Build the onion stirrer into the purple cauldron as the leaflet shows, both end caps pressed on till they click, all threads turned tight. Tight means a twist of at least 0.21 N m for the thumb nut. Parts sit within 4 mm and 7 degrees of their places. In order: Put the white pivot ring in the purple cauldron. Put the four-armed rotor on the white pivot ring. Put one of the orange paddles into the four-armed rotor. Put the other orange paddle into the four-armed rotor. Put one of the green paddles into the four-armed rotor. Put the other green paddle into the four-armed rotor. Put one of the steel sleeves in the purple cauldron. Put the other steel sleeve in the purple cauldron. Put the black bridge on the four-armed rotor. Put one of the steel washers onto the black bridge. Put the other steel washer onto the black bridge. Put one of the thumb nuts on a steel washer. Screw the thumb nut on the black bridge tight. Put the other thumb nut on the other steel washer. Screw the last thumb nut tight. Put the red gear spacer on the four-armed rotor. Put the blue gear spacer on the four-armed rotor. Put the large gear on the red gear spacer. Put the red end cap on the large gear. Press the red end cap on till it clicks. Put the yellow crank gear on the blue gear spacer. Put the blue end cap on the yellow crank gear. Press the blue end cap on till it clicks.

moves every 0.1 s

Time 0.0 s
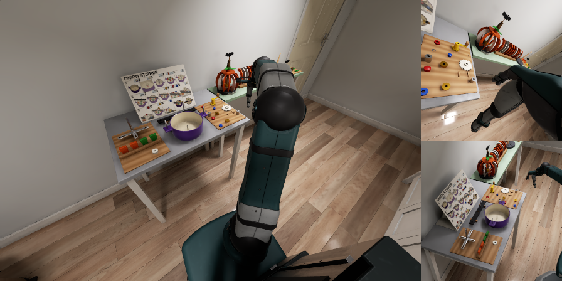C546 R549598426500600500518500598096t515488623i521606624m504606625e532539309

hold
R500498500
R500493500e500493500
R500486500e500484500
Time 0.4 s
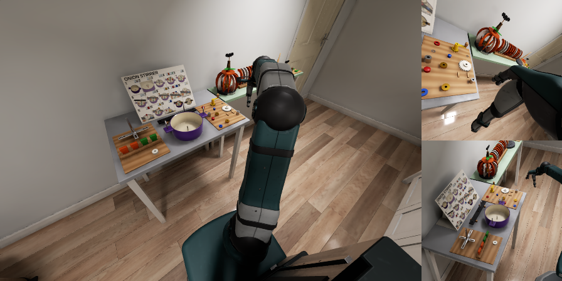C546 R549597426500600500518500598096t515488623i521606624m504606625e532540309

R500479500e500479500
R500475500e500479500
R500475500e500479500
R500476500e500479500
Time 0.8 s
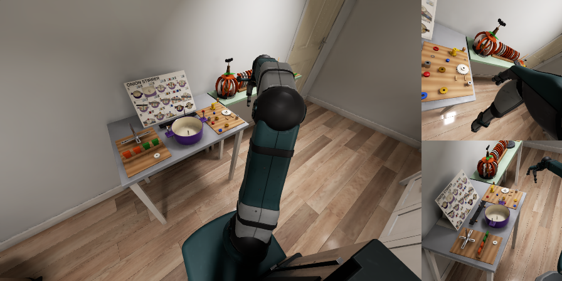C546 R549596426500600500518500598096t515488623i521606624m504606625e532540309

R500478500e500479500
R500480500e500479500
R500481500e500479500
R500480500e500479500
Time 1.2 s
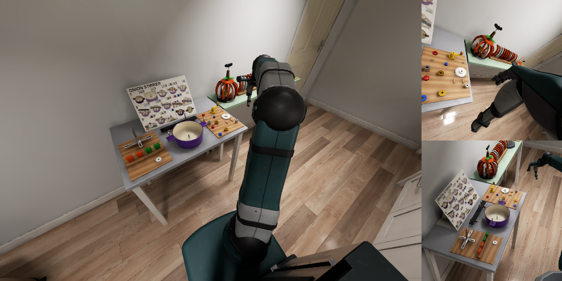C546 R549596426500600500518500598096t515488623i521606624m504606625e531540309

R500478500e500479500
R500479500e500479500
R500481500e500479500
R500484500e500479500
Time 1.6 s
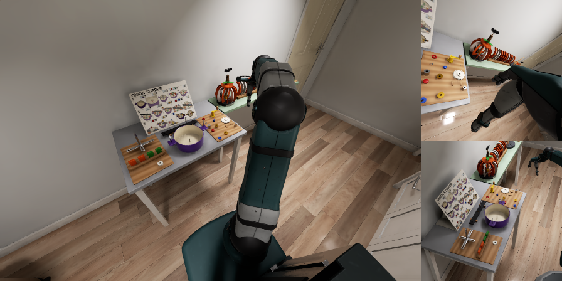C546 R549597426500600500518500598096t515488623i521606624m504606625e532540309

R500491500e500485500
hold
R500500500
hold
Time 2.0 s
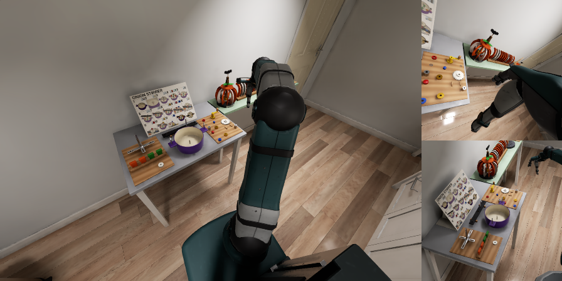C546 R549598426500600500518500598096t515488623i521606624m504606625e532539309

hold
hold
B500500502
B500500507
B500500516
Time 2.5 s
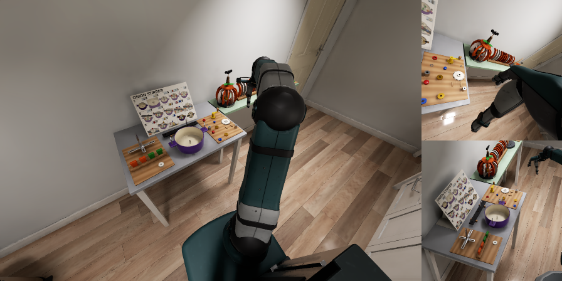C546 R549598426500600500518500598096t515488623i521606624m504606625e531539309

B500500526
R499500500 B500500535
B500500544
R499500500 B500500551
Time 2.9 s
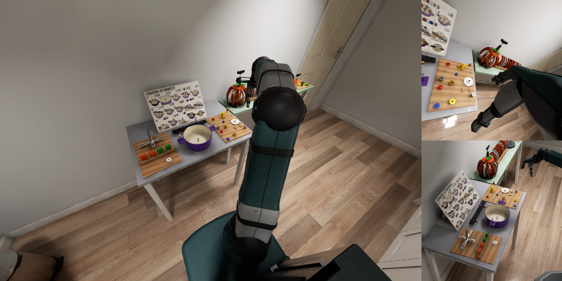C546 R549598426500600500518500598096t515488623i521606624m504606625e531539309

B500500558
R499499500 B500500563
B500500569
B500500574
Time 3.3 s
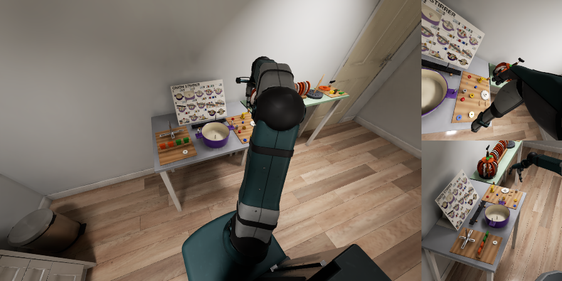C546 R549598426500600500518500598096t515488623i521606624m504606625e531539310

B500500577
B500500580
R499500500 B500500581
B500500582
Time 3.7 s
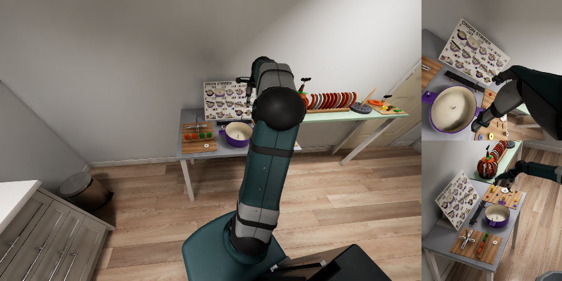C546 R549598426500600500518500598096t515488623i521606624m504606625e531539310

B500500581
B500500581
B500500577
B500500574
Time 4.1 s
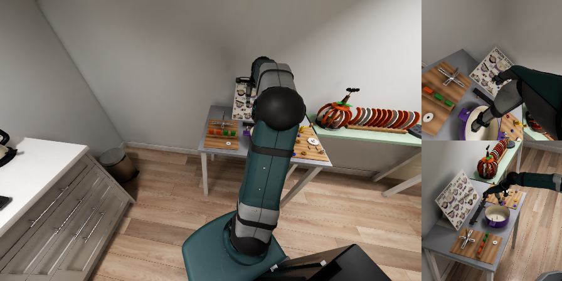C546 R549598426500600500518500598096t515488623i521606624m504606625e531539310

B500500569
B500500564
R500500500 B500500558
R501500500 B500500550
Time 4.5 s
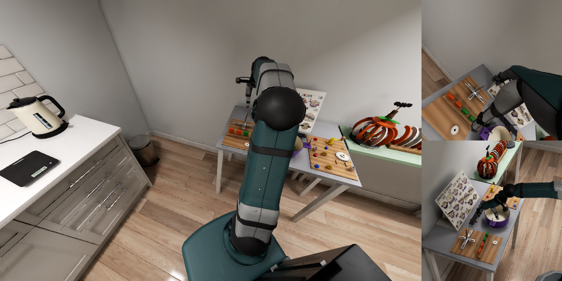C546 R549598426500600500518500598096t515488623i521606624m504606625e531539310

B500500542
B500500534
B500500526
R500500500 B500500517
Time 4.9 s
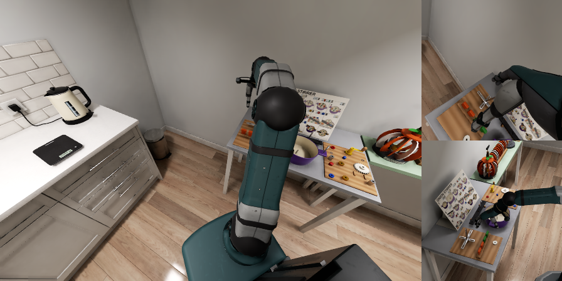C546 R549598426500600500518500598096t515488623i521606624m504606625e532539310

R501500500 B500500508
B506500501
B518500499
B532500499
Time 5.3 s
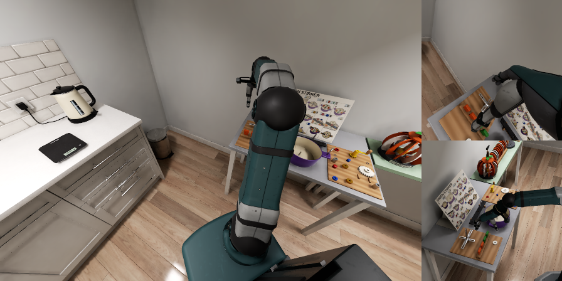C545 R549597426500600500518500598096t515488623i521606624m504606625e531539311

B544500499
R500501501 B553500499
B559500500
B560500500
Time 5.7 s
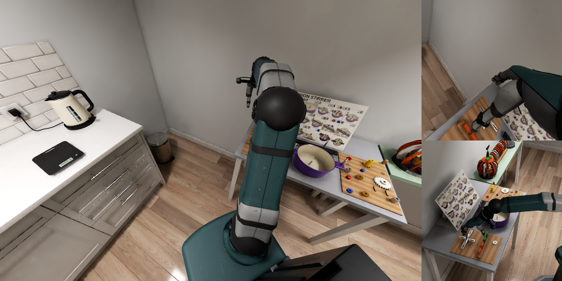C546 R549598426500600500518500598096t515488623i521606624m504606625e531539310

B557500500
B550500499
B540500499
B526500500
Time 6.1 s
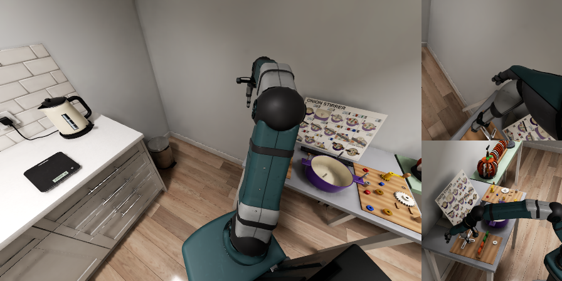C546 R549598425500600500518500598096t515488623i521606624m504606625e532539309

B512500500
B503500497
B499500490
B499500480
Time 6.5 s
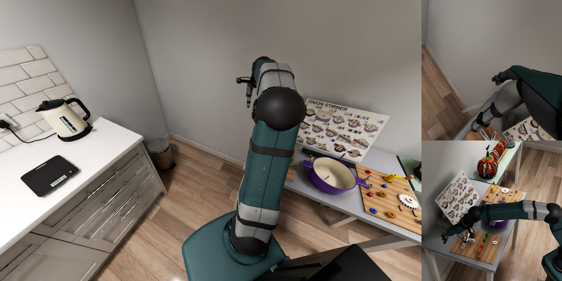C546 R549598426500600500518500598096t515488623i521606624m504606625e532539310

B500500471
R501500500 B501500463
B500500455
B500500448
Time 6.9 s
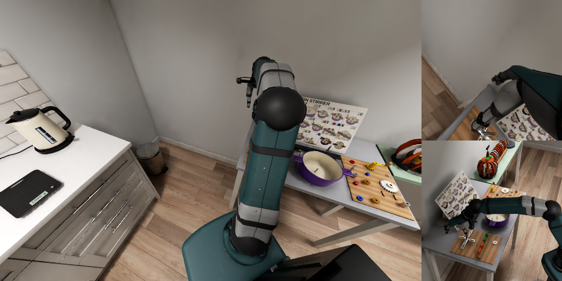C546 R550598425500600500518500598096t515488623i521606624m504606625e532539309

B500500442
R501500500 B500500435
B500500430
B500500426
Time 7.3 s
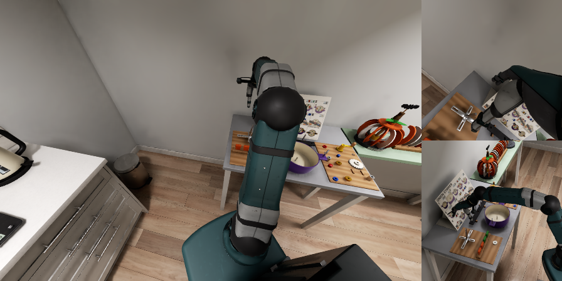C546 R550598425500600500518500598096t515488623i521606624m504606625e532539309

B500500423
B500500420
B500500418
B500500417
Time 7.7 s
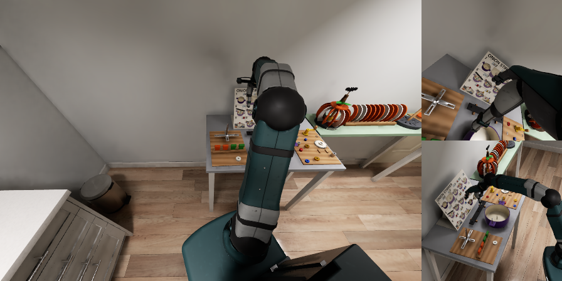C546 R550598425500600500518500598096t515488623i521606624m504606625e532539309

B500500417
B500500420
B500500422
B500500424
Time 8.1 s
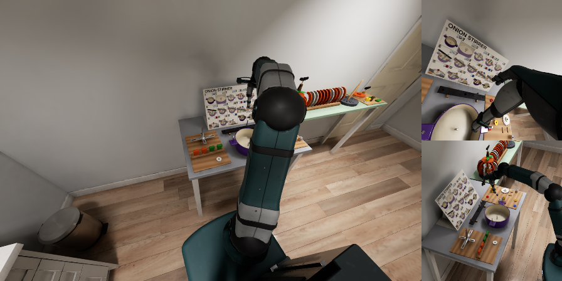C546 R550598425500600500518500598096t515488623i521606624m504606625e532539310

B500500429
B500500434
B500500440
B500500446
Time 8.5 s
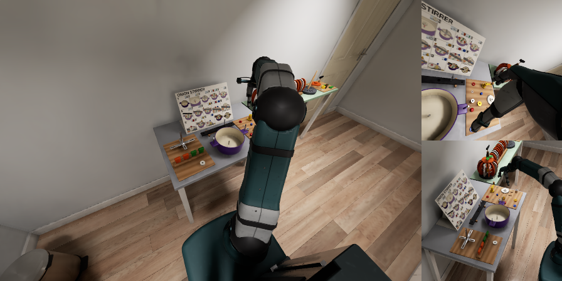C546 R550598425500600500519500598096t515488623i521606624m504606625e532539309

B500500454
R500499500 B500500461
R499499500 B500500469
R499500500 B500500478
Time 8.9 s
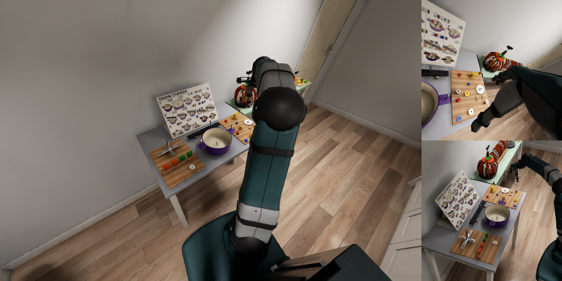C546 R550598426500600500518500598096t515488623i521606624m504606625e532539310

B500500487
R499500500
hold
hold
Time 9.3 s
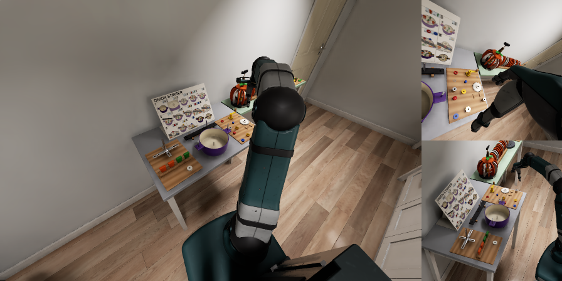C546 R549598426500600500518500598096t515488623i521606624m504606625e532539310

hold
R500500500
hold
Ri501500500m501500500
Ri502500500m502500500
Ri502500500
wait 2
R501500500
hold
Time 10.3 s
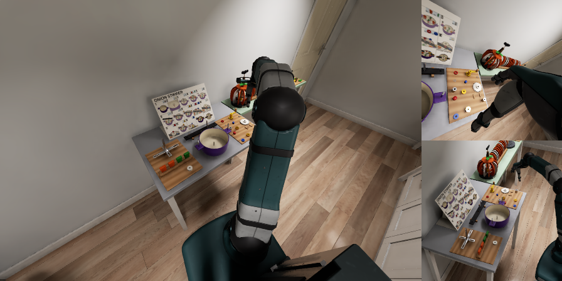C546 R549598426500600500518500598096t515488623i523605624m506606625e532539310

R498500498t500506501i500491501m500493500
R487500490500498500500t500511501i500485501m500488500
R474499482500496500500t500514501i501487500m500488500
R465499475500494500500t500513500i501489500m500488500
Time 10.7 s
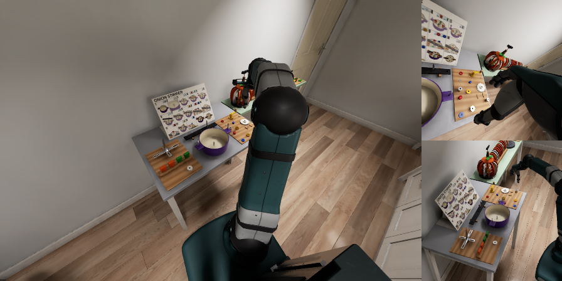C546 R542598420500600500514500599076t515501625i524590625m506594625e530537305

R460500472500493500500t500512500i500488500m501488500
R458501470500492500500t500512500i500488500m501488500
R456503469499492500500t500512500i500495500m500488500
R456510470499492500500t500504500i500495500m500495500
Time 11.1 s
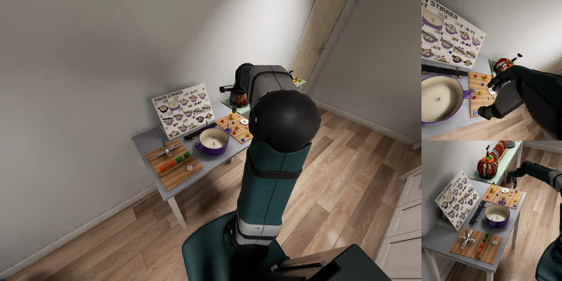C546 R524599407500600500502500600048t515515624i524579625m507579625e525533292

R458519472500492500500t500503500i500497500m500495500
R461527474500492500500t500499500i500499500m500499500
R463531476499492500500t500507499i500497499m500495499
R464534476499492500500t500500499i500499500m500499500
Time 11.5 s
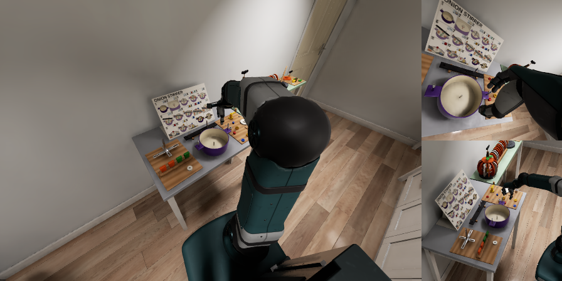C546 R509611396500600500490500599042t515518624i524575625m507575625e523531284

R464535476500492501500t500506499i500496500m500496499
R464534476500492501500t500499500i500501500m500501500
R464534476500491500500t500499501i500501500
R464534476500490500500
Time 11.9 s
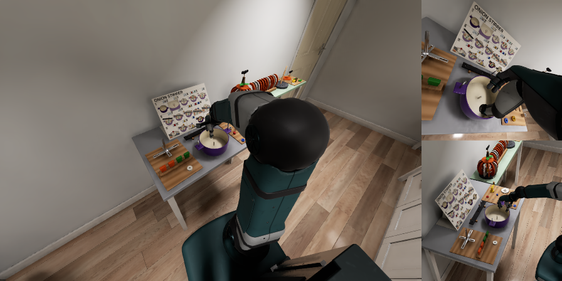C546 R494626386500600501477500597042t515518624i524575625m507575625e522531283

R464534476499491500500
R465534476499491500500
R465534476500490500500
R464535475500490501500
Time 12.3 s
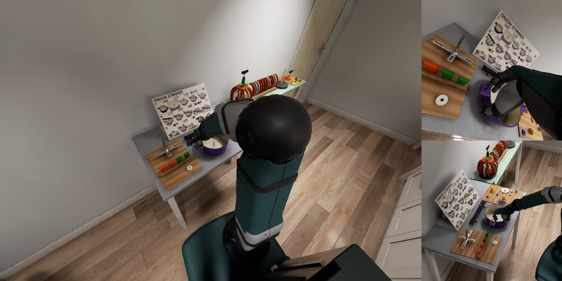C546 R480641375501600500463500593043t515518625i524575625m507575625e519531286

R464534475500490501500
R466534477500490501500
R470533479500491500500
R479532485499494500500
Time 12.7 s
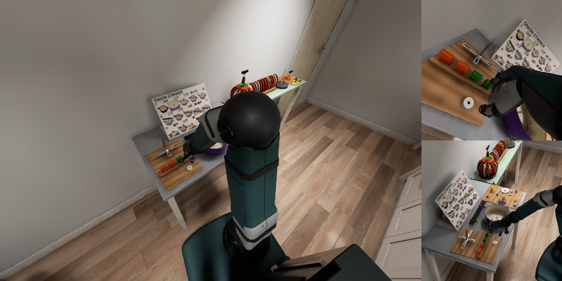C546 R467656366501600500450500587043t515518625i524575625m507575625e512534294

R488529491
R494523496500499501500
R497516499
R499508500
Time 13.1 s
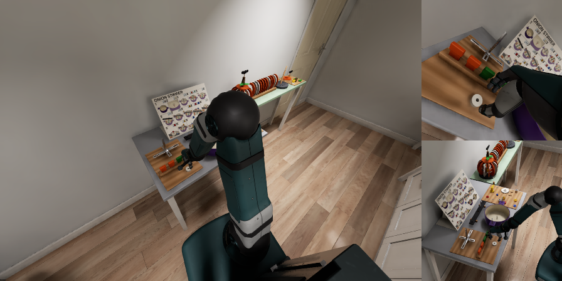C546 R465665365500600500449500586043t515518625i524575625m507575625e507537301

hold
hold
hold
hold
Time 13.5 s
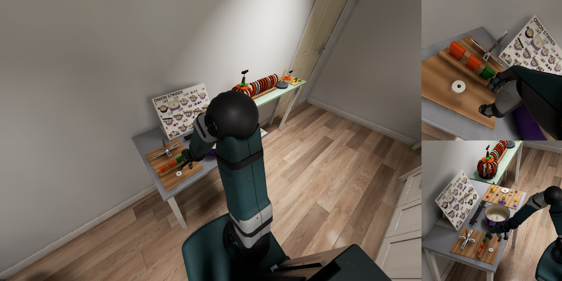C546 R465665365500600500449500586043t515518625i524575625m507575625e507537302

hold
hold
R500495500t500504499i500499500m500499500
R499490499t500508499i500497500m500497500
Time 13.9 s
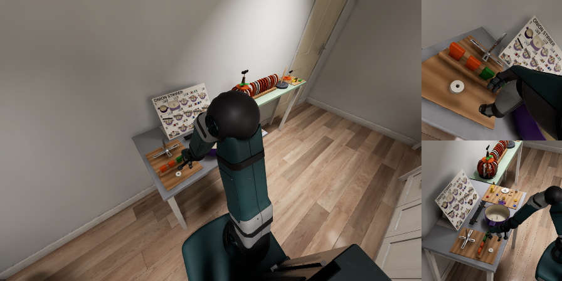C546 R465663365500600500449500586040t515520624i524575625m507575625e507537301

R495488496500498500500t500503500i500499500m500499500
R489490493500496500500t500499500
R482495489500495500500
R478501485500493500500t500498500
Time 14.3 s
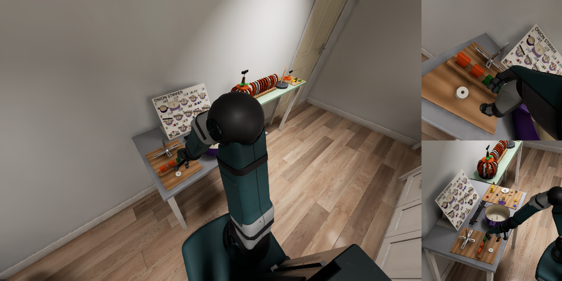C546 R459660361500600500444500583038t515521624i524574625m507574625e508536297

R478505485500493500500
R481508487500495500500
R488509492500497500500
R494509496
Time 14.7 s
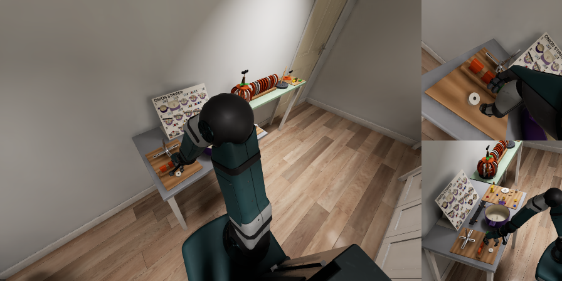C546 R453663357500600500438500579039t515520624i524574625m507574625e504537298

R497506497
R498502499500500500500
hold
hold
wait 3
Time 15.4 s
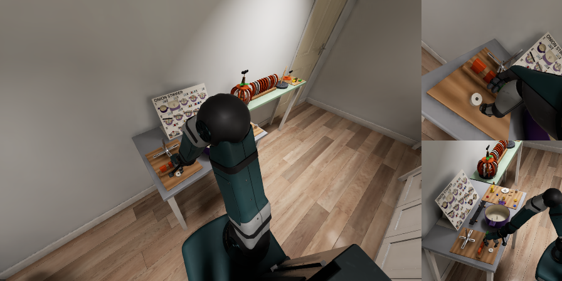C546 R452664357500600500438500578039t515520624i524574625m507574625e503538299

R497506496500499500500t500498500i500502500m500502500
R495513493500498500500
R496519495500498500500
R498520498
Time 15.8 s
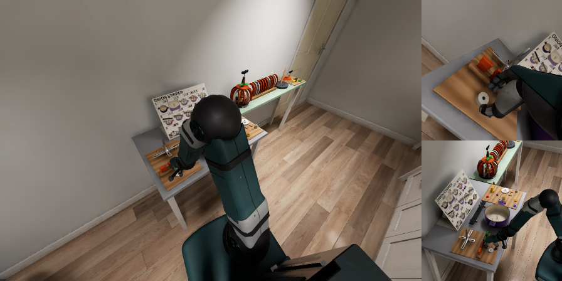C546 R451671355500600500436500577042t515519624i524576625m507576625e499540302

R499517499
R499512500
R500507500
R500503500m500501501
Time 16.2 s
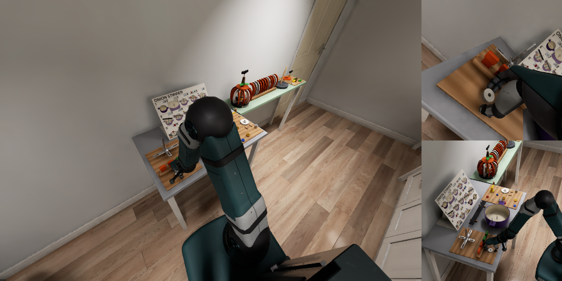C546 R451675355500600500436500577042t515519624i524576625m507575625e496543306

hold
Rm500501501
Rt500499500
Rt500504500i500495500m500495500
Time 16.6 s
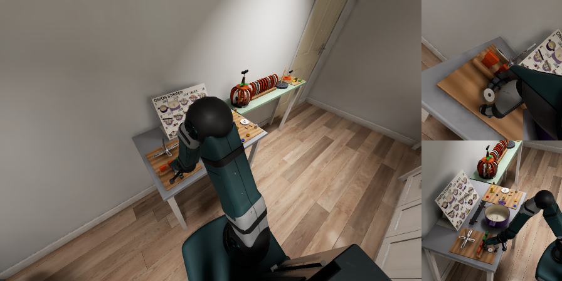C546 R451675355500600500436500577042t515519624i524576625m507575625e496543306

hold
Rt500504500i500495500m500495500
Rt500503500i500495500m500495500
Rt500503500m500495500
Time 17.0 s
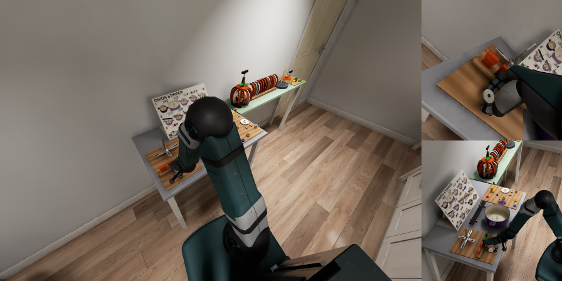C546 R451675355500600500436500577031t515522624i524569625m507568625e496543306

Rt500504500i500495500m500495500
Ri500495500m500495500
Rt500504500i500495500m500495500
Rt500502500i500499500m500499500
Rt501508498i499498499m500498498
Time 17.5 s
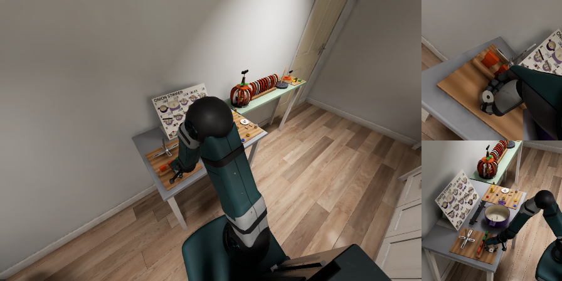C546 R451675355500600500436500577026t515523625i524564626m507564626e496542306

Rt501513497i499496498m500496498
Rt501514497i499495499m499495498
Ri499493498m499493498
Rt501513497
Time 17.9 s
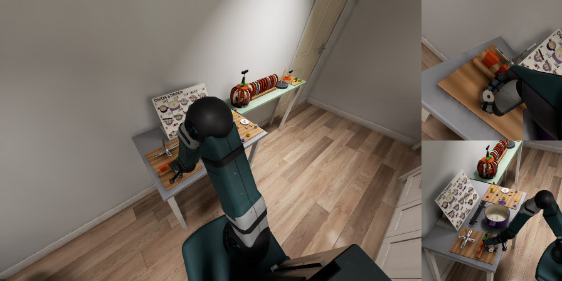C546 R451675354500600500436500577024t515525624i524565625m506564625e496542306

hold
hold
R500499500
R500497501
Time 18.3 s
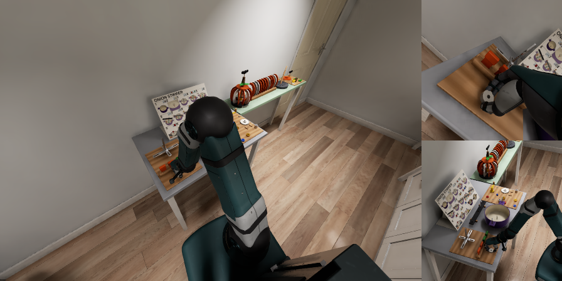C546 R451675354500600500436500577024t515525624i524564625m506564625e496542306

R500495501
R500492500
R501485501
R504478503500501500500
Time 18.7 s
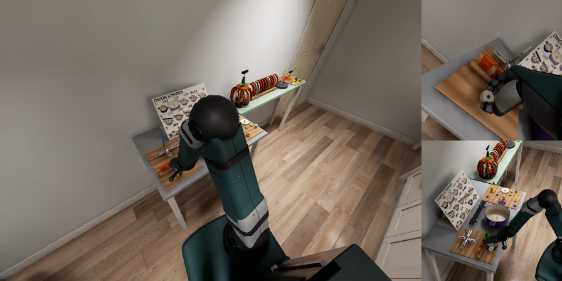C546 R451669355500600500436500577024t515525624i524564625m506564625e499540303

R510474511500504500500
R517473519500507500500
R523472527500509500500
R528471532500510500500
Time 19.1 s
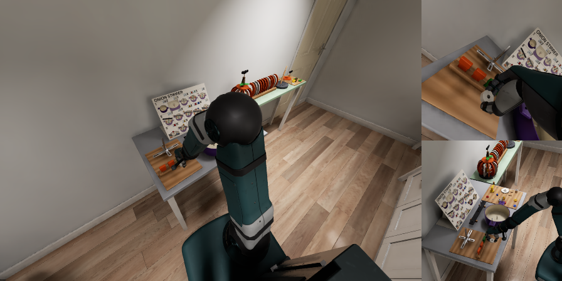C546 R458658364499600500445500584024t515525624i524564625m506564625e507536297

R530471534500510499500
R531472535500510499500
R531472535500510500500
R532472535500510500500
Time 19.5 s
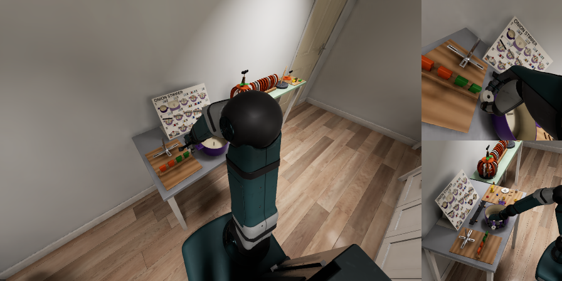C546 R471645378500600500459500591024t515525624i524564625m506564625e513534294

R533475536500510500500
R533481537500510500500
R534496537500509500500t500513497
R534511536500509500500
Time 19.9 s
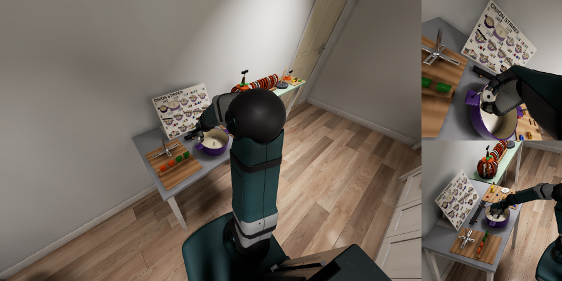C546 R484640394500600499472501596024t515525624i524564625m506564625e516535298

R531525534501508500500
R529533531501507500500
R527535529500506500500
R525534526500505500500
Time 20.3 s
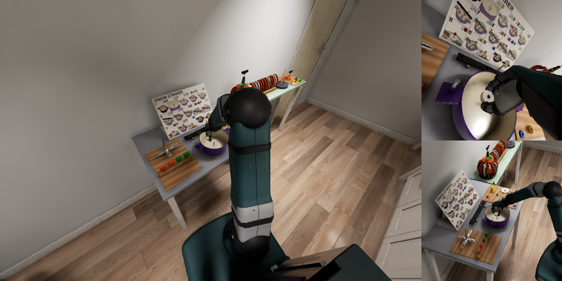C546 R496653407500600499483501598024t515525624i524564625m506564625e516541313

R521530522501504500500
R517525518501504500500
R512519512
R507514506
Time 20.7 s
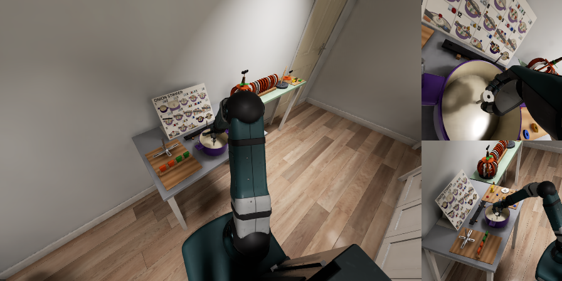C546 R502663414500600499487501599024t515525624i524564625m506564625e517548323

R503507503
R501502501
hold
R501500499500500500500
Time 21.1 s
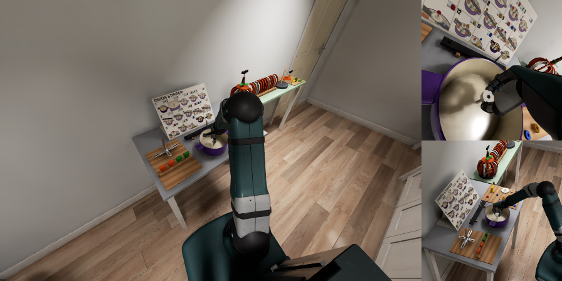C546 R502665414500600500487500599024t515525624i524564625m506564625e518549325

R500500500
hold
R500500500
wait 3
R499502499
R499504498
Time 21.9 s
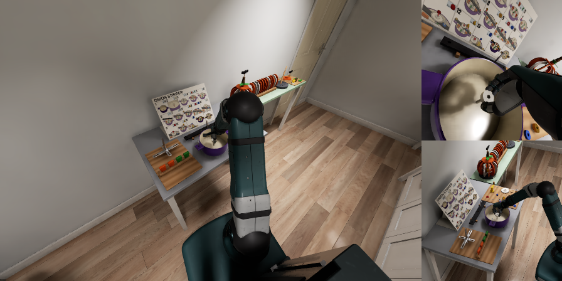C546 R502665414500600500487500599024t515525624i524564625m506564625e518549325

R500505499
R500505500
R500506500
R500505500
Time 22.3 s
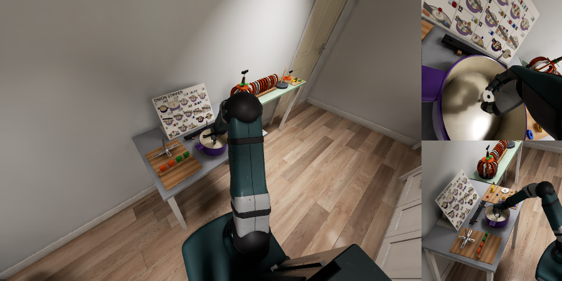C546 R502667414500600499487501599024t514525624i524564625m506564625e517550326

R500503500
hold
hold
R500506500
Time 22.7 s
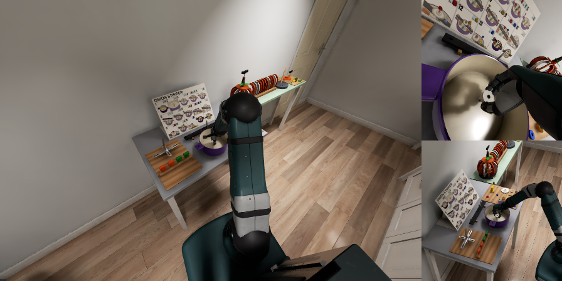C546 R502668414500600499487501599024t514525624i524564625m506564625e517551327

R500512500
R500514500
R500513500
R500510500
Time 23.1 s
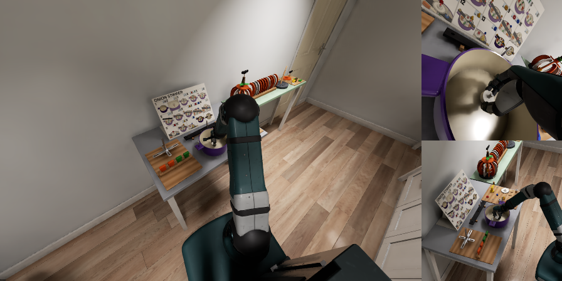C546 R502674414500600499487501599024t514525624i524564625m506564625e517553330

R500506500
R500503500
hold
hold
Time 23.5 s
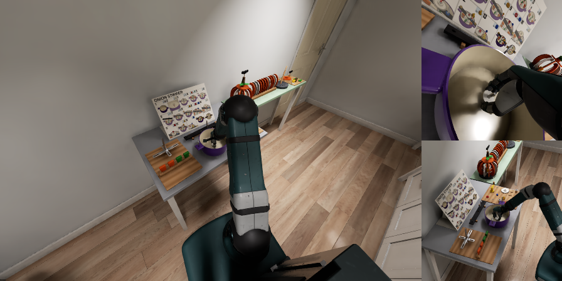C546 R502675414500600499487501599024t514525624i524564625m506564625e517554331

hold
Rt500507499i500497499m500497499
Rt500501500i500499500m500499500
Rt500498500i500502500m500502500
Rt500496500i500504500m500504500
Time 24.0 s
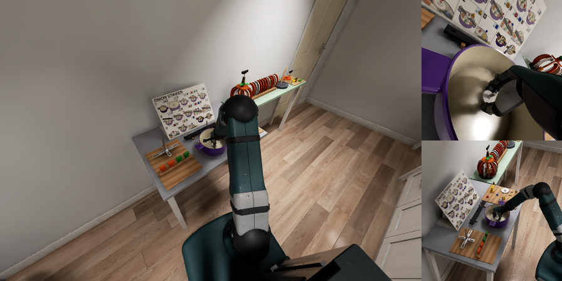C546 R502675414500600499487501599028t514523624i524566625m506566626e517554331

Rt500492500i500510500m500512500
Rt501494500i500509500m500510500
Rt501498500
hold
hold
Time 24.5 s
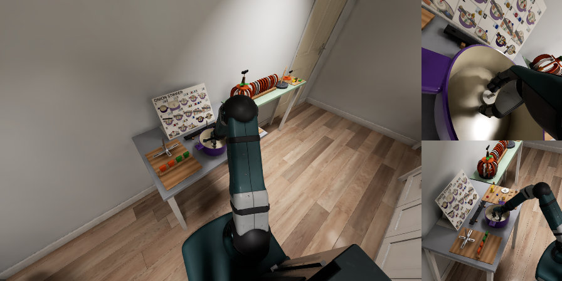C546 R502675414500600499487501599043t515518624i524575625m506576626e517554331

hold
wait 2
R500495500t500507500i500496500m500495500
R499489500
R497481499500499500500t500506500i500496500m500495500
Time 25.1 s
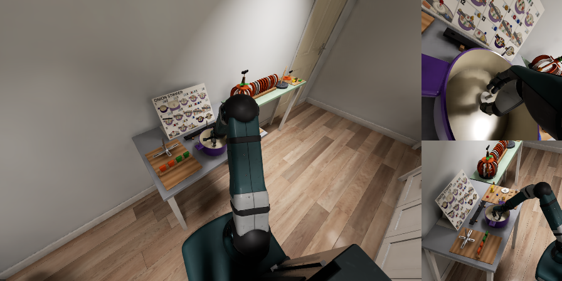C546 R502672414500600500487500599033t515524624i524572625m506572626e517553329

R493475498t500504500i500496500m501495500
R484469496500497500500i500496500
R475466494500495500500i499500500m500499499
R468464492500493500500t500506499i499498500m500497499
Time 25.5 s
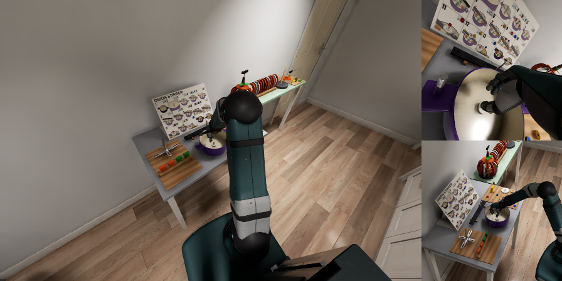C546 R494659412500600500481500598027t515527624i523569625m506568625e516547322

R464462491500492500500t500502500i500499500m500498500
R462462491500492500500t500505499i500497500m500497500
R460463491500492500500t500497500i501499500m500501500
R456469490499492500500m500501500
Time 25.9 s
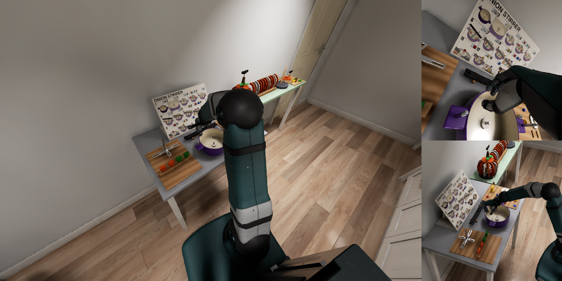C546 R478643408500600500470500595023t515529624i524567625m507566625e512541312

R452476488499491500500
R449486487500490500500
R447493487500490501500
R446498487500490501500
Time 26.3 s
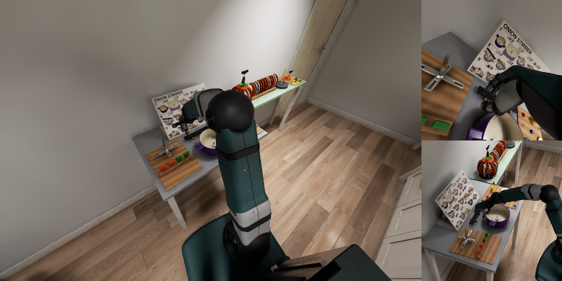C546 R456637403500600500456500590025t515527624i524567625m507567625e507541309

R446500487500490500500
R447500487500490500500
R450501487500491501500
R456500489500493501500
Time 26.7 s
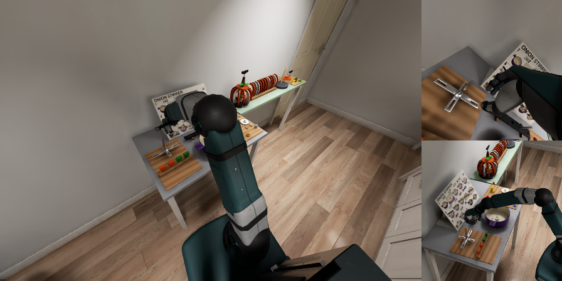C546 R435637398501600500444501583025t515527624i524567625m507567625e499544311

R464500490500494501500
R474501493500496501500
R482501495500497500500
R490500497
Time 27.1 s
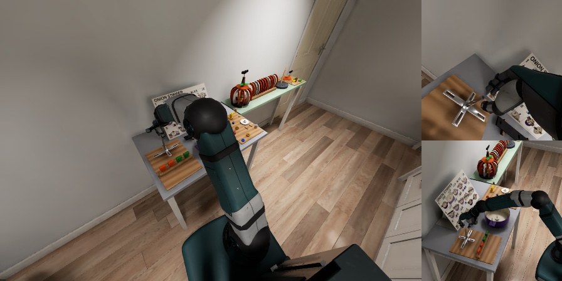C546 R425637395501600500439501579025t515527624i524567625m507567625e494546311

hold
hold
hold
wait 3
R500509500
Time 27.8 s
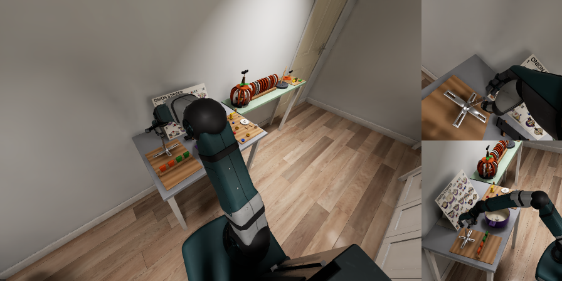C546 R425637395500600500439500579025t515527624i524567625m507567625e494546311

R499519501
R499526501
R499528500
R500527500
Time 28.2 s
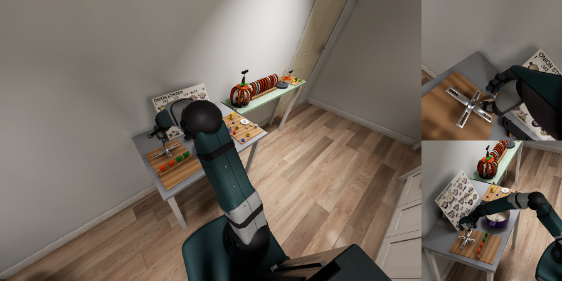C546 R424647395500600499439501579025t515527624i524567625m507567625e491550315

R500524500
R500519500
R500514500
R500507500
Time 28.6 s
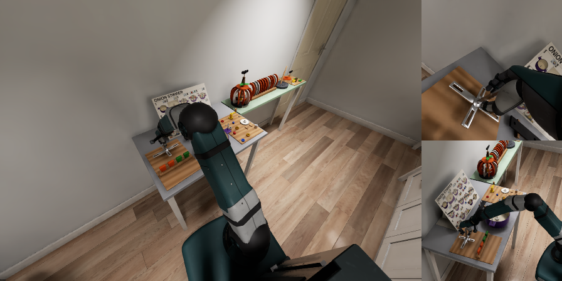C546 R424656395500600500439500579025t515527624i524567625m507567625e489553318

hold
R500500500
hold
Rt500504500i500496500m500496500
hold
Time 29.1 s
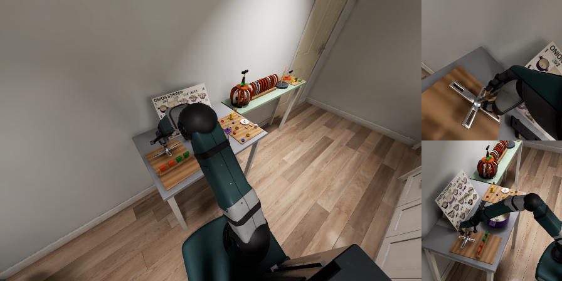C546 R424657395500600500439500579021t515528624i524565625m507565625e489553318

Rt500504500i500495500m500495500
Rt500503500i500495500m500495500
Rt500503500i500495500m500495500
Rt500503500i499495500m500495500
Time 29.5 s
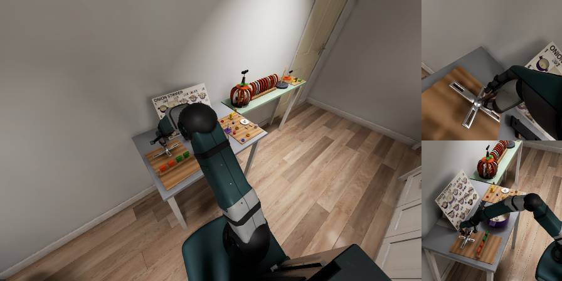C546 R424657395500600500439500579011t515532624i524559625m507559625e489553318

Rt500503500i499495500m500495500
Rt500504500i500495500m500495500
Rt500499500i500495500m500495500
Rt500501500i500499500m500499500
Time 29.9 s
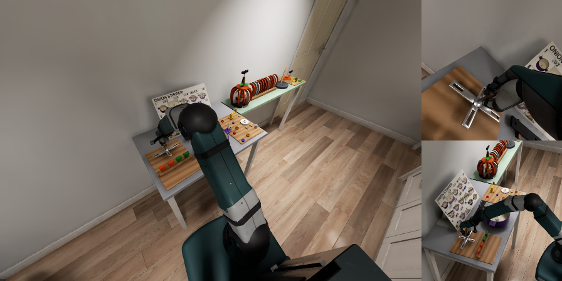C546 R424657395500600500439500579006t516533625i524553626m507554626e489553318

Rt500506498i499499499m499498498
Rt500510497i499499499m499498498
Ri499498499m500497498
Rt500505499m500497499
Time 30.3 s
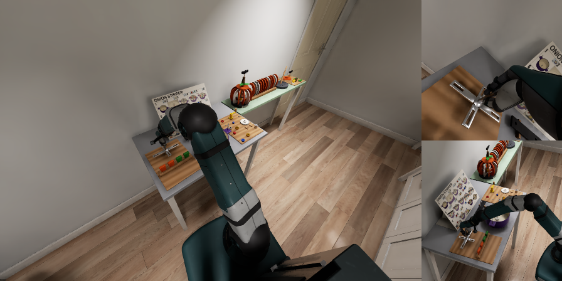C546 R424657395500600500439500579004t515535624i523554625m506555625e489553318

Ri500497499
hold
Ri500498499
hold
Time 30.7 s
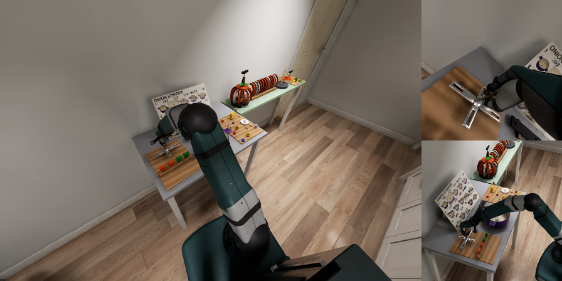C546 R424657395500600500439500579005t515535624i524554625m506555625e489553318

R500497500
R500493500
R500488500
R500484500
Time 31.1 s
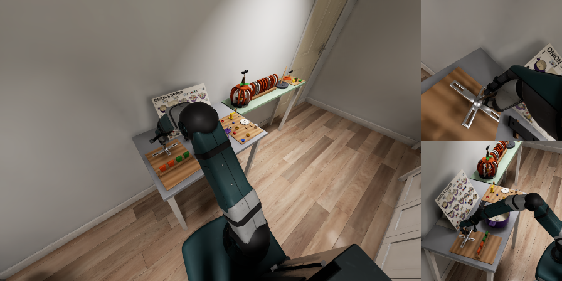C546 R424653395500600500439501579005t515535624i524554625m506555626e490552317

R500479500
R502476500t500506498m500496498
R512475502500502500500i499498499
R523476505500504500500t500507498i499497499
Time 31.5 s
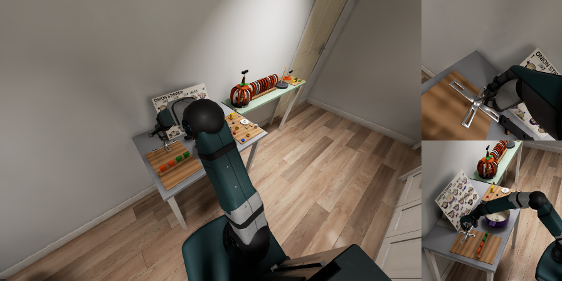C546 R428643396500600500441500580004t515535624i524554625m507555625e493548314

R535478508501506500500
R542480510501507500500
R546482511500508500500m499495498
R547482512500508500500
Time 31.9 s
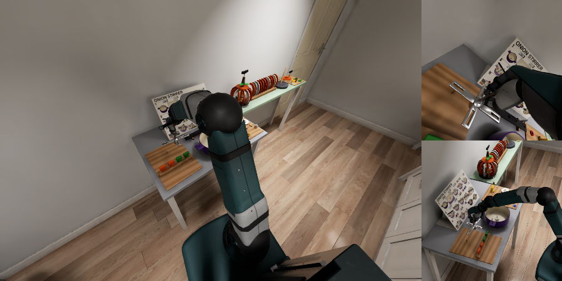C546 R445635400500600501450499586004t515535624i524554625m506555625e502542309

R548482512500509500500
R548482511500509500500
R548484511500509499500
R549486512500509499500
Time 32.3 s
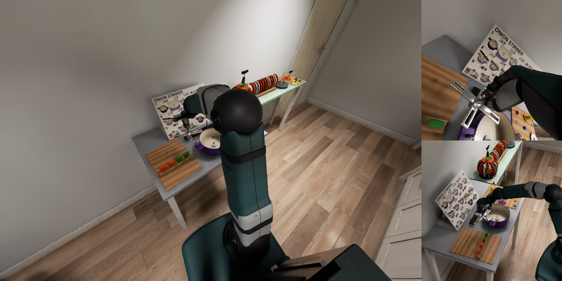C546 R465628405500600501462499592004t515535624i524553625m506554625e510538305

R549494513501509499500
R549505512501509500500
R548514511500509500500
R546520511500509500500
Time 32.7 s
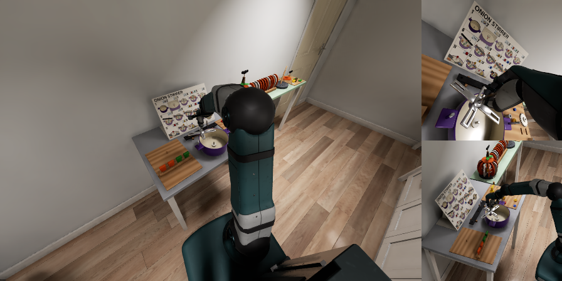C546 R485631410500600501475499597004t515535624i524553625m506554625e515538305

R543524510500508499500
R539523509500507499500
R531522507501506500500
R522521505501504500500
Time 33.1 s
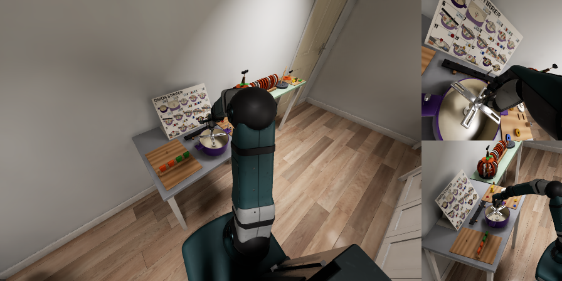C546 R499641413500600502485498599004t515535624i524553625m506554625e518540311

R513518503
R507514502500501500500
R503508500
hold
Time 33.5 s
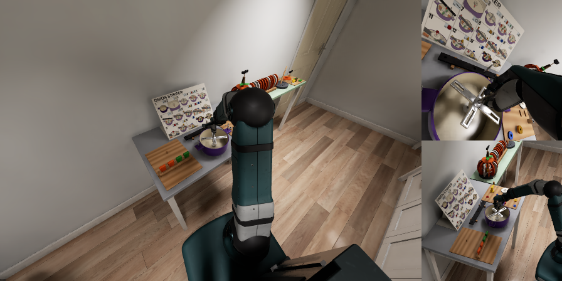C546 R502646414500600502486498599004t515535624i524553625m506554625e519542314

hold
hold
hold
hold
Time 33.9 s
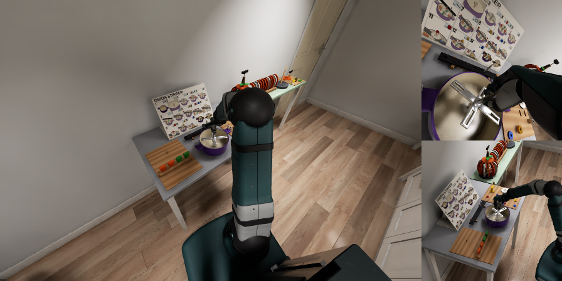C546 R502646414500600502486498599004t515535624i524553625m506554625e519542314

hold
R500502500501500500500
R500505501502500500500
R500506501
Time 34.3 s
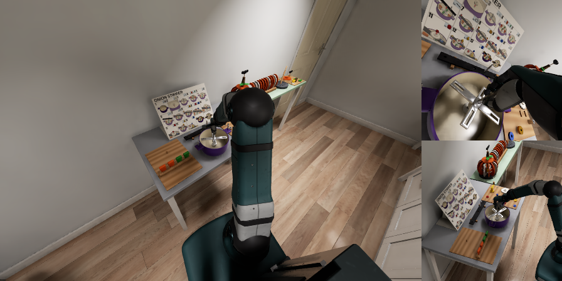C546 R502648414500600504486496599004t515535624i524553625m506554625e519542315

R500506500
R500505500
R500505500
hold
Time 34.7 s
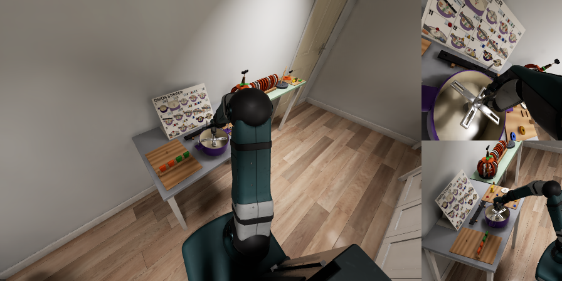C546 R502650414500600504486496599004t515535624i524553625m506554625e519543316

hold
hold
R500506500
R500511500t499507498i500498500m500495497
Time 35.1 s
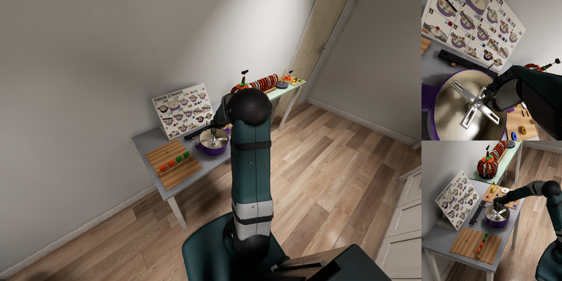C546 R502652414500600504486496599004t515535624i524554625m506554625e519543317

R500511500
R500506500
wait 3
R500500500t499503499i500499500m500498499
Rt501500500i499500500m500499500
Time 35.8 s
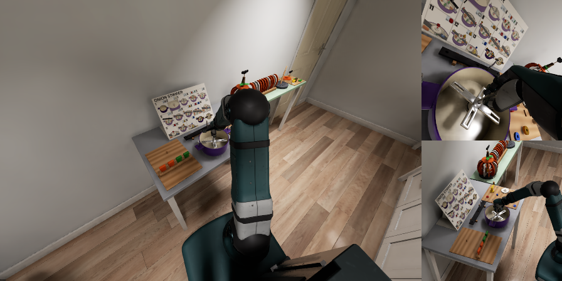C546 R502654414500600504486496599004t515535624i524553626m506555625e518544318

Rt500498500i500502500m500502500
Rt500496500i500505500m500504500
Rt500490500i501512500m500512500
Ri500512500m500511500
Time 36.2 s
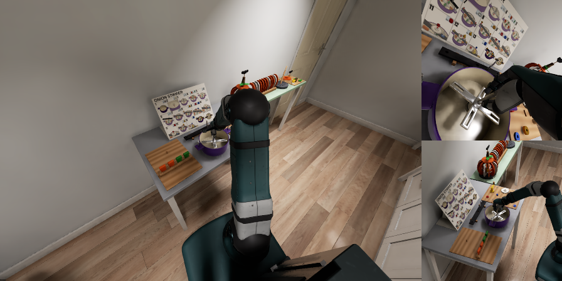C546 R502654414500600504486496599019t515528624i524562626m506563625e518544318

Rt500496500m500507500
Rt500501500
hold
Rt500501500
Ri500499500
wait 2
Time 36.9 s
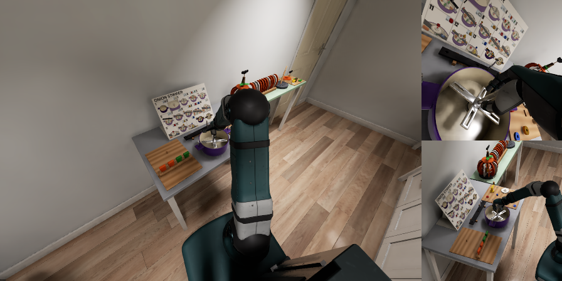C546 R502654414500600504486496599025t515527624i524566626m506567625e518544318

R500495500
R501489499
R501480499
R500473500
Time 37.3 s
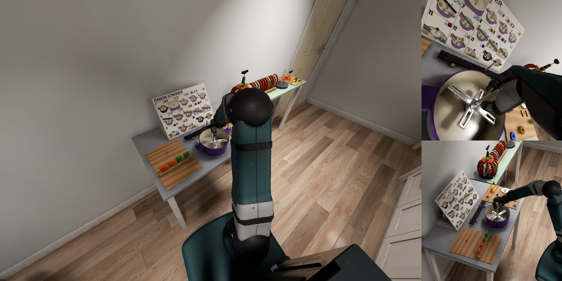C546 R502648414500600504486496599025t515527624i524566626m506567625e519543316

R499463500
R495459497500499500500
R481471486500497501500
R467488475499494501500
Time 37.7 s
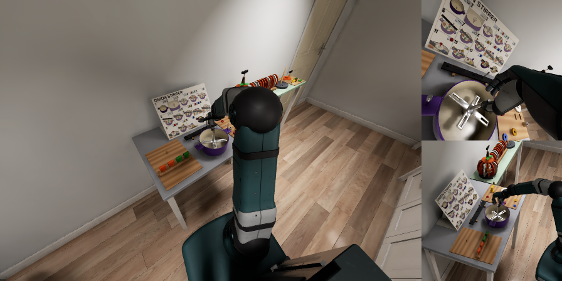C546 R497635410499600504483496598025t515527624i524566626m506567625e519538307

R459502469499492501500
R457509468499492501500
R456512467498491501500
R455513467498491501500
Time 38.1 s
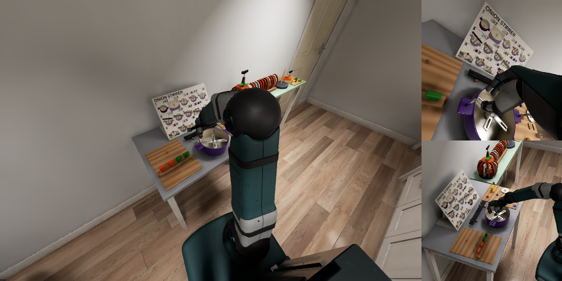C546 R479638396498600502470498595025t515527624i524566626m506567625e515536301

R455513467499491502500
R455512467499491502500
R454512467498490501500
R454512467498490501500
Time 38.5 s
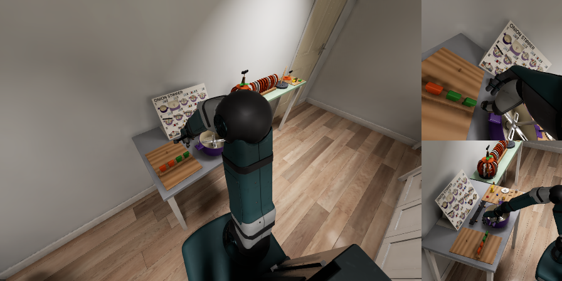C546 R460643382496600500457499590025t515527624i524566626m506567625e511535298

R455513467498490502500
R455512467499490502500
R456512467499490501500
R458512468498491501500
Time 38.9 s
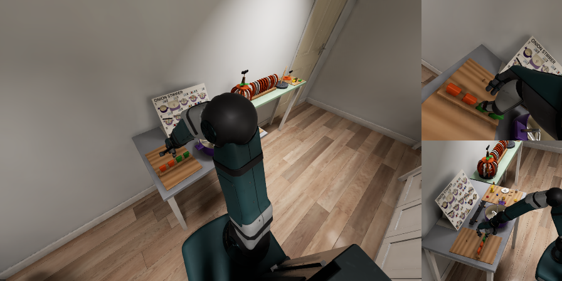C546 R442649368495600497444499583025t515527624i524566626m506567625e505536297

R463510472498492501500
R469508477499493501500
R477506483499495501500
R484504488499497501500
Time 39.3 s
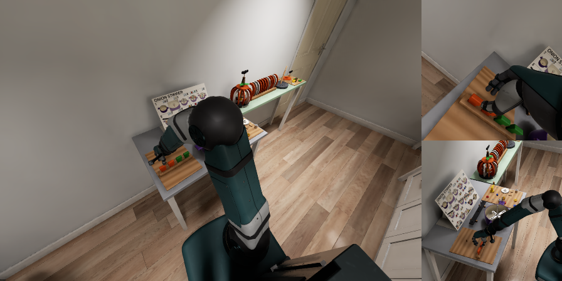C546 R431652360495600495437500577025t515527624i524566626m506567625e499538297

R491502493
hold
hold
hold
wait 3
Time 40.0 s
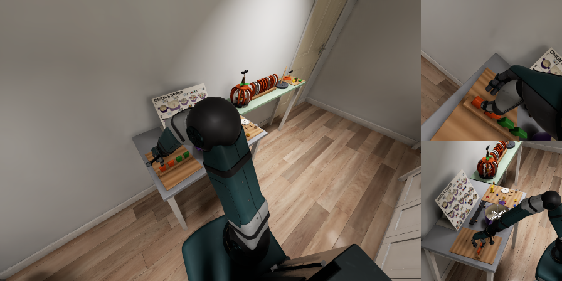C546 R429652359494600495436500577025t515527624i524566626m506567625e498538297

R500507501
R500515501501499500500
R500519501
R500518500500500500500
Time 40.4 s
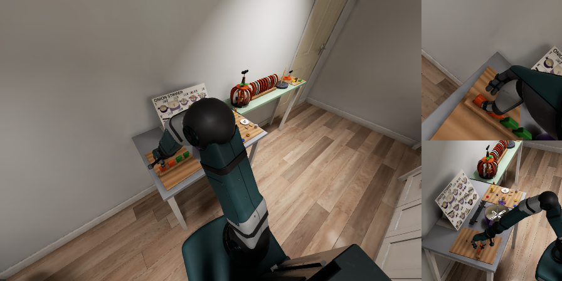C546 R429658359494600496436500577025t515527624i524566626m506567625e496540300

R500515500
R500512500
R500506500
hold
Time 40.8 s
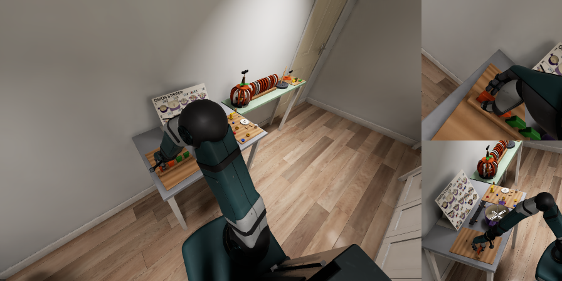C546 R429663359494600495436500577025t515527624i524566626m506567625e493542302

hold
hold
Rt500504500i500494500m500495500
hold
Rt500504500i500494500m500495500
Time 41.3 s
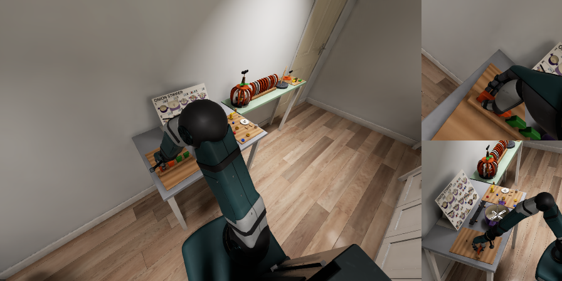C546 R429663359494600495436500577017t515530624i524561626m506563625e493542302

Rt500504500i500494500m500495500
Ri500494500m500495500
Rt500504500m500495500
Rt500499500i500499499m500494500
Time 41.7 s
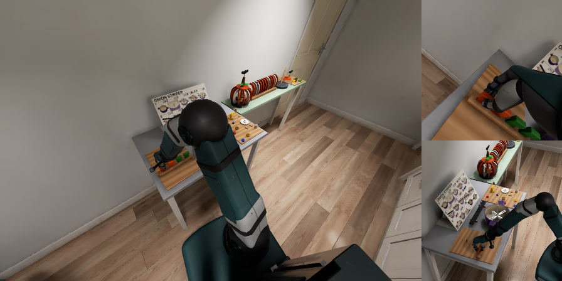C546 R429663359494600495436500577011t515531625i524557626m506558626e493542302

Rt500504499i499496499m500499499
Rt500509497i499495498m500498498
Rt501511497
Ri499495498m500497498
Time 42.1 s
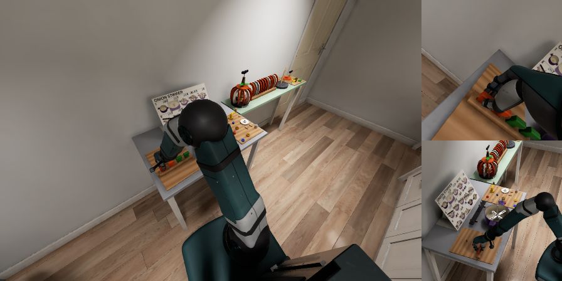C546 R429663359494600495436500577010t515532624i524557626m506558625e493542302

hold
hold
R500497500i499494498
R500494500
R500491500
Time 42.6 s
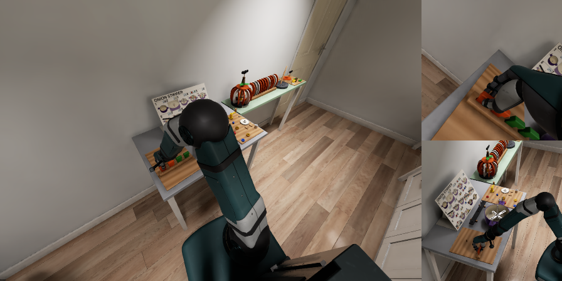C546 R429662359494600495436500577010t515532624i525557626m506557625e494542302

R500488500
R500484500
R501480500
R502473502
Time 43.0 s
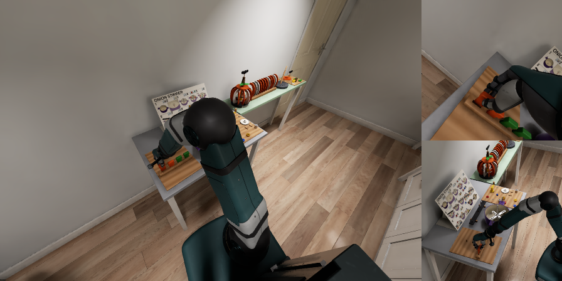C546 R429655359494600496436500577010t515532624i525556626m506558625e497539299

R505467505500501500500
R513465512500504500500
R522466520499507500500
R528468527499509500500
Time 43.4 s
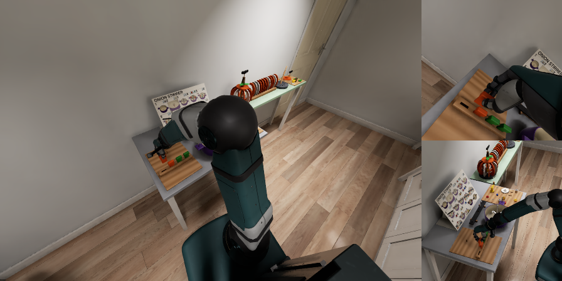C546 R434641364494600496440500580010t515532624i525556626m506558625e505535293

R531470530500509500500
R535477533500510500500
R537484535500510499500
R539492536500511499500
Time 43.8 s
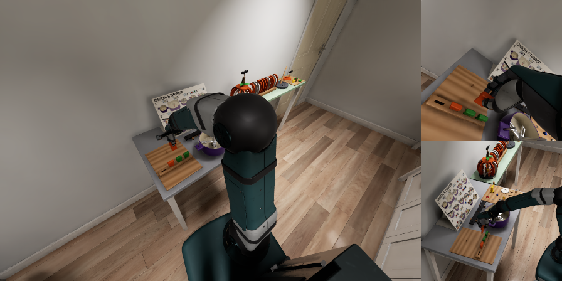C546 R448630377494600496453500588010t515532624i525556626m506558625e511534292

R540497537500511500500
R540500538501511500500
R540502538501511500500
R540508536500510500500
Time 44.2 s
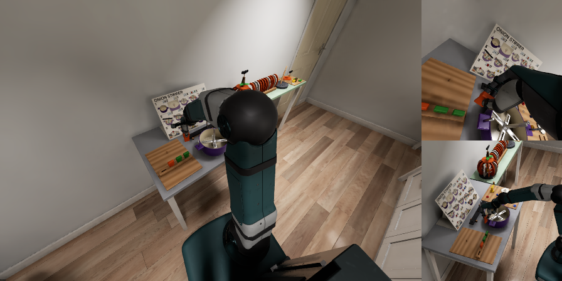C546 R464630393493600497468500595010t515532624i525556626m506558625e513535298

R539513535500509499500
R536519533500508500500
R533523530501508500500
R527522524501506500500
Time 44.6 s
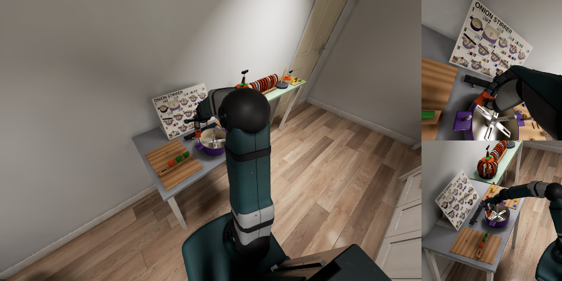C546 R479637407493600498481501598010t515532624i525556626m506558625e514539308

R521520518500504500500
R514517512500503500500
R508514506
R504507502
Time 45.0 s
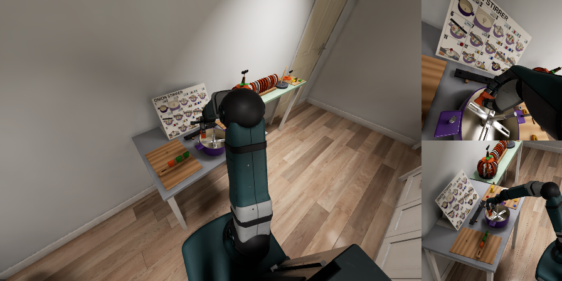C546 R485645412493600498486501599010t515532624i525556626m506558625e514542314

R502502501501500500500
hold
hold
hold
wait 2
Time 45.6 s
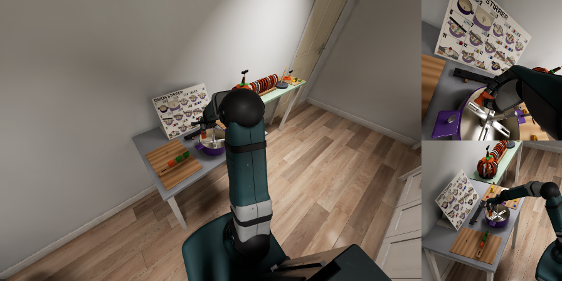C546 R485645413493600499486500599010t515532624i525556626m506558625e514543315

R500505499498501500500
R501510498496503501500
R501512499
R500512499
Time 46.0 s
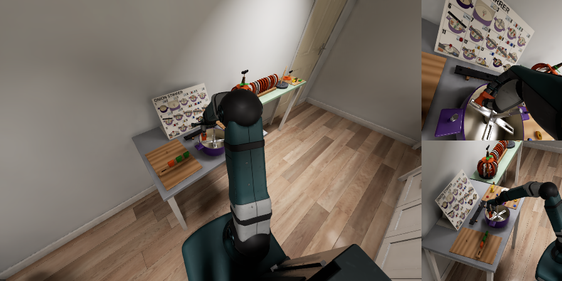C546 R486650412492600496489503599010t515532624i525556626m506558625e514544317

R500510499
R500507500
R500506500
R500506500t502510497m500497499
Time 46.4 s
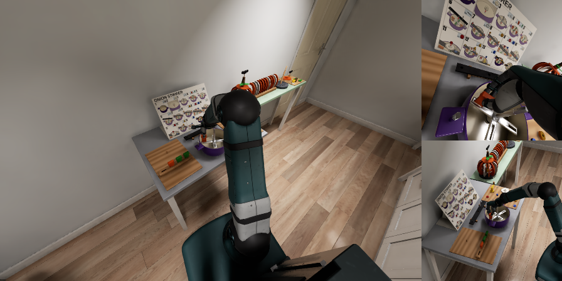C546 R486653412492600496488503599010t515532624i525556626m506558625e513545318

R500504500
hold
hold
R500505500
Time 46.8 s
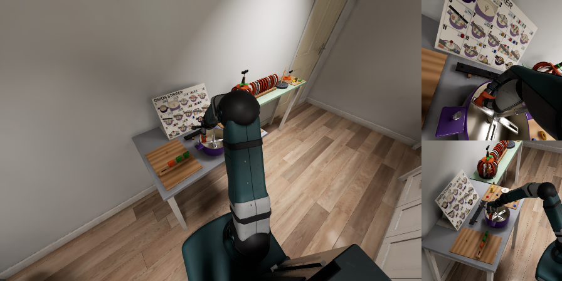C546 R486654412492600496488503599010t516532624i525556626m507558625e513545319

R500510500
R500516500
R500520500
R500516500
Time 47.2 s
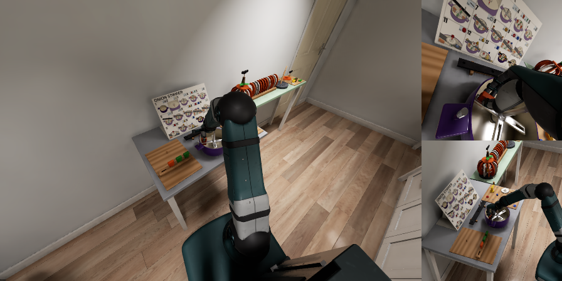C546 R486661412492600496488503599010t516532624i525556626m507558625e512548322

R500510500
hold
hold
hold
Rt501505499i499497499m500498499
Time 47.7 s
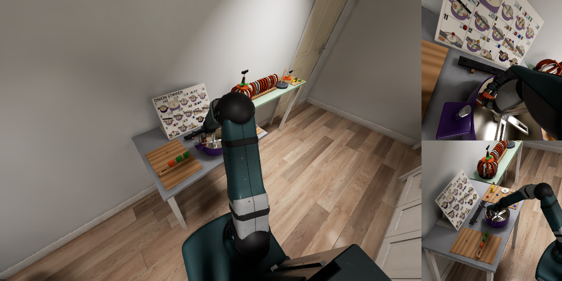C546 R486662412492600496488503599010t516532624i525556626m507558625e512549324

Rt500499500i500499500m500499500
Rt500498500i500502500m500502500
Rt500496500i500504500m500505500
Rt500494500i500510500m500509500
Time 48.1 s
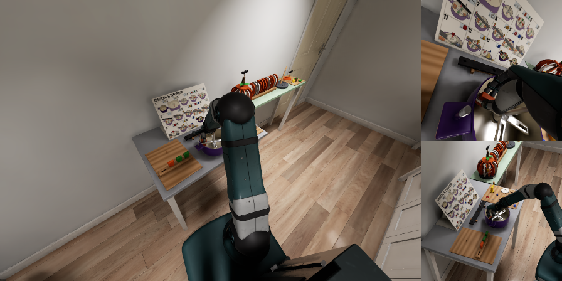C546 R486662412492600496488503599017t515529624i525560626m507561625e512549324

Ri499509500m500507500
Rt500499500
Ri499502500
hold
hold
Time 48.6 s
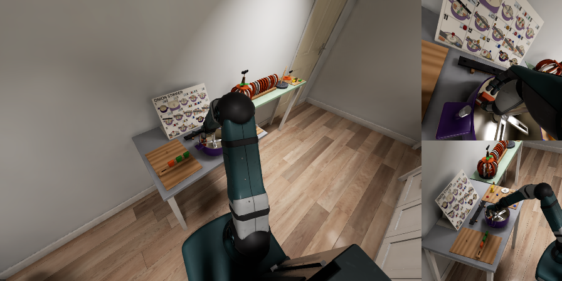C546 R486662412492600496488503599026t515526624i524567626m507567625e512549324

R500496500
R500490499
R499481498
R496475497500499500500
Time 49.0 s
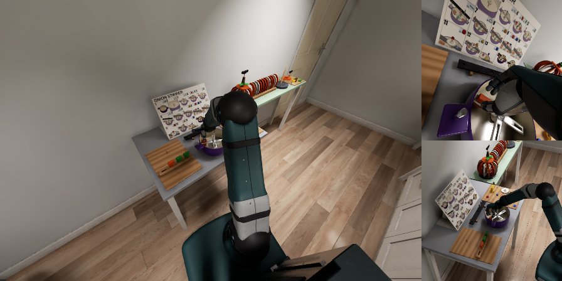C546 R485657412492600496488503599026t515527624i524567626m507567625e512547321

R491469492500497499500
R486466486500495499500
R480464480500494499500
R475467476501492499500
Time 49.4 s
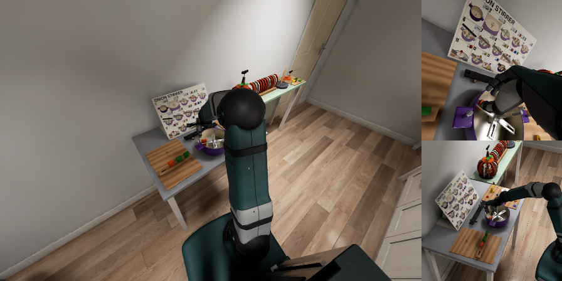C546 R479642405493600496481503598026t515527624i524567626m507567625e513541311

R469484471501490499500
R464502467501489499500
R462512466500488499500
R462514465501487499500
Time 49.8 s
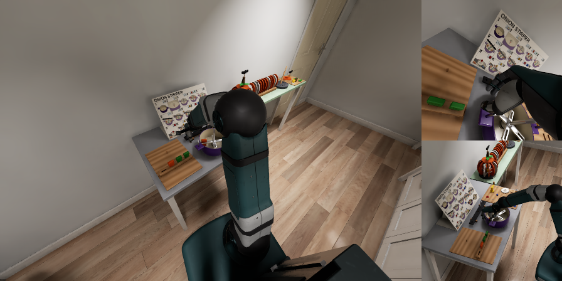C546 R464643391496600497464502593026t515527624i524567626m507567625e511537303

R463514464501487499500
R463514464501487499500
R464514466501488499500
R466513468501489499500
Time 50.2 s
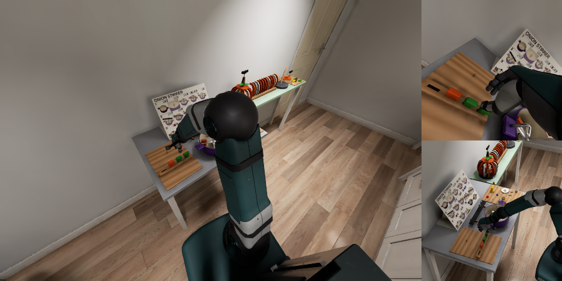C546 R450649377498600498447500585026t515527624i524567626m507567625e506537300

R470511472501490500500
R475509477500492500500
R481507482500494500500
R487504487500495500500
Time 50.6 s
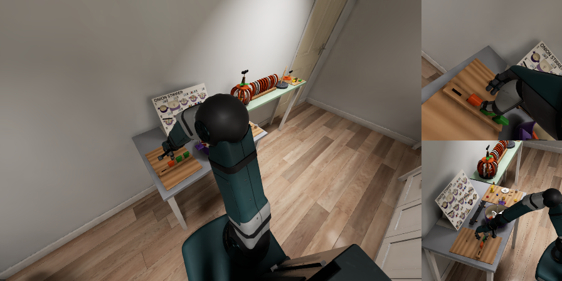C546 R441652368499600499438500578026t515527624i524567626m507567625e502538299

R493502493
hold
hold
hold
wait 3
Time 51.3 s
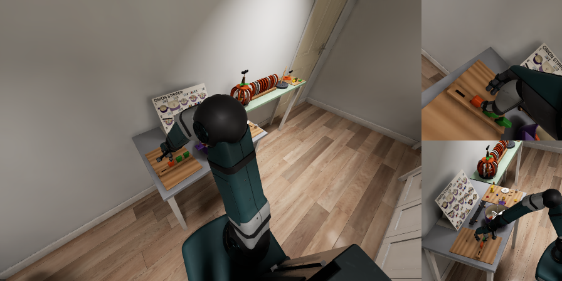C546 R439652367499600499437500578026t515527624i524567626m507567625e501538299

R499507500501499499500
R499515501501498499500
R499519501501498499500
R500518500
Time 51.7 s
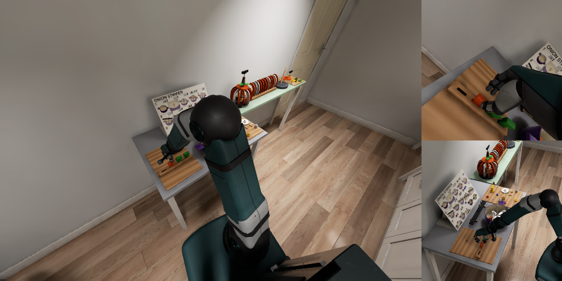C546 R439658367500600500435500576026t515527624i524567626m507567625e499540302

R501515499
R501511500
R500506500
R500502500
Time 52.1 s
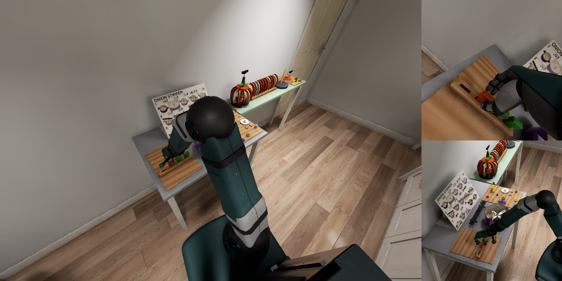C546 R439663367500600501435500576026t515527624i524567626m507567625e497542304

hold
hold
Rt500505500i500494500m500495500
hold
Rt500505500i500493500m500495500
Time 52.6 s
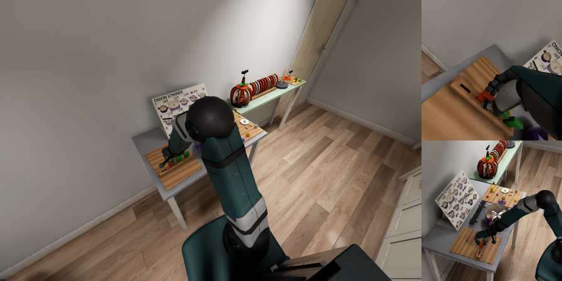C546 R439663367500600500435500576018t515530624i524563626m507563625e497542305

Rt500504500i500493500m500495500
Rt500504500i500493499m500495500
Rt500499500i500496499m500494500
Ri500499499m500497500
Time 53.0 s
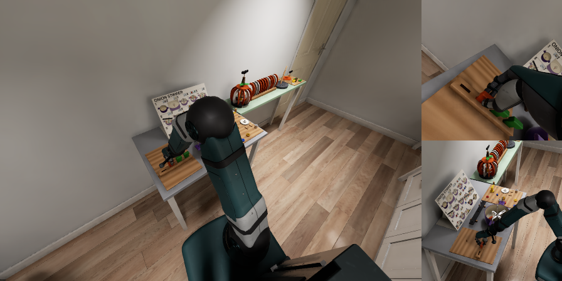C546 R439663367500600501435500576012t515531625i524557626m507558626e497542305

Rt500506498i499496499m500499499
Rt500512497i499495499m500499498
hold
Rm499497498
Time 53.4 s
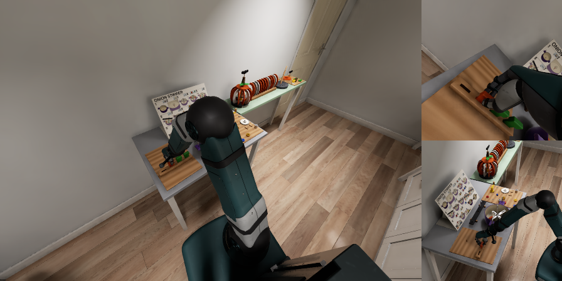C546 R439663367500600500435500576010t515533624i524557626m507558625e497542305

Rt501508498i499494498
hold
hold
R500498500
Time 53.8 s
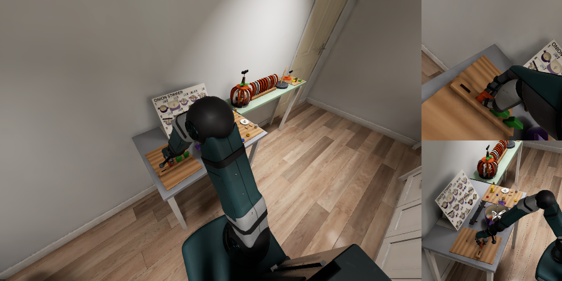C546 R439663367500600500435500576010t515533624i524557626m506558625e497542305

R500495500
R500490500
R500487500
R500483500
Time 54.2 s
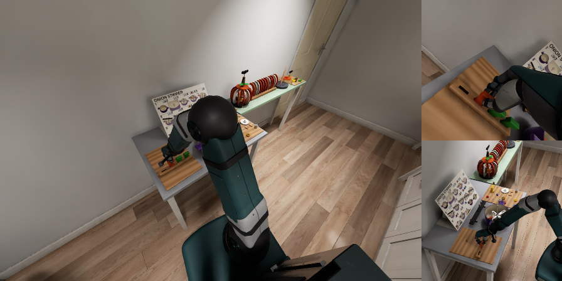C546 R439659367500600501435500576010t515533624i524557626m506558625e498540303

R501480500
R503473502500501500500
R506467504
R516465510500504500500
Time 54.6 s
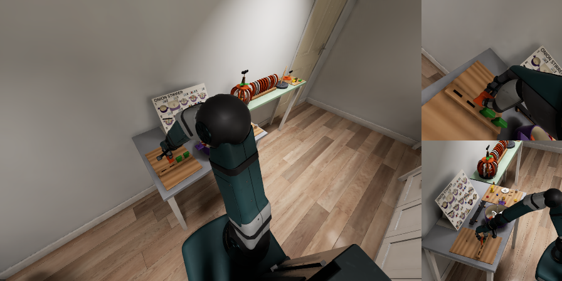C546 R440648368500600501436500577010t515533624i524557626m506558625e504537297

R526465517500506499500
R533466521500508499500
R536467522500508499500
R537468523500509499500
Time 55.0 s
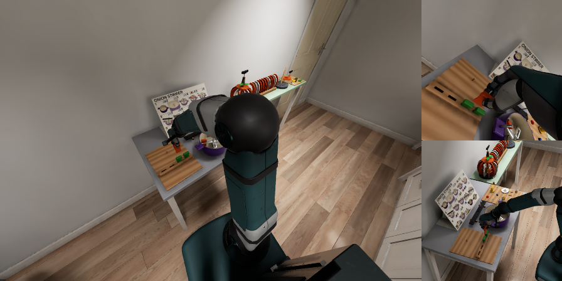C546 R453633376501600501444500583010t515533624i524557626m506558625e512533291

R539472525500509499500
R542479527501509499500
R544486528501510499500
R546492529500510499500
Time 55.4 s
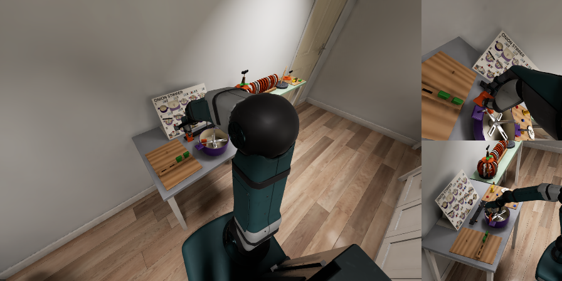C546 R470623387502600501457500590010t515533624i524557626m506558625e517532289

R547498529500510499500
R548500529500510499500
R548500529500510499500
R548501530501509499500
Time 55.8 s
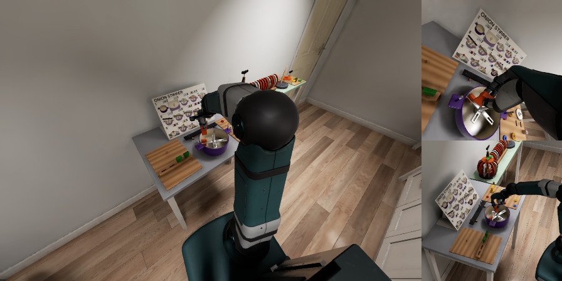C546 R489622399503600500471501596010t515533624i524557626m506558625e519533294

R547503529501509499500
R546509528500508499500
R543517526500508499500
R535529521500506499500i498493498m500497500
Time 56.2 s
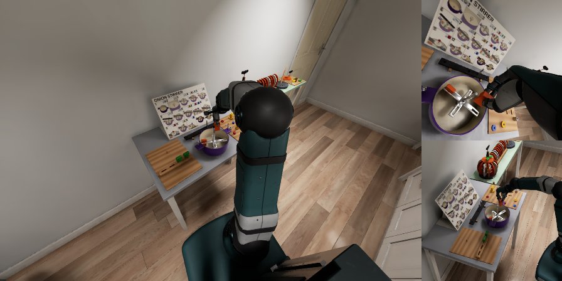C546 R508626411505600499484501599010t515533624i524557626m506558625e521536303

R527536516501504499500
R520536511501503499500
R514531508
R509523505500501500500
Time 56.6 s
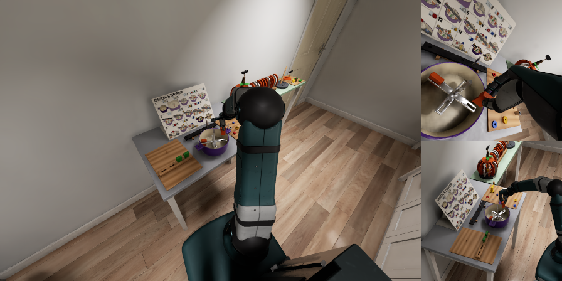C546 R516641416506600499489501599010t515533624i524557626m506558626e523541313

R505516502500501500500
R502509500
hold
hold
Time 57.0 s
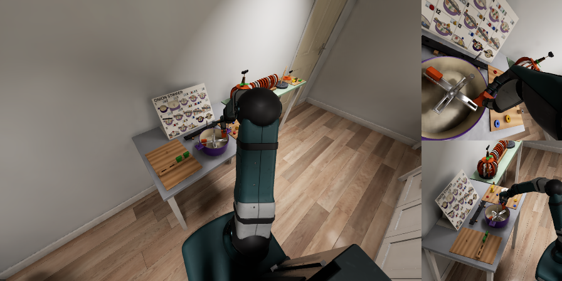C546 R518646417506600499490501599010t515533624i524557626m506558626e523542316

hold
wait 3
R502505500503503502500
R503510500504505503500
R502512500503503502500
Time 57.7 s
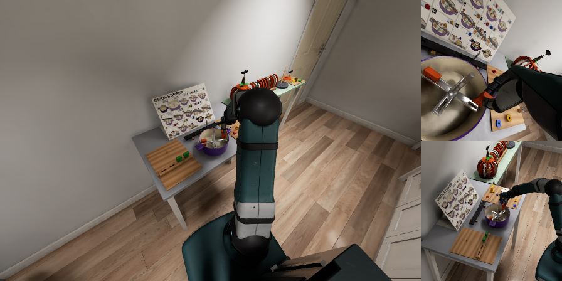C546 R518648417503600502493498600010t515533624i524557626m506558626e524543316

R501512500
R500510500
R500507500
R500506500
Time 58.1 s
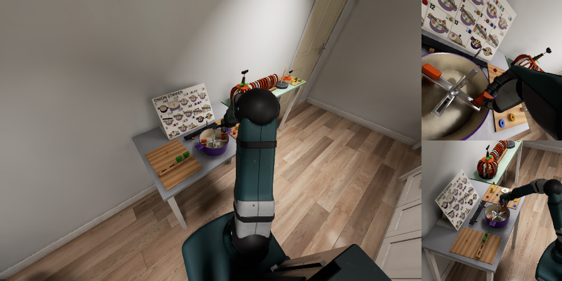C546 R518652417503600504494497600010t515533624i524557626m506558626e524544318

R500506499
R500504500
hold
hold
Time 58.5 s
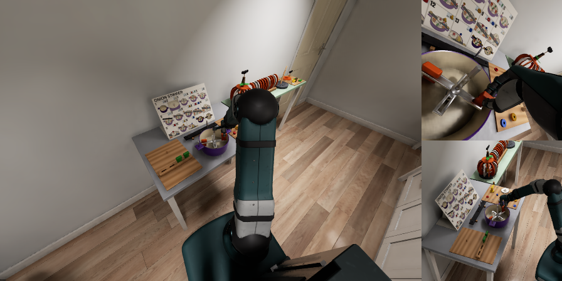C546 R518654417503600503494497600010t515533624i524557626m506558626e524545319

hold
R501505499500501500500
R501510499500501501500
R500516500
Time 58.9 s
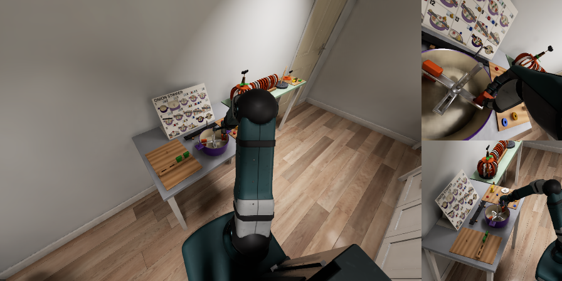C546 R519656417502600503495497600010t515533624i524557626m506558626e524545320

R500519500
R500516500m500496498
R501510499
R500504499
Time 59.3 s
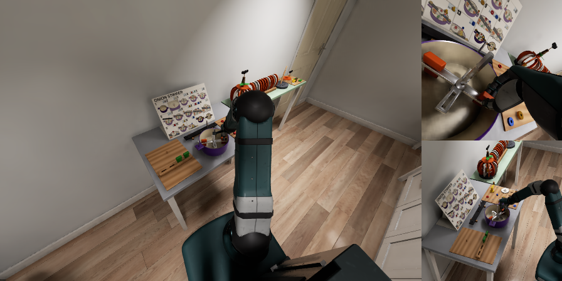C546 R519662416502600504495497600010t515533624i524557626m506558626e524548324

hold
R500500500
hold
Rt502506498i499496498m500498498
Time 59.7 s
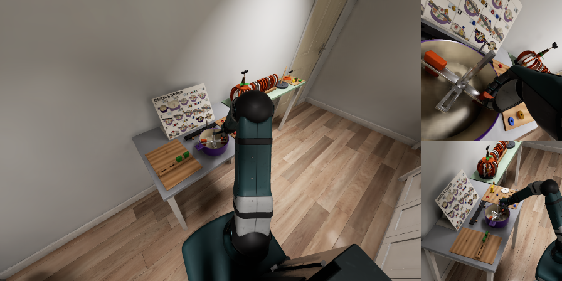C546 R518663416502600503495497600010t515532624i524557626m507558626e524548324

Rt501502500i500499500m500499500
Rt500499500i500501500m500501500
Rt500497500i500503500m500503500
Rt500495500i500505500m500505500
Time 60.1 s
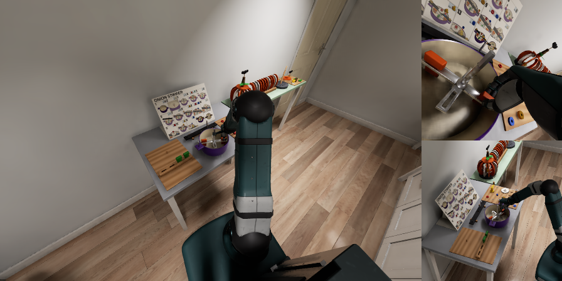C546 R518663416502600503495497600014t515530625i524558626m507559626e524548324

Rt500493500i500511500m500508500
Rt500497500i500508500
Ri500504499
Rt500501500m500501500
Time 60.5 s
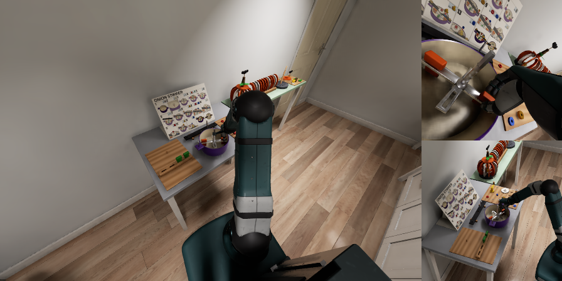C546 R519663416502600503495497600026t515526625i524567626m507567626e524548324

hold
Rt500501500
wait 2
R500494500t500506500i500495500m500494500
R500488500
R499485501t500506500i500495500m500494500
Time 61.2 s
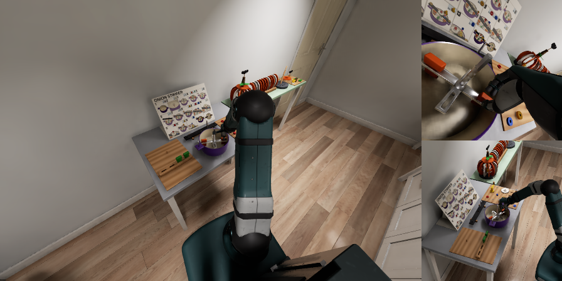C546 R518660416502600503495497600018t515531625i524563625m507563626e524547323

R498487504499501501500t500505500i500495500m500494500
R496492507t500505500i500495500m500494500
R495496510499500501500t500505500i500495500m500494500
R494499511499500501500t500505500i500495500m500494500
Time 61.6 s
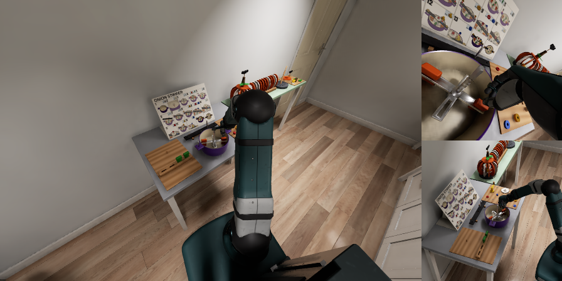C546 R517656419501600502496498600005t515537625i524558625m507556626e523547322

R493501511498500501500t500505500i500495500m500495500
R494504509t500505500i500494500
R496508506t500506498i499497499m499497498
R498511503t501515494i498493497m499493496
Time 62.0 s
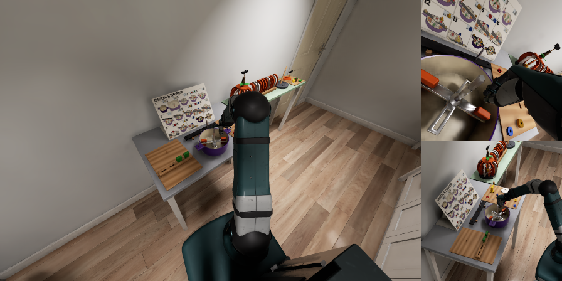C546 R515658423500600500496500600000t515542625i524552626m506551626e522550326

R500512501t502517494i498493497m499492496
R502510497t501508497i500497499m500496498
R504507493500501500500t500502499i500499499m500498499
R505504488i500499499m500498499
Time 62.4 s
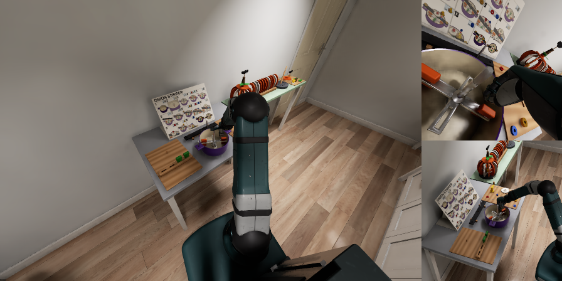C546 R515662422500600500496500600000t515543624i524552625m506551625e523551327

R506501485500501500500t500503499i500499500m499498499
R505500483500501500500
R503500482
R501500482i499498499
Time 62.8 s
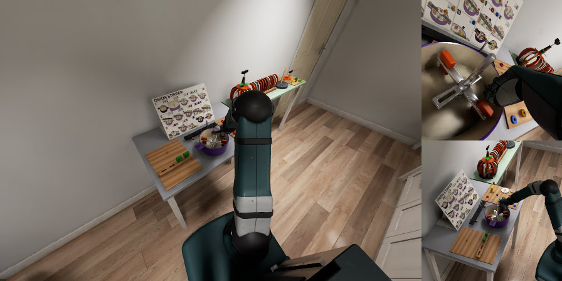C546 R517663415500600500498500600000t515543624i524552626m506551625e523548323

R499500482
R496500482500499500500
R493500483
R491500485499498500500m501498499
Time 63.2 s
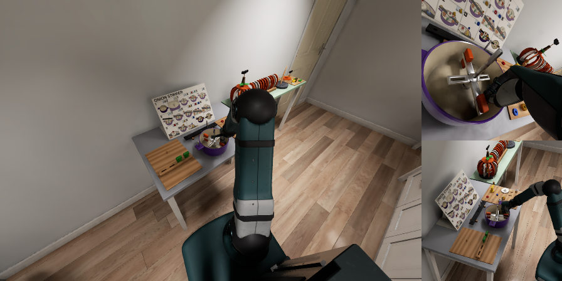C546 R516663407500600501497499600000t515543624i524552625m506551625e523545319

R489500486499497500500
R489500487500497500500
R489500489500498500500
R493500494
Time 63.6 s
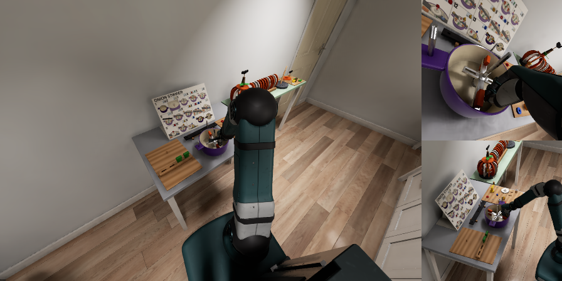C546 R511663401500600500493500600000t515543624i524552625m507551625e521543316

hold
R499500500500500500500
hold
Rm499499500
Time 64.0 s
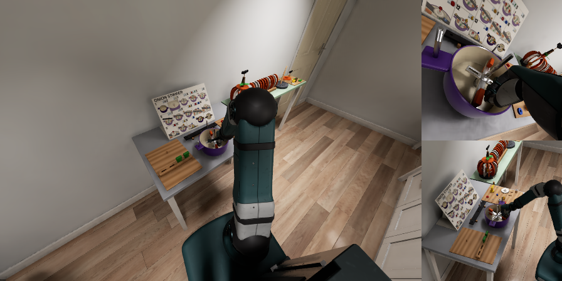C546 R511663401500600500492500600000t515543624i524552625m507551625e521543316

Rt501503499
hold
R500496500t500499499i500501500m500502499
R500491500t500491500i501508501m500509500
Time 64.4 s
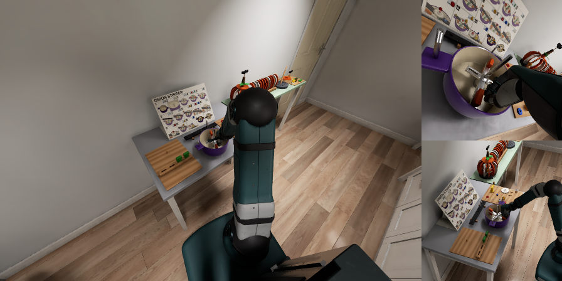C546 R511662401500600500492500600000t515542624i524553625m506552625e521542315

R500483500t500485500i500513500m500515501
R500477500t500486500i500513500m500513500
R500469500t500491501
R499463499i500503500
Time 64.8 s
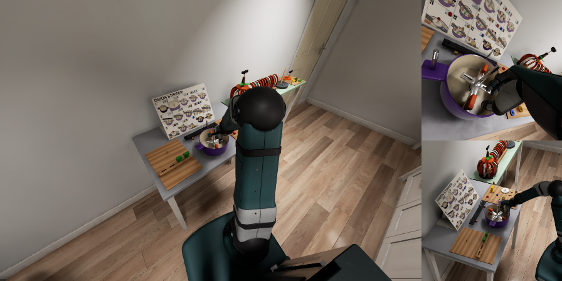C546 R511650401500600500492500600024t515527624i524567625m506566625e522539309

R489463495500497500500
R477467490500494499500
R465478486500490499500
R457490483500488499500
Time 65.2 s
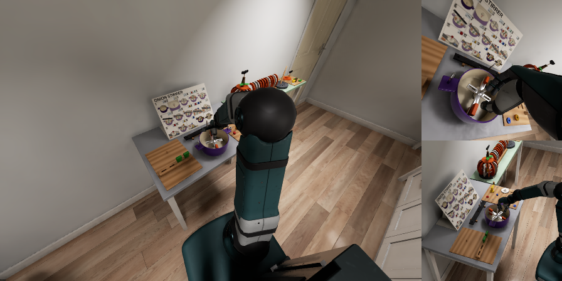C546 R500638396501600501482499598026t515526625i524567625m506567625e520534299

R453497481500487499500
R452500480500487499500
R452504480500487499500
R452507480500487499500
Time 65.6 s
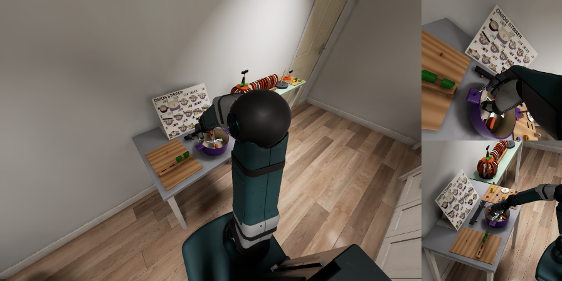C546 R480639388503600501463500593026t515526625i524567625m506567625e517534295

R452513480500487499500
R454517481500488500500
R457519482500489500500
R459520483500489500500
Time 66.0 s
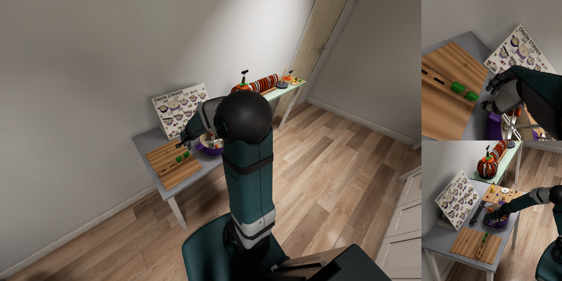C546 R462646380504600502447500585026t515526625i524567625m506567625e511535298

R465518484500491500500
R471514487501492500500
R478510490501494500500
R484508493500496500500
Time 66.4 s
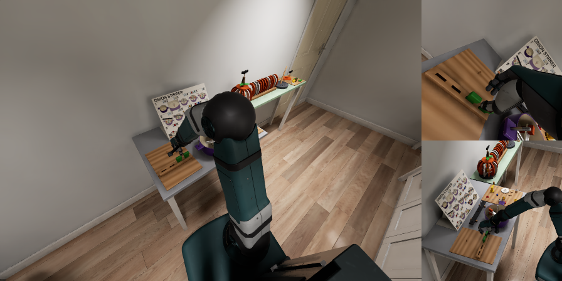C546 R451652376505600504438500578026t515526625i524567625m506567625e505538301

R490504496
hold
hold
hold
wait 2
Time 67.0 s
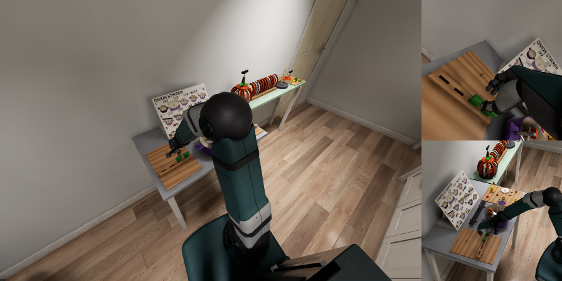C546 R449653375504600504437500578026t515526625i524567625m506567625e504538301

hold
R499508500
R499515500500499500500
R499519501
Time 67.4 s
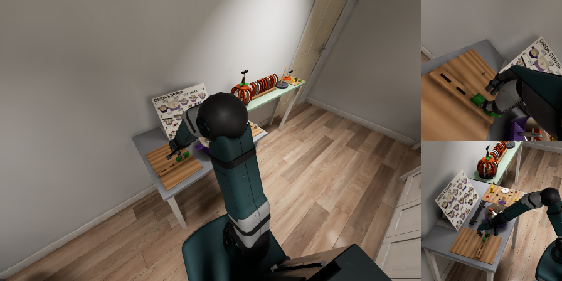C546 R449657375505600504437500577026t515526625i524567625m506567625e503539303

R499518501
R500515500
R501511499500500500500
R501506500
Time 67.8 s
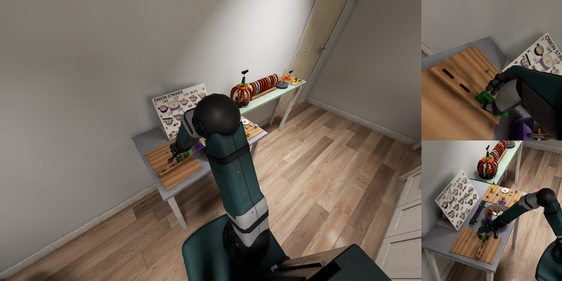C546 R449663375505600504437500577026t515526625i524567625m506567625e500542307

R500502500
hold
hold
Rt500508499i500495500m500496500
hold
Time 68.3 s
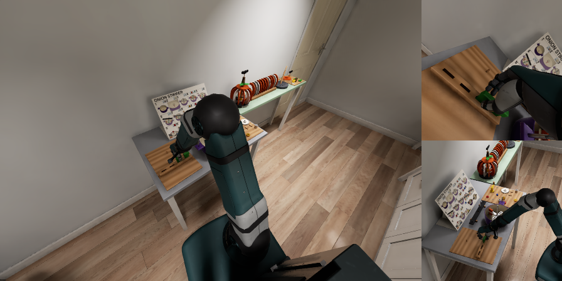C546 R449663375505600504437500577019t515530624i524564625m506565625e500542307

Rt500506500i500495500m500495500
Rt500504500i500495500m500495500
Rt500503500i500495500m500495500
Rt500499500i500499500m500495500
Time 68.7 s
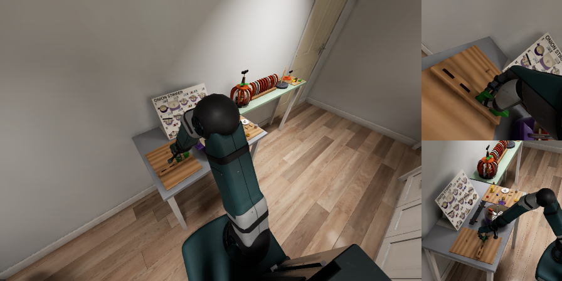C546 R449663375505600504437500577011t515533625i524559626m506560626e500542307

Rt500503499i499499499m500500499
Rt500509498i499497499m500499499
Rt500510497m500499499
Ri499496499m500497499
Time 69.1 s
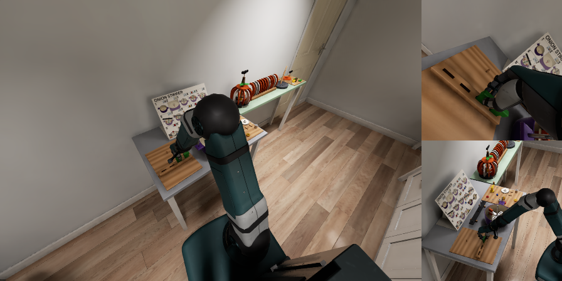C546 R449663375505600504437500577010t515535624i524560626m506560625e500542307

Ri499495499
Rt501507498i499495498m500496498
hold
hold
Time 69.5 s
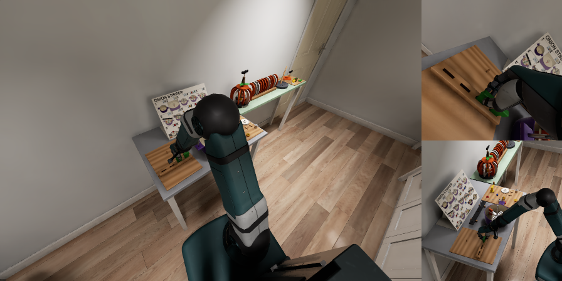C546 R449663375505600504437500577010t515535624i524559625m506560625e500542307

R500497500
R500494500
R500491500
R500488500
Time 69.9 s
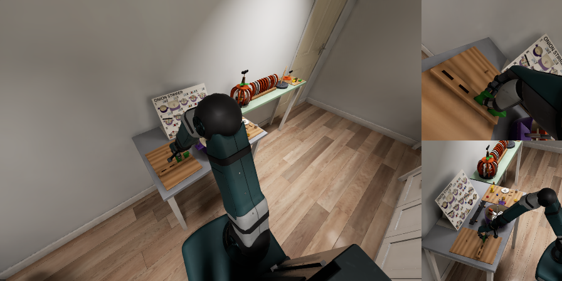C546 R449660375505600504437500577010t515535624i524559625m506560625e501541306

R500484500
R501480500
R503472502
R506466506500502500500
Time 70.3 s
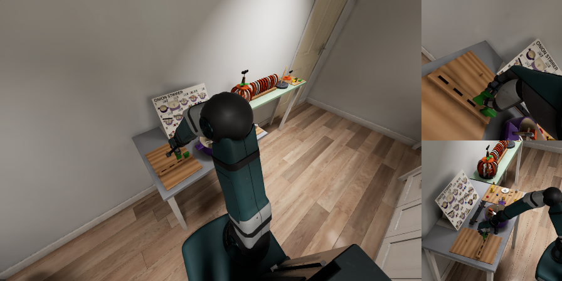C546 R450650376505600504437500578010t515535624i524559625m506560625e504538301

R516464513500505500500
R525465520500507500500
R531465525500508500500
R534467527500509500500
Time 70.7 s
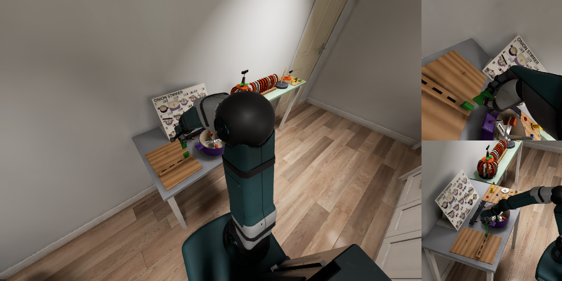C546 R460634384505600503446500584010t515535624i524559625m506560625e511535295

R537470529500510500500
R539475531500510500500
R541483533500511500500
R543491534500511500500
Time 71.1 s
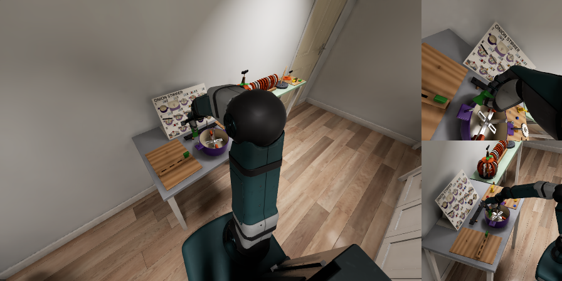C546 R476625398505600502460500592010t515535624i524559625m506560625e515534296

R544498535500510499500
R543504533500509499500
R532520524501507500500
R519535514501504500500
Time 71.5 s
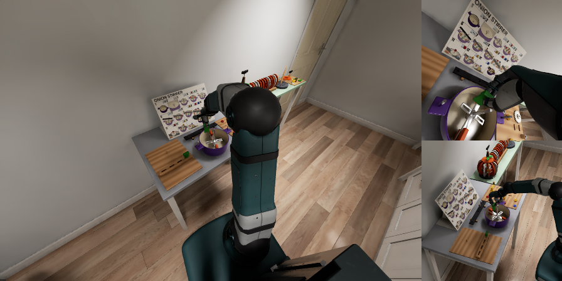C546 R491630409505600502471500596010t515535624i524559625m506560625e517537304

R509540506
R504535502
R502526500
R501518499
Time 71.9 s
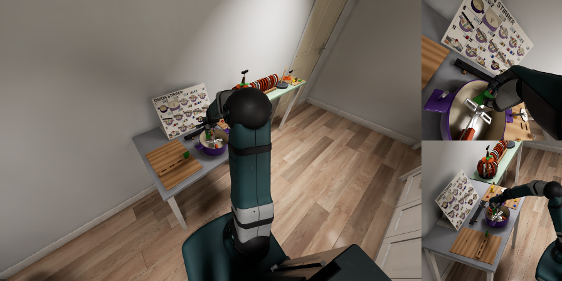C546 R492644410506600502472500596010t515535624i524559625m506560625e516540311

R500509499
R500503500
hold
hold
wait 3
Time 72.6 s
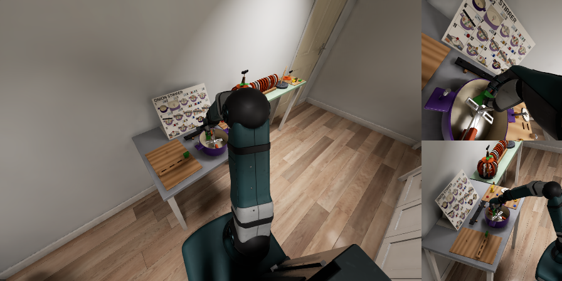C546 R493646410506600502472500596010t515535624i524559625m506560625e516541313

R500504501502500501500
R500509502503500501500
R501512501503500501500
R501513500
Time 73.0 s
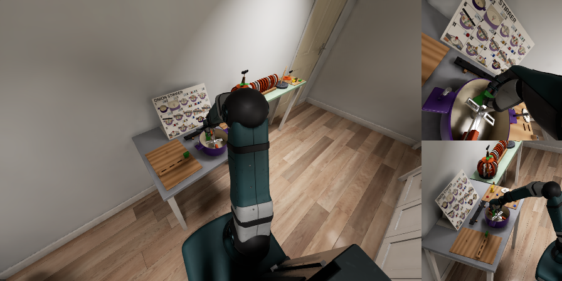C546 R493649411505600505472496596010t515535624i524559625m506560625e516542314

R500510500500500500500
R500507500
R500506500
R500506500
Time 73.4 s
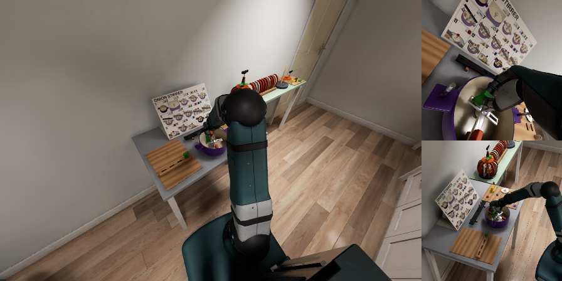C546 R493652411505600505472496596010t515535624i524559625m506560625e515543316

R500504500t501508498i500496499
hold
R500500500
hold
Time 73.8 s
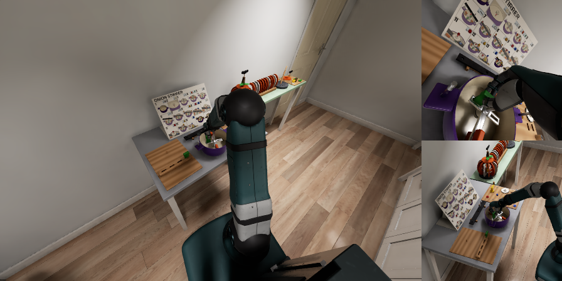C546 R493654411505600505472496596010t515535624i524559625m506560625e515544317

R500501500
R500505500
R500510500500499500500
R500516500
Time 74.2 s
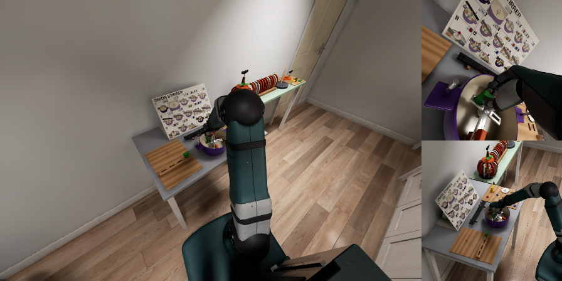C546 R493656411505600505472496596010t515535624i524559625m506560625e515544318

R500519500
R500516500500500500500
R500509500
R500504499
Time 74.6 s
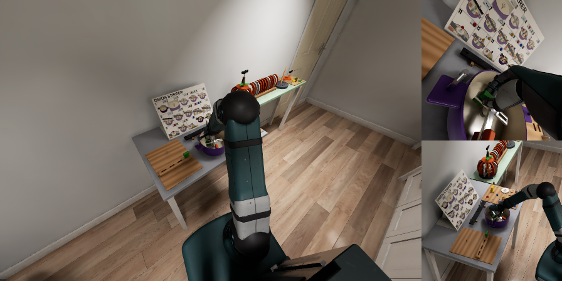C546 R493662411505600505472497596010t515535624i524559625m506560625e514547322

hold
hold
hold
Rt501504499i500498500m500498500
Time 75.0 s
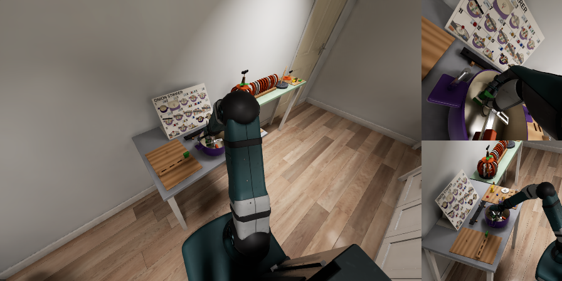C546 R493663411505600505472496596010t516535624i524559625m506560625e514547322

Rt500501500i500499500m500499500
Rt500498500i500502500m500502500
Rt500496500i500504500m500504500
Rt500493500i500507500m500507500
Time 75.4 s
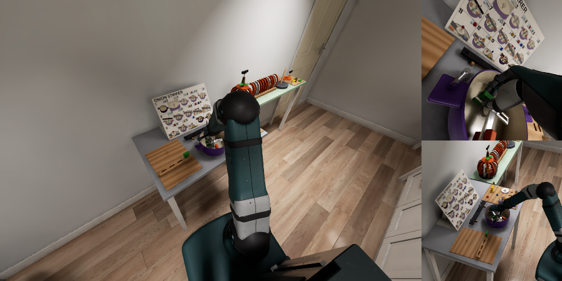C546 R493663411505600505472496596017t516531625i525563626m506563625e514547322

Rm500505500
Ri499503500
Rt500499500
hold
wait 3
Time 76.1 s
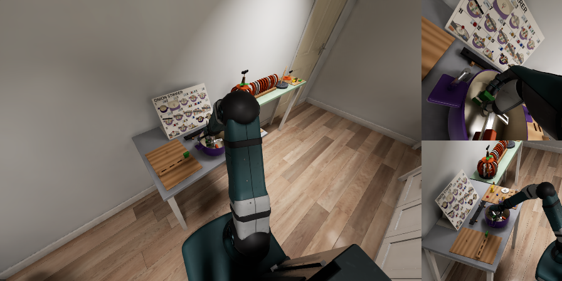C546 R493662411505600505472496596025t515527625i524567626m506567625e514547322

R500495500
R500489500
R498482498500499500500
R495476495500498499500
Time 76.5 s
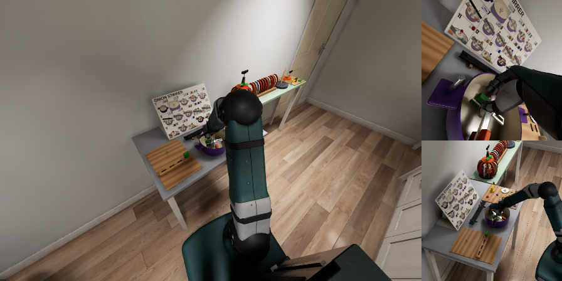C546 R492657410506600505471496596025t515527625i524567626m506567625e514545319

R487471490500496499500
R480469484500493499500
R473467479500491498500
R470469475500490498500
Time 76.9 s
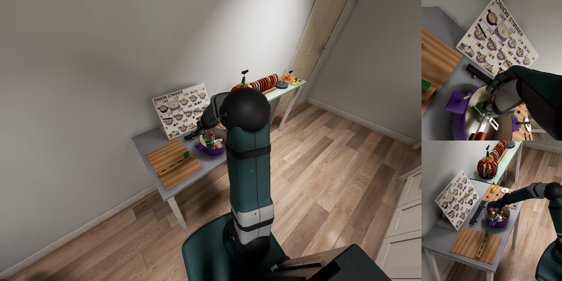C546 R483643403507600507460497592025t515527625i524567626m506567625e514539308

R466483472499489498500
R463499471499488498500
R464514472500488498500
R468522474500489498500
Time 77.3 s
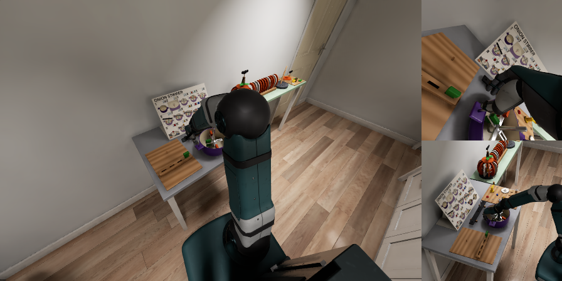C546 R469644391510599508445498583025t515527625i524567626m506567625e512537302

R473523478500491498500
R477520483500492499500
R482515486500494499500
R488510490500496500500
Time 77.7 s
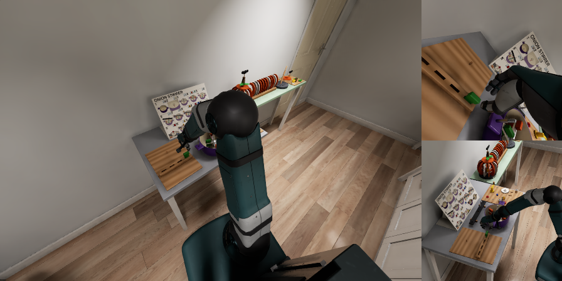C546 R461652384511599509436500577025t515527625i524567626m506567625e507538303

R494505495
R497502498
hold
hold
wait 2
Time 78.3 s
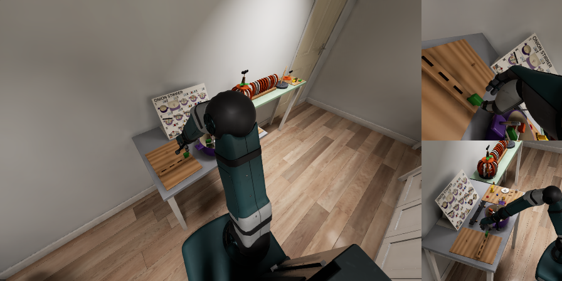C546 R459653383510599509436499577025t515527625i524567626m506567625e506539304

hold
R500507500499500500500
R499515500499501500500
R499519501
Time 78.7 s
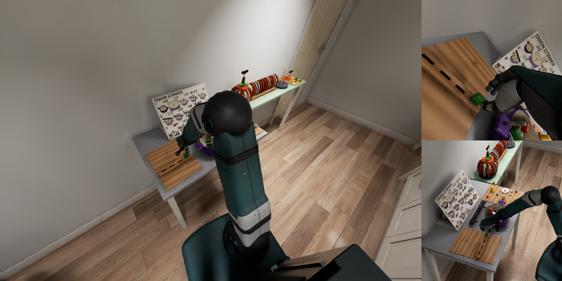C546 R459657383510599508436500577025t515527625i524567626m506567625e505540306

R500518500
R500515500
R500511500
R500506500
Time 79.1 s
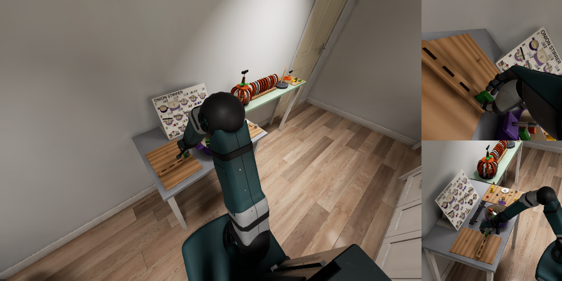C546 R459663383510599508436500577025t515527625i524567626m506567625e503542310

hold
hold
hold
Rt500506500i500494500m500495500
hold
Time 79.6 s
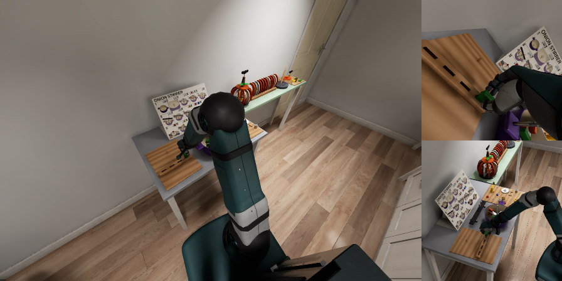C546 R459663383510599508436500577020t515529625i524564626m506564625e503542310

Rt500506500i500493500m500495500
Rt500505500i500493500m500495500
Rt500505500i500493500m500495500
Rt500500499i500498499m500495500
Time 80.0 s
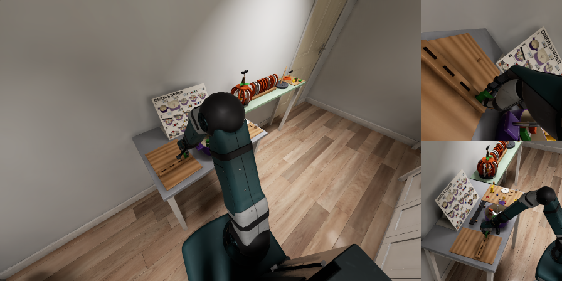C546 R459663383510599508436500577011t515533625i524558627m506559626e503542310

R500500500t500505498i499496498m500499499
Rt500510497i499495498m500498498
Rt501512497
Ri499494498
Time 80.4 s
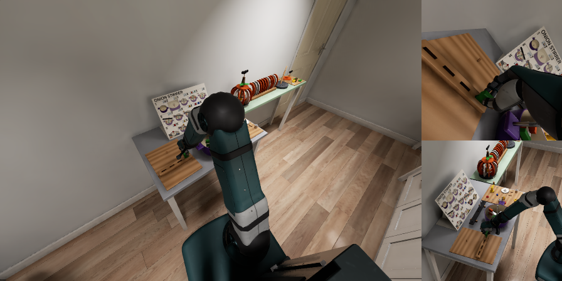C546 R459663383510599508436500577010t515534625i524558626m507559625e503542310

Rt501509498m499497499
hold
hold
R500497500
R500494500
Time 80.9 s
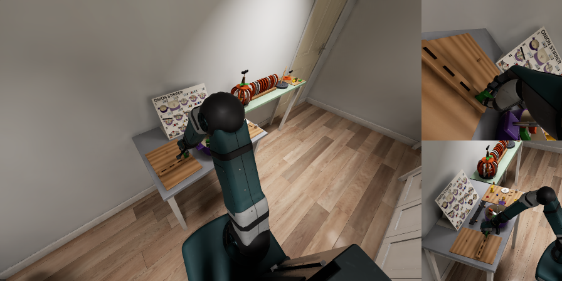C546 R459663383510599508436500577010t515534625i524558626m506559625e503542310

R500491500
R500488500
R500484500
R501480500
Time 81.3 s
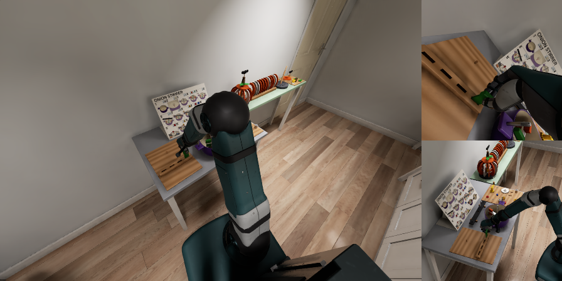C546 R459657383510599508436500577010t515534625i524558626m506559625e505540307

R504473502500501500500
R509466506500503500500
R516460510500504500500
R521456514500505500500
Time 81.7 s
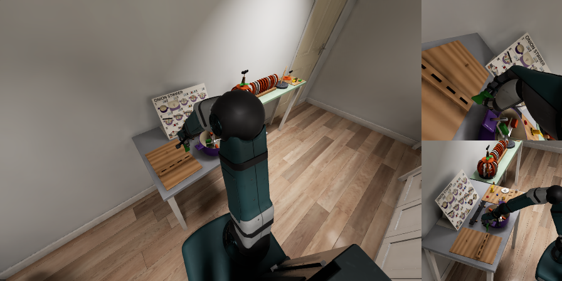C546 R463643386510599508439500579010t515534625i524558626m506559625e510536299

R524455516500506500500
R527456517500507500500
R533464521500508500500
R540474525500509499500
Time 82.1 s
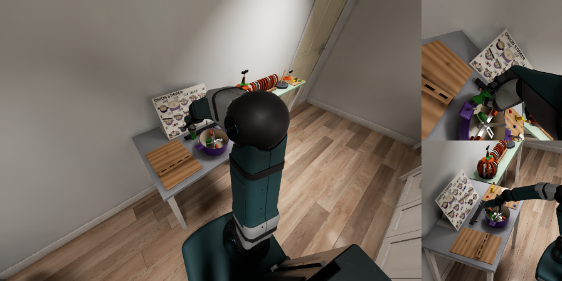C546 R474625393511599507448500585010t515534625i524558626m506559625e516533293

R544486528499510499500
R547495530500511500500
R548500530500511500500
R549501530500511500500
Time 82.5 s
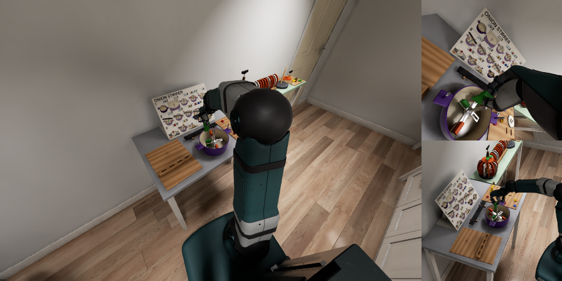C546 R493621405512599504462501593010t515534625i524558626m506559625e519534298

R548505530500510499500
R544511527501509499500
R530527517
R514541507501502500500
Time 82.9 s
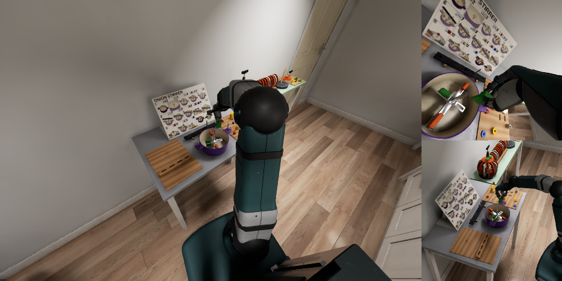C546 R510627416513599503474501596010t515534625i524558626m506559625e521538307

R504543502
R501537500500500500500
R501527500
R500518500
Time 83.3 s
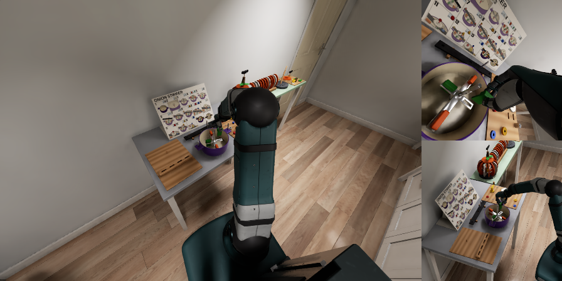C546 R511643416513599503474501597010t515534625i524558626m506559625e521542314

R500509500
hold
hold
hold
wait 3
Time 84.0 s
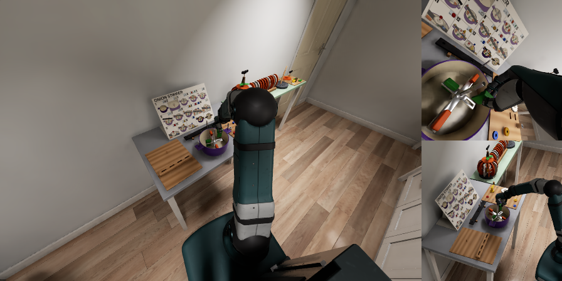C546 R511646416513599503474501597010t515534625i524558626m506559625e521542316

R501505500501501500500
R501511500
R501513500
R500512500
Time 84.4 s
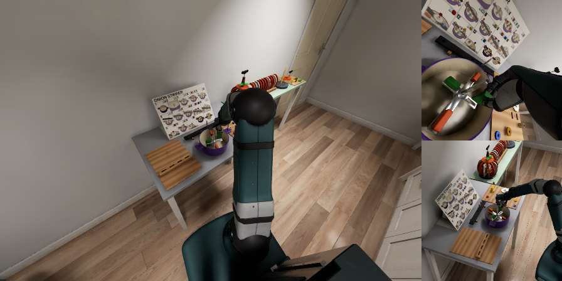C546 R511649416513599504475500597010t515534625i524558626m506559625e521543317

R500510499500500500500
R500507500
R500506500
R500506500
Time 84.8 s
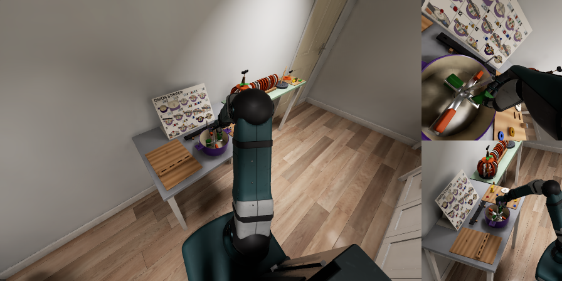C546 R511653416513599504475500597010t515534625i524558626m506559625e521545319

hold
R500501500t502510497
hold
hold
R499503500
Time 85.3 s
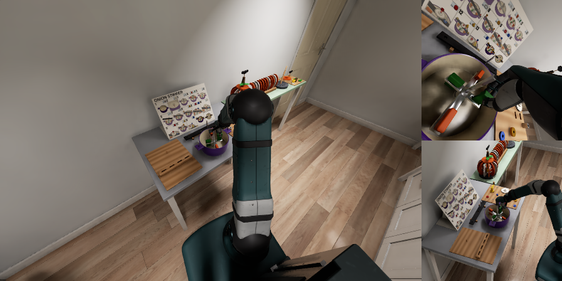C546 R511654416513599504475500597010t515534625i524558626m506559625e521545320

R499506500501498499500
R499507501
R499508501500498499500
R499512500
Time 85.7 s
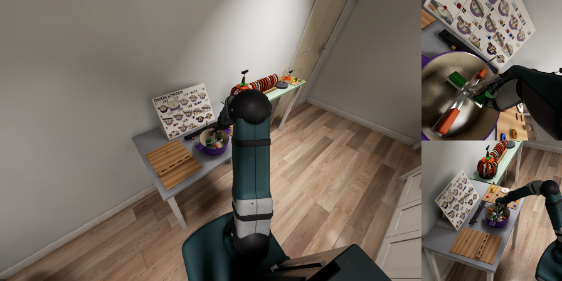C546 R511657417514599505473499596010t515534625i524558626m506559625e520546321

R499517500
R500515500
R500509500
hold
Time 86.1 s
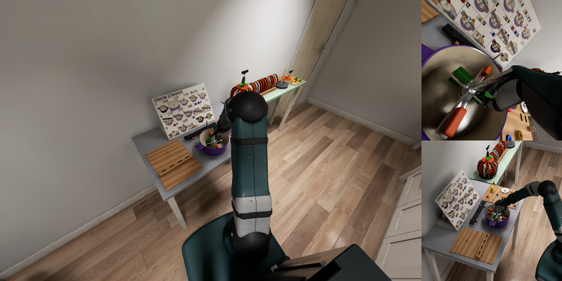C546 R511663417514599505472500596010t515534625i524558626m506559625e520549324

hold
R500500500
hold
Rt501507498i499495499m500497499
Rt500502500i500498500m500499500
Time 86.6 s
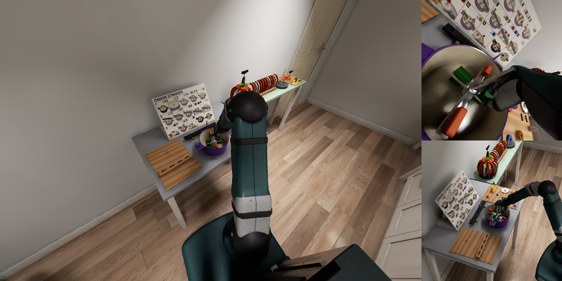C546 R510663417514599505472499596010t515534625i524558626m506559625e520549325

Rt500499500i500501500m500501500
Rt500497500i500503500m500503500
Rt500495500i500506500m500505500
Rt500493499i500509499m500508500
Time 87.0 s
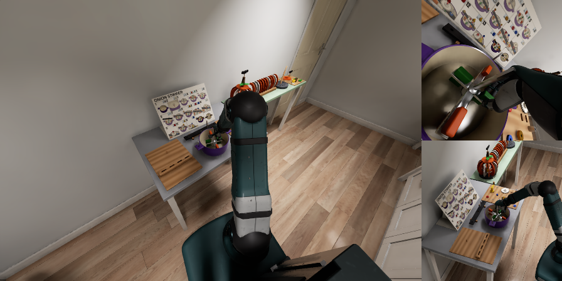C546 R510663417514599505472499596017t515530625i524561626m506563626e520549325

Rt500496499i500506499m500504499
Rm500502500
hold
hold
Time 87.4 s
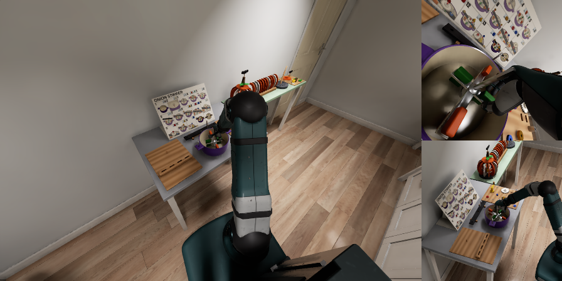C546 R510663417514599505472499596026t515527624i524567625m506567625e520549325

R501495500t500497500i499503500m500503500
R501489500
R500480500
R500473500i500501500
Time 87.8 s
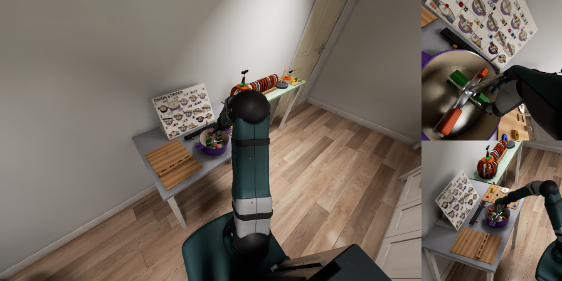C546 R511656417514599505472499596031t515524624i523570625m506570625e520547322

R500463500
R499455499
R491452494500498500500
R480455488499497501500
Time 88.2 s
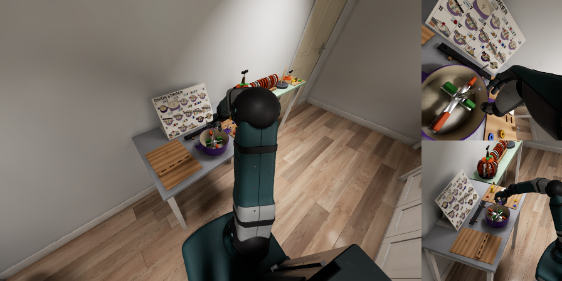C546 R508638415514599505471499596031t515524624i524570625m506570625e520540312

R469465480499496502500
R461477476499494502500
R455488473499493502500
R452496471499493503500
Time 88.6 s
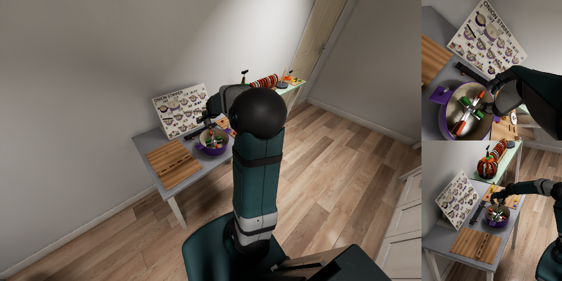C546 R491629404511599505462499593031t515524624i524570625m506570625e518536301

R451499471499493503500
R451500471498492502500
R451500471498492502500
R450500471499492503500
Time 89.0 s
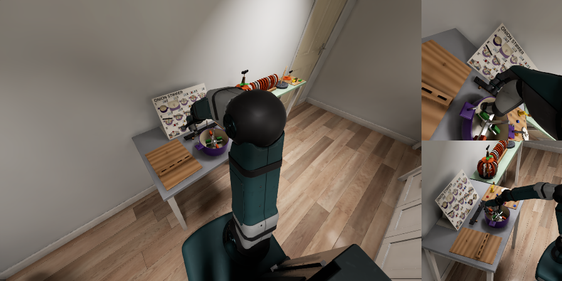C546 R471629392507600504452500587031t515524624i524570625m506570625e515534295

R450500470499492503500
R450500470498491502500
R451500470498491502500
R450500470498492502500
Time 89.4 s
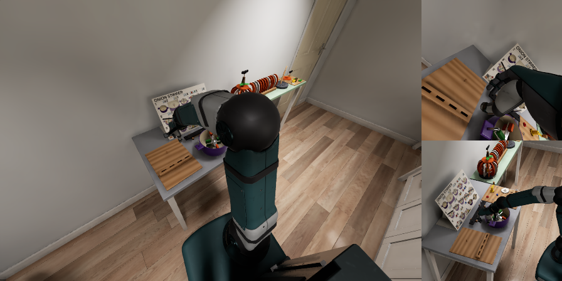C546 R450629379503600503440500580031t515524624i524570625m506570625e512534292

R451500470498492503500
R453500471498492502500
R458500475498493502500
R465500479499495502500
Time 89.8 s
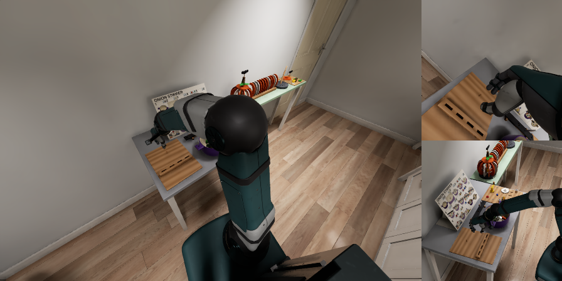C546 R432628368501600501432500573031t515524624i524570625m506570625e507534292

R479500487499497501500
hold
hold
hold
hold
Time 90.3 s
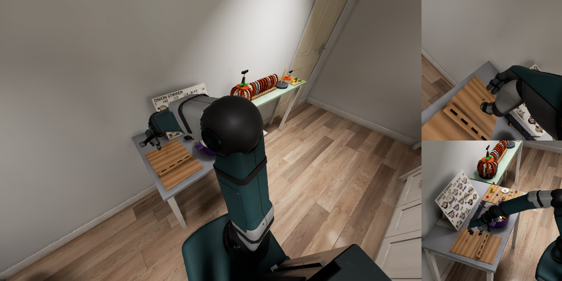C546 R429629366500600500431500572031t515524624i524570625m506570625e505535292

B500500499
R500500500 B500500495
B500500487
B500500478
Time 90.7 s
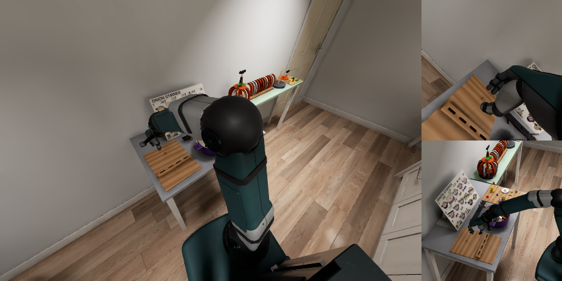C546 R429629366500600500431500572031t515524624i524570625m506570625e505535291

B500500469
B500500461
R501500500 B500500454
B500500446
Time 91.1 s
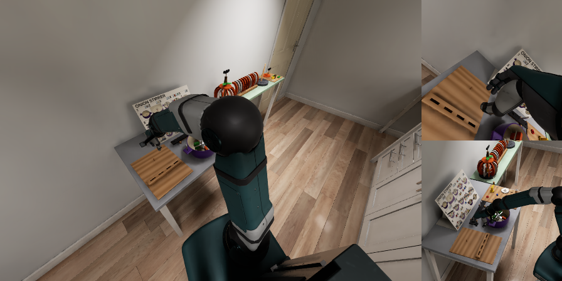C546 R429629366500600500431500572031t515524624i524570625m506570625e505535291

R501500501 B500500439
B500500433
B500500429
B500500425
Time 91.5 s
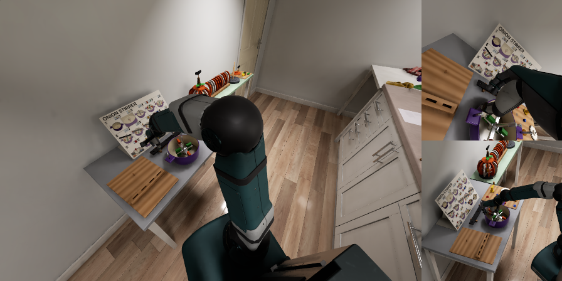C546 R429629366500600500431500572031t515524624i524570625m506570625e504535291

B500500422
B500500420
B500500418
B500500418
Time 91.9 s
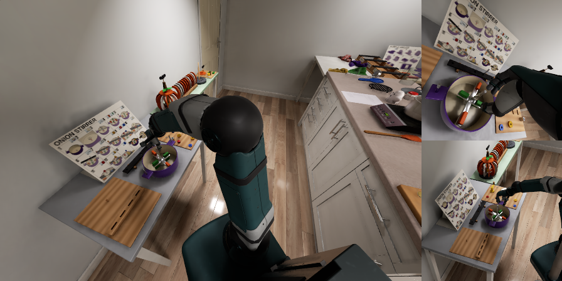C546 R429629366500600500431500572031t515524624i524570625m506570625e504535291

B500500418
B500500421
B500500423
B500500428
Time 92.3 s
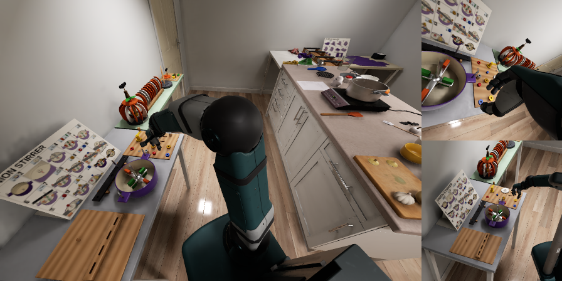C546 R429629366500600500431500572031t515524624i524570625m506570625e504535291

B500500432
B500500437
B500500443
B500500450
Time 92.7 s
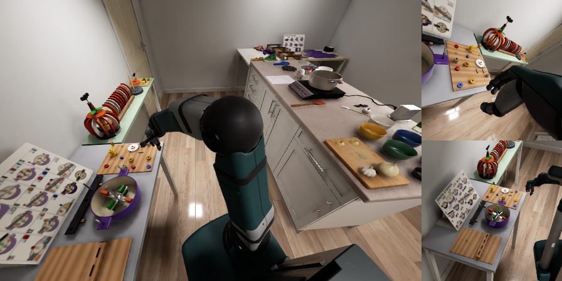C546 R429629366500600500431500572031t515524624i524570625m506570625e505535291

R500500500 B500500458
B500500467
B500500475
R500500500 B500500484
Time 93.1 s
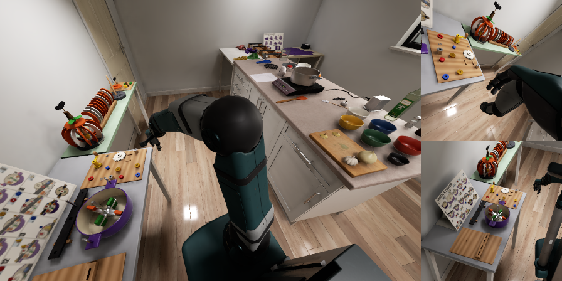C546 R429629366500600500431500572031t515524624i524570625m506570625e505535291

R499500499 B500500493
B505500499
B515500500
B527500500
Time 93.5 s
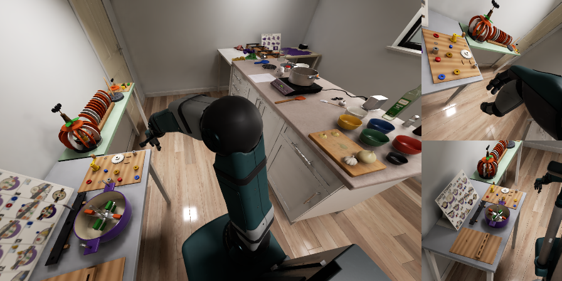C546 R428628366500600500431500572031t515524624i524570625m506570625e506535291

R500501503500500500500 B539500500
B549500501
B556500501
B561500500
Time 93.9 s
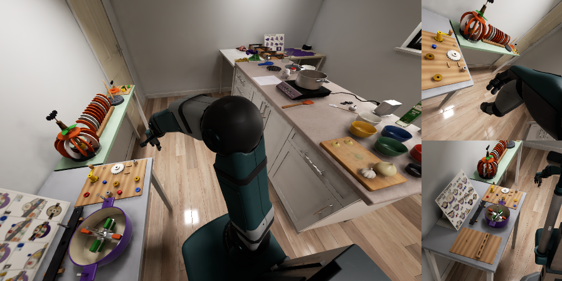C546 R429628366500600500431500572031t515524624i524570625m506570625e507535288

B564500500
B565500500
B562500500
B557500500
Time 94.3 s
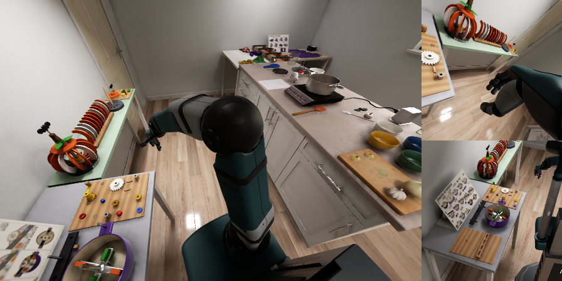C546 R429629366500600500431500572031t515524624i524570625m506570625e507535288

B549500500
B540500500
B529500500
B517500500
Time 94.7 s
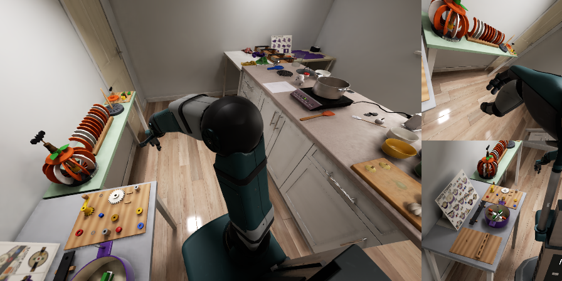C546 R429629366500600500431500572031t515524624i524570625m506570625e506535290

B505500502
B500500509
B499500522
R499501500 B500500535
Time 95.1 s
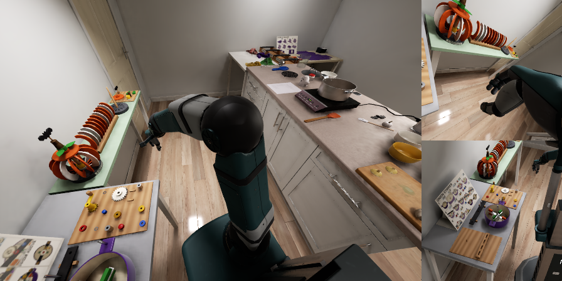C546 R428629366500600500431500572031t515524624i524570625m506570625e506535292

B500500547
R500499499 B500500556
R500499499 B500500564
B500500571
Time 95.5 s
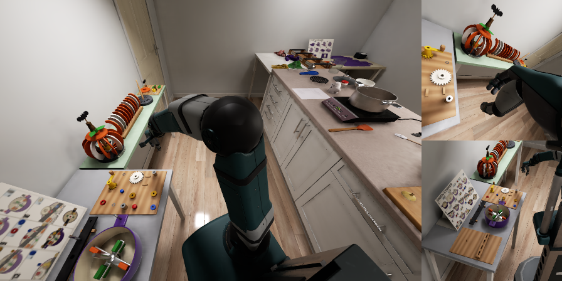C546 R428629366500600500431500572031t515524624i524570625m506570625e506535292

B500500575
B500500577
B500500575
R500500500 B500500573
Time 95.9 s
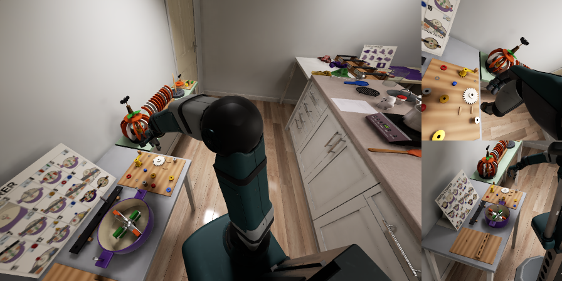C546 R428629366500600500431500572031t515524624i524570625m506570625e506535292

B500500568
B500500561
B500500551
B500500540
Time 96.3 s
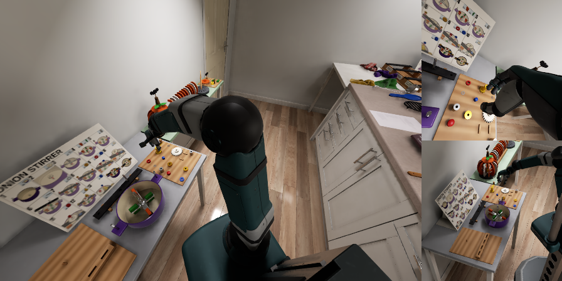C546 R428629366500600500431500572031t515524624i524570625m506570625e506535292

R500500500 B500500528
B500500516
R501500501
hold
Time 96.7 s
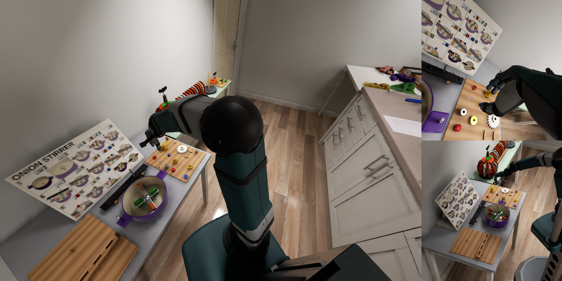C546 R428629366500600500431500572031t515524624i524570625m506570625e505535291

hold
hold
R505512501500501500500
R509525503
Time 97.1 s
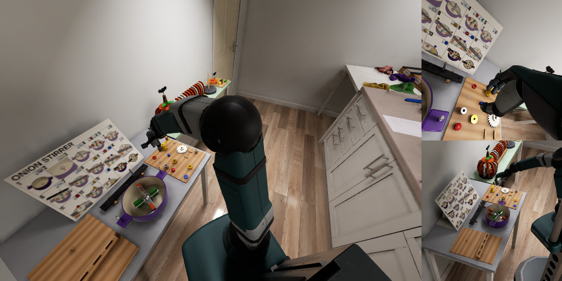C546 R430632366500600500431500573031t515524624i524570625m506570625e505535292

R506536503500501500500
R502542501
R501543500
R501542500
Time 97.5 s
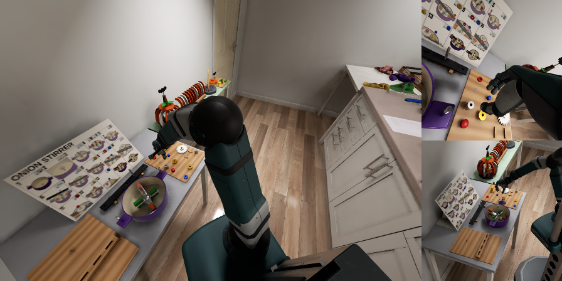C546 R431650367500600500432500573031t515524624i524570625m506570625e499538299

R500536500
R500530500
R500521499
R500514500
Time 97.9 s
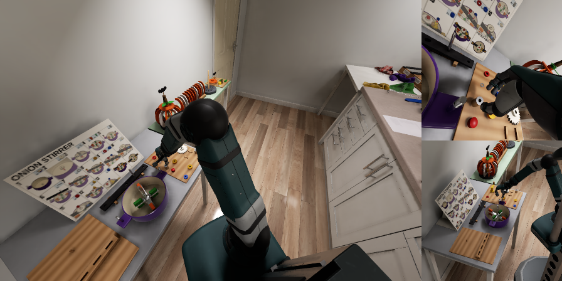C546 R431662367500600500432500573031t515524624i524570625m506570625e494543305

R500507500
hold
hold
R501500500
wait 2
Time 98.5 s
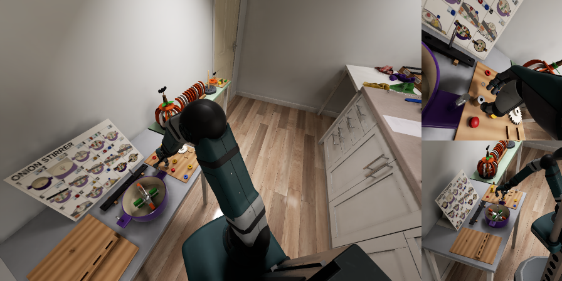C546 R431663367500600500432500573031t515524624i524570625m506570625e493544306

hold
hold
R499507499
R499515498
R500519499
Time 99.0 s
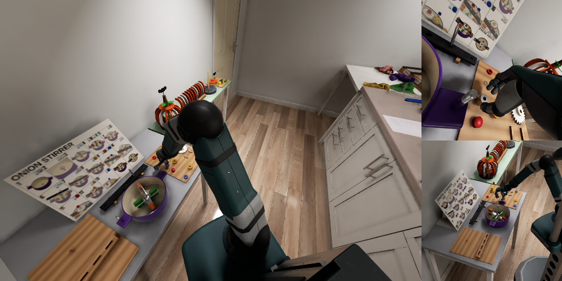C546 R431667366500600500432500573031t515524624i524570625m506570625e492545307

R500518500
R500515500
R500511500
R500506500
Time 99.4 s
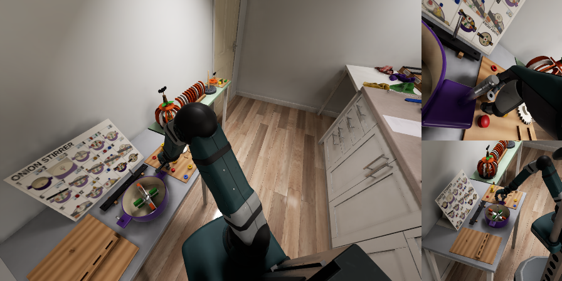C546 R431673366500600500432500573031t515524624i524570625m506570625e489548310

hold
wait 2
Rt500504500i500495500m500495500
hold
Ri500495500m500495500
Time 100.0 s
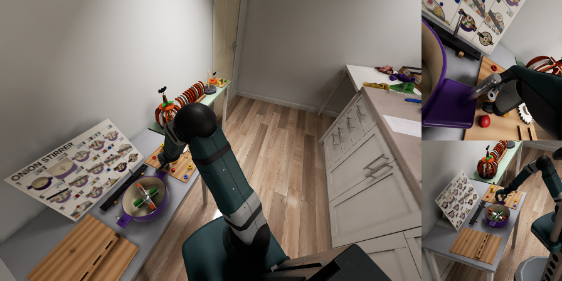C546 R431673366500600500432500573025t515526624i524567625m506566626e488549310

Rt500503501i500495500m500495500
Rt500503501i500495500m500495500
Rt500504500i500495500m500495500
Rt500506500i500495500m500495500
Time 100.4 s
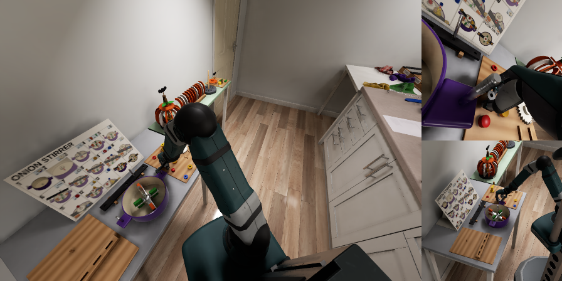C546 R431673366500600500432500573017t515529625i524561626m506561626e488549310

Rt500501500i500500499m500494500
Rt501504499i500498499m500499499
Rt501509497i499496499m500498498
Rt501510497
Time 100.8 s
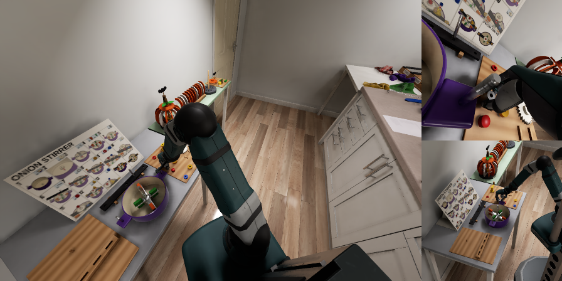C546 R431673366500600500432500573015t515530625i524561625m506559626e488549310

Rm500497498
Rt500508498m500496498
Ri499495498
hold
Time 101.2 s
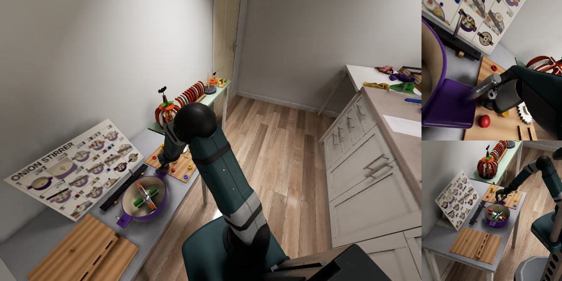C546 R431673366500600500432500573014t515531624i524561626m506559625e488549310

hold
R500499500
R500497500t500509498
R500494500
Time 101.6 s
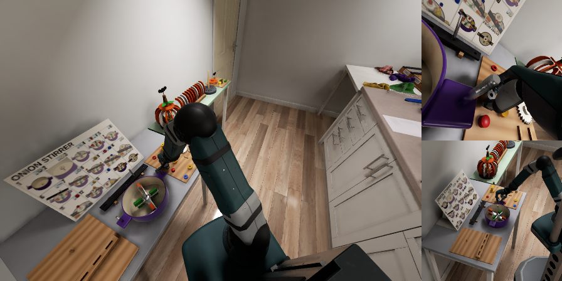C546 R431673366500600500432500573014t515531624i524560625m506559625e488548310

R500491499
R500485497500499500500
R499477495t501510497i499494498m500495498
R497469490500498500500t501511497
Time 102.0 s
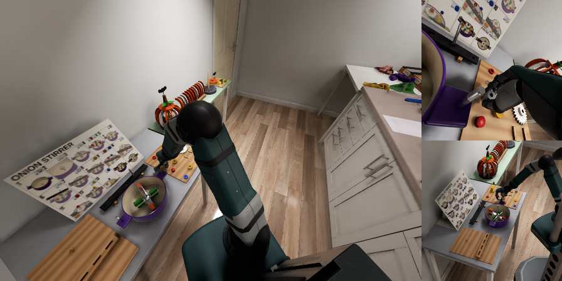C546 R431666365500600500431500573014t515531625i524560625m506559625e492545306

R495463485500497500500
R494458481500496500500
R493454479500496500500
R492453477499495500500
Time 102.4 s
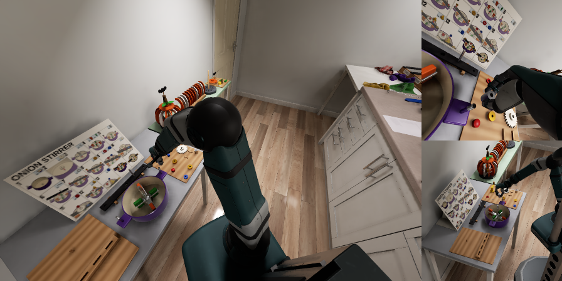C546 R428648358500600501427499569014t515531625i524560625m506559625e500537295

R491454474499495500500
R489462466500493500500
R486473458500491500500
R484486452499489500500
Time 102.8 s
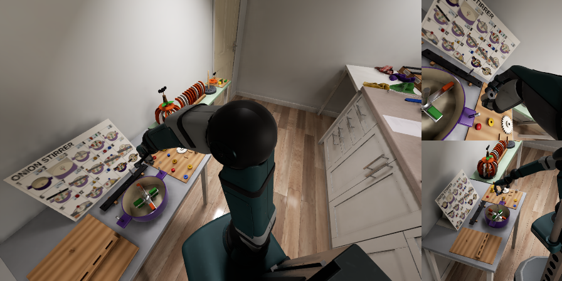C546 R424632344499600500420499561014t515531625i524560625m506559625e509532284

R482495450499488500500
R482500448500488500500
R482502447499487500500
R482504446499487500500
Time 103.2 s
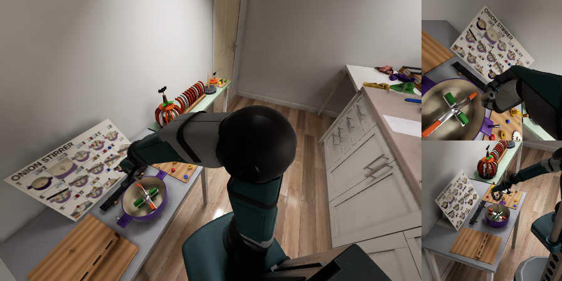C546 R417631323500600500411500545014t515531625i524560625m506559625e511531279

R482506446499487500500
R482507448499488501500
R483509451499489501500
R486509457499490500500
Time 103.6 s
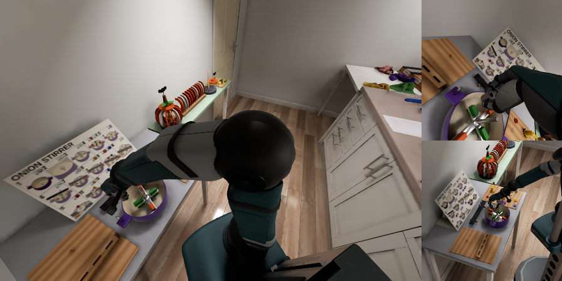C546 R410634302499600500404499529014t515531625i524560625m506559625e509532276

R488509464500491500500
R491509474500494501500
R495508483499497501500
R498505491
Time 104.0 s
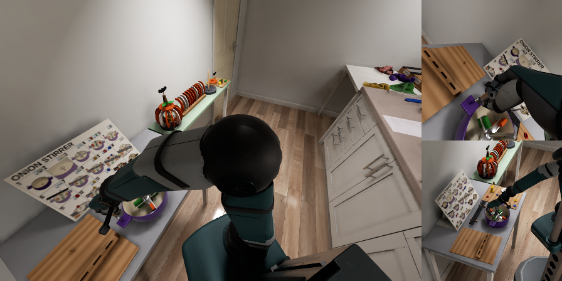C546 R406637291499600500402499520014t515531625i524560625m506559625e506532275

R499502496
hold
hold
hold
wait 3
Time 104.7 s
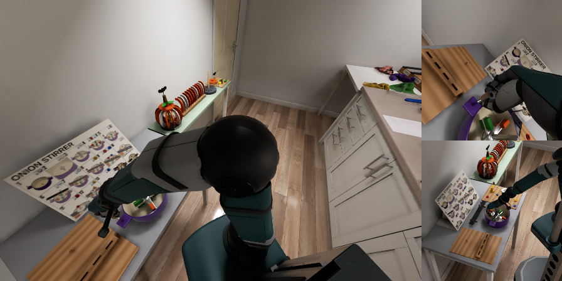C546 R406638290499600499402499519014t515531625i524560625m506559625e505532275

hold
R500502501499501500500
R499505501498502500500
R499506500
R500506500
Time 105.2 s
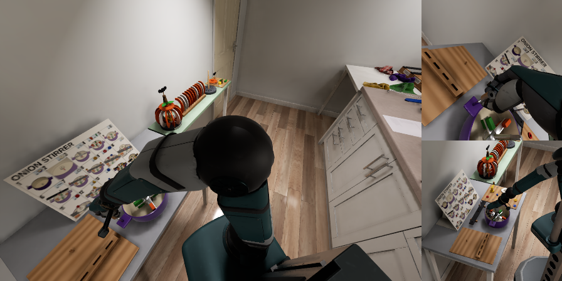C546 R406640290499600498402499521014t515531625i524560625m506559625e504533275

R501505500500500500500
R501505500
R500503500t502511497
hold
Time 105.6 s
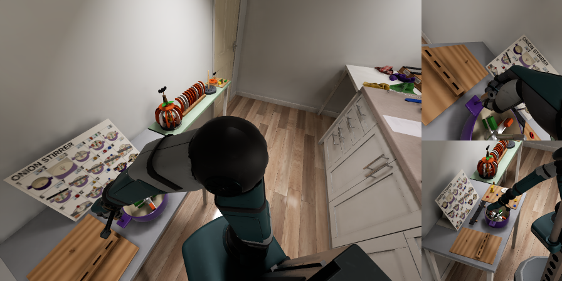C546 R406642290499600498402500521014t515531625i524560625m506559625e502533276

hold
hold
R500511500
R500523500
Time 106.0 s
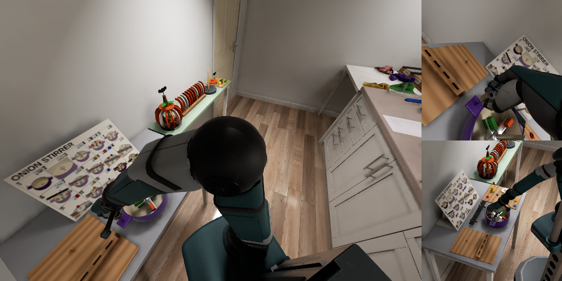C546 R406643290499600498402499521014t516531625i524560625m506559625e501533276

R500529500
R500527500
R501518500
R501508500
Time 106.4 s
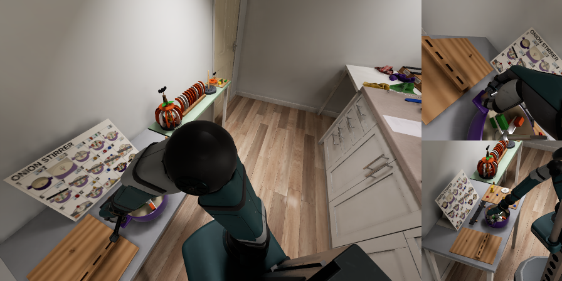C546 R406654290499600498402500521014t516531625i524560625m506559625e494536277

R500502500
hold
R500500500
hold
Rt500508498i499496499m500497499
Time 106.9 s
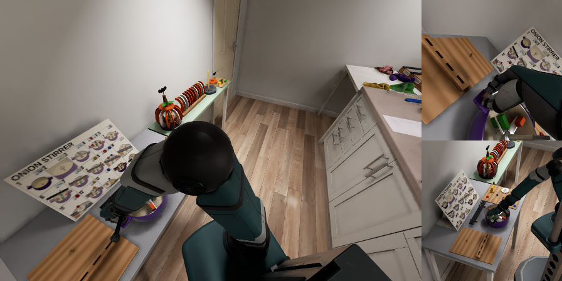C546 R406655290499600498402500521014t516531625i524560625m506559625e493536278

Rt500503500i500499500m500499500
Rt500499500i500501500m500501500
Rt500497500i500503500m500503500
Rt500495500i500505500m500505500
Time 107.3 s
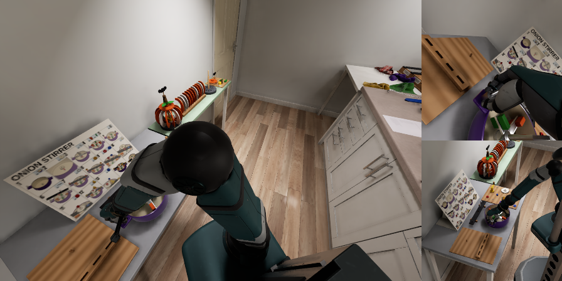C546 R406655290499600498402499521017t515529625i524562626m506561626e493536278

Rt500492500i500509500m500511500
Rt500495500i500507500m500508500
hold
hold
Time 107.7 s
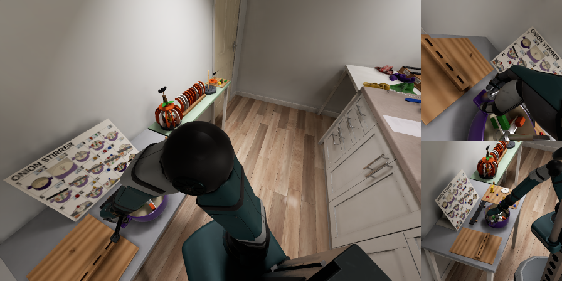C546 R406655290499600498402499521033t515523625i524571626m506570626e493536278

hold
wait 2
R500495500
R500489500
R501481500
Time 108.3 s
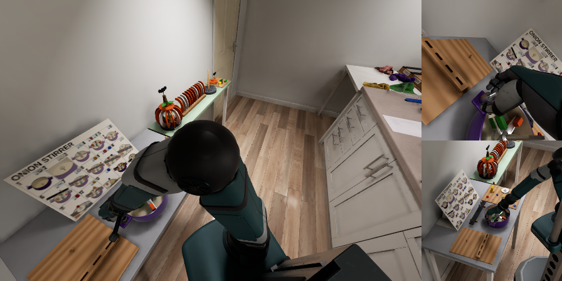C546 R406652290499600498402499521033t515523625i524571626m506570626e495536277

R501474502
R505467509500502500500
R511465518500505500500
R519471529500508500500
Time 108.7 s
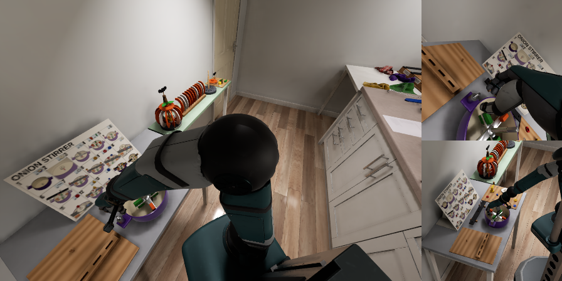C546 R409638295498600498404499526033t515523625i524571626m506570626e505532276

R525479539500510499500
R528487545500512499500
R529493548500513499500
R530497548501513500500
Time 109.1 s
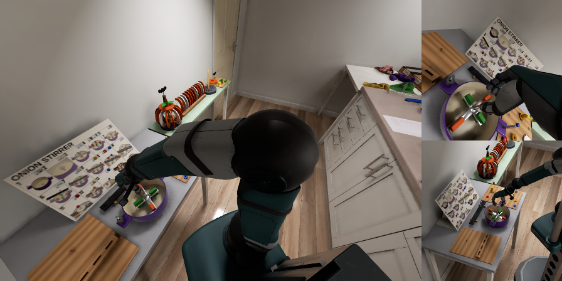C546 R421633313499600498410500543033t515523625i524571626m506570626e515531276

R531501549501513500500
R531503550501514499500
R530506549500514499500
R530511549501514499500
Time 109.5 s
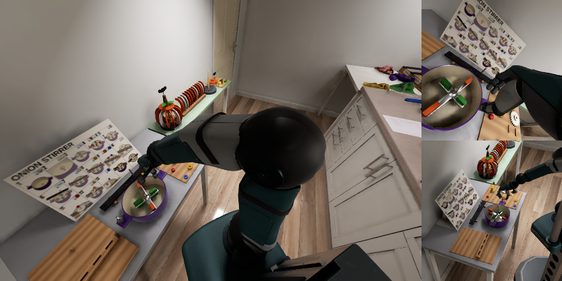C546 R433634333499600498421500561033t515523625i524571626m506570626e517530277

R530515548501513499500
R530518547501513499500
R530520547501513500500
R531521547501513500500
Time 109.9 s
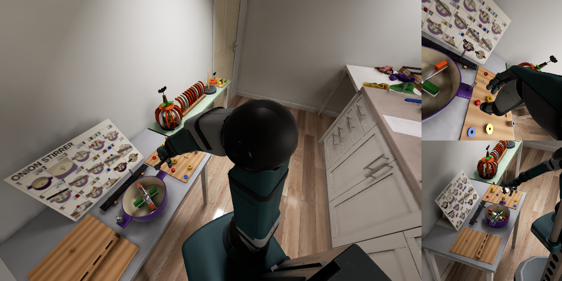C546 R445642352499600499434500575033t515523625i524571626m506570626e513532283

R530521546501512499500
R530521546501511499500
R530521546501511499500
R530521545501511500500
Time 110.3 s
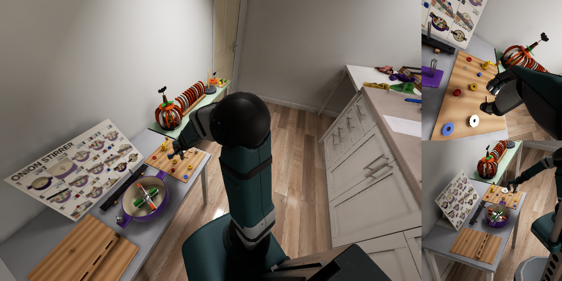C546 R456650370499600499447500585033t515523625i524571626m506570626e509535294

R530521545501511500500
R529521544501510499500
R528520542501509499500
R525517536501507499500
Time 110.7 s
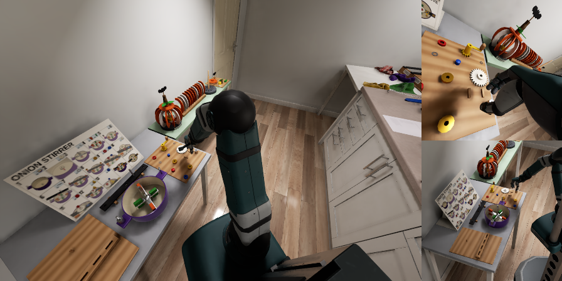C546 R467659388500600499459500591033t515523625i524571626m506570626e507540308

R521514530501506500500
R515510522500504500500
R511507515500503500500
R506504508
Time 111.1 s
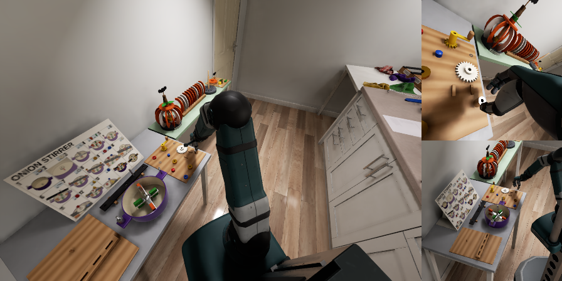C546 R473663396500600499465500594033t515523625i524571626m506570626e508544315

hold
hold
hold
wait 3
R500507499
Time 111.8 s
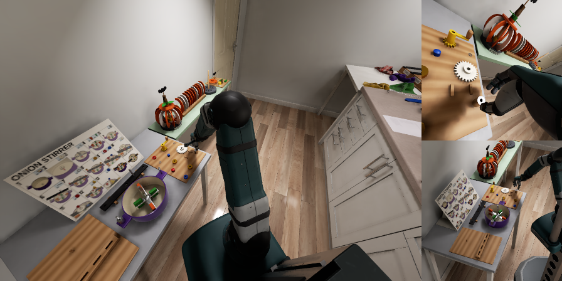C546 R473663397500600500465500594033t515523625i524571626m506570626e508544316

R500515497
R500519498
R500518499
R500515500
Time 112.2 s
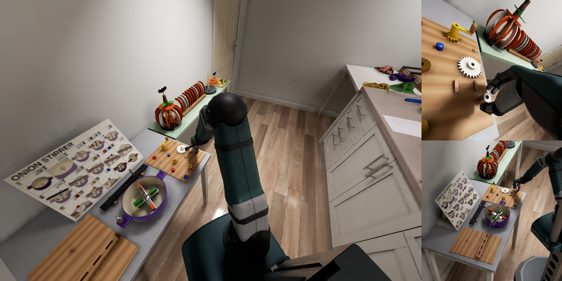C546 R473670396500600500465500594033t515523625i524571626m506570626e506548320

R500511500
R500506500
R500502500
hold
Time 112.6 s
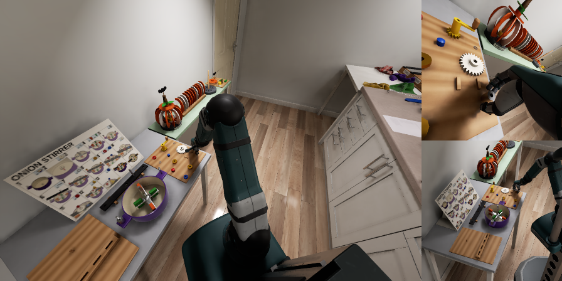C546 R473673396500600500465500594033t515523625i524571626m506570626e505549322

hold
Rt500508500i500494500m500494500
hold
Rt500507500i500494500m500494500
Rt500506500i500494500m500494500
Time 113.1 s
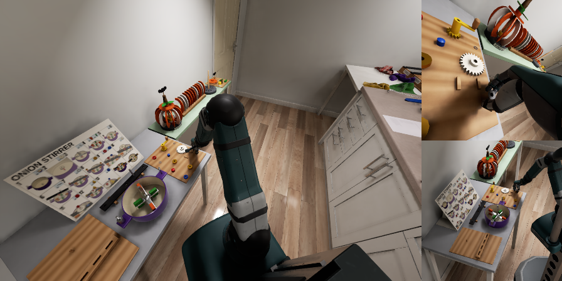C546 R473673396500600500465500594019t515530625i524564626m506564626e505549322

Rt500506500i500494500m500494500
Rt500501500m500499500
Rt500506498i499498499m500498499
Rt501510496i499497498m500497497
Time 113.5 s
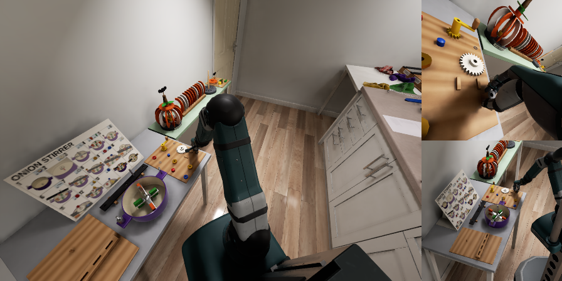C546 R473673396500600500465500594016t515531625i524562626m507562626e505549322

Rt501513495i499496498m500495497
Rt501512496i499495498
Rt501510497i499494498
hold
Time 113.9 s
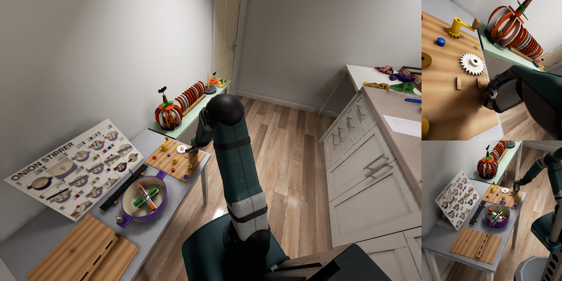C546 R473673396500600500465500594014t515533624i524562625m507562625e505549322

hold
R500498500
R500496500
R501494500
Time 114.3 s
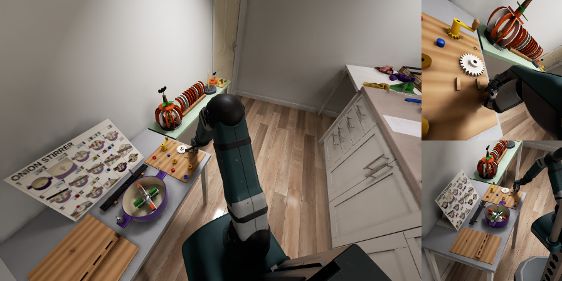C546 R473672396500600500465500594014t515533624i524562625m507562625e505549321

R500492499
R497487496500499500500
R493483491500498500500
R487481484500496500500
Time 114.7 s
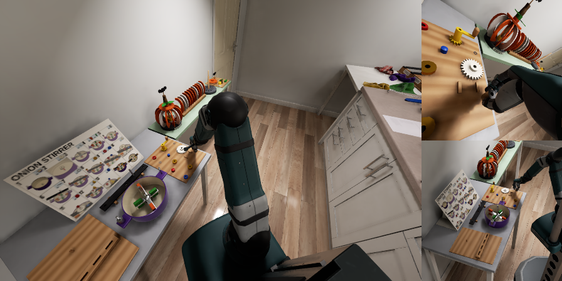C546 R471666393500600500463500593014t515533624i524562625m507562625e506546317

R481480476500494500500
R476479470500493500500
R473477467500492500500
R471477466500491500500
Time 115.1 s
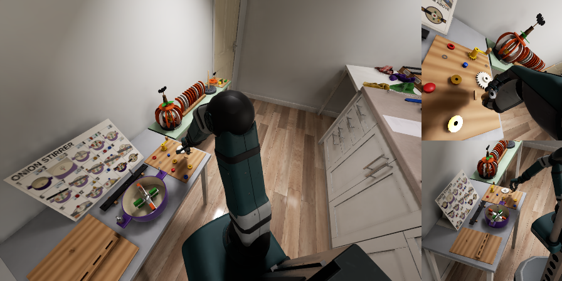C546 R461657381500600500452499588014t515533624i524562625m507562625e506540306

R471477464499491500500
R470476464499490500500
R470476464500490500500
R470477464500490501500
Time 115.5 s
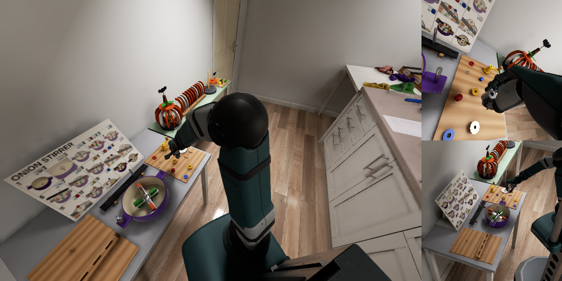C546 R449647366500600500440499580014t515533624i524562625m507562625e508535294

R470476464499490501500
R471477465499490500500
R473480467499491500500
R476485472499492501500
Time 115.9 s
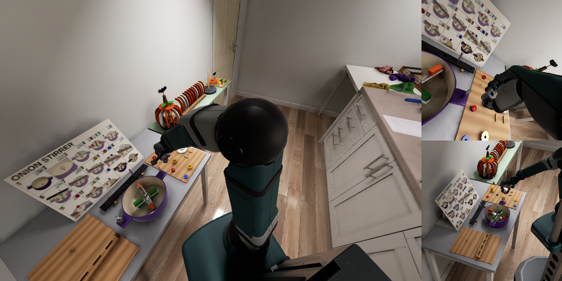C546 R438637352499600500429500571014t515533624i524562625m507562625e511532285

R480491476500493501500
R486499483500495500500
R491504490
R495504495499499500500
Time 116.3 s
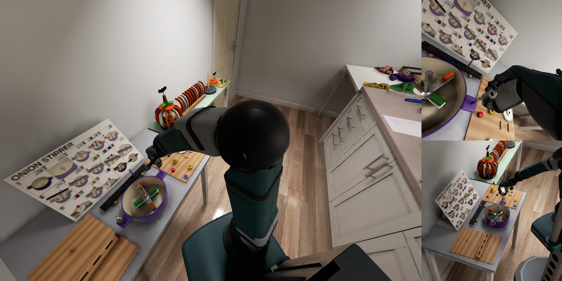C546 R433637346499600500425500566014t515533624i524562625m507562625e511532283

hold
hold
R500500500
hold
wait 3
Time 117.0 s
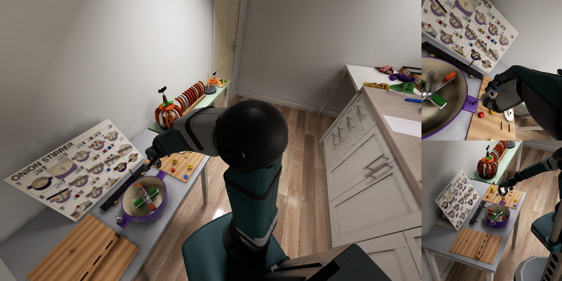C546 R433638345499600499425500566014t515533624i524562625m507562625e511532283

R500504500501501501500
R500507500501501502500
R501507500
R501506500
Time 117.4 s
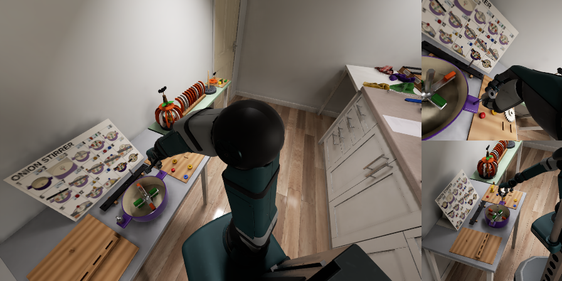C546 R433640345498600500426498567014t515533624i524562625m507562625e510532284

R500506500
R500505500
R500503500
hold
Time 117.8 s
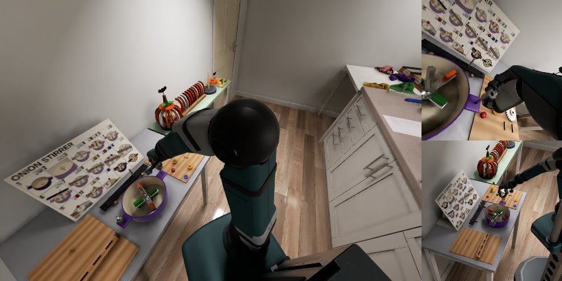C546 R433642345498600500426498567014t515533624i524562625m507562625e509533285

hold
R500511500
R500523500
R500529500
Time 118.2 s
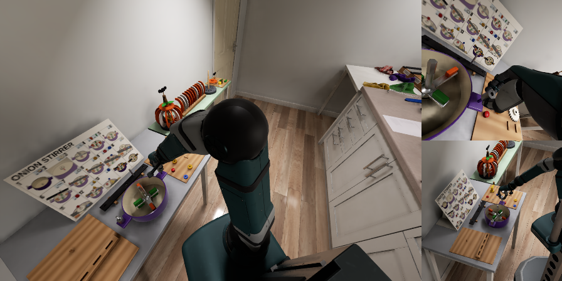C546 R433649345498600500426498567014t515533624i524562625m507562625e506534287

R500527500
R500517500
R500508500
R501502500
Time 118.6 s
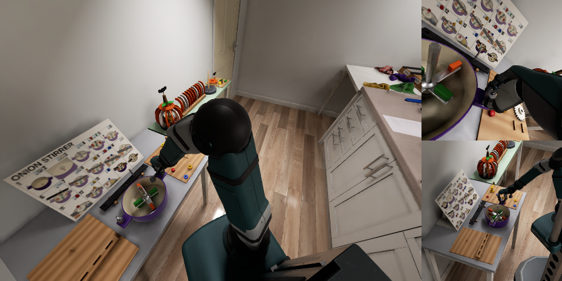C546 R433655345498600500426498567014t515533624i524562625m507562625e501536292

hold
R500500500
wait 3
Rt501505499i499497499m500497499
Rt500501500i500499500m500499500
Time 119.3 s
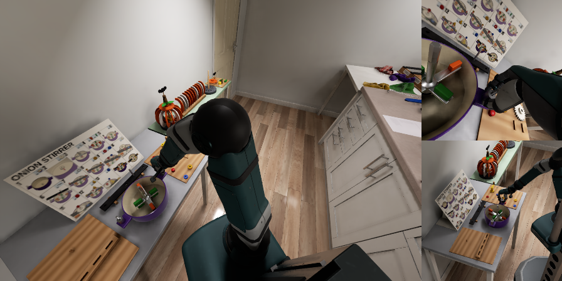C546 R433655345498600500426498567016t515532624i524563625m507562625e501536292

Rt500498500i500502500m500502500
Rt500496500i500504500m500504500
Rt500492500i500508500m500508500
Ri500506500
hold
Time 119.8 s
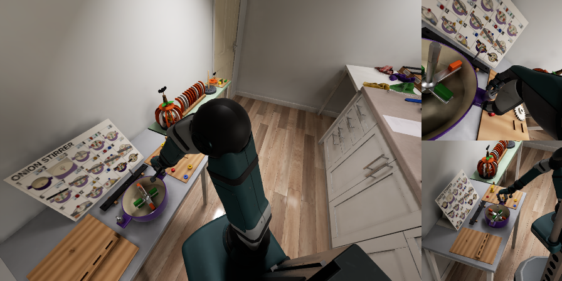C546 R433655345498600500426498567030t515525625i524570625m507569625e501536292

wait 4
Ri499500500
hold
hold
hold
R500495500t500492500i500508500m500508500
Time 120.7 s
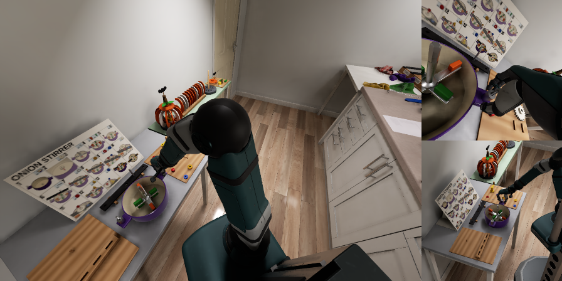C546 R433655345498600500426498567033t515523624i523571625m507571625e501536292

R500489500
R500481500
R498476500
R488475498500498500500
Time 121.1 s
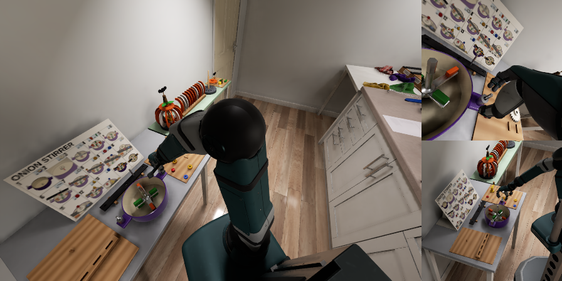C546 R432647345497600500425498566048t515516624i524578625m507579625e505534288

R475478496500495500500
R461487495500493499500
R452496494500491499500
R448501493500491499500
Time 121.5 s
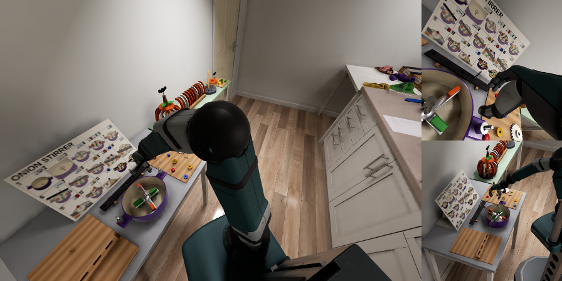C546 R414642343499600500418499558048t515516624i524578625m507579625e500535289

R448505492500492500500
R451513492500493500500
R454522493501493500500
R460529494501494500500
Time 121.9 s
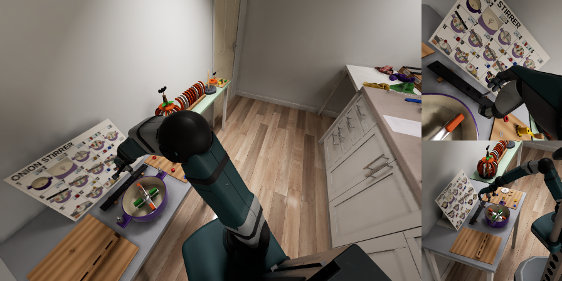C546 R394649341500600500412500548048t515516624i524578625m507579625e485543294

R466532494500496500500
R473530495500497501500
R480526496501497501500
R487520497
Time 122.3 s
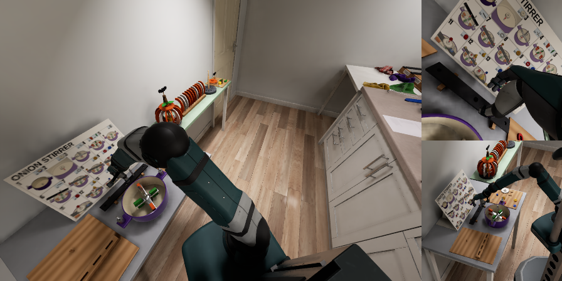C546 R384661339501600501410500544048t515516624i524578625m507579625e473552298

R493514498
R497508499
hold
R501500500500500500500
hold
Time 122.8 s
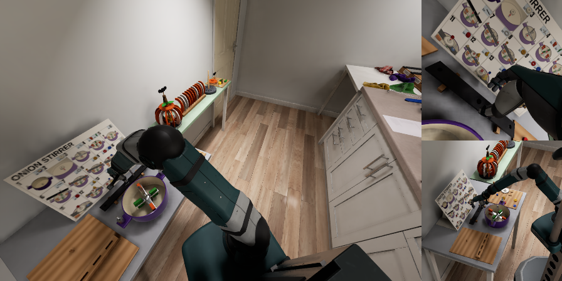C546 R382664339500600501410500544048t515516624i524578625m507579625e471555299

hold
R500500500
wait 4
R500507499
R501515497
R500519498
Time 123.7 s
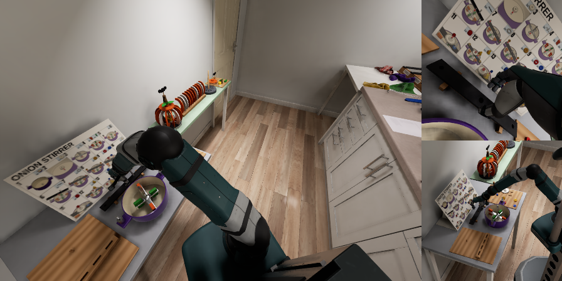C546 R382667338500600501410500544048t515516624i524578625m507579625e469556299

R500518499
R500515500
R500511500
R501506500
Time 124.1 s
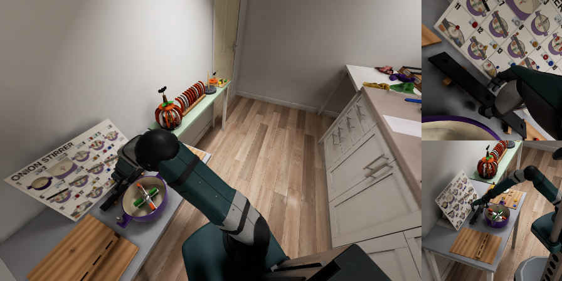C546 R382674338500600501410500544048t515516624i524578625m507579625e467560300

hold
hold
hold
Rt500506500i500495500m499495500
hold
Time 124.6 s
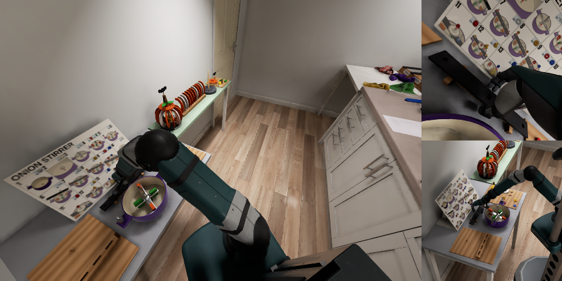C546 R382674338500600501410500544046t515517624i524577625m507578625e467560300

Ri500495500m500495500
Rt500504500i500495500m500495500
Rt500504500i500495500m500495500
Rt500499500i500495500m500495500
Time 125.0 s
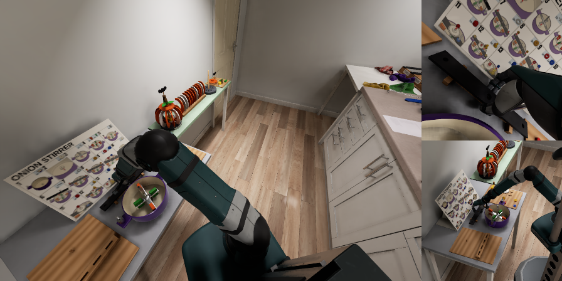C546 R382674338500600501410500544034t515522625i524571625m506571625e467560300

Rt500501500i500499500m500499500
R500500500t500509498i500497499m500497499
Rt501517497i499495499m500495498
Rt502520495i499492498m500492497
hold
Rt502519495i499490498m499490497
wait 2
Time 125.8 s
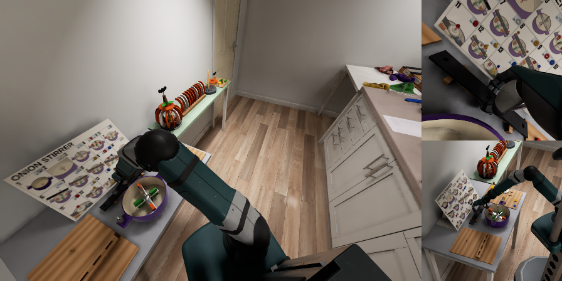C546 R382674338500600501410500544031t515524624i524569625m506569625e467560300

R500497500
R500494500
R500491500
R501487500
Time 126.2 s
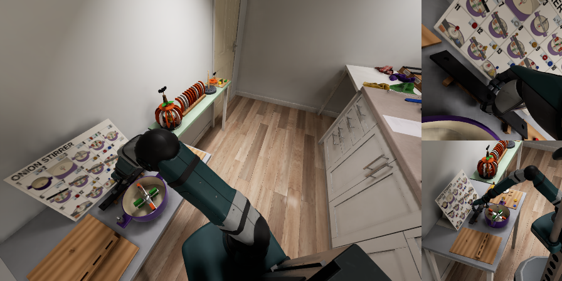C546 R382672338500600501410500544031t516524624i524569626m506569625e467559300

R502478499
R504470498
R512464494
R519460489
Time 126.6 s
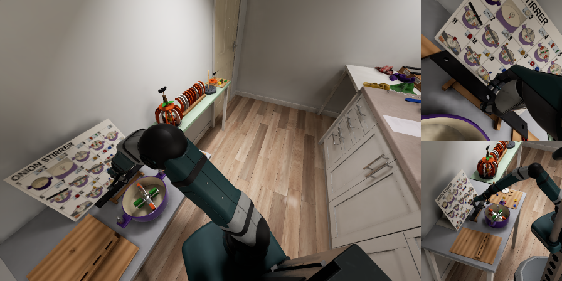C546 R385661337500600501410500544031t516524624i524569626m506569625e474552297

R525457486
R528456484
R531457483500499499500
R533460481
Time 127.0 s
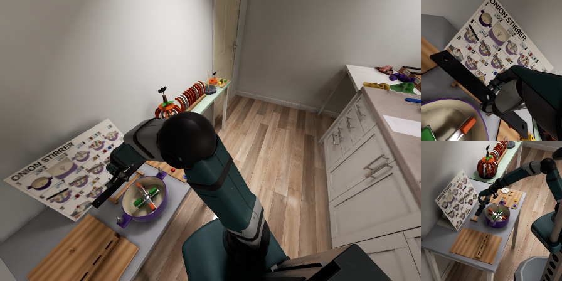C546 R396642330500600501410500543031t516524624i524569626m506569625e489540289

R536470479
R539481477
R537491479t500519495m500491497
R531499482500499500500
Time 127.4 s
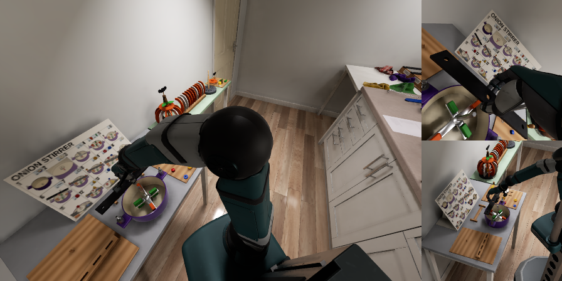C546 R412633321500600501410499543031t515524624i524569626m506569625e507532280

R521505488
R512508493
R505506497
R501502499499500499500
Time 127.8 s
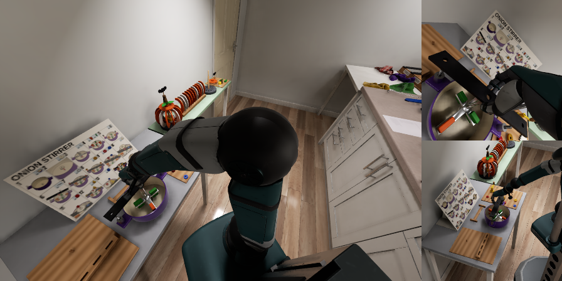C546 R419636317500600501409499542031t515524624i523569626m506569626e511531278

R500499500
hold
hold
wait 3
R501502501500500501500
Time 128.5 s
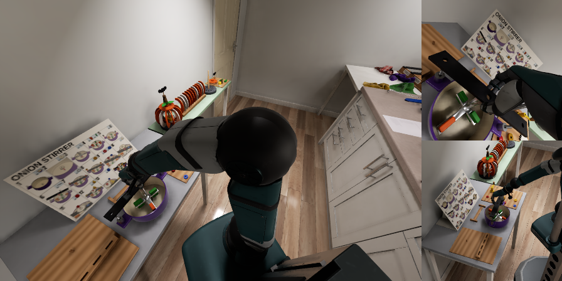C546 R419636317500600500409500542031t515524624i523569626m506569626e511531278

R502506501500501502500
R501508501
R500509500
R501510500
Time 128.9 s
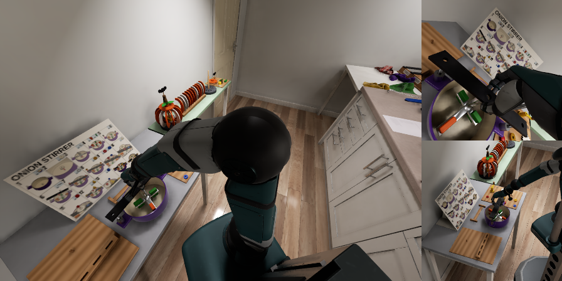C546 R419639318499600500410499543031t515524624i523569626m506569626e509532279

R501509500
R500507500t502519495
R500506500
R500506500
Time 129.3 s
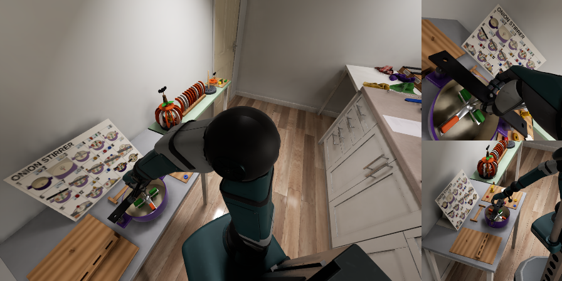C546 R419643318499600500410499543031t515524624i523569626m506569626e507532280

R501505500
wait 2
R500499500
hold
R500500500
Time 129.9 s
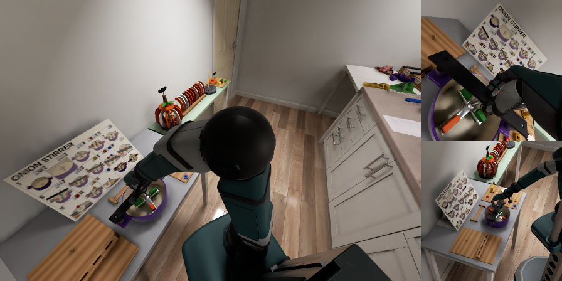C546 R419645317499600500410499543031t515524624i523569626m506569626e506533280

R500504500
R500508500
R500510501
R501510501
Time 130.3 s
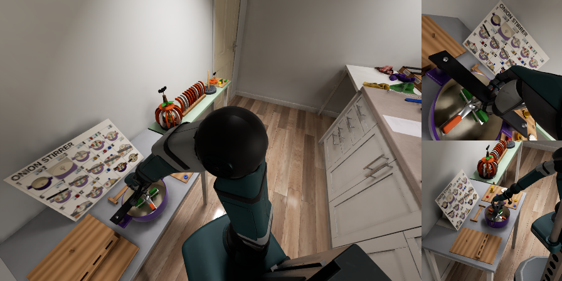C546 R419648318499600500410499543031t515524624i523569626m506569626e504533282

R501507500
R500504500
R500502500
hold
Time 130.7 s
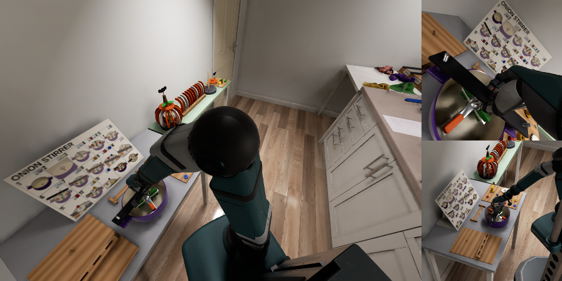C546 R419650318499600500410499543031t515524624i523569626m506569625e502534282

hold
Rt502514497i499492498m500493497
Rt501505499i500497499m500497499
Rt500499500i500501500m500501500
Rt500497500i500503500m500503500
Rt500496500i500505500m500505500
Rt500492500i500508500m500508500
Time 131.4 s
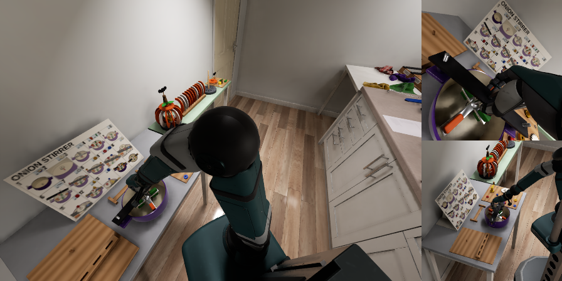C546 R419650318499600501410499543037t515520624i524573626m506573625e502534282

Rt500494500i500506500m500506500
Rt500497500
hold
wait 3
R500496500
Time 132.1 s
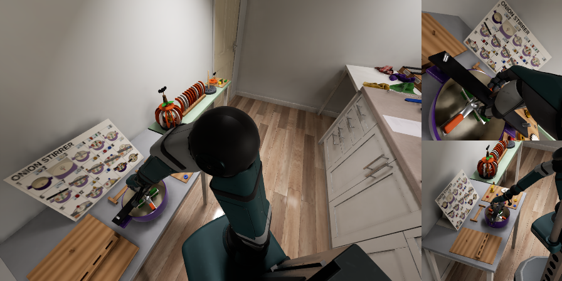C546 R419650318499600501410499543049t515515624i524578626m506579626e502534282

R500490500
R501483500
R501478501500500500500
R500473505500501500500
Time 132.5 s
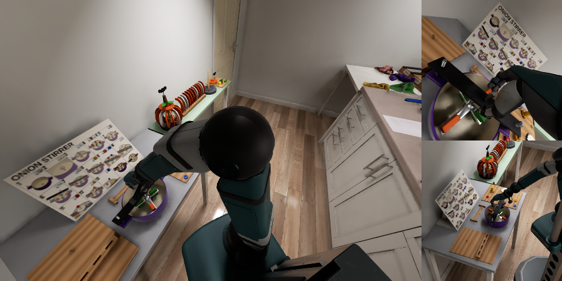C546 R419644318499600501410498543049t515515625i524578626m506579625e506532280

R500469511500502500500
R500469521500504499500
R499471529499506499500
R499479530499506499500
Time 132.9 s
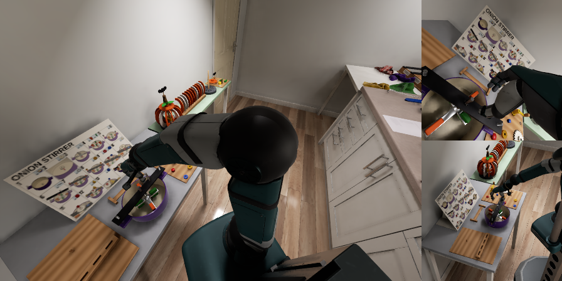C546 R418631326499600500413499548049t515515625i524578626m506579625e511531279

R500488525500505499500
R501495516500503500500
hold
hold
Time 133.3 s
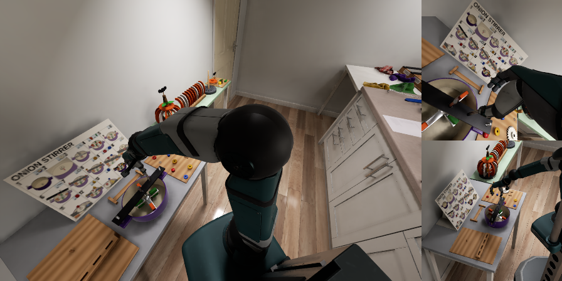C546 R418627332500600500415500553049t515515625i524578626m506579625e511532280

hold
Ri500501500m500499500
Rt500494501i498508501m499489495
Rt500484501i495518501m499474480
Rt500479499i494520499m499469461
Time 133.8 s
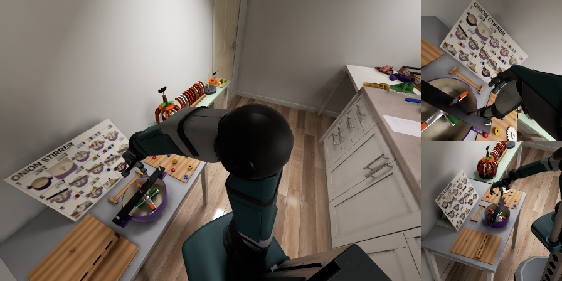C546 R419628333500600500415500553054t515508626i521588627m506565618e511532280

Rt500480498i494517497m500479458
Ri498510497
Ri498505499m501497491
Rm501500496
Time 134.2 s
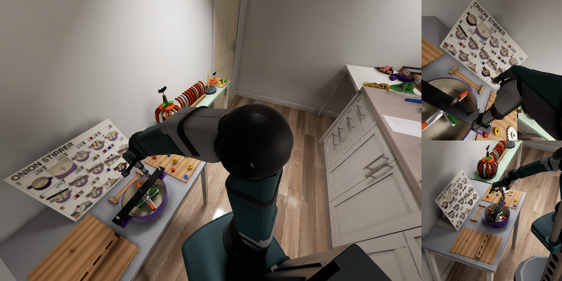C546 R419628333500600500415500553070t515489623i517604624m506543577e511532280

hold
hold
R500497513500502500500t500512502i499488502
R500495527500505500500t500516500i499482497
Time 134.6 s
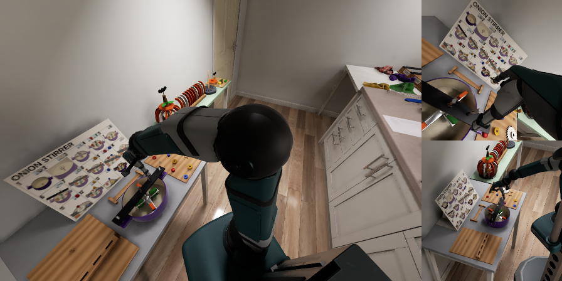C546 R419627335500600500416500554067t515491624i515602624m506544574e510532281

R500496539500507500500t501515497i500484495
R500501545500508500500t501510492i501486485
R500510547500508500500t501512485i501489486
R501521545500507500500t500510486i501490490
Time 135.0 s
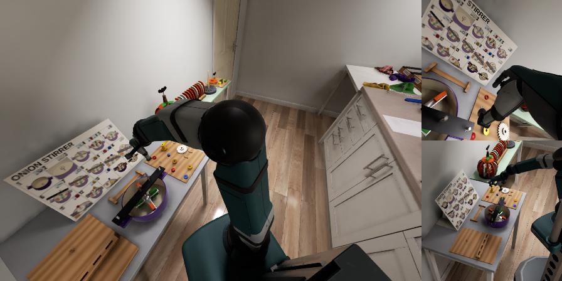C546 R418628352500600499422501563036t516511616i516578611m506544574e504534288

R502532538501506500500t500511490i501491496
R501541530501505501500t501511496i501494499
R501546525501504501500t501506499i501495500
R501547523501503500500
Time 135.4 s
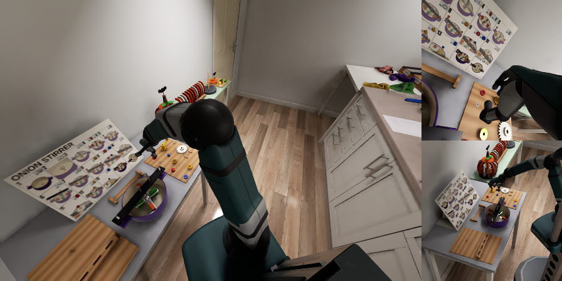C546 R418644366500600500427500569019t517523607i517570607m506544574e494541300

R501545521500503500500i500498500
R501542519
R501536517501502500500t500502500
R501529514t500500499i500498499
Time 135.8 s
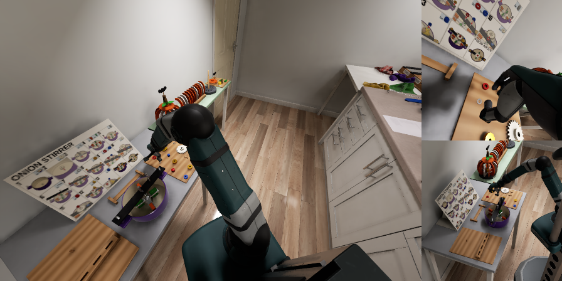C546 R418663374500600500430501571017t517524607i517568607m506544574e486550310

R501521510501501501500t500503499i501495499m500500497
R501515507500501501500t500501500i500499500m500499500
R501508504500501500500t500504499i500498499m500500499
Rt500501500i499503501m500500501
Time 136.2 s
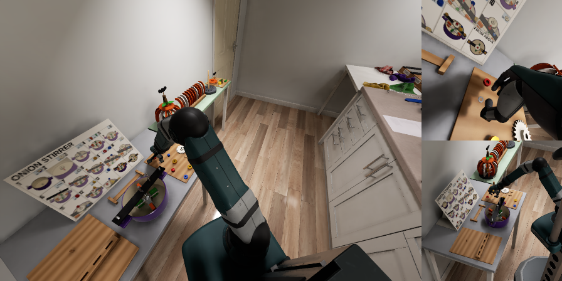C546 R418670377500600500431500572013t517526606i518565607m507543573e484554314

R500499500
hold
hold
hold
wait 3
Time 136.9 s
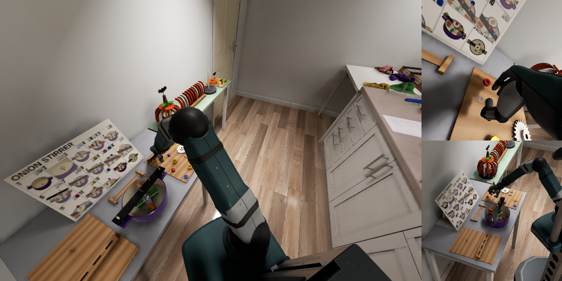C546 R418670377500600500431500572014t517527606i517568608m507544574e484554314

R500508500
R499515500
R499518501
R500518500
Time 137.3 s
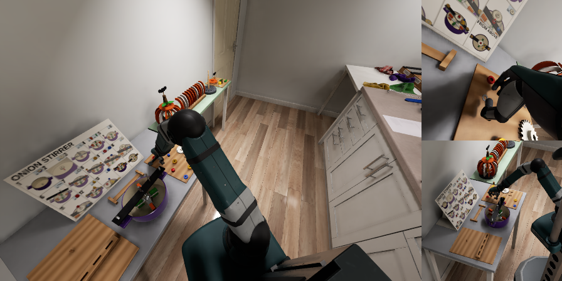C546 R418676377500600500431500572014t517527606i517568608m507544574e482557316

R500515500
R500511500
R500506500
hold
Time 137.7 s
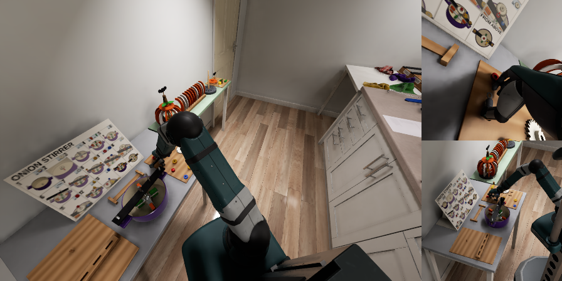C546 R418680378500600500431500572014t517527606i517568607m507544574e480559318

hold
Rt501504500i501495500
hold
hold
Rt500502500i500496500
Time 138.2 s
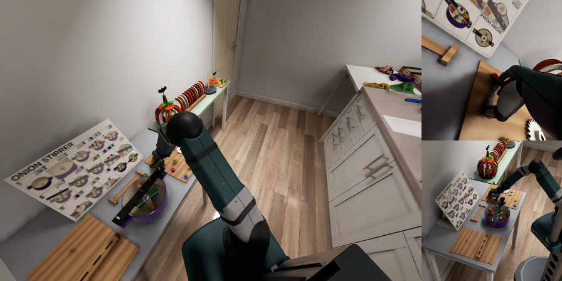C546 R418680377500600500431500572008t518530606i518563607m507544574e480560318

Ri500496501
Rt500502501i500496501
Rt500503500i500496500
Rt500503500i501495500
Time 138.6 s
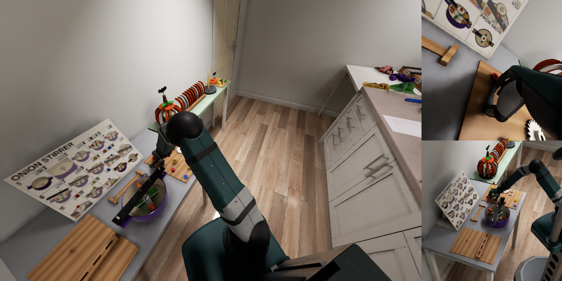C546 R418679378500600500431500572004t518533607i518559608m507544574e480559318

Rt500504500i501495500
Rt500500499i500498499
Rt500503498i500497498m500500497
Rt501503497
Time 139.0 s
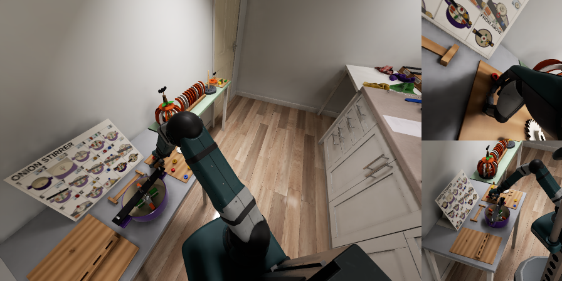C546 R418679377500600500431500572003t517533607i518558608m507544572e480559318

Rt501505498i501496499m500500497
Rm500500497
hold
Rt500504498i500496498m500500497
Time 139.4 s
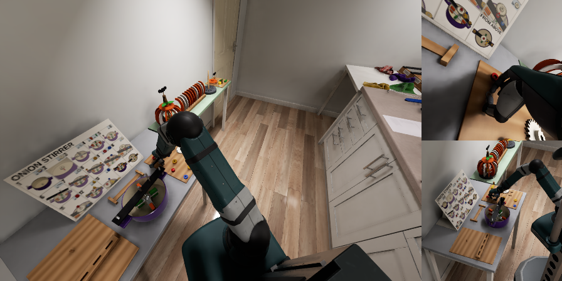C546 R418679378500600500431500572003t518533607i519558608m507544569e480559318

hold
R500500499m500500497
R500498500
R500493500
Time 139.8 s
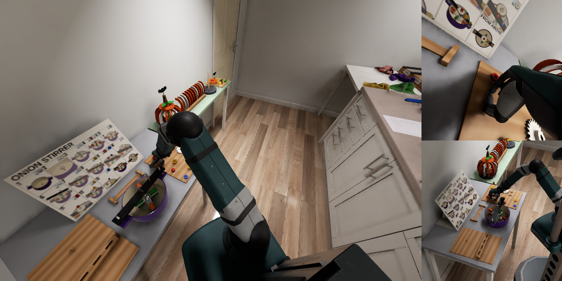C546 R418679377500600500431500572003t518533607i518558608m507544565e480559318

R500486501m500501499
R500481497t500502499i500497499m500501500
R499476490500499500500m500500501
R498471481500497500500m500499502
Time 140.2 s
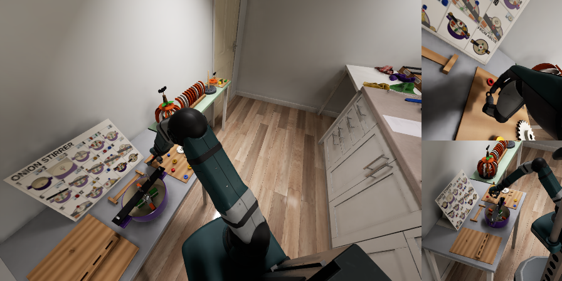C546 R418670374500600500430500571003t518533607i518558608m507544566e483554314

R496468472500495500500
R495466466500494500500
R494466463500494500500
R494465462499494500500
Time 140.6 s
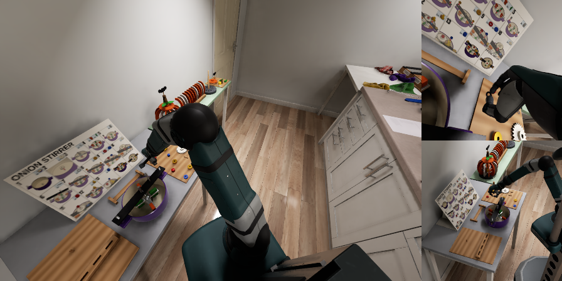C546 R416655360499600501424499565003t518533607i518558608m507543567e489544303

R494464461499493499500t500503498m500500501
R494464461500493499500i501497498
R493466461500493500500m500501500
R493470459499492500500t501504498i501496497m500501498
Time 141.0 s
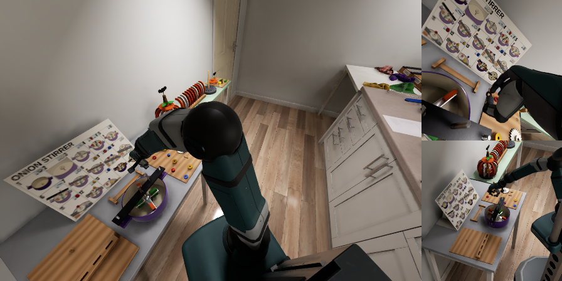C546 R413640344500600501417499556003t518533607i519558608m507544567e497537291

R492478455499491500500
R492490452499490500500m500500498
R492501449499490500500
R491507447499489500500
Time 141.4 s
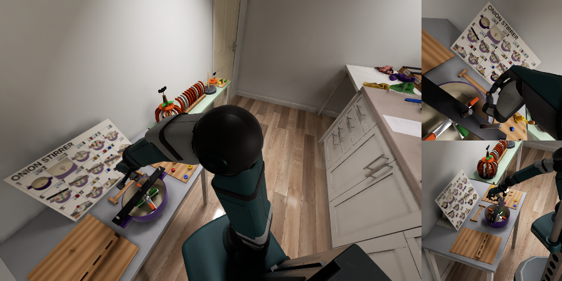C546 R411637323500600500410500544003t518533607i518558608m507544565e503534283

R491509447500488500500
R492509448500489500500
R492509450499489500500
R492508455499490500500
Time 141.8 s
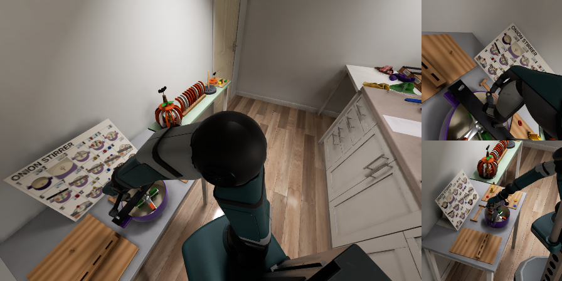C546 R408641303500600501404500528003t518533607i518558608m507544565e503533279

R493508461499492500500
R495508470499494500500
R497508480500495500500
R499507488
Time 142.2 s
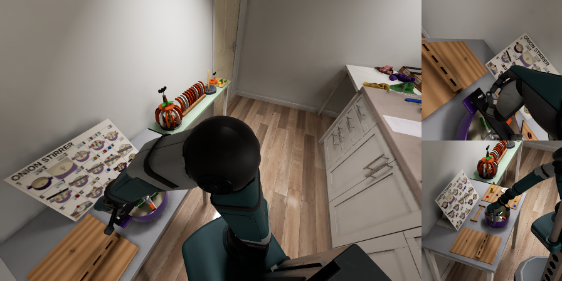C546 R406644292500600500402500519003t518533607i518558608m507544565e501534277

hold
hold
hold
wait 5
R500502500499501501500
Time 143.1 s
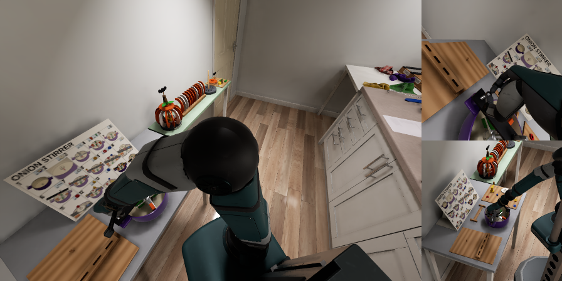C546 R406645291500600500402500519003t518533607i518558608m507544565e500534276

R499504500498502502500
R499505500499502501500
R500506500
R501506500
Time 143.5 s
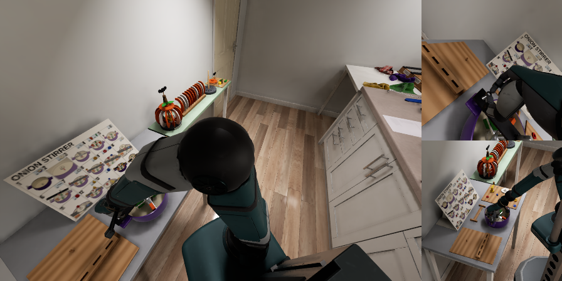C546 R406647291499600499402499522003t518533607i518558608m507544565e499534277

R501505500
R500503500
hold
hold
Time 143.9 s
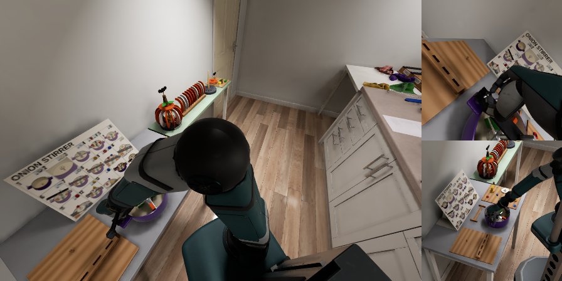C546 R406648291499600499402499522003t518533607i518558608m507544565e498535277

hold
R500504500
R500507500
R500507500
R500505500
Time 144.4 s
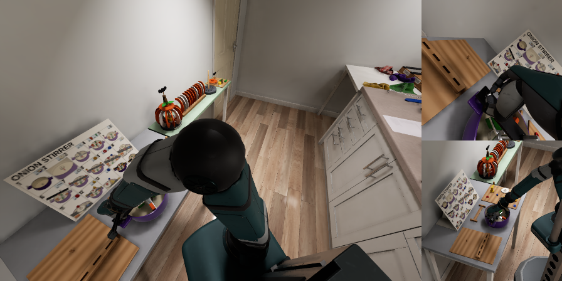C546 R406650291499600499402499522003t518533607i518558608m507544565e496535277

R500503500
hold
hold
Rt500502499i501497498
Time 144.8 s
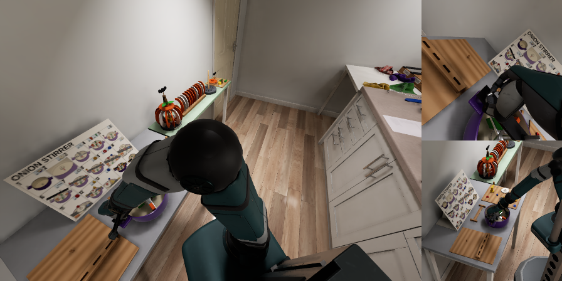C546 R405651291499600499402499521003t518533607i519558608m507544565e495535277

Rt500501500i500499500
Rt500499500i500501500
Rt500497500i499504500
Rt500494500i499506500
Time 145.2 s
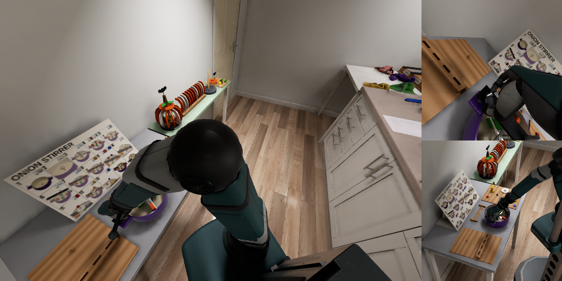C546 R405651291499600499402499521006t518531607i518560608m507544565e495535277

Rt500494501i499508500m500499504
Rt499496500m500500506
Rm500500506
Rm500500505
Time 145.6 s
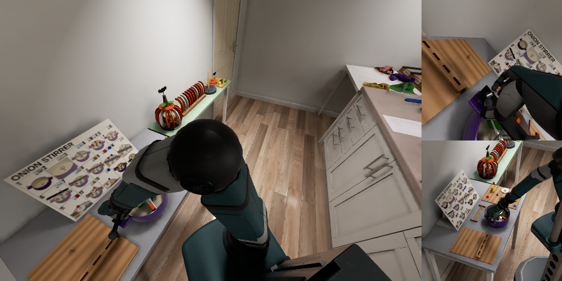C546 R405651291499600499402499521014t517526607i517567608m507544571e495535277

hold
Rm500500502
hold
hold
R501495500
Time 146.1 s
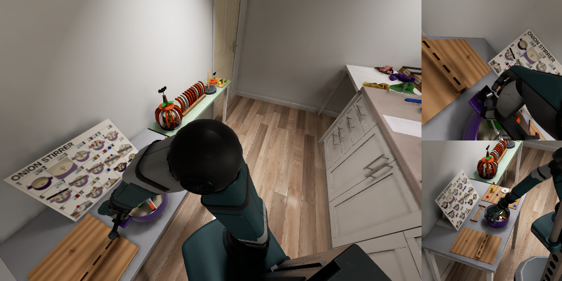C546 R406651291499600499402499521014t517526607i517567608m507544574e495535277

R501489501
R502483506500501500500
R503480513500503500500
R505481525500506500500
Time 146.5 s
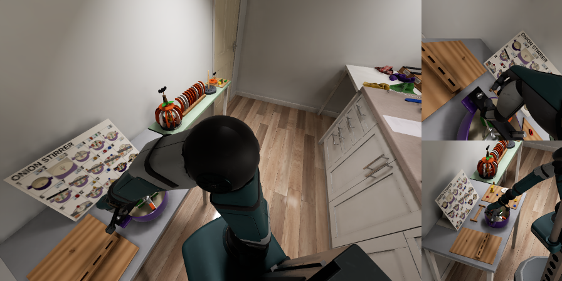C546 R407644295498600499403499525014t517526607i517567608m507544574e500534277

R507483537500509500500
R510485547500511500500
R511486551500512500500
R512486552501512500500
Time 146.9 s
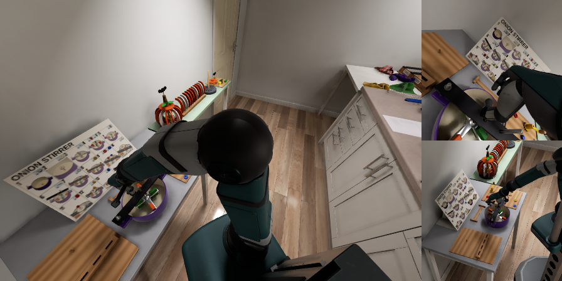C546 R410637314498600499409499540014t517526607i517567608m507544574e505533279

R512486553501511499500
R512488554501511499500
R512490555501511500500
R512494555500511500500
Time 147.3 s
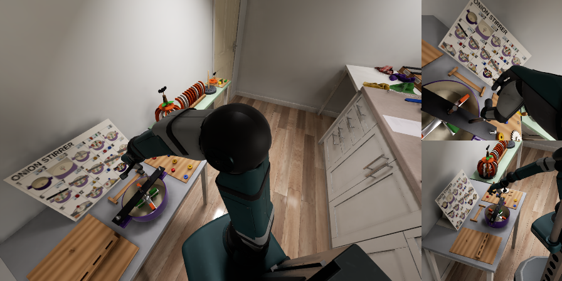C546 R415632336498600499416499555014t517526607i517567608m507544574e505533283

R513497555500511499500
R513499556501510499500
R513500556501510500500
R513500555501510500500
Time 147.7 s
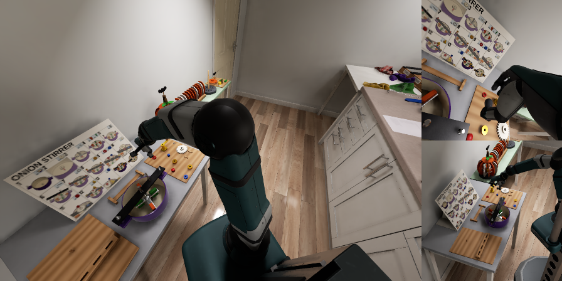C546 R420632359499600499426500567014t517526607i517567608m507544574e502535291

R513501555501509500500
R513503554501509500500
R513506554500509500500
R513513552500508500500
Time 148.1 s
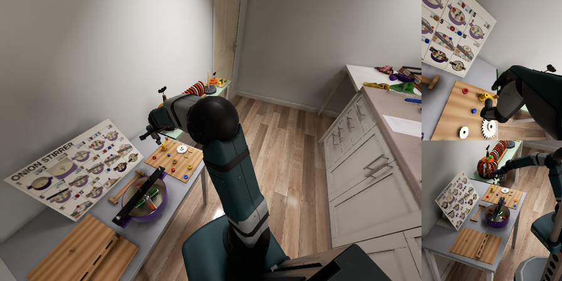C546 R424633382499600499436500577014t517526607i517567608m507544574e498540301

R512521549501507500500
R511527546501506500500
R511532543501505500500
R510534542501505500500
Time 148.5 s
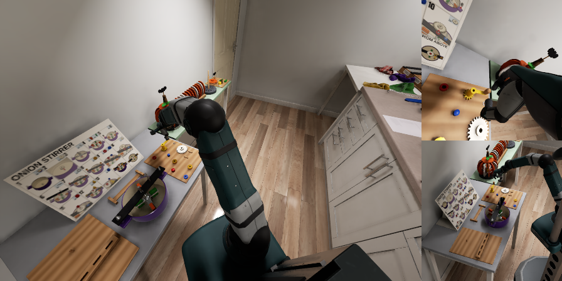C546 R429646401500600500443500582014t517526607i517567608m507544574e493549315

R509534541501505500500
R509533539500505500500
R509533535501504500500
R506532525501502500500
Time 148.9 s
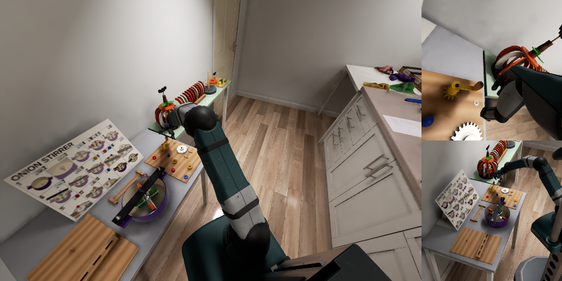C546 R432660417500600499448501586014t517526607i517567608m507544574e490561328

R504531514501501500500
R502524505
R501517501
R500509500
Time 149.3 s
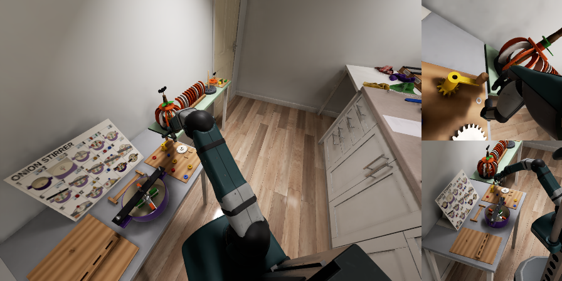C546 R433669419500600500449500586014t517526607i517567608m507544574e488568333

hold
hold
hold
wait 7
R499507498
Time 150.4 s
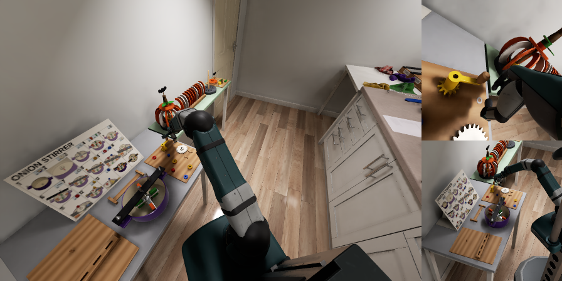C546 R433670419500600500449500586014t517526607i517567608m507544574e488568333

R499515496
R500519497
R500518499
R500515500
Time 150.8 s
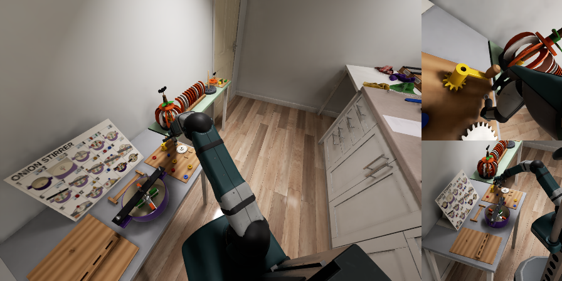C546 R432677418500600500449500586014t517526607i517567608m507544574e487571334

R500511500
R500506500
hold
hold
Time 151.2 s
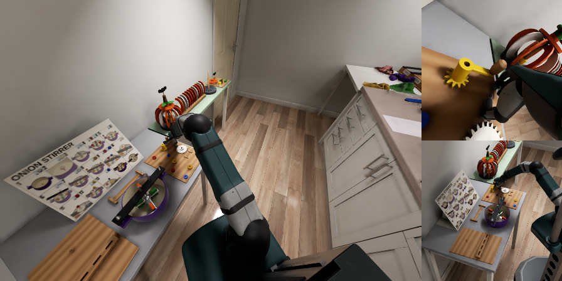C546 R432680418500600500449500586014t517526607i517567608m507544574e486573335

Rt500505499i500495500
hold
Rt501504500i501495500
Rt501502500i501495500
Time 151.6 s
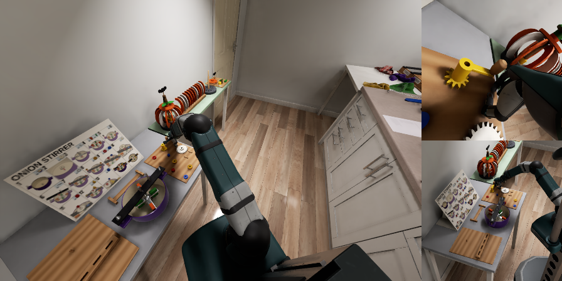C546 R432680418500600500449500586007t518531606i518562607m507544574e486573335

Rt500502500
Rt500502500i500496500
Rt500503500i500496500
Rt500499500i499500500
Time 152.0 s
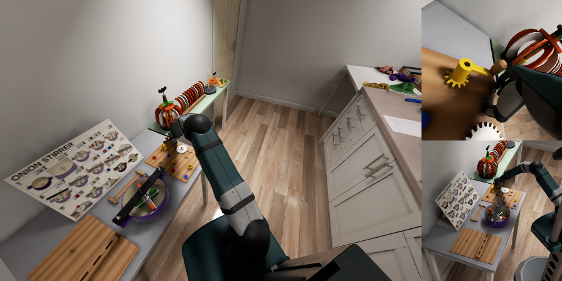C546 R432679418500600500449500586004t517532607i518558608m507544574e486573335

Rt500502499i500498499m500500499
Rt501503498i501497498m500500497
hold
Rm500500497
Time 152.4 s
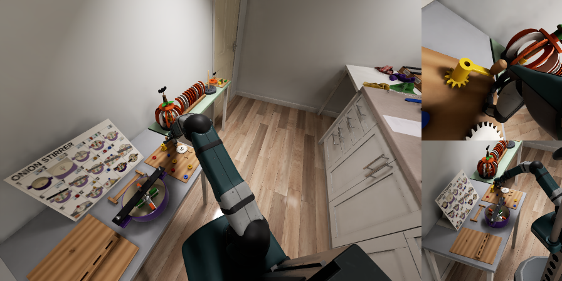C546 R432680418500600500449500586004t518533606i519559608m507544571e486573335

Rm500500497
R500501500i500496499m500500497
Rm500500497
R500500499
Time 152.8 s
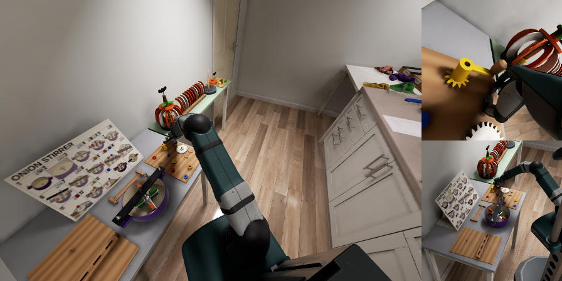C546 R432679418500600500449500586004t518533606i518559608m507544567e486573335

R500497500m500500497
R500493501
R500487501
R501480500
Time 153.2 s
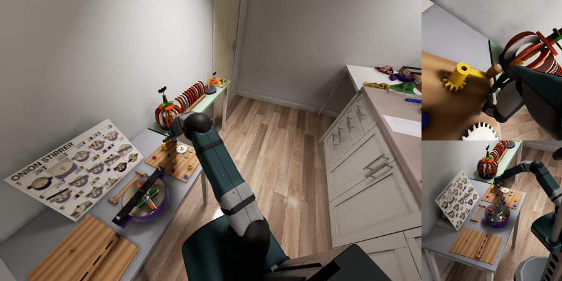C546 R432676418500600500449500586004t518533606i518559608m507544565e487571334

R501473500
R500466497
R500461491500499500500
R500460481500498500500
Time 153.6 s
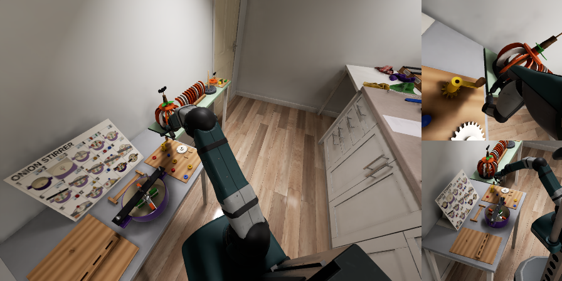C546 R433660415500600501448499585003t518533606i518559608m507544565e490563329

R500463470499497500500
R500468463499497500500t499502499i501495497m500501500
R499470459499496500500
R499475456500495500500
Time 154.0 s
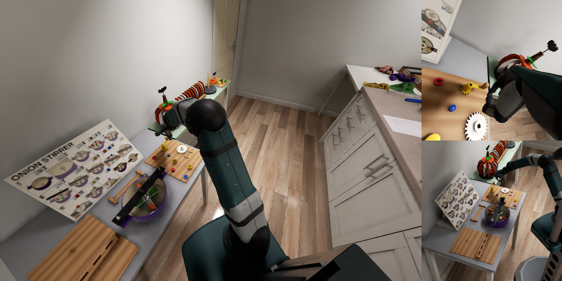C546 R433647399500600500444499583004t518533607i518559608m507545565e494550317

R499482453500495500500
R499489451499494500500
R498496449499494499500
R498499448499493500500
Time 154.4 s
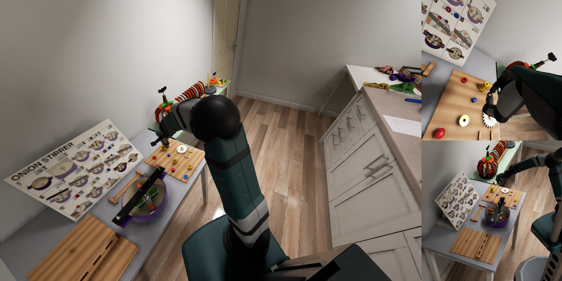C546 R432643378500600501436499577004t517533607i518558608m507545565e499540303

R498500449499493500500
R498500450499493500500
R498501452499493500500
R498501457499493500500
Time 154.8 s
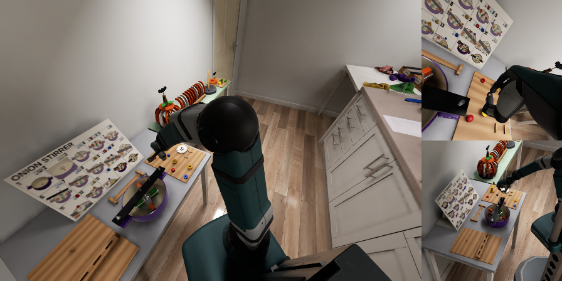C546 R432643357500600501429499570004t517533607i518558608m507545565e504535292

R498501463500494500500
R499502472499495500500
R499505481499497499500
R498506490499498500500
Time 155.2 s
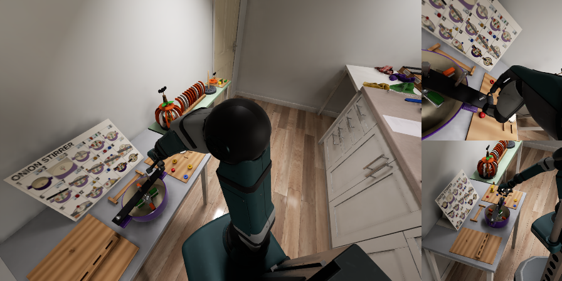C546 R432644347500600500425500566004t517533607i518558608m507545565e507533287

R498503496
hold
R500500499
R500500500500500500500
R500500500
hold
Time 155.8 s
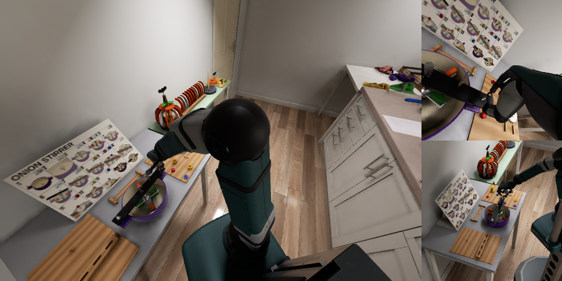C546 R432645346500600500424500565004t517533607i518558608m507545565e506533287

hold
hold
R500503501499501500500
R500505501498502499500
R500506501
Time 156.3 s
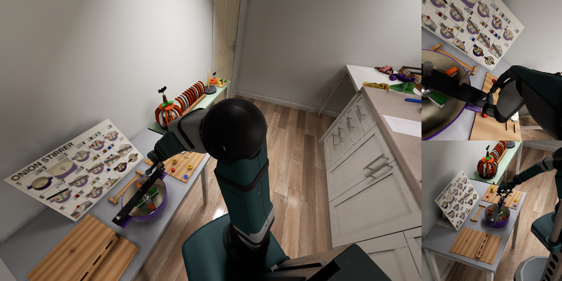C546 R432646346501600498425502566004t517533607i518558608m507545565e506534288

R500505500
R501505500
R500505500
R500504500
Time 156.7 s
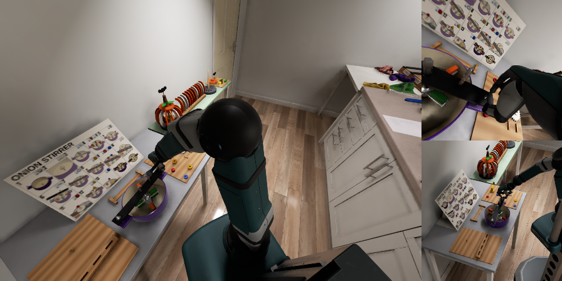C546 R432648347501600498425502567004t517533607i518558608m507545565e504534289

hold
hold
hold
R500503500
R500506500
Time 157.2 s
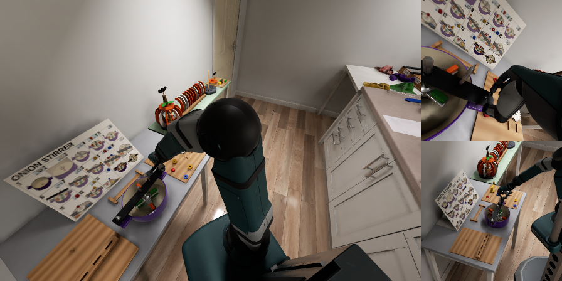C546 R432649347501600498425502567004t517533607i518558608m507545565e504535290

R500507500
R500505500
R500503500
hold
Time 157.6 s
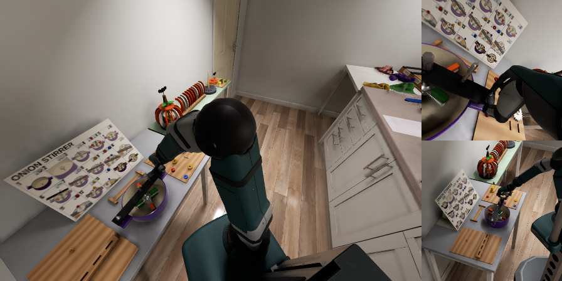C546 R432651347501600498425502567004t517533607i518558608m507545565e503535291

hold
hold
Rt500502499i500498499
Rt500499500i500499500
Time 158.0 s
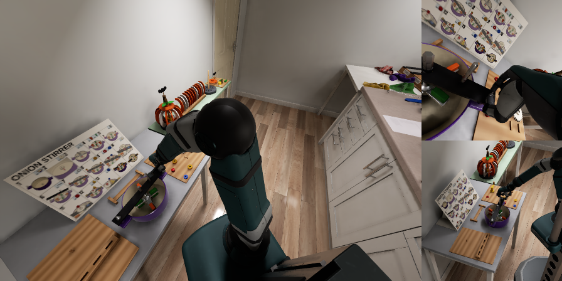C546 R432651347501600498425502567004t517533607i518558608m507545565e502535291

Rt500497501i500502500
Rt500495501i500505500
Rt500494501i499509500m500499502
Rt500496500m500499505
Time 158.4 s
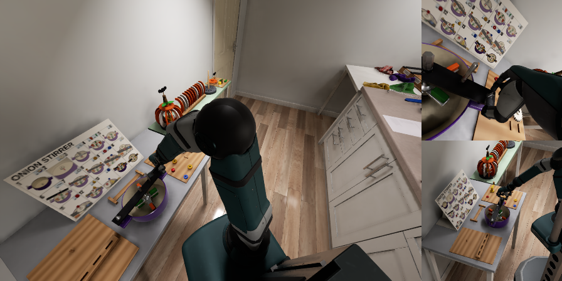C546 R432651347501600498425502567011t517528608i518563608m507544565e502535291

Rt500499499m500499507
Rm499500506
Rt500500499m499500504
hold
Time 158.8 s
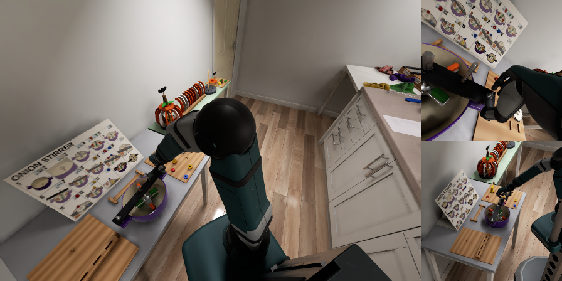C546 R432651347501600498425502567014t517526607i517567608m506543573e502535291

Rm500500501
Rm500500501
hold
R500497500
R500493500
R500487501
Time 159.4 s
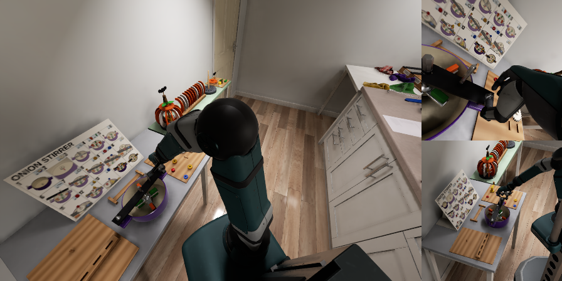C546 R432649347501600498425502567014t517526607i517567608m506543574e503535290

R501480502500501500500
R503485510500502500500
R507500523501504500500
R509513531501506500500
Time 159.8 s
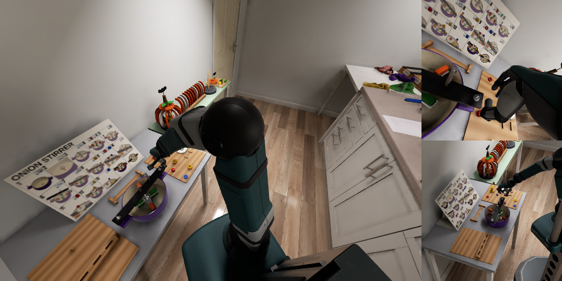C546 R434646353500600499428501570014t517526607i517567608m506543574e505534290

R509519531501506500500
R508516523501504500500
R505508512
hold
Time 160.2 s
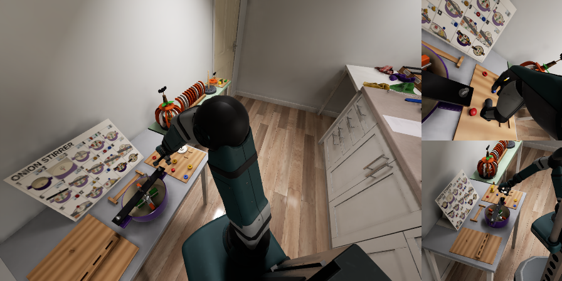C546 R436651361500600499432501573014t517526607i517567608m506543574e502537296

hold
hold
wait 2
Rt500498504i499504506m500500505
Rt500488513i498515514m499505522
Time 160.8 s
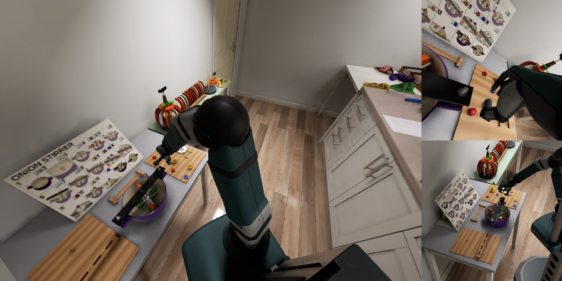C546 R436651361500600500432500573017t517524609i517571612m506543578e502537296

Rt500476517i503528516m499527543
Rt499469511i504530508m499552543
Rt499476504i506519502m501551526
Ri505506500m501534507
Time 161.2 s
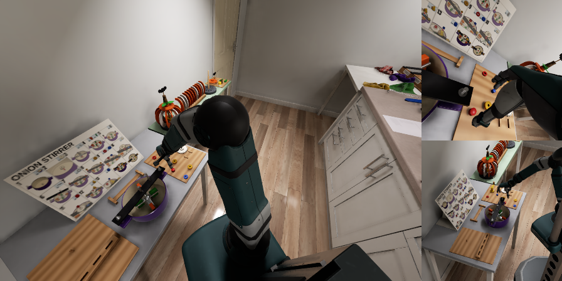C546 R436651361500600500432500573093t517492624i521604625m505594626e502537296

Rt499494499i504503500m501518500
Rt499497499
hold
R500497500t499511501i500486501m501489500
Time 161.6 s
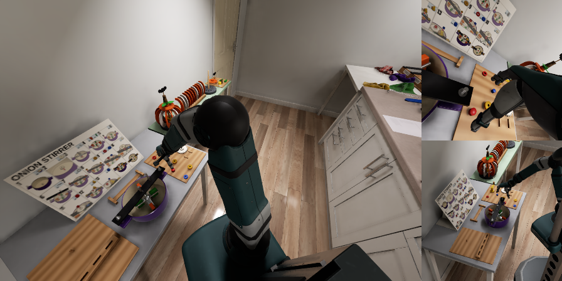C546 R436651361500600500432501573096t516488623i524605625m506606625e502537296

R500493500t499516501
R501493503500501500500t500514501i500488500m500489500
R503499510500502500500t500511500i500490500m500489500
R505510518500504500500t500512500i500489500m500488500
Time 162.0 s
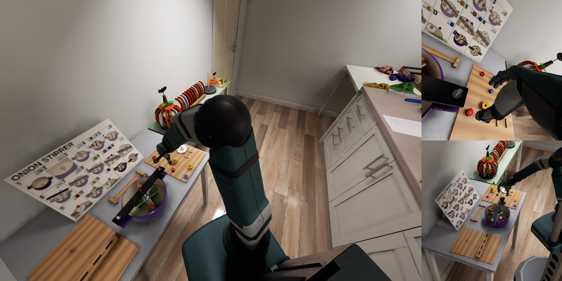C546 R437650364500600500433500575066t515507625i524586626m507589626e502537296

R507522524500505500500t500512500i500489500m500488500
R507527525501505500500t500510500i500491500m500488500
R508526523501504500500t500502500m500495500
R507521519501503500500t500502500m500495500
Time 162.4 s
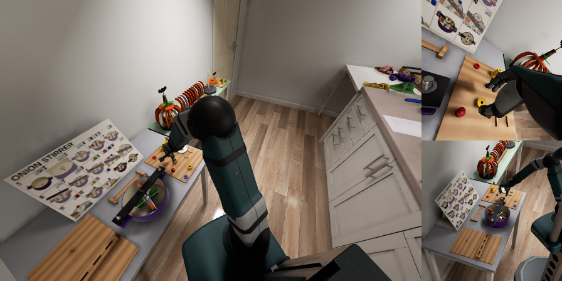C546 R440661374500600500438500579045t515516625i524575626m507577626e497542306

R505516514500503500500t500500499i500498500m500498500
R503510509t500505499i500497499m500496499
Rt500501500i500499500m500499500
Rt500501500i500501500
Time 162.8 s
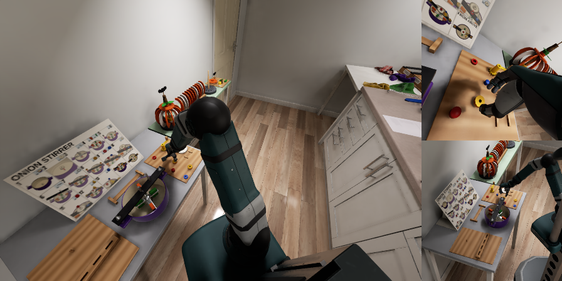C546 R441664377500600500440500580040t515519624i524573625m506574625e496545310

hold
hold
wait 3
R500508500
R500516499
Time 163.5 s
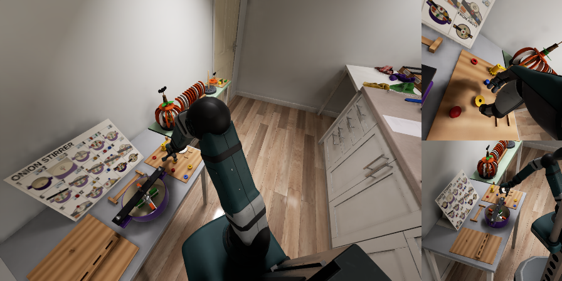C546 R441666377500600500440500580041t515519624i524575625m506575626e495545311

R500519500
R500518500
R500514500
R500511499
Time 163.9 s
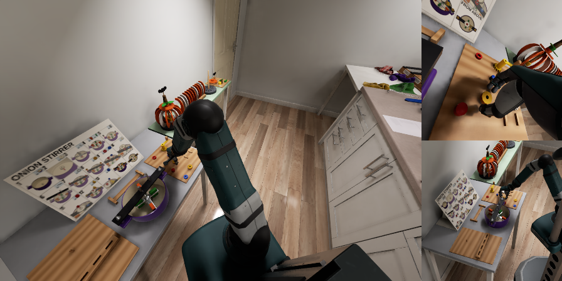C546 R441673377500600500440500580041t515519624i524575625m506575626e492549315

R500506500
hold
hold
hold
Rt500504500i500495500m500494500
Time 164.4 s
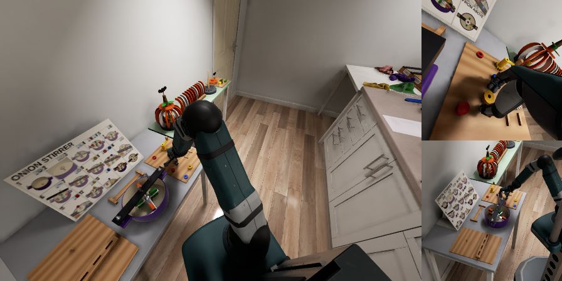C546 R441675377500600500440500580040t515519624i524574625m506574626e492550315

hold
Ri500495500m500494500
Rt500503500i500495500m500494500
Rt500503500i500495500m500494500
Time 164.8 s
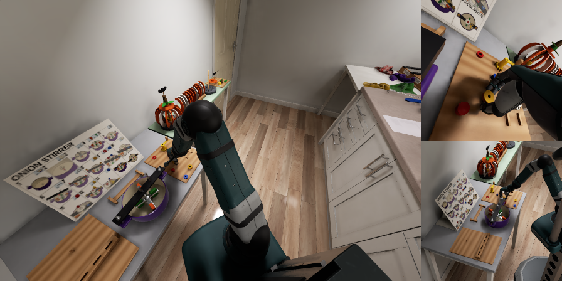C546 R441675377500600500440500580028t516524624i524567625m506566626e492550315

Rt500503501i500495500m500494500
Rt500504500i500495500m500494499
Rt500499500i500495500m500500499
Ri500494500
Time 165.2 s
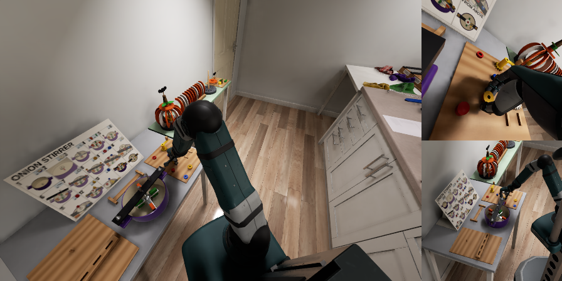C546 R441675377500600500440500580025t515523625i524562626m507563625e492550315

Rt500506499i499499499m500497499
Rt501512498i499499499m500494499
Rt501510498m500496499
Rt500509498i500497499m500496499
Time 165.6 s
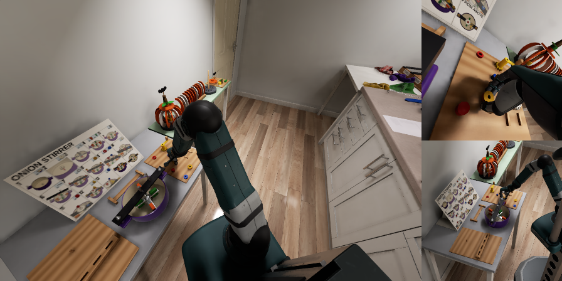C546 R441675377500600500440500580023t516525624i524563625m507563626e492550315

Rm499495498
hold
hold
R500498500
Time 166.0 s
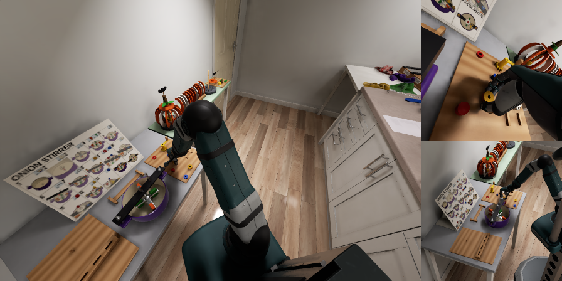C546 R441675377500600500440500580022t516525624i524562625m506563625e492550315

R500496500
R500494500
R500492499t500509498i499497499
R499486496500499500500
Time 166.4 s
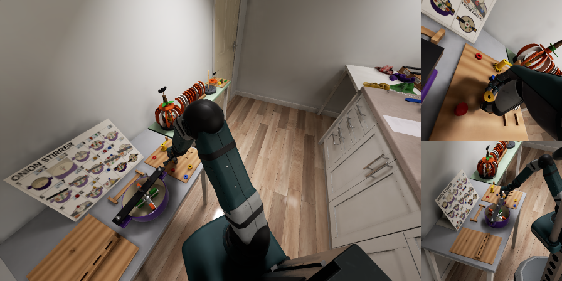C546 R441672376500600500440500580022t516525624i524562625m506563625e493549314

R497478493m500494498
R494471485500497500500
R491466478500495500500
R489462473500494500500t500510498i499496499
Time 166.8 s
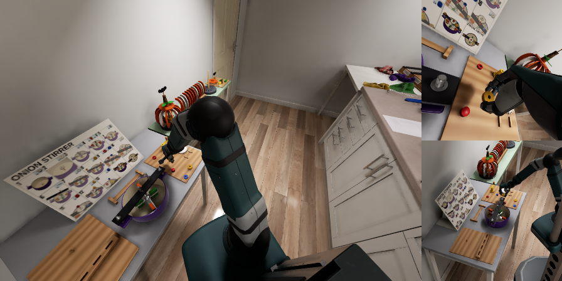C546 R438659369500600500436500577022t516525624i524562625m506563625e497542305

R487458470500494500500t500511498
R487458468500493500500t500512498m500493498
R486458468500493500500
R486457468499493500500m500493497
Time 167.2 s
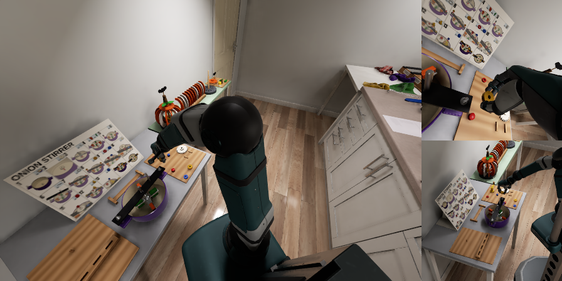C546 R433640356500600501428499570022t516526625i523563625m506563626e505535291

R485458466499493500500
R483464462499491500500
R482471458500490500500
R480483454500488500500
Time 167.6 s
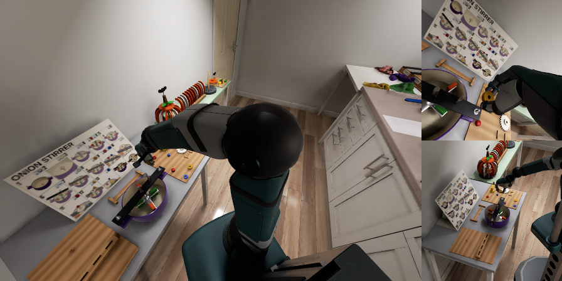C546 R426626340500600501419499559022t516526625i523562625m506562626e513531280

R478495450499487500500
R477505448499487500500
R477510448499487500500
R478513448499487500500
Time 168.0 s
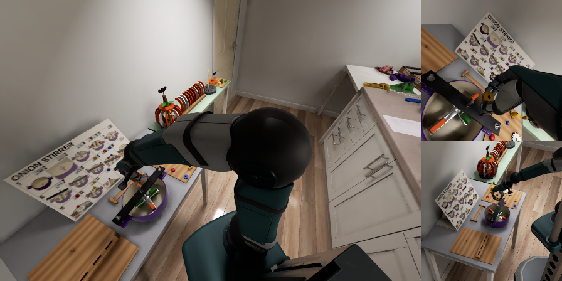C546 R417628319500600501409500542022t516526625i523562625m506562626e514531277

R478516448499487500500
R479516449499488500500
R480516452499488500500
R483514458500490501500
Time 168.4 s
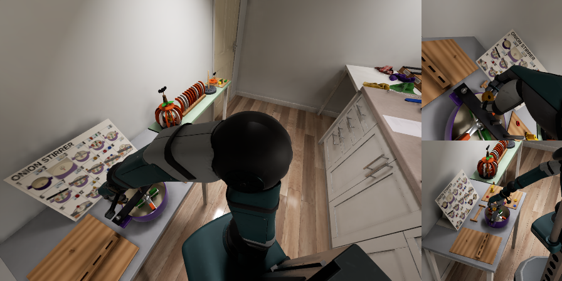C546 R409635299501600501403501525022t516526625i523562625m506562626e509532276

R485512465500492501500
R490511475499494500500
R494511484
R497507492500498501500
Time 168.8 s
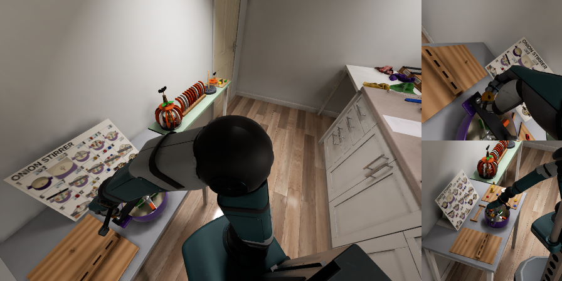C546 R406639290501600500402500518022t516526625i523562625m506562626e504533276

R499502497500499501500
hold
R500500499
hold
Rt499511497i500496499m500492497
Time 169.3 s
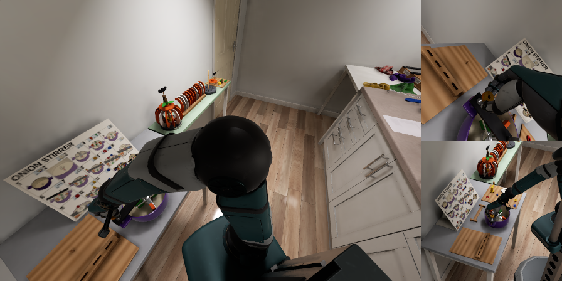C546 R405639290500600500402500518022t516526625i523562625m506562626e503533276

hold
R501500500
hold
hold
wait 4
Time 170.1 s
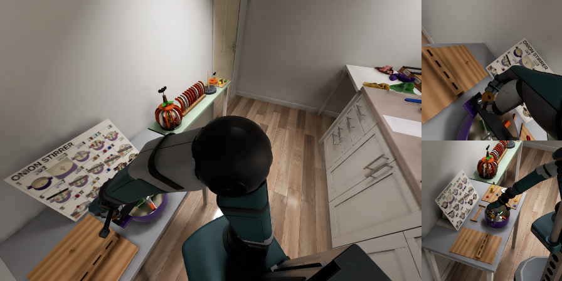C546 R406639290500600500402500518022t515525625i524562625m507562626e503533275

R500503500
R500505500501499501500
R500506500
R500505500
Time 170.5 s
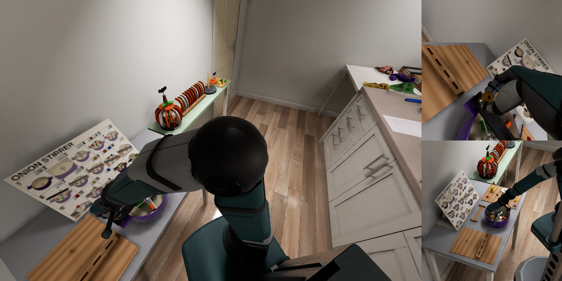C546 R405642290499600501401499517022t515525625i524562625m507562626e502533276

R500506500
R500505500
R500503500
hold
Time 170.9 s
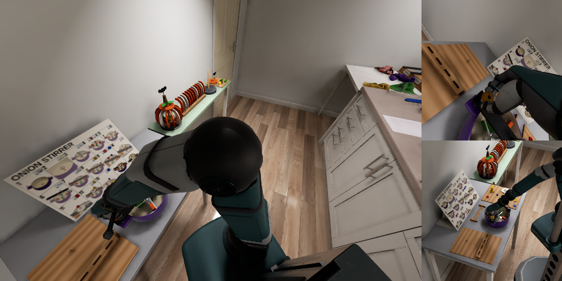C546 R405643290499600501401499517022t515525625i524562625m507562626e501533276

hold
hold
R500502500t501511497i499497499m499492496
R500505500
R500505500
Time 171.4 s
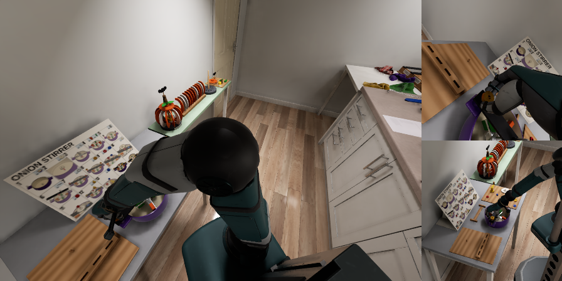C546 R405645290499600501401499517022t516525624i524562625m506562625e500534276

R500504500
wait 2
R501500500
hold
Rt500508499i500498500m500494498
Rt500503500i500499500m500498499
Rt500499500i500501500m500501500
Rt500497500i500503500m500503500
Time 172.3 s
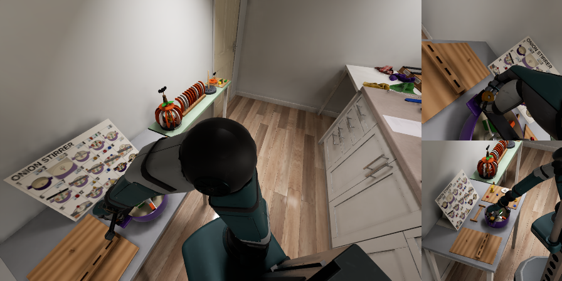C546 R405646290499600501401499517024t516525625i524563626m506564625e499534276

Rt500495500i500505500m500504500
Rt500489500i500514500m500514500
Rt499493500i500512500m500512500
R500500500t499497500i500507500
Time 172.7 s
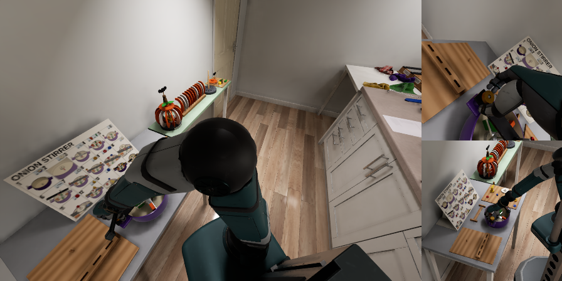C546 R406646290499600501401499517044t516516625i524575626m506575625e499534276

Rm500502500
hold
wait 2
R497499502499501499500
R492498501
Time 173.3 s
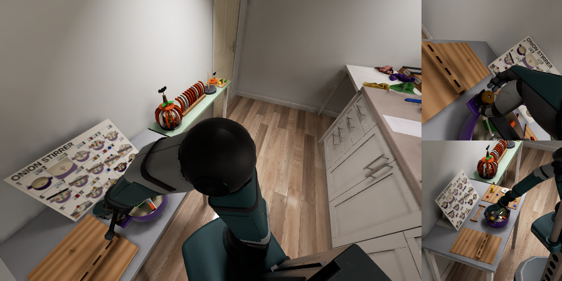C546 R405646290500600501402499518046t515516625i524577626m506577625e499534276

R485499492499498499500
R480500484500496500500
R475499493
R474500508500501500500t501505500
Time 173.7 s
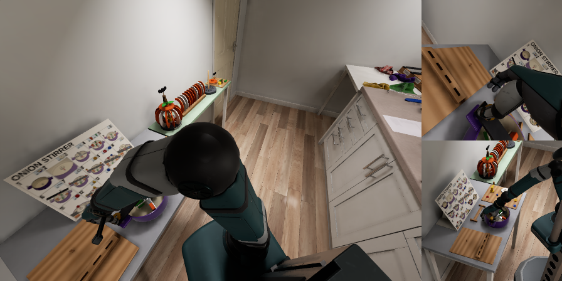C546 R397645287500600500401500514051t516512625i524577626m506577625e493536276

R485500522500504500500t499507499
R500500529500506501500t495507499
R517500522500505501500t493502499
R527501509500503500500t494498500
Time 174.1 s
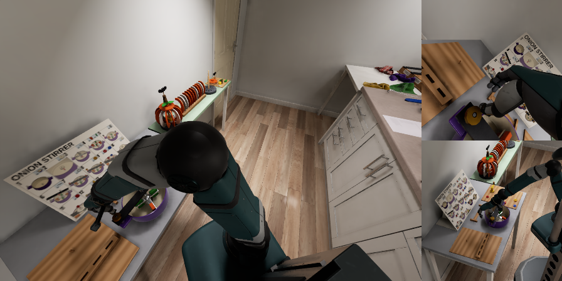C546 R396645295500600500402500522041t516521624i524577626m506577625e492537278

R524500492500499500500t497496500
R517501478500496500500t499494501
R500500473500494500500t502495501
R484500476500494500500t505497501
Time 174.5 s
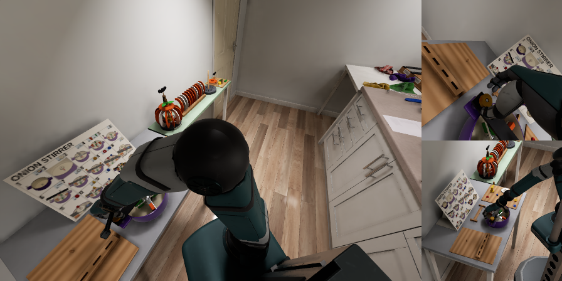C546 R402645289500600500401500517048t509514624i524577626m506577625e496535276

R474500491t506501501
R473500508500501500500t504505500
R484500522500504500500t501508500
R498500529500506500500t496508499
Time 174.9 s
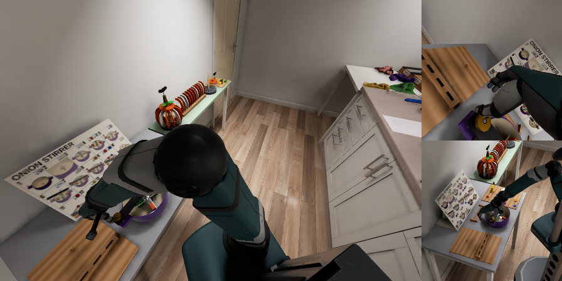C546 R394645291500600500402500517047t523516625i524577626m506577625e491537278

R516501523500505500500t493504499
R527501510500503500500t492499500
R525501492500499500500t494495501
R519501480500496500500t498492501
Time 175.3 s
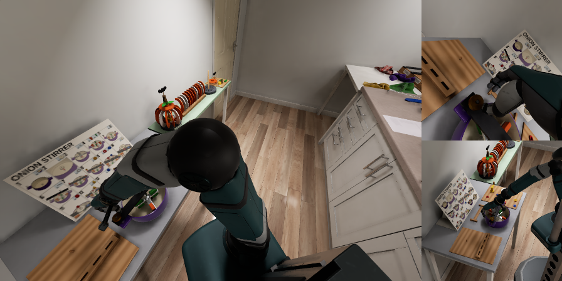C546 R401646294500600500402500522040t511523624i524577626m506577625e495535278

R513500482500496500500t502492501
R509500492t505494500
R505500498500500500500t503498500
Rt502501500
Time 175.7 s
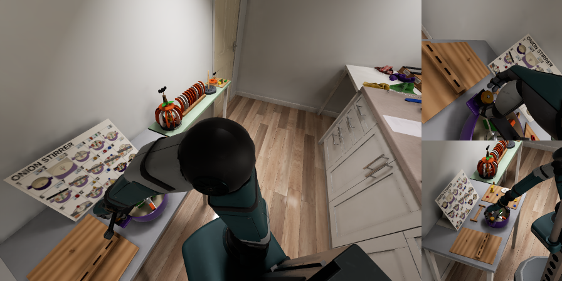C546 R406646290500600500402500518048t514515624i524577626m506577625e499534276

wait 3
R500500501
hold
R500499502
hold
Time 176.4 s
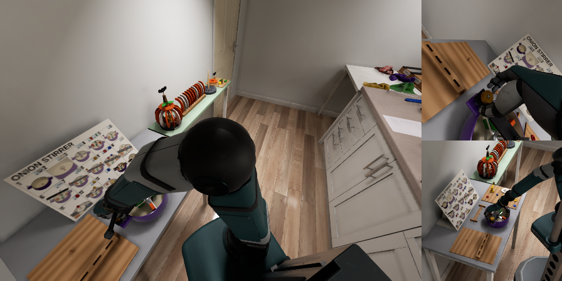C546 R406646290500600500402500519046t514516624i524577626m506577625e499534276

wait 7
R500500499
hold
hold
hold
R497500500
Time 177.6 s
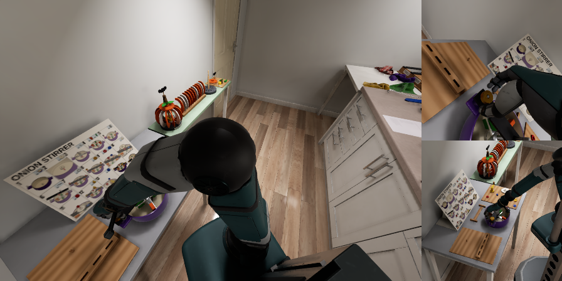C546 R406646290500600500402500519046t514516624i524577626m506577625e499534276

R493500498500499500500
R487501489500497500500
R480500483500495500500
R475499492
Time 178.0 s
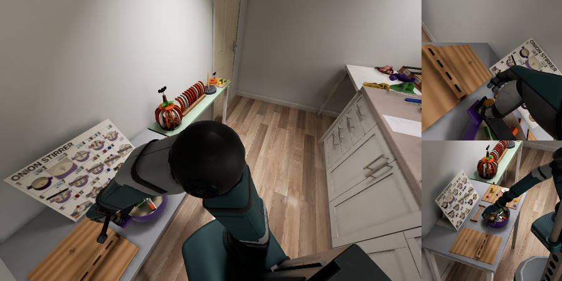C546 R400646286500600500401500515048t515514625i524577626m506577625e495535276

R474500508500501500500t501503500
R485501522500505500500t499504500
R500500528500506501500
R517500522500505501500t494501500
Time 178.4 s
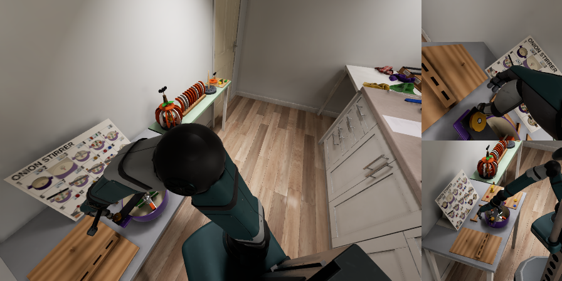C546 R394646293500600500402500519042t519520624i524577626m506577625e491537278

R527501510500503500500t494497500
R527501492500499500500t496494500
R518501478500496500500t499492500
R501501472500494500500t502492501
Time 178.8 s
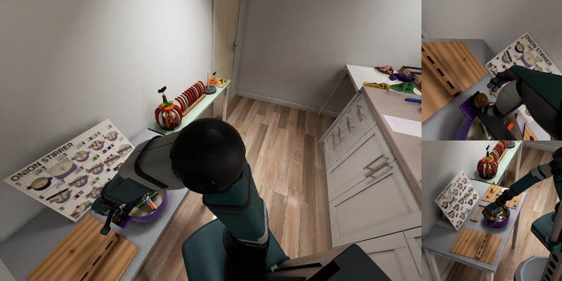C546 R403646291500600500402500519045t509517624i524577626m506577625e497535277

R485500476500494500500t506496501
R476500491t507500501
R474500507500501500500t506505500
R485500521500504500500t502507500
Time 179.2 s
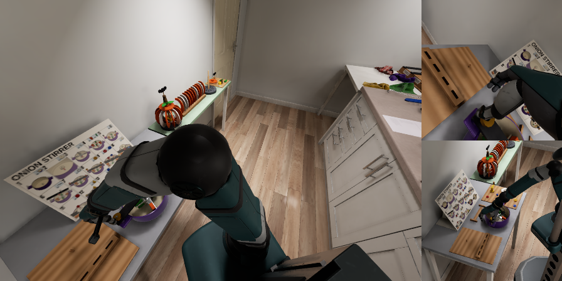C546 R395646288500600500401500515053t519509625i524577626m506577625e491537277

R500501528500506500500t498508499
R517501523500506501500t494504499
R527501511t492499500
R527501492501499500500t493493501
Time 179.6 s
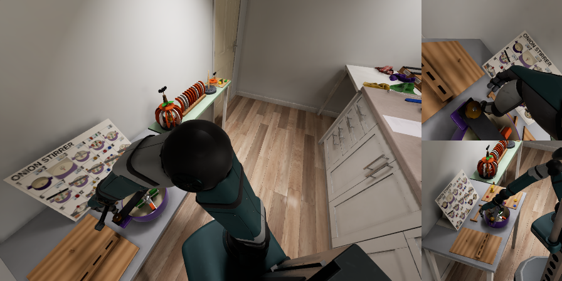C546 R399646296500600500403500522037t516526623i524577626m506577625e494536278

R521501479500496499500t496490501
R515501482500497499500t501490501
R510501491t505494501
R505500498t504498501
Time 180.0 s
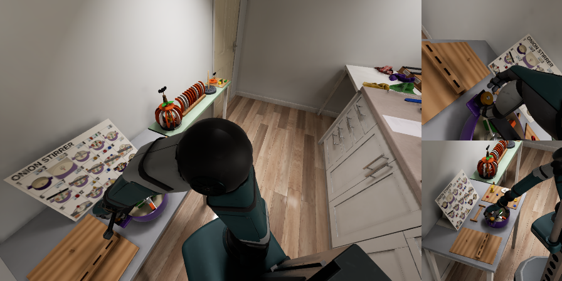C546 R405646290500600500402500518048t512515624i524577626m506577625e499534277

R502500499500500500500t503501500
hold
Rt501502500
R501500501
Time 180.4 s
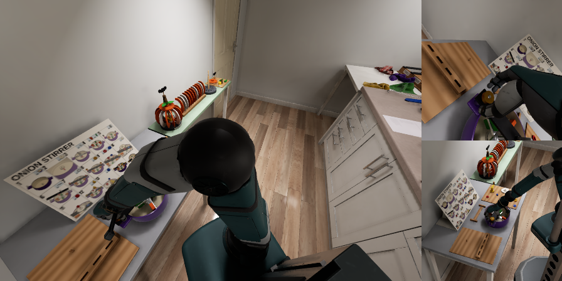C546 R406646290500600500402500518046t515516624i524577626m506577625e499534276

hold
hold
hold
R496500502
R492500502
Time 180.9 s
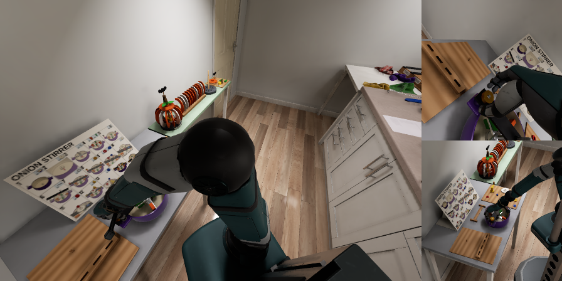C546 R405646290500600500402500518046t515516625i524577626m506577625e498534276

R486500493500498500500
R480500484500496500500
R475500492
R474500507500501500500t501505500
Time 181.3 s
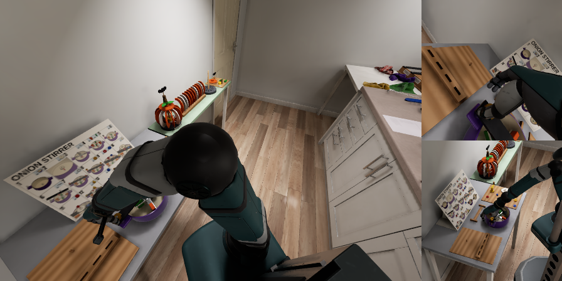C546 R397646287500600500401500515051t517511625i524577626m506577625e492536277

R484500522500504501500t498507499
R499500529500506501500t494508499
R517501523500505500500t492503499
R528501510t493499500
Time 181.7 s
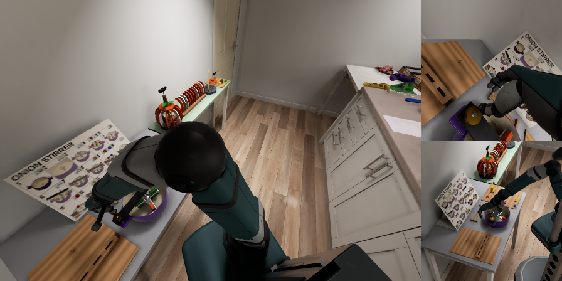C546 R396646296500600499402500522041t515521624i524577626m506577625e491537279

R528500491501499500500t497497500
R523499479500496500500t500496501
R513500483500497500500t502496501
R504500494
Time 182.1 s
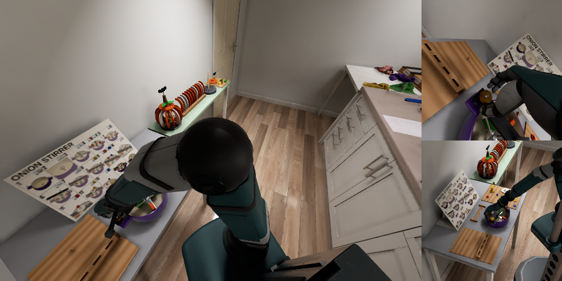C546 R406646291500600500402500519045t513517624i524577626m506577625e499534277

R500500499t502499500
hold
hold
hold
hold
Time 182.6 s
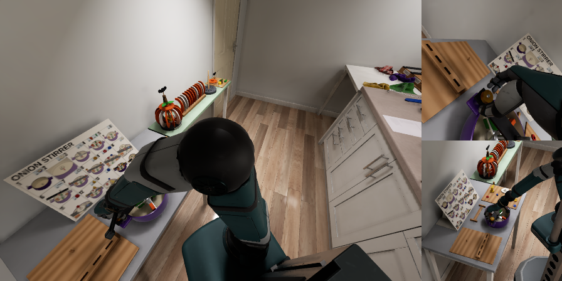C546 R406646290500600500402500519046t515516624i524577626m506577625e499534276

hold
R500500497507489499500t500503500i500498500m500499500
R500499495514479499500t500510499i499494499m500495499
R501499496517476500500t500504500i500497500m500498500
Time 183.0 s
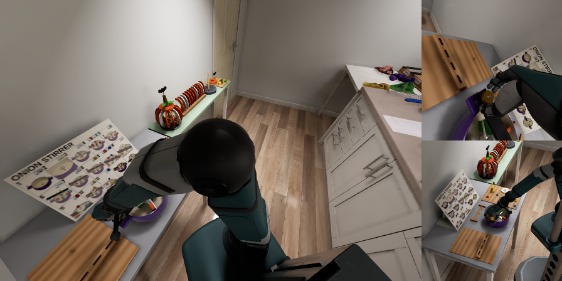C546 R406646290499599514400500499037t515522624i524573625m506575625e499534276

R502500497518476501500t501510498i499494499m500494499
R502501497518476503500t500497500i500501500m500500501
R502501496517479504500
R501501498511487503500
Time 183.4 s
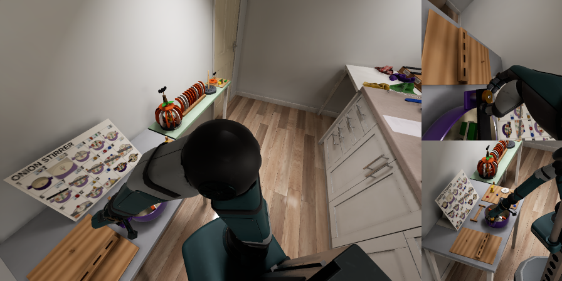C546 R406646289487592536406500467038t515521624i523573625m507574626e500534275

Rm500501500
R500500500
hold
hold
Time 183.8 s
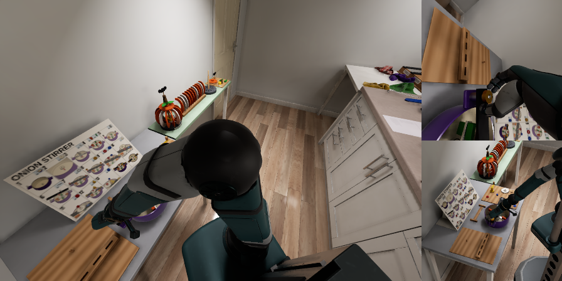C546 R406646289486592537406500465039t515520624i524574625m507574626e500534275

hold
Rt500504500i500496500m500494499
hold
Rt500504500i500496500m500495500
Rt500503500i500496500m500496500
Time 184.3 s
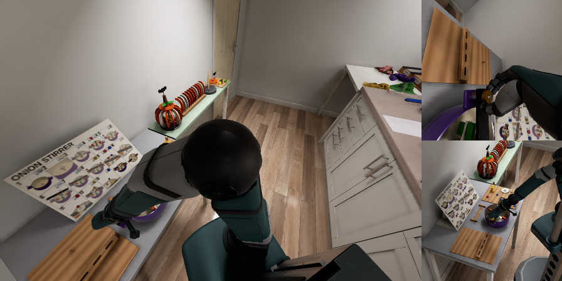C546 R406646289486592537406500465030t515524624i524569625m506568625e500534275

Rt500503500i500496500m500496500
Rt500503500i500496500m500495500
Rt500503500i500496500m500496500
Rt500499500i501500500m500501500
Rt501510498i499495499m500496498
Rt502522494i498490497m499490496
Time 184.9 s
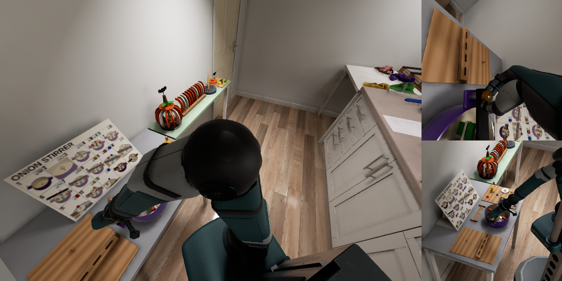C546 R406646289486592537406500465023t515527624i524565625m507564625e500534275

Rt503530489i498486495m499486494
Ri498486495
Rt504529489i498484495m500486494
R500500499
hold
Ri498485495
hold
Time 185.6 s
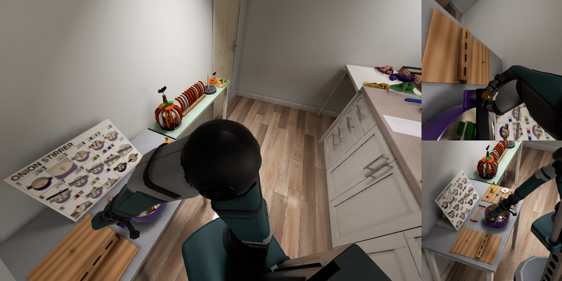C546 R406646289486592537406500465020t515528624i524564625m507563625e500534275

R500500500498503499500
R499499500493508498500
R499499501490512497500
R499499501489513497500
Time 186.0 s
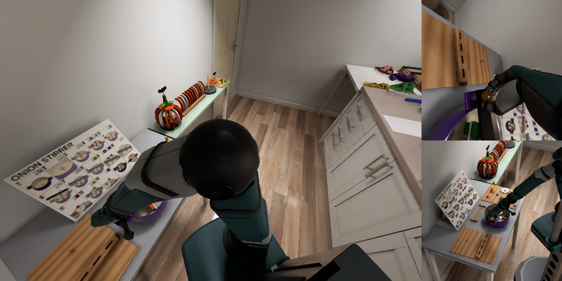C546 R406646289493596529403500477020t514528624i524564625m507563624e500534275

R499499501489514498500
R499499501489515499500
R499499501489515499500
R499499501489515499500t506530488
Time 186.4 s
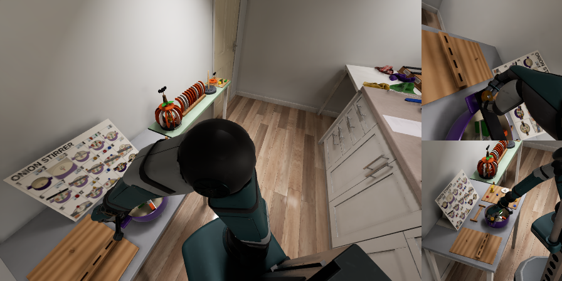C546 R406646289500599514400500499020t514528624i524563625m507563624e499534276

R500500501489515500500
R500500501489515501500
R500500501490515502500
R500500501490515502500
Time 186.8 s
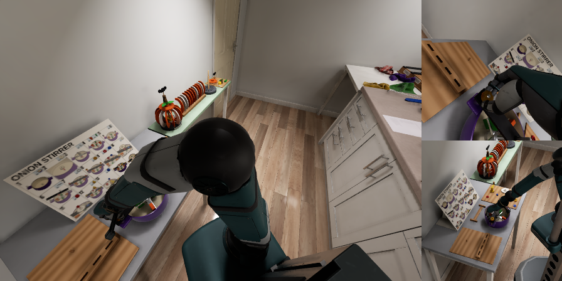C546 R406646290499600499402500521020t514528624i524564625m507562624e499534276

R500500501489515503500
R500500501489515503500
R501500501490515504500t506530488m499488496
R501500500490515505500
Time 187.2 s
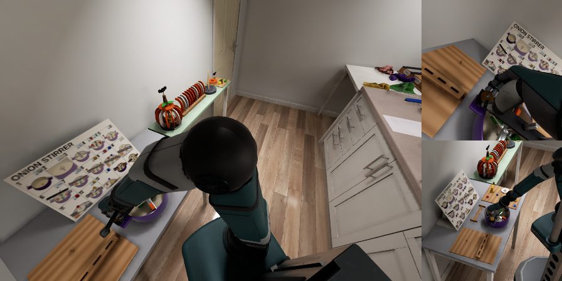C546 R406646290493599485409500541020t515528624i524564625m507562624e500534277

R501500500490515505500
R501500500490515506500
R501500500490514507500
R501500500490514507500
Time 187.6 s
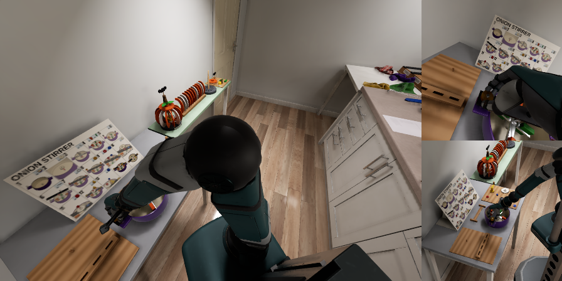C546 R406646290480594473420499559020t515528624i524564625m507562624e501534277

R500500499492511506500
hold
hold
R499500498499501500500
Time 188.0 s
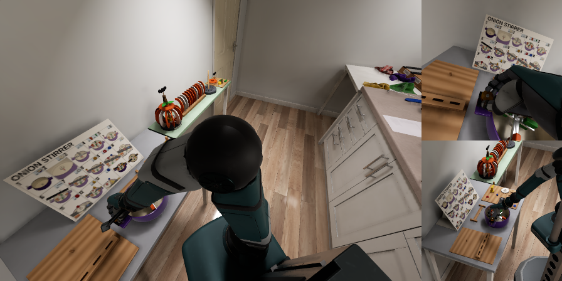C546 R406646290474592470424500565020t515528624i524564625m507562624e501534277

hold
R498500498
Rt503516496i498492498m499494499
Rt500501500i500501500m500499500
Rt500498500i500502500m500502500
R499500498t500497500i500504500m501504500
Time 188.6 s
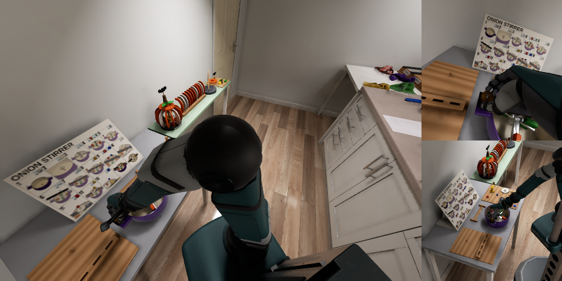C546 R406646290474592470424500565023t515526624i524565626m506563624e501534277

Rt501492500i500510500m501510501
Rt501492500i500508500m500512501
R500500500t500495500m499508501
Rt500499500m499502501
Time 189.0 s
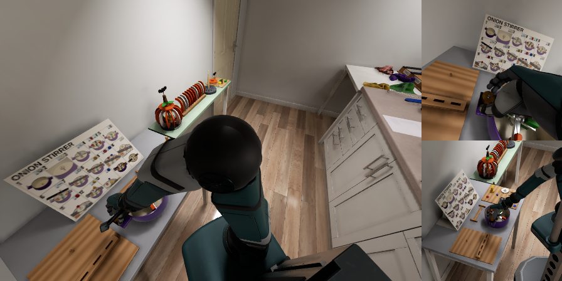C546 R406646290474592469424500565041t515518624i524574626m507575625e501534277

Rt500501500
Rm500499500
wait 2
R499500499507491495500
R498499499514481491500
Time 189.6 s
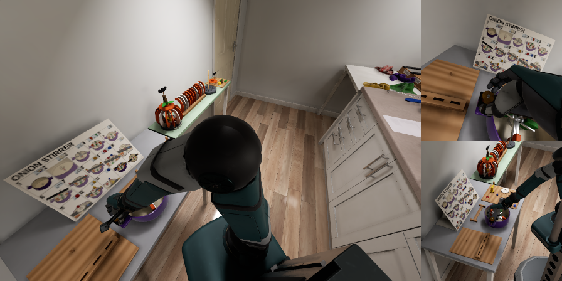C546 R406646290478593472421500561040t515519624i524574626m506574625e501534277

R497499498516477490500
R497499497516477491500
R498499497516476493500
R499499497516476495500
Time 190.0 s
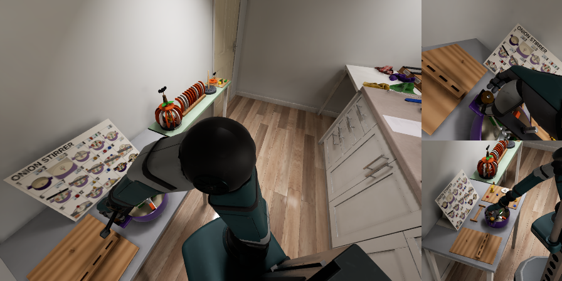C546 R406646290497600492405500530040t515519624i524574626m506574625e499534277

R500500497517476497500
R500500496517475499500
R500500496517476500500
R501500496517476501500
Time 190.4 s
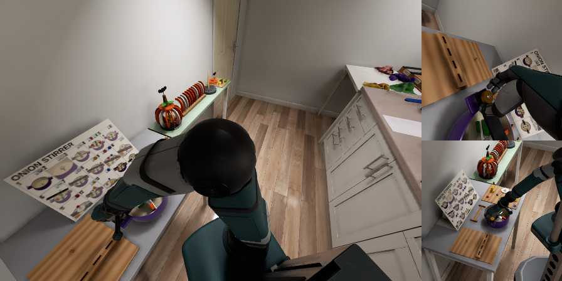C546 R406646290498599517400500494040t515519624i524574626m506574625e499534276

R502501496518477503500
R503501497517479504500
R501500498511487503500
R500500500
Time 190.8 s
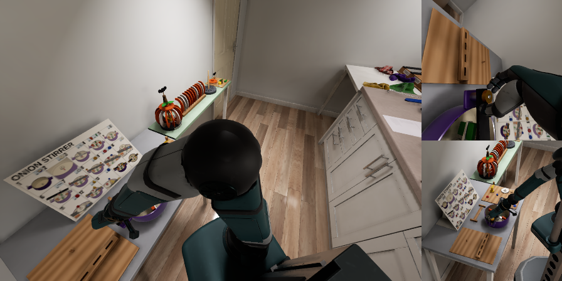C546 R406646289486592537406500466040t515519624i524574626m506574625e500534275

hold
hold
Rt500505500i500494500m500495500
hold
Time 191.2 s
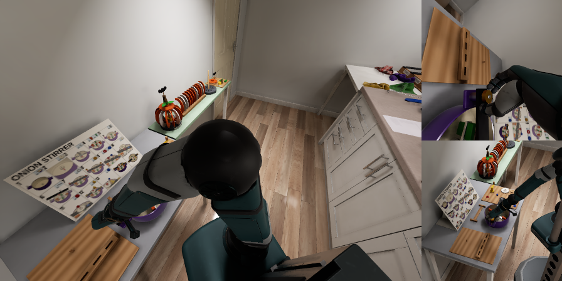C546 R406646289486592537406500465035t515522624i524571626m506571625e500534275

Rt500505500i500494500m500495500
Rt500504500i500494500m500495500
Rt500504500i500494500m500495500
Rt500504500i500498500m500495500
Rt499500500m500495500
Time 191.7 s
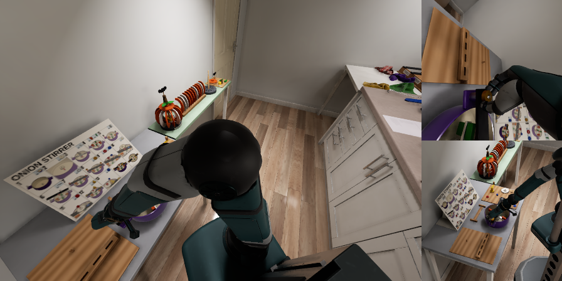C546 R406646289486592537406500465025t516526625i524566626m506565626e500534275

Rt500506499i499494499m500498499
Rt501517495i498488497m500493497
Rt502527491i498484495m499489495
R501500500t503531488i497482494m499487494
Rt503531488i497481493m499486493
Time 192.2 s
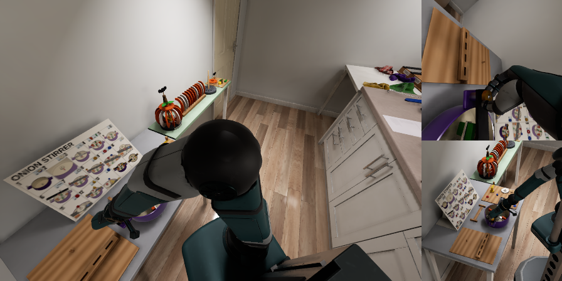C546 R406646289486592537406500466021t515528624i524565626m505563625e500534275

Rm500486494
hold
Rm500487494
hold
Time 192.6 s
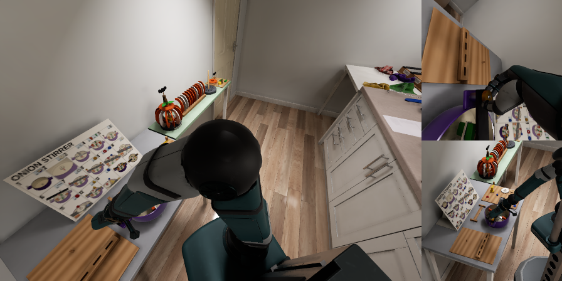C546 R406646289486592537406500466020t514528624i524564626m506562625e500534275

R500500500496505498500
R499499501491511497500
R499499502489514497500
R499499502489514497500t507531488
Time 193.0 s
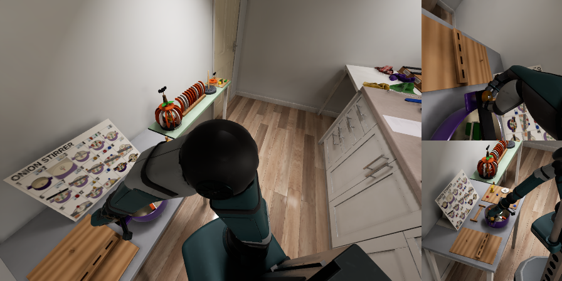C546 R406646289494596526402500480020t512528624i524563626m506562624e500534275

R499499502489514498500
R500499502489515499500
R500499502489515500500
R500499502489515500500
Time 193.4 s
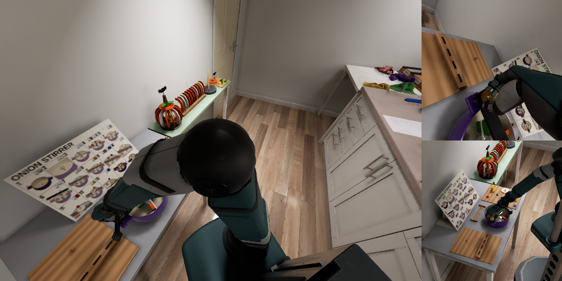C546 R406646290500599511400500502019t513528624i524563626m506562624e499534276

R500499501489515500500
R500499501490514501500
R500499501494509501500t508531488m500488496
hold
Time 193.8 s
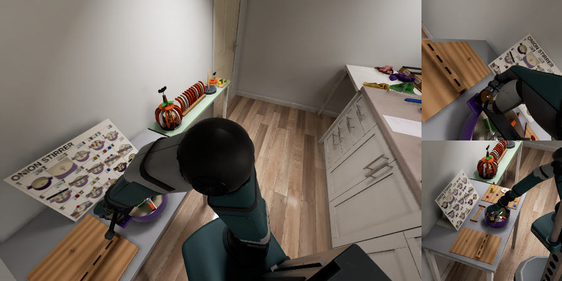C546 R406646290500600500402500518019t514528624i524564626m506561624e499534276

hold
R500500500496506502500
R501500500491513503500
R501500500490515503500
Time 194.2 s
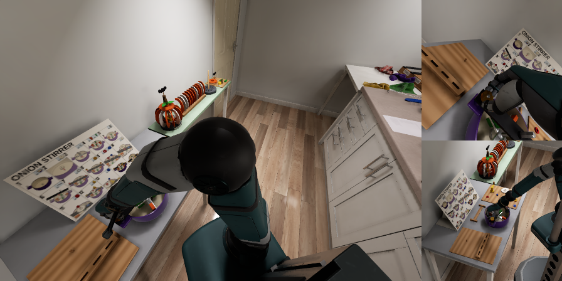C546 R406646290497600492404500530019t514528624i524564626m506561624e499534276

R501500500490514503500
R501500500490515504500t508532487
R501500500490515505500
R501500500490514506500
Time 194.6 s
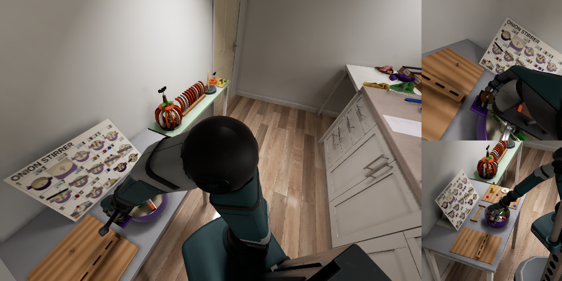C546 R406646290488597480413500549019t515528624i524564626m506561624e500534277

R501500499490514506500
R501500499490514507500
R501500499491512507500
R500500499494508505500
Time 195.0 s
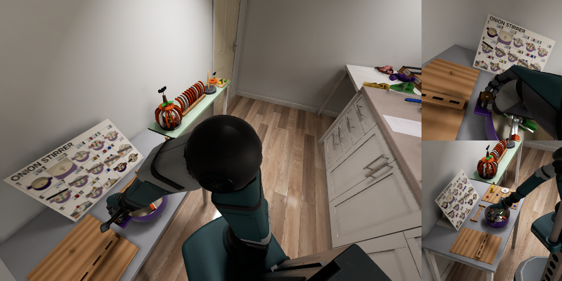C546 R406646290475592470423500564019t515528624i524564626m506561624e501534277

R499500498
Rt507531487i497481493m500490496
hold
Rt505524492i498486496m500493498
Rt502508498i499495499m500497500
Rt500499500i500501500m500501500
Rt500497500i500503499m500503500
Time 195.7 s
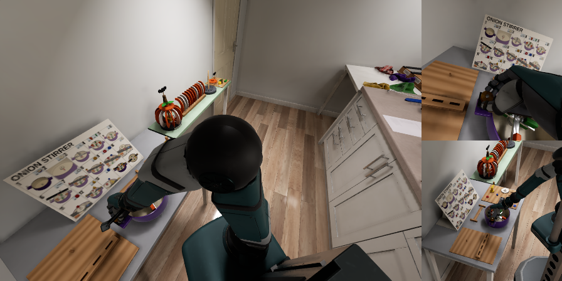C546 R406646290474592470424500565023t515526624i524565626m506562624e501533277

Rt500496499i500505499m500505500
Rt501491500i500511499m500512501
R500500499t501493500i499508500m500513501
R500500500t500497500i499504500m500508501
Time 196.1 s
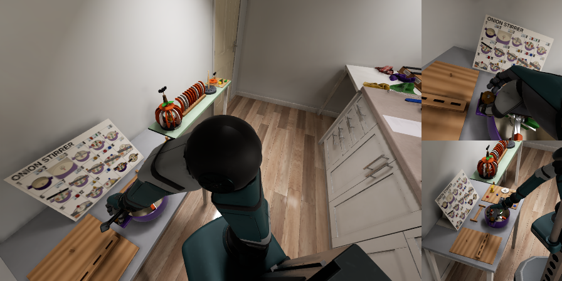C546 R406646290474592470424500565042t515518624i524575625m506575625e501534277

Rm500501500
Rt500501500m500498500
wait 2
R499499499507491495500
R498499499514482490500
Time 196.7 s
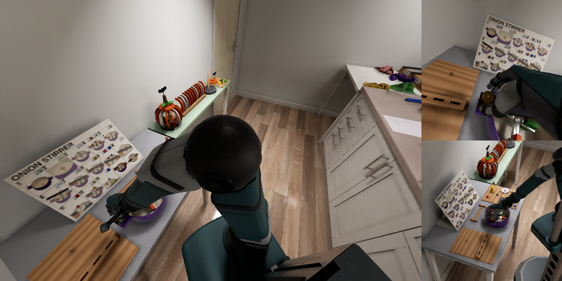C546 R406646290478593472421499561040t515519624i523575625m506574625e501534277

R497499498516478490500
R498499497516477492500
R499499497517476493500
R499499497517476495500
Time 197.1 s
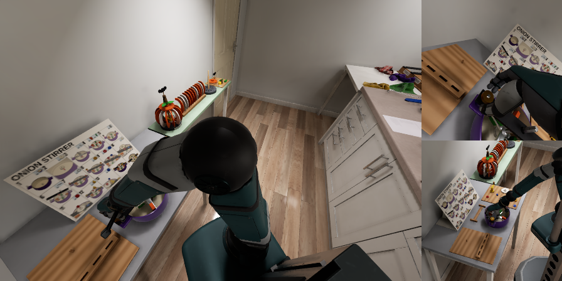C546 R406646290497600492405499530040t515519624i523575625m506574625e499534277

R499500497517476496500
R500500496517476498500
R500500496517476500500
R501500496518476501500
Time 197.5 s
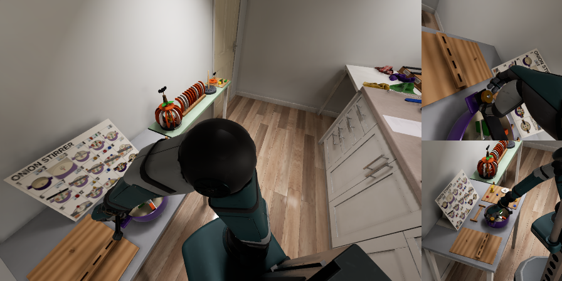C546 R406646290498598517400499494040t515519624i523575625m506574625e499534276

R502501496518477503500
R502501497517479504500
R501500498511487503500
hold
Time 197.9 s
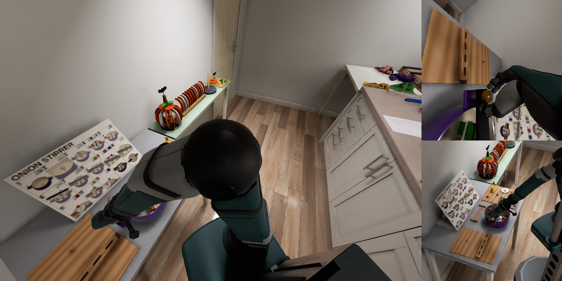C546 R406646289486592537406500466040t515519624i523575625m506574625e500534275

hold
Rt500504500i500495500m500496500
hold
Rt500504500i500495500m500496500
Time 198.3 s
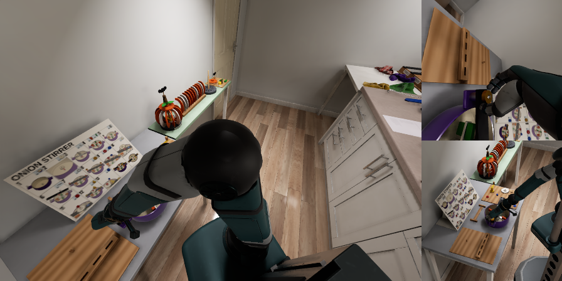C546 R406646289486592538406500465034t515522624i523571625m506571625e500534275

Rt500504500i500495500m500496500
Ri500496500m500496500
Rt500504500i500495500m500496500
Rt500504500i501500500m500496500
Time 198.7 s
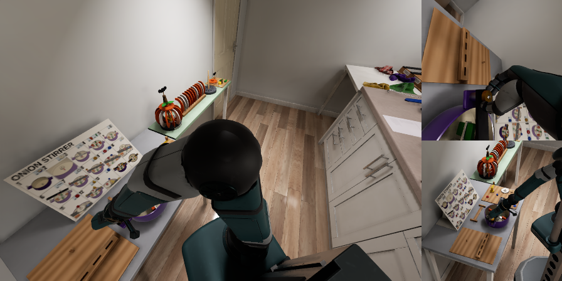C546 R406646289486592537406500465025t515526624i524566626m506566625e500534275

Rt500499500i500501500m500496500
Rt500505499i500496499m500499499
Rt501516496i499490498m500494498
Rt501518495m500493497
R501500501t502520494i498490497m500492497
Rt502521493m499491496
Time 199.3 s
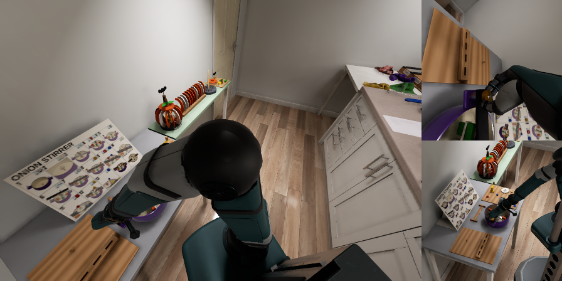C546 R406646289486592537406500465022t516528624i524565625m507565625e501534275

Ri498489496m499490496
Rt502522492i498488496
R500500501499501500500t502523492m500489495
R499500501495506498500i498487496
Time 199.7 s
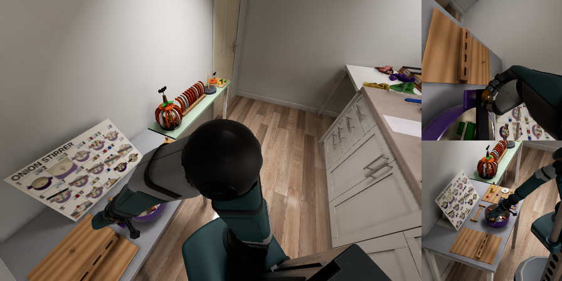C546 R406646289486592537406500466021t516529624i524565625m506565625e500534275

R499499502491511497500t502524492
R499499502489513497500
R499499502489514498500
R499499503489514498500
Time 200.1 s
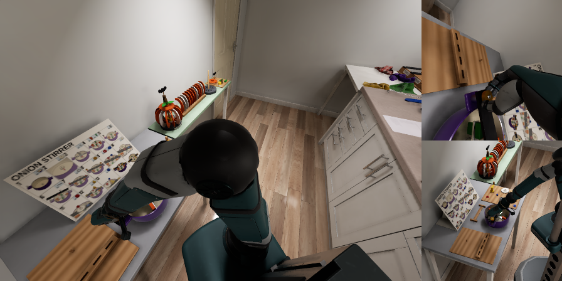C546 R406646289496597524401500483021t515528624i524564625m506564624e500534275

R499499502489514499500t503521493i498489497m500491497
R499500502489514500500t502520494i498490497m500492497
R500500502490515500500
R500500502490515501500
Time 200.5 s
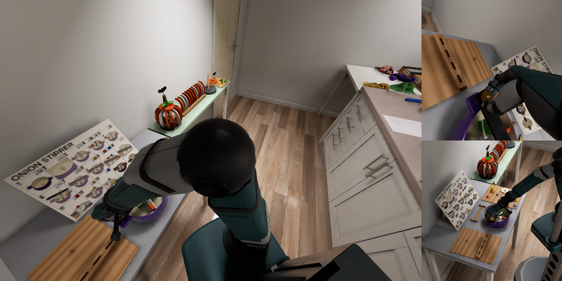C546 R406646290500600509400500505021t514528624i524564625m506564624e499534276

R500500502490514501500t503520494
R500500501494509501500
hold
hold
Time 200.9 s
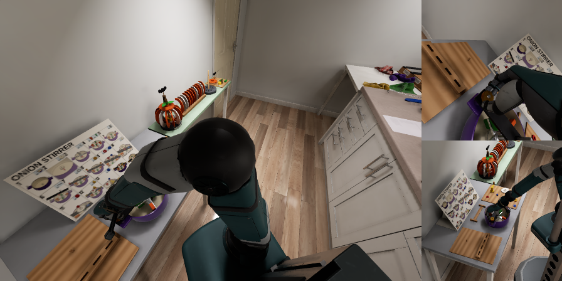C546 R406646290500600500402500519021t514528624i524564625m506564624e499534276

R500500501496506501500t505525491i498488496m499490497
R500500502492512502500t505528489i498486495m499489496
R500500502490514503500t504521493i498490497m500492498
R500500502490515503500t504523492i498488496m500492497
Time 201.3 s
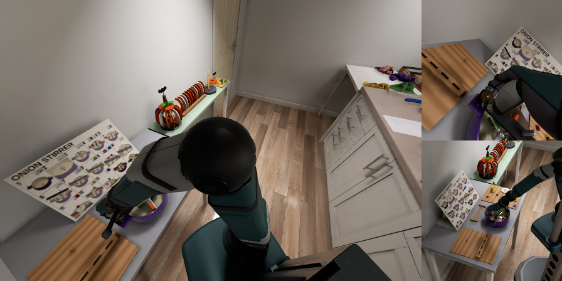C546 R406646290497600491405500532020t514529624i524564625m505563624e499534277

R501500502490515504500t505525491i497487496m500490497
R501500502490514505500t505528489i497485495m500489496
R501500502490514506500
R501500502490514506500
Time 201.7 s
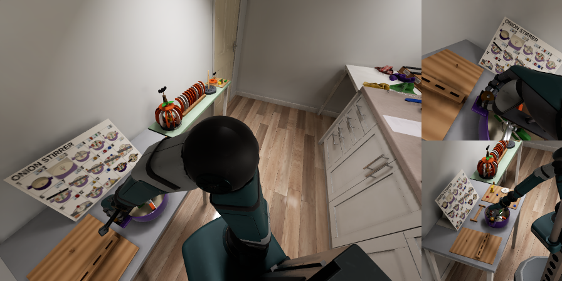C546 R406646290487597478414500552020t514529624i524564626m506563623e500534277

R501500502490514507500
R501500501491512507500
R501500501494507505500
R500500501498503502500
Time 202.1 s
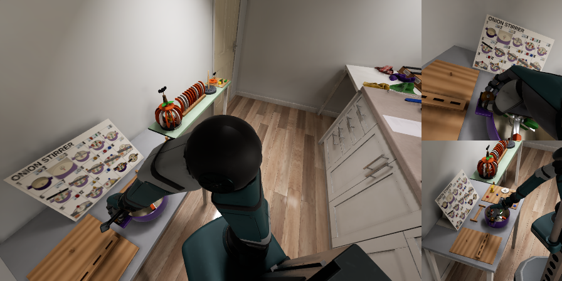C546 R406646290474592470424500565020t514529624i524564626m506563623e501533277

hold
Rt507529489i497484494m500490497
Rt505522493i498488496m500493498
Rt502508498i499496499m500497499
Rt500499500i500501500m500501500
Rt500497500i500503500m500503500
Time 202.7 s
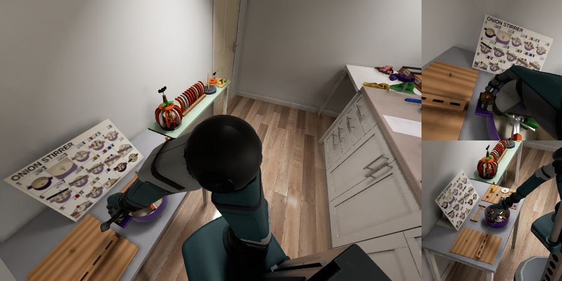C546 R406646290474592470424500565024t514526624i524566626m506564623e501534277

Rt500496500i500505500m500505500
R500500499t501493500i500509500m500511501
Rm500508502
Ri499504499
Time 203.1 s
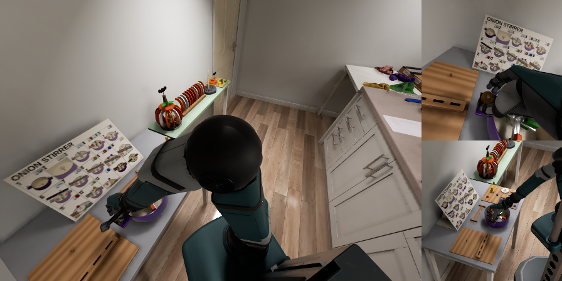C546 R406646290473592470424500565039t514519624i524574626m506574625e501533277

Rt501499501i499501500
Rt501500500
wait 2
R499500499507491495500
R497499498514481490500
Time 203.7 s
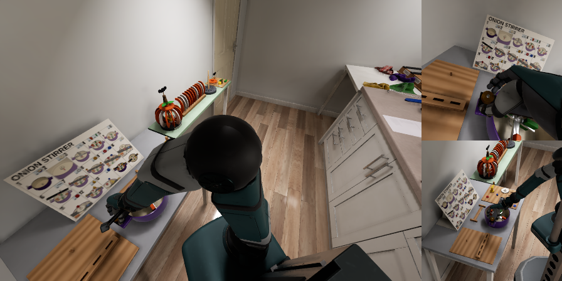C546 R406646290478593472421499561040t515519624i524575626m506574625e501534277

R497499497516477490500
R498499497516477492500
R499499498516476493500
R499499497516476495500
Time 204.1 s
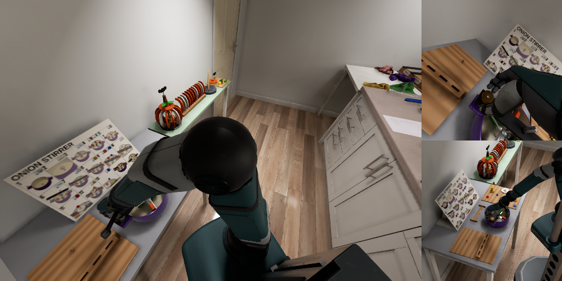C546 R406646290497600492405500530040t515519624i524575626m506574625e499534277

R499500496517476497500
R500500496517476498500
R500500497517476499500
R501500497518476501500
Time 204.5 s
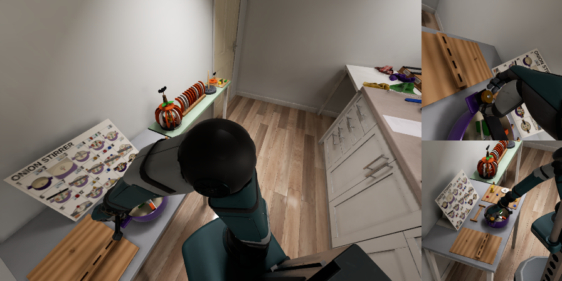C546 R406646290499599517400500494040t515519624i524575626m506574625e499534276

R502501496518477503500
R502501496517479504500
R501500498511487503500
hold
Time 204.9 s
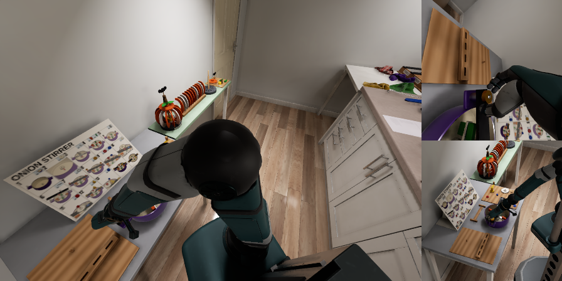C546 R406646289486592537406500465040t515519624i524575626m506574625e500534275

hold
Rt500505500i500494500m500495500
hold
Ri500493499m500495500
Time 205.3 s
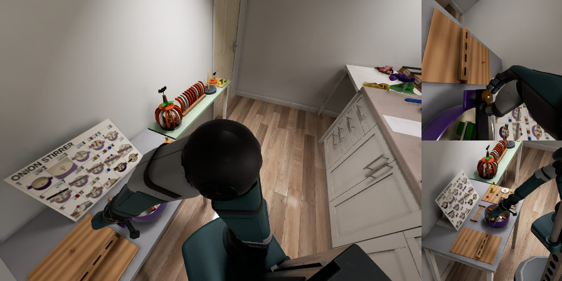C546 R406646289486592538406500465033t515523624i524570626m506570625e500534275

Rt500504500i500493499m500495500
Rm500495500
Rt500504500i500501500m500495500
Rt500499500m500495500
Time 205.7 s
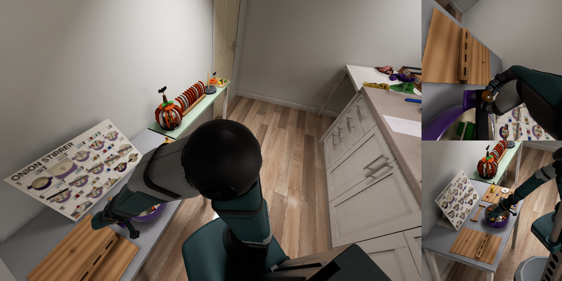C546 R406646289486592537406500465026t515525624i524567625m506565626e500534275

Rt500505499i500497499m500498499
Rt501516496i499491498m500493497
Rt501518495i499491498m500492496
Rt501519494i499491498m500491496
Rt501520494m500490496
Ri498491497
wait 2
R500500501495505499500
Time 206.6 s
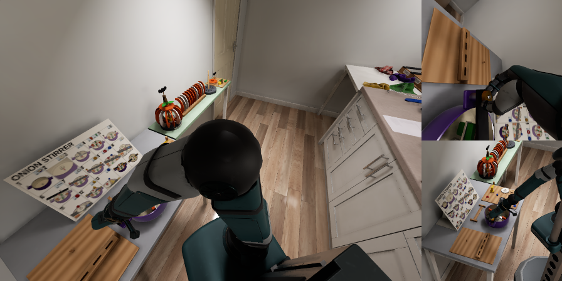C546 R406646289487592537406500466022t515528624i523564625m507564625e500534275

R499499502491511497500
R499499502489514497500
R499499503489514498500t503521493i499490497m499489495
R499499503489515498500t504524492i499489497m499488495
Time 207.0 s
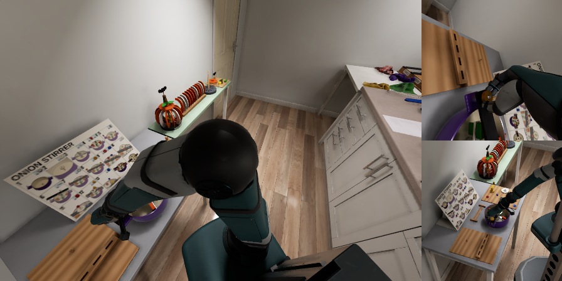C546 R406646289496597523401500486021t513527624i524563625m507564625e500534275

R500499503489515499500t505527490i498488496m499486494
R500499503489515500500t506529489i498488496m499486494
R500500503490515500500
R500500503490515500500t508528489
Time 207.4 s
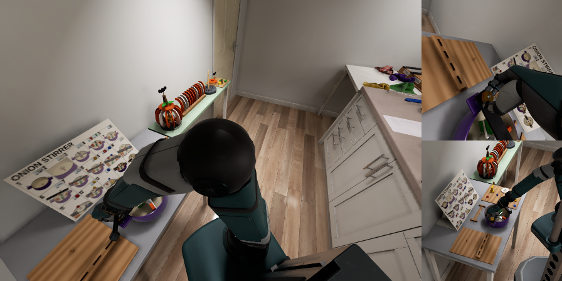C546 R406646289500600507400500508020t512529624i525563625m506564624e499534276

R500499503491514501500
R500499502494509501500
hold
Rt510528489
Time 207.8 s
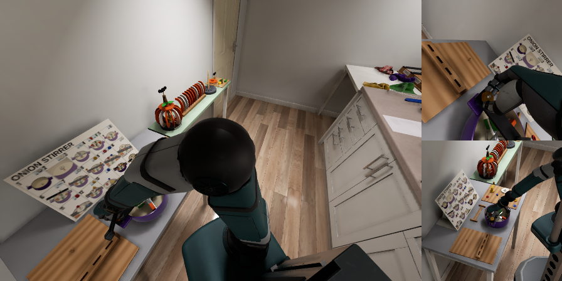C546 R406646290500600500402500518020t512529623i525563625m506564624e499534276

hold
R500499500499501500500
R500500501496506501500t510528489i497487495
R500500502492512502500
R501499502490515503500
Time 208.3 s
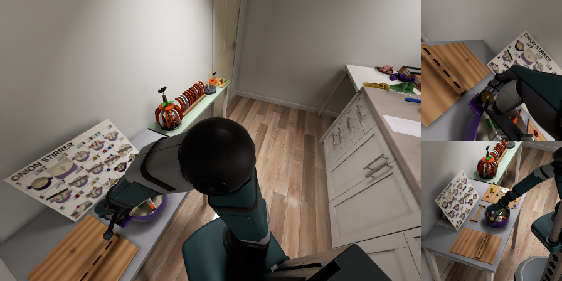C546 R406646290498600494404500526020t512529623i525563625m506564624e499534276

R501500502490515503500t512528489i496487495
R501500502490515504500
R501500502490515505500
R502500502490515505500
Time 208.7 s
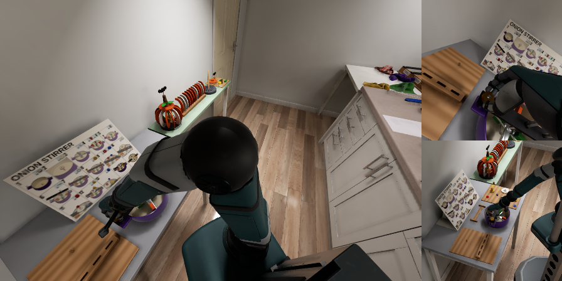C546 R406646290490598481411500546020t512529623i524564625m506563624e500534276

R502500502490515506500
R502501502490515507500
R502501502490513507500t515528489i498486495
R501501501494508504500
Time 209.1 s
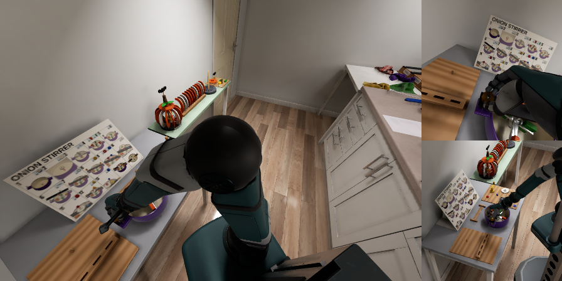C546 R406646290476593471422500563020t511529623i524563625m506564624e501534277

hold
hold
R500500500499501500500t512521493i498489496m499489496
Rt505507499i499496499m500496499
Rt500499500i500501500m500501500
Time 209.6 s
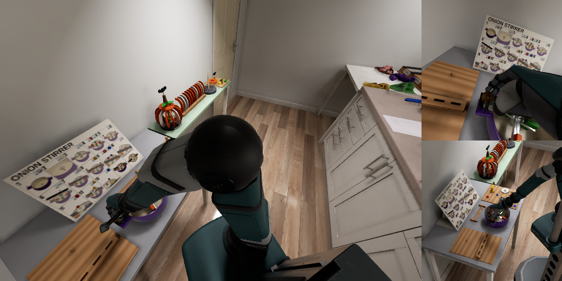C546 R406646290474592470424500565020t510529623i524564625m506564625e501533277

Rt501497500i500503500m500503500
Rt501495500i500505500m500504500
R501501501t504491500i500510500m500509500
Rt504492500i500507500
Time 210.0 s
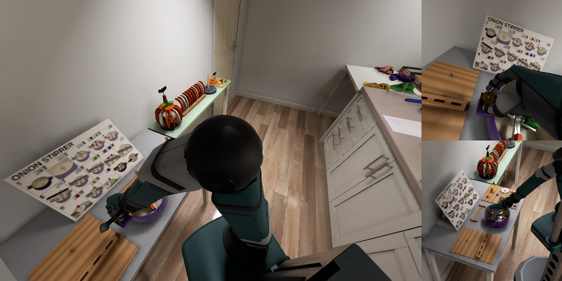C546 R406646290474592470424500565032t511523623i524570625m507570625e501533277

Rt504496501m500504500
Rt502500501
hold
hold
R498500500507491495500
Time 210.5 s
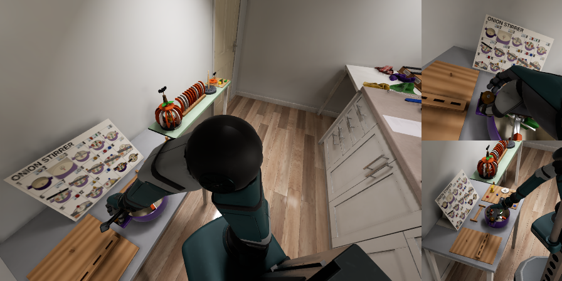C546 R406646290474592470424500565040t514519624i524573625m507574625e501533277

R497499499514482491500
R497499498516478490500
R498499498516477491500
R498499497516476493500
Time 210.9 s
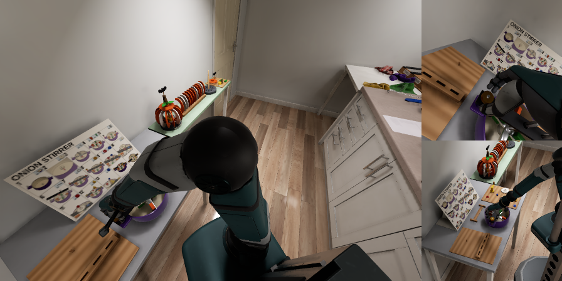C546 R406646290494599486408500539039t515519624i524573625m507574625e500534277

R499499497516476495500
R500500497517476497500
R500500496517475499500
R500500496517476500500
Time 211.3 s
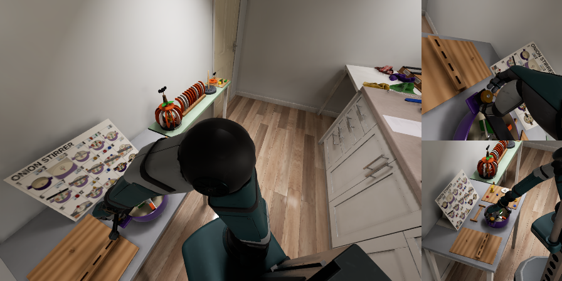C546 R406646290500599511400499503039t515519624i524573625m507574625e499534276

R501500496518476501500
R502501496518477503500
R502501497517479504500
R501500498511487503500
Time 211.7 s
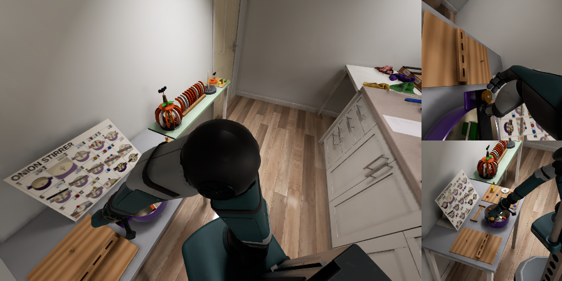C546 R406646290488593535405500469039t515519624i524573625m507574625e500534275

hold
hold
Rt501506500i500496500m500496500
hold
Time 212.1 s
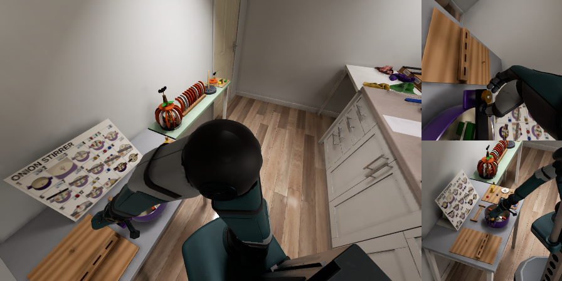C546 R406646289486592538406500465037t515521624i524573625m507573625e501534275

Rt500505500m500496500
Rt500504500i500497500m500496500
Rt500504500i500497500m500496500
Rt500502500i500497500m500496500
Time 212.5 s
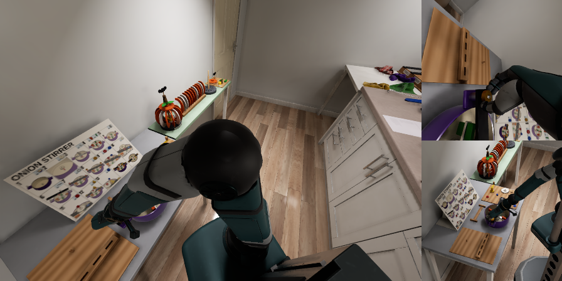C546 R406646289486592537406500465027t515526625i524568625m506568625e500534275

Rt500499500i500497501m500496501
Ri500497500m500496500
Ri500495500m500495500
Rt500507499i499497500m500497499
R501501501t501517496i499493498m500493497
Rt502527491i498488495m499489494
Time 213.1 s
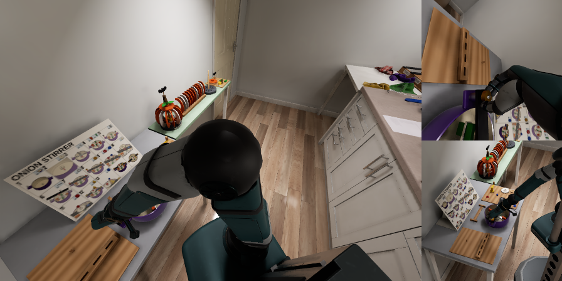C546 R406646289486592537406500465022t515527625i524565626m507563625e500534275

Rt503530488i498485494m499486493
Rt504530488i498484494m499485493
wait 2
R500499500495505498500
R499499501491511497500
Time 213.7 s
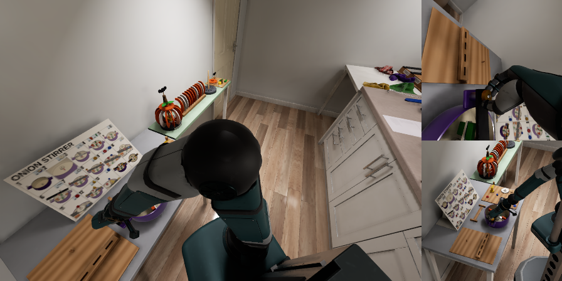C546 R406646289488593535405500468020t515529624i525564625m506562625e500534275

R499499501489513497500
R499499501489514498500
R499499502489515498500
R499499502489515499500
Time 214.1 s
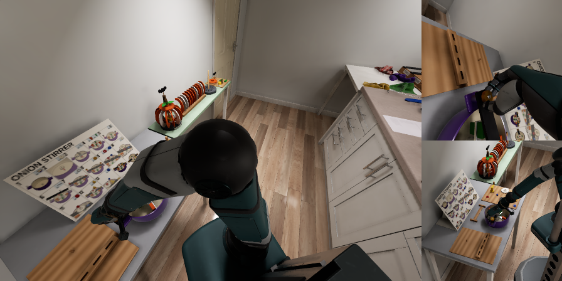C546 R406646289497598521401500488019t511529624i525563625m506562624e499534275

R500499502489515499500t509530488m499486494
R500499502489515500500
R500499503489515501500t512530488
R500499503490514501500
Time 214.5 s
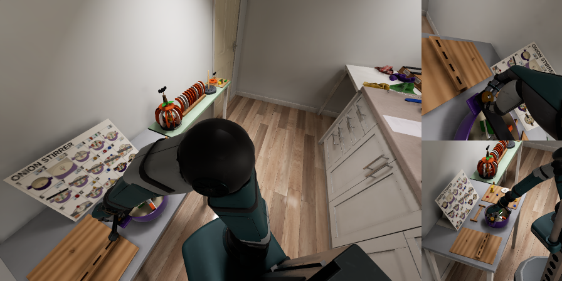C546 R406646289500600505401500510018t507529623i525562624m506563625e499534276

R500499502494509501500t516530489i496487496m499485494
hold
R501499502499502500500t518531488
hold
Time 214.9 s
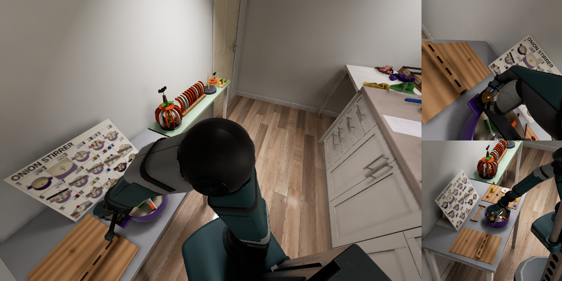C546 R406646289500600500402500518018t507529623i524562625m505563625e499534276

hold
R501499503497505500500t519531488i498486495
R501499503494510501500
R501500503492512502500t520531487i497486494
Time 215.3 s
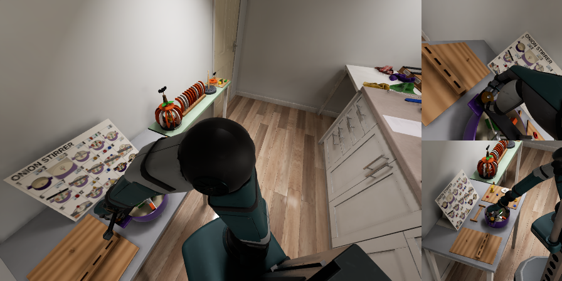C546 R406646289499600496403500524018t507529623i525562625m505563625e499534276

R501500503492512502500
R501499502493511503500
R500499501493510503500t521531487i496484494
R500499501495507502500
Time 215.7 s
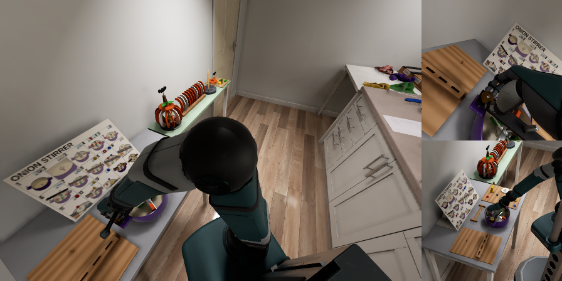C546 R406646289494599486408500538017t507530623i524563625m505562625e500534276

hold
hold
Rt513524492i498487495m501489495
Rt507508499i499495499m500496499
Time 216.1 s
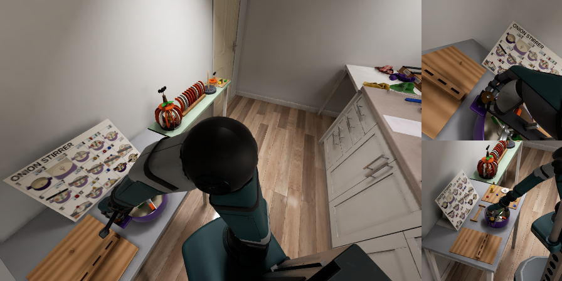C546 R406646289493599485408500540018t506530623i524563625m505563625e500534276

Rt500499500i500501500m500501500
Rt501497500i499504500m499503500
R500500501t502495500i500506500m500504500
Rt507489501i500511500m501511500
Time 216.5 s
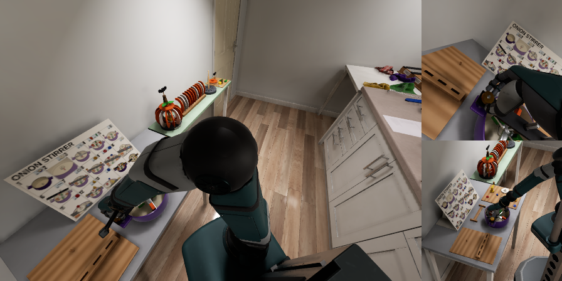C546 R406646290493599485409500541028t506525623i524568625m504567625e500534277

Rt510489501i500508500m502510500
Rt507495501i500504500m502505500
hold
Rt501502500
hold
R500500501500500500500
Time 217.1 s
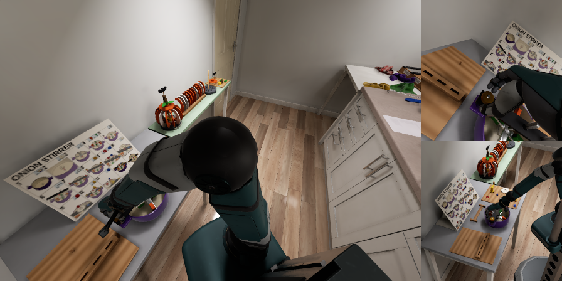C546 R406646290493599485409500541040t515519624i524574626m506574625e500534277

hold
hold
hold
R501495500
R501489500
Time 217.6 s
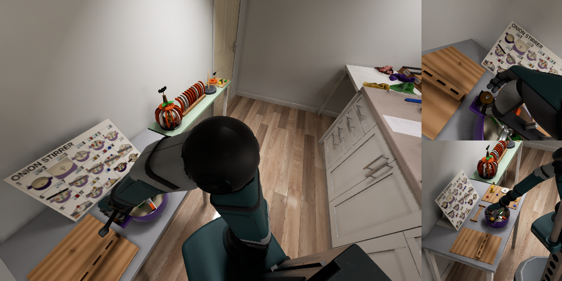C546 R406645290493599485409500541040t515519624i524574626m506574625e500534277

R504483504500501500500
R508480510500502500500
R516481520501504499500
R523483529502506499500
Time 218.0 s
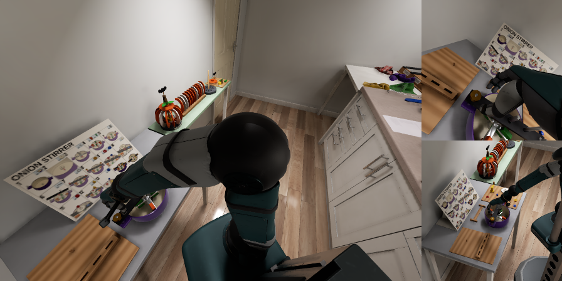C546 R411637296493599486411500545040t515519624i524574626m506574625e508532276

R528484535502507499500
R530484538502508499500
R531484540502509498500
R532485541503509498500
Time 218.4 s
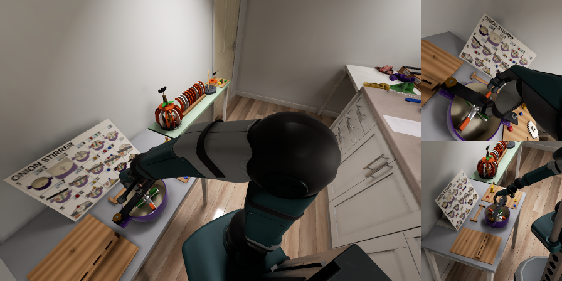C546 R423630312493599490417500556040t515519624i524574626m506574625e519530274

R532486542503509498500
R532491543503510498500
R532505542502510498500
R530519539502509498500
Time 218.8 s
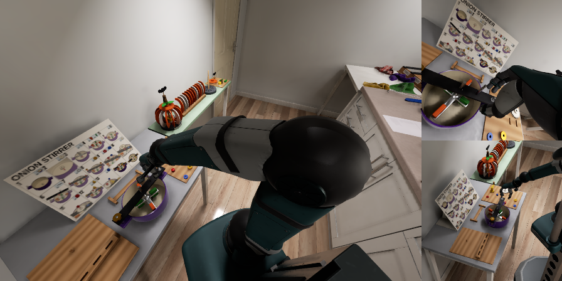C546 R436629329494600494426499567040t515519624i524574626m506574625e524530272

R529528538502509498500
R528531537502509498500
R528533536502508498500
R528533535502508498500
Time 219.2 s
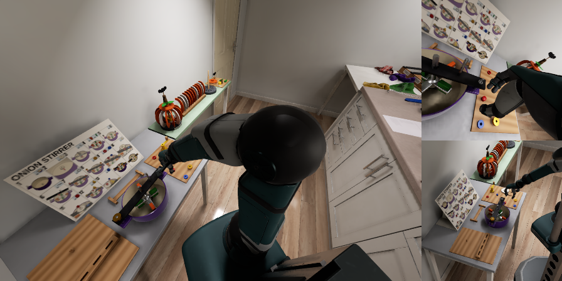C546 R447642343496600497435500576040t515519624i524574626m506574625e518531278

R528533535502508498500
R528533535501508498500
R527531534501508498500
R526529532502507498500
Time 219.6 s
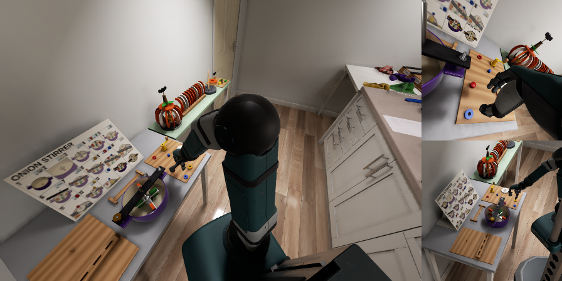C546 R458655357498600498445500583040t515519624i524574626m506574625e511533290

R523525527502506498500
R519521523501505499500
R514516517501504499500
R510511512
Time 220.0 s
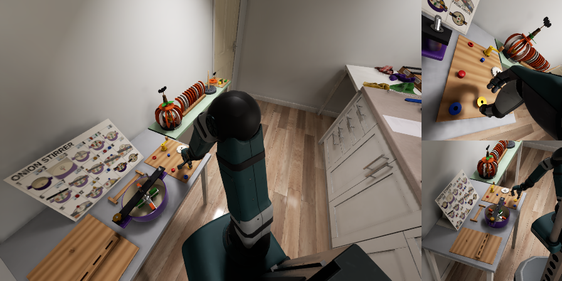C546 R465664366499600500450500587040t515519624i524574626m506574625e507537300

R506506506
hold
R502500501500500500500
hold
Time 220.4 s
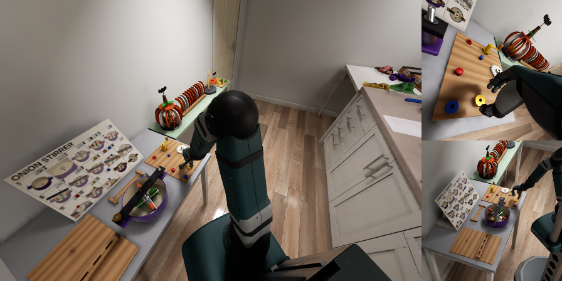C546 R466665367500600500451500587040t515519624i524574626m506574625e507538302

hold
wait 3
R499507500
R498515500
R499519500
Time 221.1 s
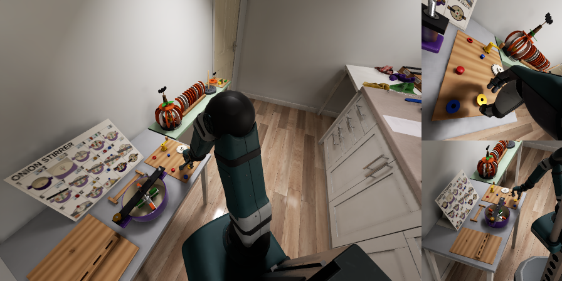C546 R466668367500600500450500587040t515519624i524574626m506574625e505539305

R500518500
R500515500
R500511500
R500506500
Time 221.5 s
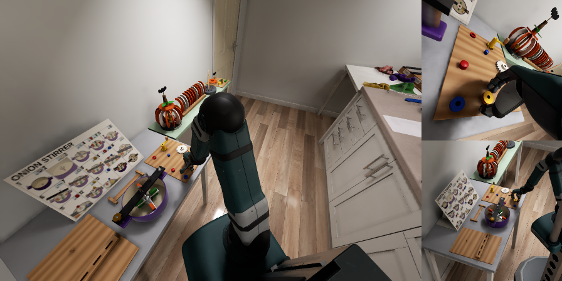C546 R465674367500600500450500587040t515519624i524574626m506574625e502542310

hold
hold
Rt501504500i500495500m500496500
hold
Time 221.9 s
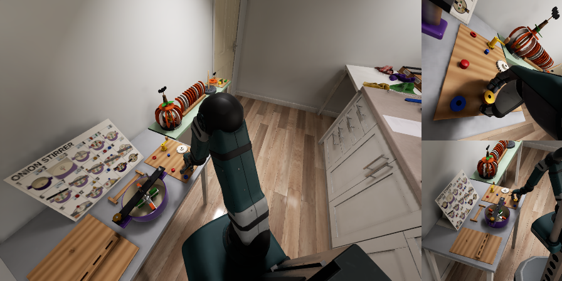C546 R465675367500600500450500587036t515521624i524572626m506572625e502543310

Rt500504500i500494500m500496500
Rt500503500i500494500m500496500
Rt500503500i500494500m500496500
Rt500503500i500494499m500496500
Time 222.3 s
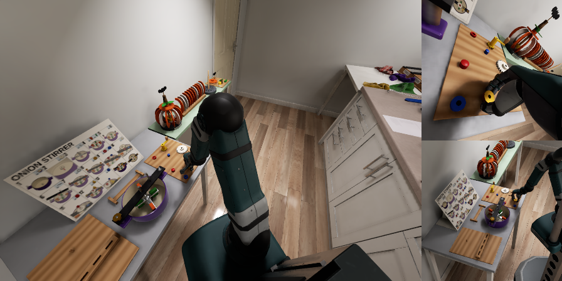C546 R465675367500600500450500587027t515525624i524565626m506567625e502543310

Rt500504500i500494499m500496500
Rt500499500i500499500m500496500
Rm500496500
Rt500503500i499499500m500500499
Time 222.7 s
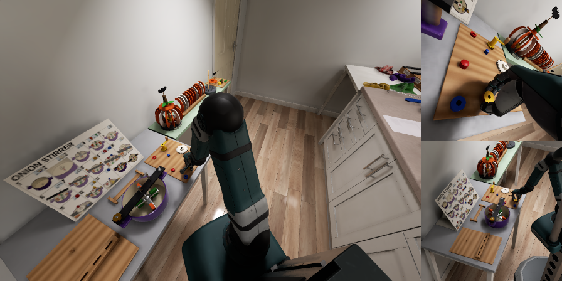C546 R465675367500600500450500587025t515524624i524563626m506564625e502543310

Rt501509499i499497499m500499499
Rt501510498i499496499
Rt500508498m500497499
Rt500508498i499495499m500496499
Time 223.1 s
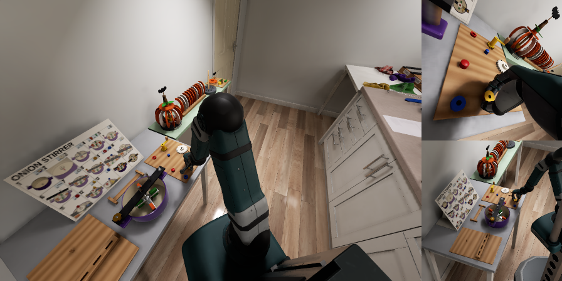C546 R465675367500600500450500587022t515527624i524563625m507565625e502543310

hold
hold
R500499500
R500497500
R500494500t501509498
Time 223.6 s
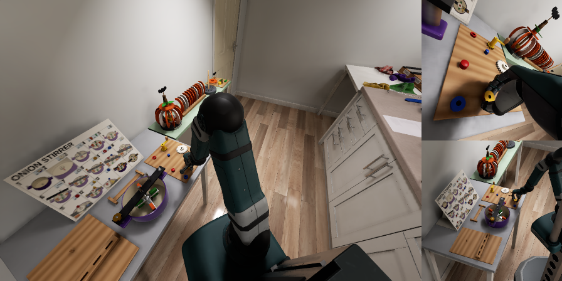C546 R465674367500600500450500587022t515527624i524563626m507564625e502542310

R500491499
R497487497500499500500i500495498
R493481495500498500500m499495498
R486475491500495500500
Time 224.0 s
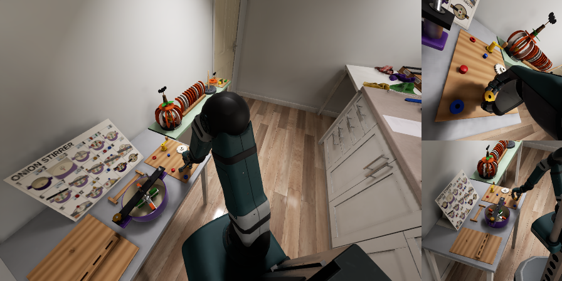C546 R464669366500600500449500586022t515527624i524563625m506564625e505539305

R479472487500493500500t501511498i499495499
R473469484500492500500
R469467482499491500500
R467465480499491500500i499494498
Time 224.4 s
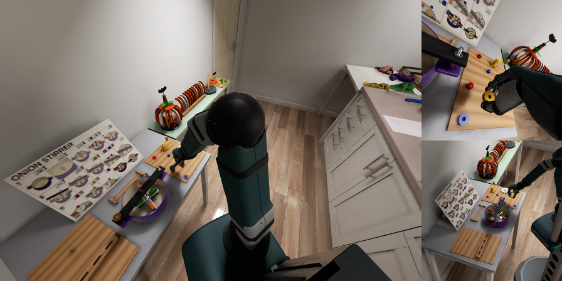C546 R454655359500600500439500580022t515527624i524563626m506564625e508535294

R467465480500491500500
R468467480500491500500
R469471480499492500500
R471478482500492500500
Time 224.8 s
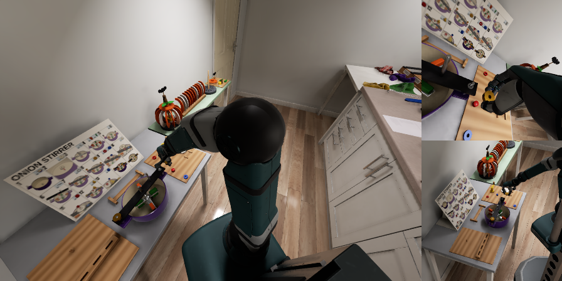C546 R440641351501600500429501571022t515527624i524562625m506564625e511532285

R475487484500493500500
R482498488500496500500
R488505492500497501500
R494505496
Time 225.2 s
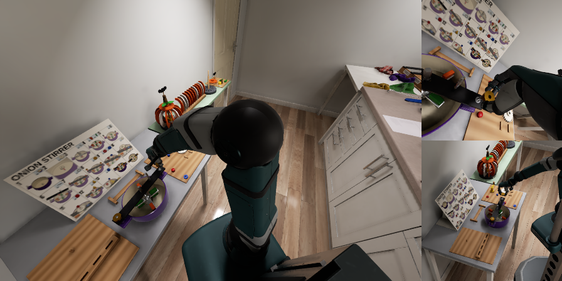C546 R433639346500600500424500565022t515527624i524562625m506564625e509532285

hold
R499500499
hold
hold
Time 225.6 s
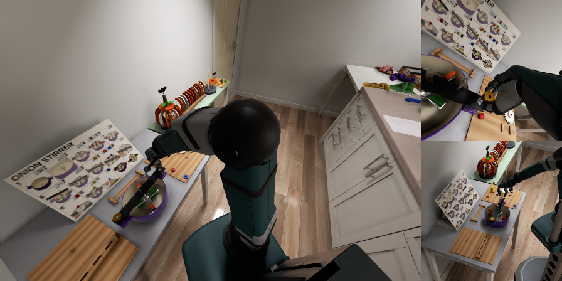C546 R432640346500600500424500565022t515527624i524562625m506564625e509533285

hold
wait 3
R501502500499500499500
R501505499499499498500
R500506499
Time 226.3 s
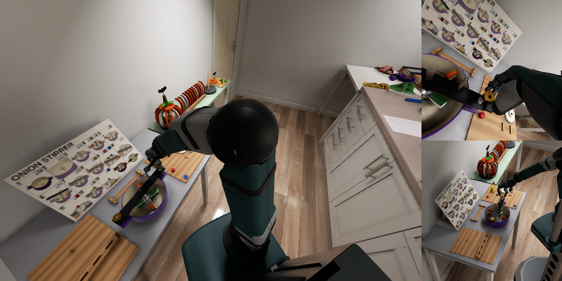C546 R432641346502600499423502564022t515527624i524562625m506564625e508533285

R500506500
R500506500
R500505500
R500503500
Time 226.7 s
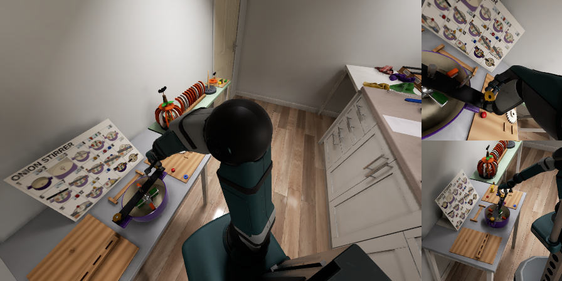C546 R432643346502600499423502564022t515527624i524562625m506564625e507533287

hold
hold
R500502500
R500505500
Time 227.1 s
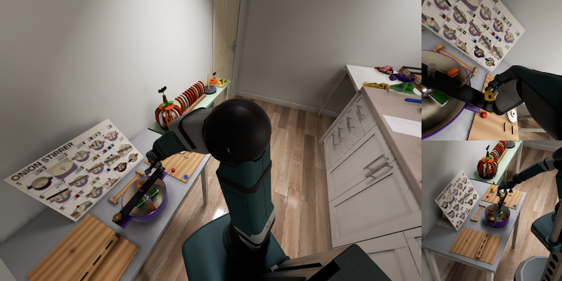C546 R432644346502600499423502564022t515527624i524562625m506564625e507533287

R500506500
R501504500
R501502500
hold
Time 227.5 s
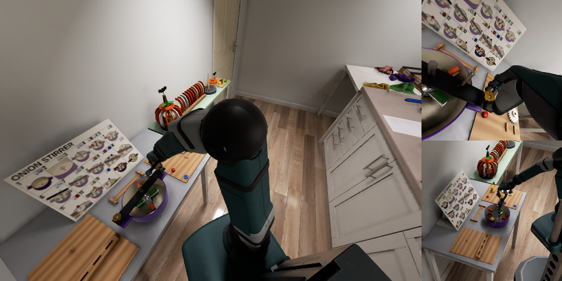C546 R432646346502600499423502564021t515527624i524563625m506564625e506534288

hold
Rt500505499i499497500m500498500
Rt499500500i500499500m500499500
Rt500498500i500502500m500502500
Rt500496500i500504500m500504500
Rt500490500i500512500m500511500
Ri500514499m500511500
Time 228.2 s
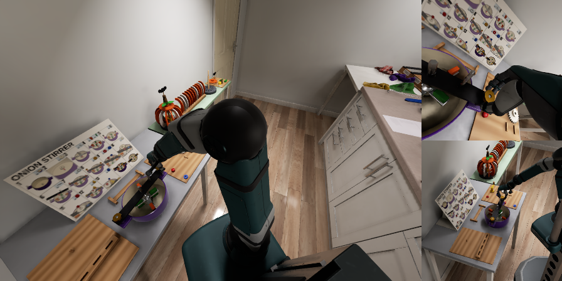C546 R432646346502600499423502564033t515522625i524569626m506570625e506534288

Ri500509500
Rt500498500
R499500500
Ri499499500
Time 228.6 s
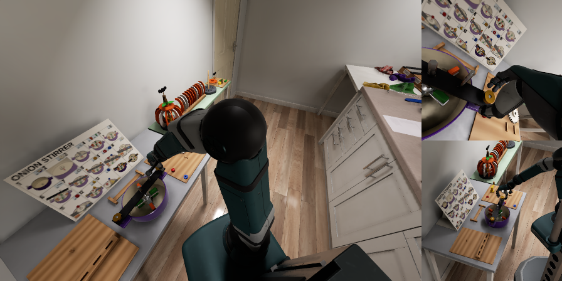C546 R432646346502600499423502564047t515516625i524578626m506578625e505534288

hold
hold
R498498503500501501500
R494497505501501502500
R483498500501498501500
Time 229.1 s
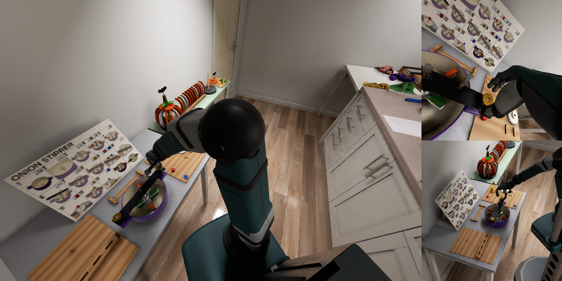C546 R430645347500600500424500564047t515516625i523577626m506578625e505534288

R475500496500496500500
R475501506
R481500520500501501500t501505500
R498500527500504501500t499505499
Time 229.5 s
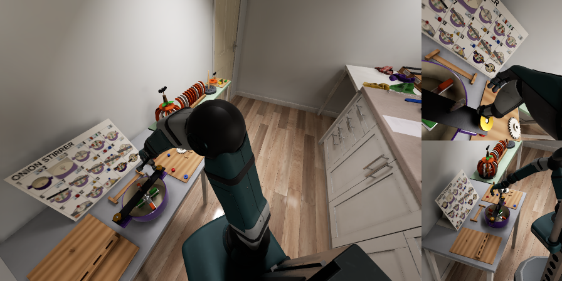C546 R421645351500600500423500564047t519515625i523577626m506578625e499536292

R515500525500506500500t497505499
R526501511500505500500t495502499
R528501495t495498500
R518501480501499500500t497495500
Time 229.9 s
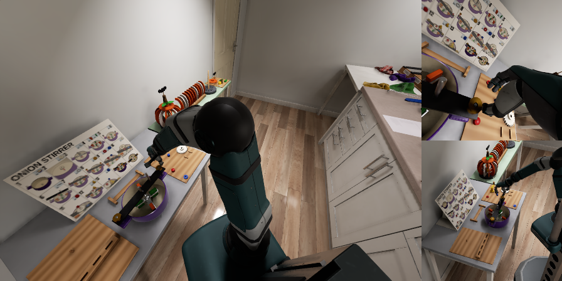C546 R430645354500600500427500568040t513522623i523577626m506578625e502536292

R504501472500496500500t500493501
R487501476500494500500t503493501
R475500486500494500500t506497501
R474501504t507501501
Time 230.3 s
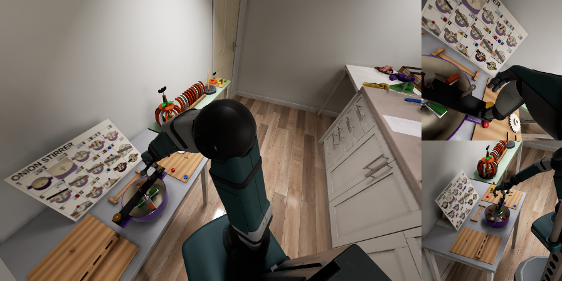C546 R424645346500600500421500562052t513510624i523577626m506578625e502535290

R480500520500501500500t505505500
R497500527500504500500t502507500
R514500525500506500500t498508500
R526501511500505500500t494504500
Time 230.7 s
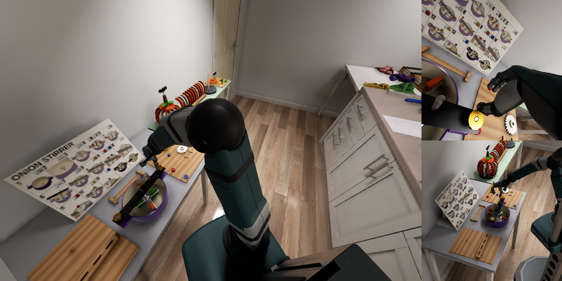C546 R425645356500600500426500567042t521521624i523577626m506578625e499537294

R529501495500503500500t493499500
R519501480500499500500t494495500
R507501472500496500500t498492501
R503501478t502491501
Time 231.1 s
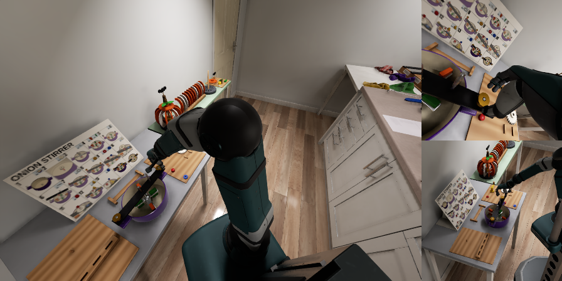C546 R431646348500600500424500566045t510518624i523577626m506578625e504534289

R503501487t505494501
R503501495t503498500
Rt502501500
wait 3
R501500500
hold
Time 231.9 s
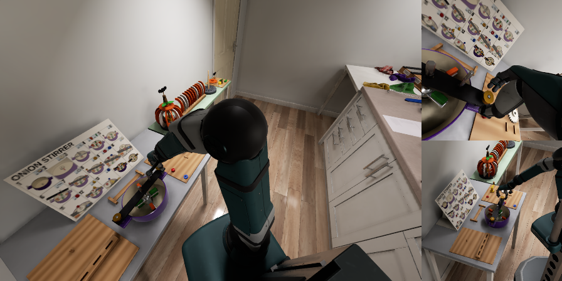C546 R432646346500600500424500565047t515516625i523577626m506578625e506534288

hold
hold
R498499503
R494499504
R484500500500497500500
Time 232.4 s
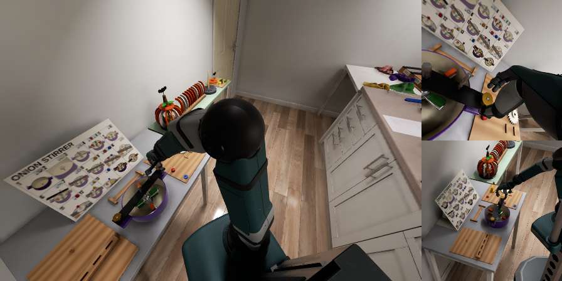C546 R430646347500600500424500565047t515516625i523577626m506578625e505534288

R475501496500495500500
R475501506
R481500520500501500500t501505500
R497500527500504501500t499507499
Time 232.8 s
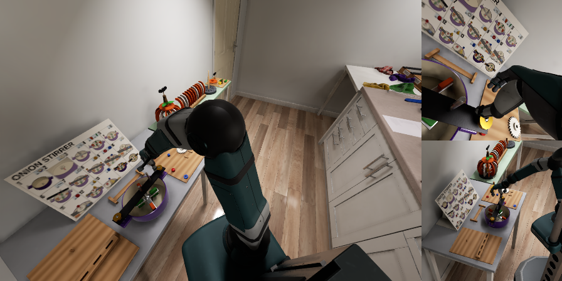C546 R422646352500600500423501564049t522514625i523577626m506578625e499537293

R514500525500506501500t494508499
R526501511500505500500t492503499
R528501495500503500500t493498500
R517500481501499500500t496497500
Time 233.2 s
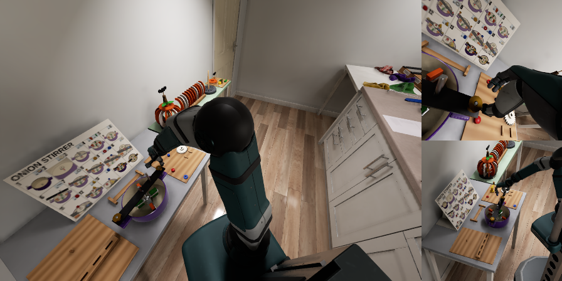C546 R431646354500600500427500568042t513520624i523577626m506578625e502536292

R503500473501495500500t499496501
R486500477500494500500t502496501
R474500487499494500500t505496501
R473501505t507501500
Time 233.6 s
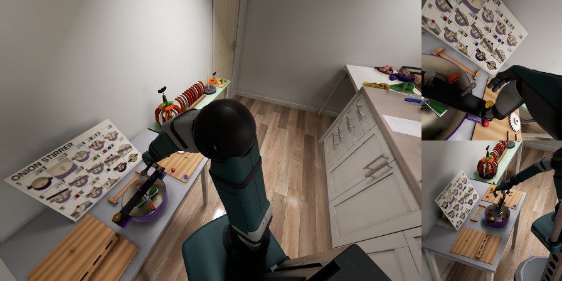C546 R424646346500600500421500562052t513510625i523577626m506578625e502535290

R480500520500501500500t506505500
R497500527500505501500t502508500
R513500526500506501500t496508500
R525501512500505500500t493504500
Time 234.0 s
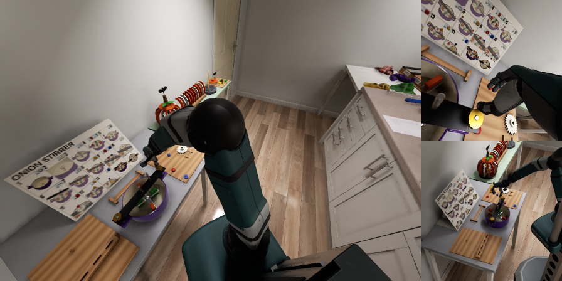C546 R425646356500600500426500567041t521522624i523577626m506578625e499537294

R528501496500503500500t491499500
R519501480500499500500t493495500
R506501473500496500500t497492500
R502501478500496500500t501492500
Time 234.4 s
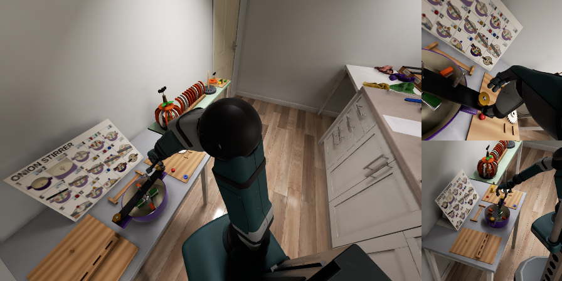C546 R431646348500600500425500566044t511518624i523577626m506578625e504534289

R503500489t503494500
R503500496t503498501
R502500499t502501501
hold
Rt501501500
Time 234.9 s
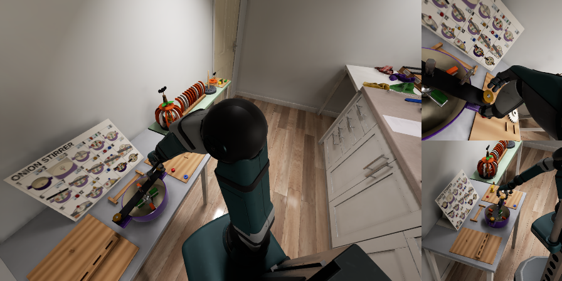C546 R432646346500600500424500565046t515516625i523577626m506578625e506534288

hold
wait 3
R497500503
R493500504
R483500499500497500500
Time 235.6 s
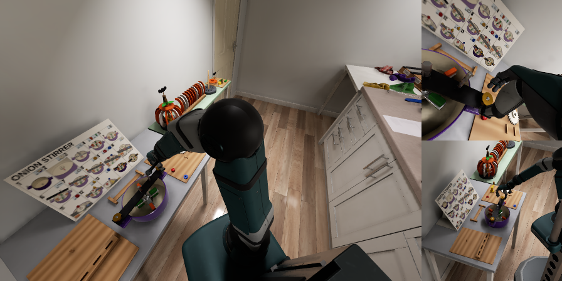C546 R430646347500600500424500565047t515516625i523577626m506578625e505534289

R474500496500495500500
R474500506t501502500
R481500520500501500500t501505500
R498500527500505500500t499507499
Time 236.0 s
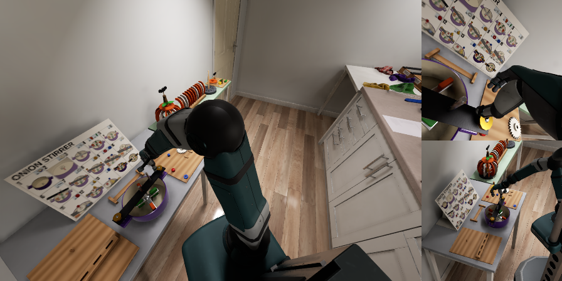C546 R421646352500600500423500563048t521514625i523577626m506578625e499537293

R514500525500506500500t495507499
R525501511500505500500t493502499
R528501495501503500500t493498500
R518501480501499500500
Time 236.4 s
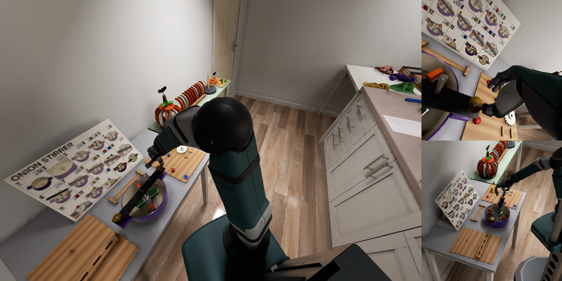C546 R430646354500600500427500568042t513521624i523577626m506578625e502536292

R504500473500496500500t499495501
R486500477500494500500t502496501
R473500487500494500500t505497501
R470500505t507501501
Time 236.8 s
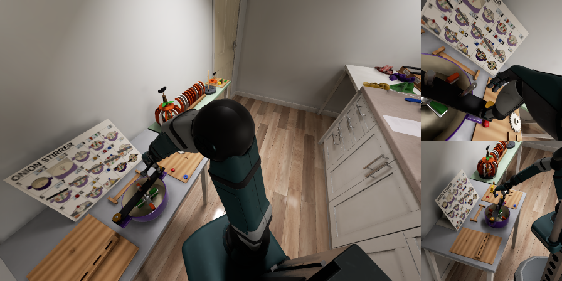C546 R424646346500600500421500562052t513510625i523577626m506578625e502535290

R475500521500501500500t505505500
R495500530500505500500t502508500
R516500530500507500500t499506499
R531499514500507501500t499503499
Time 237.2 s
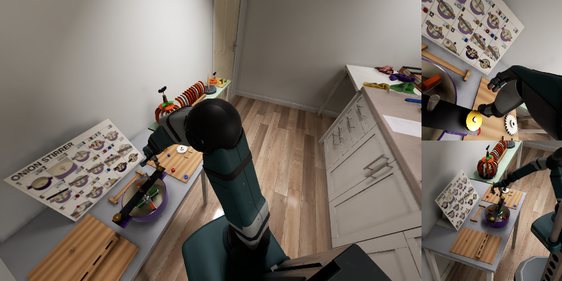C546 R425647357500600500426500567045t517518624i523577626m506578625e498538295

R535500495t498500500
R522500476501499500500t498498500
R507500467500495500500
R500500477
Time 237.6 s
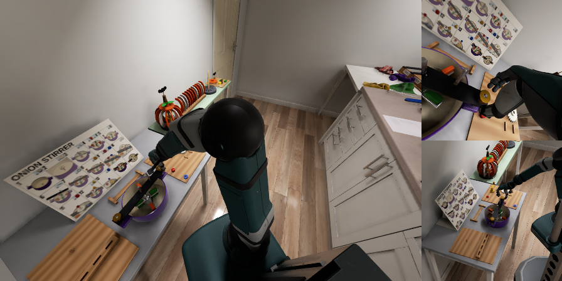C546 R432647347500600500425499566046t515517624i523577626m506578625e505534289

R499500492
hold
R500500499500499499500
R500500499
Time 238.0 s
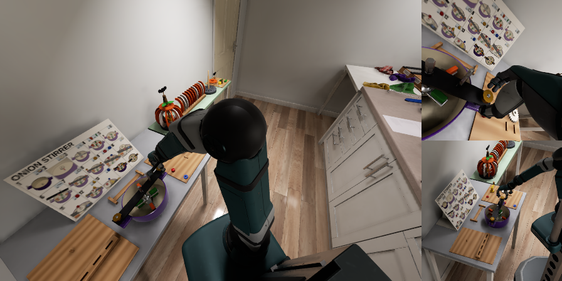C546 R432647346500600500424500565046t515516624i523577626m506578625e506534288

R500500500500500500500
hold
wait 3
R498499498506489496500t500503500i500498500m500499500
R497498496512479492500t501511499i500494499m500495499
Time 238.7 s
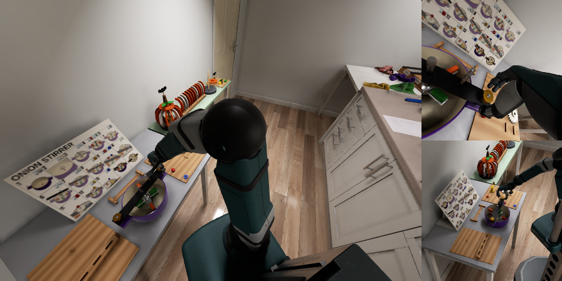C546 R432647346502600504420500560045t515517624i523577626m506578625e505534288

R498498496515476491500t500504500i500497500m500498500
R499500496516476492500t500511498i500494499m500494499
R499501496517476493500t499496500i500501500m501500500
R500501496517479495500
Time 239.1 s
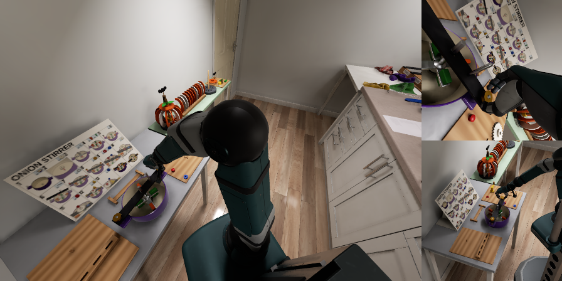C546 R432646346508595529404500528032t515525623i523571625m506573625e506533286

R500501498511487497500t500493501
Rt500497501
hold
Rt500501500
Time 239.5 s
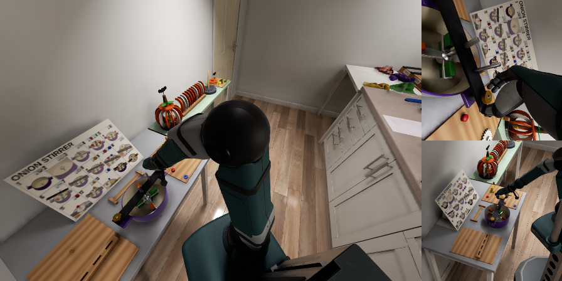C546 R432646345507592539401500517040t515519625i523574625m507574625e506533286

Rt500506500i500496500m500496501
hold
Rt500505500i500496500m500495500
Rt500505500i500496500m500494500
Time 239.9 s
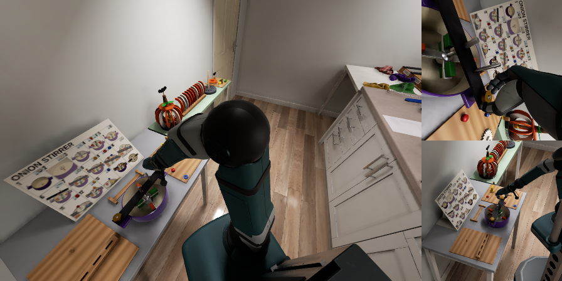C546 R432646345507592539401500517030t515525625i523569625m507570625e506533286

Rt500505500i500496500m500494500
Rt500499500i500496500m500495500
Ri500496500m500494499
R500500500t500507499i500499500m500497499
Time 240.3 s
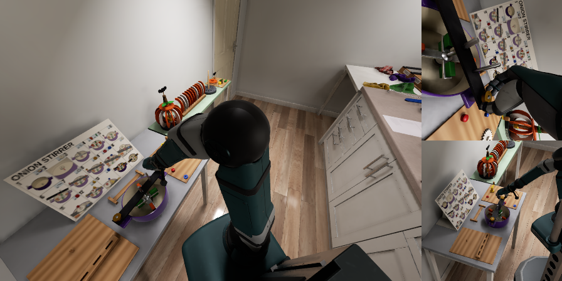C546 R432646346507592539401500517026t515524625i524565625m507564626e506533286

Rt502520495i499494498m499493497
Rt503530489i499489496m499489494
Rt503532487i498486495m499486493
Rt503531488m499485493
hold
R499499500
hold
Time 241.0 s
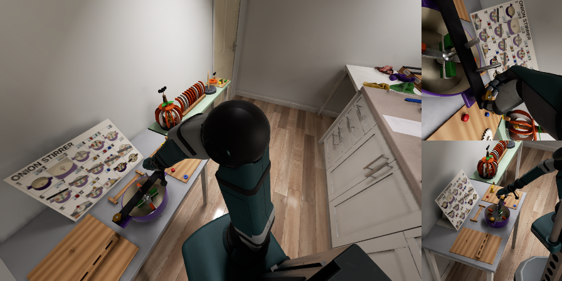C546 R432646345507592539401500517021t515528624i523564625m506564625e506533286

R499499500500501501500
R499499501496505502500
R499499502491511502500
R499498503489513503500
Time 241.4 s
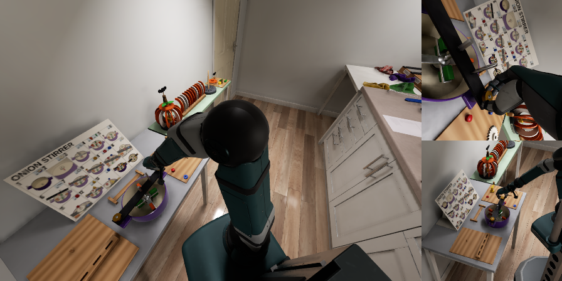C546 R432646345508595530404500527021t514528624i523564625m506564625e506533286

R499498503489514503500
R499499503489515504500
R500499503490515505500
R500498503491515505500
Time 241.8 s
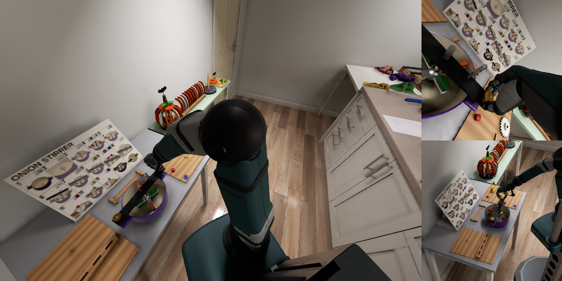C546 R432646345507599514411500546020t511528624i524564625m506563624e505534287

R500498503491515506500t509531488m500486495
R501499503491516506500
R501499503491516506500
R501499502492515507500
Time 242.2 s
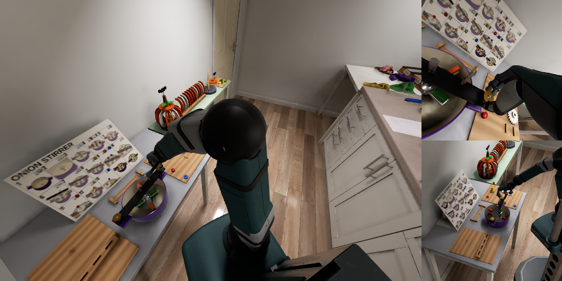C546 R432646346500600500424500565020t510529624i524563624m507563625e505534288

R501499502493515507500t512531488i498487496
R501499502493515508500
R501499501493516508500
R501500501493515509500
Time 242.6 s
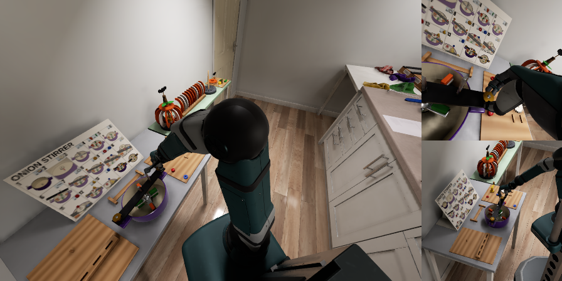C546 R432646346488599491440500580019t509529624i524563625m507563625e506534288

R501500501493515509500t514531488m499486494
R502500501494515510500
R502500501494515511500t516531488
R502500500494515511500
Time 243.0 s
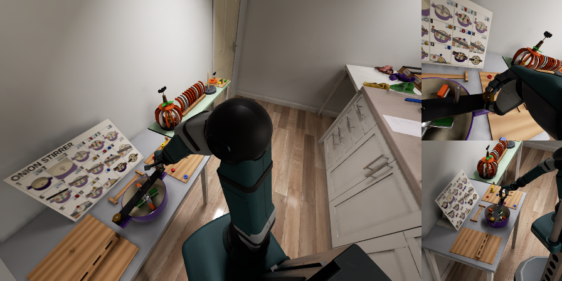C546 R432646346471595487458500591019t509530624i524563625m507564625e507533287

R501501500495513511500
R500501500497508507500t517531488i497487495m498485494
hold
Rt518531488i498486495
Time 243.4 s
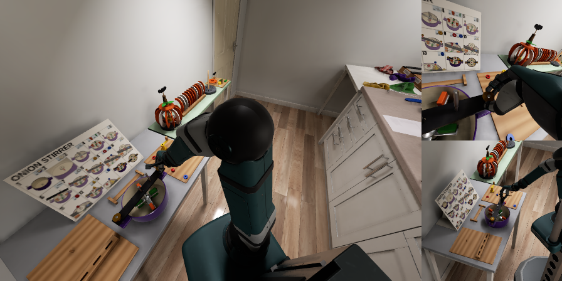C546 R432646346463592487466500594019t509530624i523564625m505564625e507533287

hold
Rt513524492i498489496m500489496
Rt505508498i498496499m500496499
Rt500499500i499501500m500501500
Rt500497500i500503500m500503500
Rt501496500i500505500m500505500
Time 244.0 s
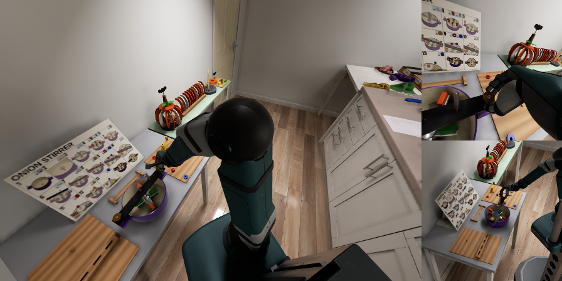C546 R432646346463592487466500594024t508527624i523565625m505566625e507533287

R501500501t505490500i500510500m500510500
R501500501t507490500i500507500m501508500
Rt505495500i501504500m501504500
hold
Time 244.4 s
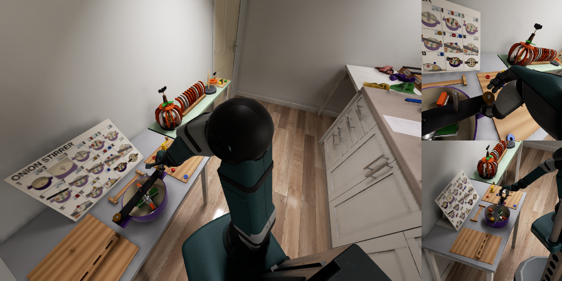C546 R432646346463592487467500594042t514518624i523574625m506575625e508533287

Rt501502501
hold
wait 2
R499499500503491493500
R498499500507482485500
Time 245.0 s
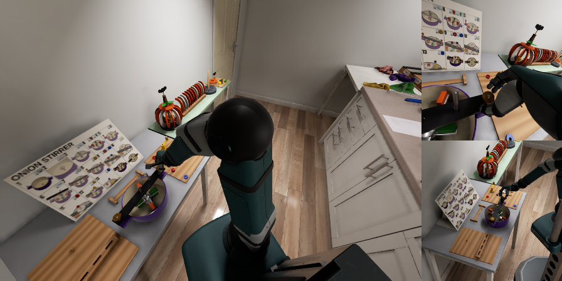C546 R432646346467593487462500593040t515520625i524574625m506574625e507533287

R497499500509478483500
R497499499510477485500
R497499498511476486500
R497499497512475487500
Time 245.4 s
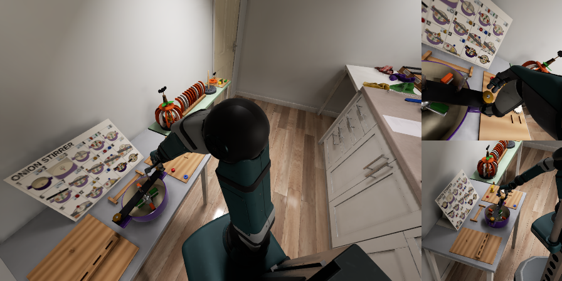C546 R432646346493600495433500574040t515520625i524574625m506574625e506534288

R497500497513476489500
R498500497513476490500
R499500497514476491500
R499500496516476492500
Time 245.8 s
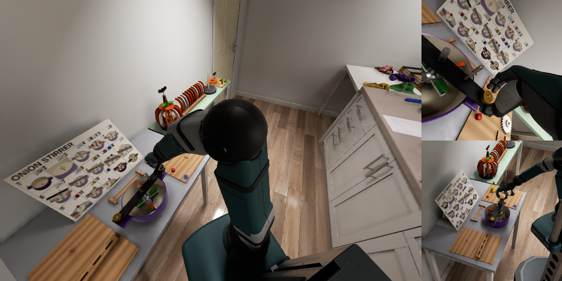C546 R432646346508599515411500545040t515520625i524574625m506574625e506534287

R500501496517476494500
R501501496517479495500
R501501498511487497500
hold
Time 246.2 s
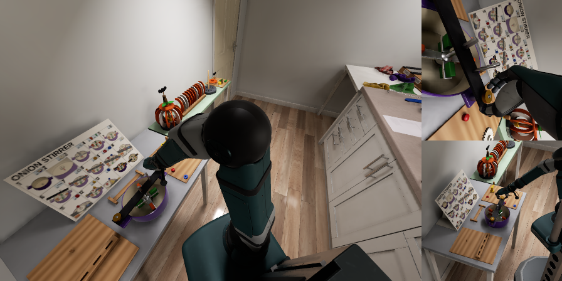C546 R432646345507592539402500517040t515520625i524574625m506574625e506533286

hold
hold
hold
Rt500505500i500495500m500496500
hold
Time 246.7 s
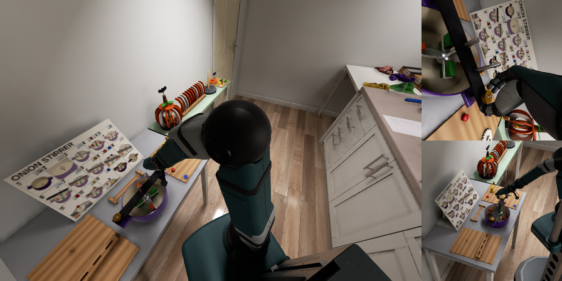C546 R432646345507592539401500517035t515522625i524571625m506572625e506533286

Rt500505500i500495500m500496500
Rt500505500i500495500m500496500
Rt500505500i500495500m500496500
Rt500505500i500495500m500496500
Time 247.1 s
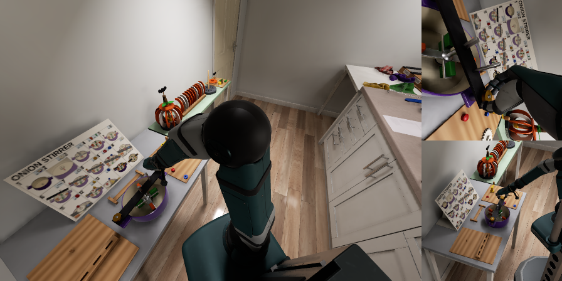C546 R432646345507592539401500517025t515527625i524566626m506567625e506533286

Rt500500499i499500500m500496501
Rm500496500
Rm500498500
Rt501513497i500492498m500496498
Rt502522494i499488497m500492496
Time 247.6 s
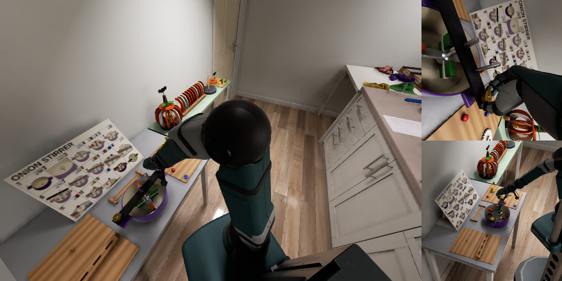C546 R432646345507592539401500517023t515527624i523566625m506565625e506533286

Rt502523493i499487496m500491495
hold
Rt502522493m499491497
Rt503525491i498486496m499490496
Rt503528489i497485495m499488495
Rt504530489i497484495
R499500500498503501500
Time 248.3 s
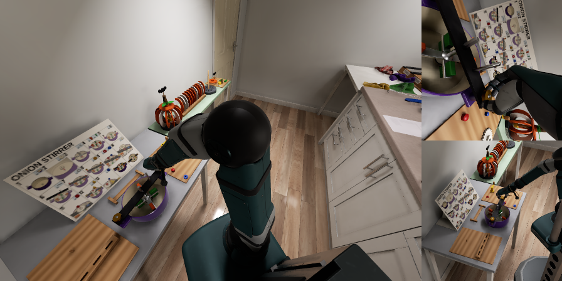C546 R432646345507592539401500517020t515529624i524565625m506563625e506533286

R499499501493508502500
R499499502489512502500t504530488
R499499502489514503500
R500499502489515504500
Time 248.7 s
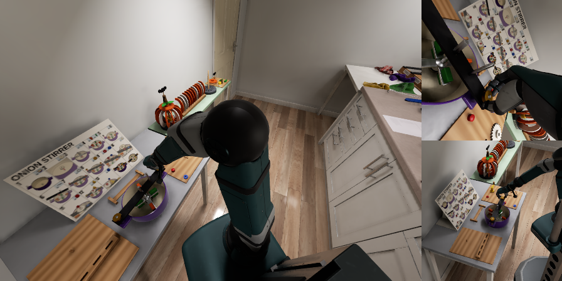C546 R432646345509596526405500532020t511529624i524564625m506563624e506533286

R500499503490515504500
R500499503490515505500t510530488
R501499503491515505500
R501499503491515505500
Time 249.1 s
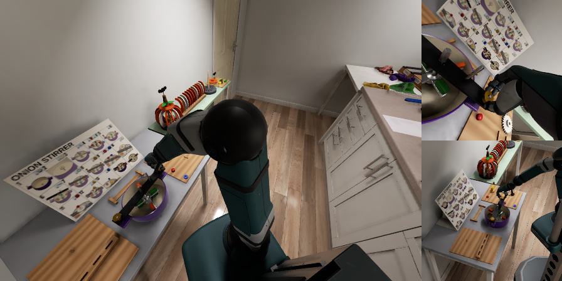C546 R432646345506599510414500551019t508530624i524563625m506564624e505534287

R502499503491516506500t513530488m500487495
R502499503493513505500
Rt516530488
R501499502499502501500
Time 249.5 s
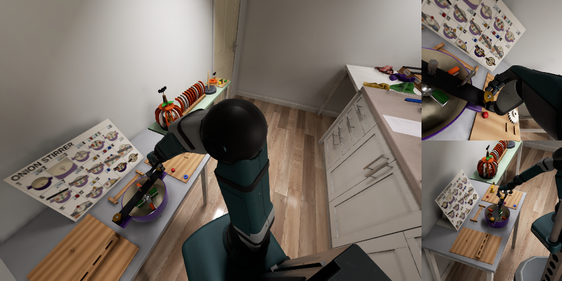C546 R432646346500600500424500564019t507530623i524562625m507564624e506534288

Rt517531488
hold
R501500501499503501500t518531488
R502500502496508503500
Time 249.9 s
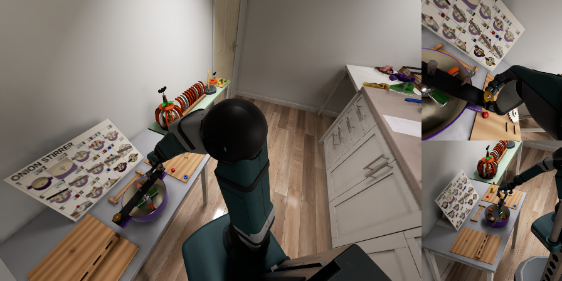C546 R432646346500600500424500566019t508530624i524562625m507564624e506534288

R502500502495511505500t519531487i497486495
R501500502495511506500
R501500501495511506500t520532487
R502500501494512506500
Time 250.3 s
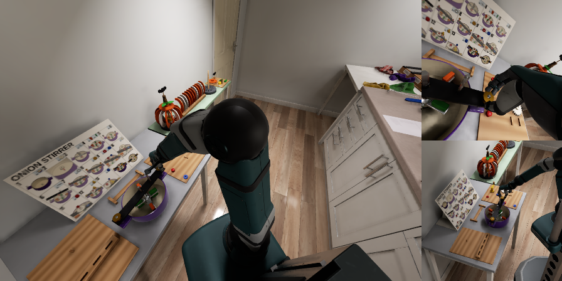C546 R432646346491599493435500576019t508530623i524563625m507564624e506534287

R501500501495510505500
Rt522532486i497485494m498485494
hold
hold
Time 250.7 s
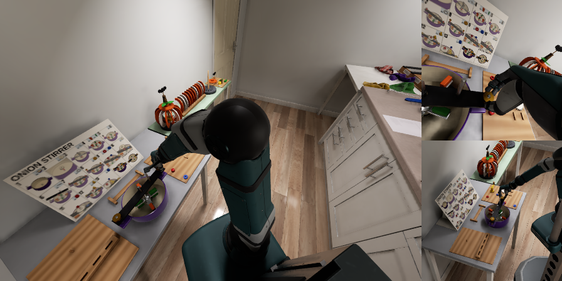C546 R432646345487599490441500581019t508530623i524563625m505565624e506534287

Rt512517496i498492498m500492498
R500500501t500499500i500499500m501500500
Rt500498500i500502500m501502500
Rt501496500i500504500m501504500
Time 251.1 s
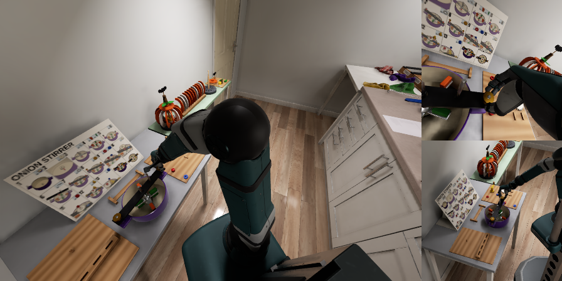C546 R432646346486599490441500581023t506527623i524565626m506566625e507533288

Rt504490500i500511500m501510500
R501500501t508490500m500510500
Rt507494501i500506500m500504501
Rt504499501
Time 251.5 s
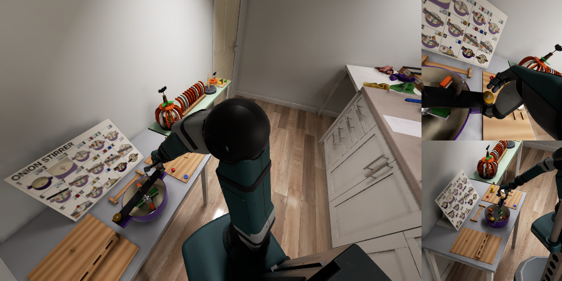C546 R432646346486599490442500581042t514518624i524574626m506575625e507533288

hold
Rt501501500m500499500
Rt501501500
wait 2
R500496500
R500490501
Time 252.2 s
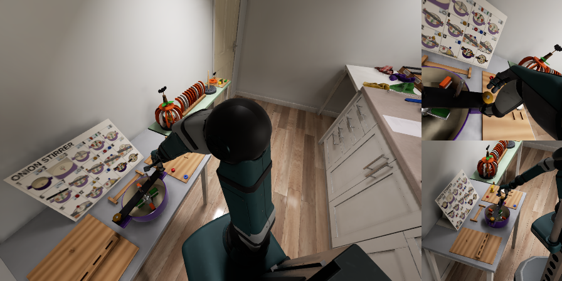C546 R432645346486599490442500581040t515519624i524574626m506574626e507533287

R498484504501498499500
R494481509503496497500
R488486515504492495500
R484495521506490494500
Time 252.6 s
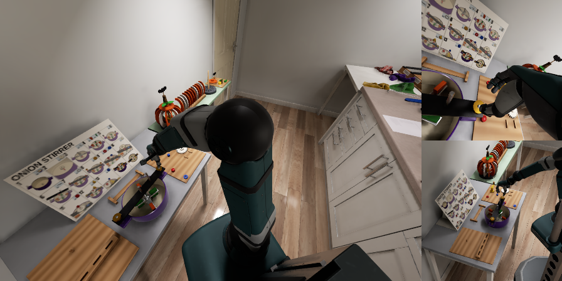C546 R429639351492600494435500576040t515519624i524574626m506574626e507533287

R483503523506489493500
R485507521506489494500
R491506513
R497502504501498499500
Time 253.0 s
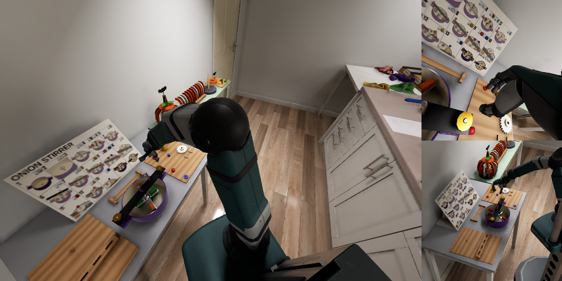C546 R424641358500600500426500568040t515519624i524574626m506574626e501536293

hold
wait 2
Rt500497501i499504501m500496498
Rt500487502i497515502m499482487
R500500501t500477500i494523500m499473469
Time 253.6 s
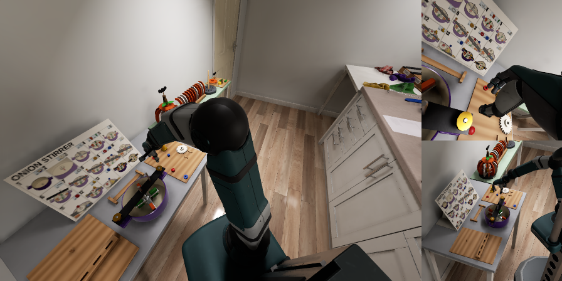C546 R424641358500600500426500568044t515515626i523581627m506566621e501536293

Rt501475498i493522498m500478460
Rt500481497i494516496m501489468
Rm501497484
Rt500496499m500498493
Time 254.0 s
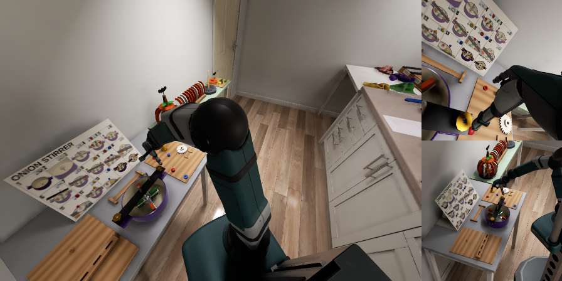C546 R424641359500600500426500568070t515489623i516605624m506544579e500536294

Rm500500495
R501499500t500505501i500490501
R501495500t500512501i500483499
R499491501t500514501i500485496
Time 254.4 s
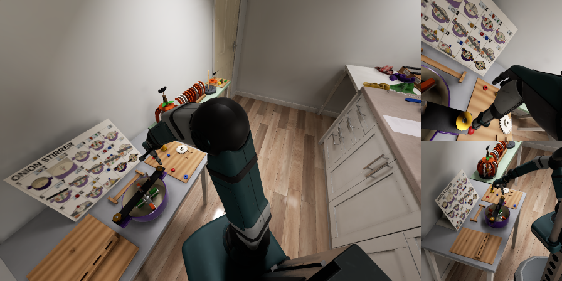C546 R424640358500600500426500568060t515494624i515594625m506544575e501536293

R495495507t500511498i500485485
R491504513500501500500t500510492i501488485
R487517520t500512484i501490489
R485527525500501500500t501510485i501497496
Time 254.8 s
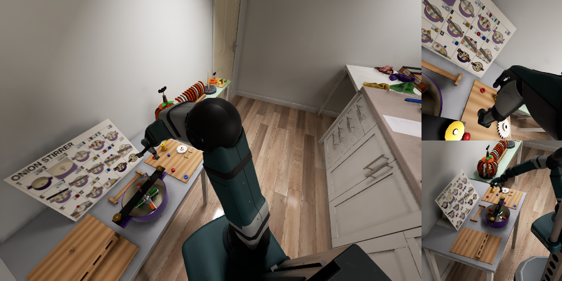C546 R420642364500600500427500568035t516511616i516576609m506544574e497539297

R482533528500502500500t501510490i500497499
R481535530t500502501i501494499m500500499
R482534530501502501500t500500499i500498500m500499500
R483532528t500504497i500497499
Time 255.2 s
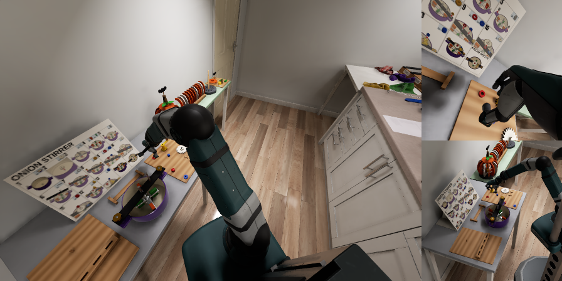C546 R412656376500600499429501570025t516517609i517571607m506544574e486550310

R485528524t501511495i501494498m500500497
R488523520t500502499i500501500m500501500
R491517514500501501500i499504501m500500501
R494511510
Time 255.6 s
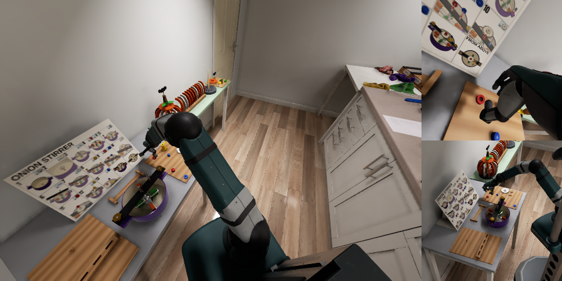C546 R407667385500600500430500571020t516522606i517571607m506544574e479560317

R497506506
hold
hold
hold
R501500500500500500500
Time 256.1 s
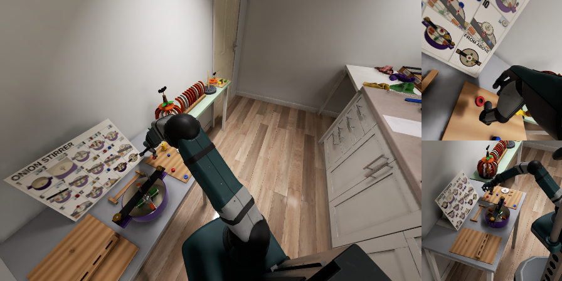C546 R406668386500600500430500571023t516521606i516573607m506543574e478561319

hold
R500499500
hold
hold
hold
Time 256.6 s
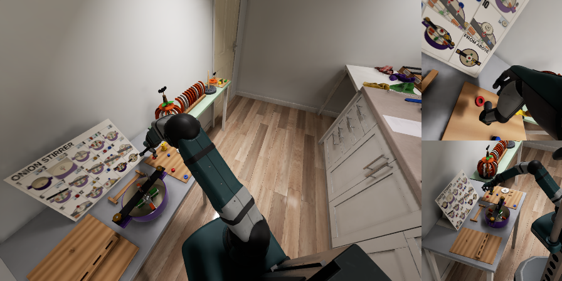C546 R406668386500600500430500571023t516521606i516573607m506543574e478561319

R500508500
R500516499
R500519500
R500518500
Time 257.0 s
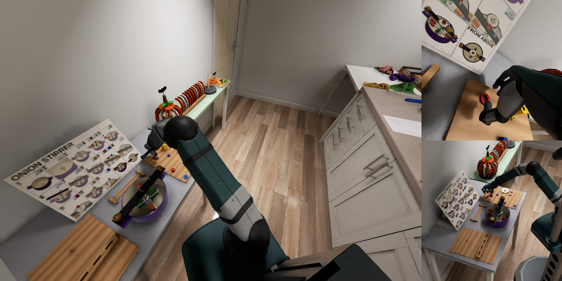C546 R406674386500600500430500571023t516521606i516573607m506543574e477564320

R500514500
R500511500
R500506500
hold
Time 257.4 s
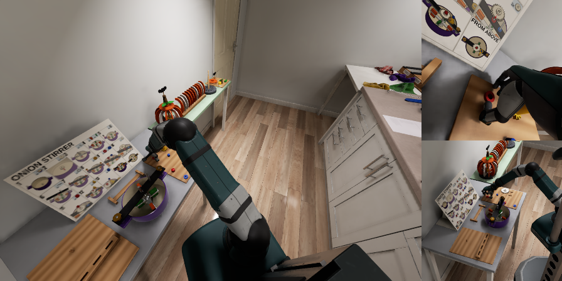C546 R406678386500600500430500571023t516521606i516573607m506543574e475567321

hold
Rt501505500i501495500
hold
Ri501495500
Rt500502500i500495500
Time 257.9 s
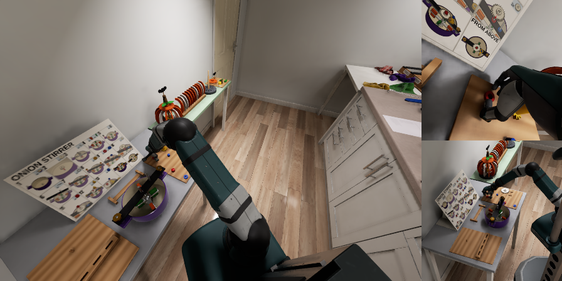C546 R406678386500600500430500571015t517525606i518568607m506543574e475567321

Ri500495500
Rt500502500i500495500
Rt500503500i500495500
Rt501504500i501495500
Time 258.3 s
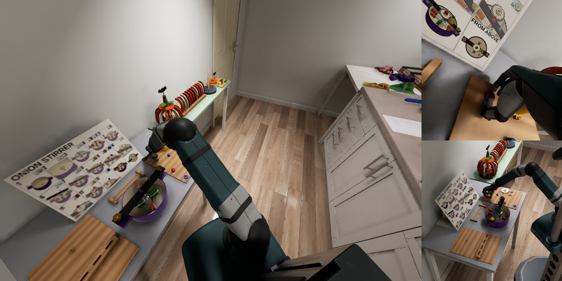C546 R406678386500600500430500571010t517528607i518562608m506543574e475567321

Rt501504500i501495500
Rt500500499i500499499
Rt500502498i500497498m500500497
hold
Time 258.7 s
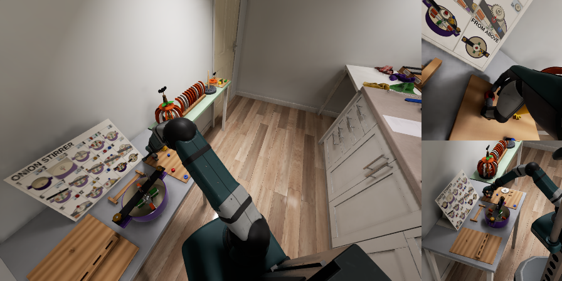C546 R406678386500600500430500571010t517528607i518562608m506543573e475567321

Rt500504499i501496499m500500497
Rm500500497
Ri501495498m500500497
Rm500500497
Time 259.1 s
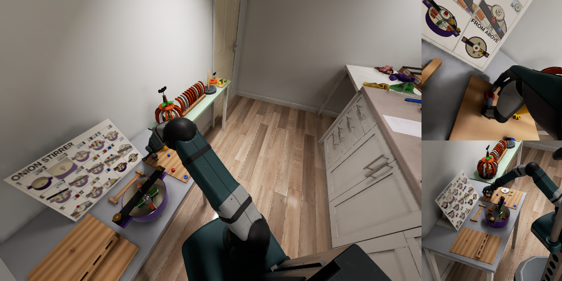C546 R406678386500600500430500571009t518529607i518562608m506543568e475567321

hold
Rm500500497
R500498500
R500495500
R500489500
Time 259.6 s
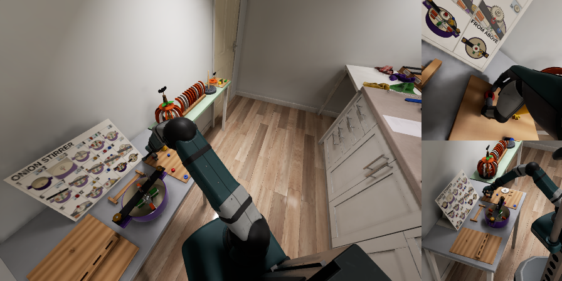C546 R406677386500600500430500571009t518529607i518562608m506543566e476566321

R501484499
R502479493500499500500
R503474485500498500500
R505471473500497500500
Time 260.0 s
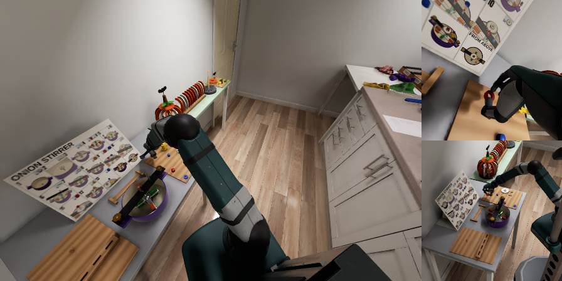C546 R407668383500600500429500570009t518529607i518562608m506543566e479560317

R506470465500496500500
R507469461500496500500
R508468459499495499500
R508468458499495499500
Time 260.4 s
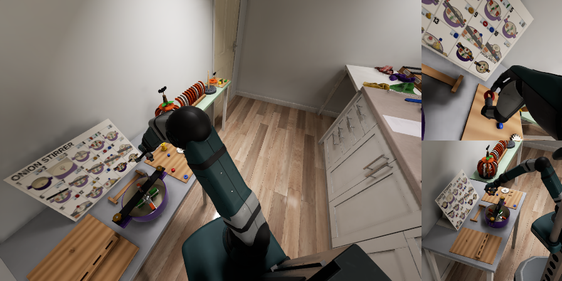C546 R410655367500600500425500566009t518529607i518562608m506543565e486547305

R507468458499495500500
R507468458500495500500
R507468457500494500500
R507468456499493499500
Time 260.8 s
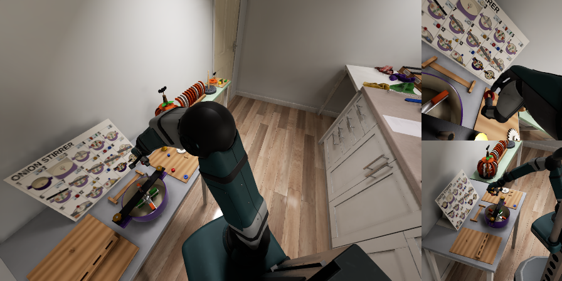C546 R413641349499600501419499559009t518529607i518562608m506543565e497537292

R507471456499493499500
R507481455499493500500
R507493454499493500500
R505503459499493500500
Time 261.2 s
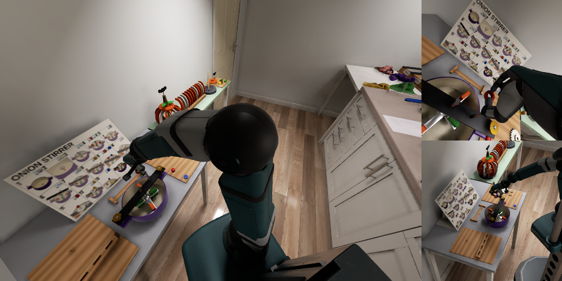C546 R417633330499600500414499551009t518529607i518562608m506543565e508532281

R504508467500494500500
R503508475500495499500
R502506482499497499500
R500503490499498500500
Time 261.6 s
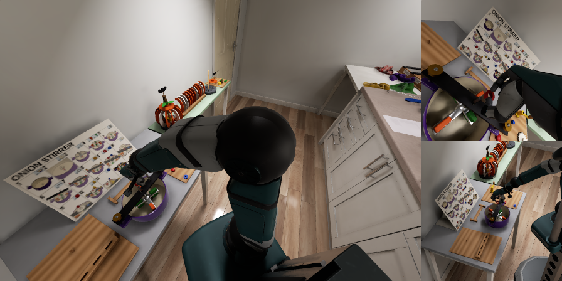C546 R419636319500600500410500544009t518529607i518562608m506543565e511531278

R500501496
R500500499500500500500
hold
hold
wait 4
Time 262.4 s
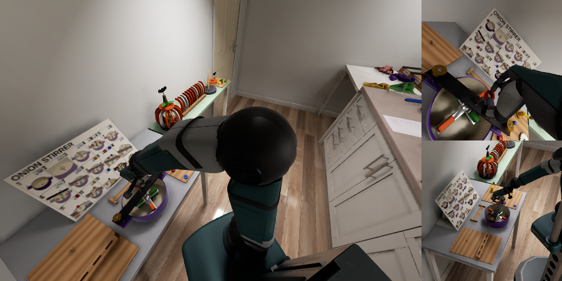C546 R419636318500600500410500544009t518529607i518562608m506543565e511531278

R500506500497504500500
R499512500494508501500
R499512500
R500508500
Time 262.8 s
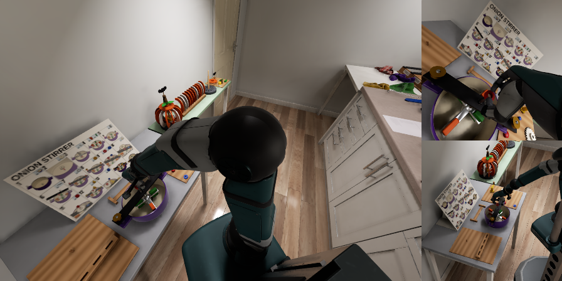C546 R419640318499600495413502550009t518529607i518562608m506543565e508532279

R501505500
R500505501
hold
R500501500
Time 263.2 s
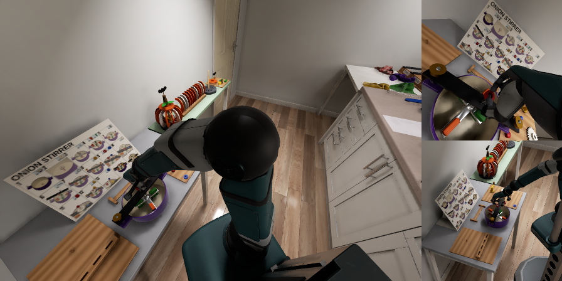C546 R419642318499600495413502550009t518529607i518562608m506543565e507532280

hold
hold
R500507500
R500515500
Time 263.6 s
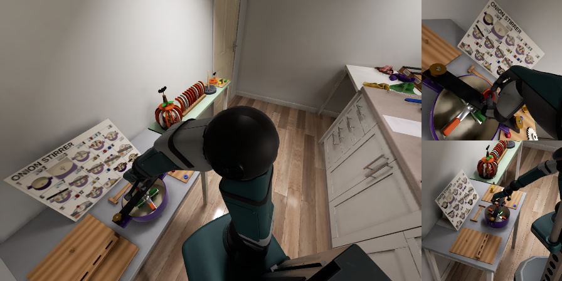C546 R418643318499600495413501550009t518529607i518562608m506543565e506533281

R500518500
R500517500
R500512500
R501507500
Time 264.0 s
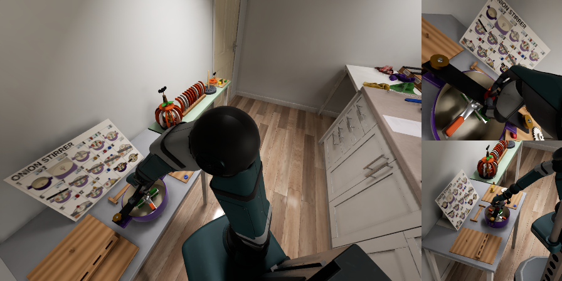C546 R418650318499600495413502550009t518529607i518562608m506543565e502534283

hold
R500501500
hold
hold
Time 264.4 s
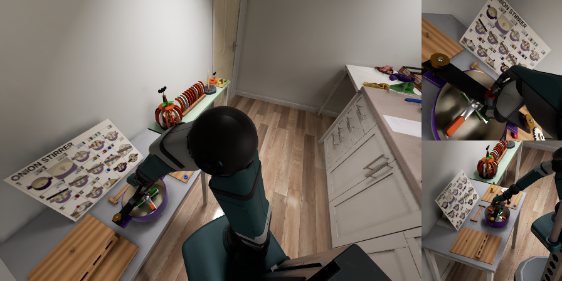C546 R418650318499600495413501550009t518529607i518562608m506543565e501534283

Rt499501499i500498499
Rt501500500i500499500
Rt500498500i500502500
Rt500495500i500505500
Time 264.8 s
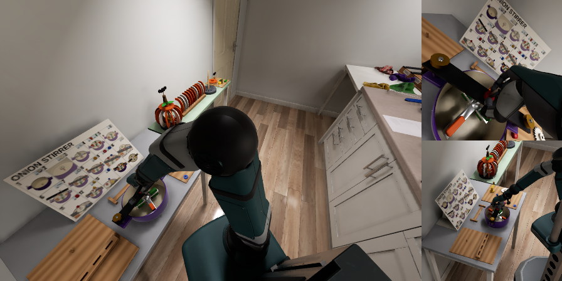C546 R418650318499600495413501550011t518528607i518563608m506543565e501534283

Rt499492501i499510500m500500502
Rt499495500i499508499m500500503
Rt499498499i499504499m500500508
Rm500500508
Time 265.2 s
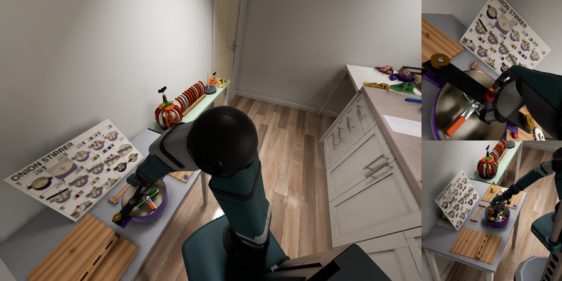C546 R418650318499600495413501550021t517522607i517572608m506543571e501534283

Rm500501508
Rm500501506
Rm500501504
hold
hold
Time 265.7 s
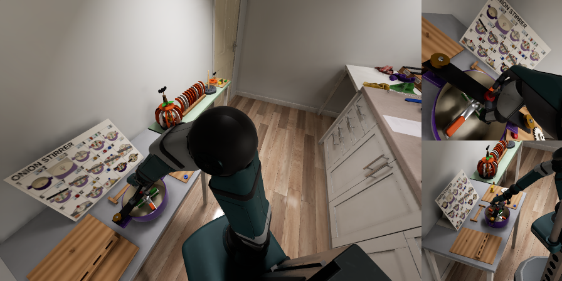C546 R419650318499600495413501550021t517522607i517572608m506544578e501534283

R500495501
R500489501m500500499
R501482501500501500500m500500498
R504475502
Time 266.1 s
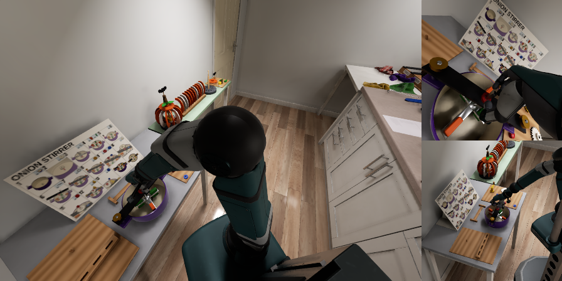C546 R419646318499600495413502550021t517522607i517572608m506544577e504533281

R511470508500503500500m500499497
R519468515500505500500
R528472522501507499500
R534480527501508499500
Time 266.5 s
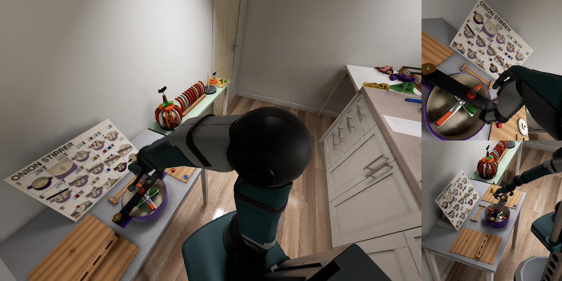C546 R426633324498600495417501556021t517522607i517572608m506543574e516531277

R537497529502509499500
R537515530502510499500
R533529527501509499500
R530538525501508499500
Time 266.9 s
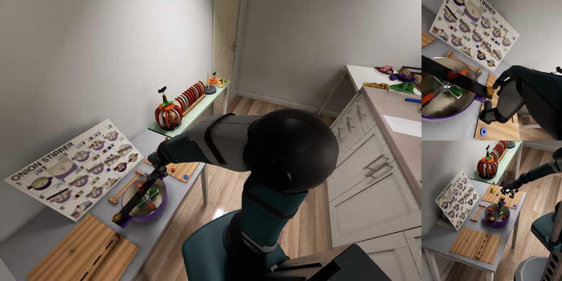C546 R441637335499600497426501567021t517522607i517572608m506543574e519530276

R529541524501508499500
R529541523501508499500
R528539522502507499500
R526537521502507499500
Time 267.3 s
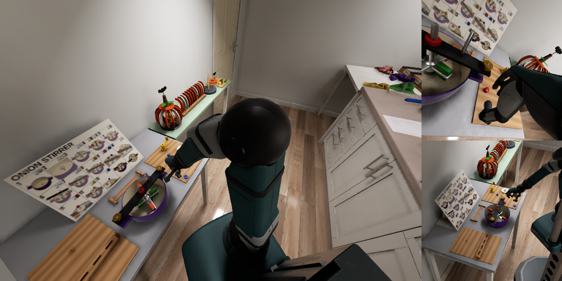C546 R452655345499600499434501575021t517522607i517572608m506543574e511532286

R523532517501507500500
R519526514501505500500
R514518511501504499500
R510513508
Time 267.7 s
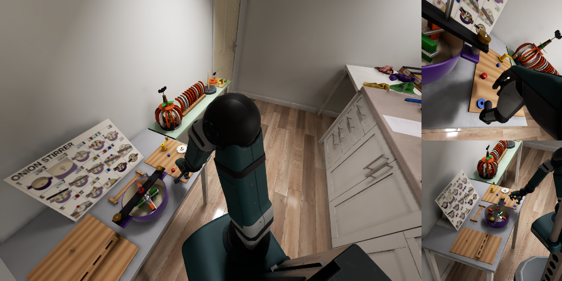C546 R460666351500600500440500580021t517522607i517572608m506543574e506536296

R506507505
hold
hold
hold
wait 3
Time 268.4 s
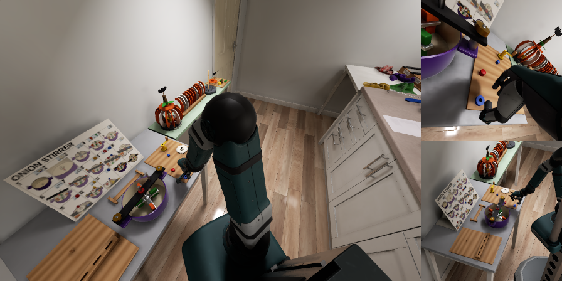C546 R461668352500600500441500581021t517522607i517572608m506543574e505537298

R500507499t500499500i500501500
R499515499
R499519500i500501500
R500518500
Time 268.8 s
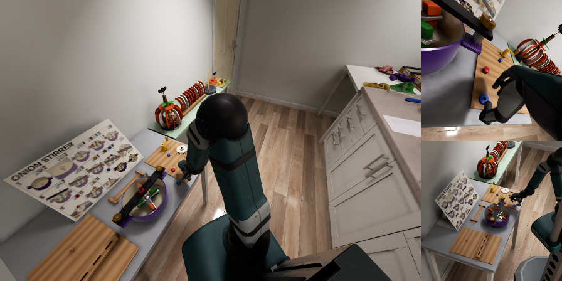C546 R461673352500600500441500580022t517521607i517573608m506543574e502539303

R500515500
R500511500
R500506500
hold
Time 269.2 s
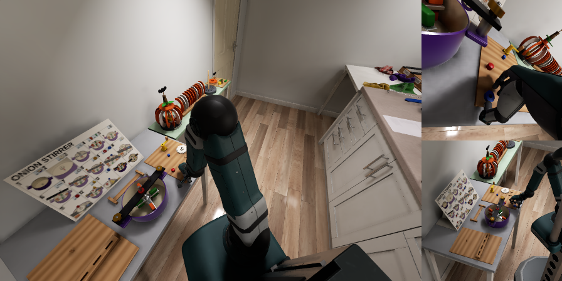C546 R461678352500600500441500580022t517521607i517573608m506543574e498542307

hold
Rt501505500i501495500
hold
Ri500495500
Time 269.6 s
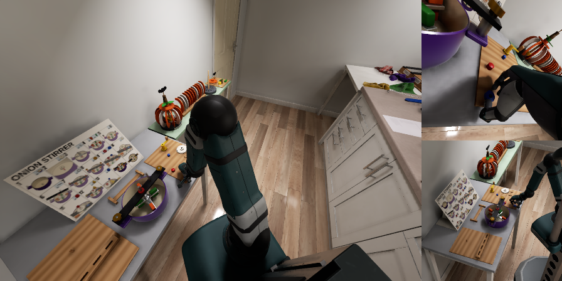C546 R461678352500600500441500580016t517525607i517568608m506543574e498542307

Rt500502500i500495500
Ri501495500
Rt500502500i501495500
Rt500503500i500495500
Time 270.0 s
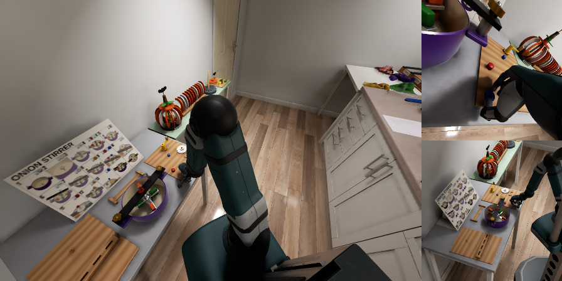C546 R461678352500600500441500580011t517527607i518563608m506543574e498542307

Rt500504500i500495500
Rt500501499i500499499
Rt500503498i500497498m500500498
Rm500500497
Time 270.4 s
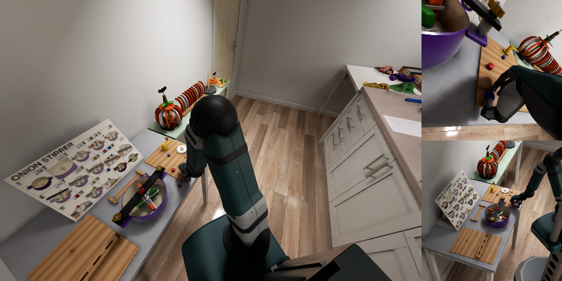C546 R461678352500600500441500580010t517528607i518563608m506543573e498542307

Rt501504498i501496498m500500497
Rm500500497
Rt500503498m500500497
Ri501495499m500500497
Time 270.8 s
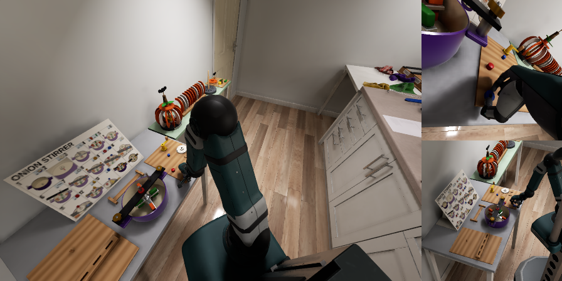C546 R461678352500600500441500580010t518528607i518563608m506543569e498542307

hold
R500498500m500501498
R500495500
R500490500
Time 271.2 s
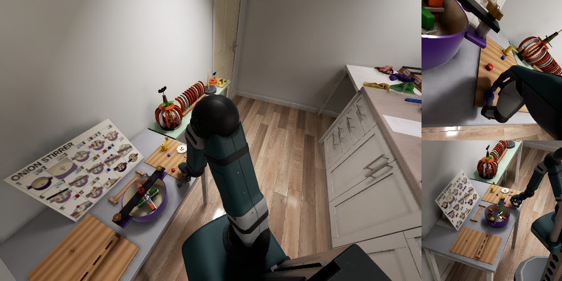C546 R461677352500600500441500580010t517529607i518563609m506544566e499542306

R499484500
R495476497500499500500
R490470494500497500500
R483465490500495500500
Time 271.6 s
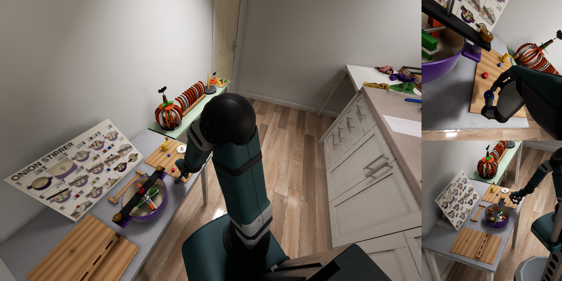C546 R458665350500600500438500579010t517529607i518563609m506544566e504537298

R477461487500493500500
R473458484500491500500
R471456483500491500500
R470456483499492500500
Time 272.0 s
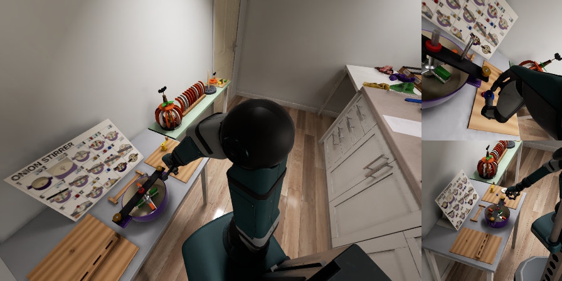C546 R447647344500600501429500570010t517529607i518563609m506544566e513532284

R470457483499492500500
R469461481500491500500
R467466480500491500500
R468477481500492500500
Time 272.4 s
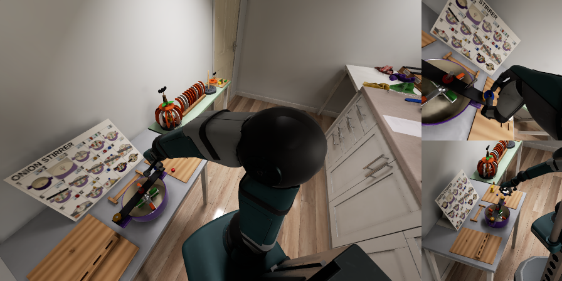C546 R434631336500600500420500560010t517529607i518563609m506544566e518530277

R471487482500493500500
R477494485500494500500
R483498489500496501500
R490500494
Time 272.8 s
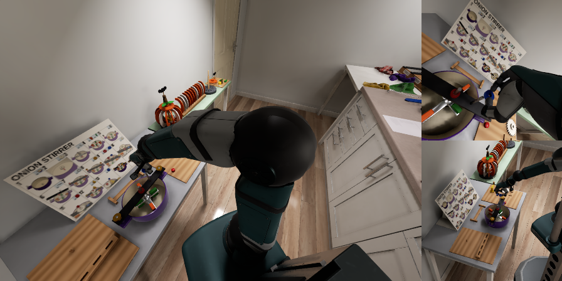C546 R425629331500600500416500554010t517529607i518563609m506544566e516531277

hold
hold
hold
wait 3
R501506499503498502500
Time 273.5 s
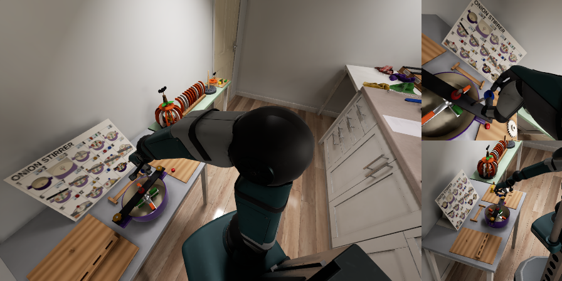C546 R425629331500600500416500554010t517529607i518563609m506544566e515531278

R502511499506497504500
R501510499504498504500
R500507500
R500507500
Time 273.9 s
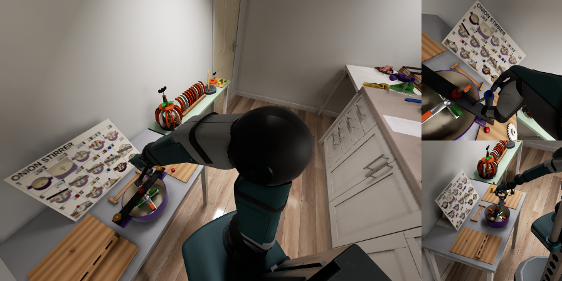C546 R425633331495600506414493551010t517529607i518563609m506544566e515531278

R501506500t500502499i500494497m500500499
hold
hold
Rt500501499i501496498
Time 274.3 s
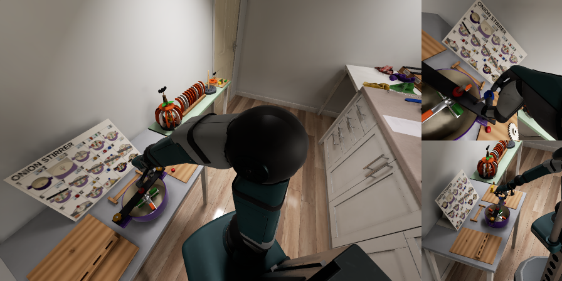C546 R425634331495600506414493551010t517529607i518563608m506544565e514531278

Rm500500501
R500502500m500500502
R500510500
R500518500
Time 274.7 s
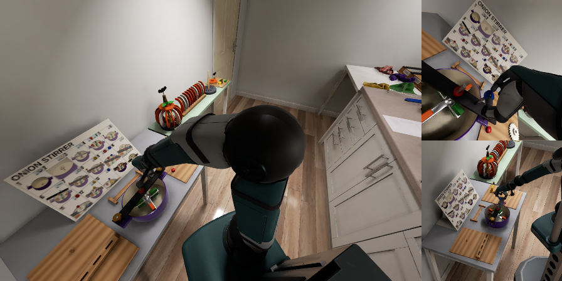C546 R425636331495600506414493551010t517529607i518563608m506544567e513531279

R500522500
R500523500
R500523500
R500522500
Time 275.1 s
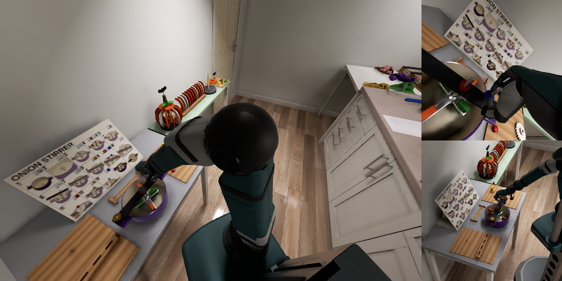C546 R425646331495600505414493551010t517528607i518563608m506544567e506533283

R500515499
R500508500
R500503500i501495498
hold
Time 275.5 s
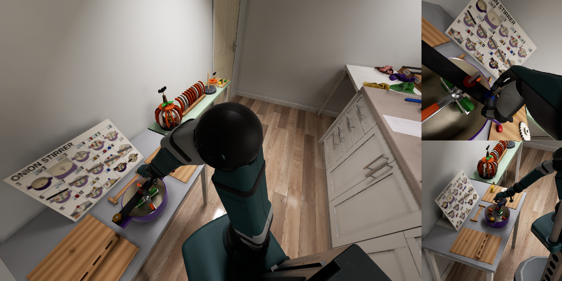C546 R425650331495600505415493551010t517528607i518562608m506544567e503534285

Rt501502499m500500499
hold
Ri500496498
Rt500500499i500499499
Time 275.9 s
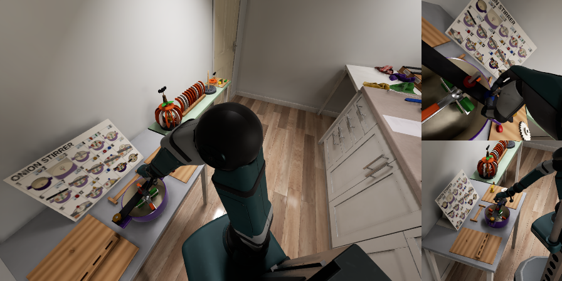C546 R425650330495600505415493551010t517529607i518562608m506544566e503534285

Rt499499500i500501500m500500501
Rt499496501i500503500
R501500500501499499500t499494500i500506500
Rt500494501i499509500m500500503
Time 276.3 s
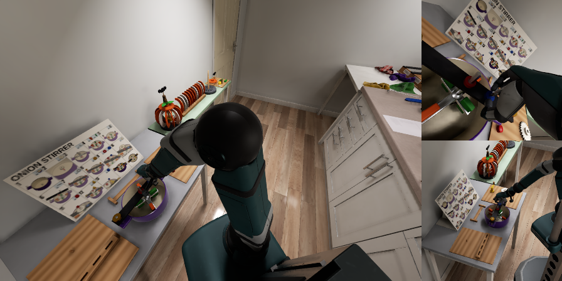C546 R424650330495600505414493551015t516525608i518565608m506544567e503534285

R501500501t500497499i499506500
Rm501500504
Rm501500505
Rm501500506
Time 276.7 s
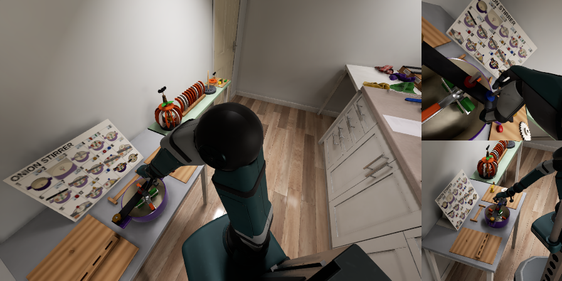C546 R424650330495600505414493551021t517522607i517571608m506544569e503534284

Rm500500507
Rm500501508
Rm500501508
R500501502m500502508
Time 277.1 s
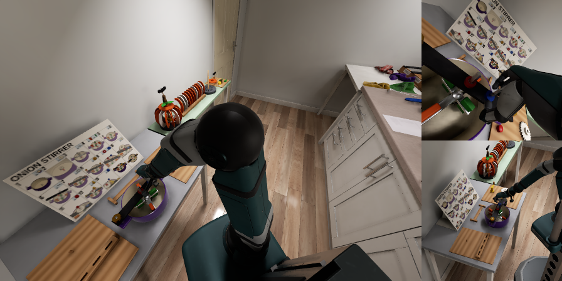C546 R424650329494600505414493551020t517522607i517571608m506543574e503534284

R500497502
R500492503
R500483503m500501503
R500474503m500501502
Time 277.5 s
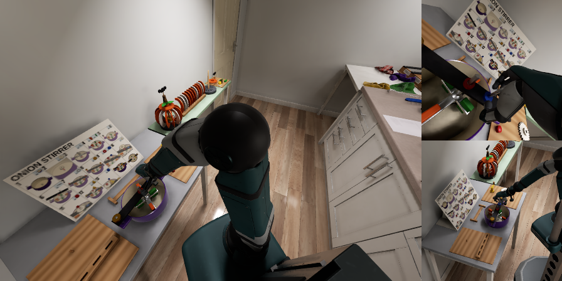C546 R425647329495600505414493551021t517522607i517571608m506544582e506533283

R502465504501500500500m500500499
R503463507501501499500m500500497
R507479519499505498500m500500497
R510500532497509497500m500499497
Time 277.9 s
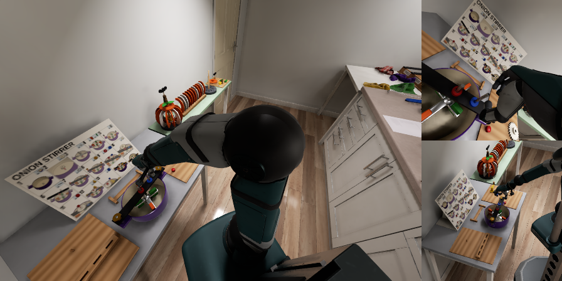C546 R426634333496600505416494554021t517522607i517571608m506545580e513531280

R511514535496509497500
R510518531497508497500m500499495
R507512519498505498500
hold
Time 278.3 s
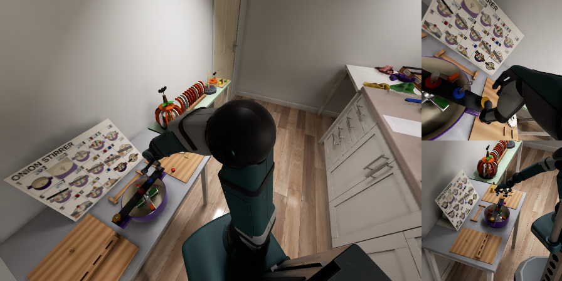C546 R429641344500600500423501563021t517522607i517571608m506543575e507533285

R502500502
hold
hold
R500500500
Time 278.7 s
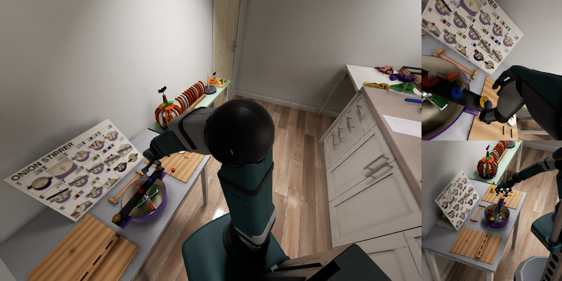C546 R430641345501600500423501563021t517522607i517571608m506543575e507533286

Rt500500501i500501502
R500500499t501495508i500508510m499501511
Rt502483516i501521516m499510531
Rt500473515i503528513m499539546
Rt500473507i506523505m501559536
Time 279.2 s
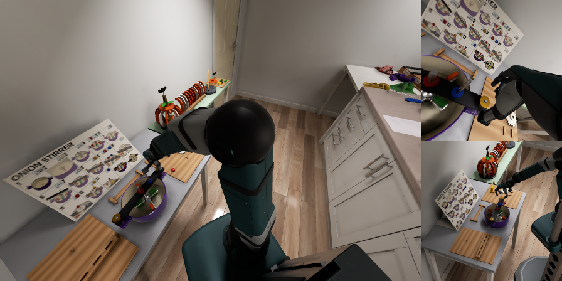C546 R430641345501600500423500563055t518505623i518595625m505555609e507533286

Rt498484501i505508501m501551517
Rt498494499i504503499m501527502
Rt498497499m501509499
hold
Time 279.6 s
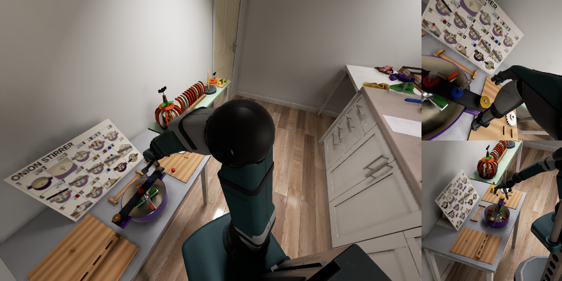C546 R430641345501600500423501563096t516489623i523605624m506605625e507533286

hold
R500495501t500506501i500496501m500496500
R501491502t500517501i500484501m500488500
R503491509500502500500t500516501m500487500
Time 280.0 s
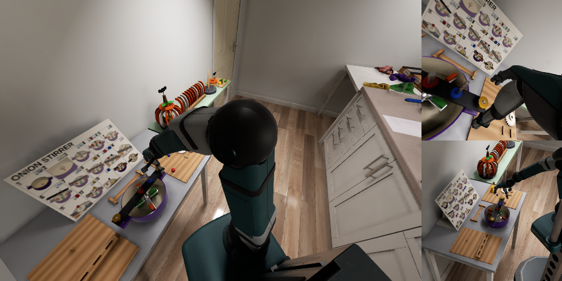C546 R430639345501600500423501563089t515495624i524599626m507601625e508533285

R506495518500504501500t500513500i500489500m500488500
R509505527500506500500t500513500i500489500m500488500
R512514534500508500500t500514500i500488500m500488500
R514518541500509500500t500507500i500489500m500488500
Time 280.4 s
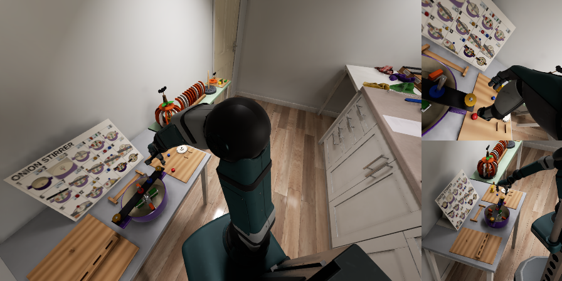C546 R433640356500600500429500570055t515514624i524581626m507584625e506534289

R515520544501509500500t500503500i500495500m500489500
R516520545501509500500t500502500i500495500m500495500
R516520545501509500500t500503500i500497500m500496500
R517520546500508500500t500503500
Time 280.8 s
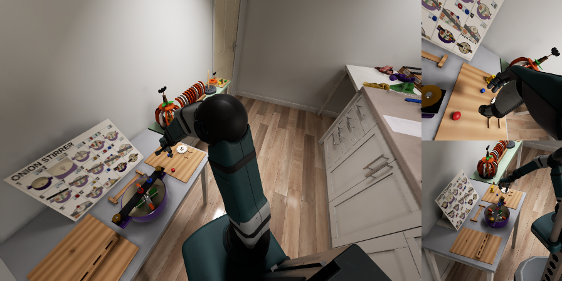C546 R439649374500600500439500579042t515518624i524574625m506575625e501539301

R517520545501508500500t500503500i500498500m500497500
R516519543501507500500t500499500i500499500m499500500
R515518540501506500500t500501500i500501500m500501500
R513515534501505500500i500501500m500501500
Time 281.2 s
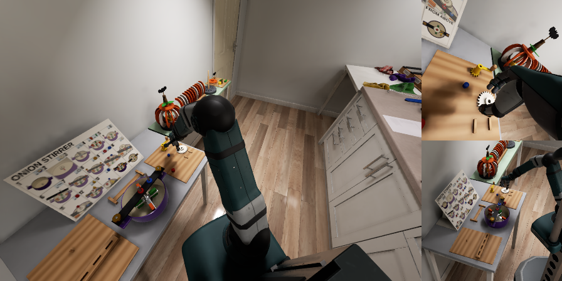C546 R445657393500600500447500585039t515519624i524573625m506573625e498546314

R511512528500505500500
R508509521
R506507515501502500500
R504503508
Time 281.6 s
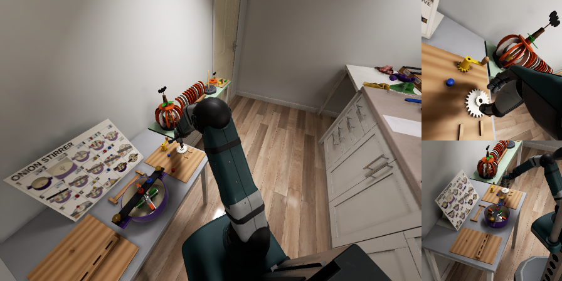C546 R448662402500600500452501588039t515520624i524574625m506574625e498551321

hold
hold
hold
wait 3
R499508500
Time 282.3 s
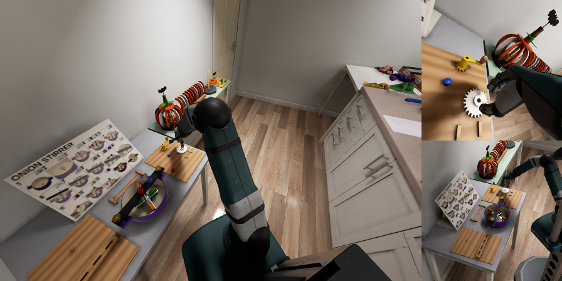C546 R449662403500600500452500588039t515520624i524574625m506574625e498551321

R498515499
R498519499
R499518500
R500515500
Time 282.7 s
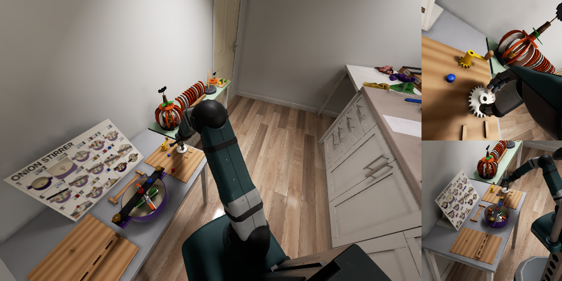C546 R448669403500600500452500588039t515520624i524574625m506574625e496555324

R500510500
R500506500
R500502500
hold
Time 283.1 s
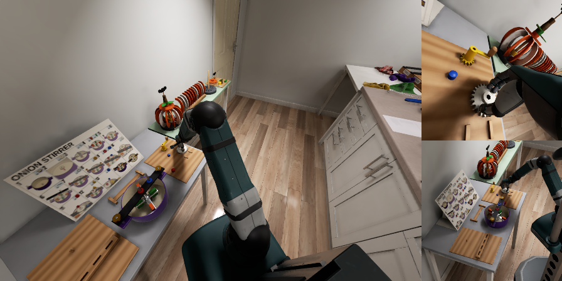C546 R448672403500600500452500588039t515520624i524574625m506574625e495556325

hold
Rt500505500i500495500m500495500
hold
Rt500505500i500495500m500495500
Rt500504500i500495500m500495500
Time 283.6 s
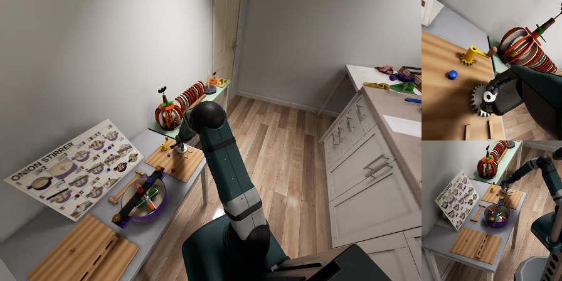C546 R448672403500600500452500588028t516525624i524568626m506568625e495556325

Rt500504500i500495500m500495500
Rt500504500i500494500m500495500
Rt499504500i500494500m500495500
Rt500502499i500499499m500499499
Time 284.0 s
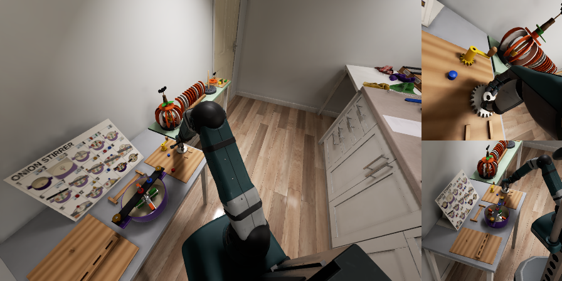C546 R448672403500600500452500588021t515527625i524563626m506563626e495556325

Rt500506498i499498499m500499499
Rt501511497i499497498m500497498
Ri499495498m500496498
Rt501510498m500495499
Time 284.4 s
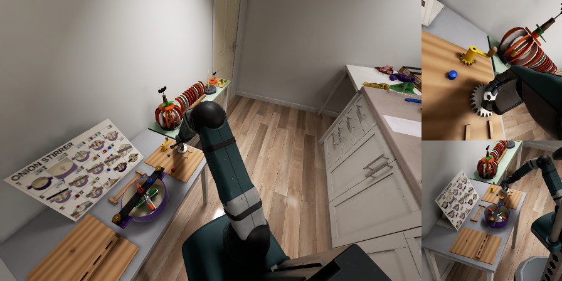C546 R448672403500600500452500588020t516529624i524563625m506564625e495556325

Rm500495499
hold
Rm500495498
R500499500
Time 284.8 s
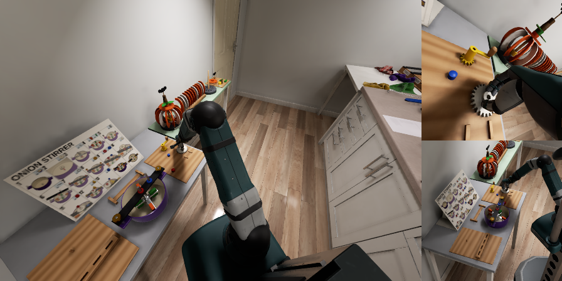C546 R448672403500600500452500588019t516529624i524563625m506564625e495556325

R500497500
R500495500
R500494500
R500489498500500500500
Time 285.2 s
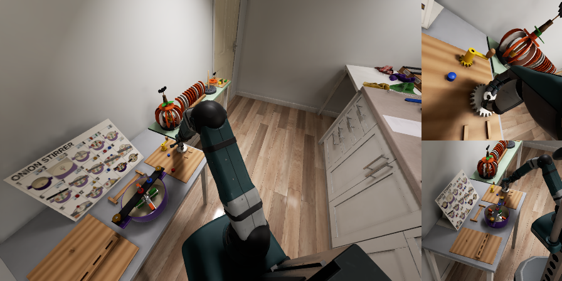C546 R448670403500600500452500588019t516529624i524563625m506564625e495555325

R498483494
R496478486500498500500
R492476477500497500500
R489474469499496501500
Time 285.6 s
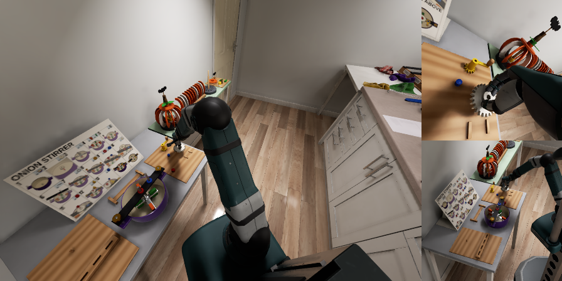C546 R446660395499600500449500586019t516529624i524563625m506564625e497549318

R487473463499496501500
R486472460499495501500
R485471458499494501500
R485471458498494501500
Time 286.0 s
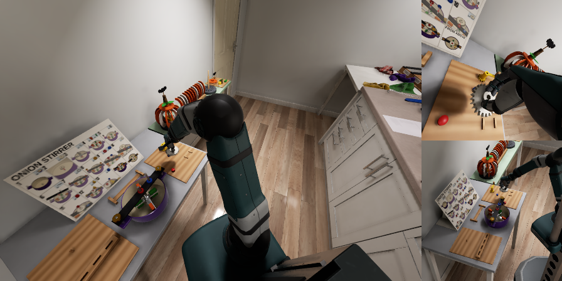C546 R440648378498600499442499582019t516529624i524563625m506564625e501540304

R484471458498494501500
R484471458498493500500t499510497i500496499
R484471458498493500500
R484471457499493501500
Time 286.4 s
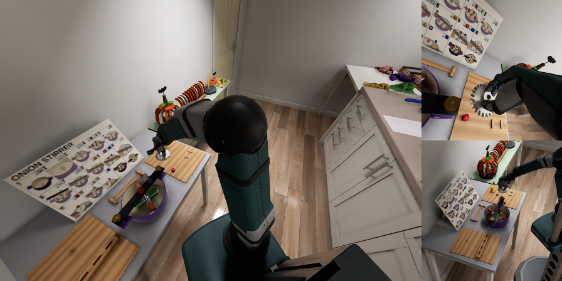C546 R434636360497600497435500576019t516529624i524563625m506564625e507534291

R484471457499493501500
R483472457498492501500
R483475456498492500500
R482480453498491501500
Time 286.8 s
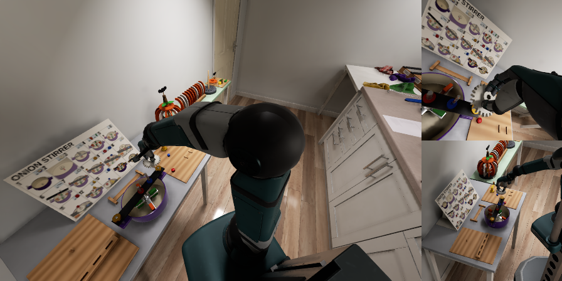C546 R428624342497600495426501567019t516529624i524563625m506564625e514531280

R481487451499490501500
R481494450498490501500
R482499452498490500500
R485507461499492500500
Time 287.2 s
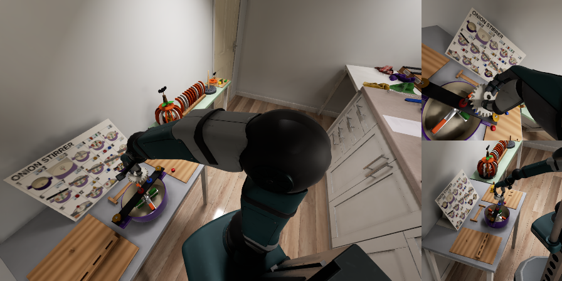C546 R421622322497600494417501556019t516529624i524563625m506564625e518530275

R490519476499495501500
R494524489
R497521495
R500513498
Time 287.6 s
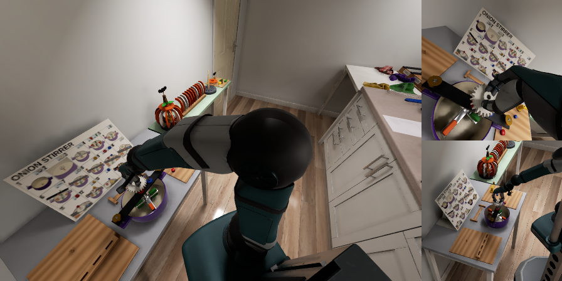C546 R419631318497600493415501553019t516529624i524563625m506564625e514531277

R500505499
hold
hold
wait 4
R499503500501499499500t501509498m500494498
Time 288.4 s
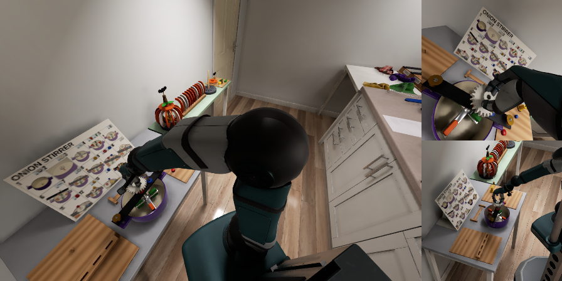C546 R419632318496600493415501553019t516529624i524563625m506564625e513531277

R499506500502497499500
R499507500
R500506500
R500505500
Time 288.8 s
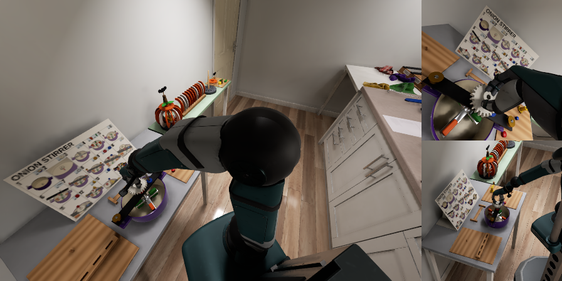C546 R418635318497600494414501551019t516529624i524563625m507564625e512531278

R500504500
hold
hold
R500500500
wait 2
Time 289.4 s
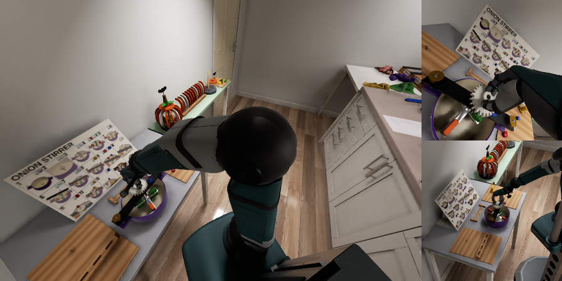C546 R418636318497600494414501551019t516529624i524563625m507564625e511531278

R500501499502497499500
R500502499504493499500
R499503498505492498500
R499503498505492498500
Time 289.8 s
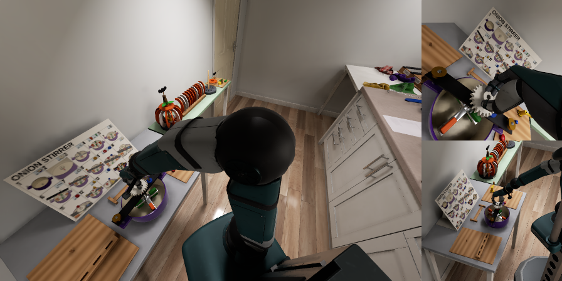C546 R418637318500600499410500544019t516529624i524563625m507564625e510531278

R500503499503495499500
R500505499
R500508500
R500511500
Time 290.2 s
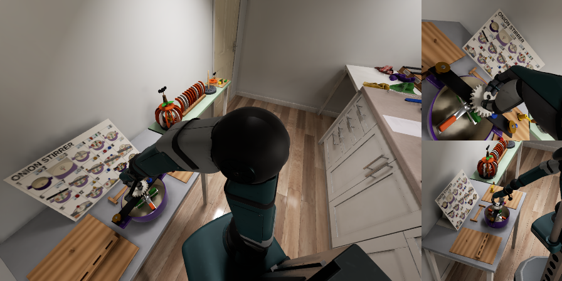C546 R418639317501600502408500540019t516529624i524563625m507563625e509532279

R500511500
R500509500
R500506500
Ri499497500m499494497
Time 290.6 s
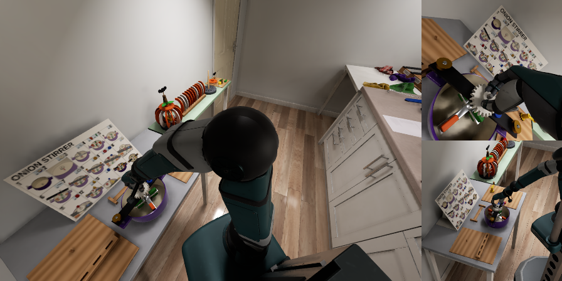C546 R418643317501600502408500540019t516529624i524563625m507563625e506532280

hold
hold
Rt500505499i500499500m500497499
Rt500501500i500500499m501500500
Rt500498500i500502500m501502500
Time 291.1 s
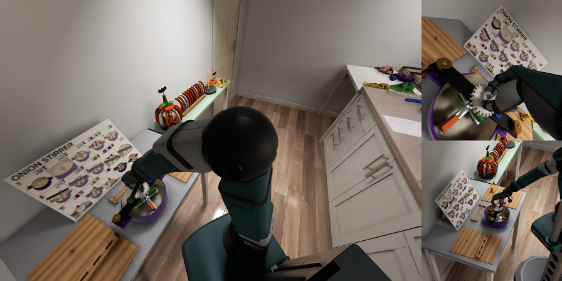C546 R418643317500600502408500540020t516529624i524563625m506564625e506532280

Rt500496500i500504500m500504500
Rt500491500i500509500m500509500
Rt499490500
Rt499491500i500506500
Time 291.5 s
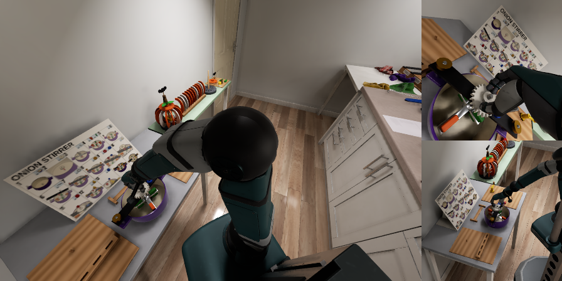C546 R418643317500600502408500540036t516521624i524571625m507572625e506532280

Rt499494500
Rt499497500
Rt499500500
Rt500503500
Rt500507500i500498500m500498500
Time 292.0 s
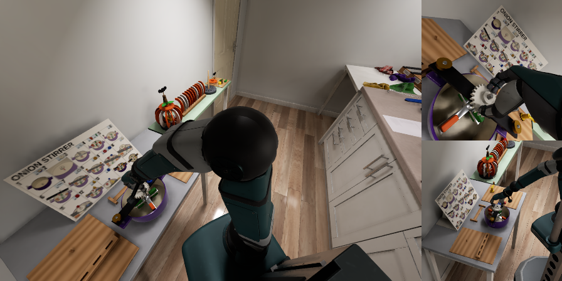C546 R418643317500600502408500540042t515517624i524573625m507574625e506532280

Rt501511499i499496500m500496499
R500497500t500508499
R500493500t500508498i500496499m500496499
R501487502t500507498i500496499m500495499
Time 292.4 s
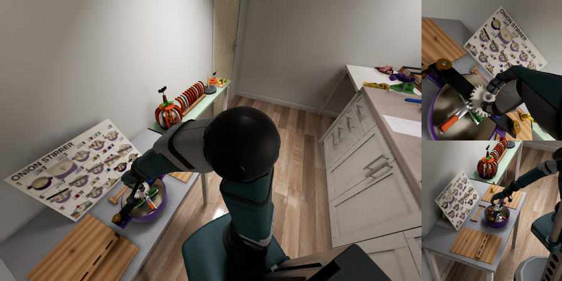C546 R418641317500600502408500540028t515527623i523569625m507569624e507532280

R503481505500501500500i500496499
R507477513500504500500t500495502i500502501m500502501
R512477523500507500500
R517481532500509500500
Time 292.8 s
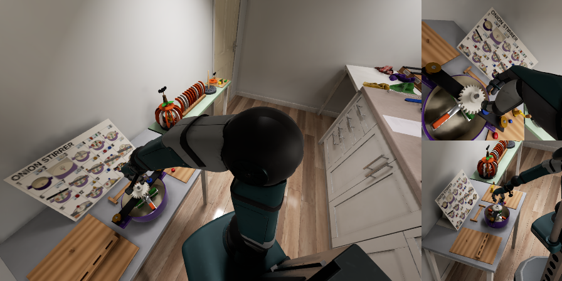C546 R421632323500600502411499545027t515526624i523569625m507569625e513531278

R520487540500511500500
R522494544500513500500
R524502545499513500500t500499500
R523512543500512500500
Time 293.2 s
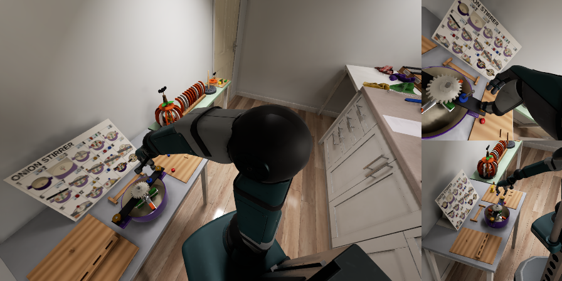C546 R430629340500600500420500561030t515524624i523569625m507570625e515531279

R520524539500510500500
R517535532500508500500
R514542525500506500500
R512544520500505500500
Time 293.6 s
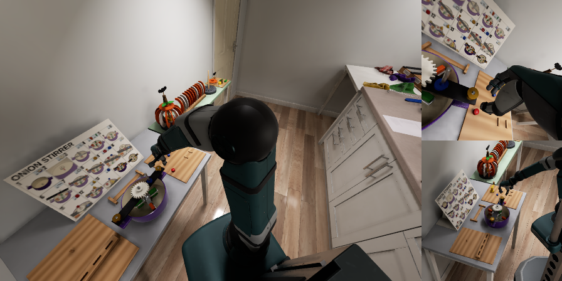C546 R436643353500600500429500570031t515524624i523569625m507570625e508533288

R511543518500505500500
R509538515500504500500
R508531513501503500500
R506524510501502500500
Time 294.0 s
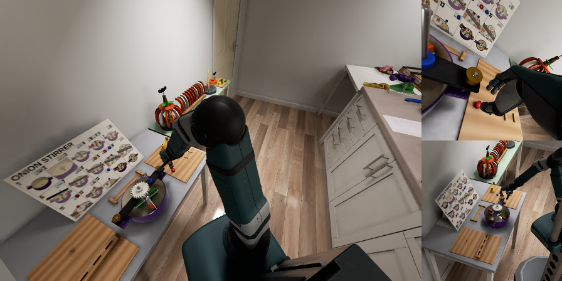C546 R440659359500600500433500574031t515524624i523569625m507570625e500538299

R504518507500502500500
R503510504
R502504502
hold
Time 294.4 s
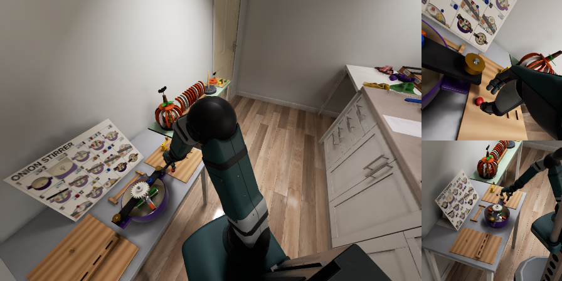C546 R441664361500600500434501575031t515524624i523569625m507570625e497541303

hold
hold
hold
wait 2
R500507500
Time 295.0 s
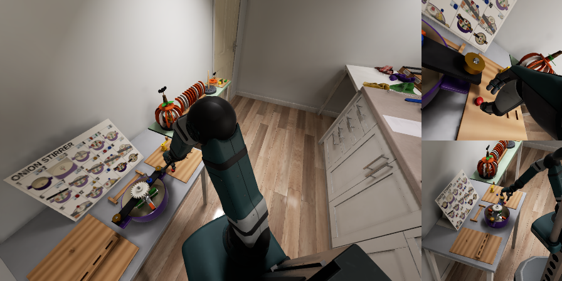C546 R441665362500600500434500575031t515524624i523569625m507570625e497541303

R500515500
R500519500
R500518500
R500515500
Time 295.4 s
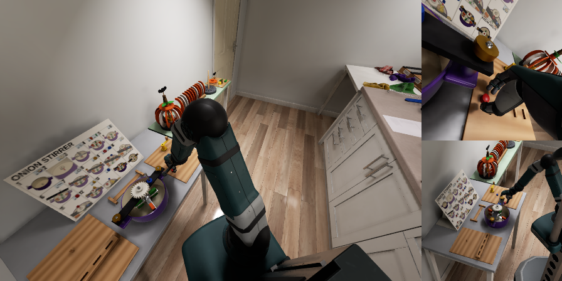C546 R441672362500600500434500575031t515524624i523569625m507570625e494544307

R500511500
R500506499
hold
R500500500
hold
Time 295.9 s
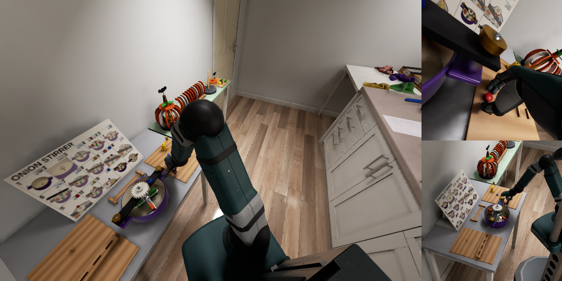C546 R441675361500600500434500575031t515524624i523569625m507570625e492546309

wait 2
Rt500505500i500495500m500496500
hold
Rt500505500i500495500m500496500
Rt500505500i500495500m500496500
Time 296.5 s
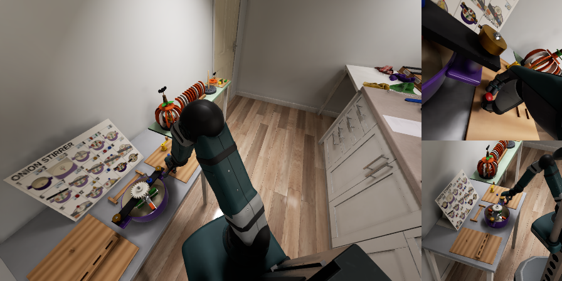C546 R441675361500600500434500575022t515528624i524565625m507566625e492546309

Rt500504500i500495500m500496500
Rt500504500i500495500m500496500
Rt499500500m500496500
Rt500502499i500498499m499500500
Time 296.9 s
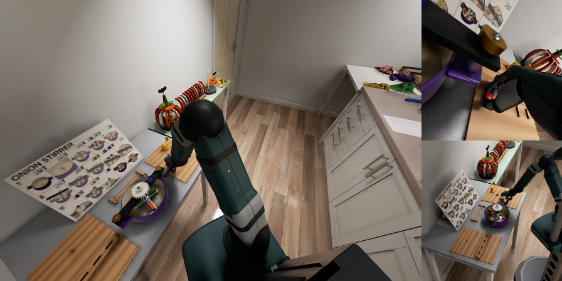C546 R441675361500600500434500575016t515531625i524560626m507562625e492546309

Rt500506498i500497499m500499499
Rt501511497i499496499m500498499
Rt501512497i499495498m500496498
Rt501510497
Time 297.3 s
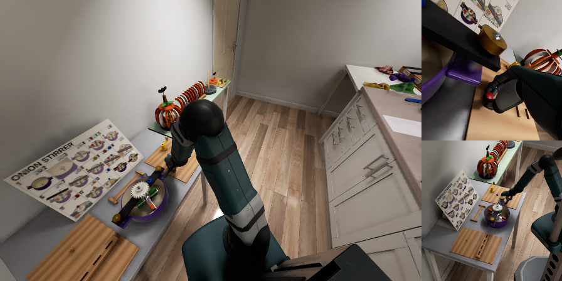C546 R441675361500600500434500575013t515533624i524560626m506562625e492546309

Ri499494498m500495498
hold
hold
R501498500
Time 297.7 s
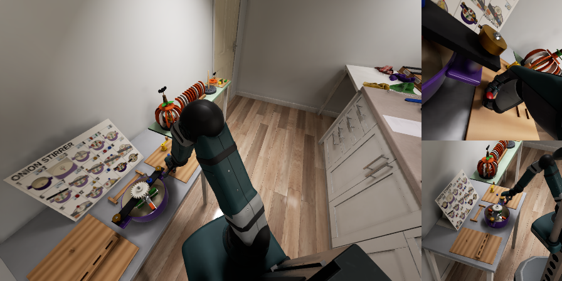C546 R441675361500600500434500575013t515533624i524560625m507562625e492546309

R500497500
R500495500
R500491500
R500484499
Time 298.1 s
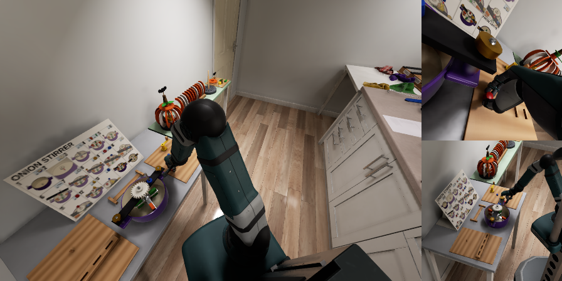C546 R441672361500600500434500575013t515533624i524560625m507562625e493544307

R499477498
R497467495500499500500
R496460491500497500500
R494454487500496500500
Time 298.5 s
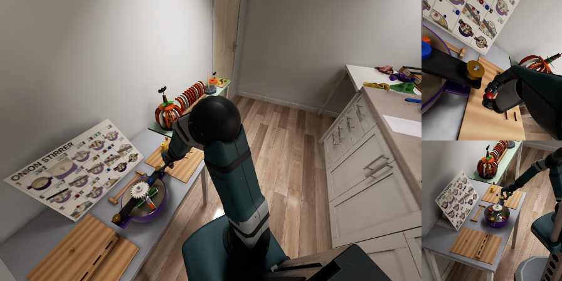C546 R440659359500600500433500574013t515533624i524560625m507562625e500538299

R492451484500496500500
R491449483500496500500
R490449482500495500500
R487454476500494500500
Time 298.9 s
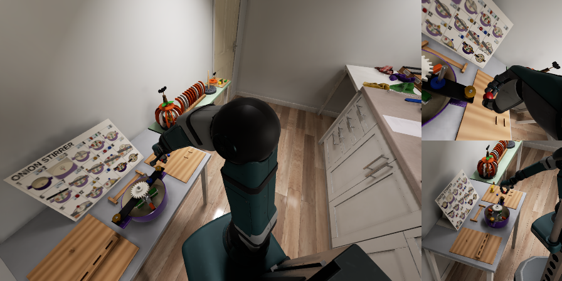C546 R437637352500600501428500570013t515533624i524560625m507562625e511532285

R484461469499492500500
R479474461500490500500
R476488454500488500500
R475500452499487500500
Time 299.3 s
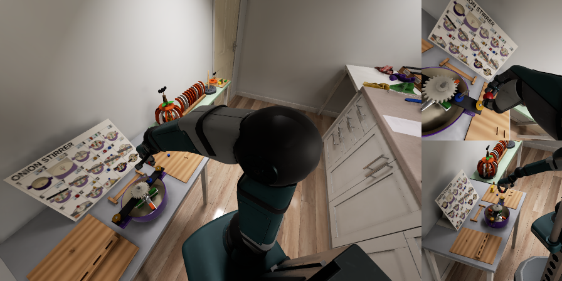C546 R429625337500600501419499558013t515533624i524560625m507562625e517531277

R475507454499487500500
R479513461500489500500t502510497
R484517469500492500500
R489517478499495500500
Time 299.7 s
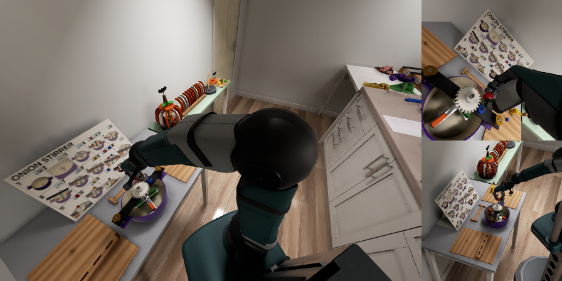C546 R421630321500600501410500544013t516533624i524560625m507562625e515531277

R493514486499497500500
R496508493
hold
R500500499
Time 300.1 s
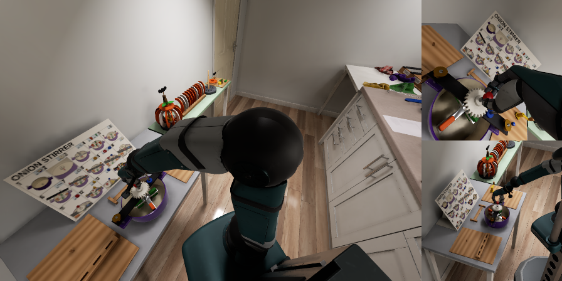C546 R419634317500600500409500542013t516533624i524560625m507562625e512531277

hold
hold
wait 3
R500505500501500501500
R500509499501499502500
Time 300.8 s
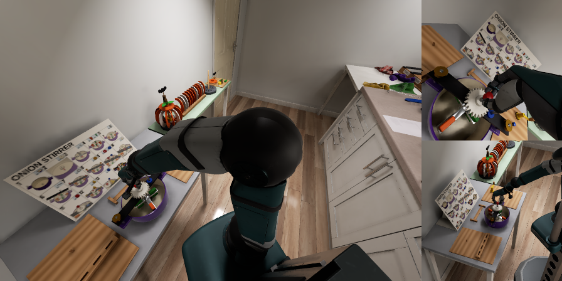C546 R419635317499600501409499542013t516533624i524560625m507562625e512531277

R500509499
R500507500
R500506500
R501506500
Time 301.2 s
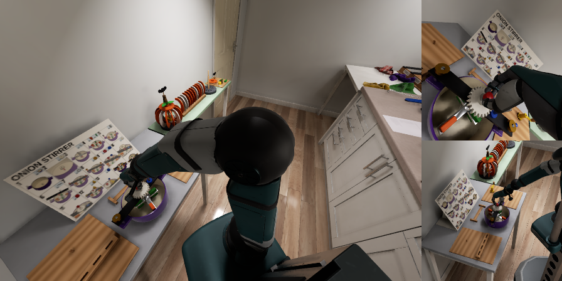C546 R419638317499600501409498541013t516533624i524560625m507562625e510531278

R501504500
hold
hold
R500502500
R500503500
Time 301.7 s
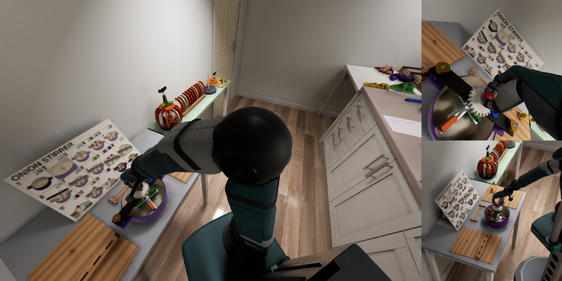C546 R419639317499600501409498541013t516533624i524560625m507562625e509532279

hold
hold
hold
Rt501505499i499497499m500498499
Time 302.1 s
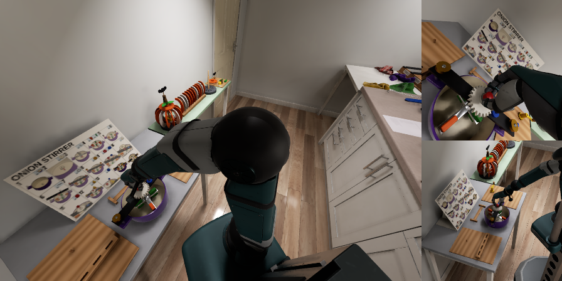C546 R419640317499600501409498541013t516533624i524560625m507562625e509532279

Rt500501500i500499500m500499500
Rt500498500i500502500m500502500
Rt500496500i500504500m500504500
Rt500493500i500510500m500508500
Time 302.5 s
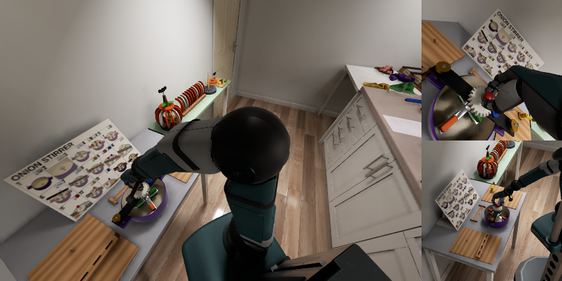C546 R419640317499600501409498541018t516530624i524562625m507564625e509532279

hold
Ri500505500
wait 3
Rt500499500
hold
hold
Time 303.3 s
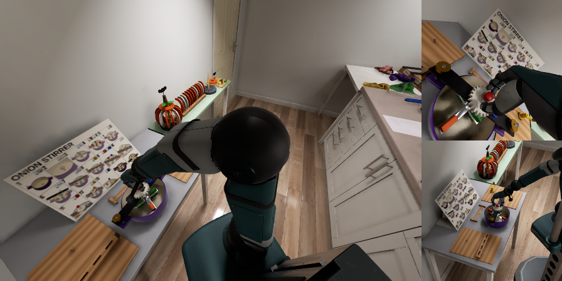C546 R419640317499600501409498541031t515524624i524570626m507570625e509532279

R500494500
R500487501500500500500
R500485501499501499500
R499487502
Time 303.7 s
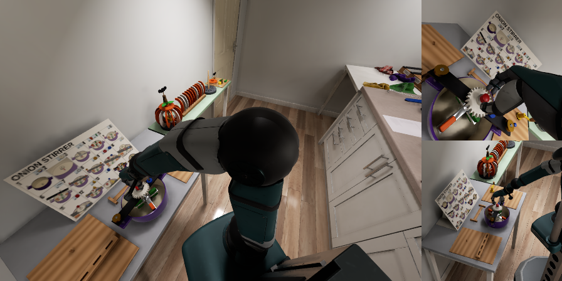C546 R419635317499600501409499542032t515524624i524570626m507570625e511531278

R498492502499501499500
R500497501
hold
hold
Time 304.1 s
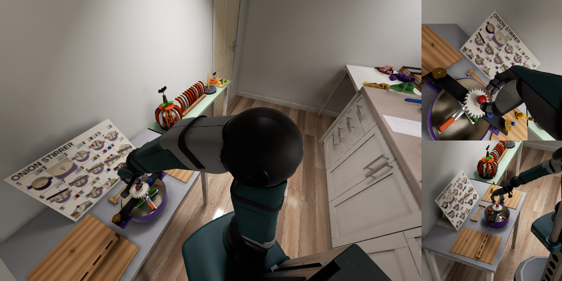C546 R418633318500600500410500543032t515524624i524570626m507570625e512531277

Rt500505500i500494500m500496500
hold
Ri500494500m500496500
Rt500504500i500494500m500496500
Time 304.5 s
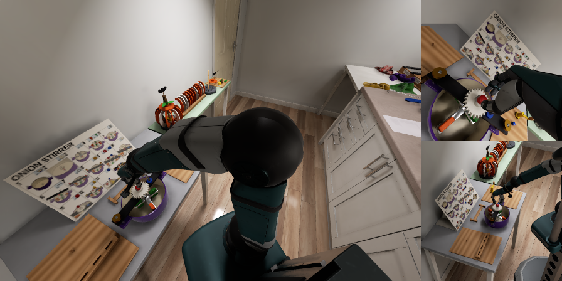C546 R418633318500600500410500543021t515528624i524563626m507566625e512531277

Rt500504500i500494500m500496500
Ri500494499m500496500
Rt500504500i500494499m500495500
Rt500504500i500495500m500495500
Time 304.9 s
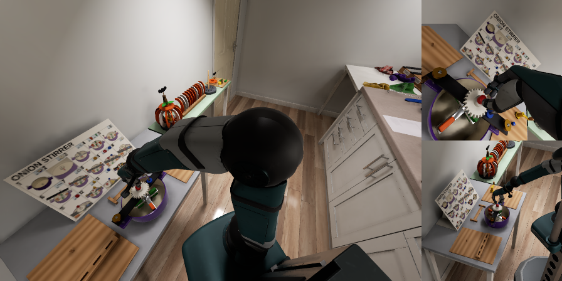C546 R418633318500600500410500543010t516533624i524556625m507560625e512531277

Rt499504500i500496500m500495500
Rt499504500i500495500m500495500
Rt500504500m500495500
Rt500504500m500495500
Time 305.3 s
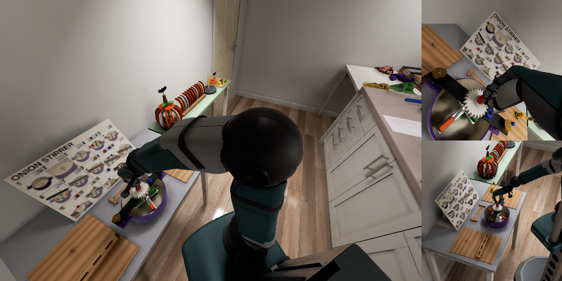C546 R418633318500600500410500543000t515538624i524551625m507554625e512531277

Rt500505500m500496500
Rt500505500
Rt500504499i499498499m499498499
Rt501513495i498494498m499493497
Rt501506497i499497499m499496498
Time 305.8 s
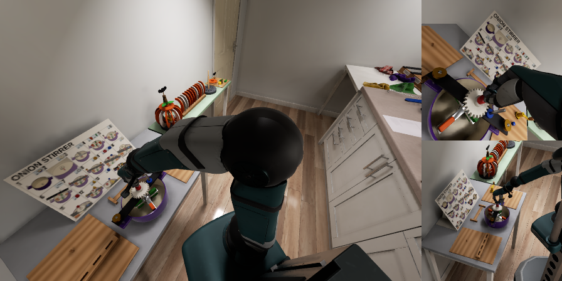C546 R418633318500600500410500543000t515543624i524550625m506550625e512531277

Rt501502499i499498499m500498499
R500504500
R500509500
R500510500
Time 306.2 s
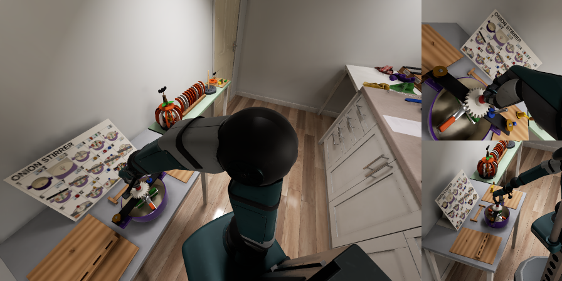C546 R418636318500600500410500543000t515541624i524550625m506550624e511531278

R500509500
R501510499t501506498i499496499m500498499
R501513500
R501516500m500498500
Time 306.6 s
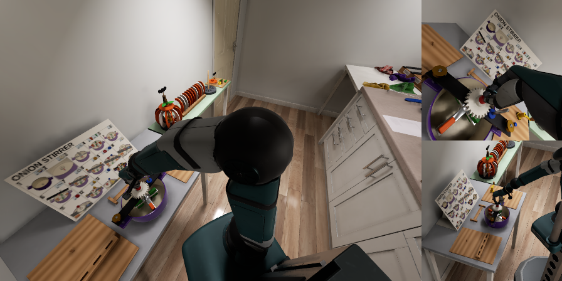C546 R418636318499600500410499543000t515541624i523549625m506549624e510532279

R501517500
hold
R501518499
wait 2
R501511500
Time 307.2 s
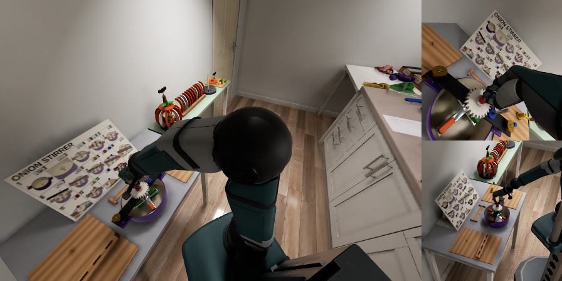C546 R417636318499600500410499543000t515540624i523549625m506549624e509532279

R501505500
R501497499
R501491499
R500490500t501507498i499498499
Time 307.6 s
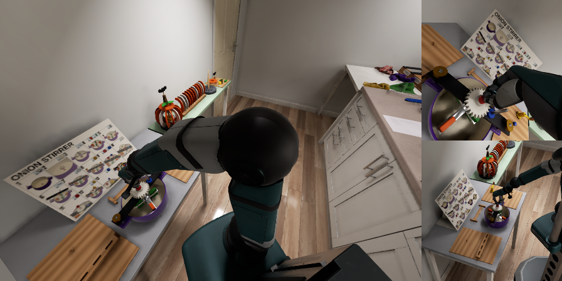C546 R418634317500600500410500543000t515541624i523549625m507549625e512531278

Rt501508498i499497499
Rt501509497m499497498
Rt501510497i499496498m499496498
Ri499495498
Rt501511496m500495498
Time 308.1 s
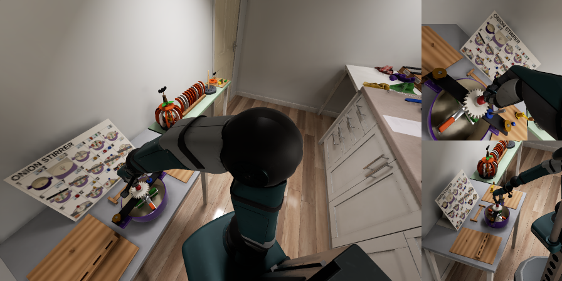C546 R418633318500600500410500543000t515543624i524550625m506549625e512531277

Rt501504498i499498499m500499499
Rt500502499i499499499
Rm500499499
hold
Ri500498500
R499501498
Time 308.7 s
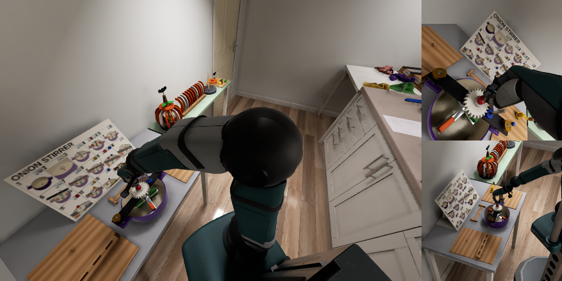C546 R418633318500600500410500543000t515542624i524551625m506550625e512531277

R494505491500497500500
R488509484500495500500i499498499
R484513481500494500500
R484516480500494500500
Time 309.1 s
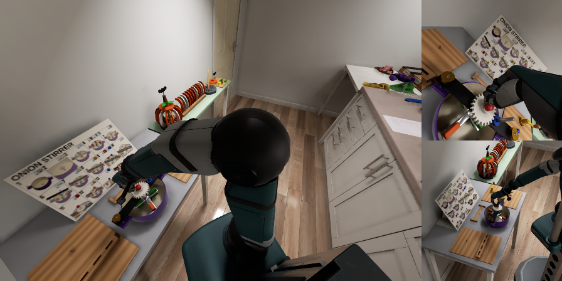C546 R414637312500600500407500537000t515542624i524550625m506550625e508532278

R486516481500495501500
R489514485500496501500
R495514492
R499513498
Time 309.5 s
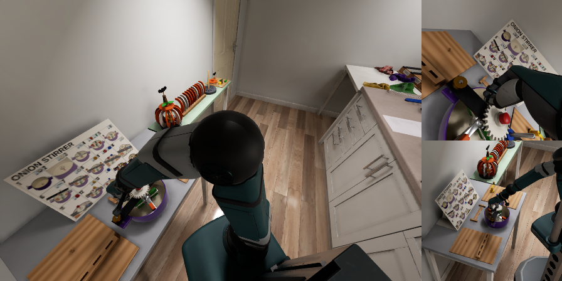C546 R409643306500600500405500532000t515542624i524550625m506550625e502533279

R502510501500501500500m500499500
R504505503
R504502503500501500500
R503500502
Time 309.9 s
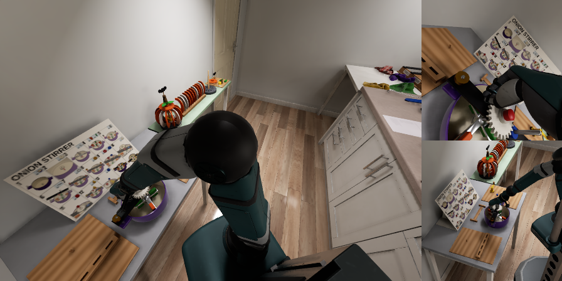C546 R410646307500600500405500533000t515542624i524550625m506550625e500534280

R505500499
R508500496
R510500494
R511500495i500497499
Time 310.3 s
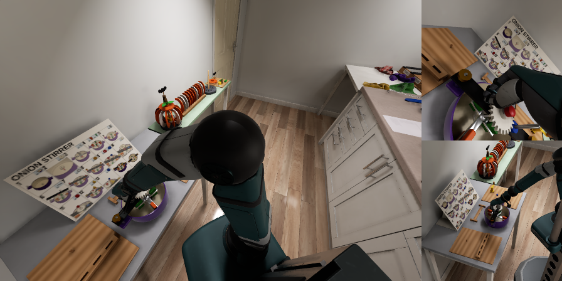C546 R413646306500600500405500533000t515542624i524550625m506550625e503533279

R511500496
R511500498
R512500499i499499499
R511500501500501500500i499499500
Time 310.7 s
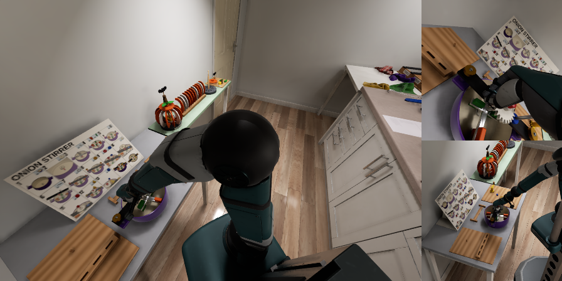C546 R418646305500600500405500533000t515542624i524550625m507551625e507532278

R507500501
R503500501
R501499498i499498499
R501497495500499500500
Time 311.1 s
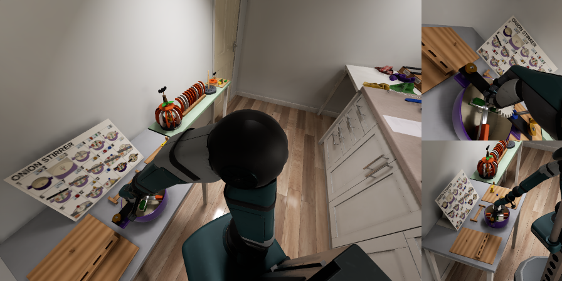C546 R420646304500600500406500533000t515542624i524550626m506550625e508532277

R501491495
R501486496500499500500
R501490498
R500496499
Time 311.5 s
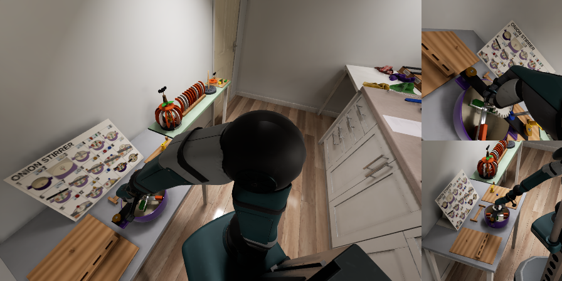C546 R420642303499600500405499532000t515542624i524550625m506550625e512531276

hold
hold
hold
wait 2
R493501500500499500500
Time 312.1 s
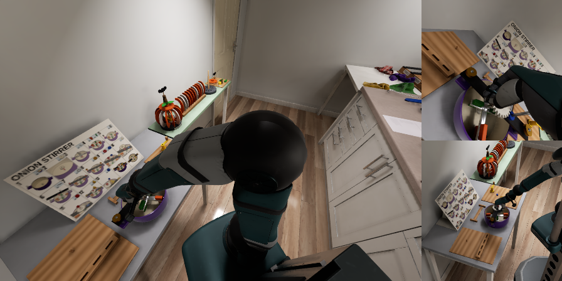C546 R420642302500600500405500532000t515542624i524550625m506550625e512531276

R487501501
R485501501500499500500
R488502501
R493506501
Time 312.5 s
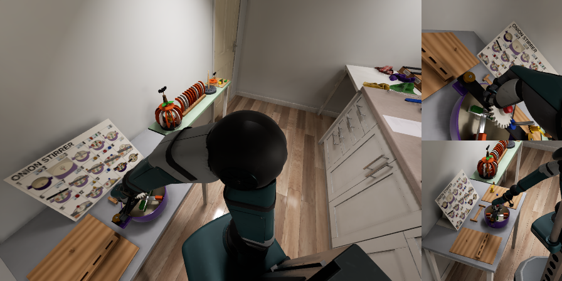C546 R415642303500600500405500531000t515542624i524550625m506550625e507532277

R498511502
R501510504500501500500
R502505505
R502502504500501500500
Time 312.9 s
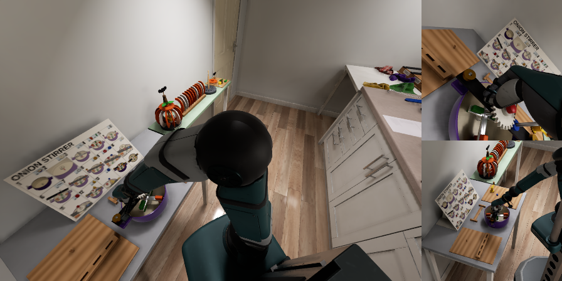C546 R415646304500600500405500531000t515542624i524550625m506550625e504533278

R501501503500501500500
R503500502
R505500500
hold
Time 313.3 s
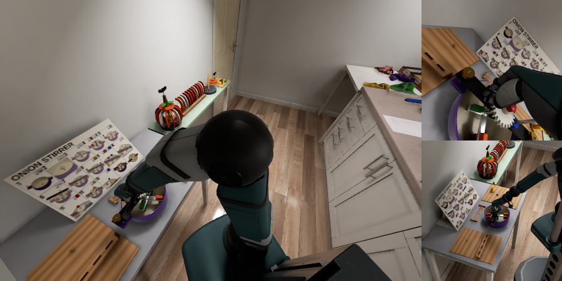C546 R416646305500600500405500532000t515542624i524550625m506550625e505533278

R501500499
R499498497500499500500
R499496494
R499491495500499500500
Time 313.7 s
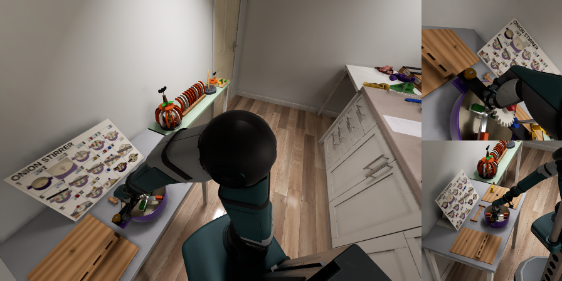C546 R416645303500600500405500531000t515542624i524550625m506550625e506532278

R500487496500499500500
R500490498
R500496499
hold
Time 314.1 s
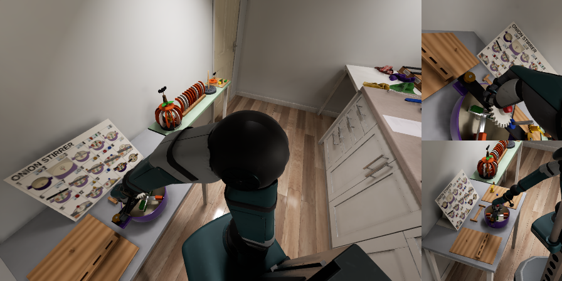C546 R416642302500600500405500530000t515542624i524550625m506550625e508532277

hold
hold
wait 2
R500495500t500501500i500500499m500500499
R500490501t500493500i501510501m500509500
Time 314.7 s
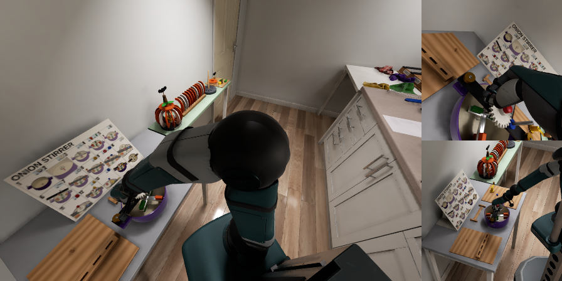C546 R416641302500600500405500530000t515541624i524550625m506550625e509532277

R501485507500502500500t500484501i501517501m501516501
R501482515500503500500t500482500m500519500
R501483527500505500500i499512499
R501485537501508499500t500494500
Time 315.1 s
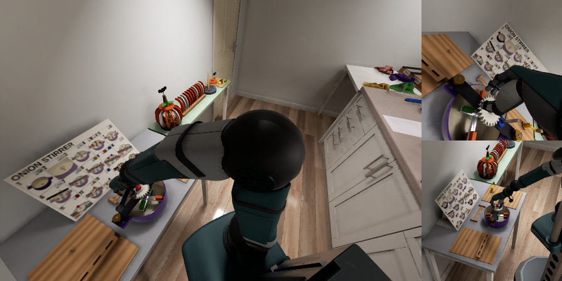C546 R416634309500600500406500535029t515525624i524567626m507569625e512531276

R501485544501509499500m500502500
R501485548501509500500
R502488550501509500500
R502493551501509500500
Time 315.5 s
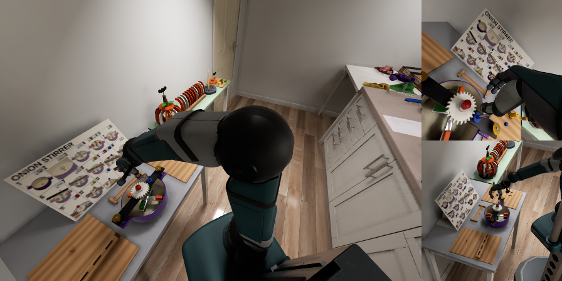C546 R416628328501600501412500547034t515522625i524571625m507571625e510532280

R502504550501509500500
R503515549501508500500
R503520549501507499500
R503521549501507499500
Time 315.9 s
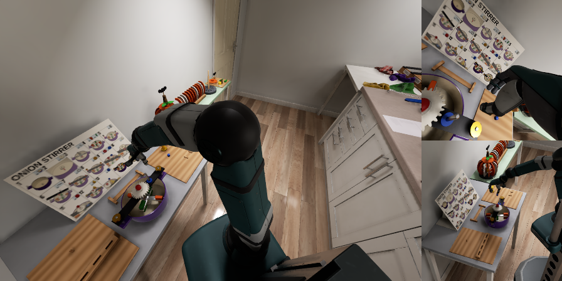C546 R416633349502600501418501558034t515522625i523571625m507571625e502535289

R502521549501507500500
R502521548502506500500
R503522548502506500500
R503522548501506500500
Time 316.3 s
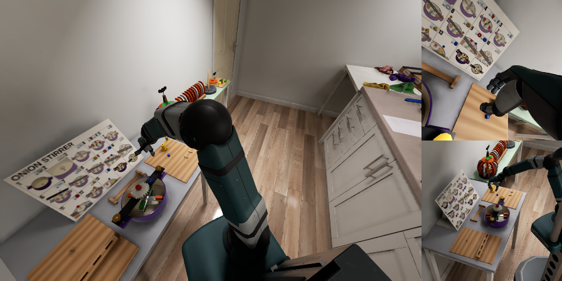C546 R417642369502600502424500565034t515522625i524571625m507571625e494541301

R502521547501505500500
R502521547501505500500
R502520545501505500500
R502519542501504500500
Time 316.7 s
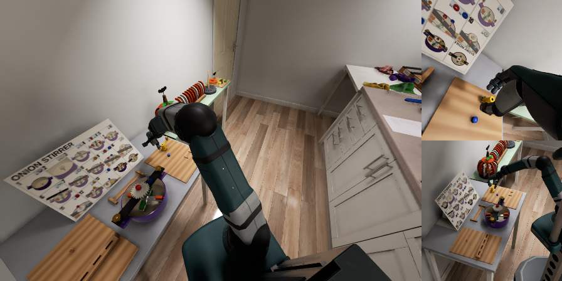C546 R417650389503600502430501571034t515522625i524571625m507571625e488551313

R502516536501503500500
R502513529501502500500
R501509521501502500500
R501506515
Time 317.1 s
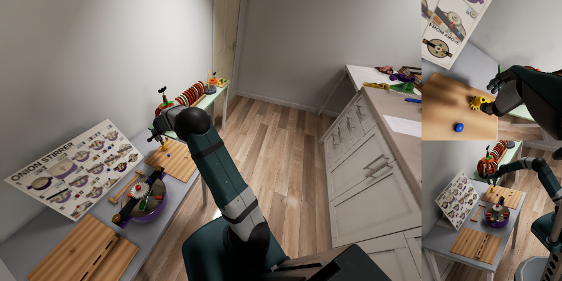C546 R418656402504600503433501574034t515522625i524571625m507571625e485559322

R501503508
hold
hold
hold
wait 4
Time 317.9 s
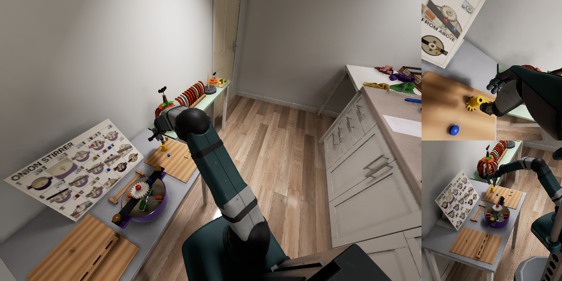C546 R418657404504600504433500574034t515522625i524571625m507571625e485560323

R500508500
R499515500
R499519500
R500518500
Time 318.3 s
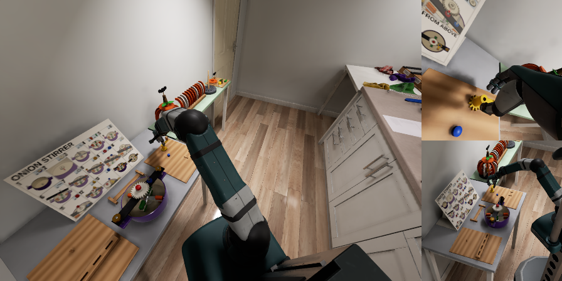C546 R418662404504600503433500574034t515522625i524571625m507571625e483562324

R500515500
R500511500
R500506500
hold
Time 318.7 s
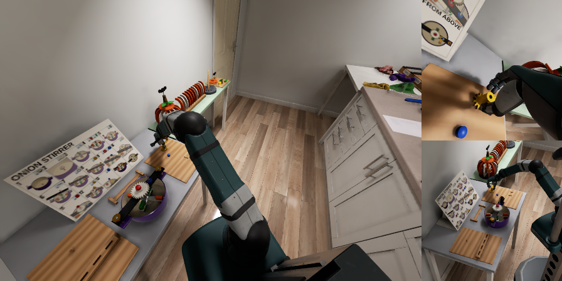C546 R418667404504600503433500574034t515522625i524571625m507571625e482565326

hold
hold
Rt500507500i500496501m500496501
hold
Rt500506500i500495500m500495500
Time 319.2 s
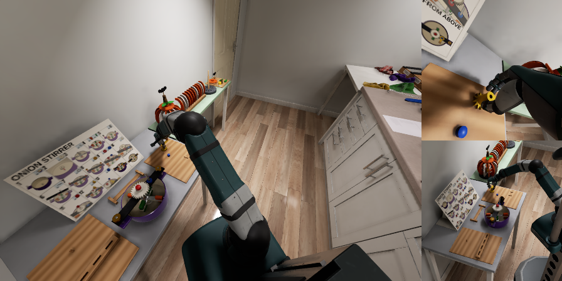C546 R418667404504600503433500574025t515528625i524568626m507568626e482565326

Rt500505500i500493500m500494500
Rt500500499i500494500m500494500
Rt500499500i500494500m500494500
Ri500493500m500494500
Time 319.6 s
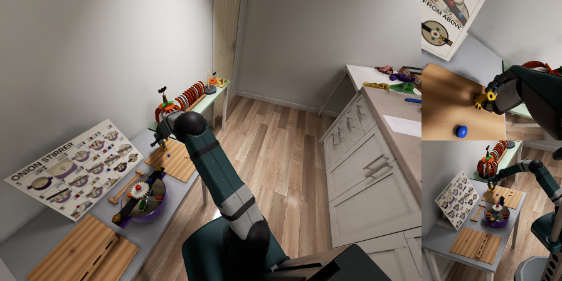C546 R418667404504600504433500574018t515528625i524560626m507561626e482564326

Ri500494500m500494500
Ri500493499m500499499
Rt500506499i500497499m500498499
Rt501510497i499497498m499497498
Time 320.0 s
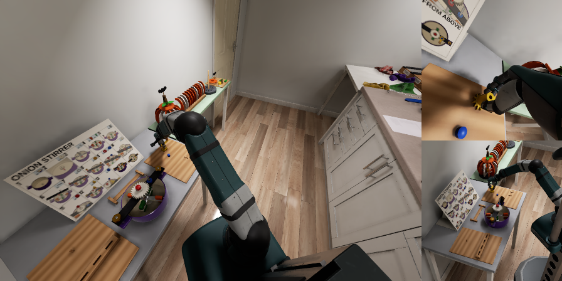C546 R418667404504600503433500574015t515527625i524556626m507558626e482565326

Rt501509498i499498499
Ri499497499
hold
hold
R500497500
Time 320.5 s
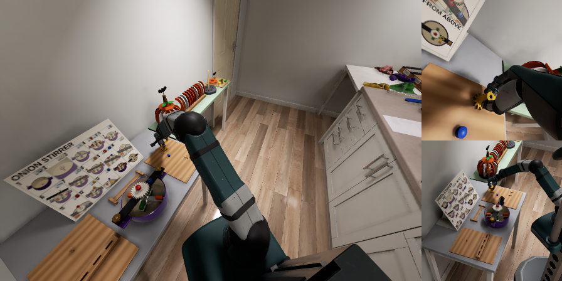C546 R418667404504600503433500574014t515529624i524557626m506558625e482565326

R500493500
R500488500i499496498
R500484500
R500480500
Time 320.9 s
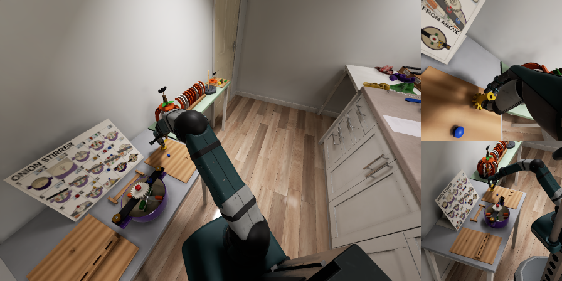C546 R417663404504600504433500574014t515528625i524557625m506558625e483562324

R501477498
R501473489500499500500
R502472477500498500500
R503473466500497500500
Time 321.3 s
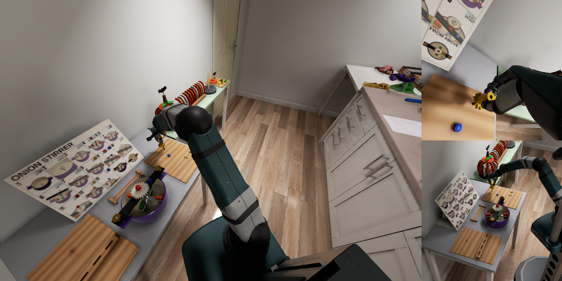C546 R418652399504600504432500573014t515528625i524557625m506558625e487555318

R503475458500496500500t500508498m500496499
R503476454499495500500t500509498i499495499
R503475453499495499500m500496498
R503475454499494499500t501509498
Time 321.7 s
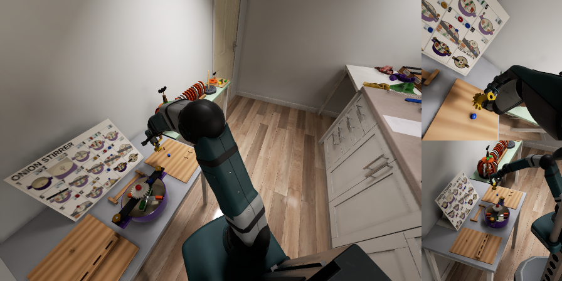C546 R419641380503600504427500568014t515529624i524557626m506558626e493543305

R503475454500494500500
R503475453499494500500
R503475452499494500500
R503475453499493500500
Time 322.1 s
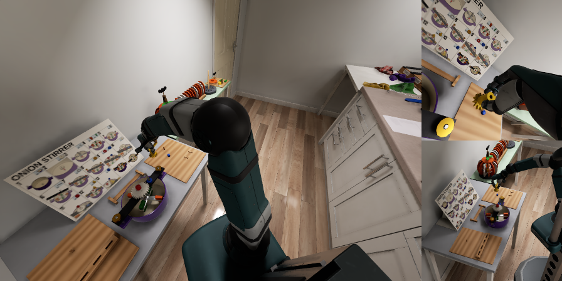C546 R421630360503600505421499562014t515529624i524557626m506558625e503535291

R502475453499493499500
R502477454499493499500
R502480456499493500500
R501485461500493500500
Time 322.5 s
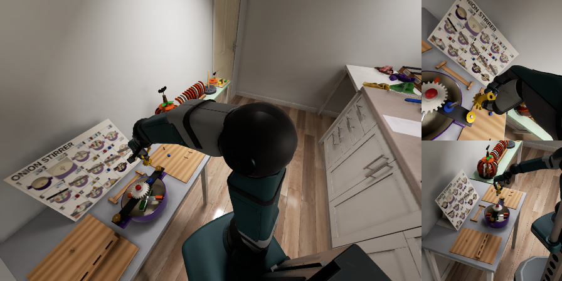C546 R423620341502600505415500553014t515529624i524557626m506558625e513531280

R501492467499494500500
R500500476499496499500
R499505485499497500500
R499505493
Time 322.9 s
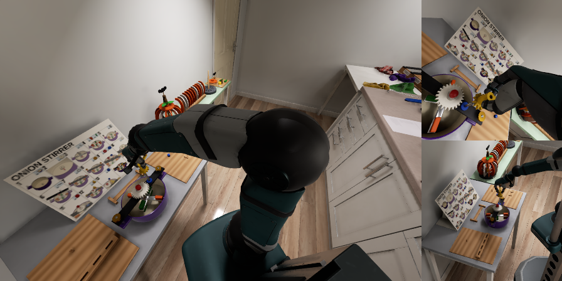C546 R423619331502600504412500547014t515529624i524557626m506558625e518530276

hold
R500500499
hold
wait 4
R501503500
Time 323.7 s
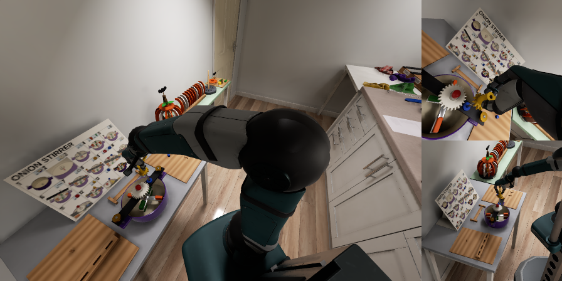C546 R423620330502600504412500547014t515529624i524557626m506558625e518530276

R501506500
R501506500
R500506500
R500506500500499500500
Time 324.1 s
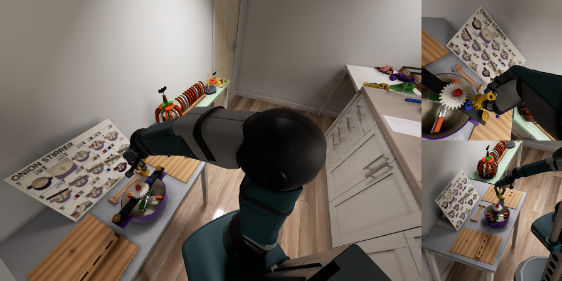C546 R423622330502600504412500547014t515529624i524557626m506558625e517530276

R500505501
R500503501500500500500
hold
hold
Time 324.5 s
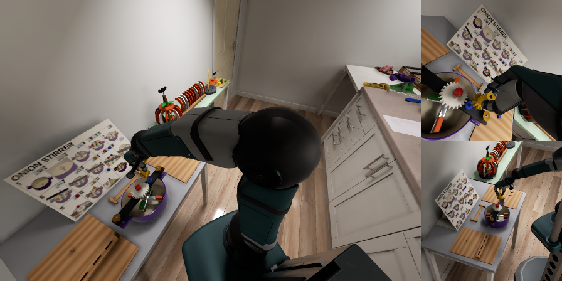C546 R423624330503600504412500547014t515529624i524557626m506558625e516531277

hold
R501509500
R501519500501499500500
R500524499503496499500
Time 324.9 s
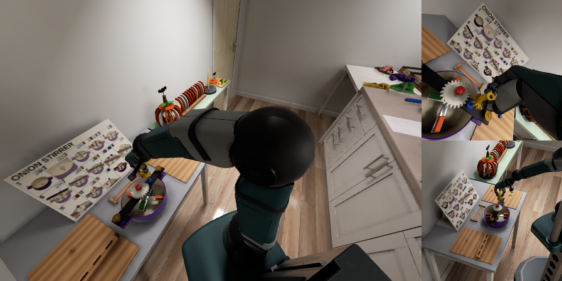C546 R424628330502600505411500546014t515529624i524557626m506558625e515531278

R499523499504493498500
R500515499503494498500
R500508500
R500504500
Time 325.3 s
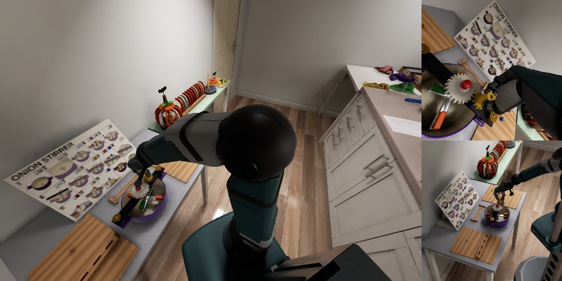C546 R424635330505599509408500540014t515529624i524557626m506558625e511531280

R500504500
R500505500
R500505500
R500504500
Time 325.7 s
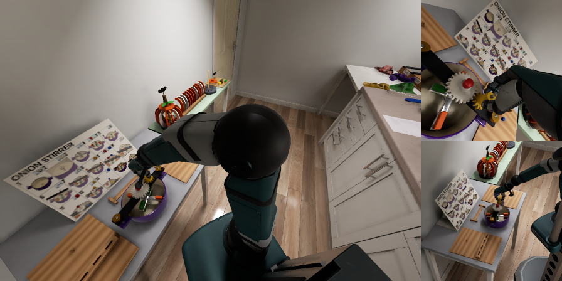C546 R423637330504599509408500540014t515529624i524557626m506558625e510532280

R501503500
hold
hold
R500500500
hold
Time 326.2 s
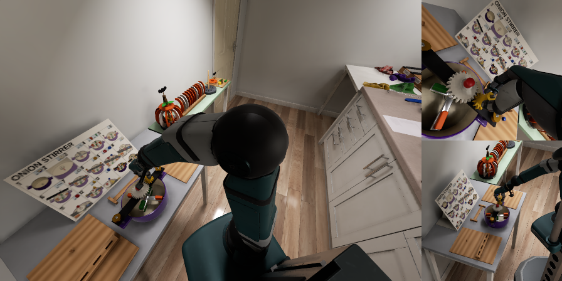C546 R423638330504599509408500540014t515529624i524557626m506558625e510532281

R500500501t501507498m500498499
Rt500502500i500499500m500499500
Rt500499500i500501500m500501500
Rt500497500i500503500m500503500
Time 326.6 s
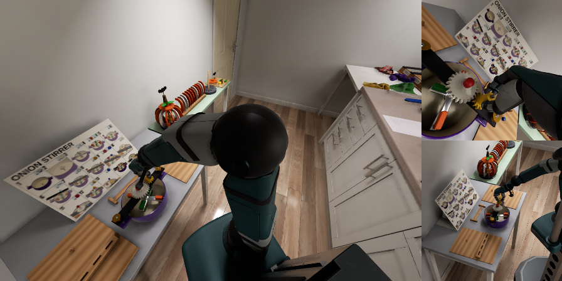C546 R423638330504599509408500540017t514527625i524558626m506559626e509532281

Rt500495500i500505500m500505500
Rt501491499i501515499m500512499
Rt501496500i500512500m500510500
Rt501500500
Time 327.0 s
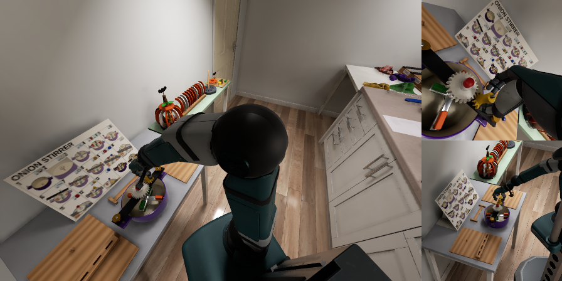C546 R423638330504599509408500540035t515520624i524571626m506570625e509532281

Rt500502500
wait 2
Ri500499500
hold
R500499500t500504500i500496500m500497500
R500495500i500497499m500498499
R500490500i500498500m500497500
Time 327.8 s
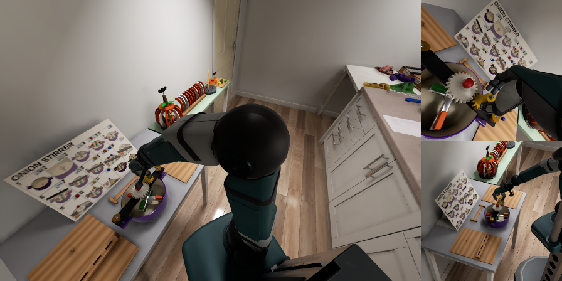C546 R423637330504599509408500540028t515525624i524568625m506569625e510532280

R501482500t500503500i500498500m500498500
R501476501500500500500t500499500i499500500m500501500
R501471508500502500500t500499500i500500499m501500500
R501469517499505500500t500499500i500501500
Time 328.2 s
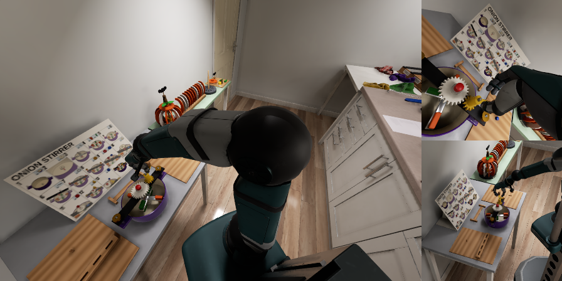C546 R424626332504599509409500542028t515526624i524567625m507569625e514531278

R503479531498509501500m500499500
R504493543498512501500
R504510547498512501500
R505523545499511501500
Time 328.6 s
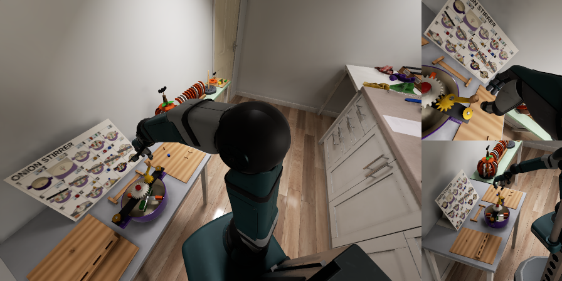C546 R425625349504600505417501556028t515525624i524568625m506568625e511532282

R506531541499510502500
R505534538499509502500
R505536537499508501500
R505537537499508501500
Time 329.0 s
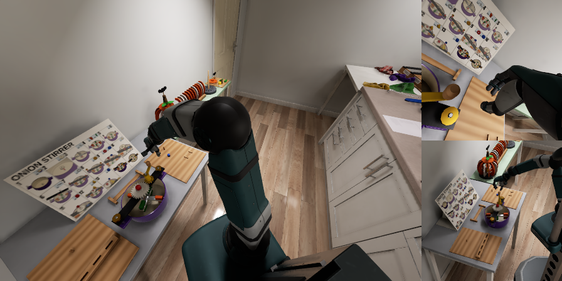C546 R426639365503600502426501567028t515525624i524568625m506568625e502536294

R505537537499508502500
R505536536500508502500
R505535534500507501500
R505532532500506501500
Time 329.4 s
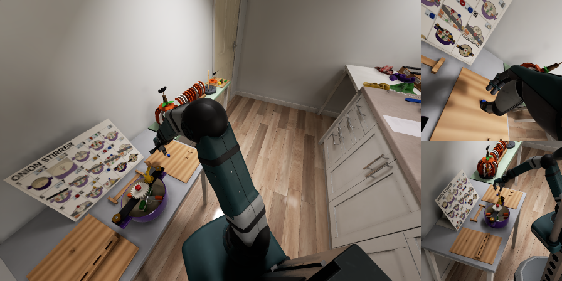C546 R428655380502600501434501575028t515525624i524568625m506568625e494544307

R504528527500506501500
R503523522500505501500
R502516517500503501500
R502511511500502501500
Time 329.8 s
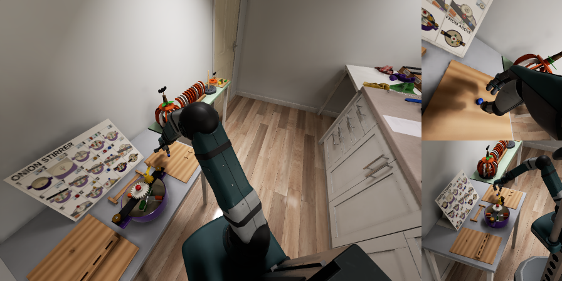C546 R429664389500600500439500579028t515525624i524568625m506568625e490551316

R502506505
R501501502
R500499501500500500500
hold
hold
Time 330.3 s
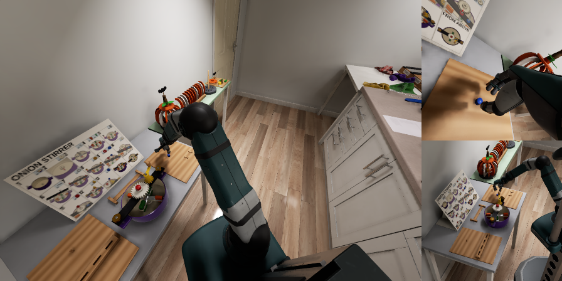C546 R429664390500600500439500579028t515525624i524568625m506568625e489553317

hold
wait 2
R500508500
R500515499
R500519499
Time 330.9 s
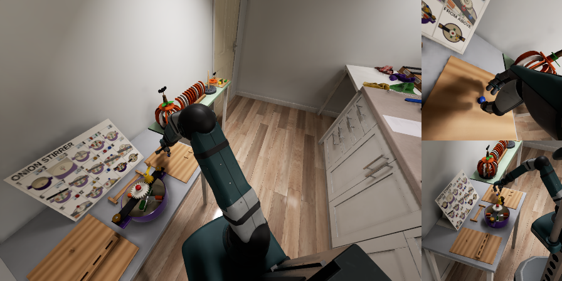C546 R429669389500600500439500579028t515525624i524568625m506568625e488554318

R500518500
R500515500
R500511500
R500506500
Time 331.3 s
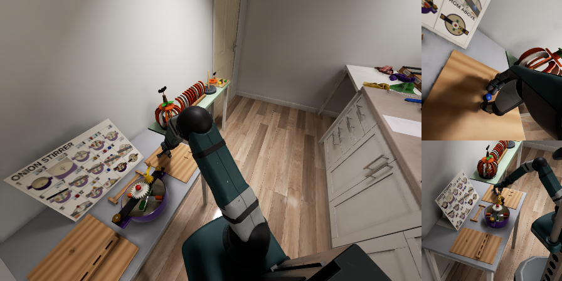C546 R429675389500600500439500579028t515525624i524568625m506568625e486557321

hold
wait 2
Rt500505500i500495500m500495500
hold
Ri500494500m500495500
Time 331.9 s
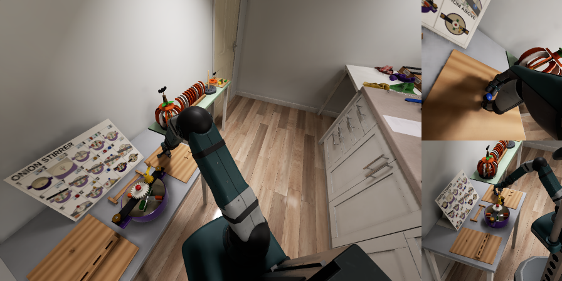C546 R429675390500600500439500579019t515530624i524564626m506564625e486558321

Rt500504500i500494500m500495500
Ri500494500m500495500
Rt500504500i500494500m500495500
Rt500502500i500494500m500495500
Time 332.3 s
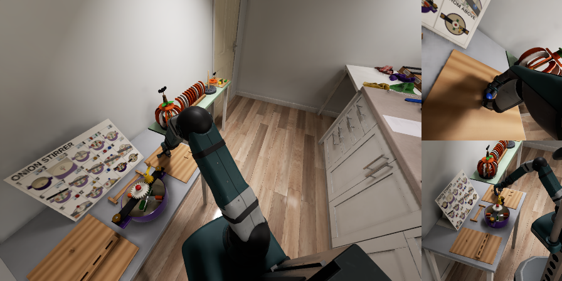C546 R429675390500600500439500579011t515532625i524558626m506558626e486558321

Ri500498499m500499499
Rt500506498i499498498m500499498
Rt501510497i499497498m500498498
Rt501509497
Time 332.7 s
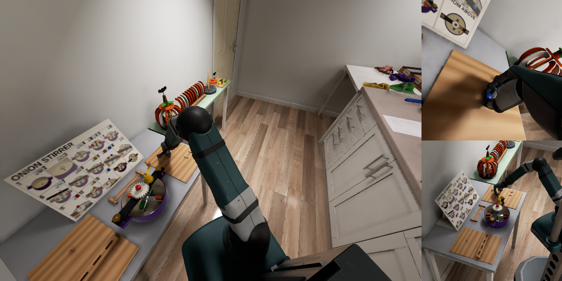C546 R429675390500600500439500579009t516533624i524557625m506558625e486558321

Ri499495499m500496499
Rt500507498
hold
hold
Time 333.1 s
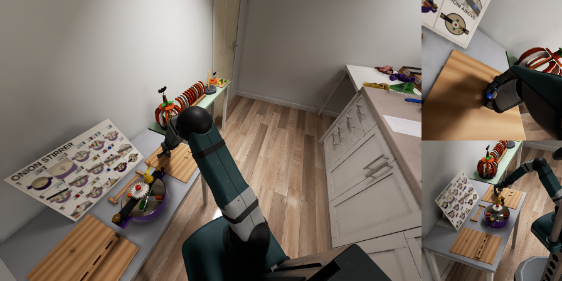C546 R429675390500600500439500579009t515533624i524557626m507558625e486558321

R500498500
R500497500
R500495500
R500492499
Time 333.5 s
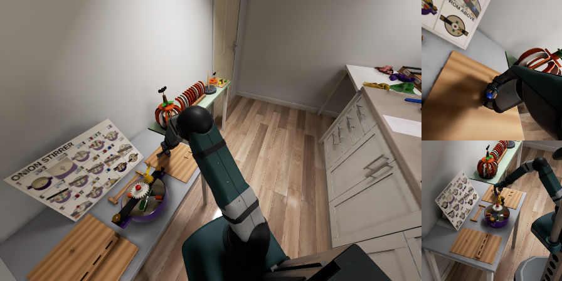C546 R429673389500600500439500579009t515533624i524557626m507558625e487557321

R500486496
R500480492500499500500
R499475485500498500500
R499471479500497500500
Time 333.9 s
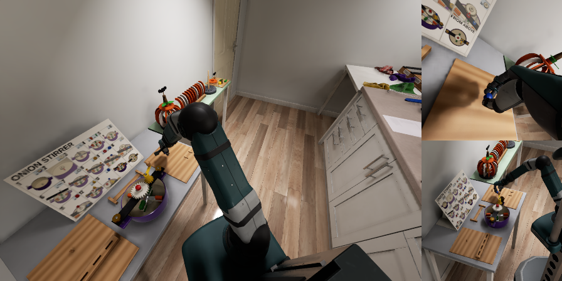C546 R428664385500600500437500578009t515533624i524557626m507558625e489552316

R498466473500496500500
R498463469500496500500
R497462467499495500500
R497463467499495499500
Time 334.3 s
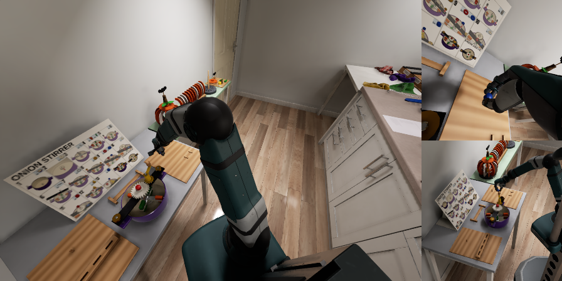C546 R428648372500600500432500574009t515533624i524557626m507558625e496542303

R497462467499495500500
R497462467499495500500
R497462466499495500500
R496462466500494500500
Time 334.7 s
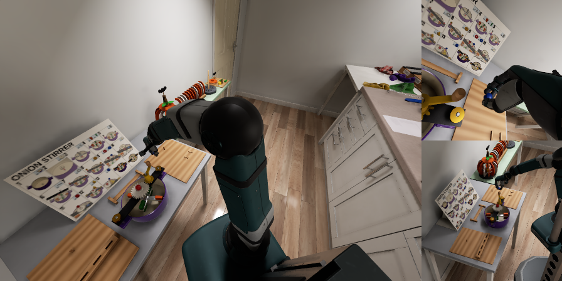C546 R427631357500600500427500568009t515533624i524557626m507558625e505534290

R496465464500494500500
R496469461499493500500
R496481458499492499500
R495493458499492500500
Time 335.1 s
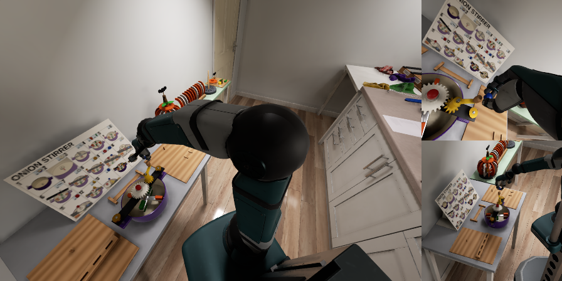C546 R426621341500600500420500560009t515533624i524557626m507558625e515531279

R496505464499493500500
R496511471499494500500
R497513481
R498512490500498500500
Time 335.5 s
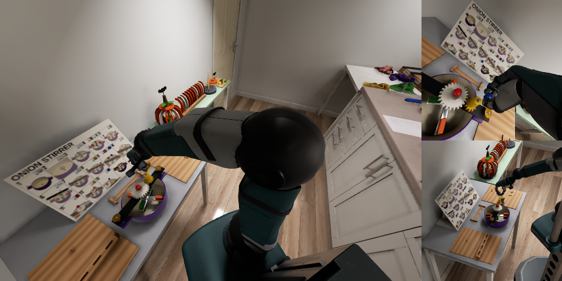C546 R425625331500600500416500554009t515533624i524557626m507558625e517530276

R499508495
hold
hold
Rt501507498
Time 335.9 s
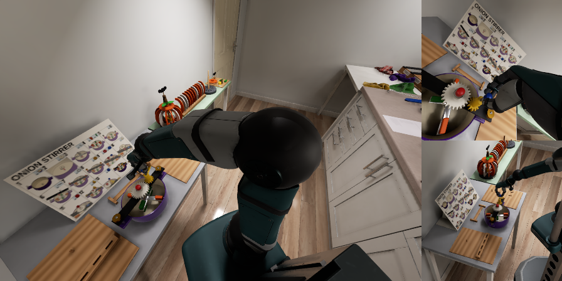C546 R425626330500600500416500554009t515533624i524557626m507558625e516531277

hold
hold
hold
hold
hold
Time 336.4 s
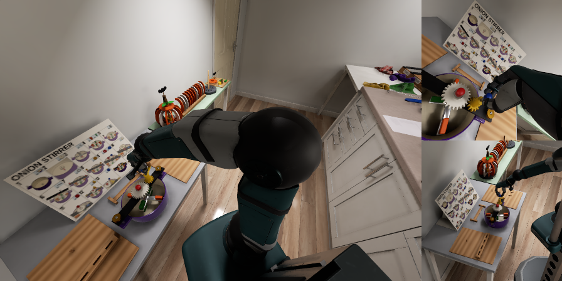C546 R425626330500600500416500554009t516533624i524557626m507558625e516531277

R500505501498503501500
R500509501497506502500
R500509501
R500507500499502501500
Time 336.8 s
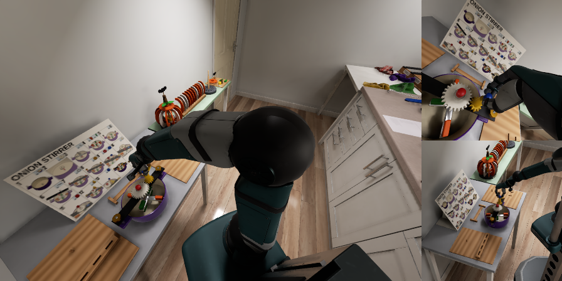C546 R424629330498600497418500558009t516533624i524557626m507558625e515531277

R500507500
R500506500500500500500
R500504500
hold
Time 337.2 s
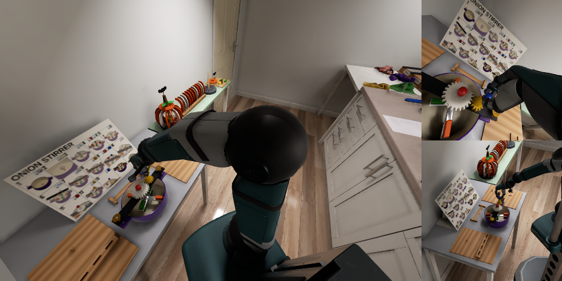C546 R424632330497600496419500558009t516533624i524557626m507558625e514531278

hold
hold
R501501500
R500503500
hold
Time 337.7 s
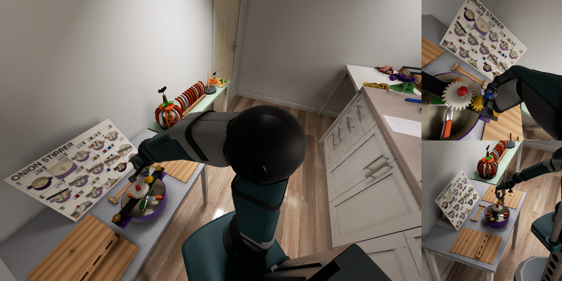C546 R424632330497600496419500558009t516533624i524557626m507558625e514531278

hold
hold
Rt501504499i499498499m500499499
Rt500499500i500499500m500499500
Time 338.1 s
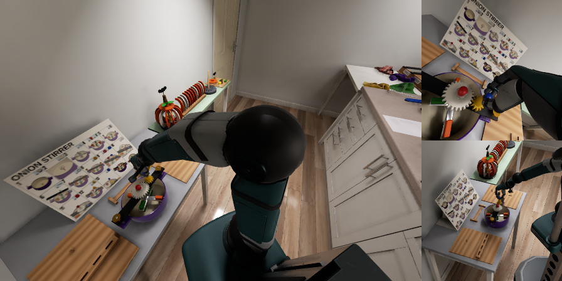C546 R424632330497600496419500558010t516533624i524557626m507558625e513531279

Rt500498500i500502500m500502500
Rt500496500i500504500m500504500
Rt500492500i500510499m500510500
Rt500494500i500511500m500509500
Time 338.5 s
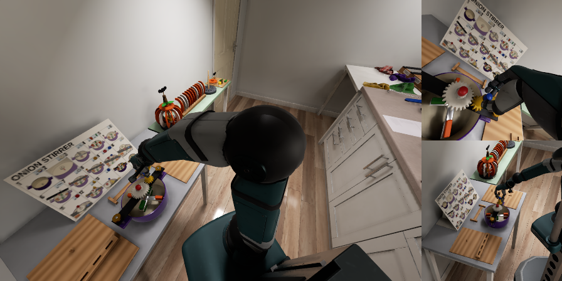C546 R424632330497600496419500558023t516526624i524564625m507565625e513531279

Rt500498500i500507500m500505500
Ri500502500
hold
hold
R501491500501499500500
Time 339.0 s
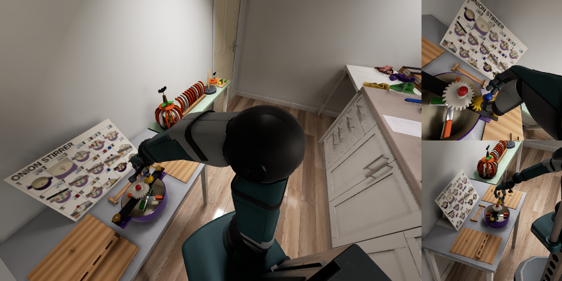C546 R424632330498600497419500558027t516526624i524568625m507568625e513531279

R501483500501498499500
R500484500502496498500
R500490500503495498500
R499495501
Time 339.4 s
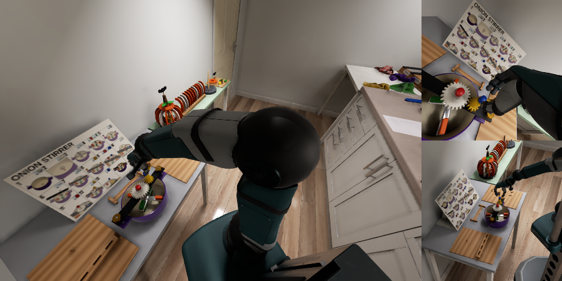C546 R425626330500600500415500553027t516526624i524568625m507568625e516531277

R500498500
hold
hold
Rt499505500i500495500m500496500
hold
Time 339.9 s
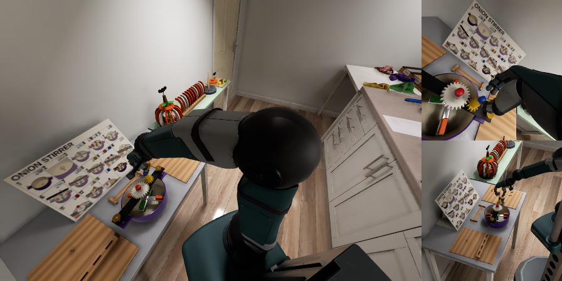C546 R424626330500600500415500553025t515527624i524567625m507567625e516531277

Ri500495500m500496500
Rt500504500i500495500m500495500
Ri500495500
Rt500504500i500495500m500495500
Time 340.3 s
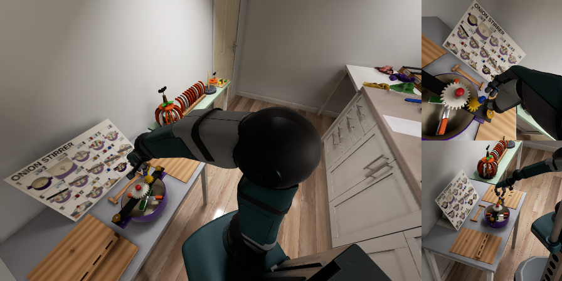C546 R424626330500600500415500553013t515532624i524560625m507561625e516531277

Rt500504500i500495500m500495500
Rt500504500i500495500m500495500
Rt500504500i500494500m500495500
Rt500504500i500495500m500495500
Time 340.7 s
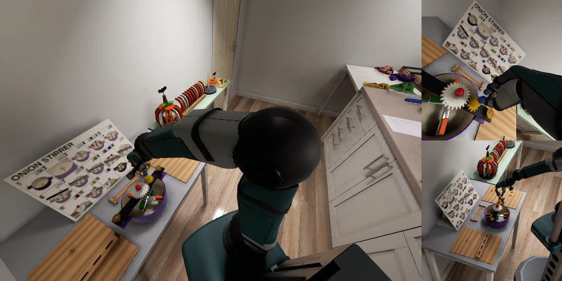C546 R424626330500600500415500553002t515537624i524554626m507555625e516531277

Rt500504500m500496500
Rt500504500
Rt500502499i499498499
Rt501512495i498493497m499494497
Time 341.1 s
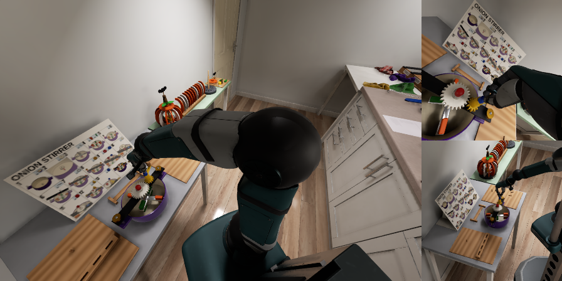C546 R424626330500600500415500553000t515541624i524550625m507551625e516531277

Rt502522490i496489495m498488494
Rt502515494i498493497m499492496
R500504500t501506499i499497499m501497499
R500508500t501500500i500499499m502500500
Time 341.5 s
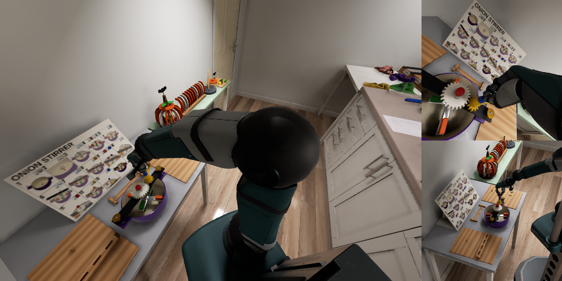C546 R424627330500600500415500553000t515543624i524550625m506549625e516531277

R500510500i500499500m500501500
R500509500t500501499i500499500
R501510500
R500512499t501505498i499495498m500498499
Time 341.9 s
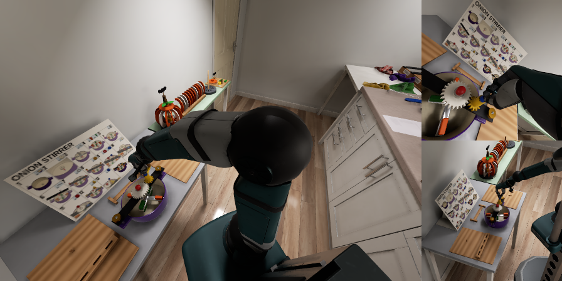C546 R424629330499600500415499553000t515542623i524550626m506549624e514531278

R499513499t501505499m500498500
R500515499
R500516499
hold
hold
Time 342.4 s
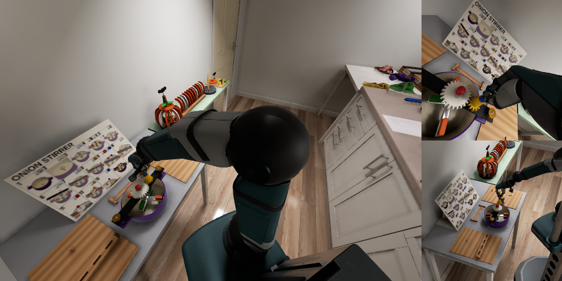C546 R424629331499600501415499553000t515542623i525550625m506548624e513531278

R499510499
R499503499
R500496499
R500490499
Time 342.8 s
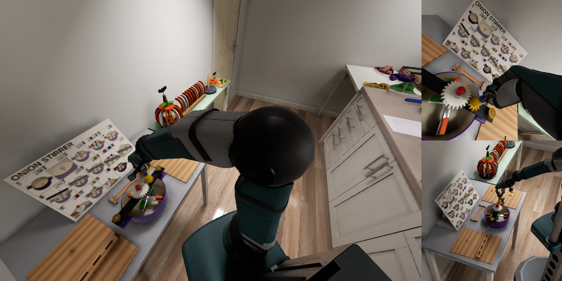C546 R425628330500600500415500553000t515542624i524549625m506549625e515531277

R500490499t501506498i498497499
R500495500t501507498
Rt501508497m500497498
Rt501509497i499495498m500496498
Rt501510497
Rt501510496i498494497m500495497
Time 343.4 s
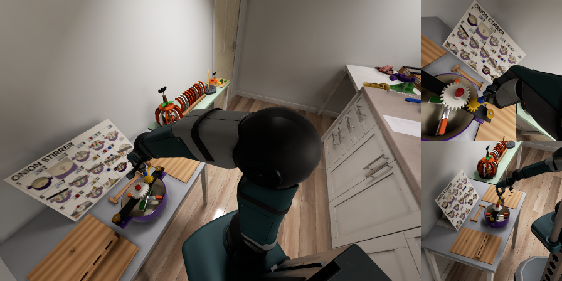C546 R424626330500600500415500553000t515543624i524550625m506549625e516531277

Rt501511495
Rt500504498i499497499m500498499
Rt500500499i500499500m499500500
Ri500499500m499500500
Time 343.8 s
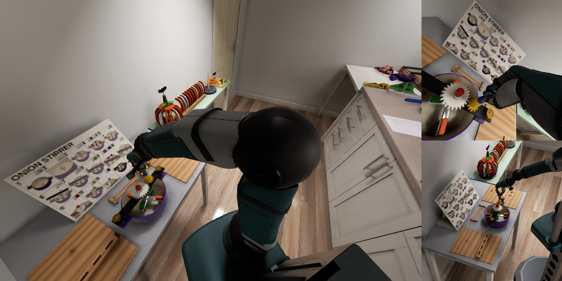C546 R424626330500600500415500553000t515542623i524550625m506549625e516531277

hold
R499500502
R495500509500501500500
R490500517500502500500
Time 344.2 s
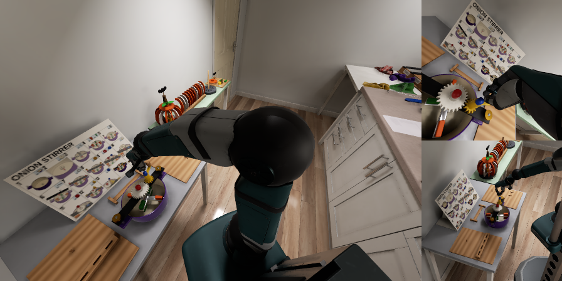C546 R423626333500600500416500554000t515542623i524550625m506549625e515531278

R488503520500502500500t500502500
R489506519500502500500
R492508515500502500500t500503500i499498499
R496508510
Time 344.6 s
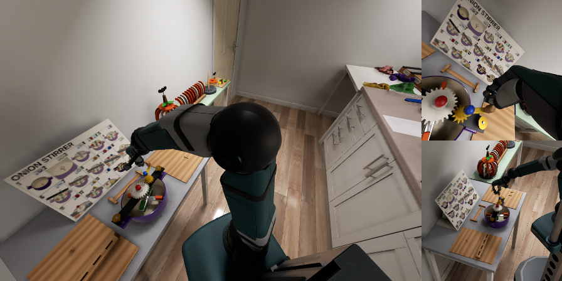C546 R418629340500600500418501557000t515542624i524550625m506550625e508532283

R501506506500501500500
R506502504
R510500504500502501500
R513499504500503501500
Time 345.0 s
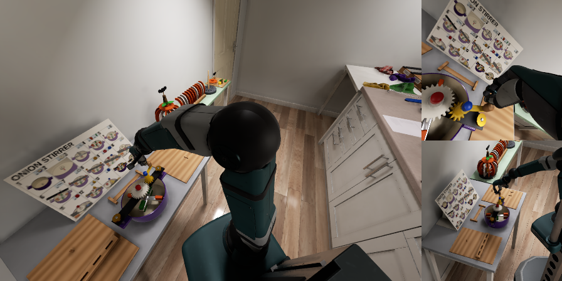C546 R421630341500600500419500559000t515542624i524550625m506550625e508532283

R514500503500502500500
R513500501500502500500
R513500499
R513500498500501500500
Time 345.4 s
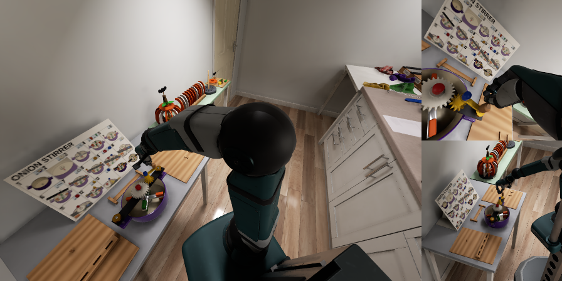C546 R427629341500600500421500561000t515542624i524550625m506550625e512532281

R513500497
R512500496500501500500
R512500494
R511500492
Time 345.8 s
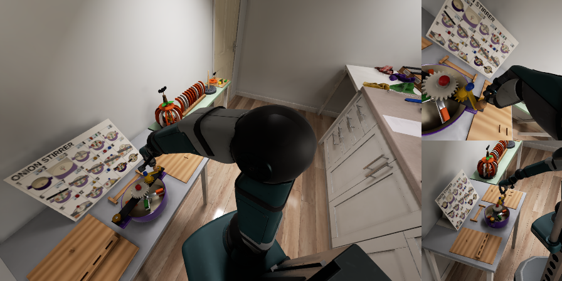C546 R432629339499600500421500562000t515542624i524550625m506550625e516531278

R509500491
R508500490500499499500
R507500489500498499500
R505500488
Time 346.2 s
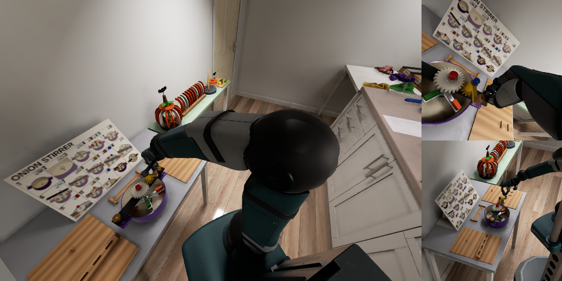C546 R435630335500600500420500560000t515542624i524550625m506550625e520530275

R503500488500498500500
R502500487500498500500
R501500487500498500500
R500500487500497500500t501506498i499494498m500497498
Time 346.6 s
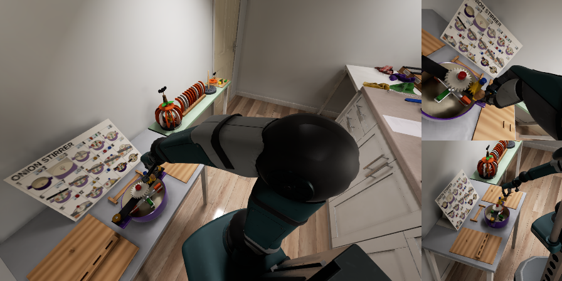C546 R436629329500600500418500558000t515542624i524550625m506550625e523530273

R498500487500497500500t502516493i497489496m500492495
R497500487500497500500t503526487i495487494m499487493
R497500490500497500500t503527486i495487493m498487493
R497500494i497486493m498488493
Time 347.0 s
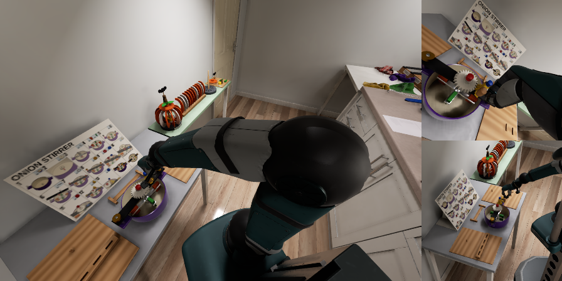C546 R435630325500600501416499554000t515544623i518551625m507548624e524530272

hold
Rt504526486m498489493
R501498502t503519490i503488495m498493496
R502496504500501500500t502511494i505493497m499497498
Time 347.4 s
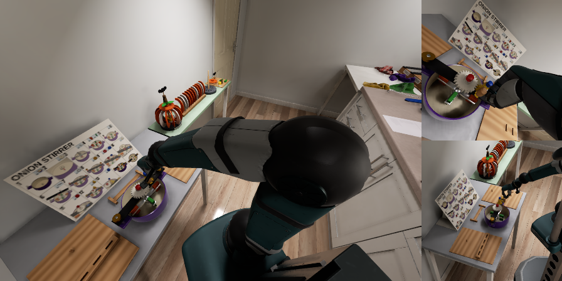C546 R435629325500600500416500554000t514545622i520551626m503547624e524530272

Rt501502498i504497499m500501500
Rt501496500i502500500m502504502
hold
Rt500498500
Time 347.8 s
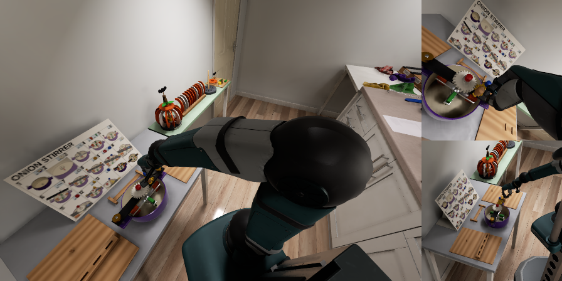C546 R435629326500600500416500555000t515542622i524551625m505551625e525530271

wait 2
Rt501510496i499495498m500495497
Rt502521491i497489495m499489494
Rt500494502i500502501m501501501
Rt500492503
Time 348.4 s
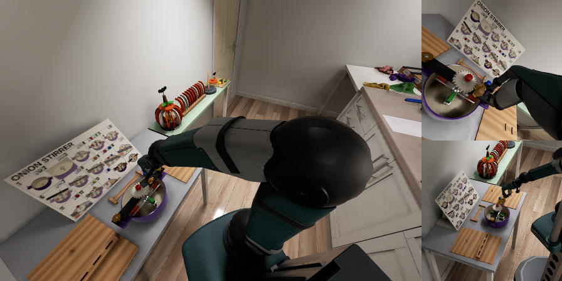C546 R435629326500600500416500555000t515546621i524551625m503547624e525530271

Rt500493503
R499499500
R494491496500499500500i500499500
R488484491500496500500t500501501
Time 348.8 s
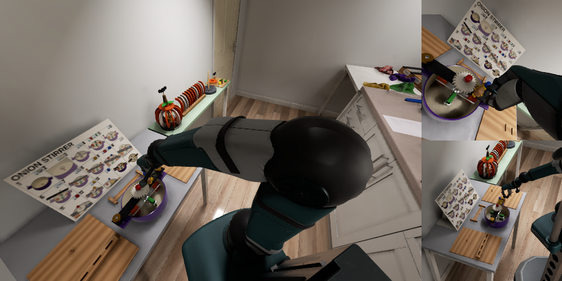C546 R434627325500600500416500554000t515539624i524553626m506551626e525530271

R481490485500494499500t500502500
R476502482500493500500t500503500i500499499
R480512486500495500500t500503499i499497499m500498499
R490515492500497500500t502514494i498492496m499492495
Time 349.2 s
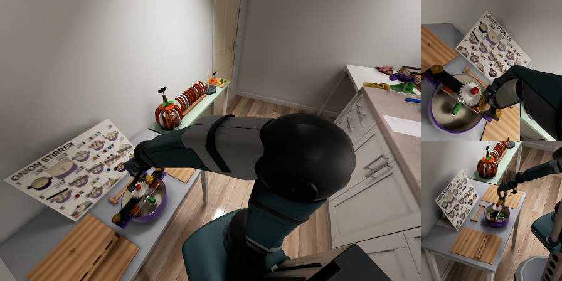C546 R426627319500600500411500546000t515541624i524551626m506551626e521530273

R499511496t503524489i496487494m499487492
R504505499500501500500t502518492i497490496m499490495
R507500501t502509496i499495498m500495498
R509500502500502500500t501500499i501498499m502500500
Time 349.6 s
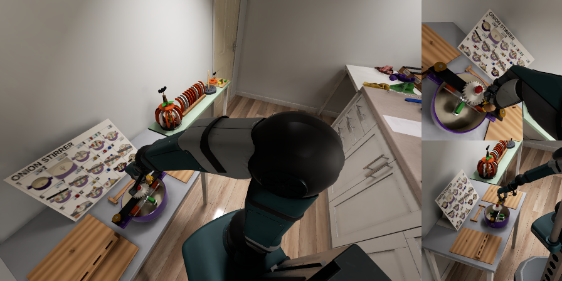C546 R427630319500600500411500546000t514544622i523550625m504548624e521530274

R509500503500502500500t500497500i501500500m502501500
R509500504500502500500
R507500504500502500500
hold
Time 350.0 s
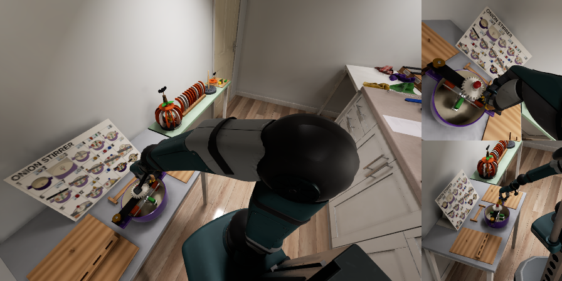C546 R430630320500600500413500549000t515541623i524550625m506549625e523530273

R502500501
hold
R499498499i500499499
R496496498500499500500
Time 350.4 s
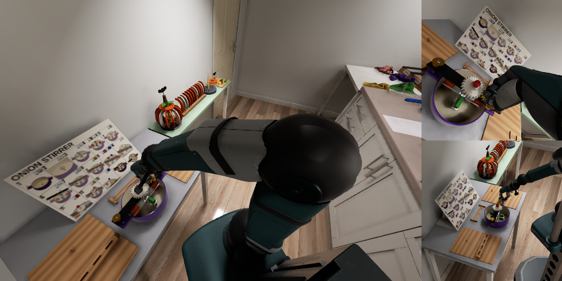C546 R431629320500600500413500549000t515541623i524550625m506549625e523530272

Rt500501500i500499500
hold
Ri499498500
hold
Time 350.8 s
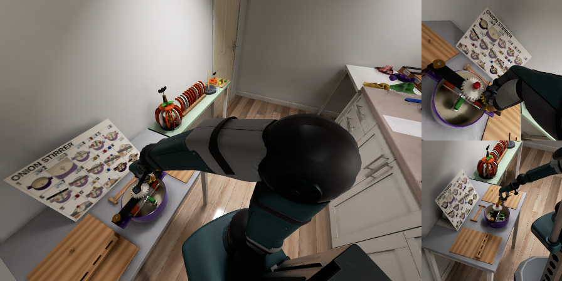C546 R430629320500600500413500549000t515541623i524550626m506549625e523530272

Rm500499500
hold
R500499500
hold
Rt499502500
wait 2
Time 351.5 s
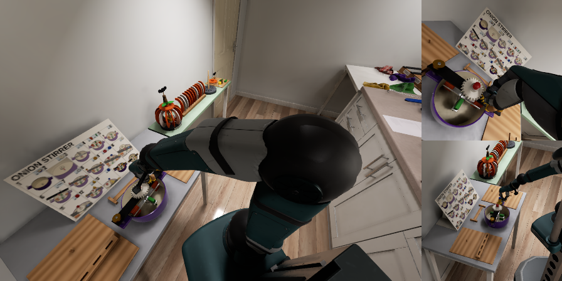C546 R430628320500600500413500548000t515541623i523549625m506549625e523530272

R500490500
R501479501t499496501i501507502m500505501
R507473506500502500500t499485501i503517501m501517501
R513473513500505500500t499478501i501524500m500521501
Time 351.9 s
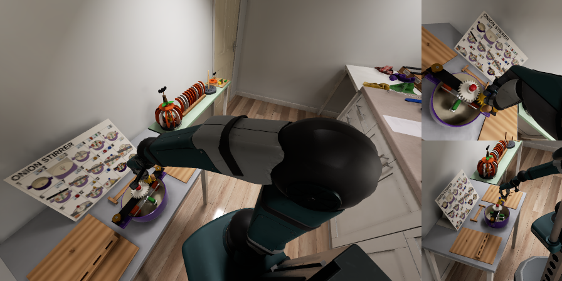C546 R431621321500600500413500550005t514536624i524556627m506556626e527530270

R521477522500508500500t500480500i500521499m500521500
R527483528500510500500i498514499m500514500
R526486529500510500500i499506499m500507499
R523489526500509500500t501498500
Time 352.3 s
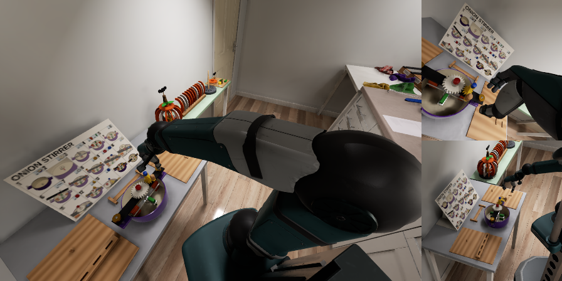C546 R440613331499600500421500561045t514517624i524577626m506577626e532531266

R519491521500508499500
R515493516500506499500
R509497510t501500500
R504499504
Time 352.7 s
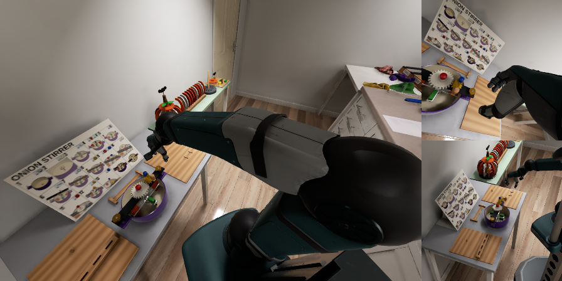C546 R446610337500600499426500567047t515516624i524578625m506577625e533531264

hold
hold
hold
hold
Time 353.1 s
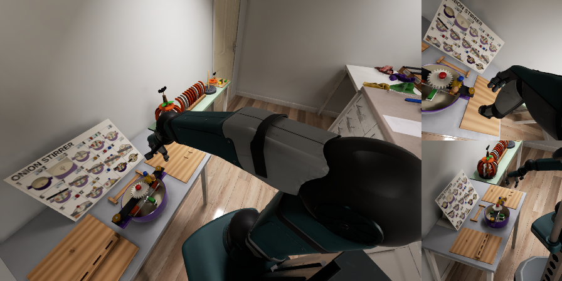C546 R447610337500600500426500567047t515516624i524578625m506577625e533531264

hold
hold
hold
hold
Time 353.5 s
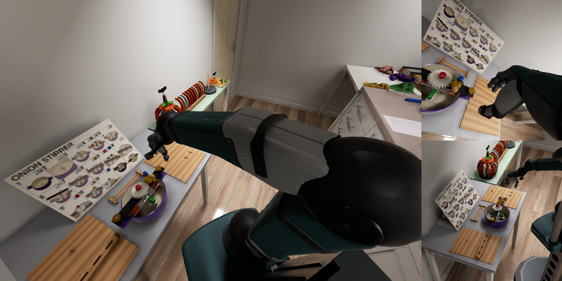C546 R447610337500600500426500567047t515516624i524578625m506577625e533531264

done
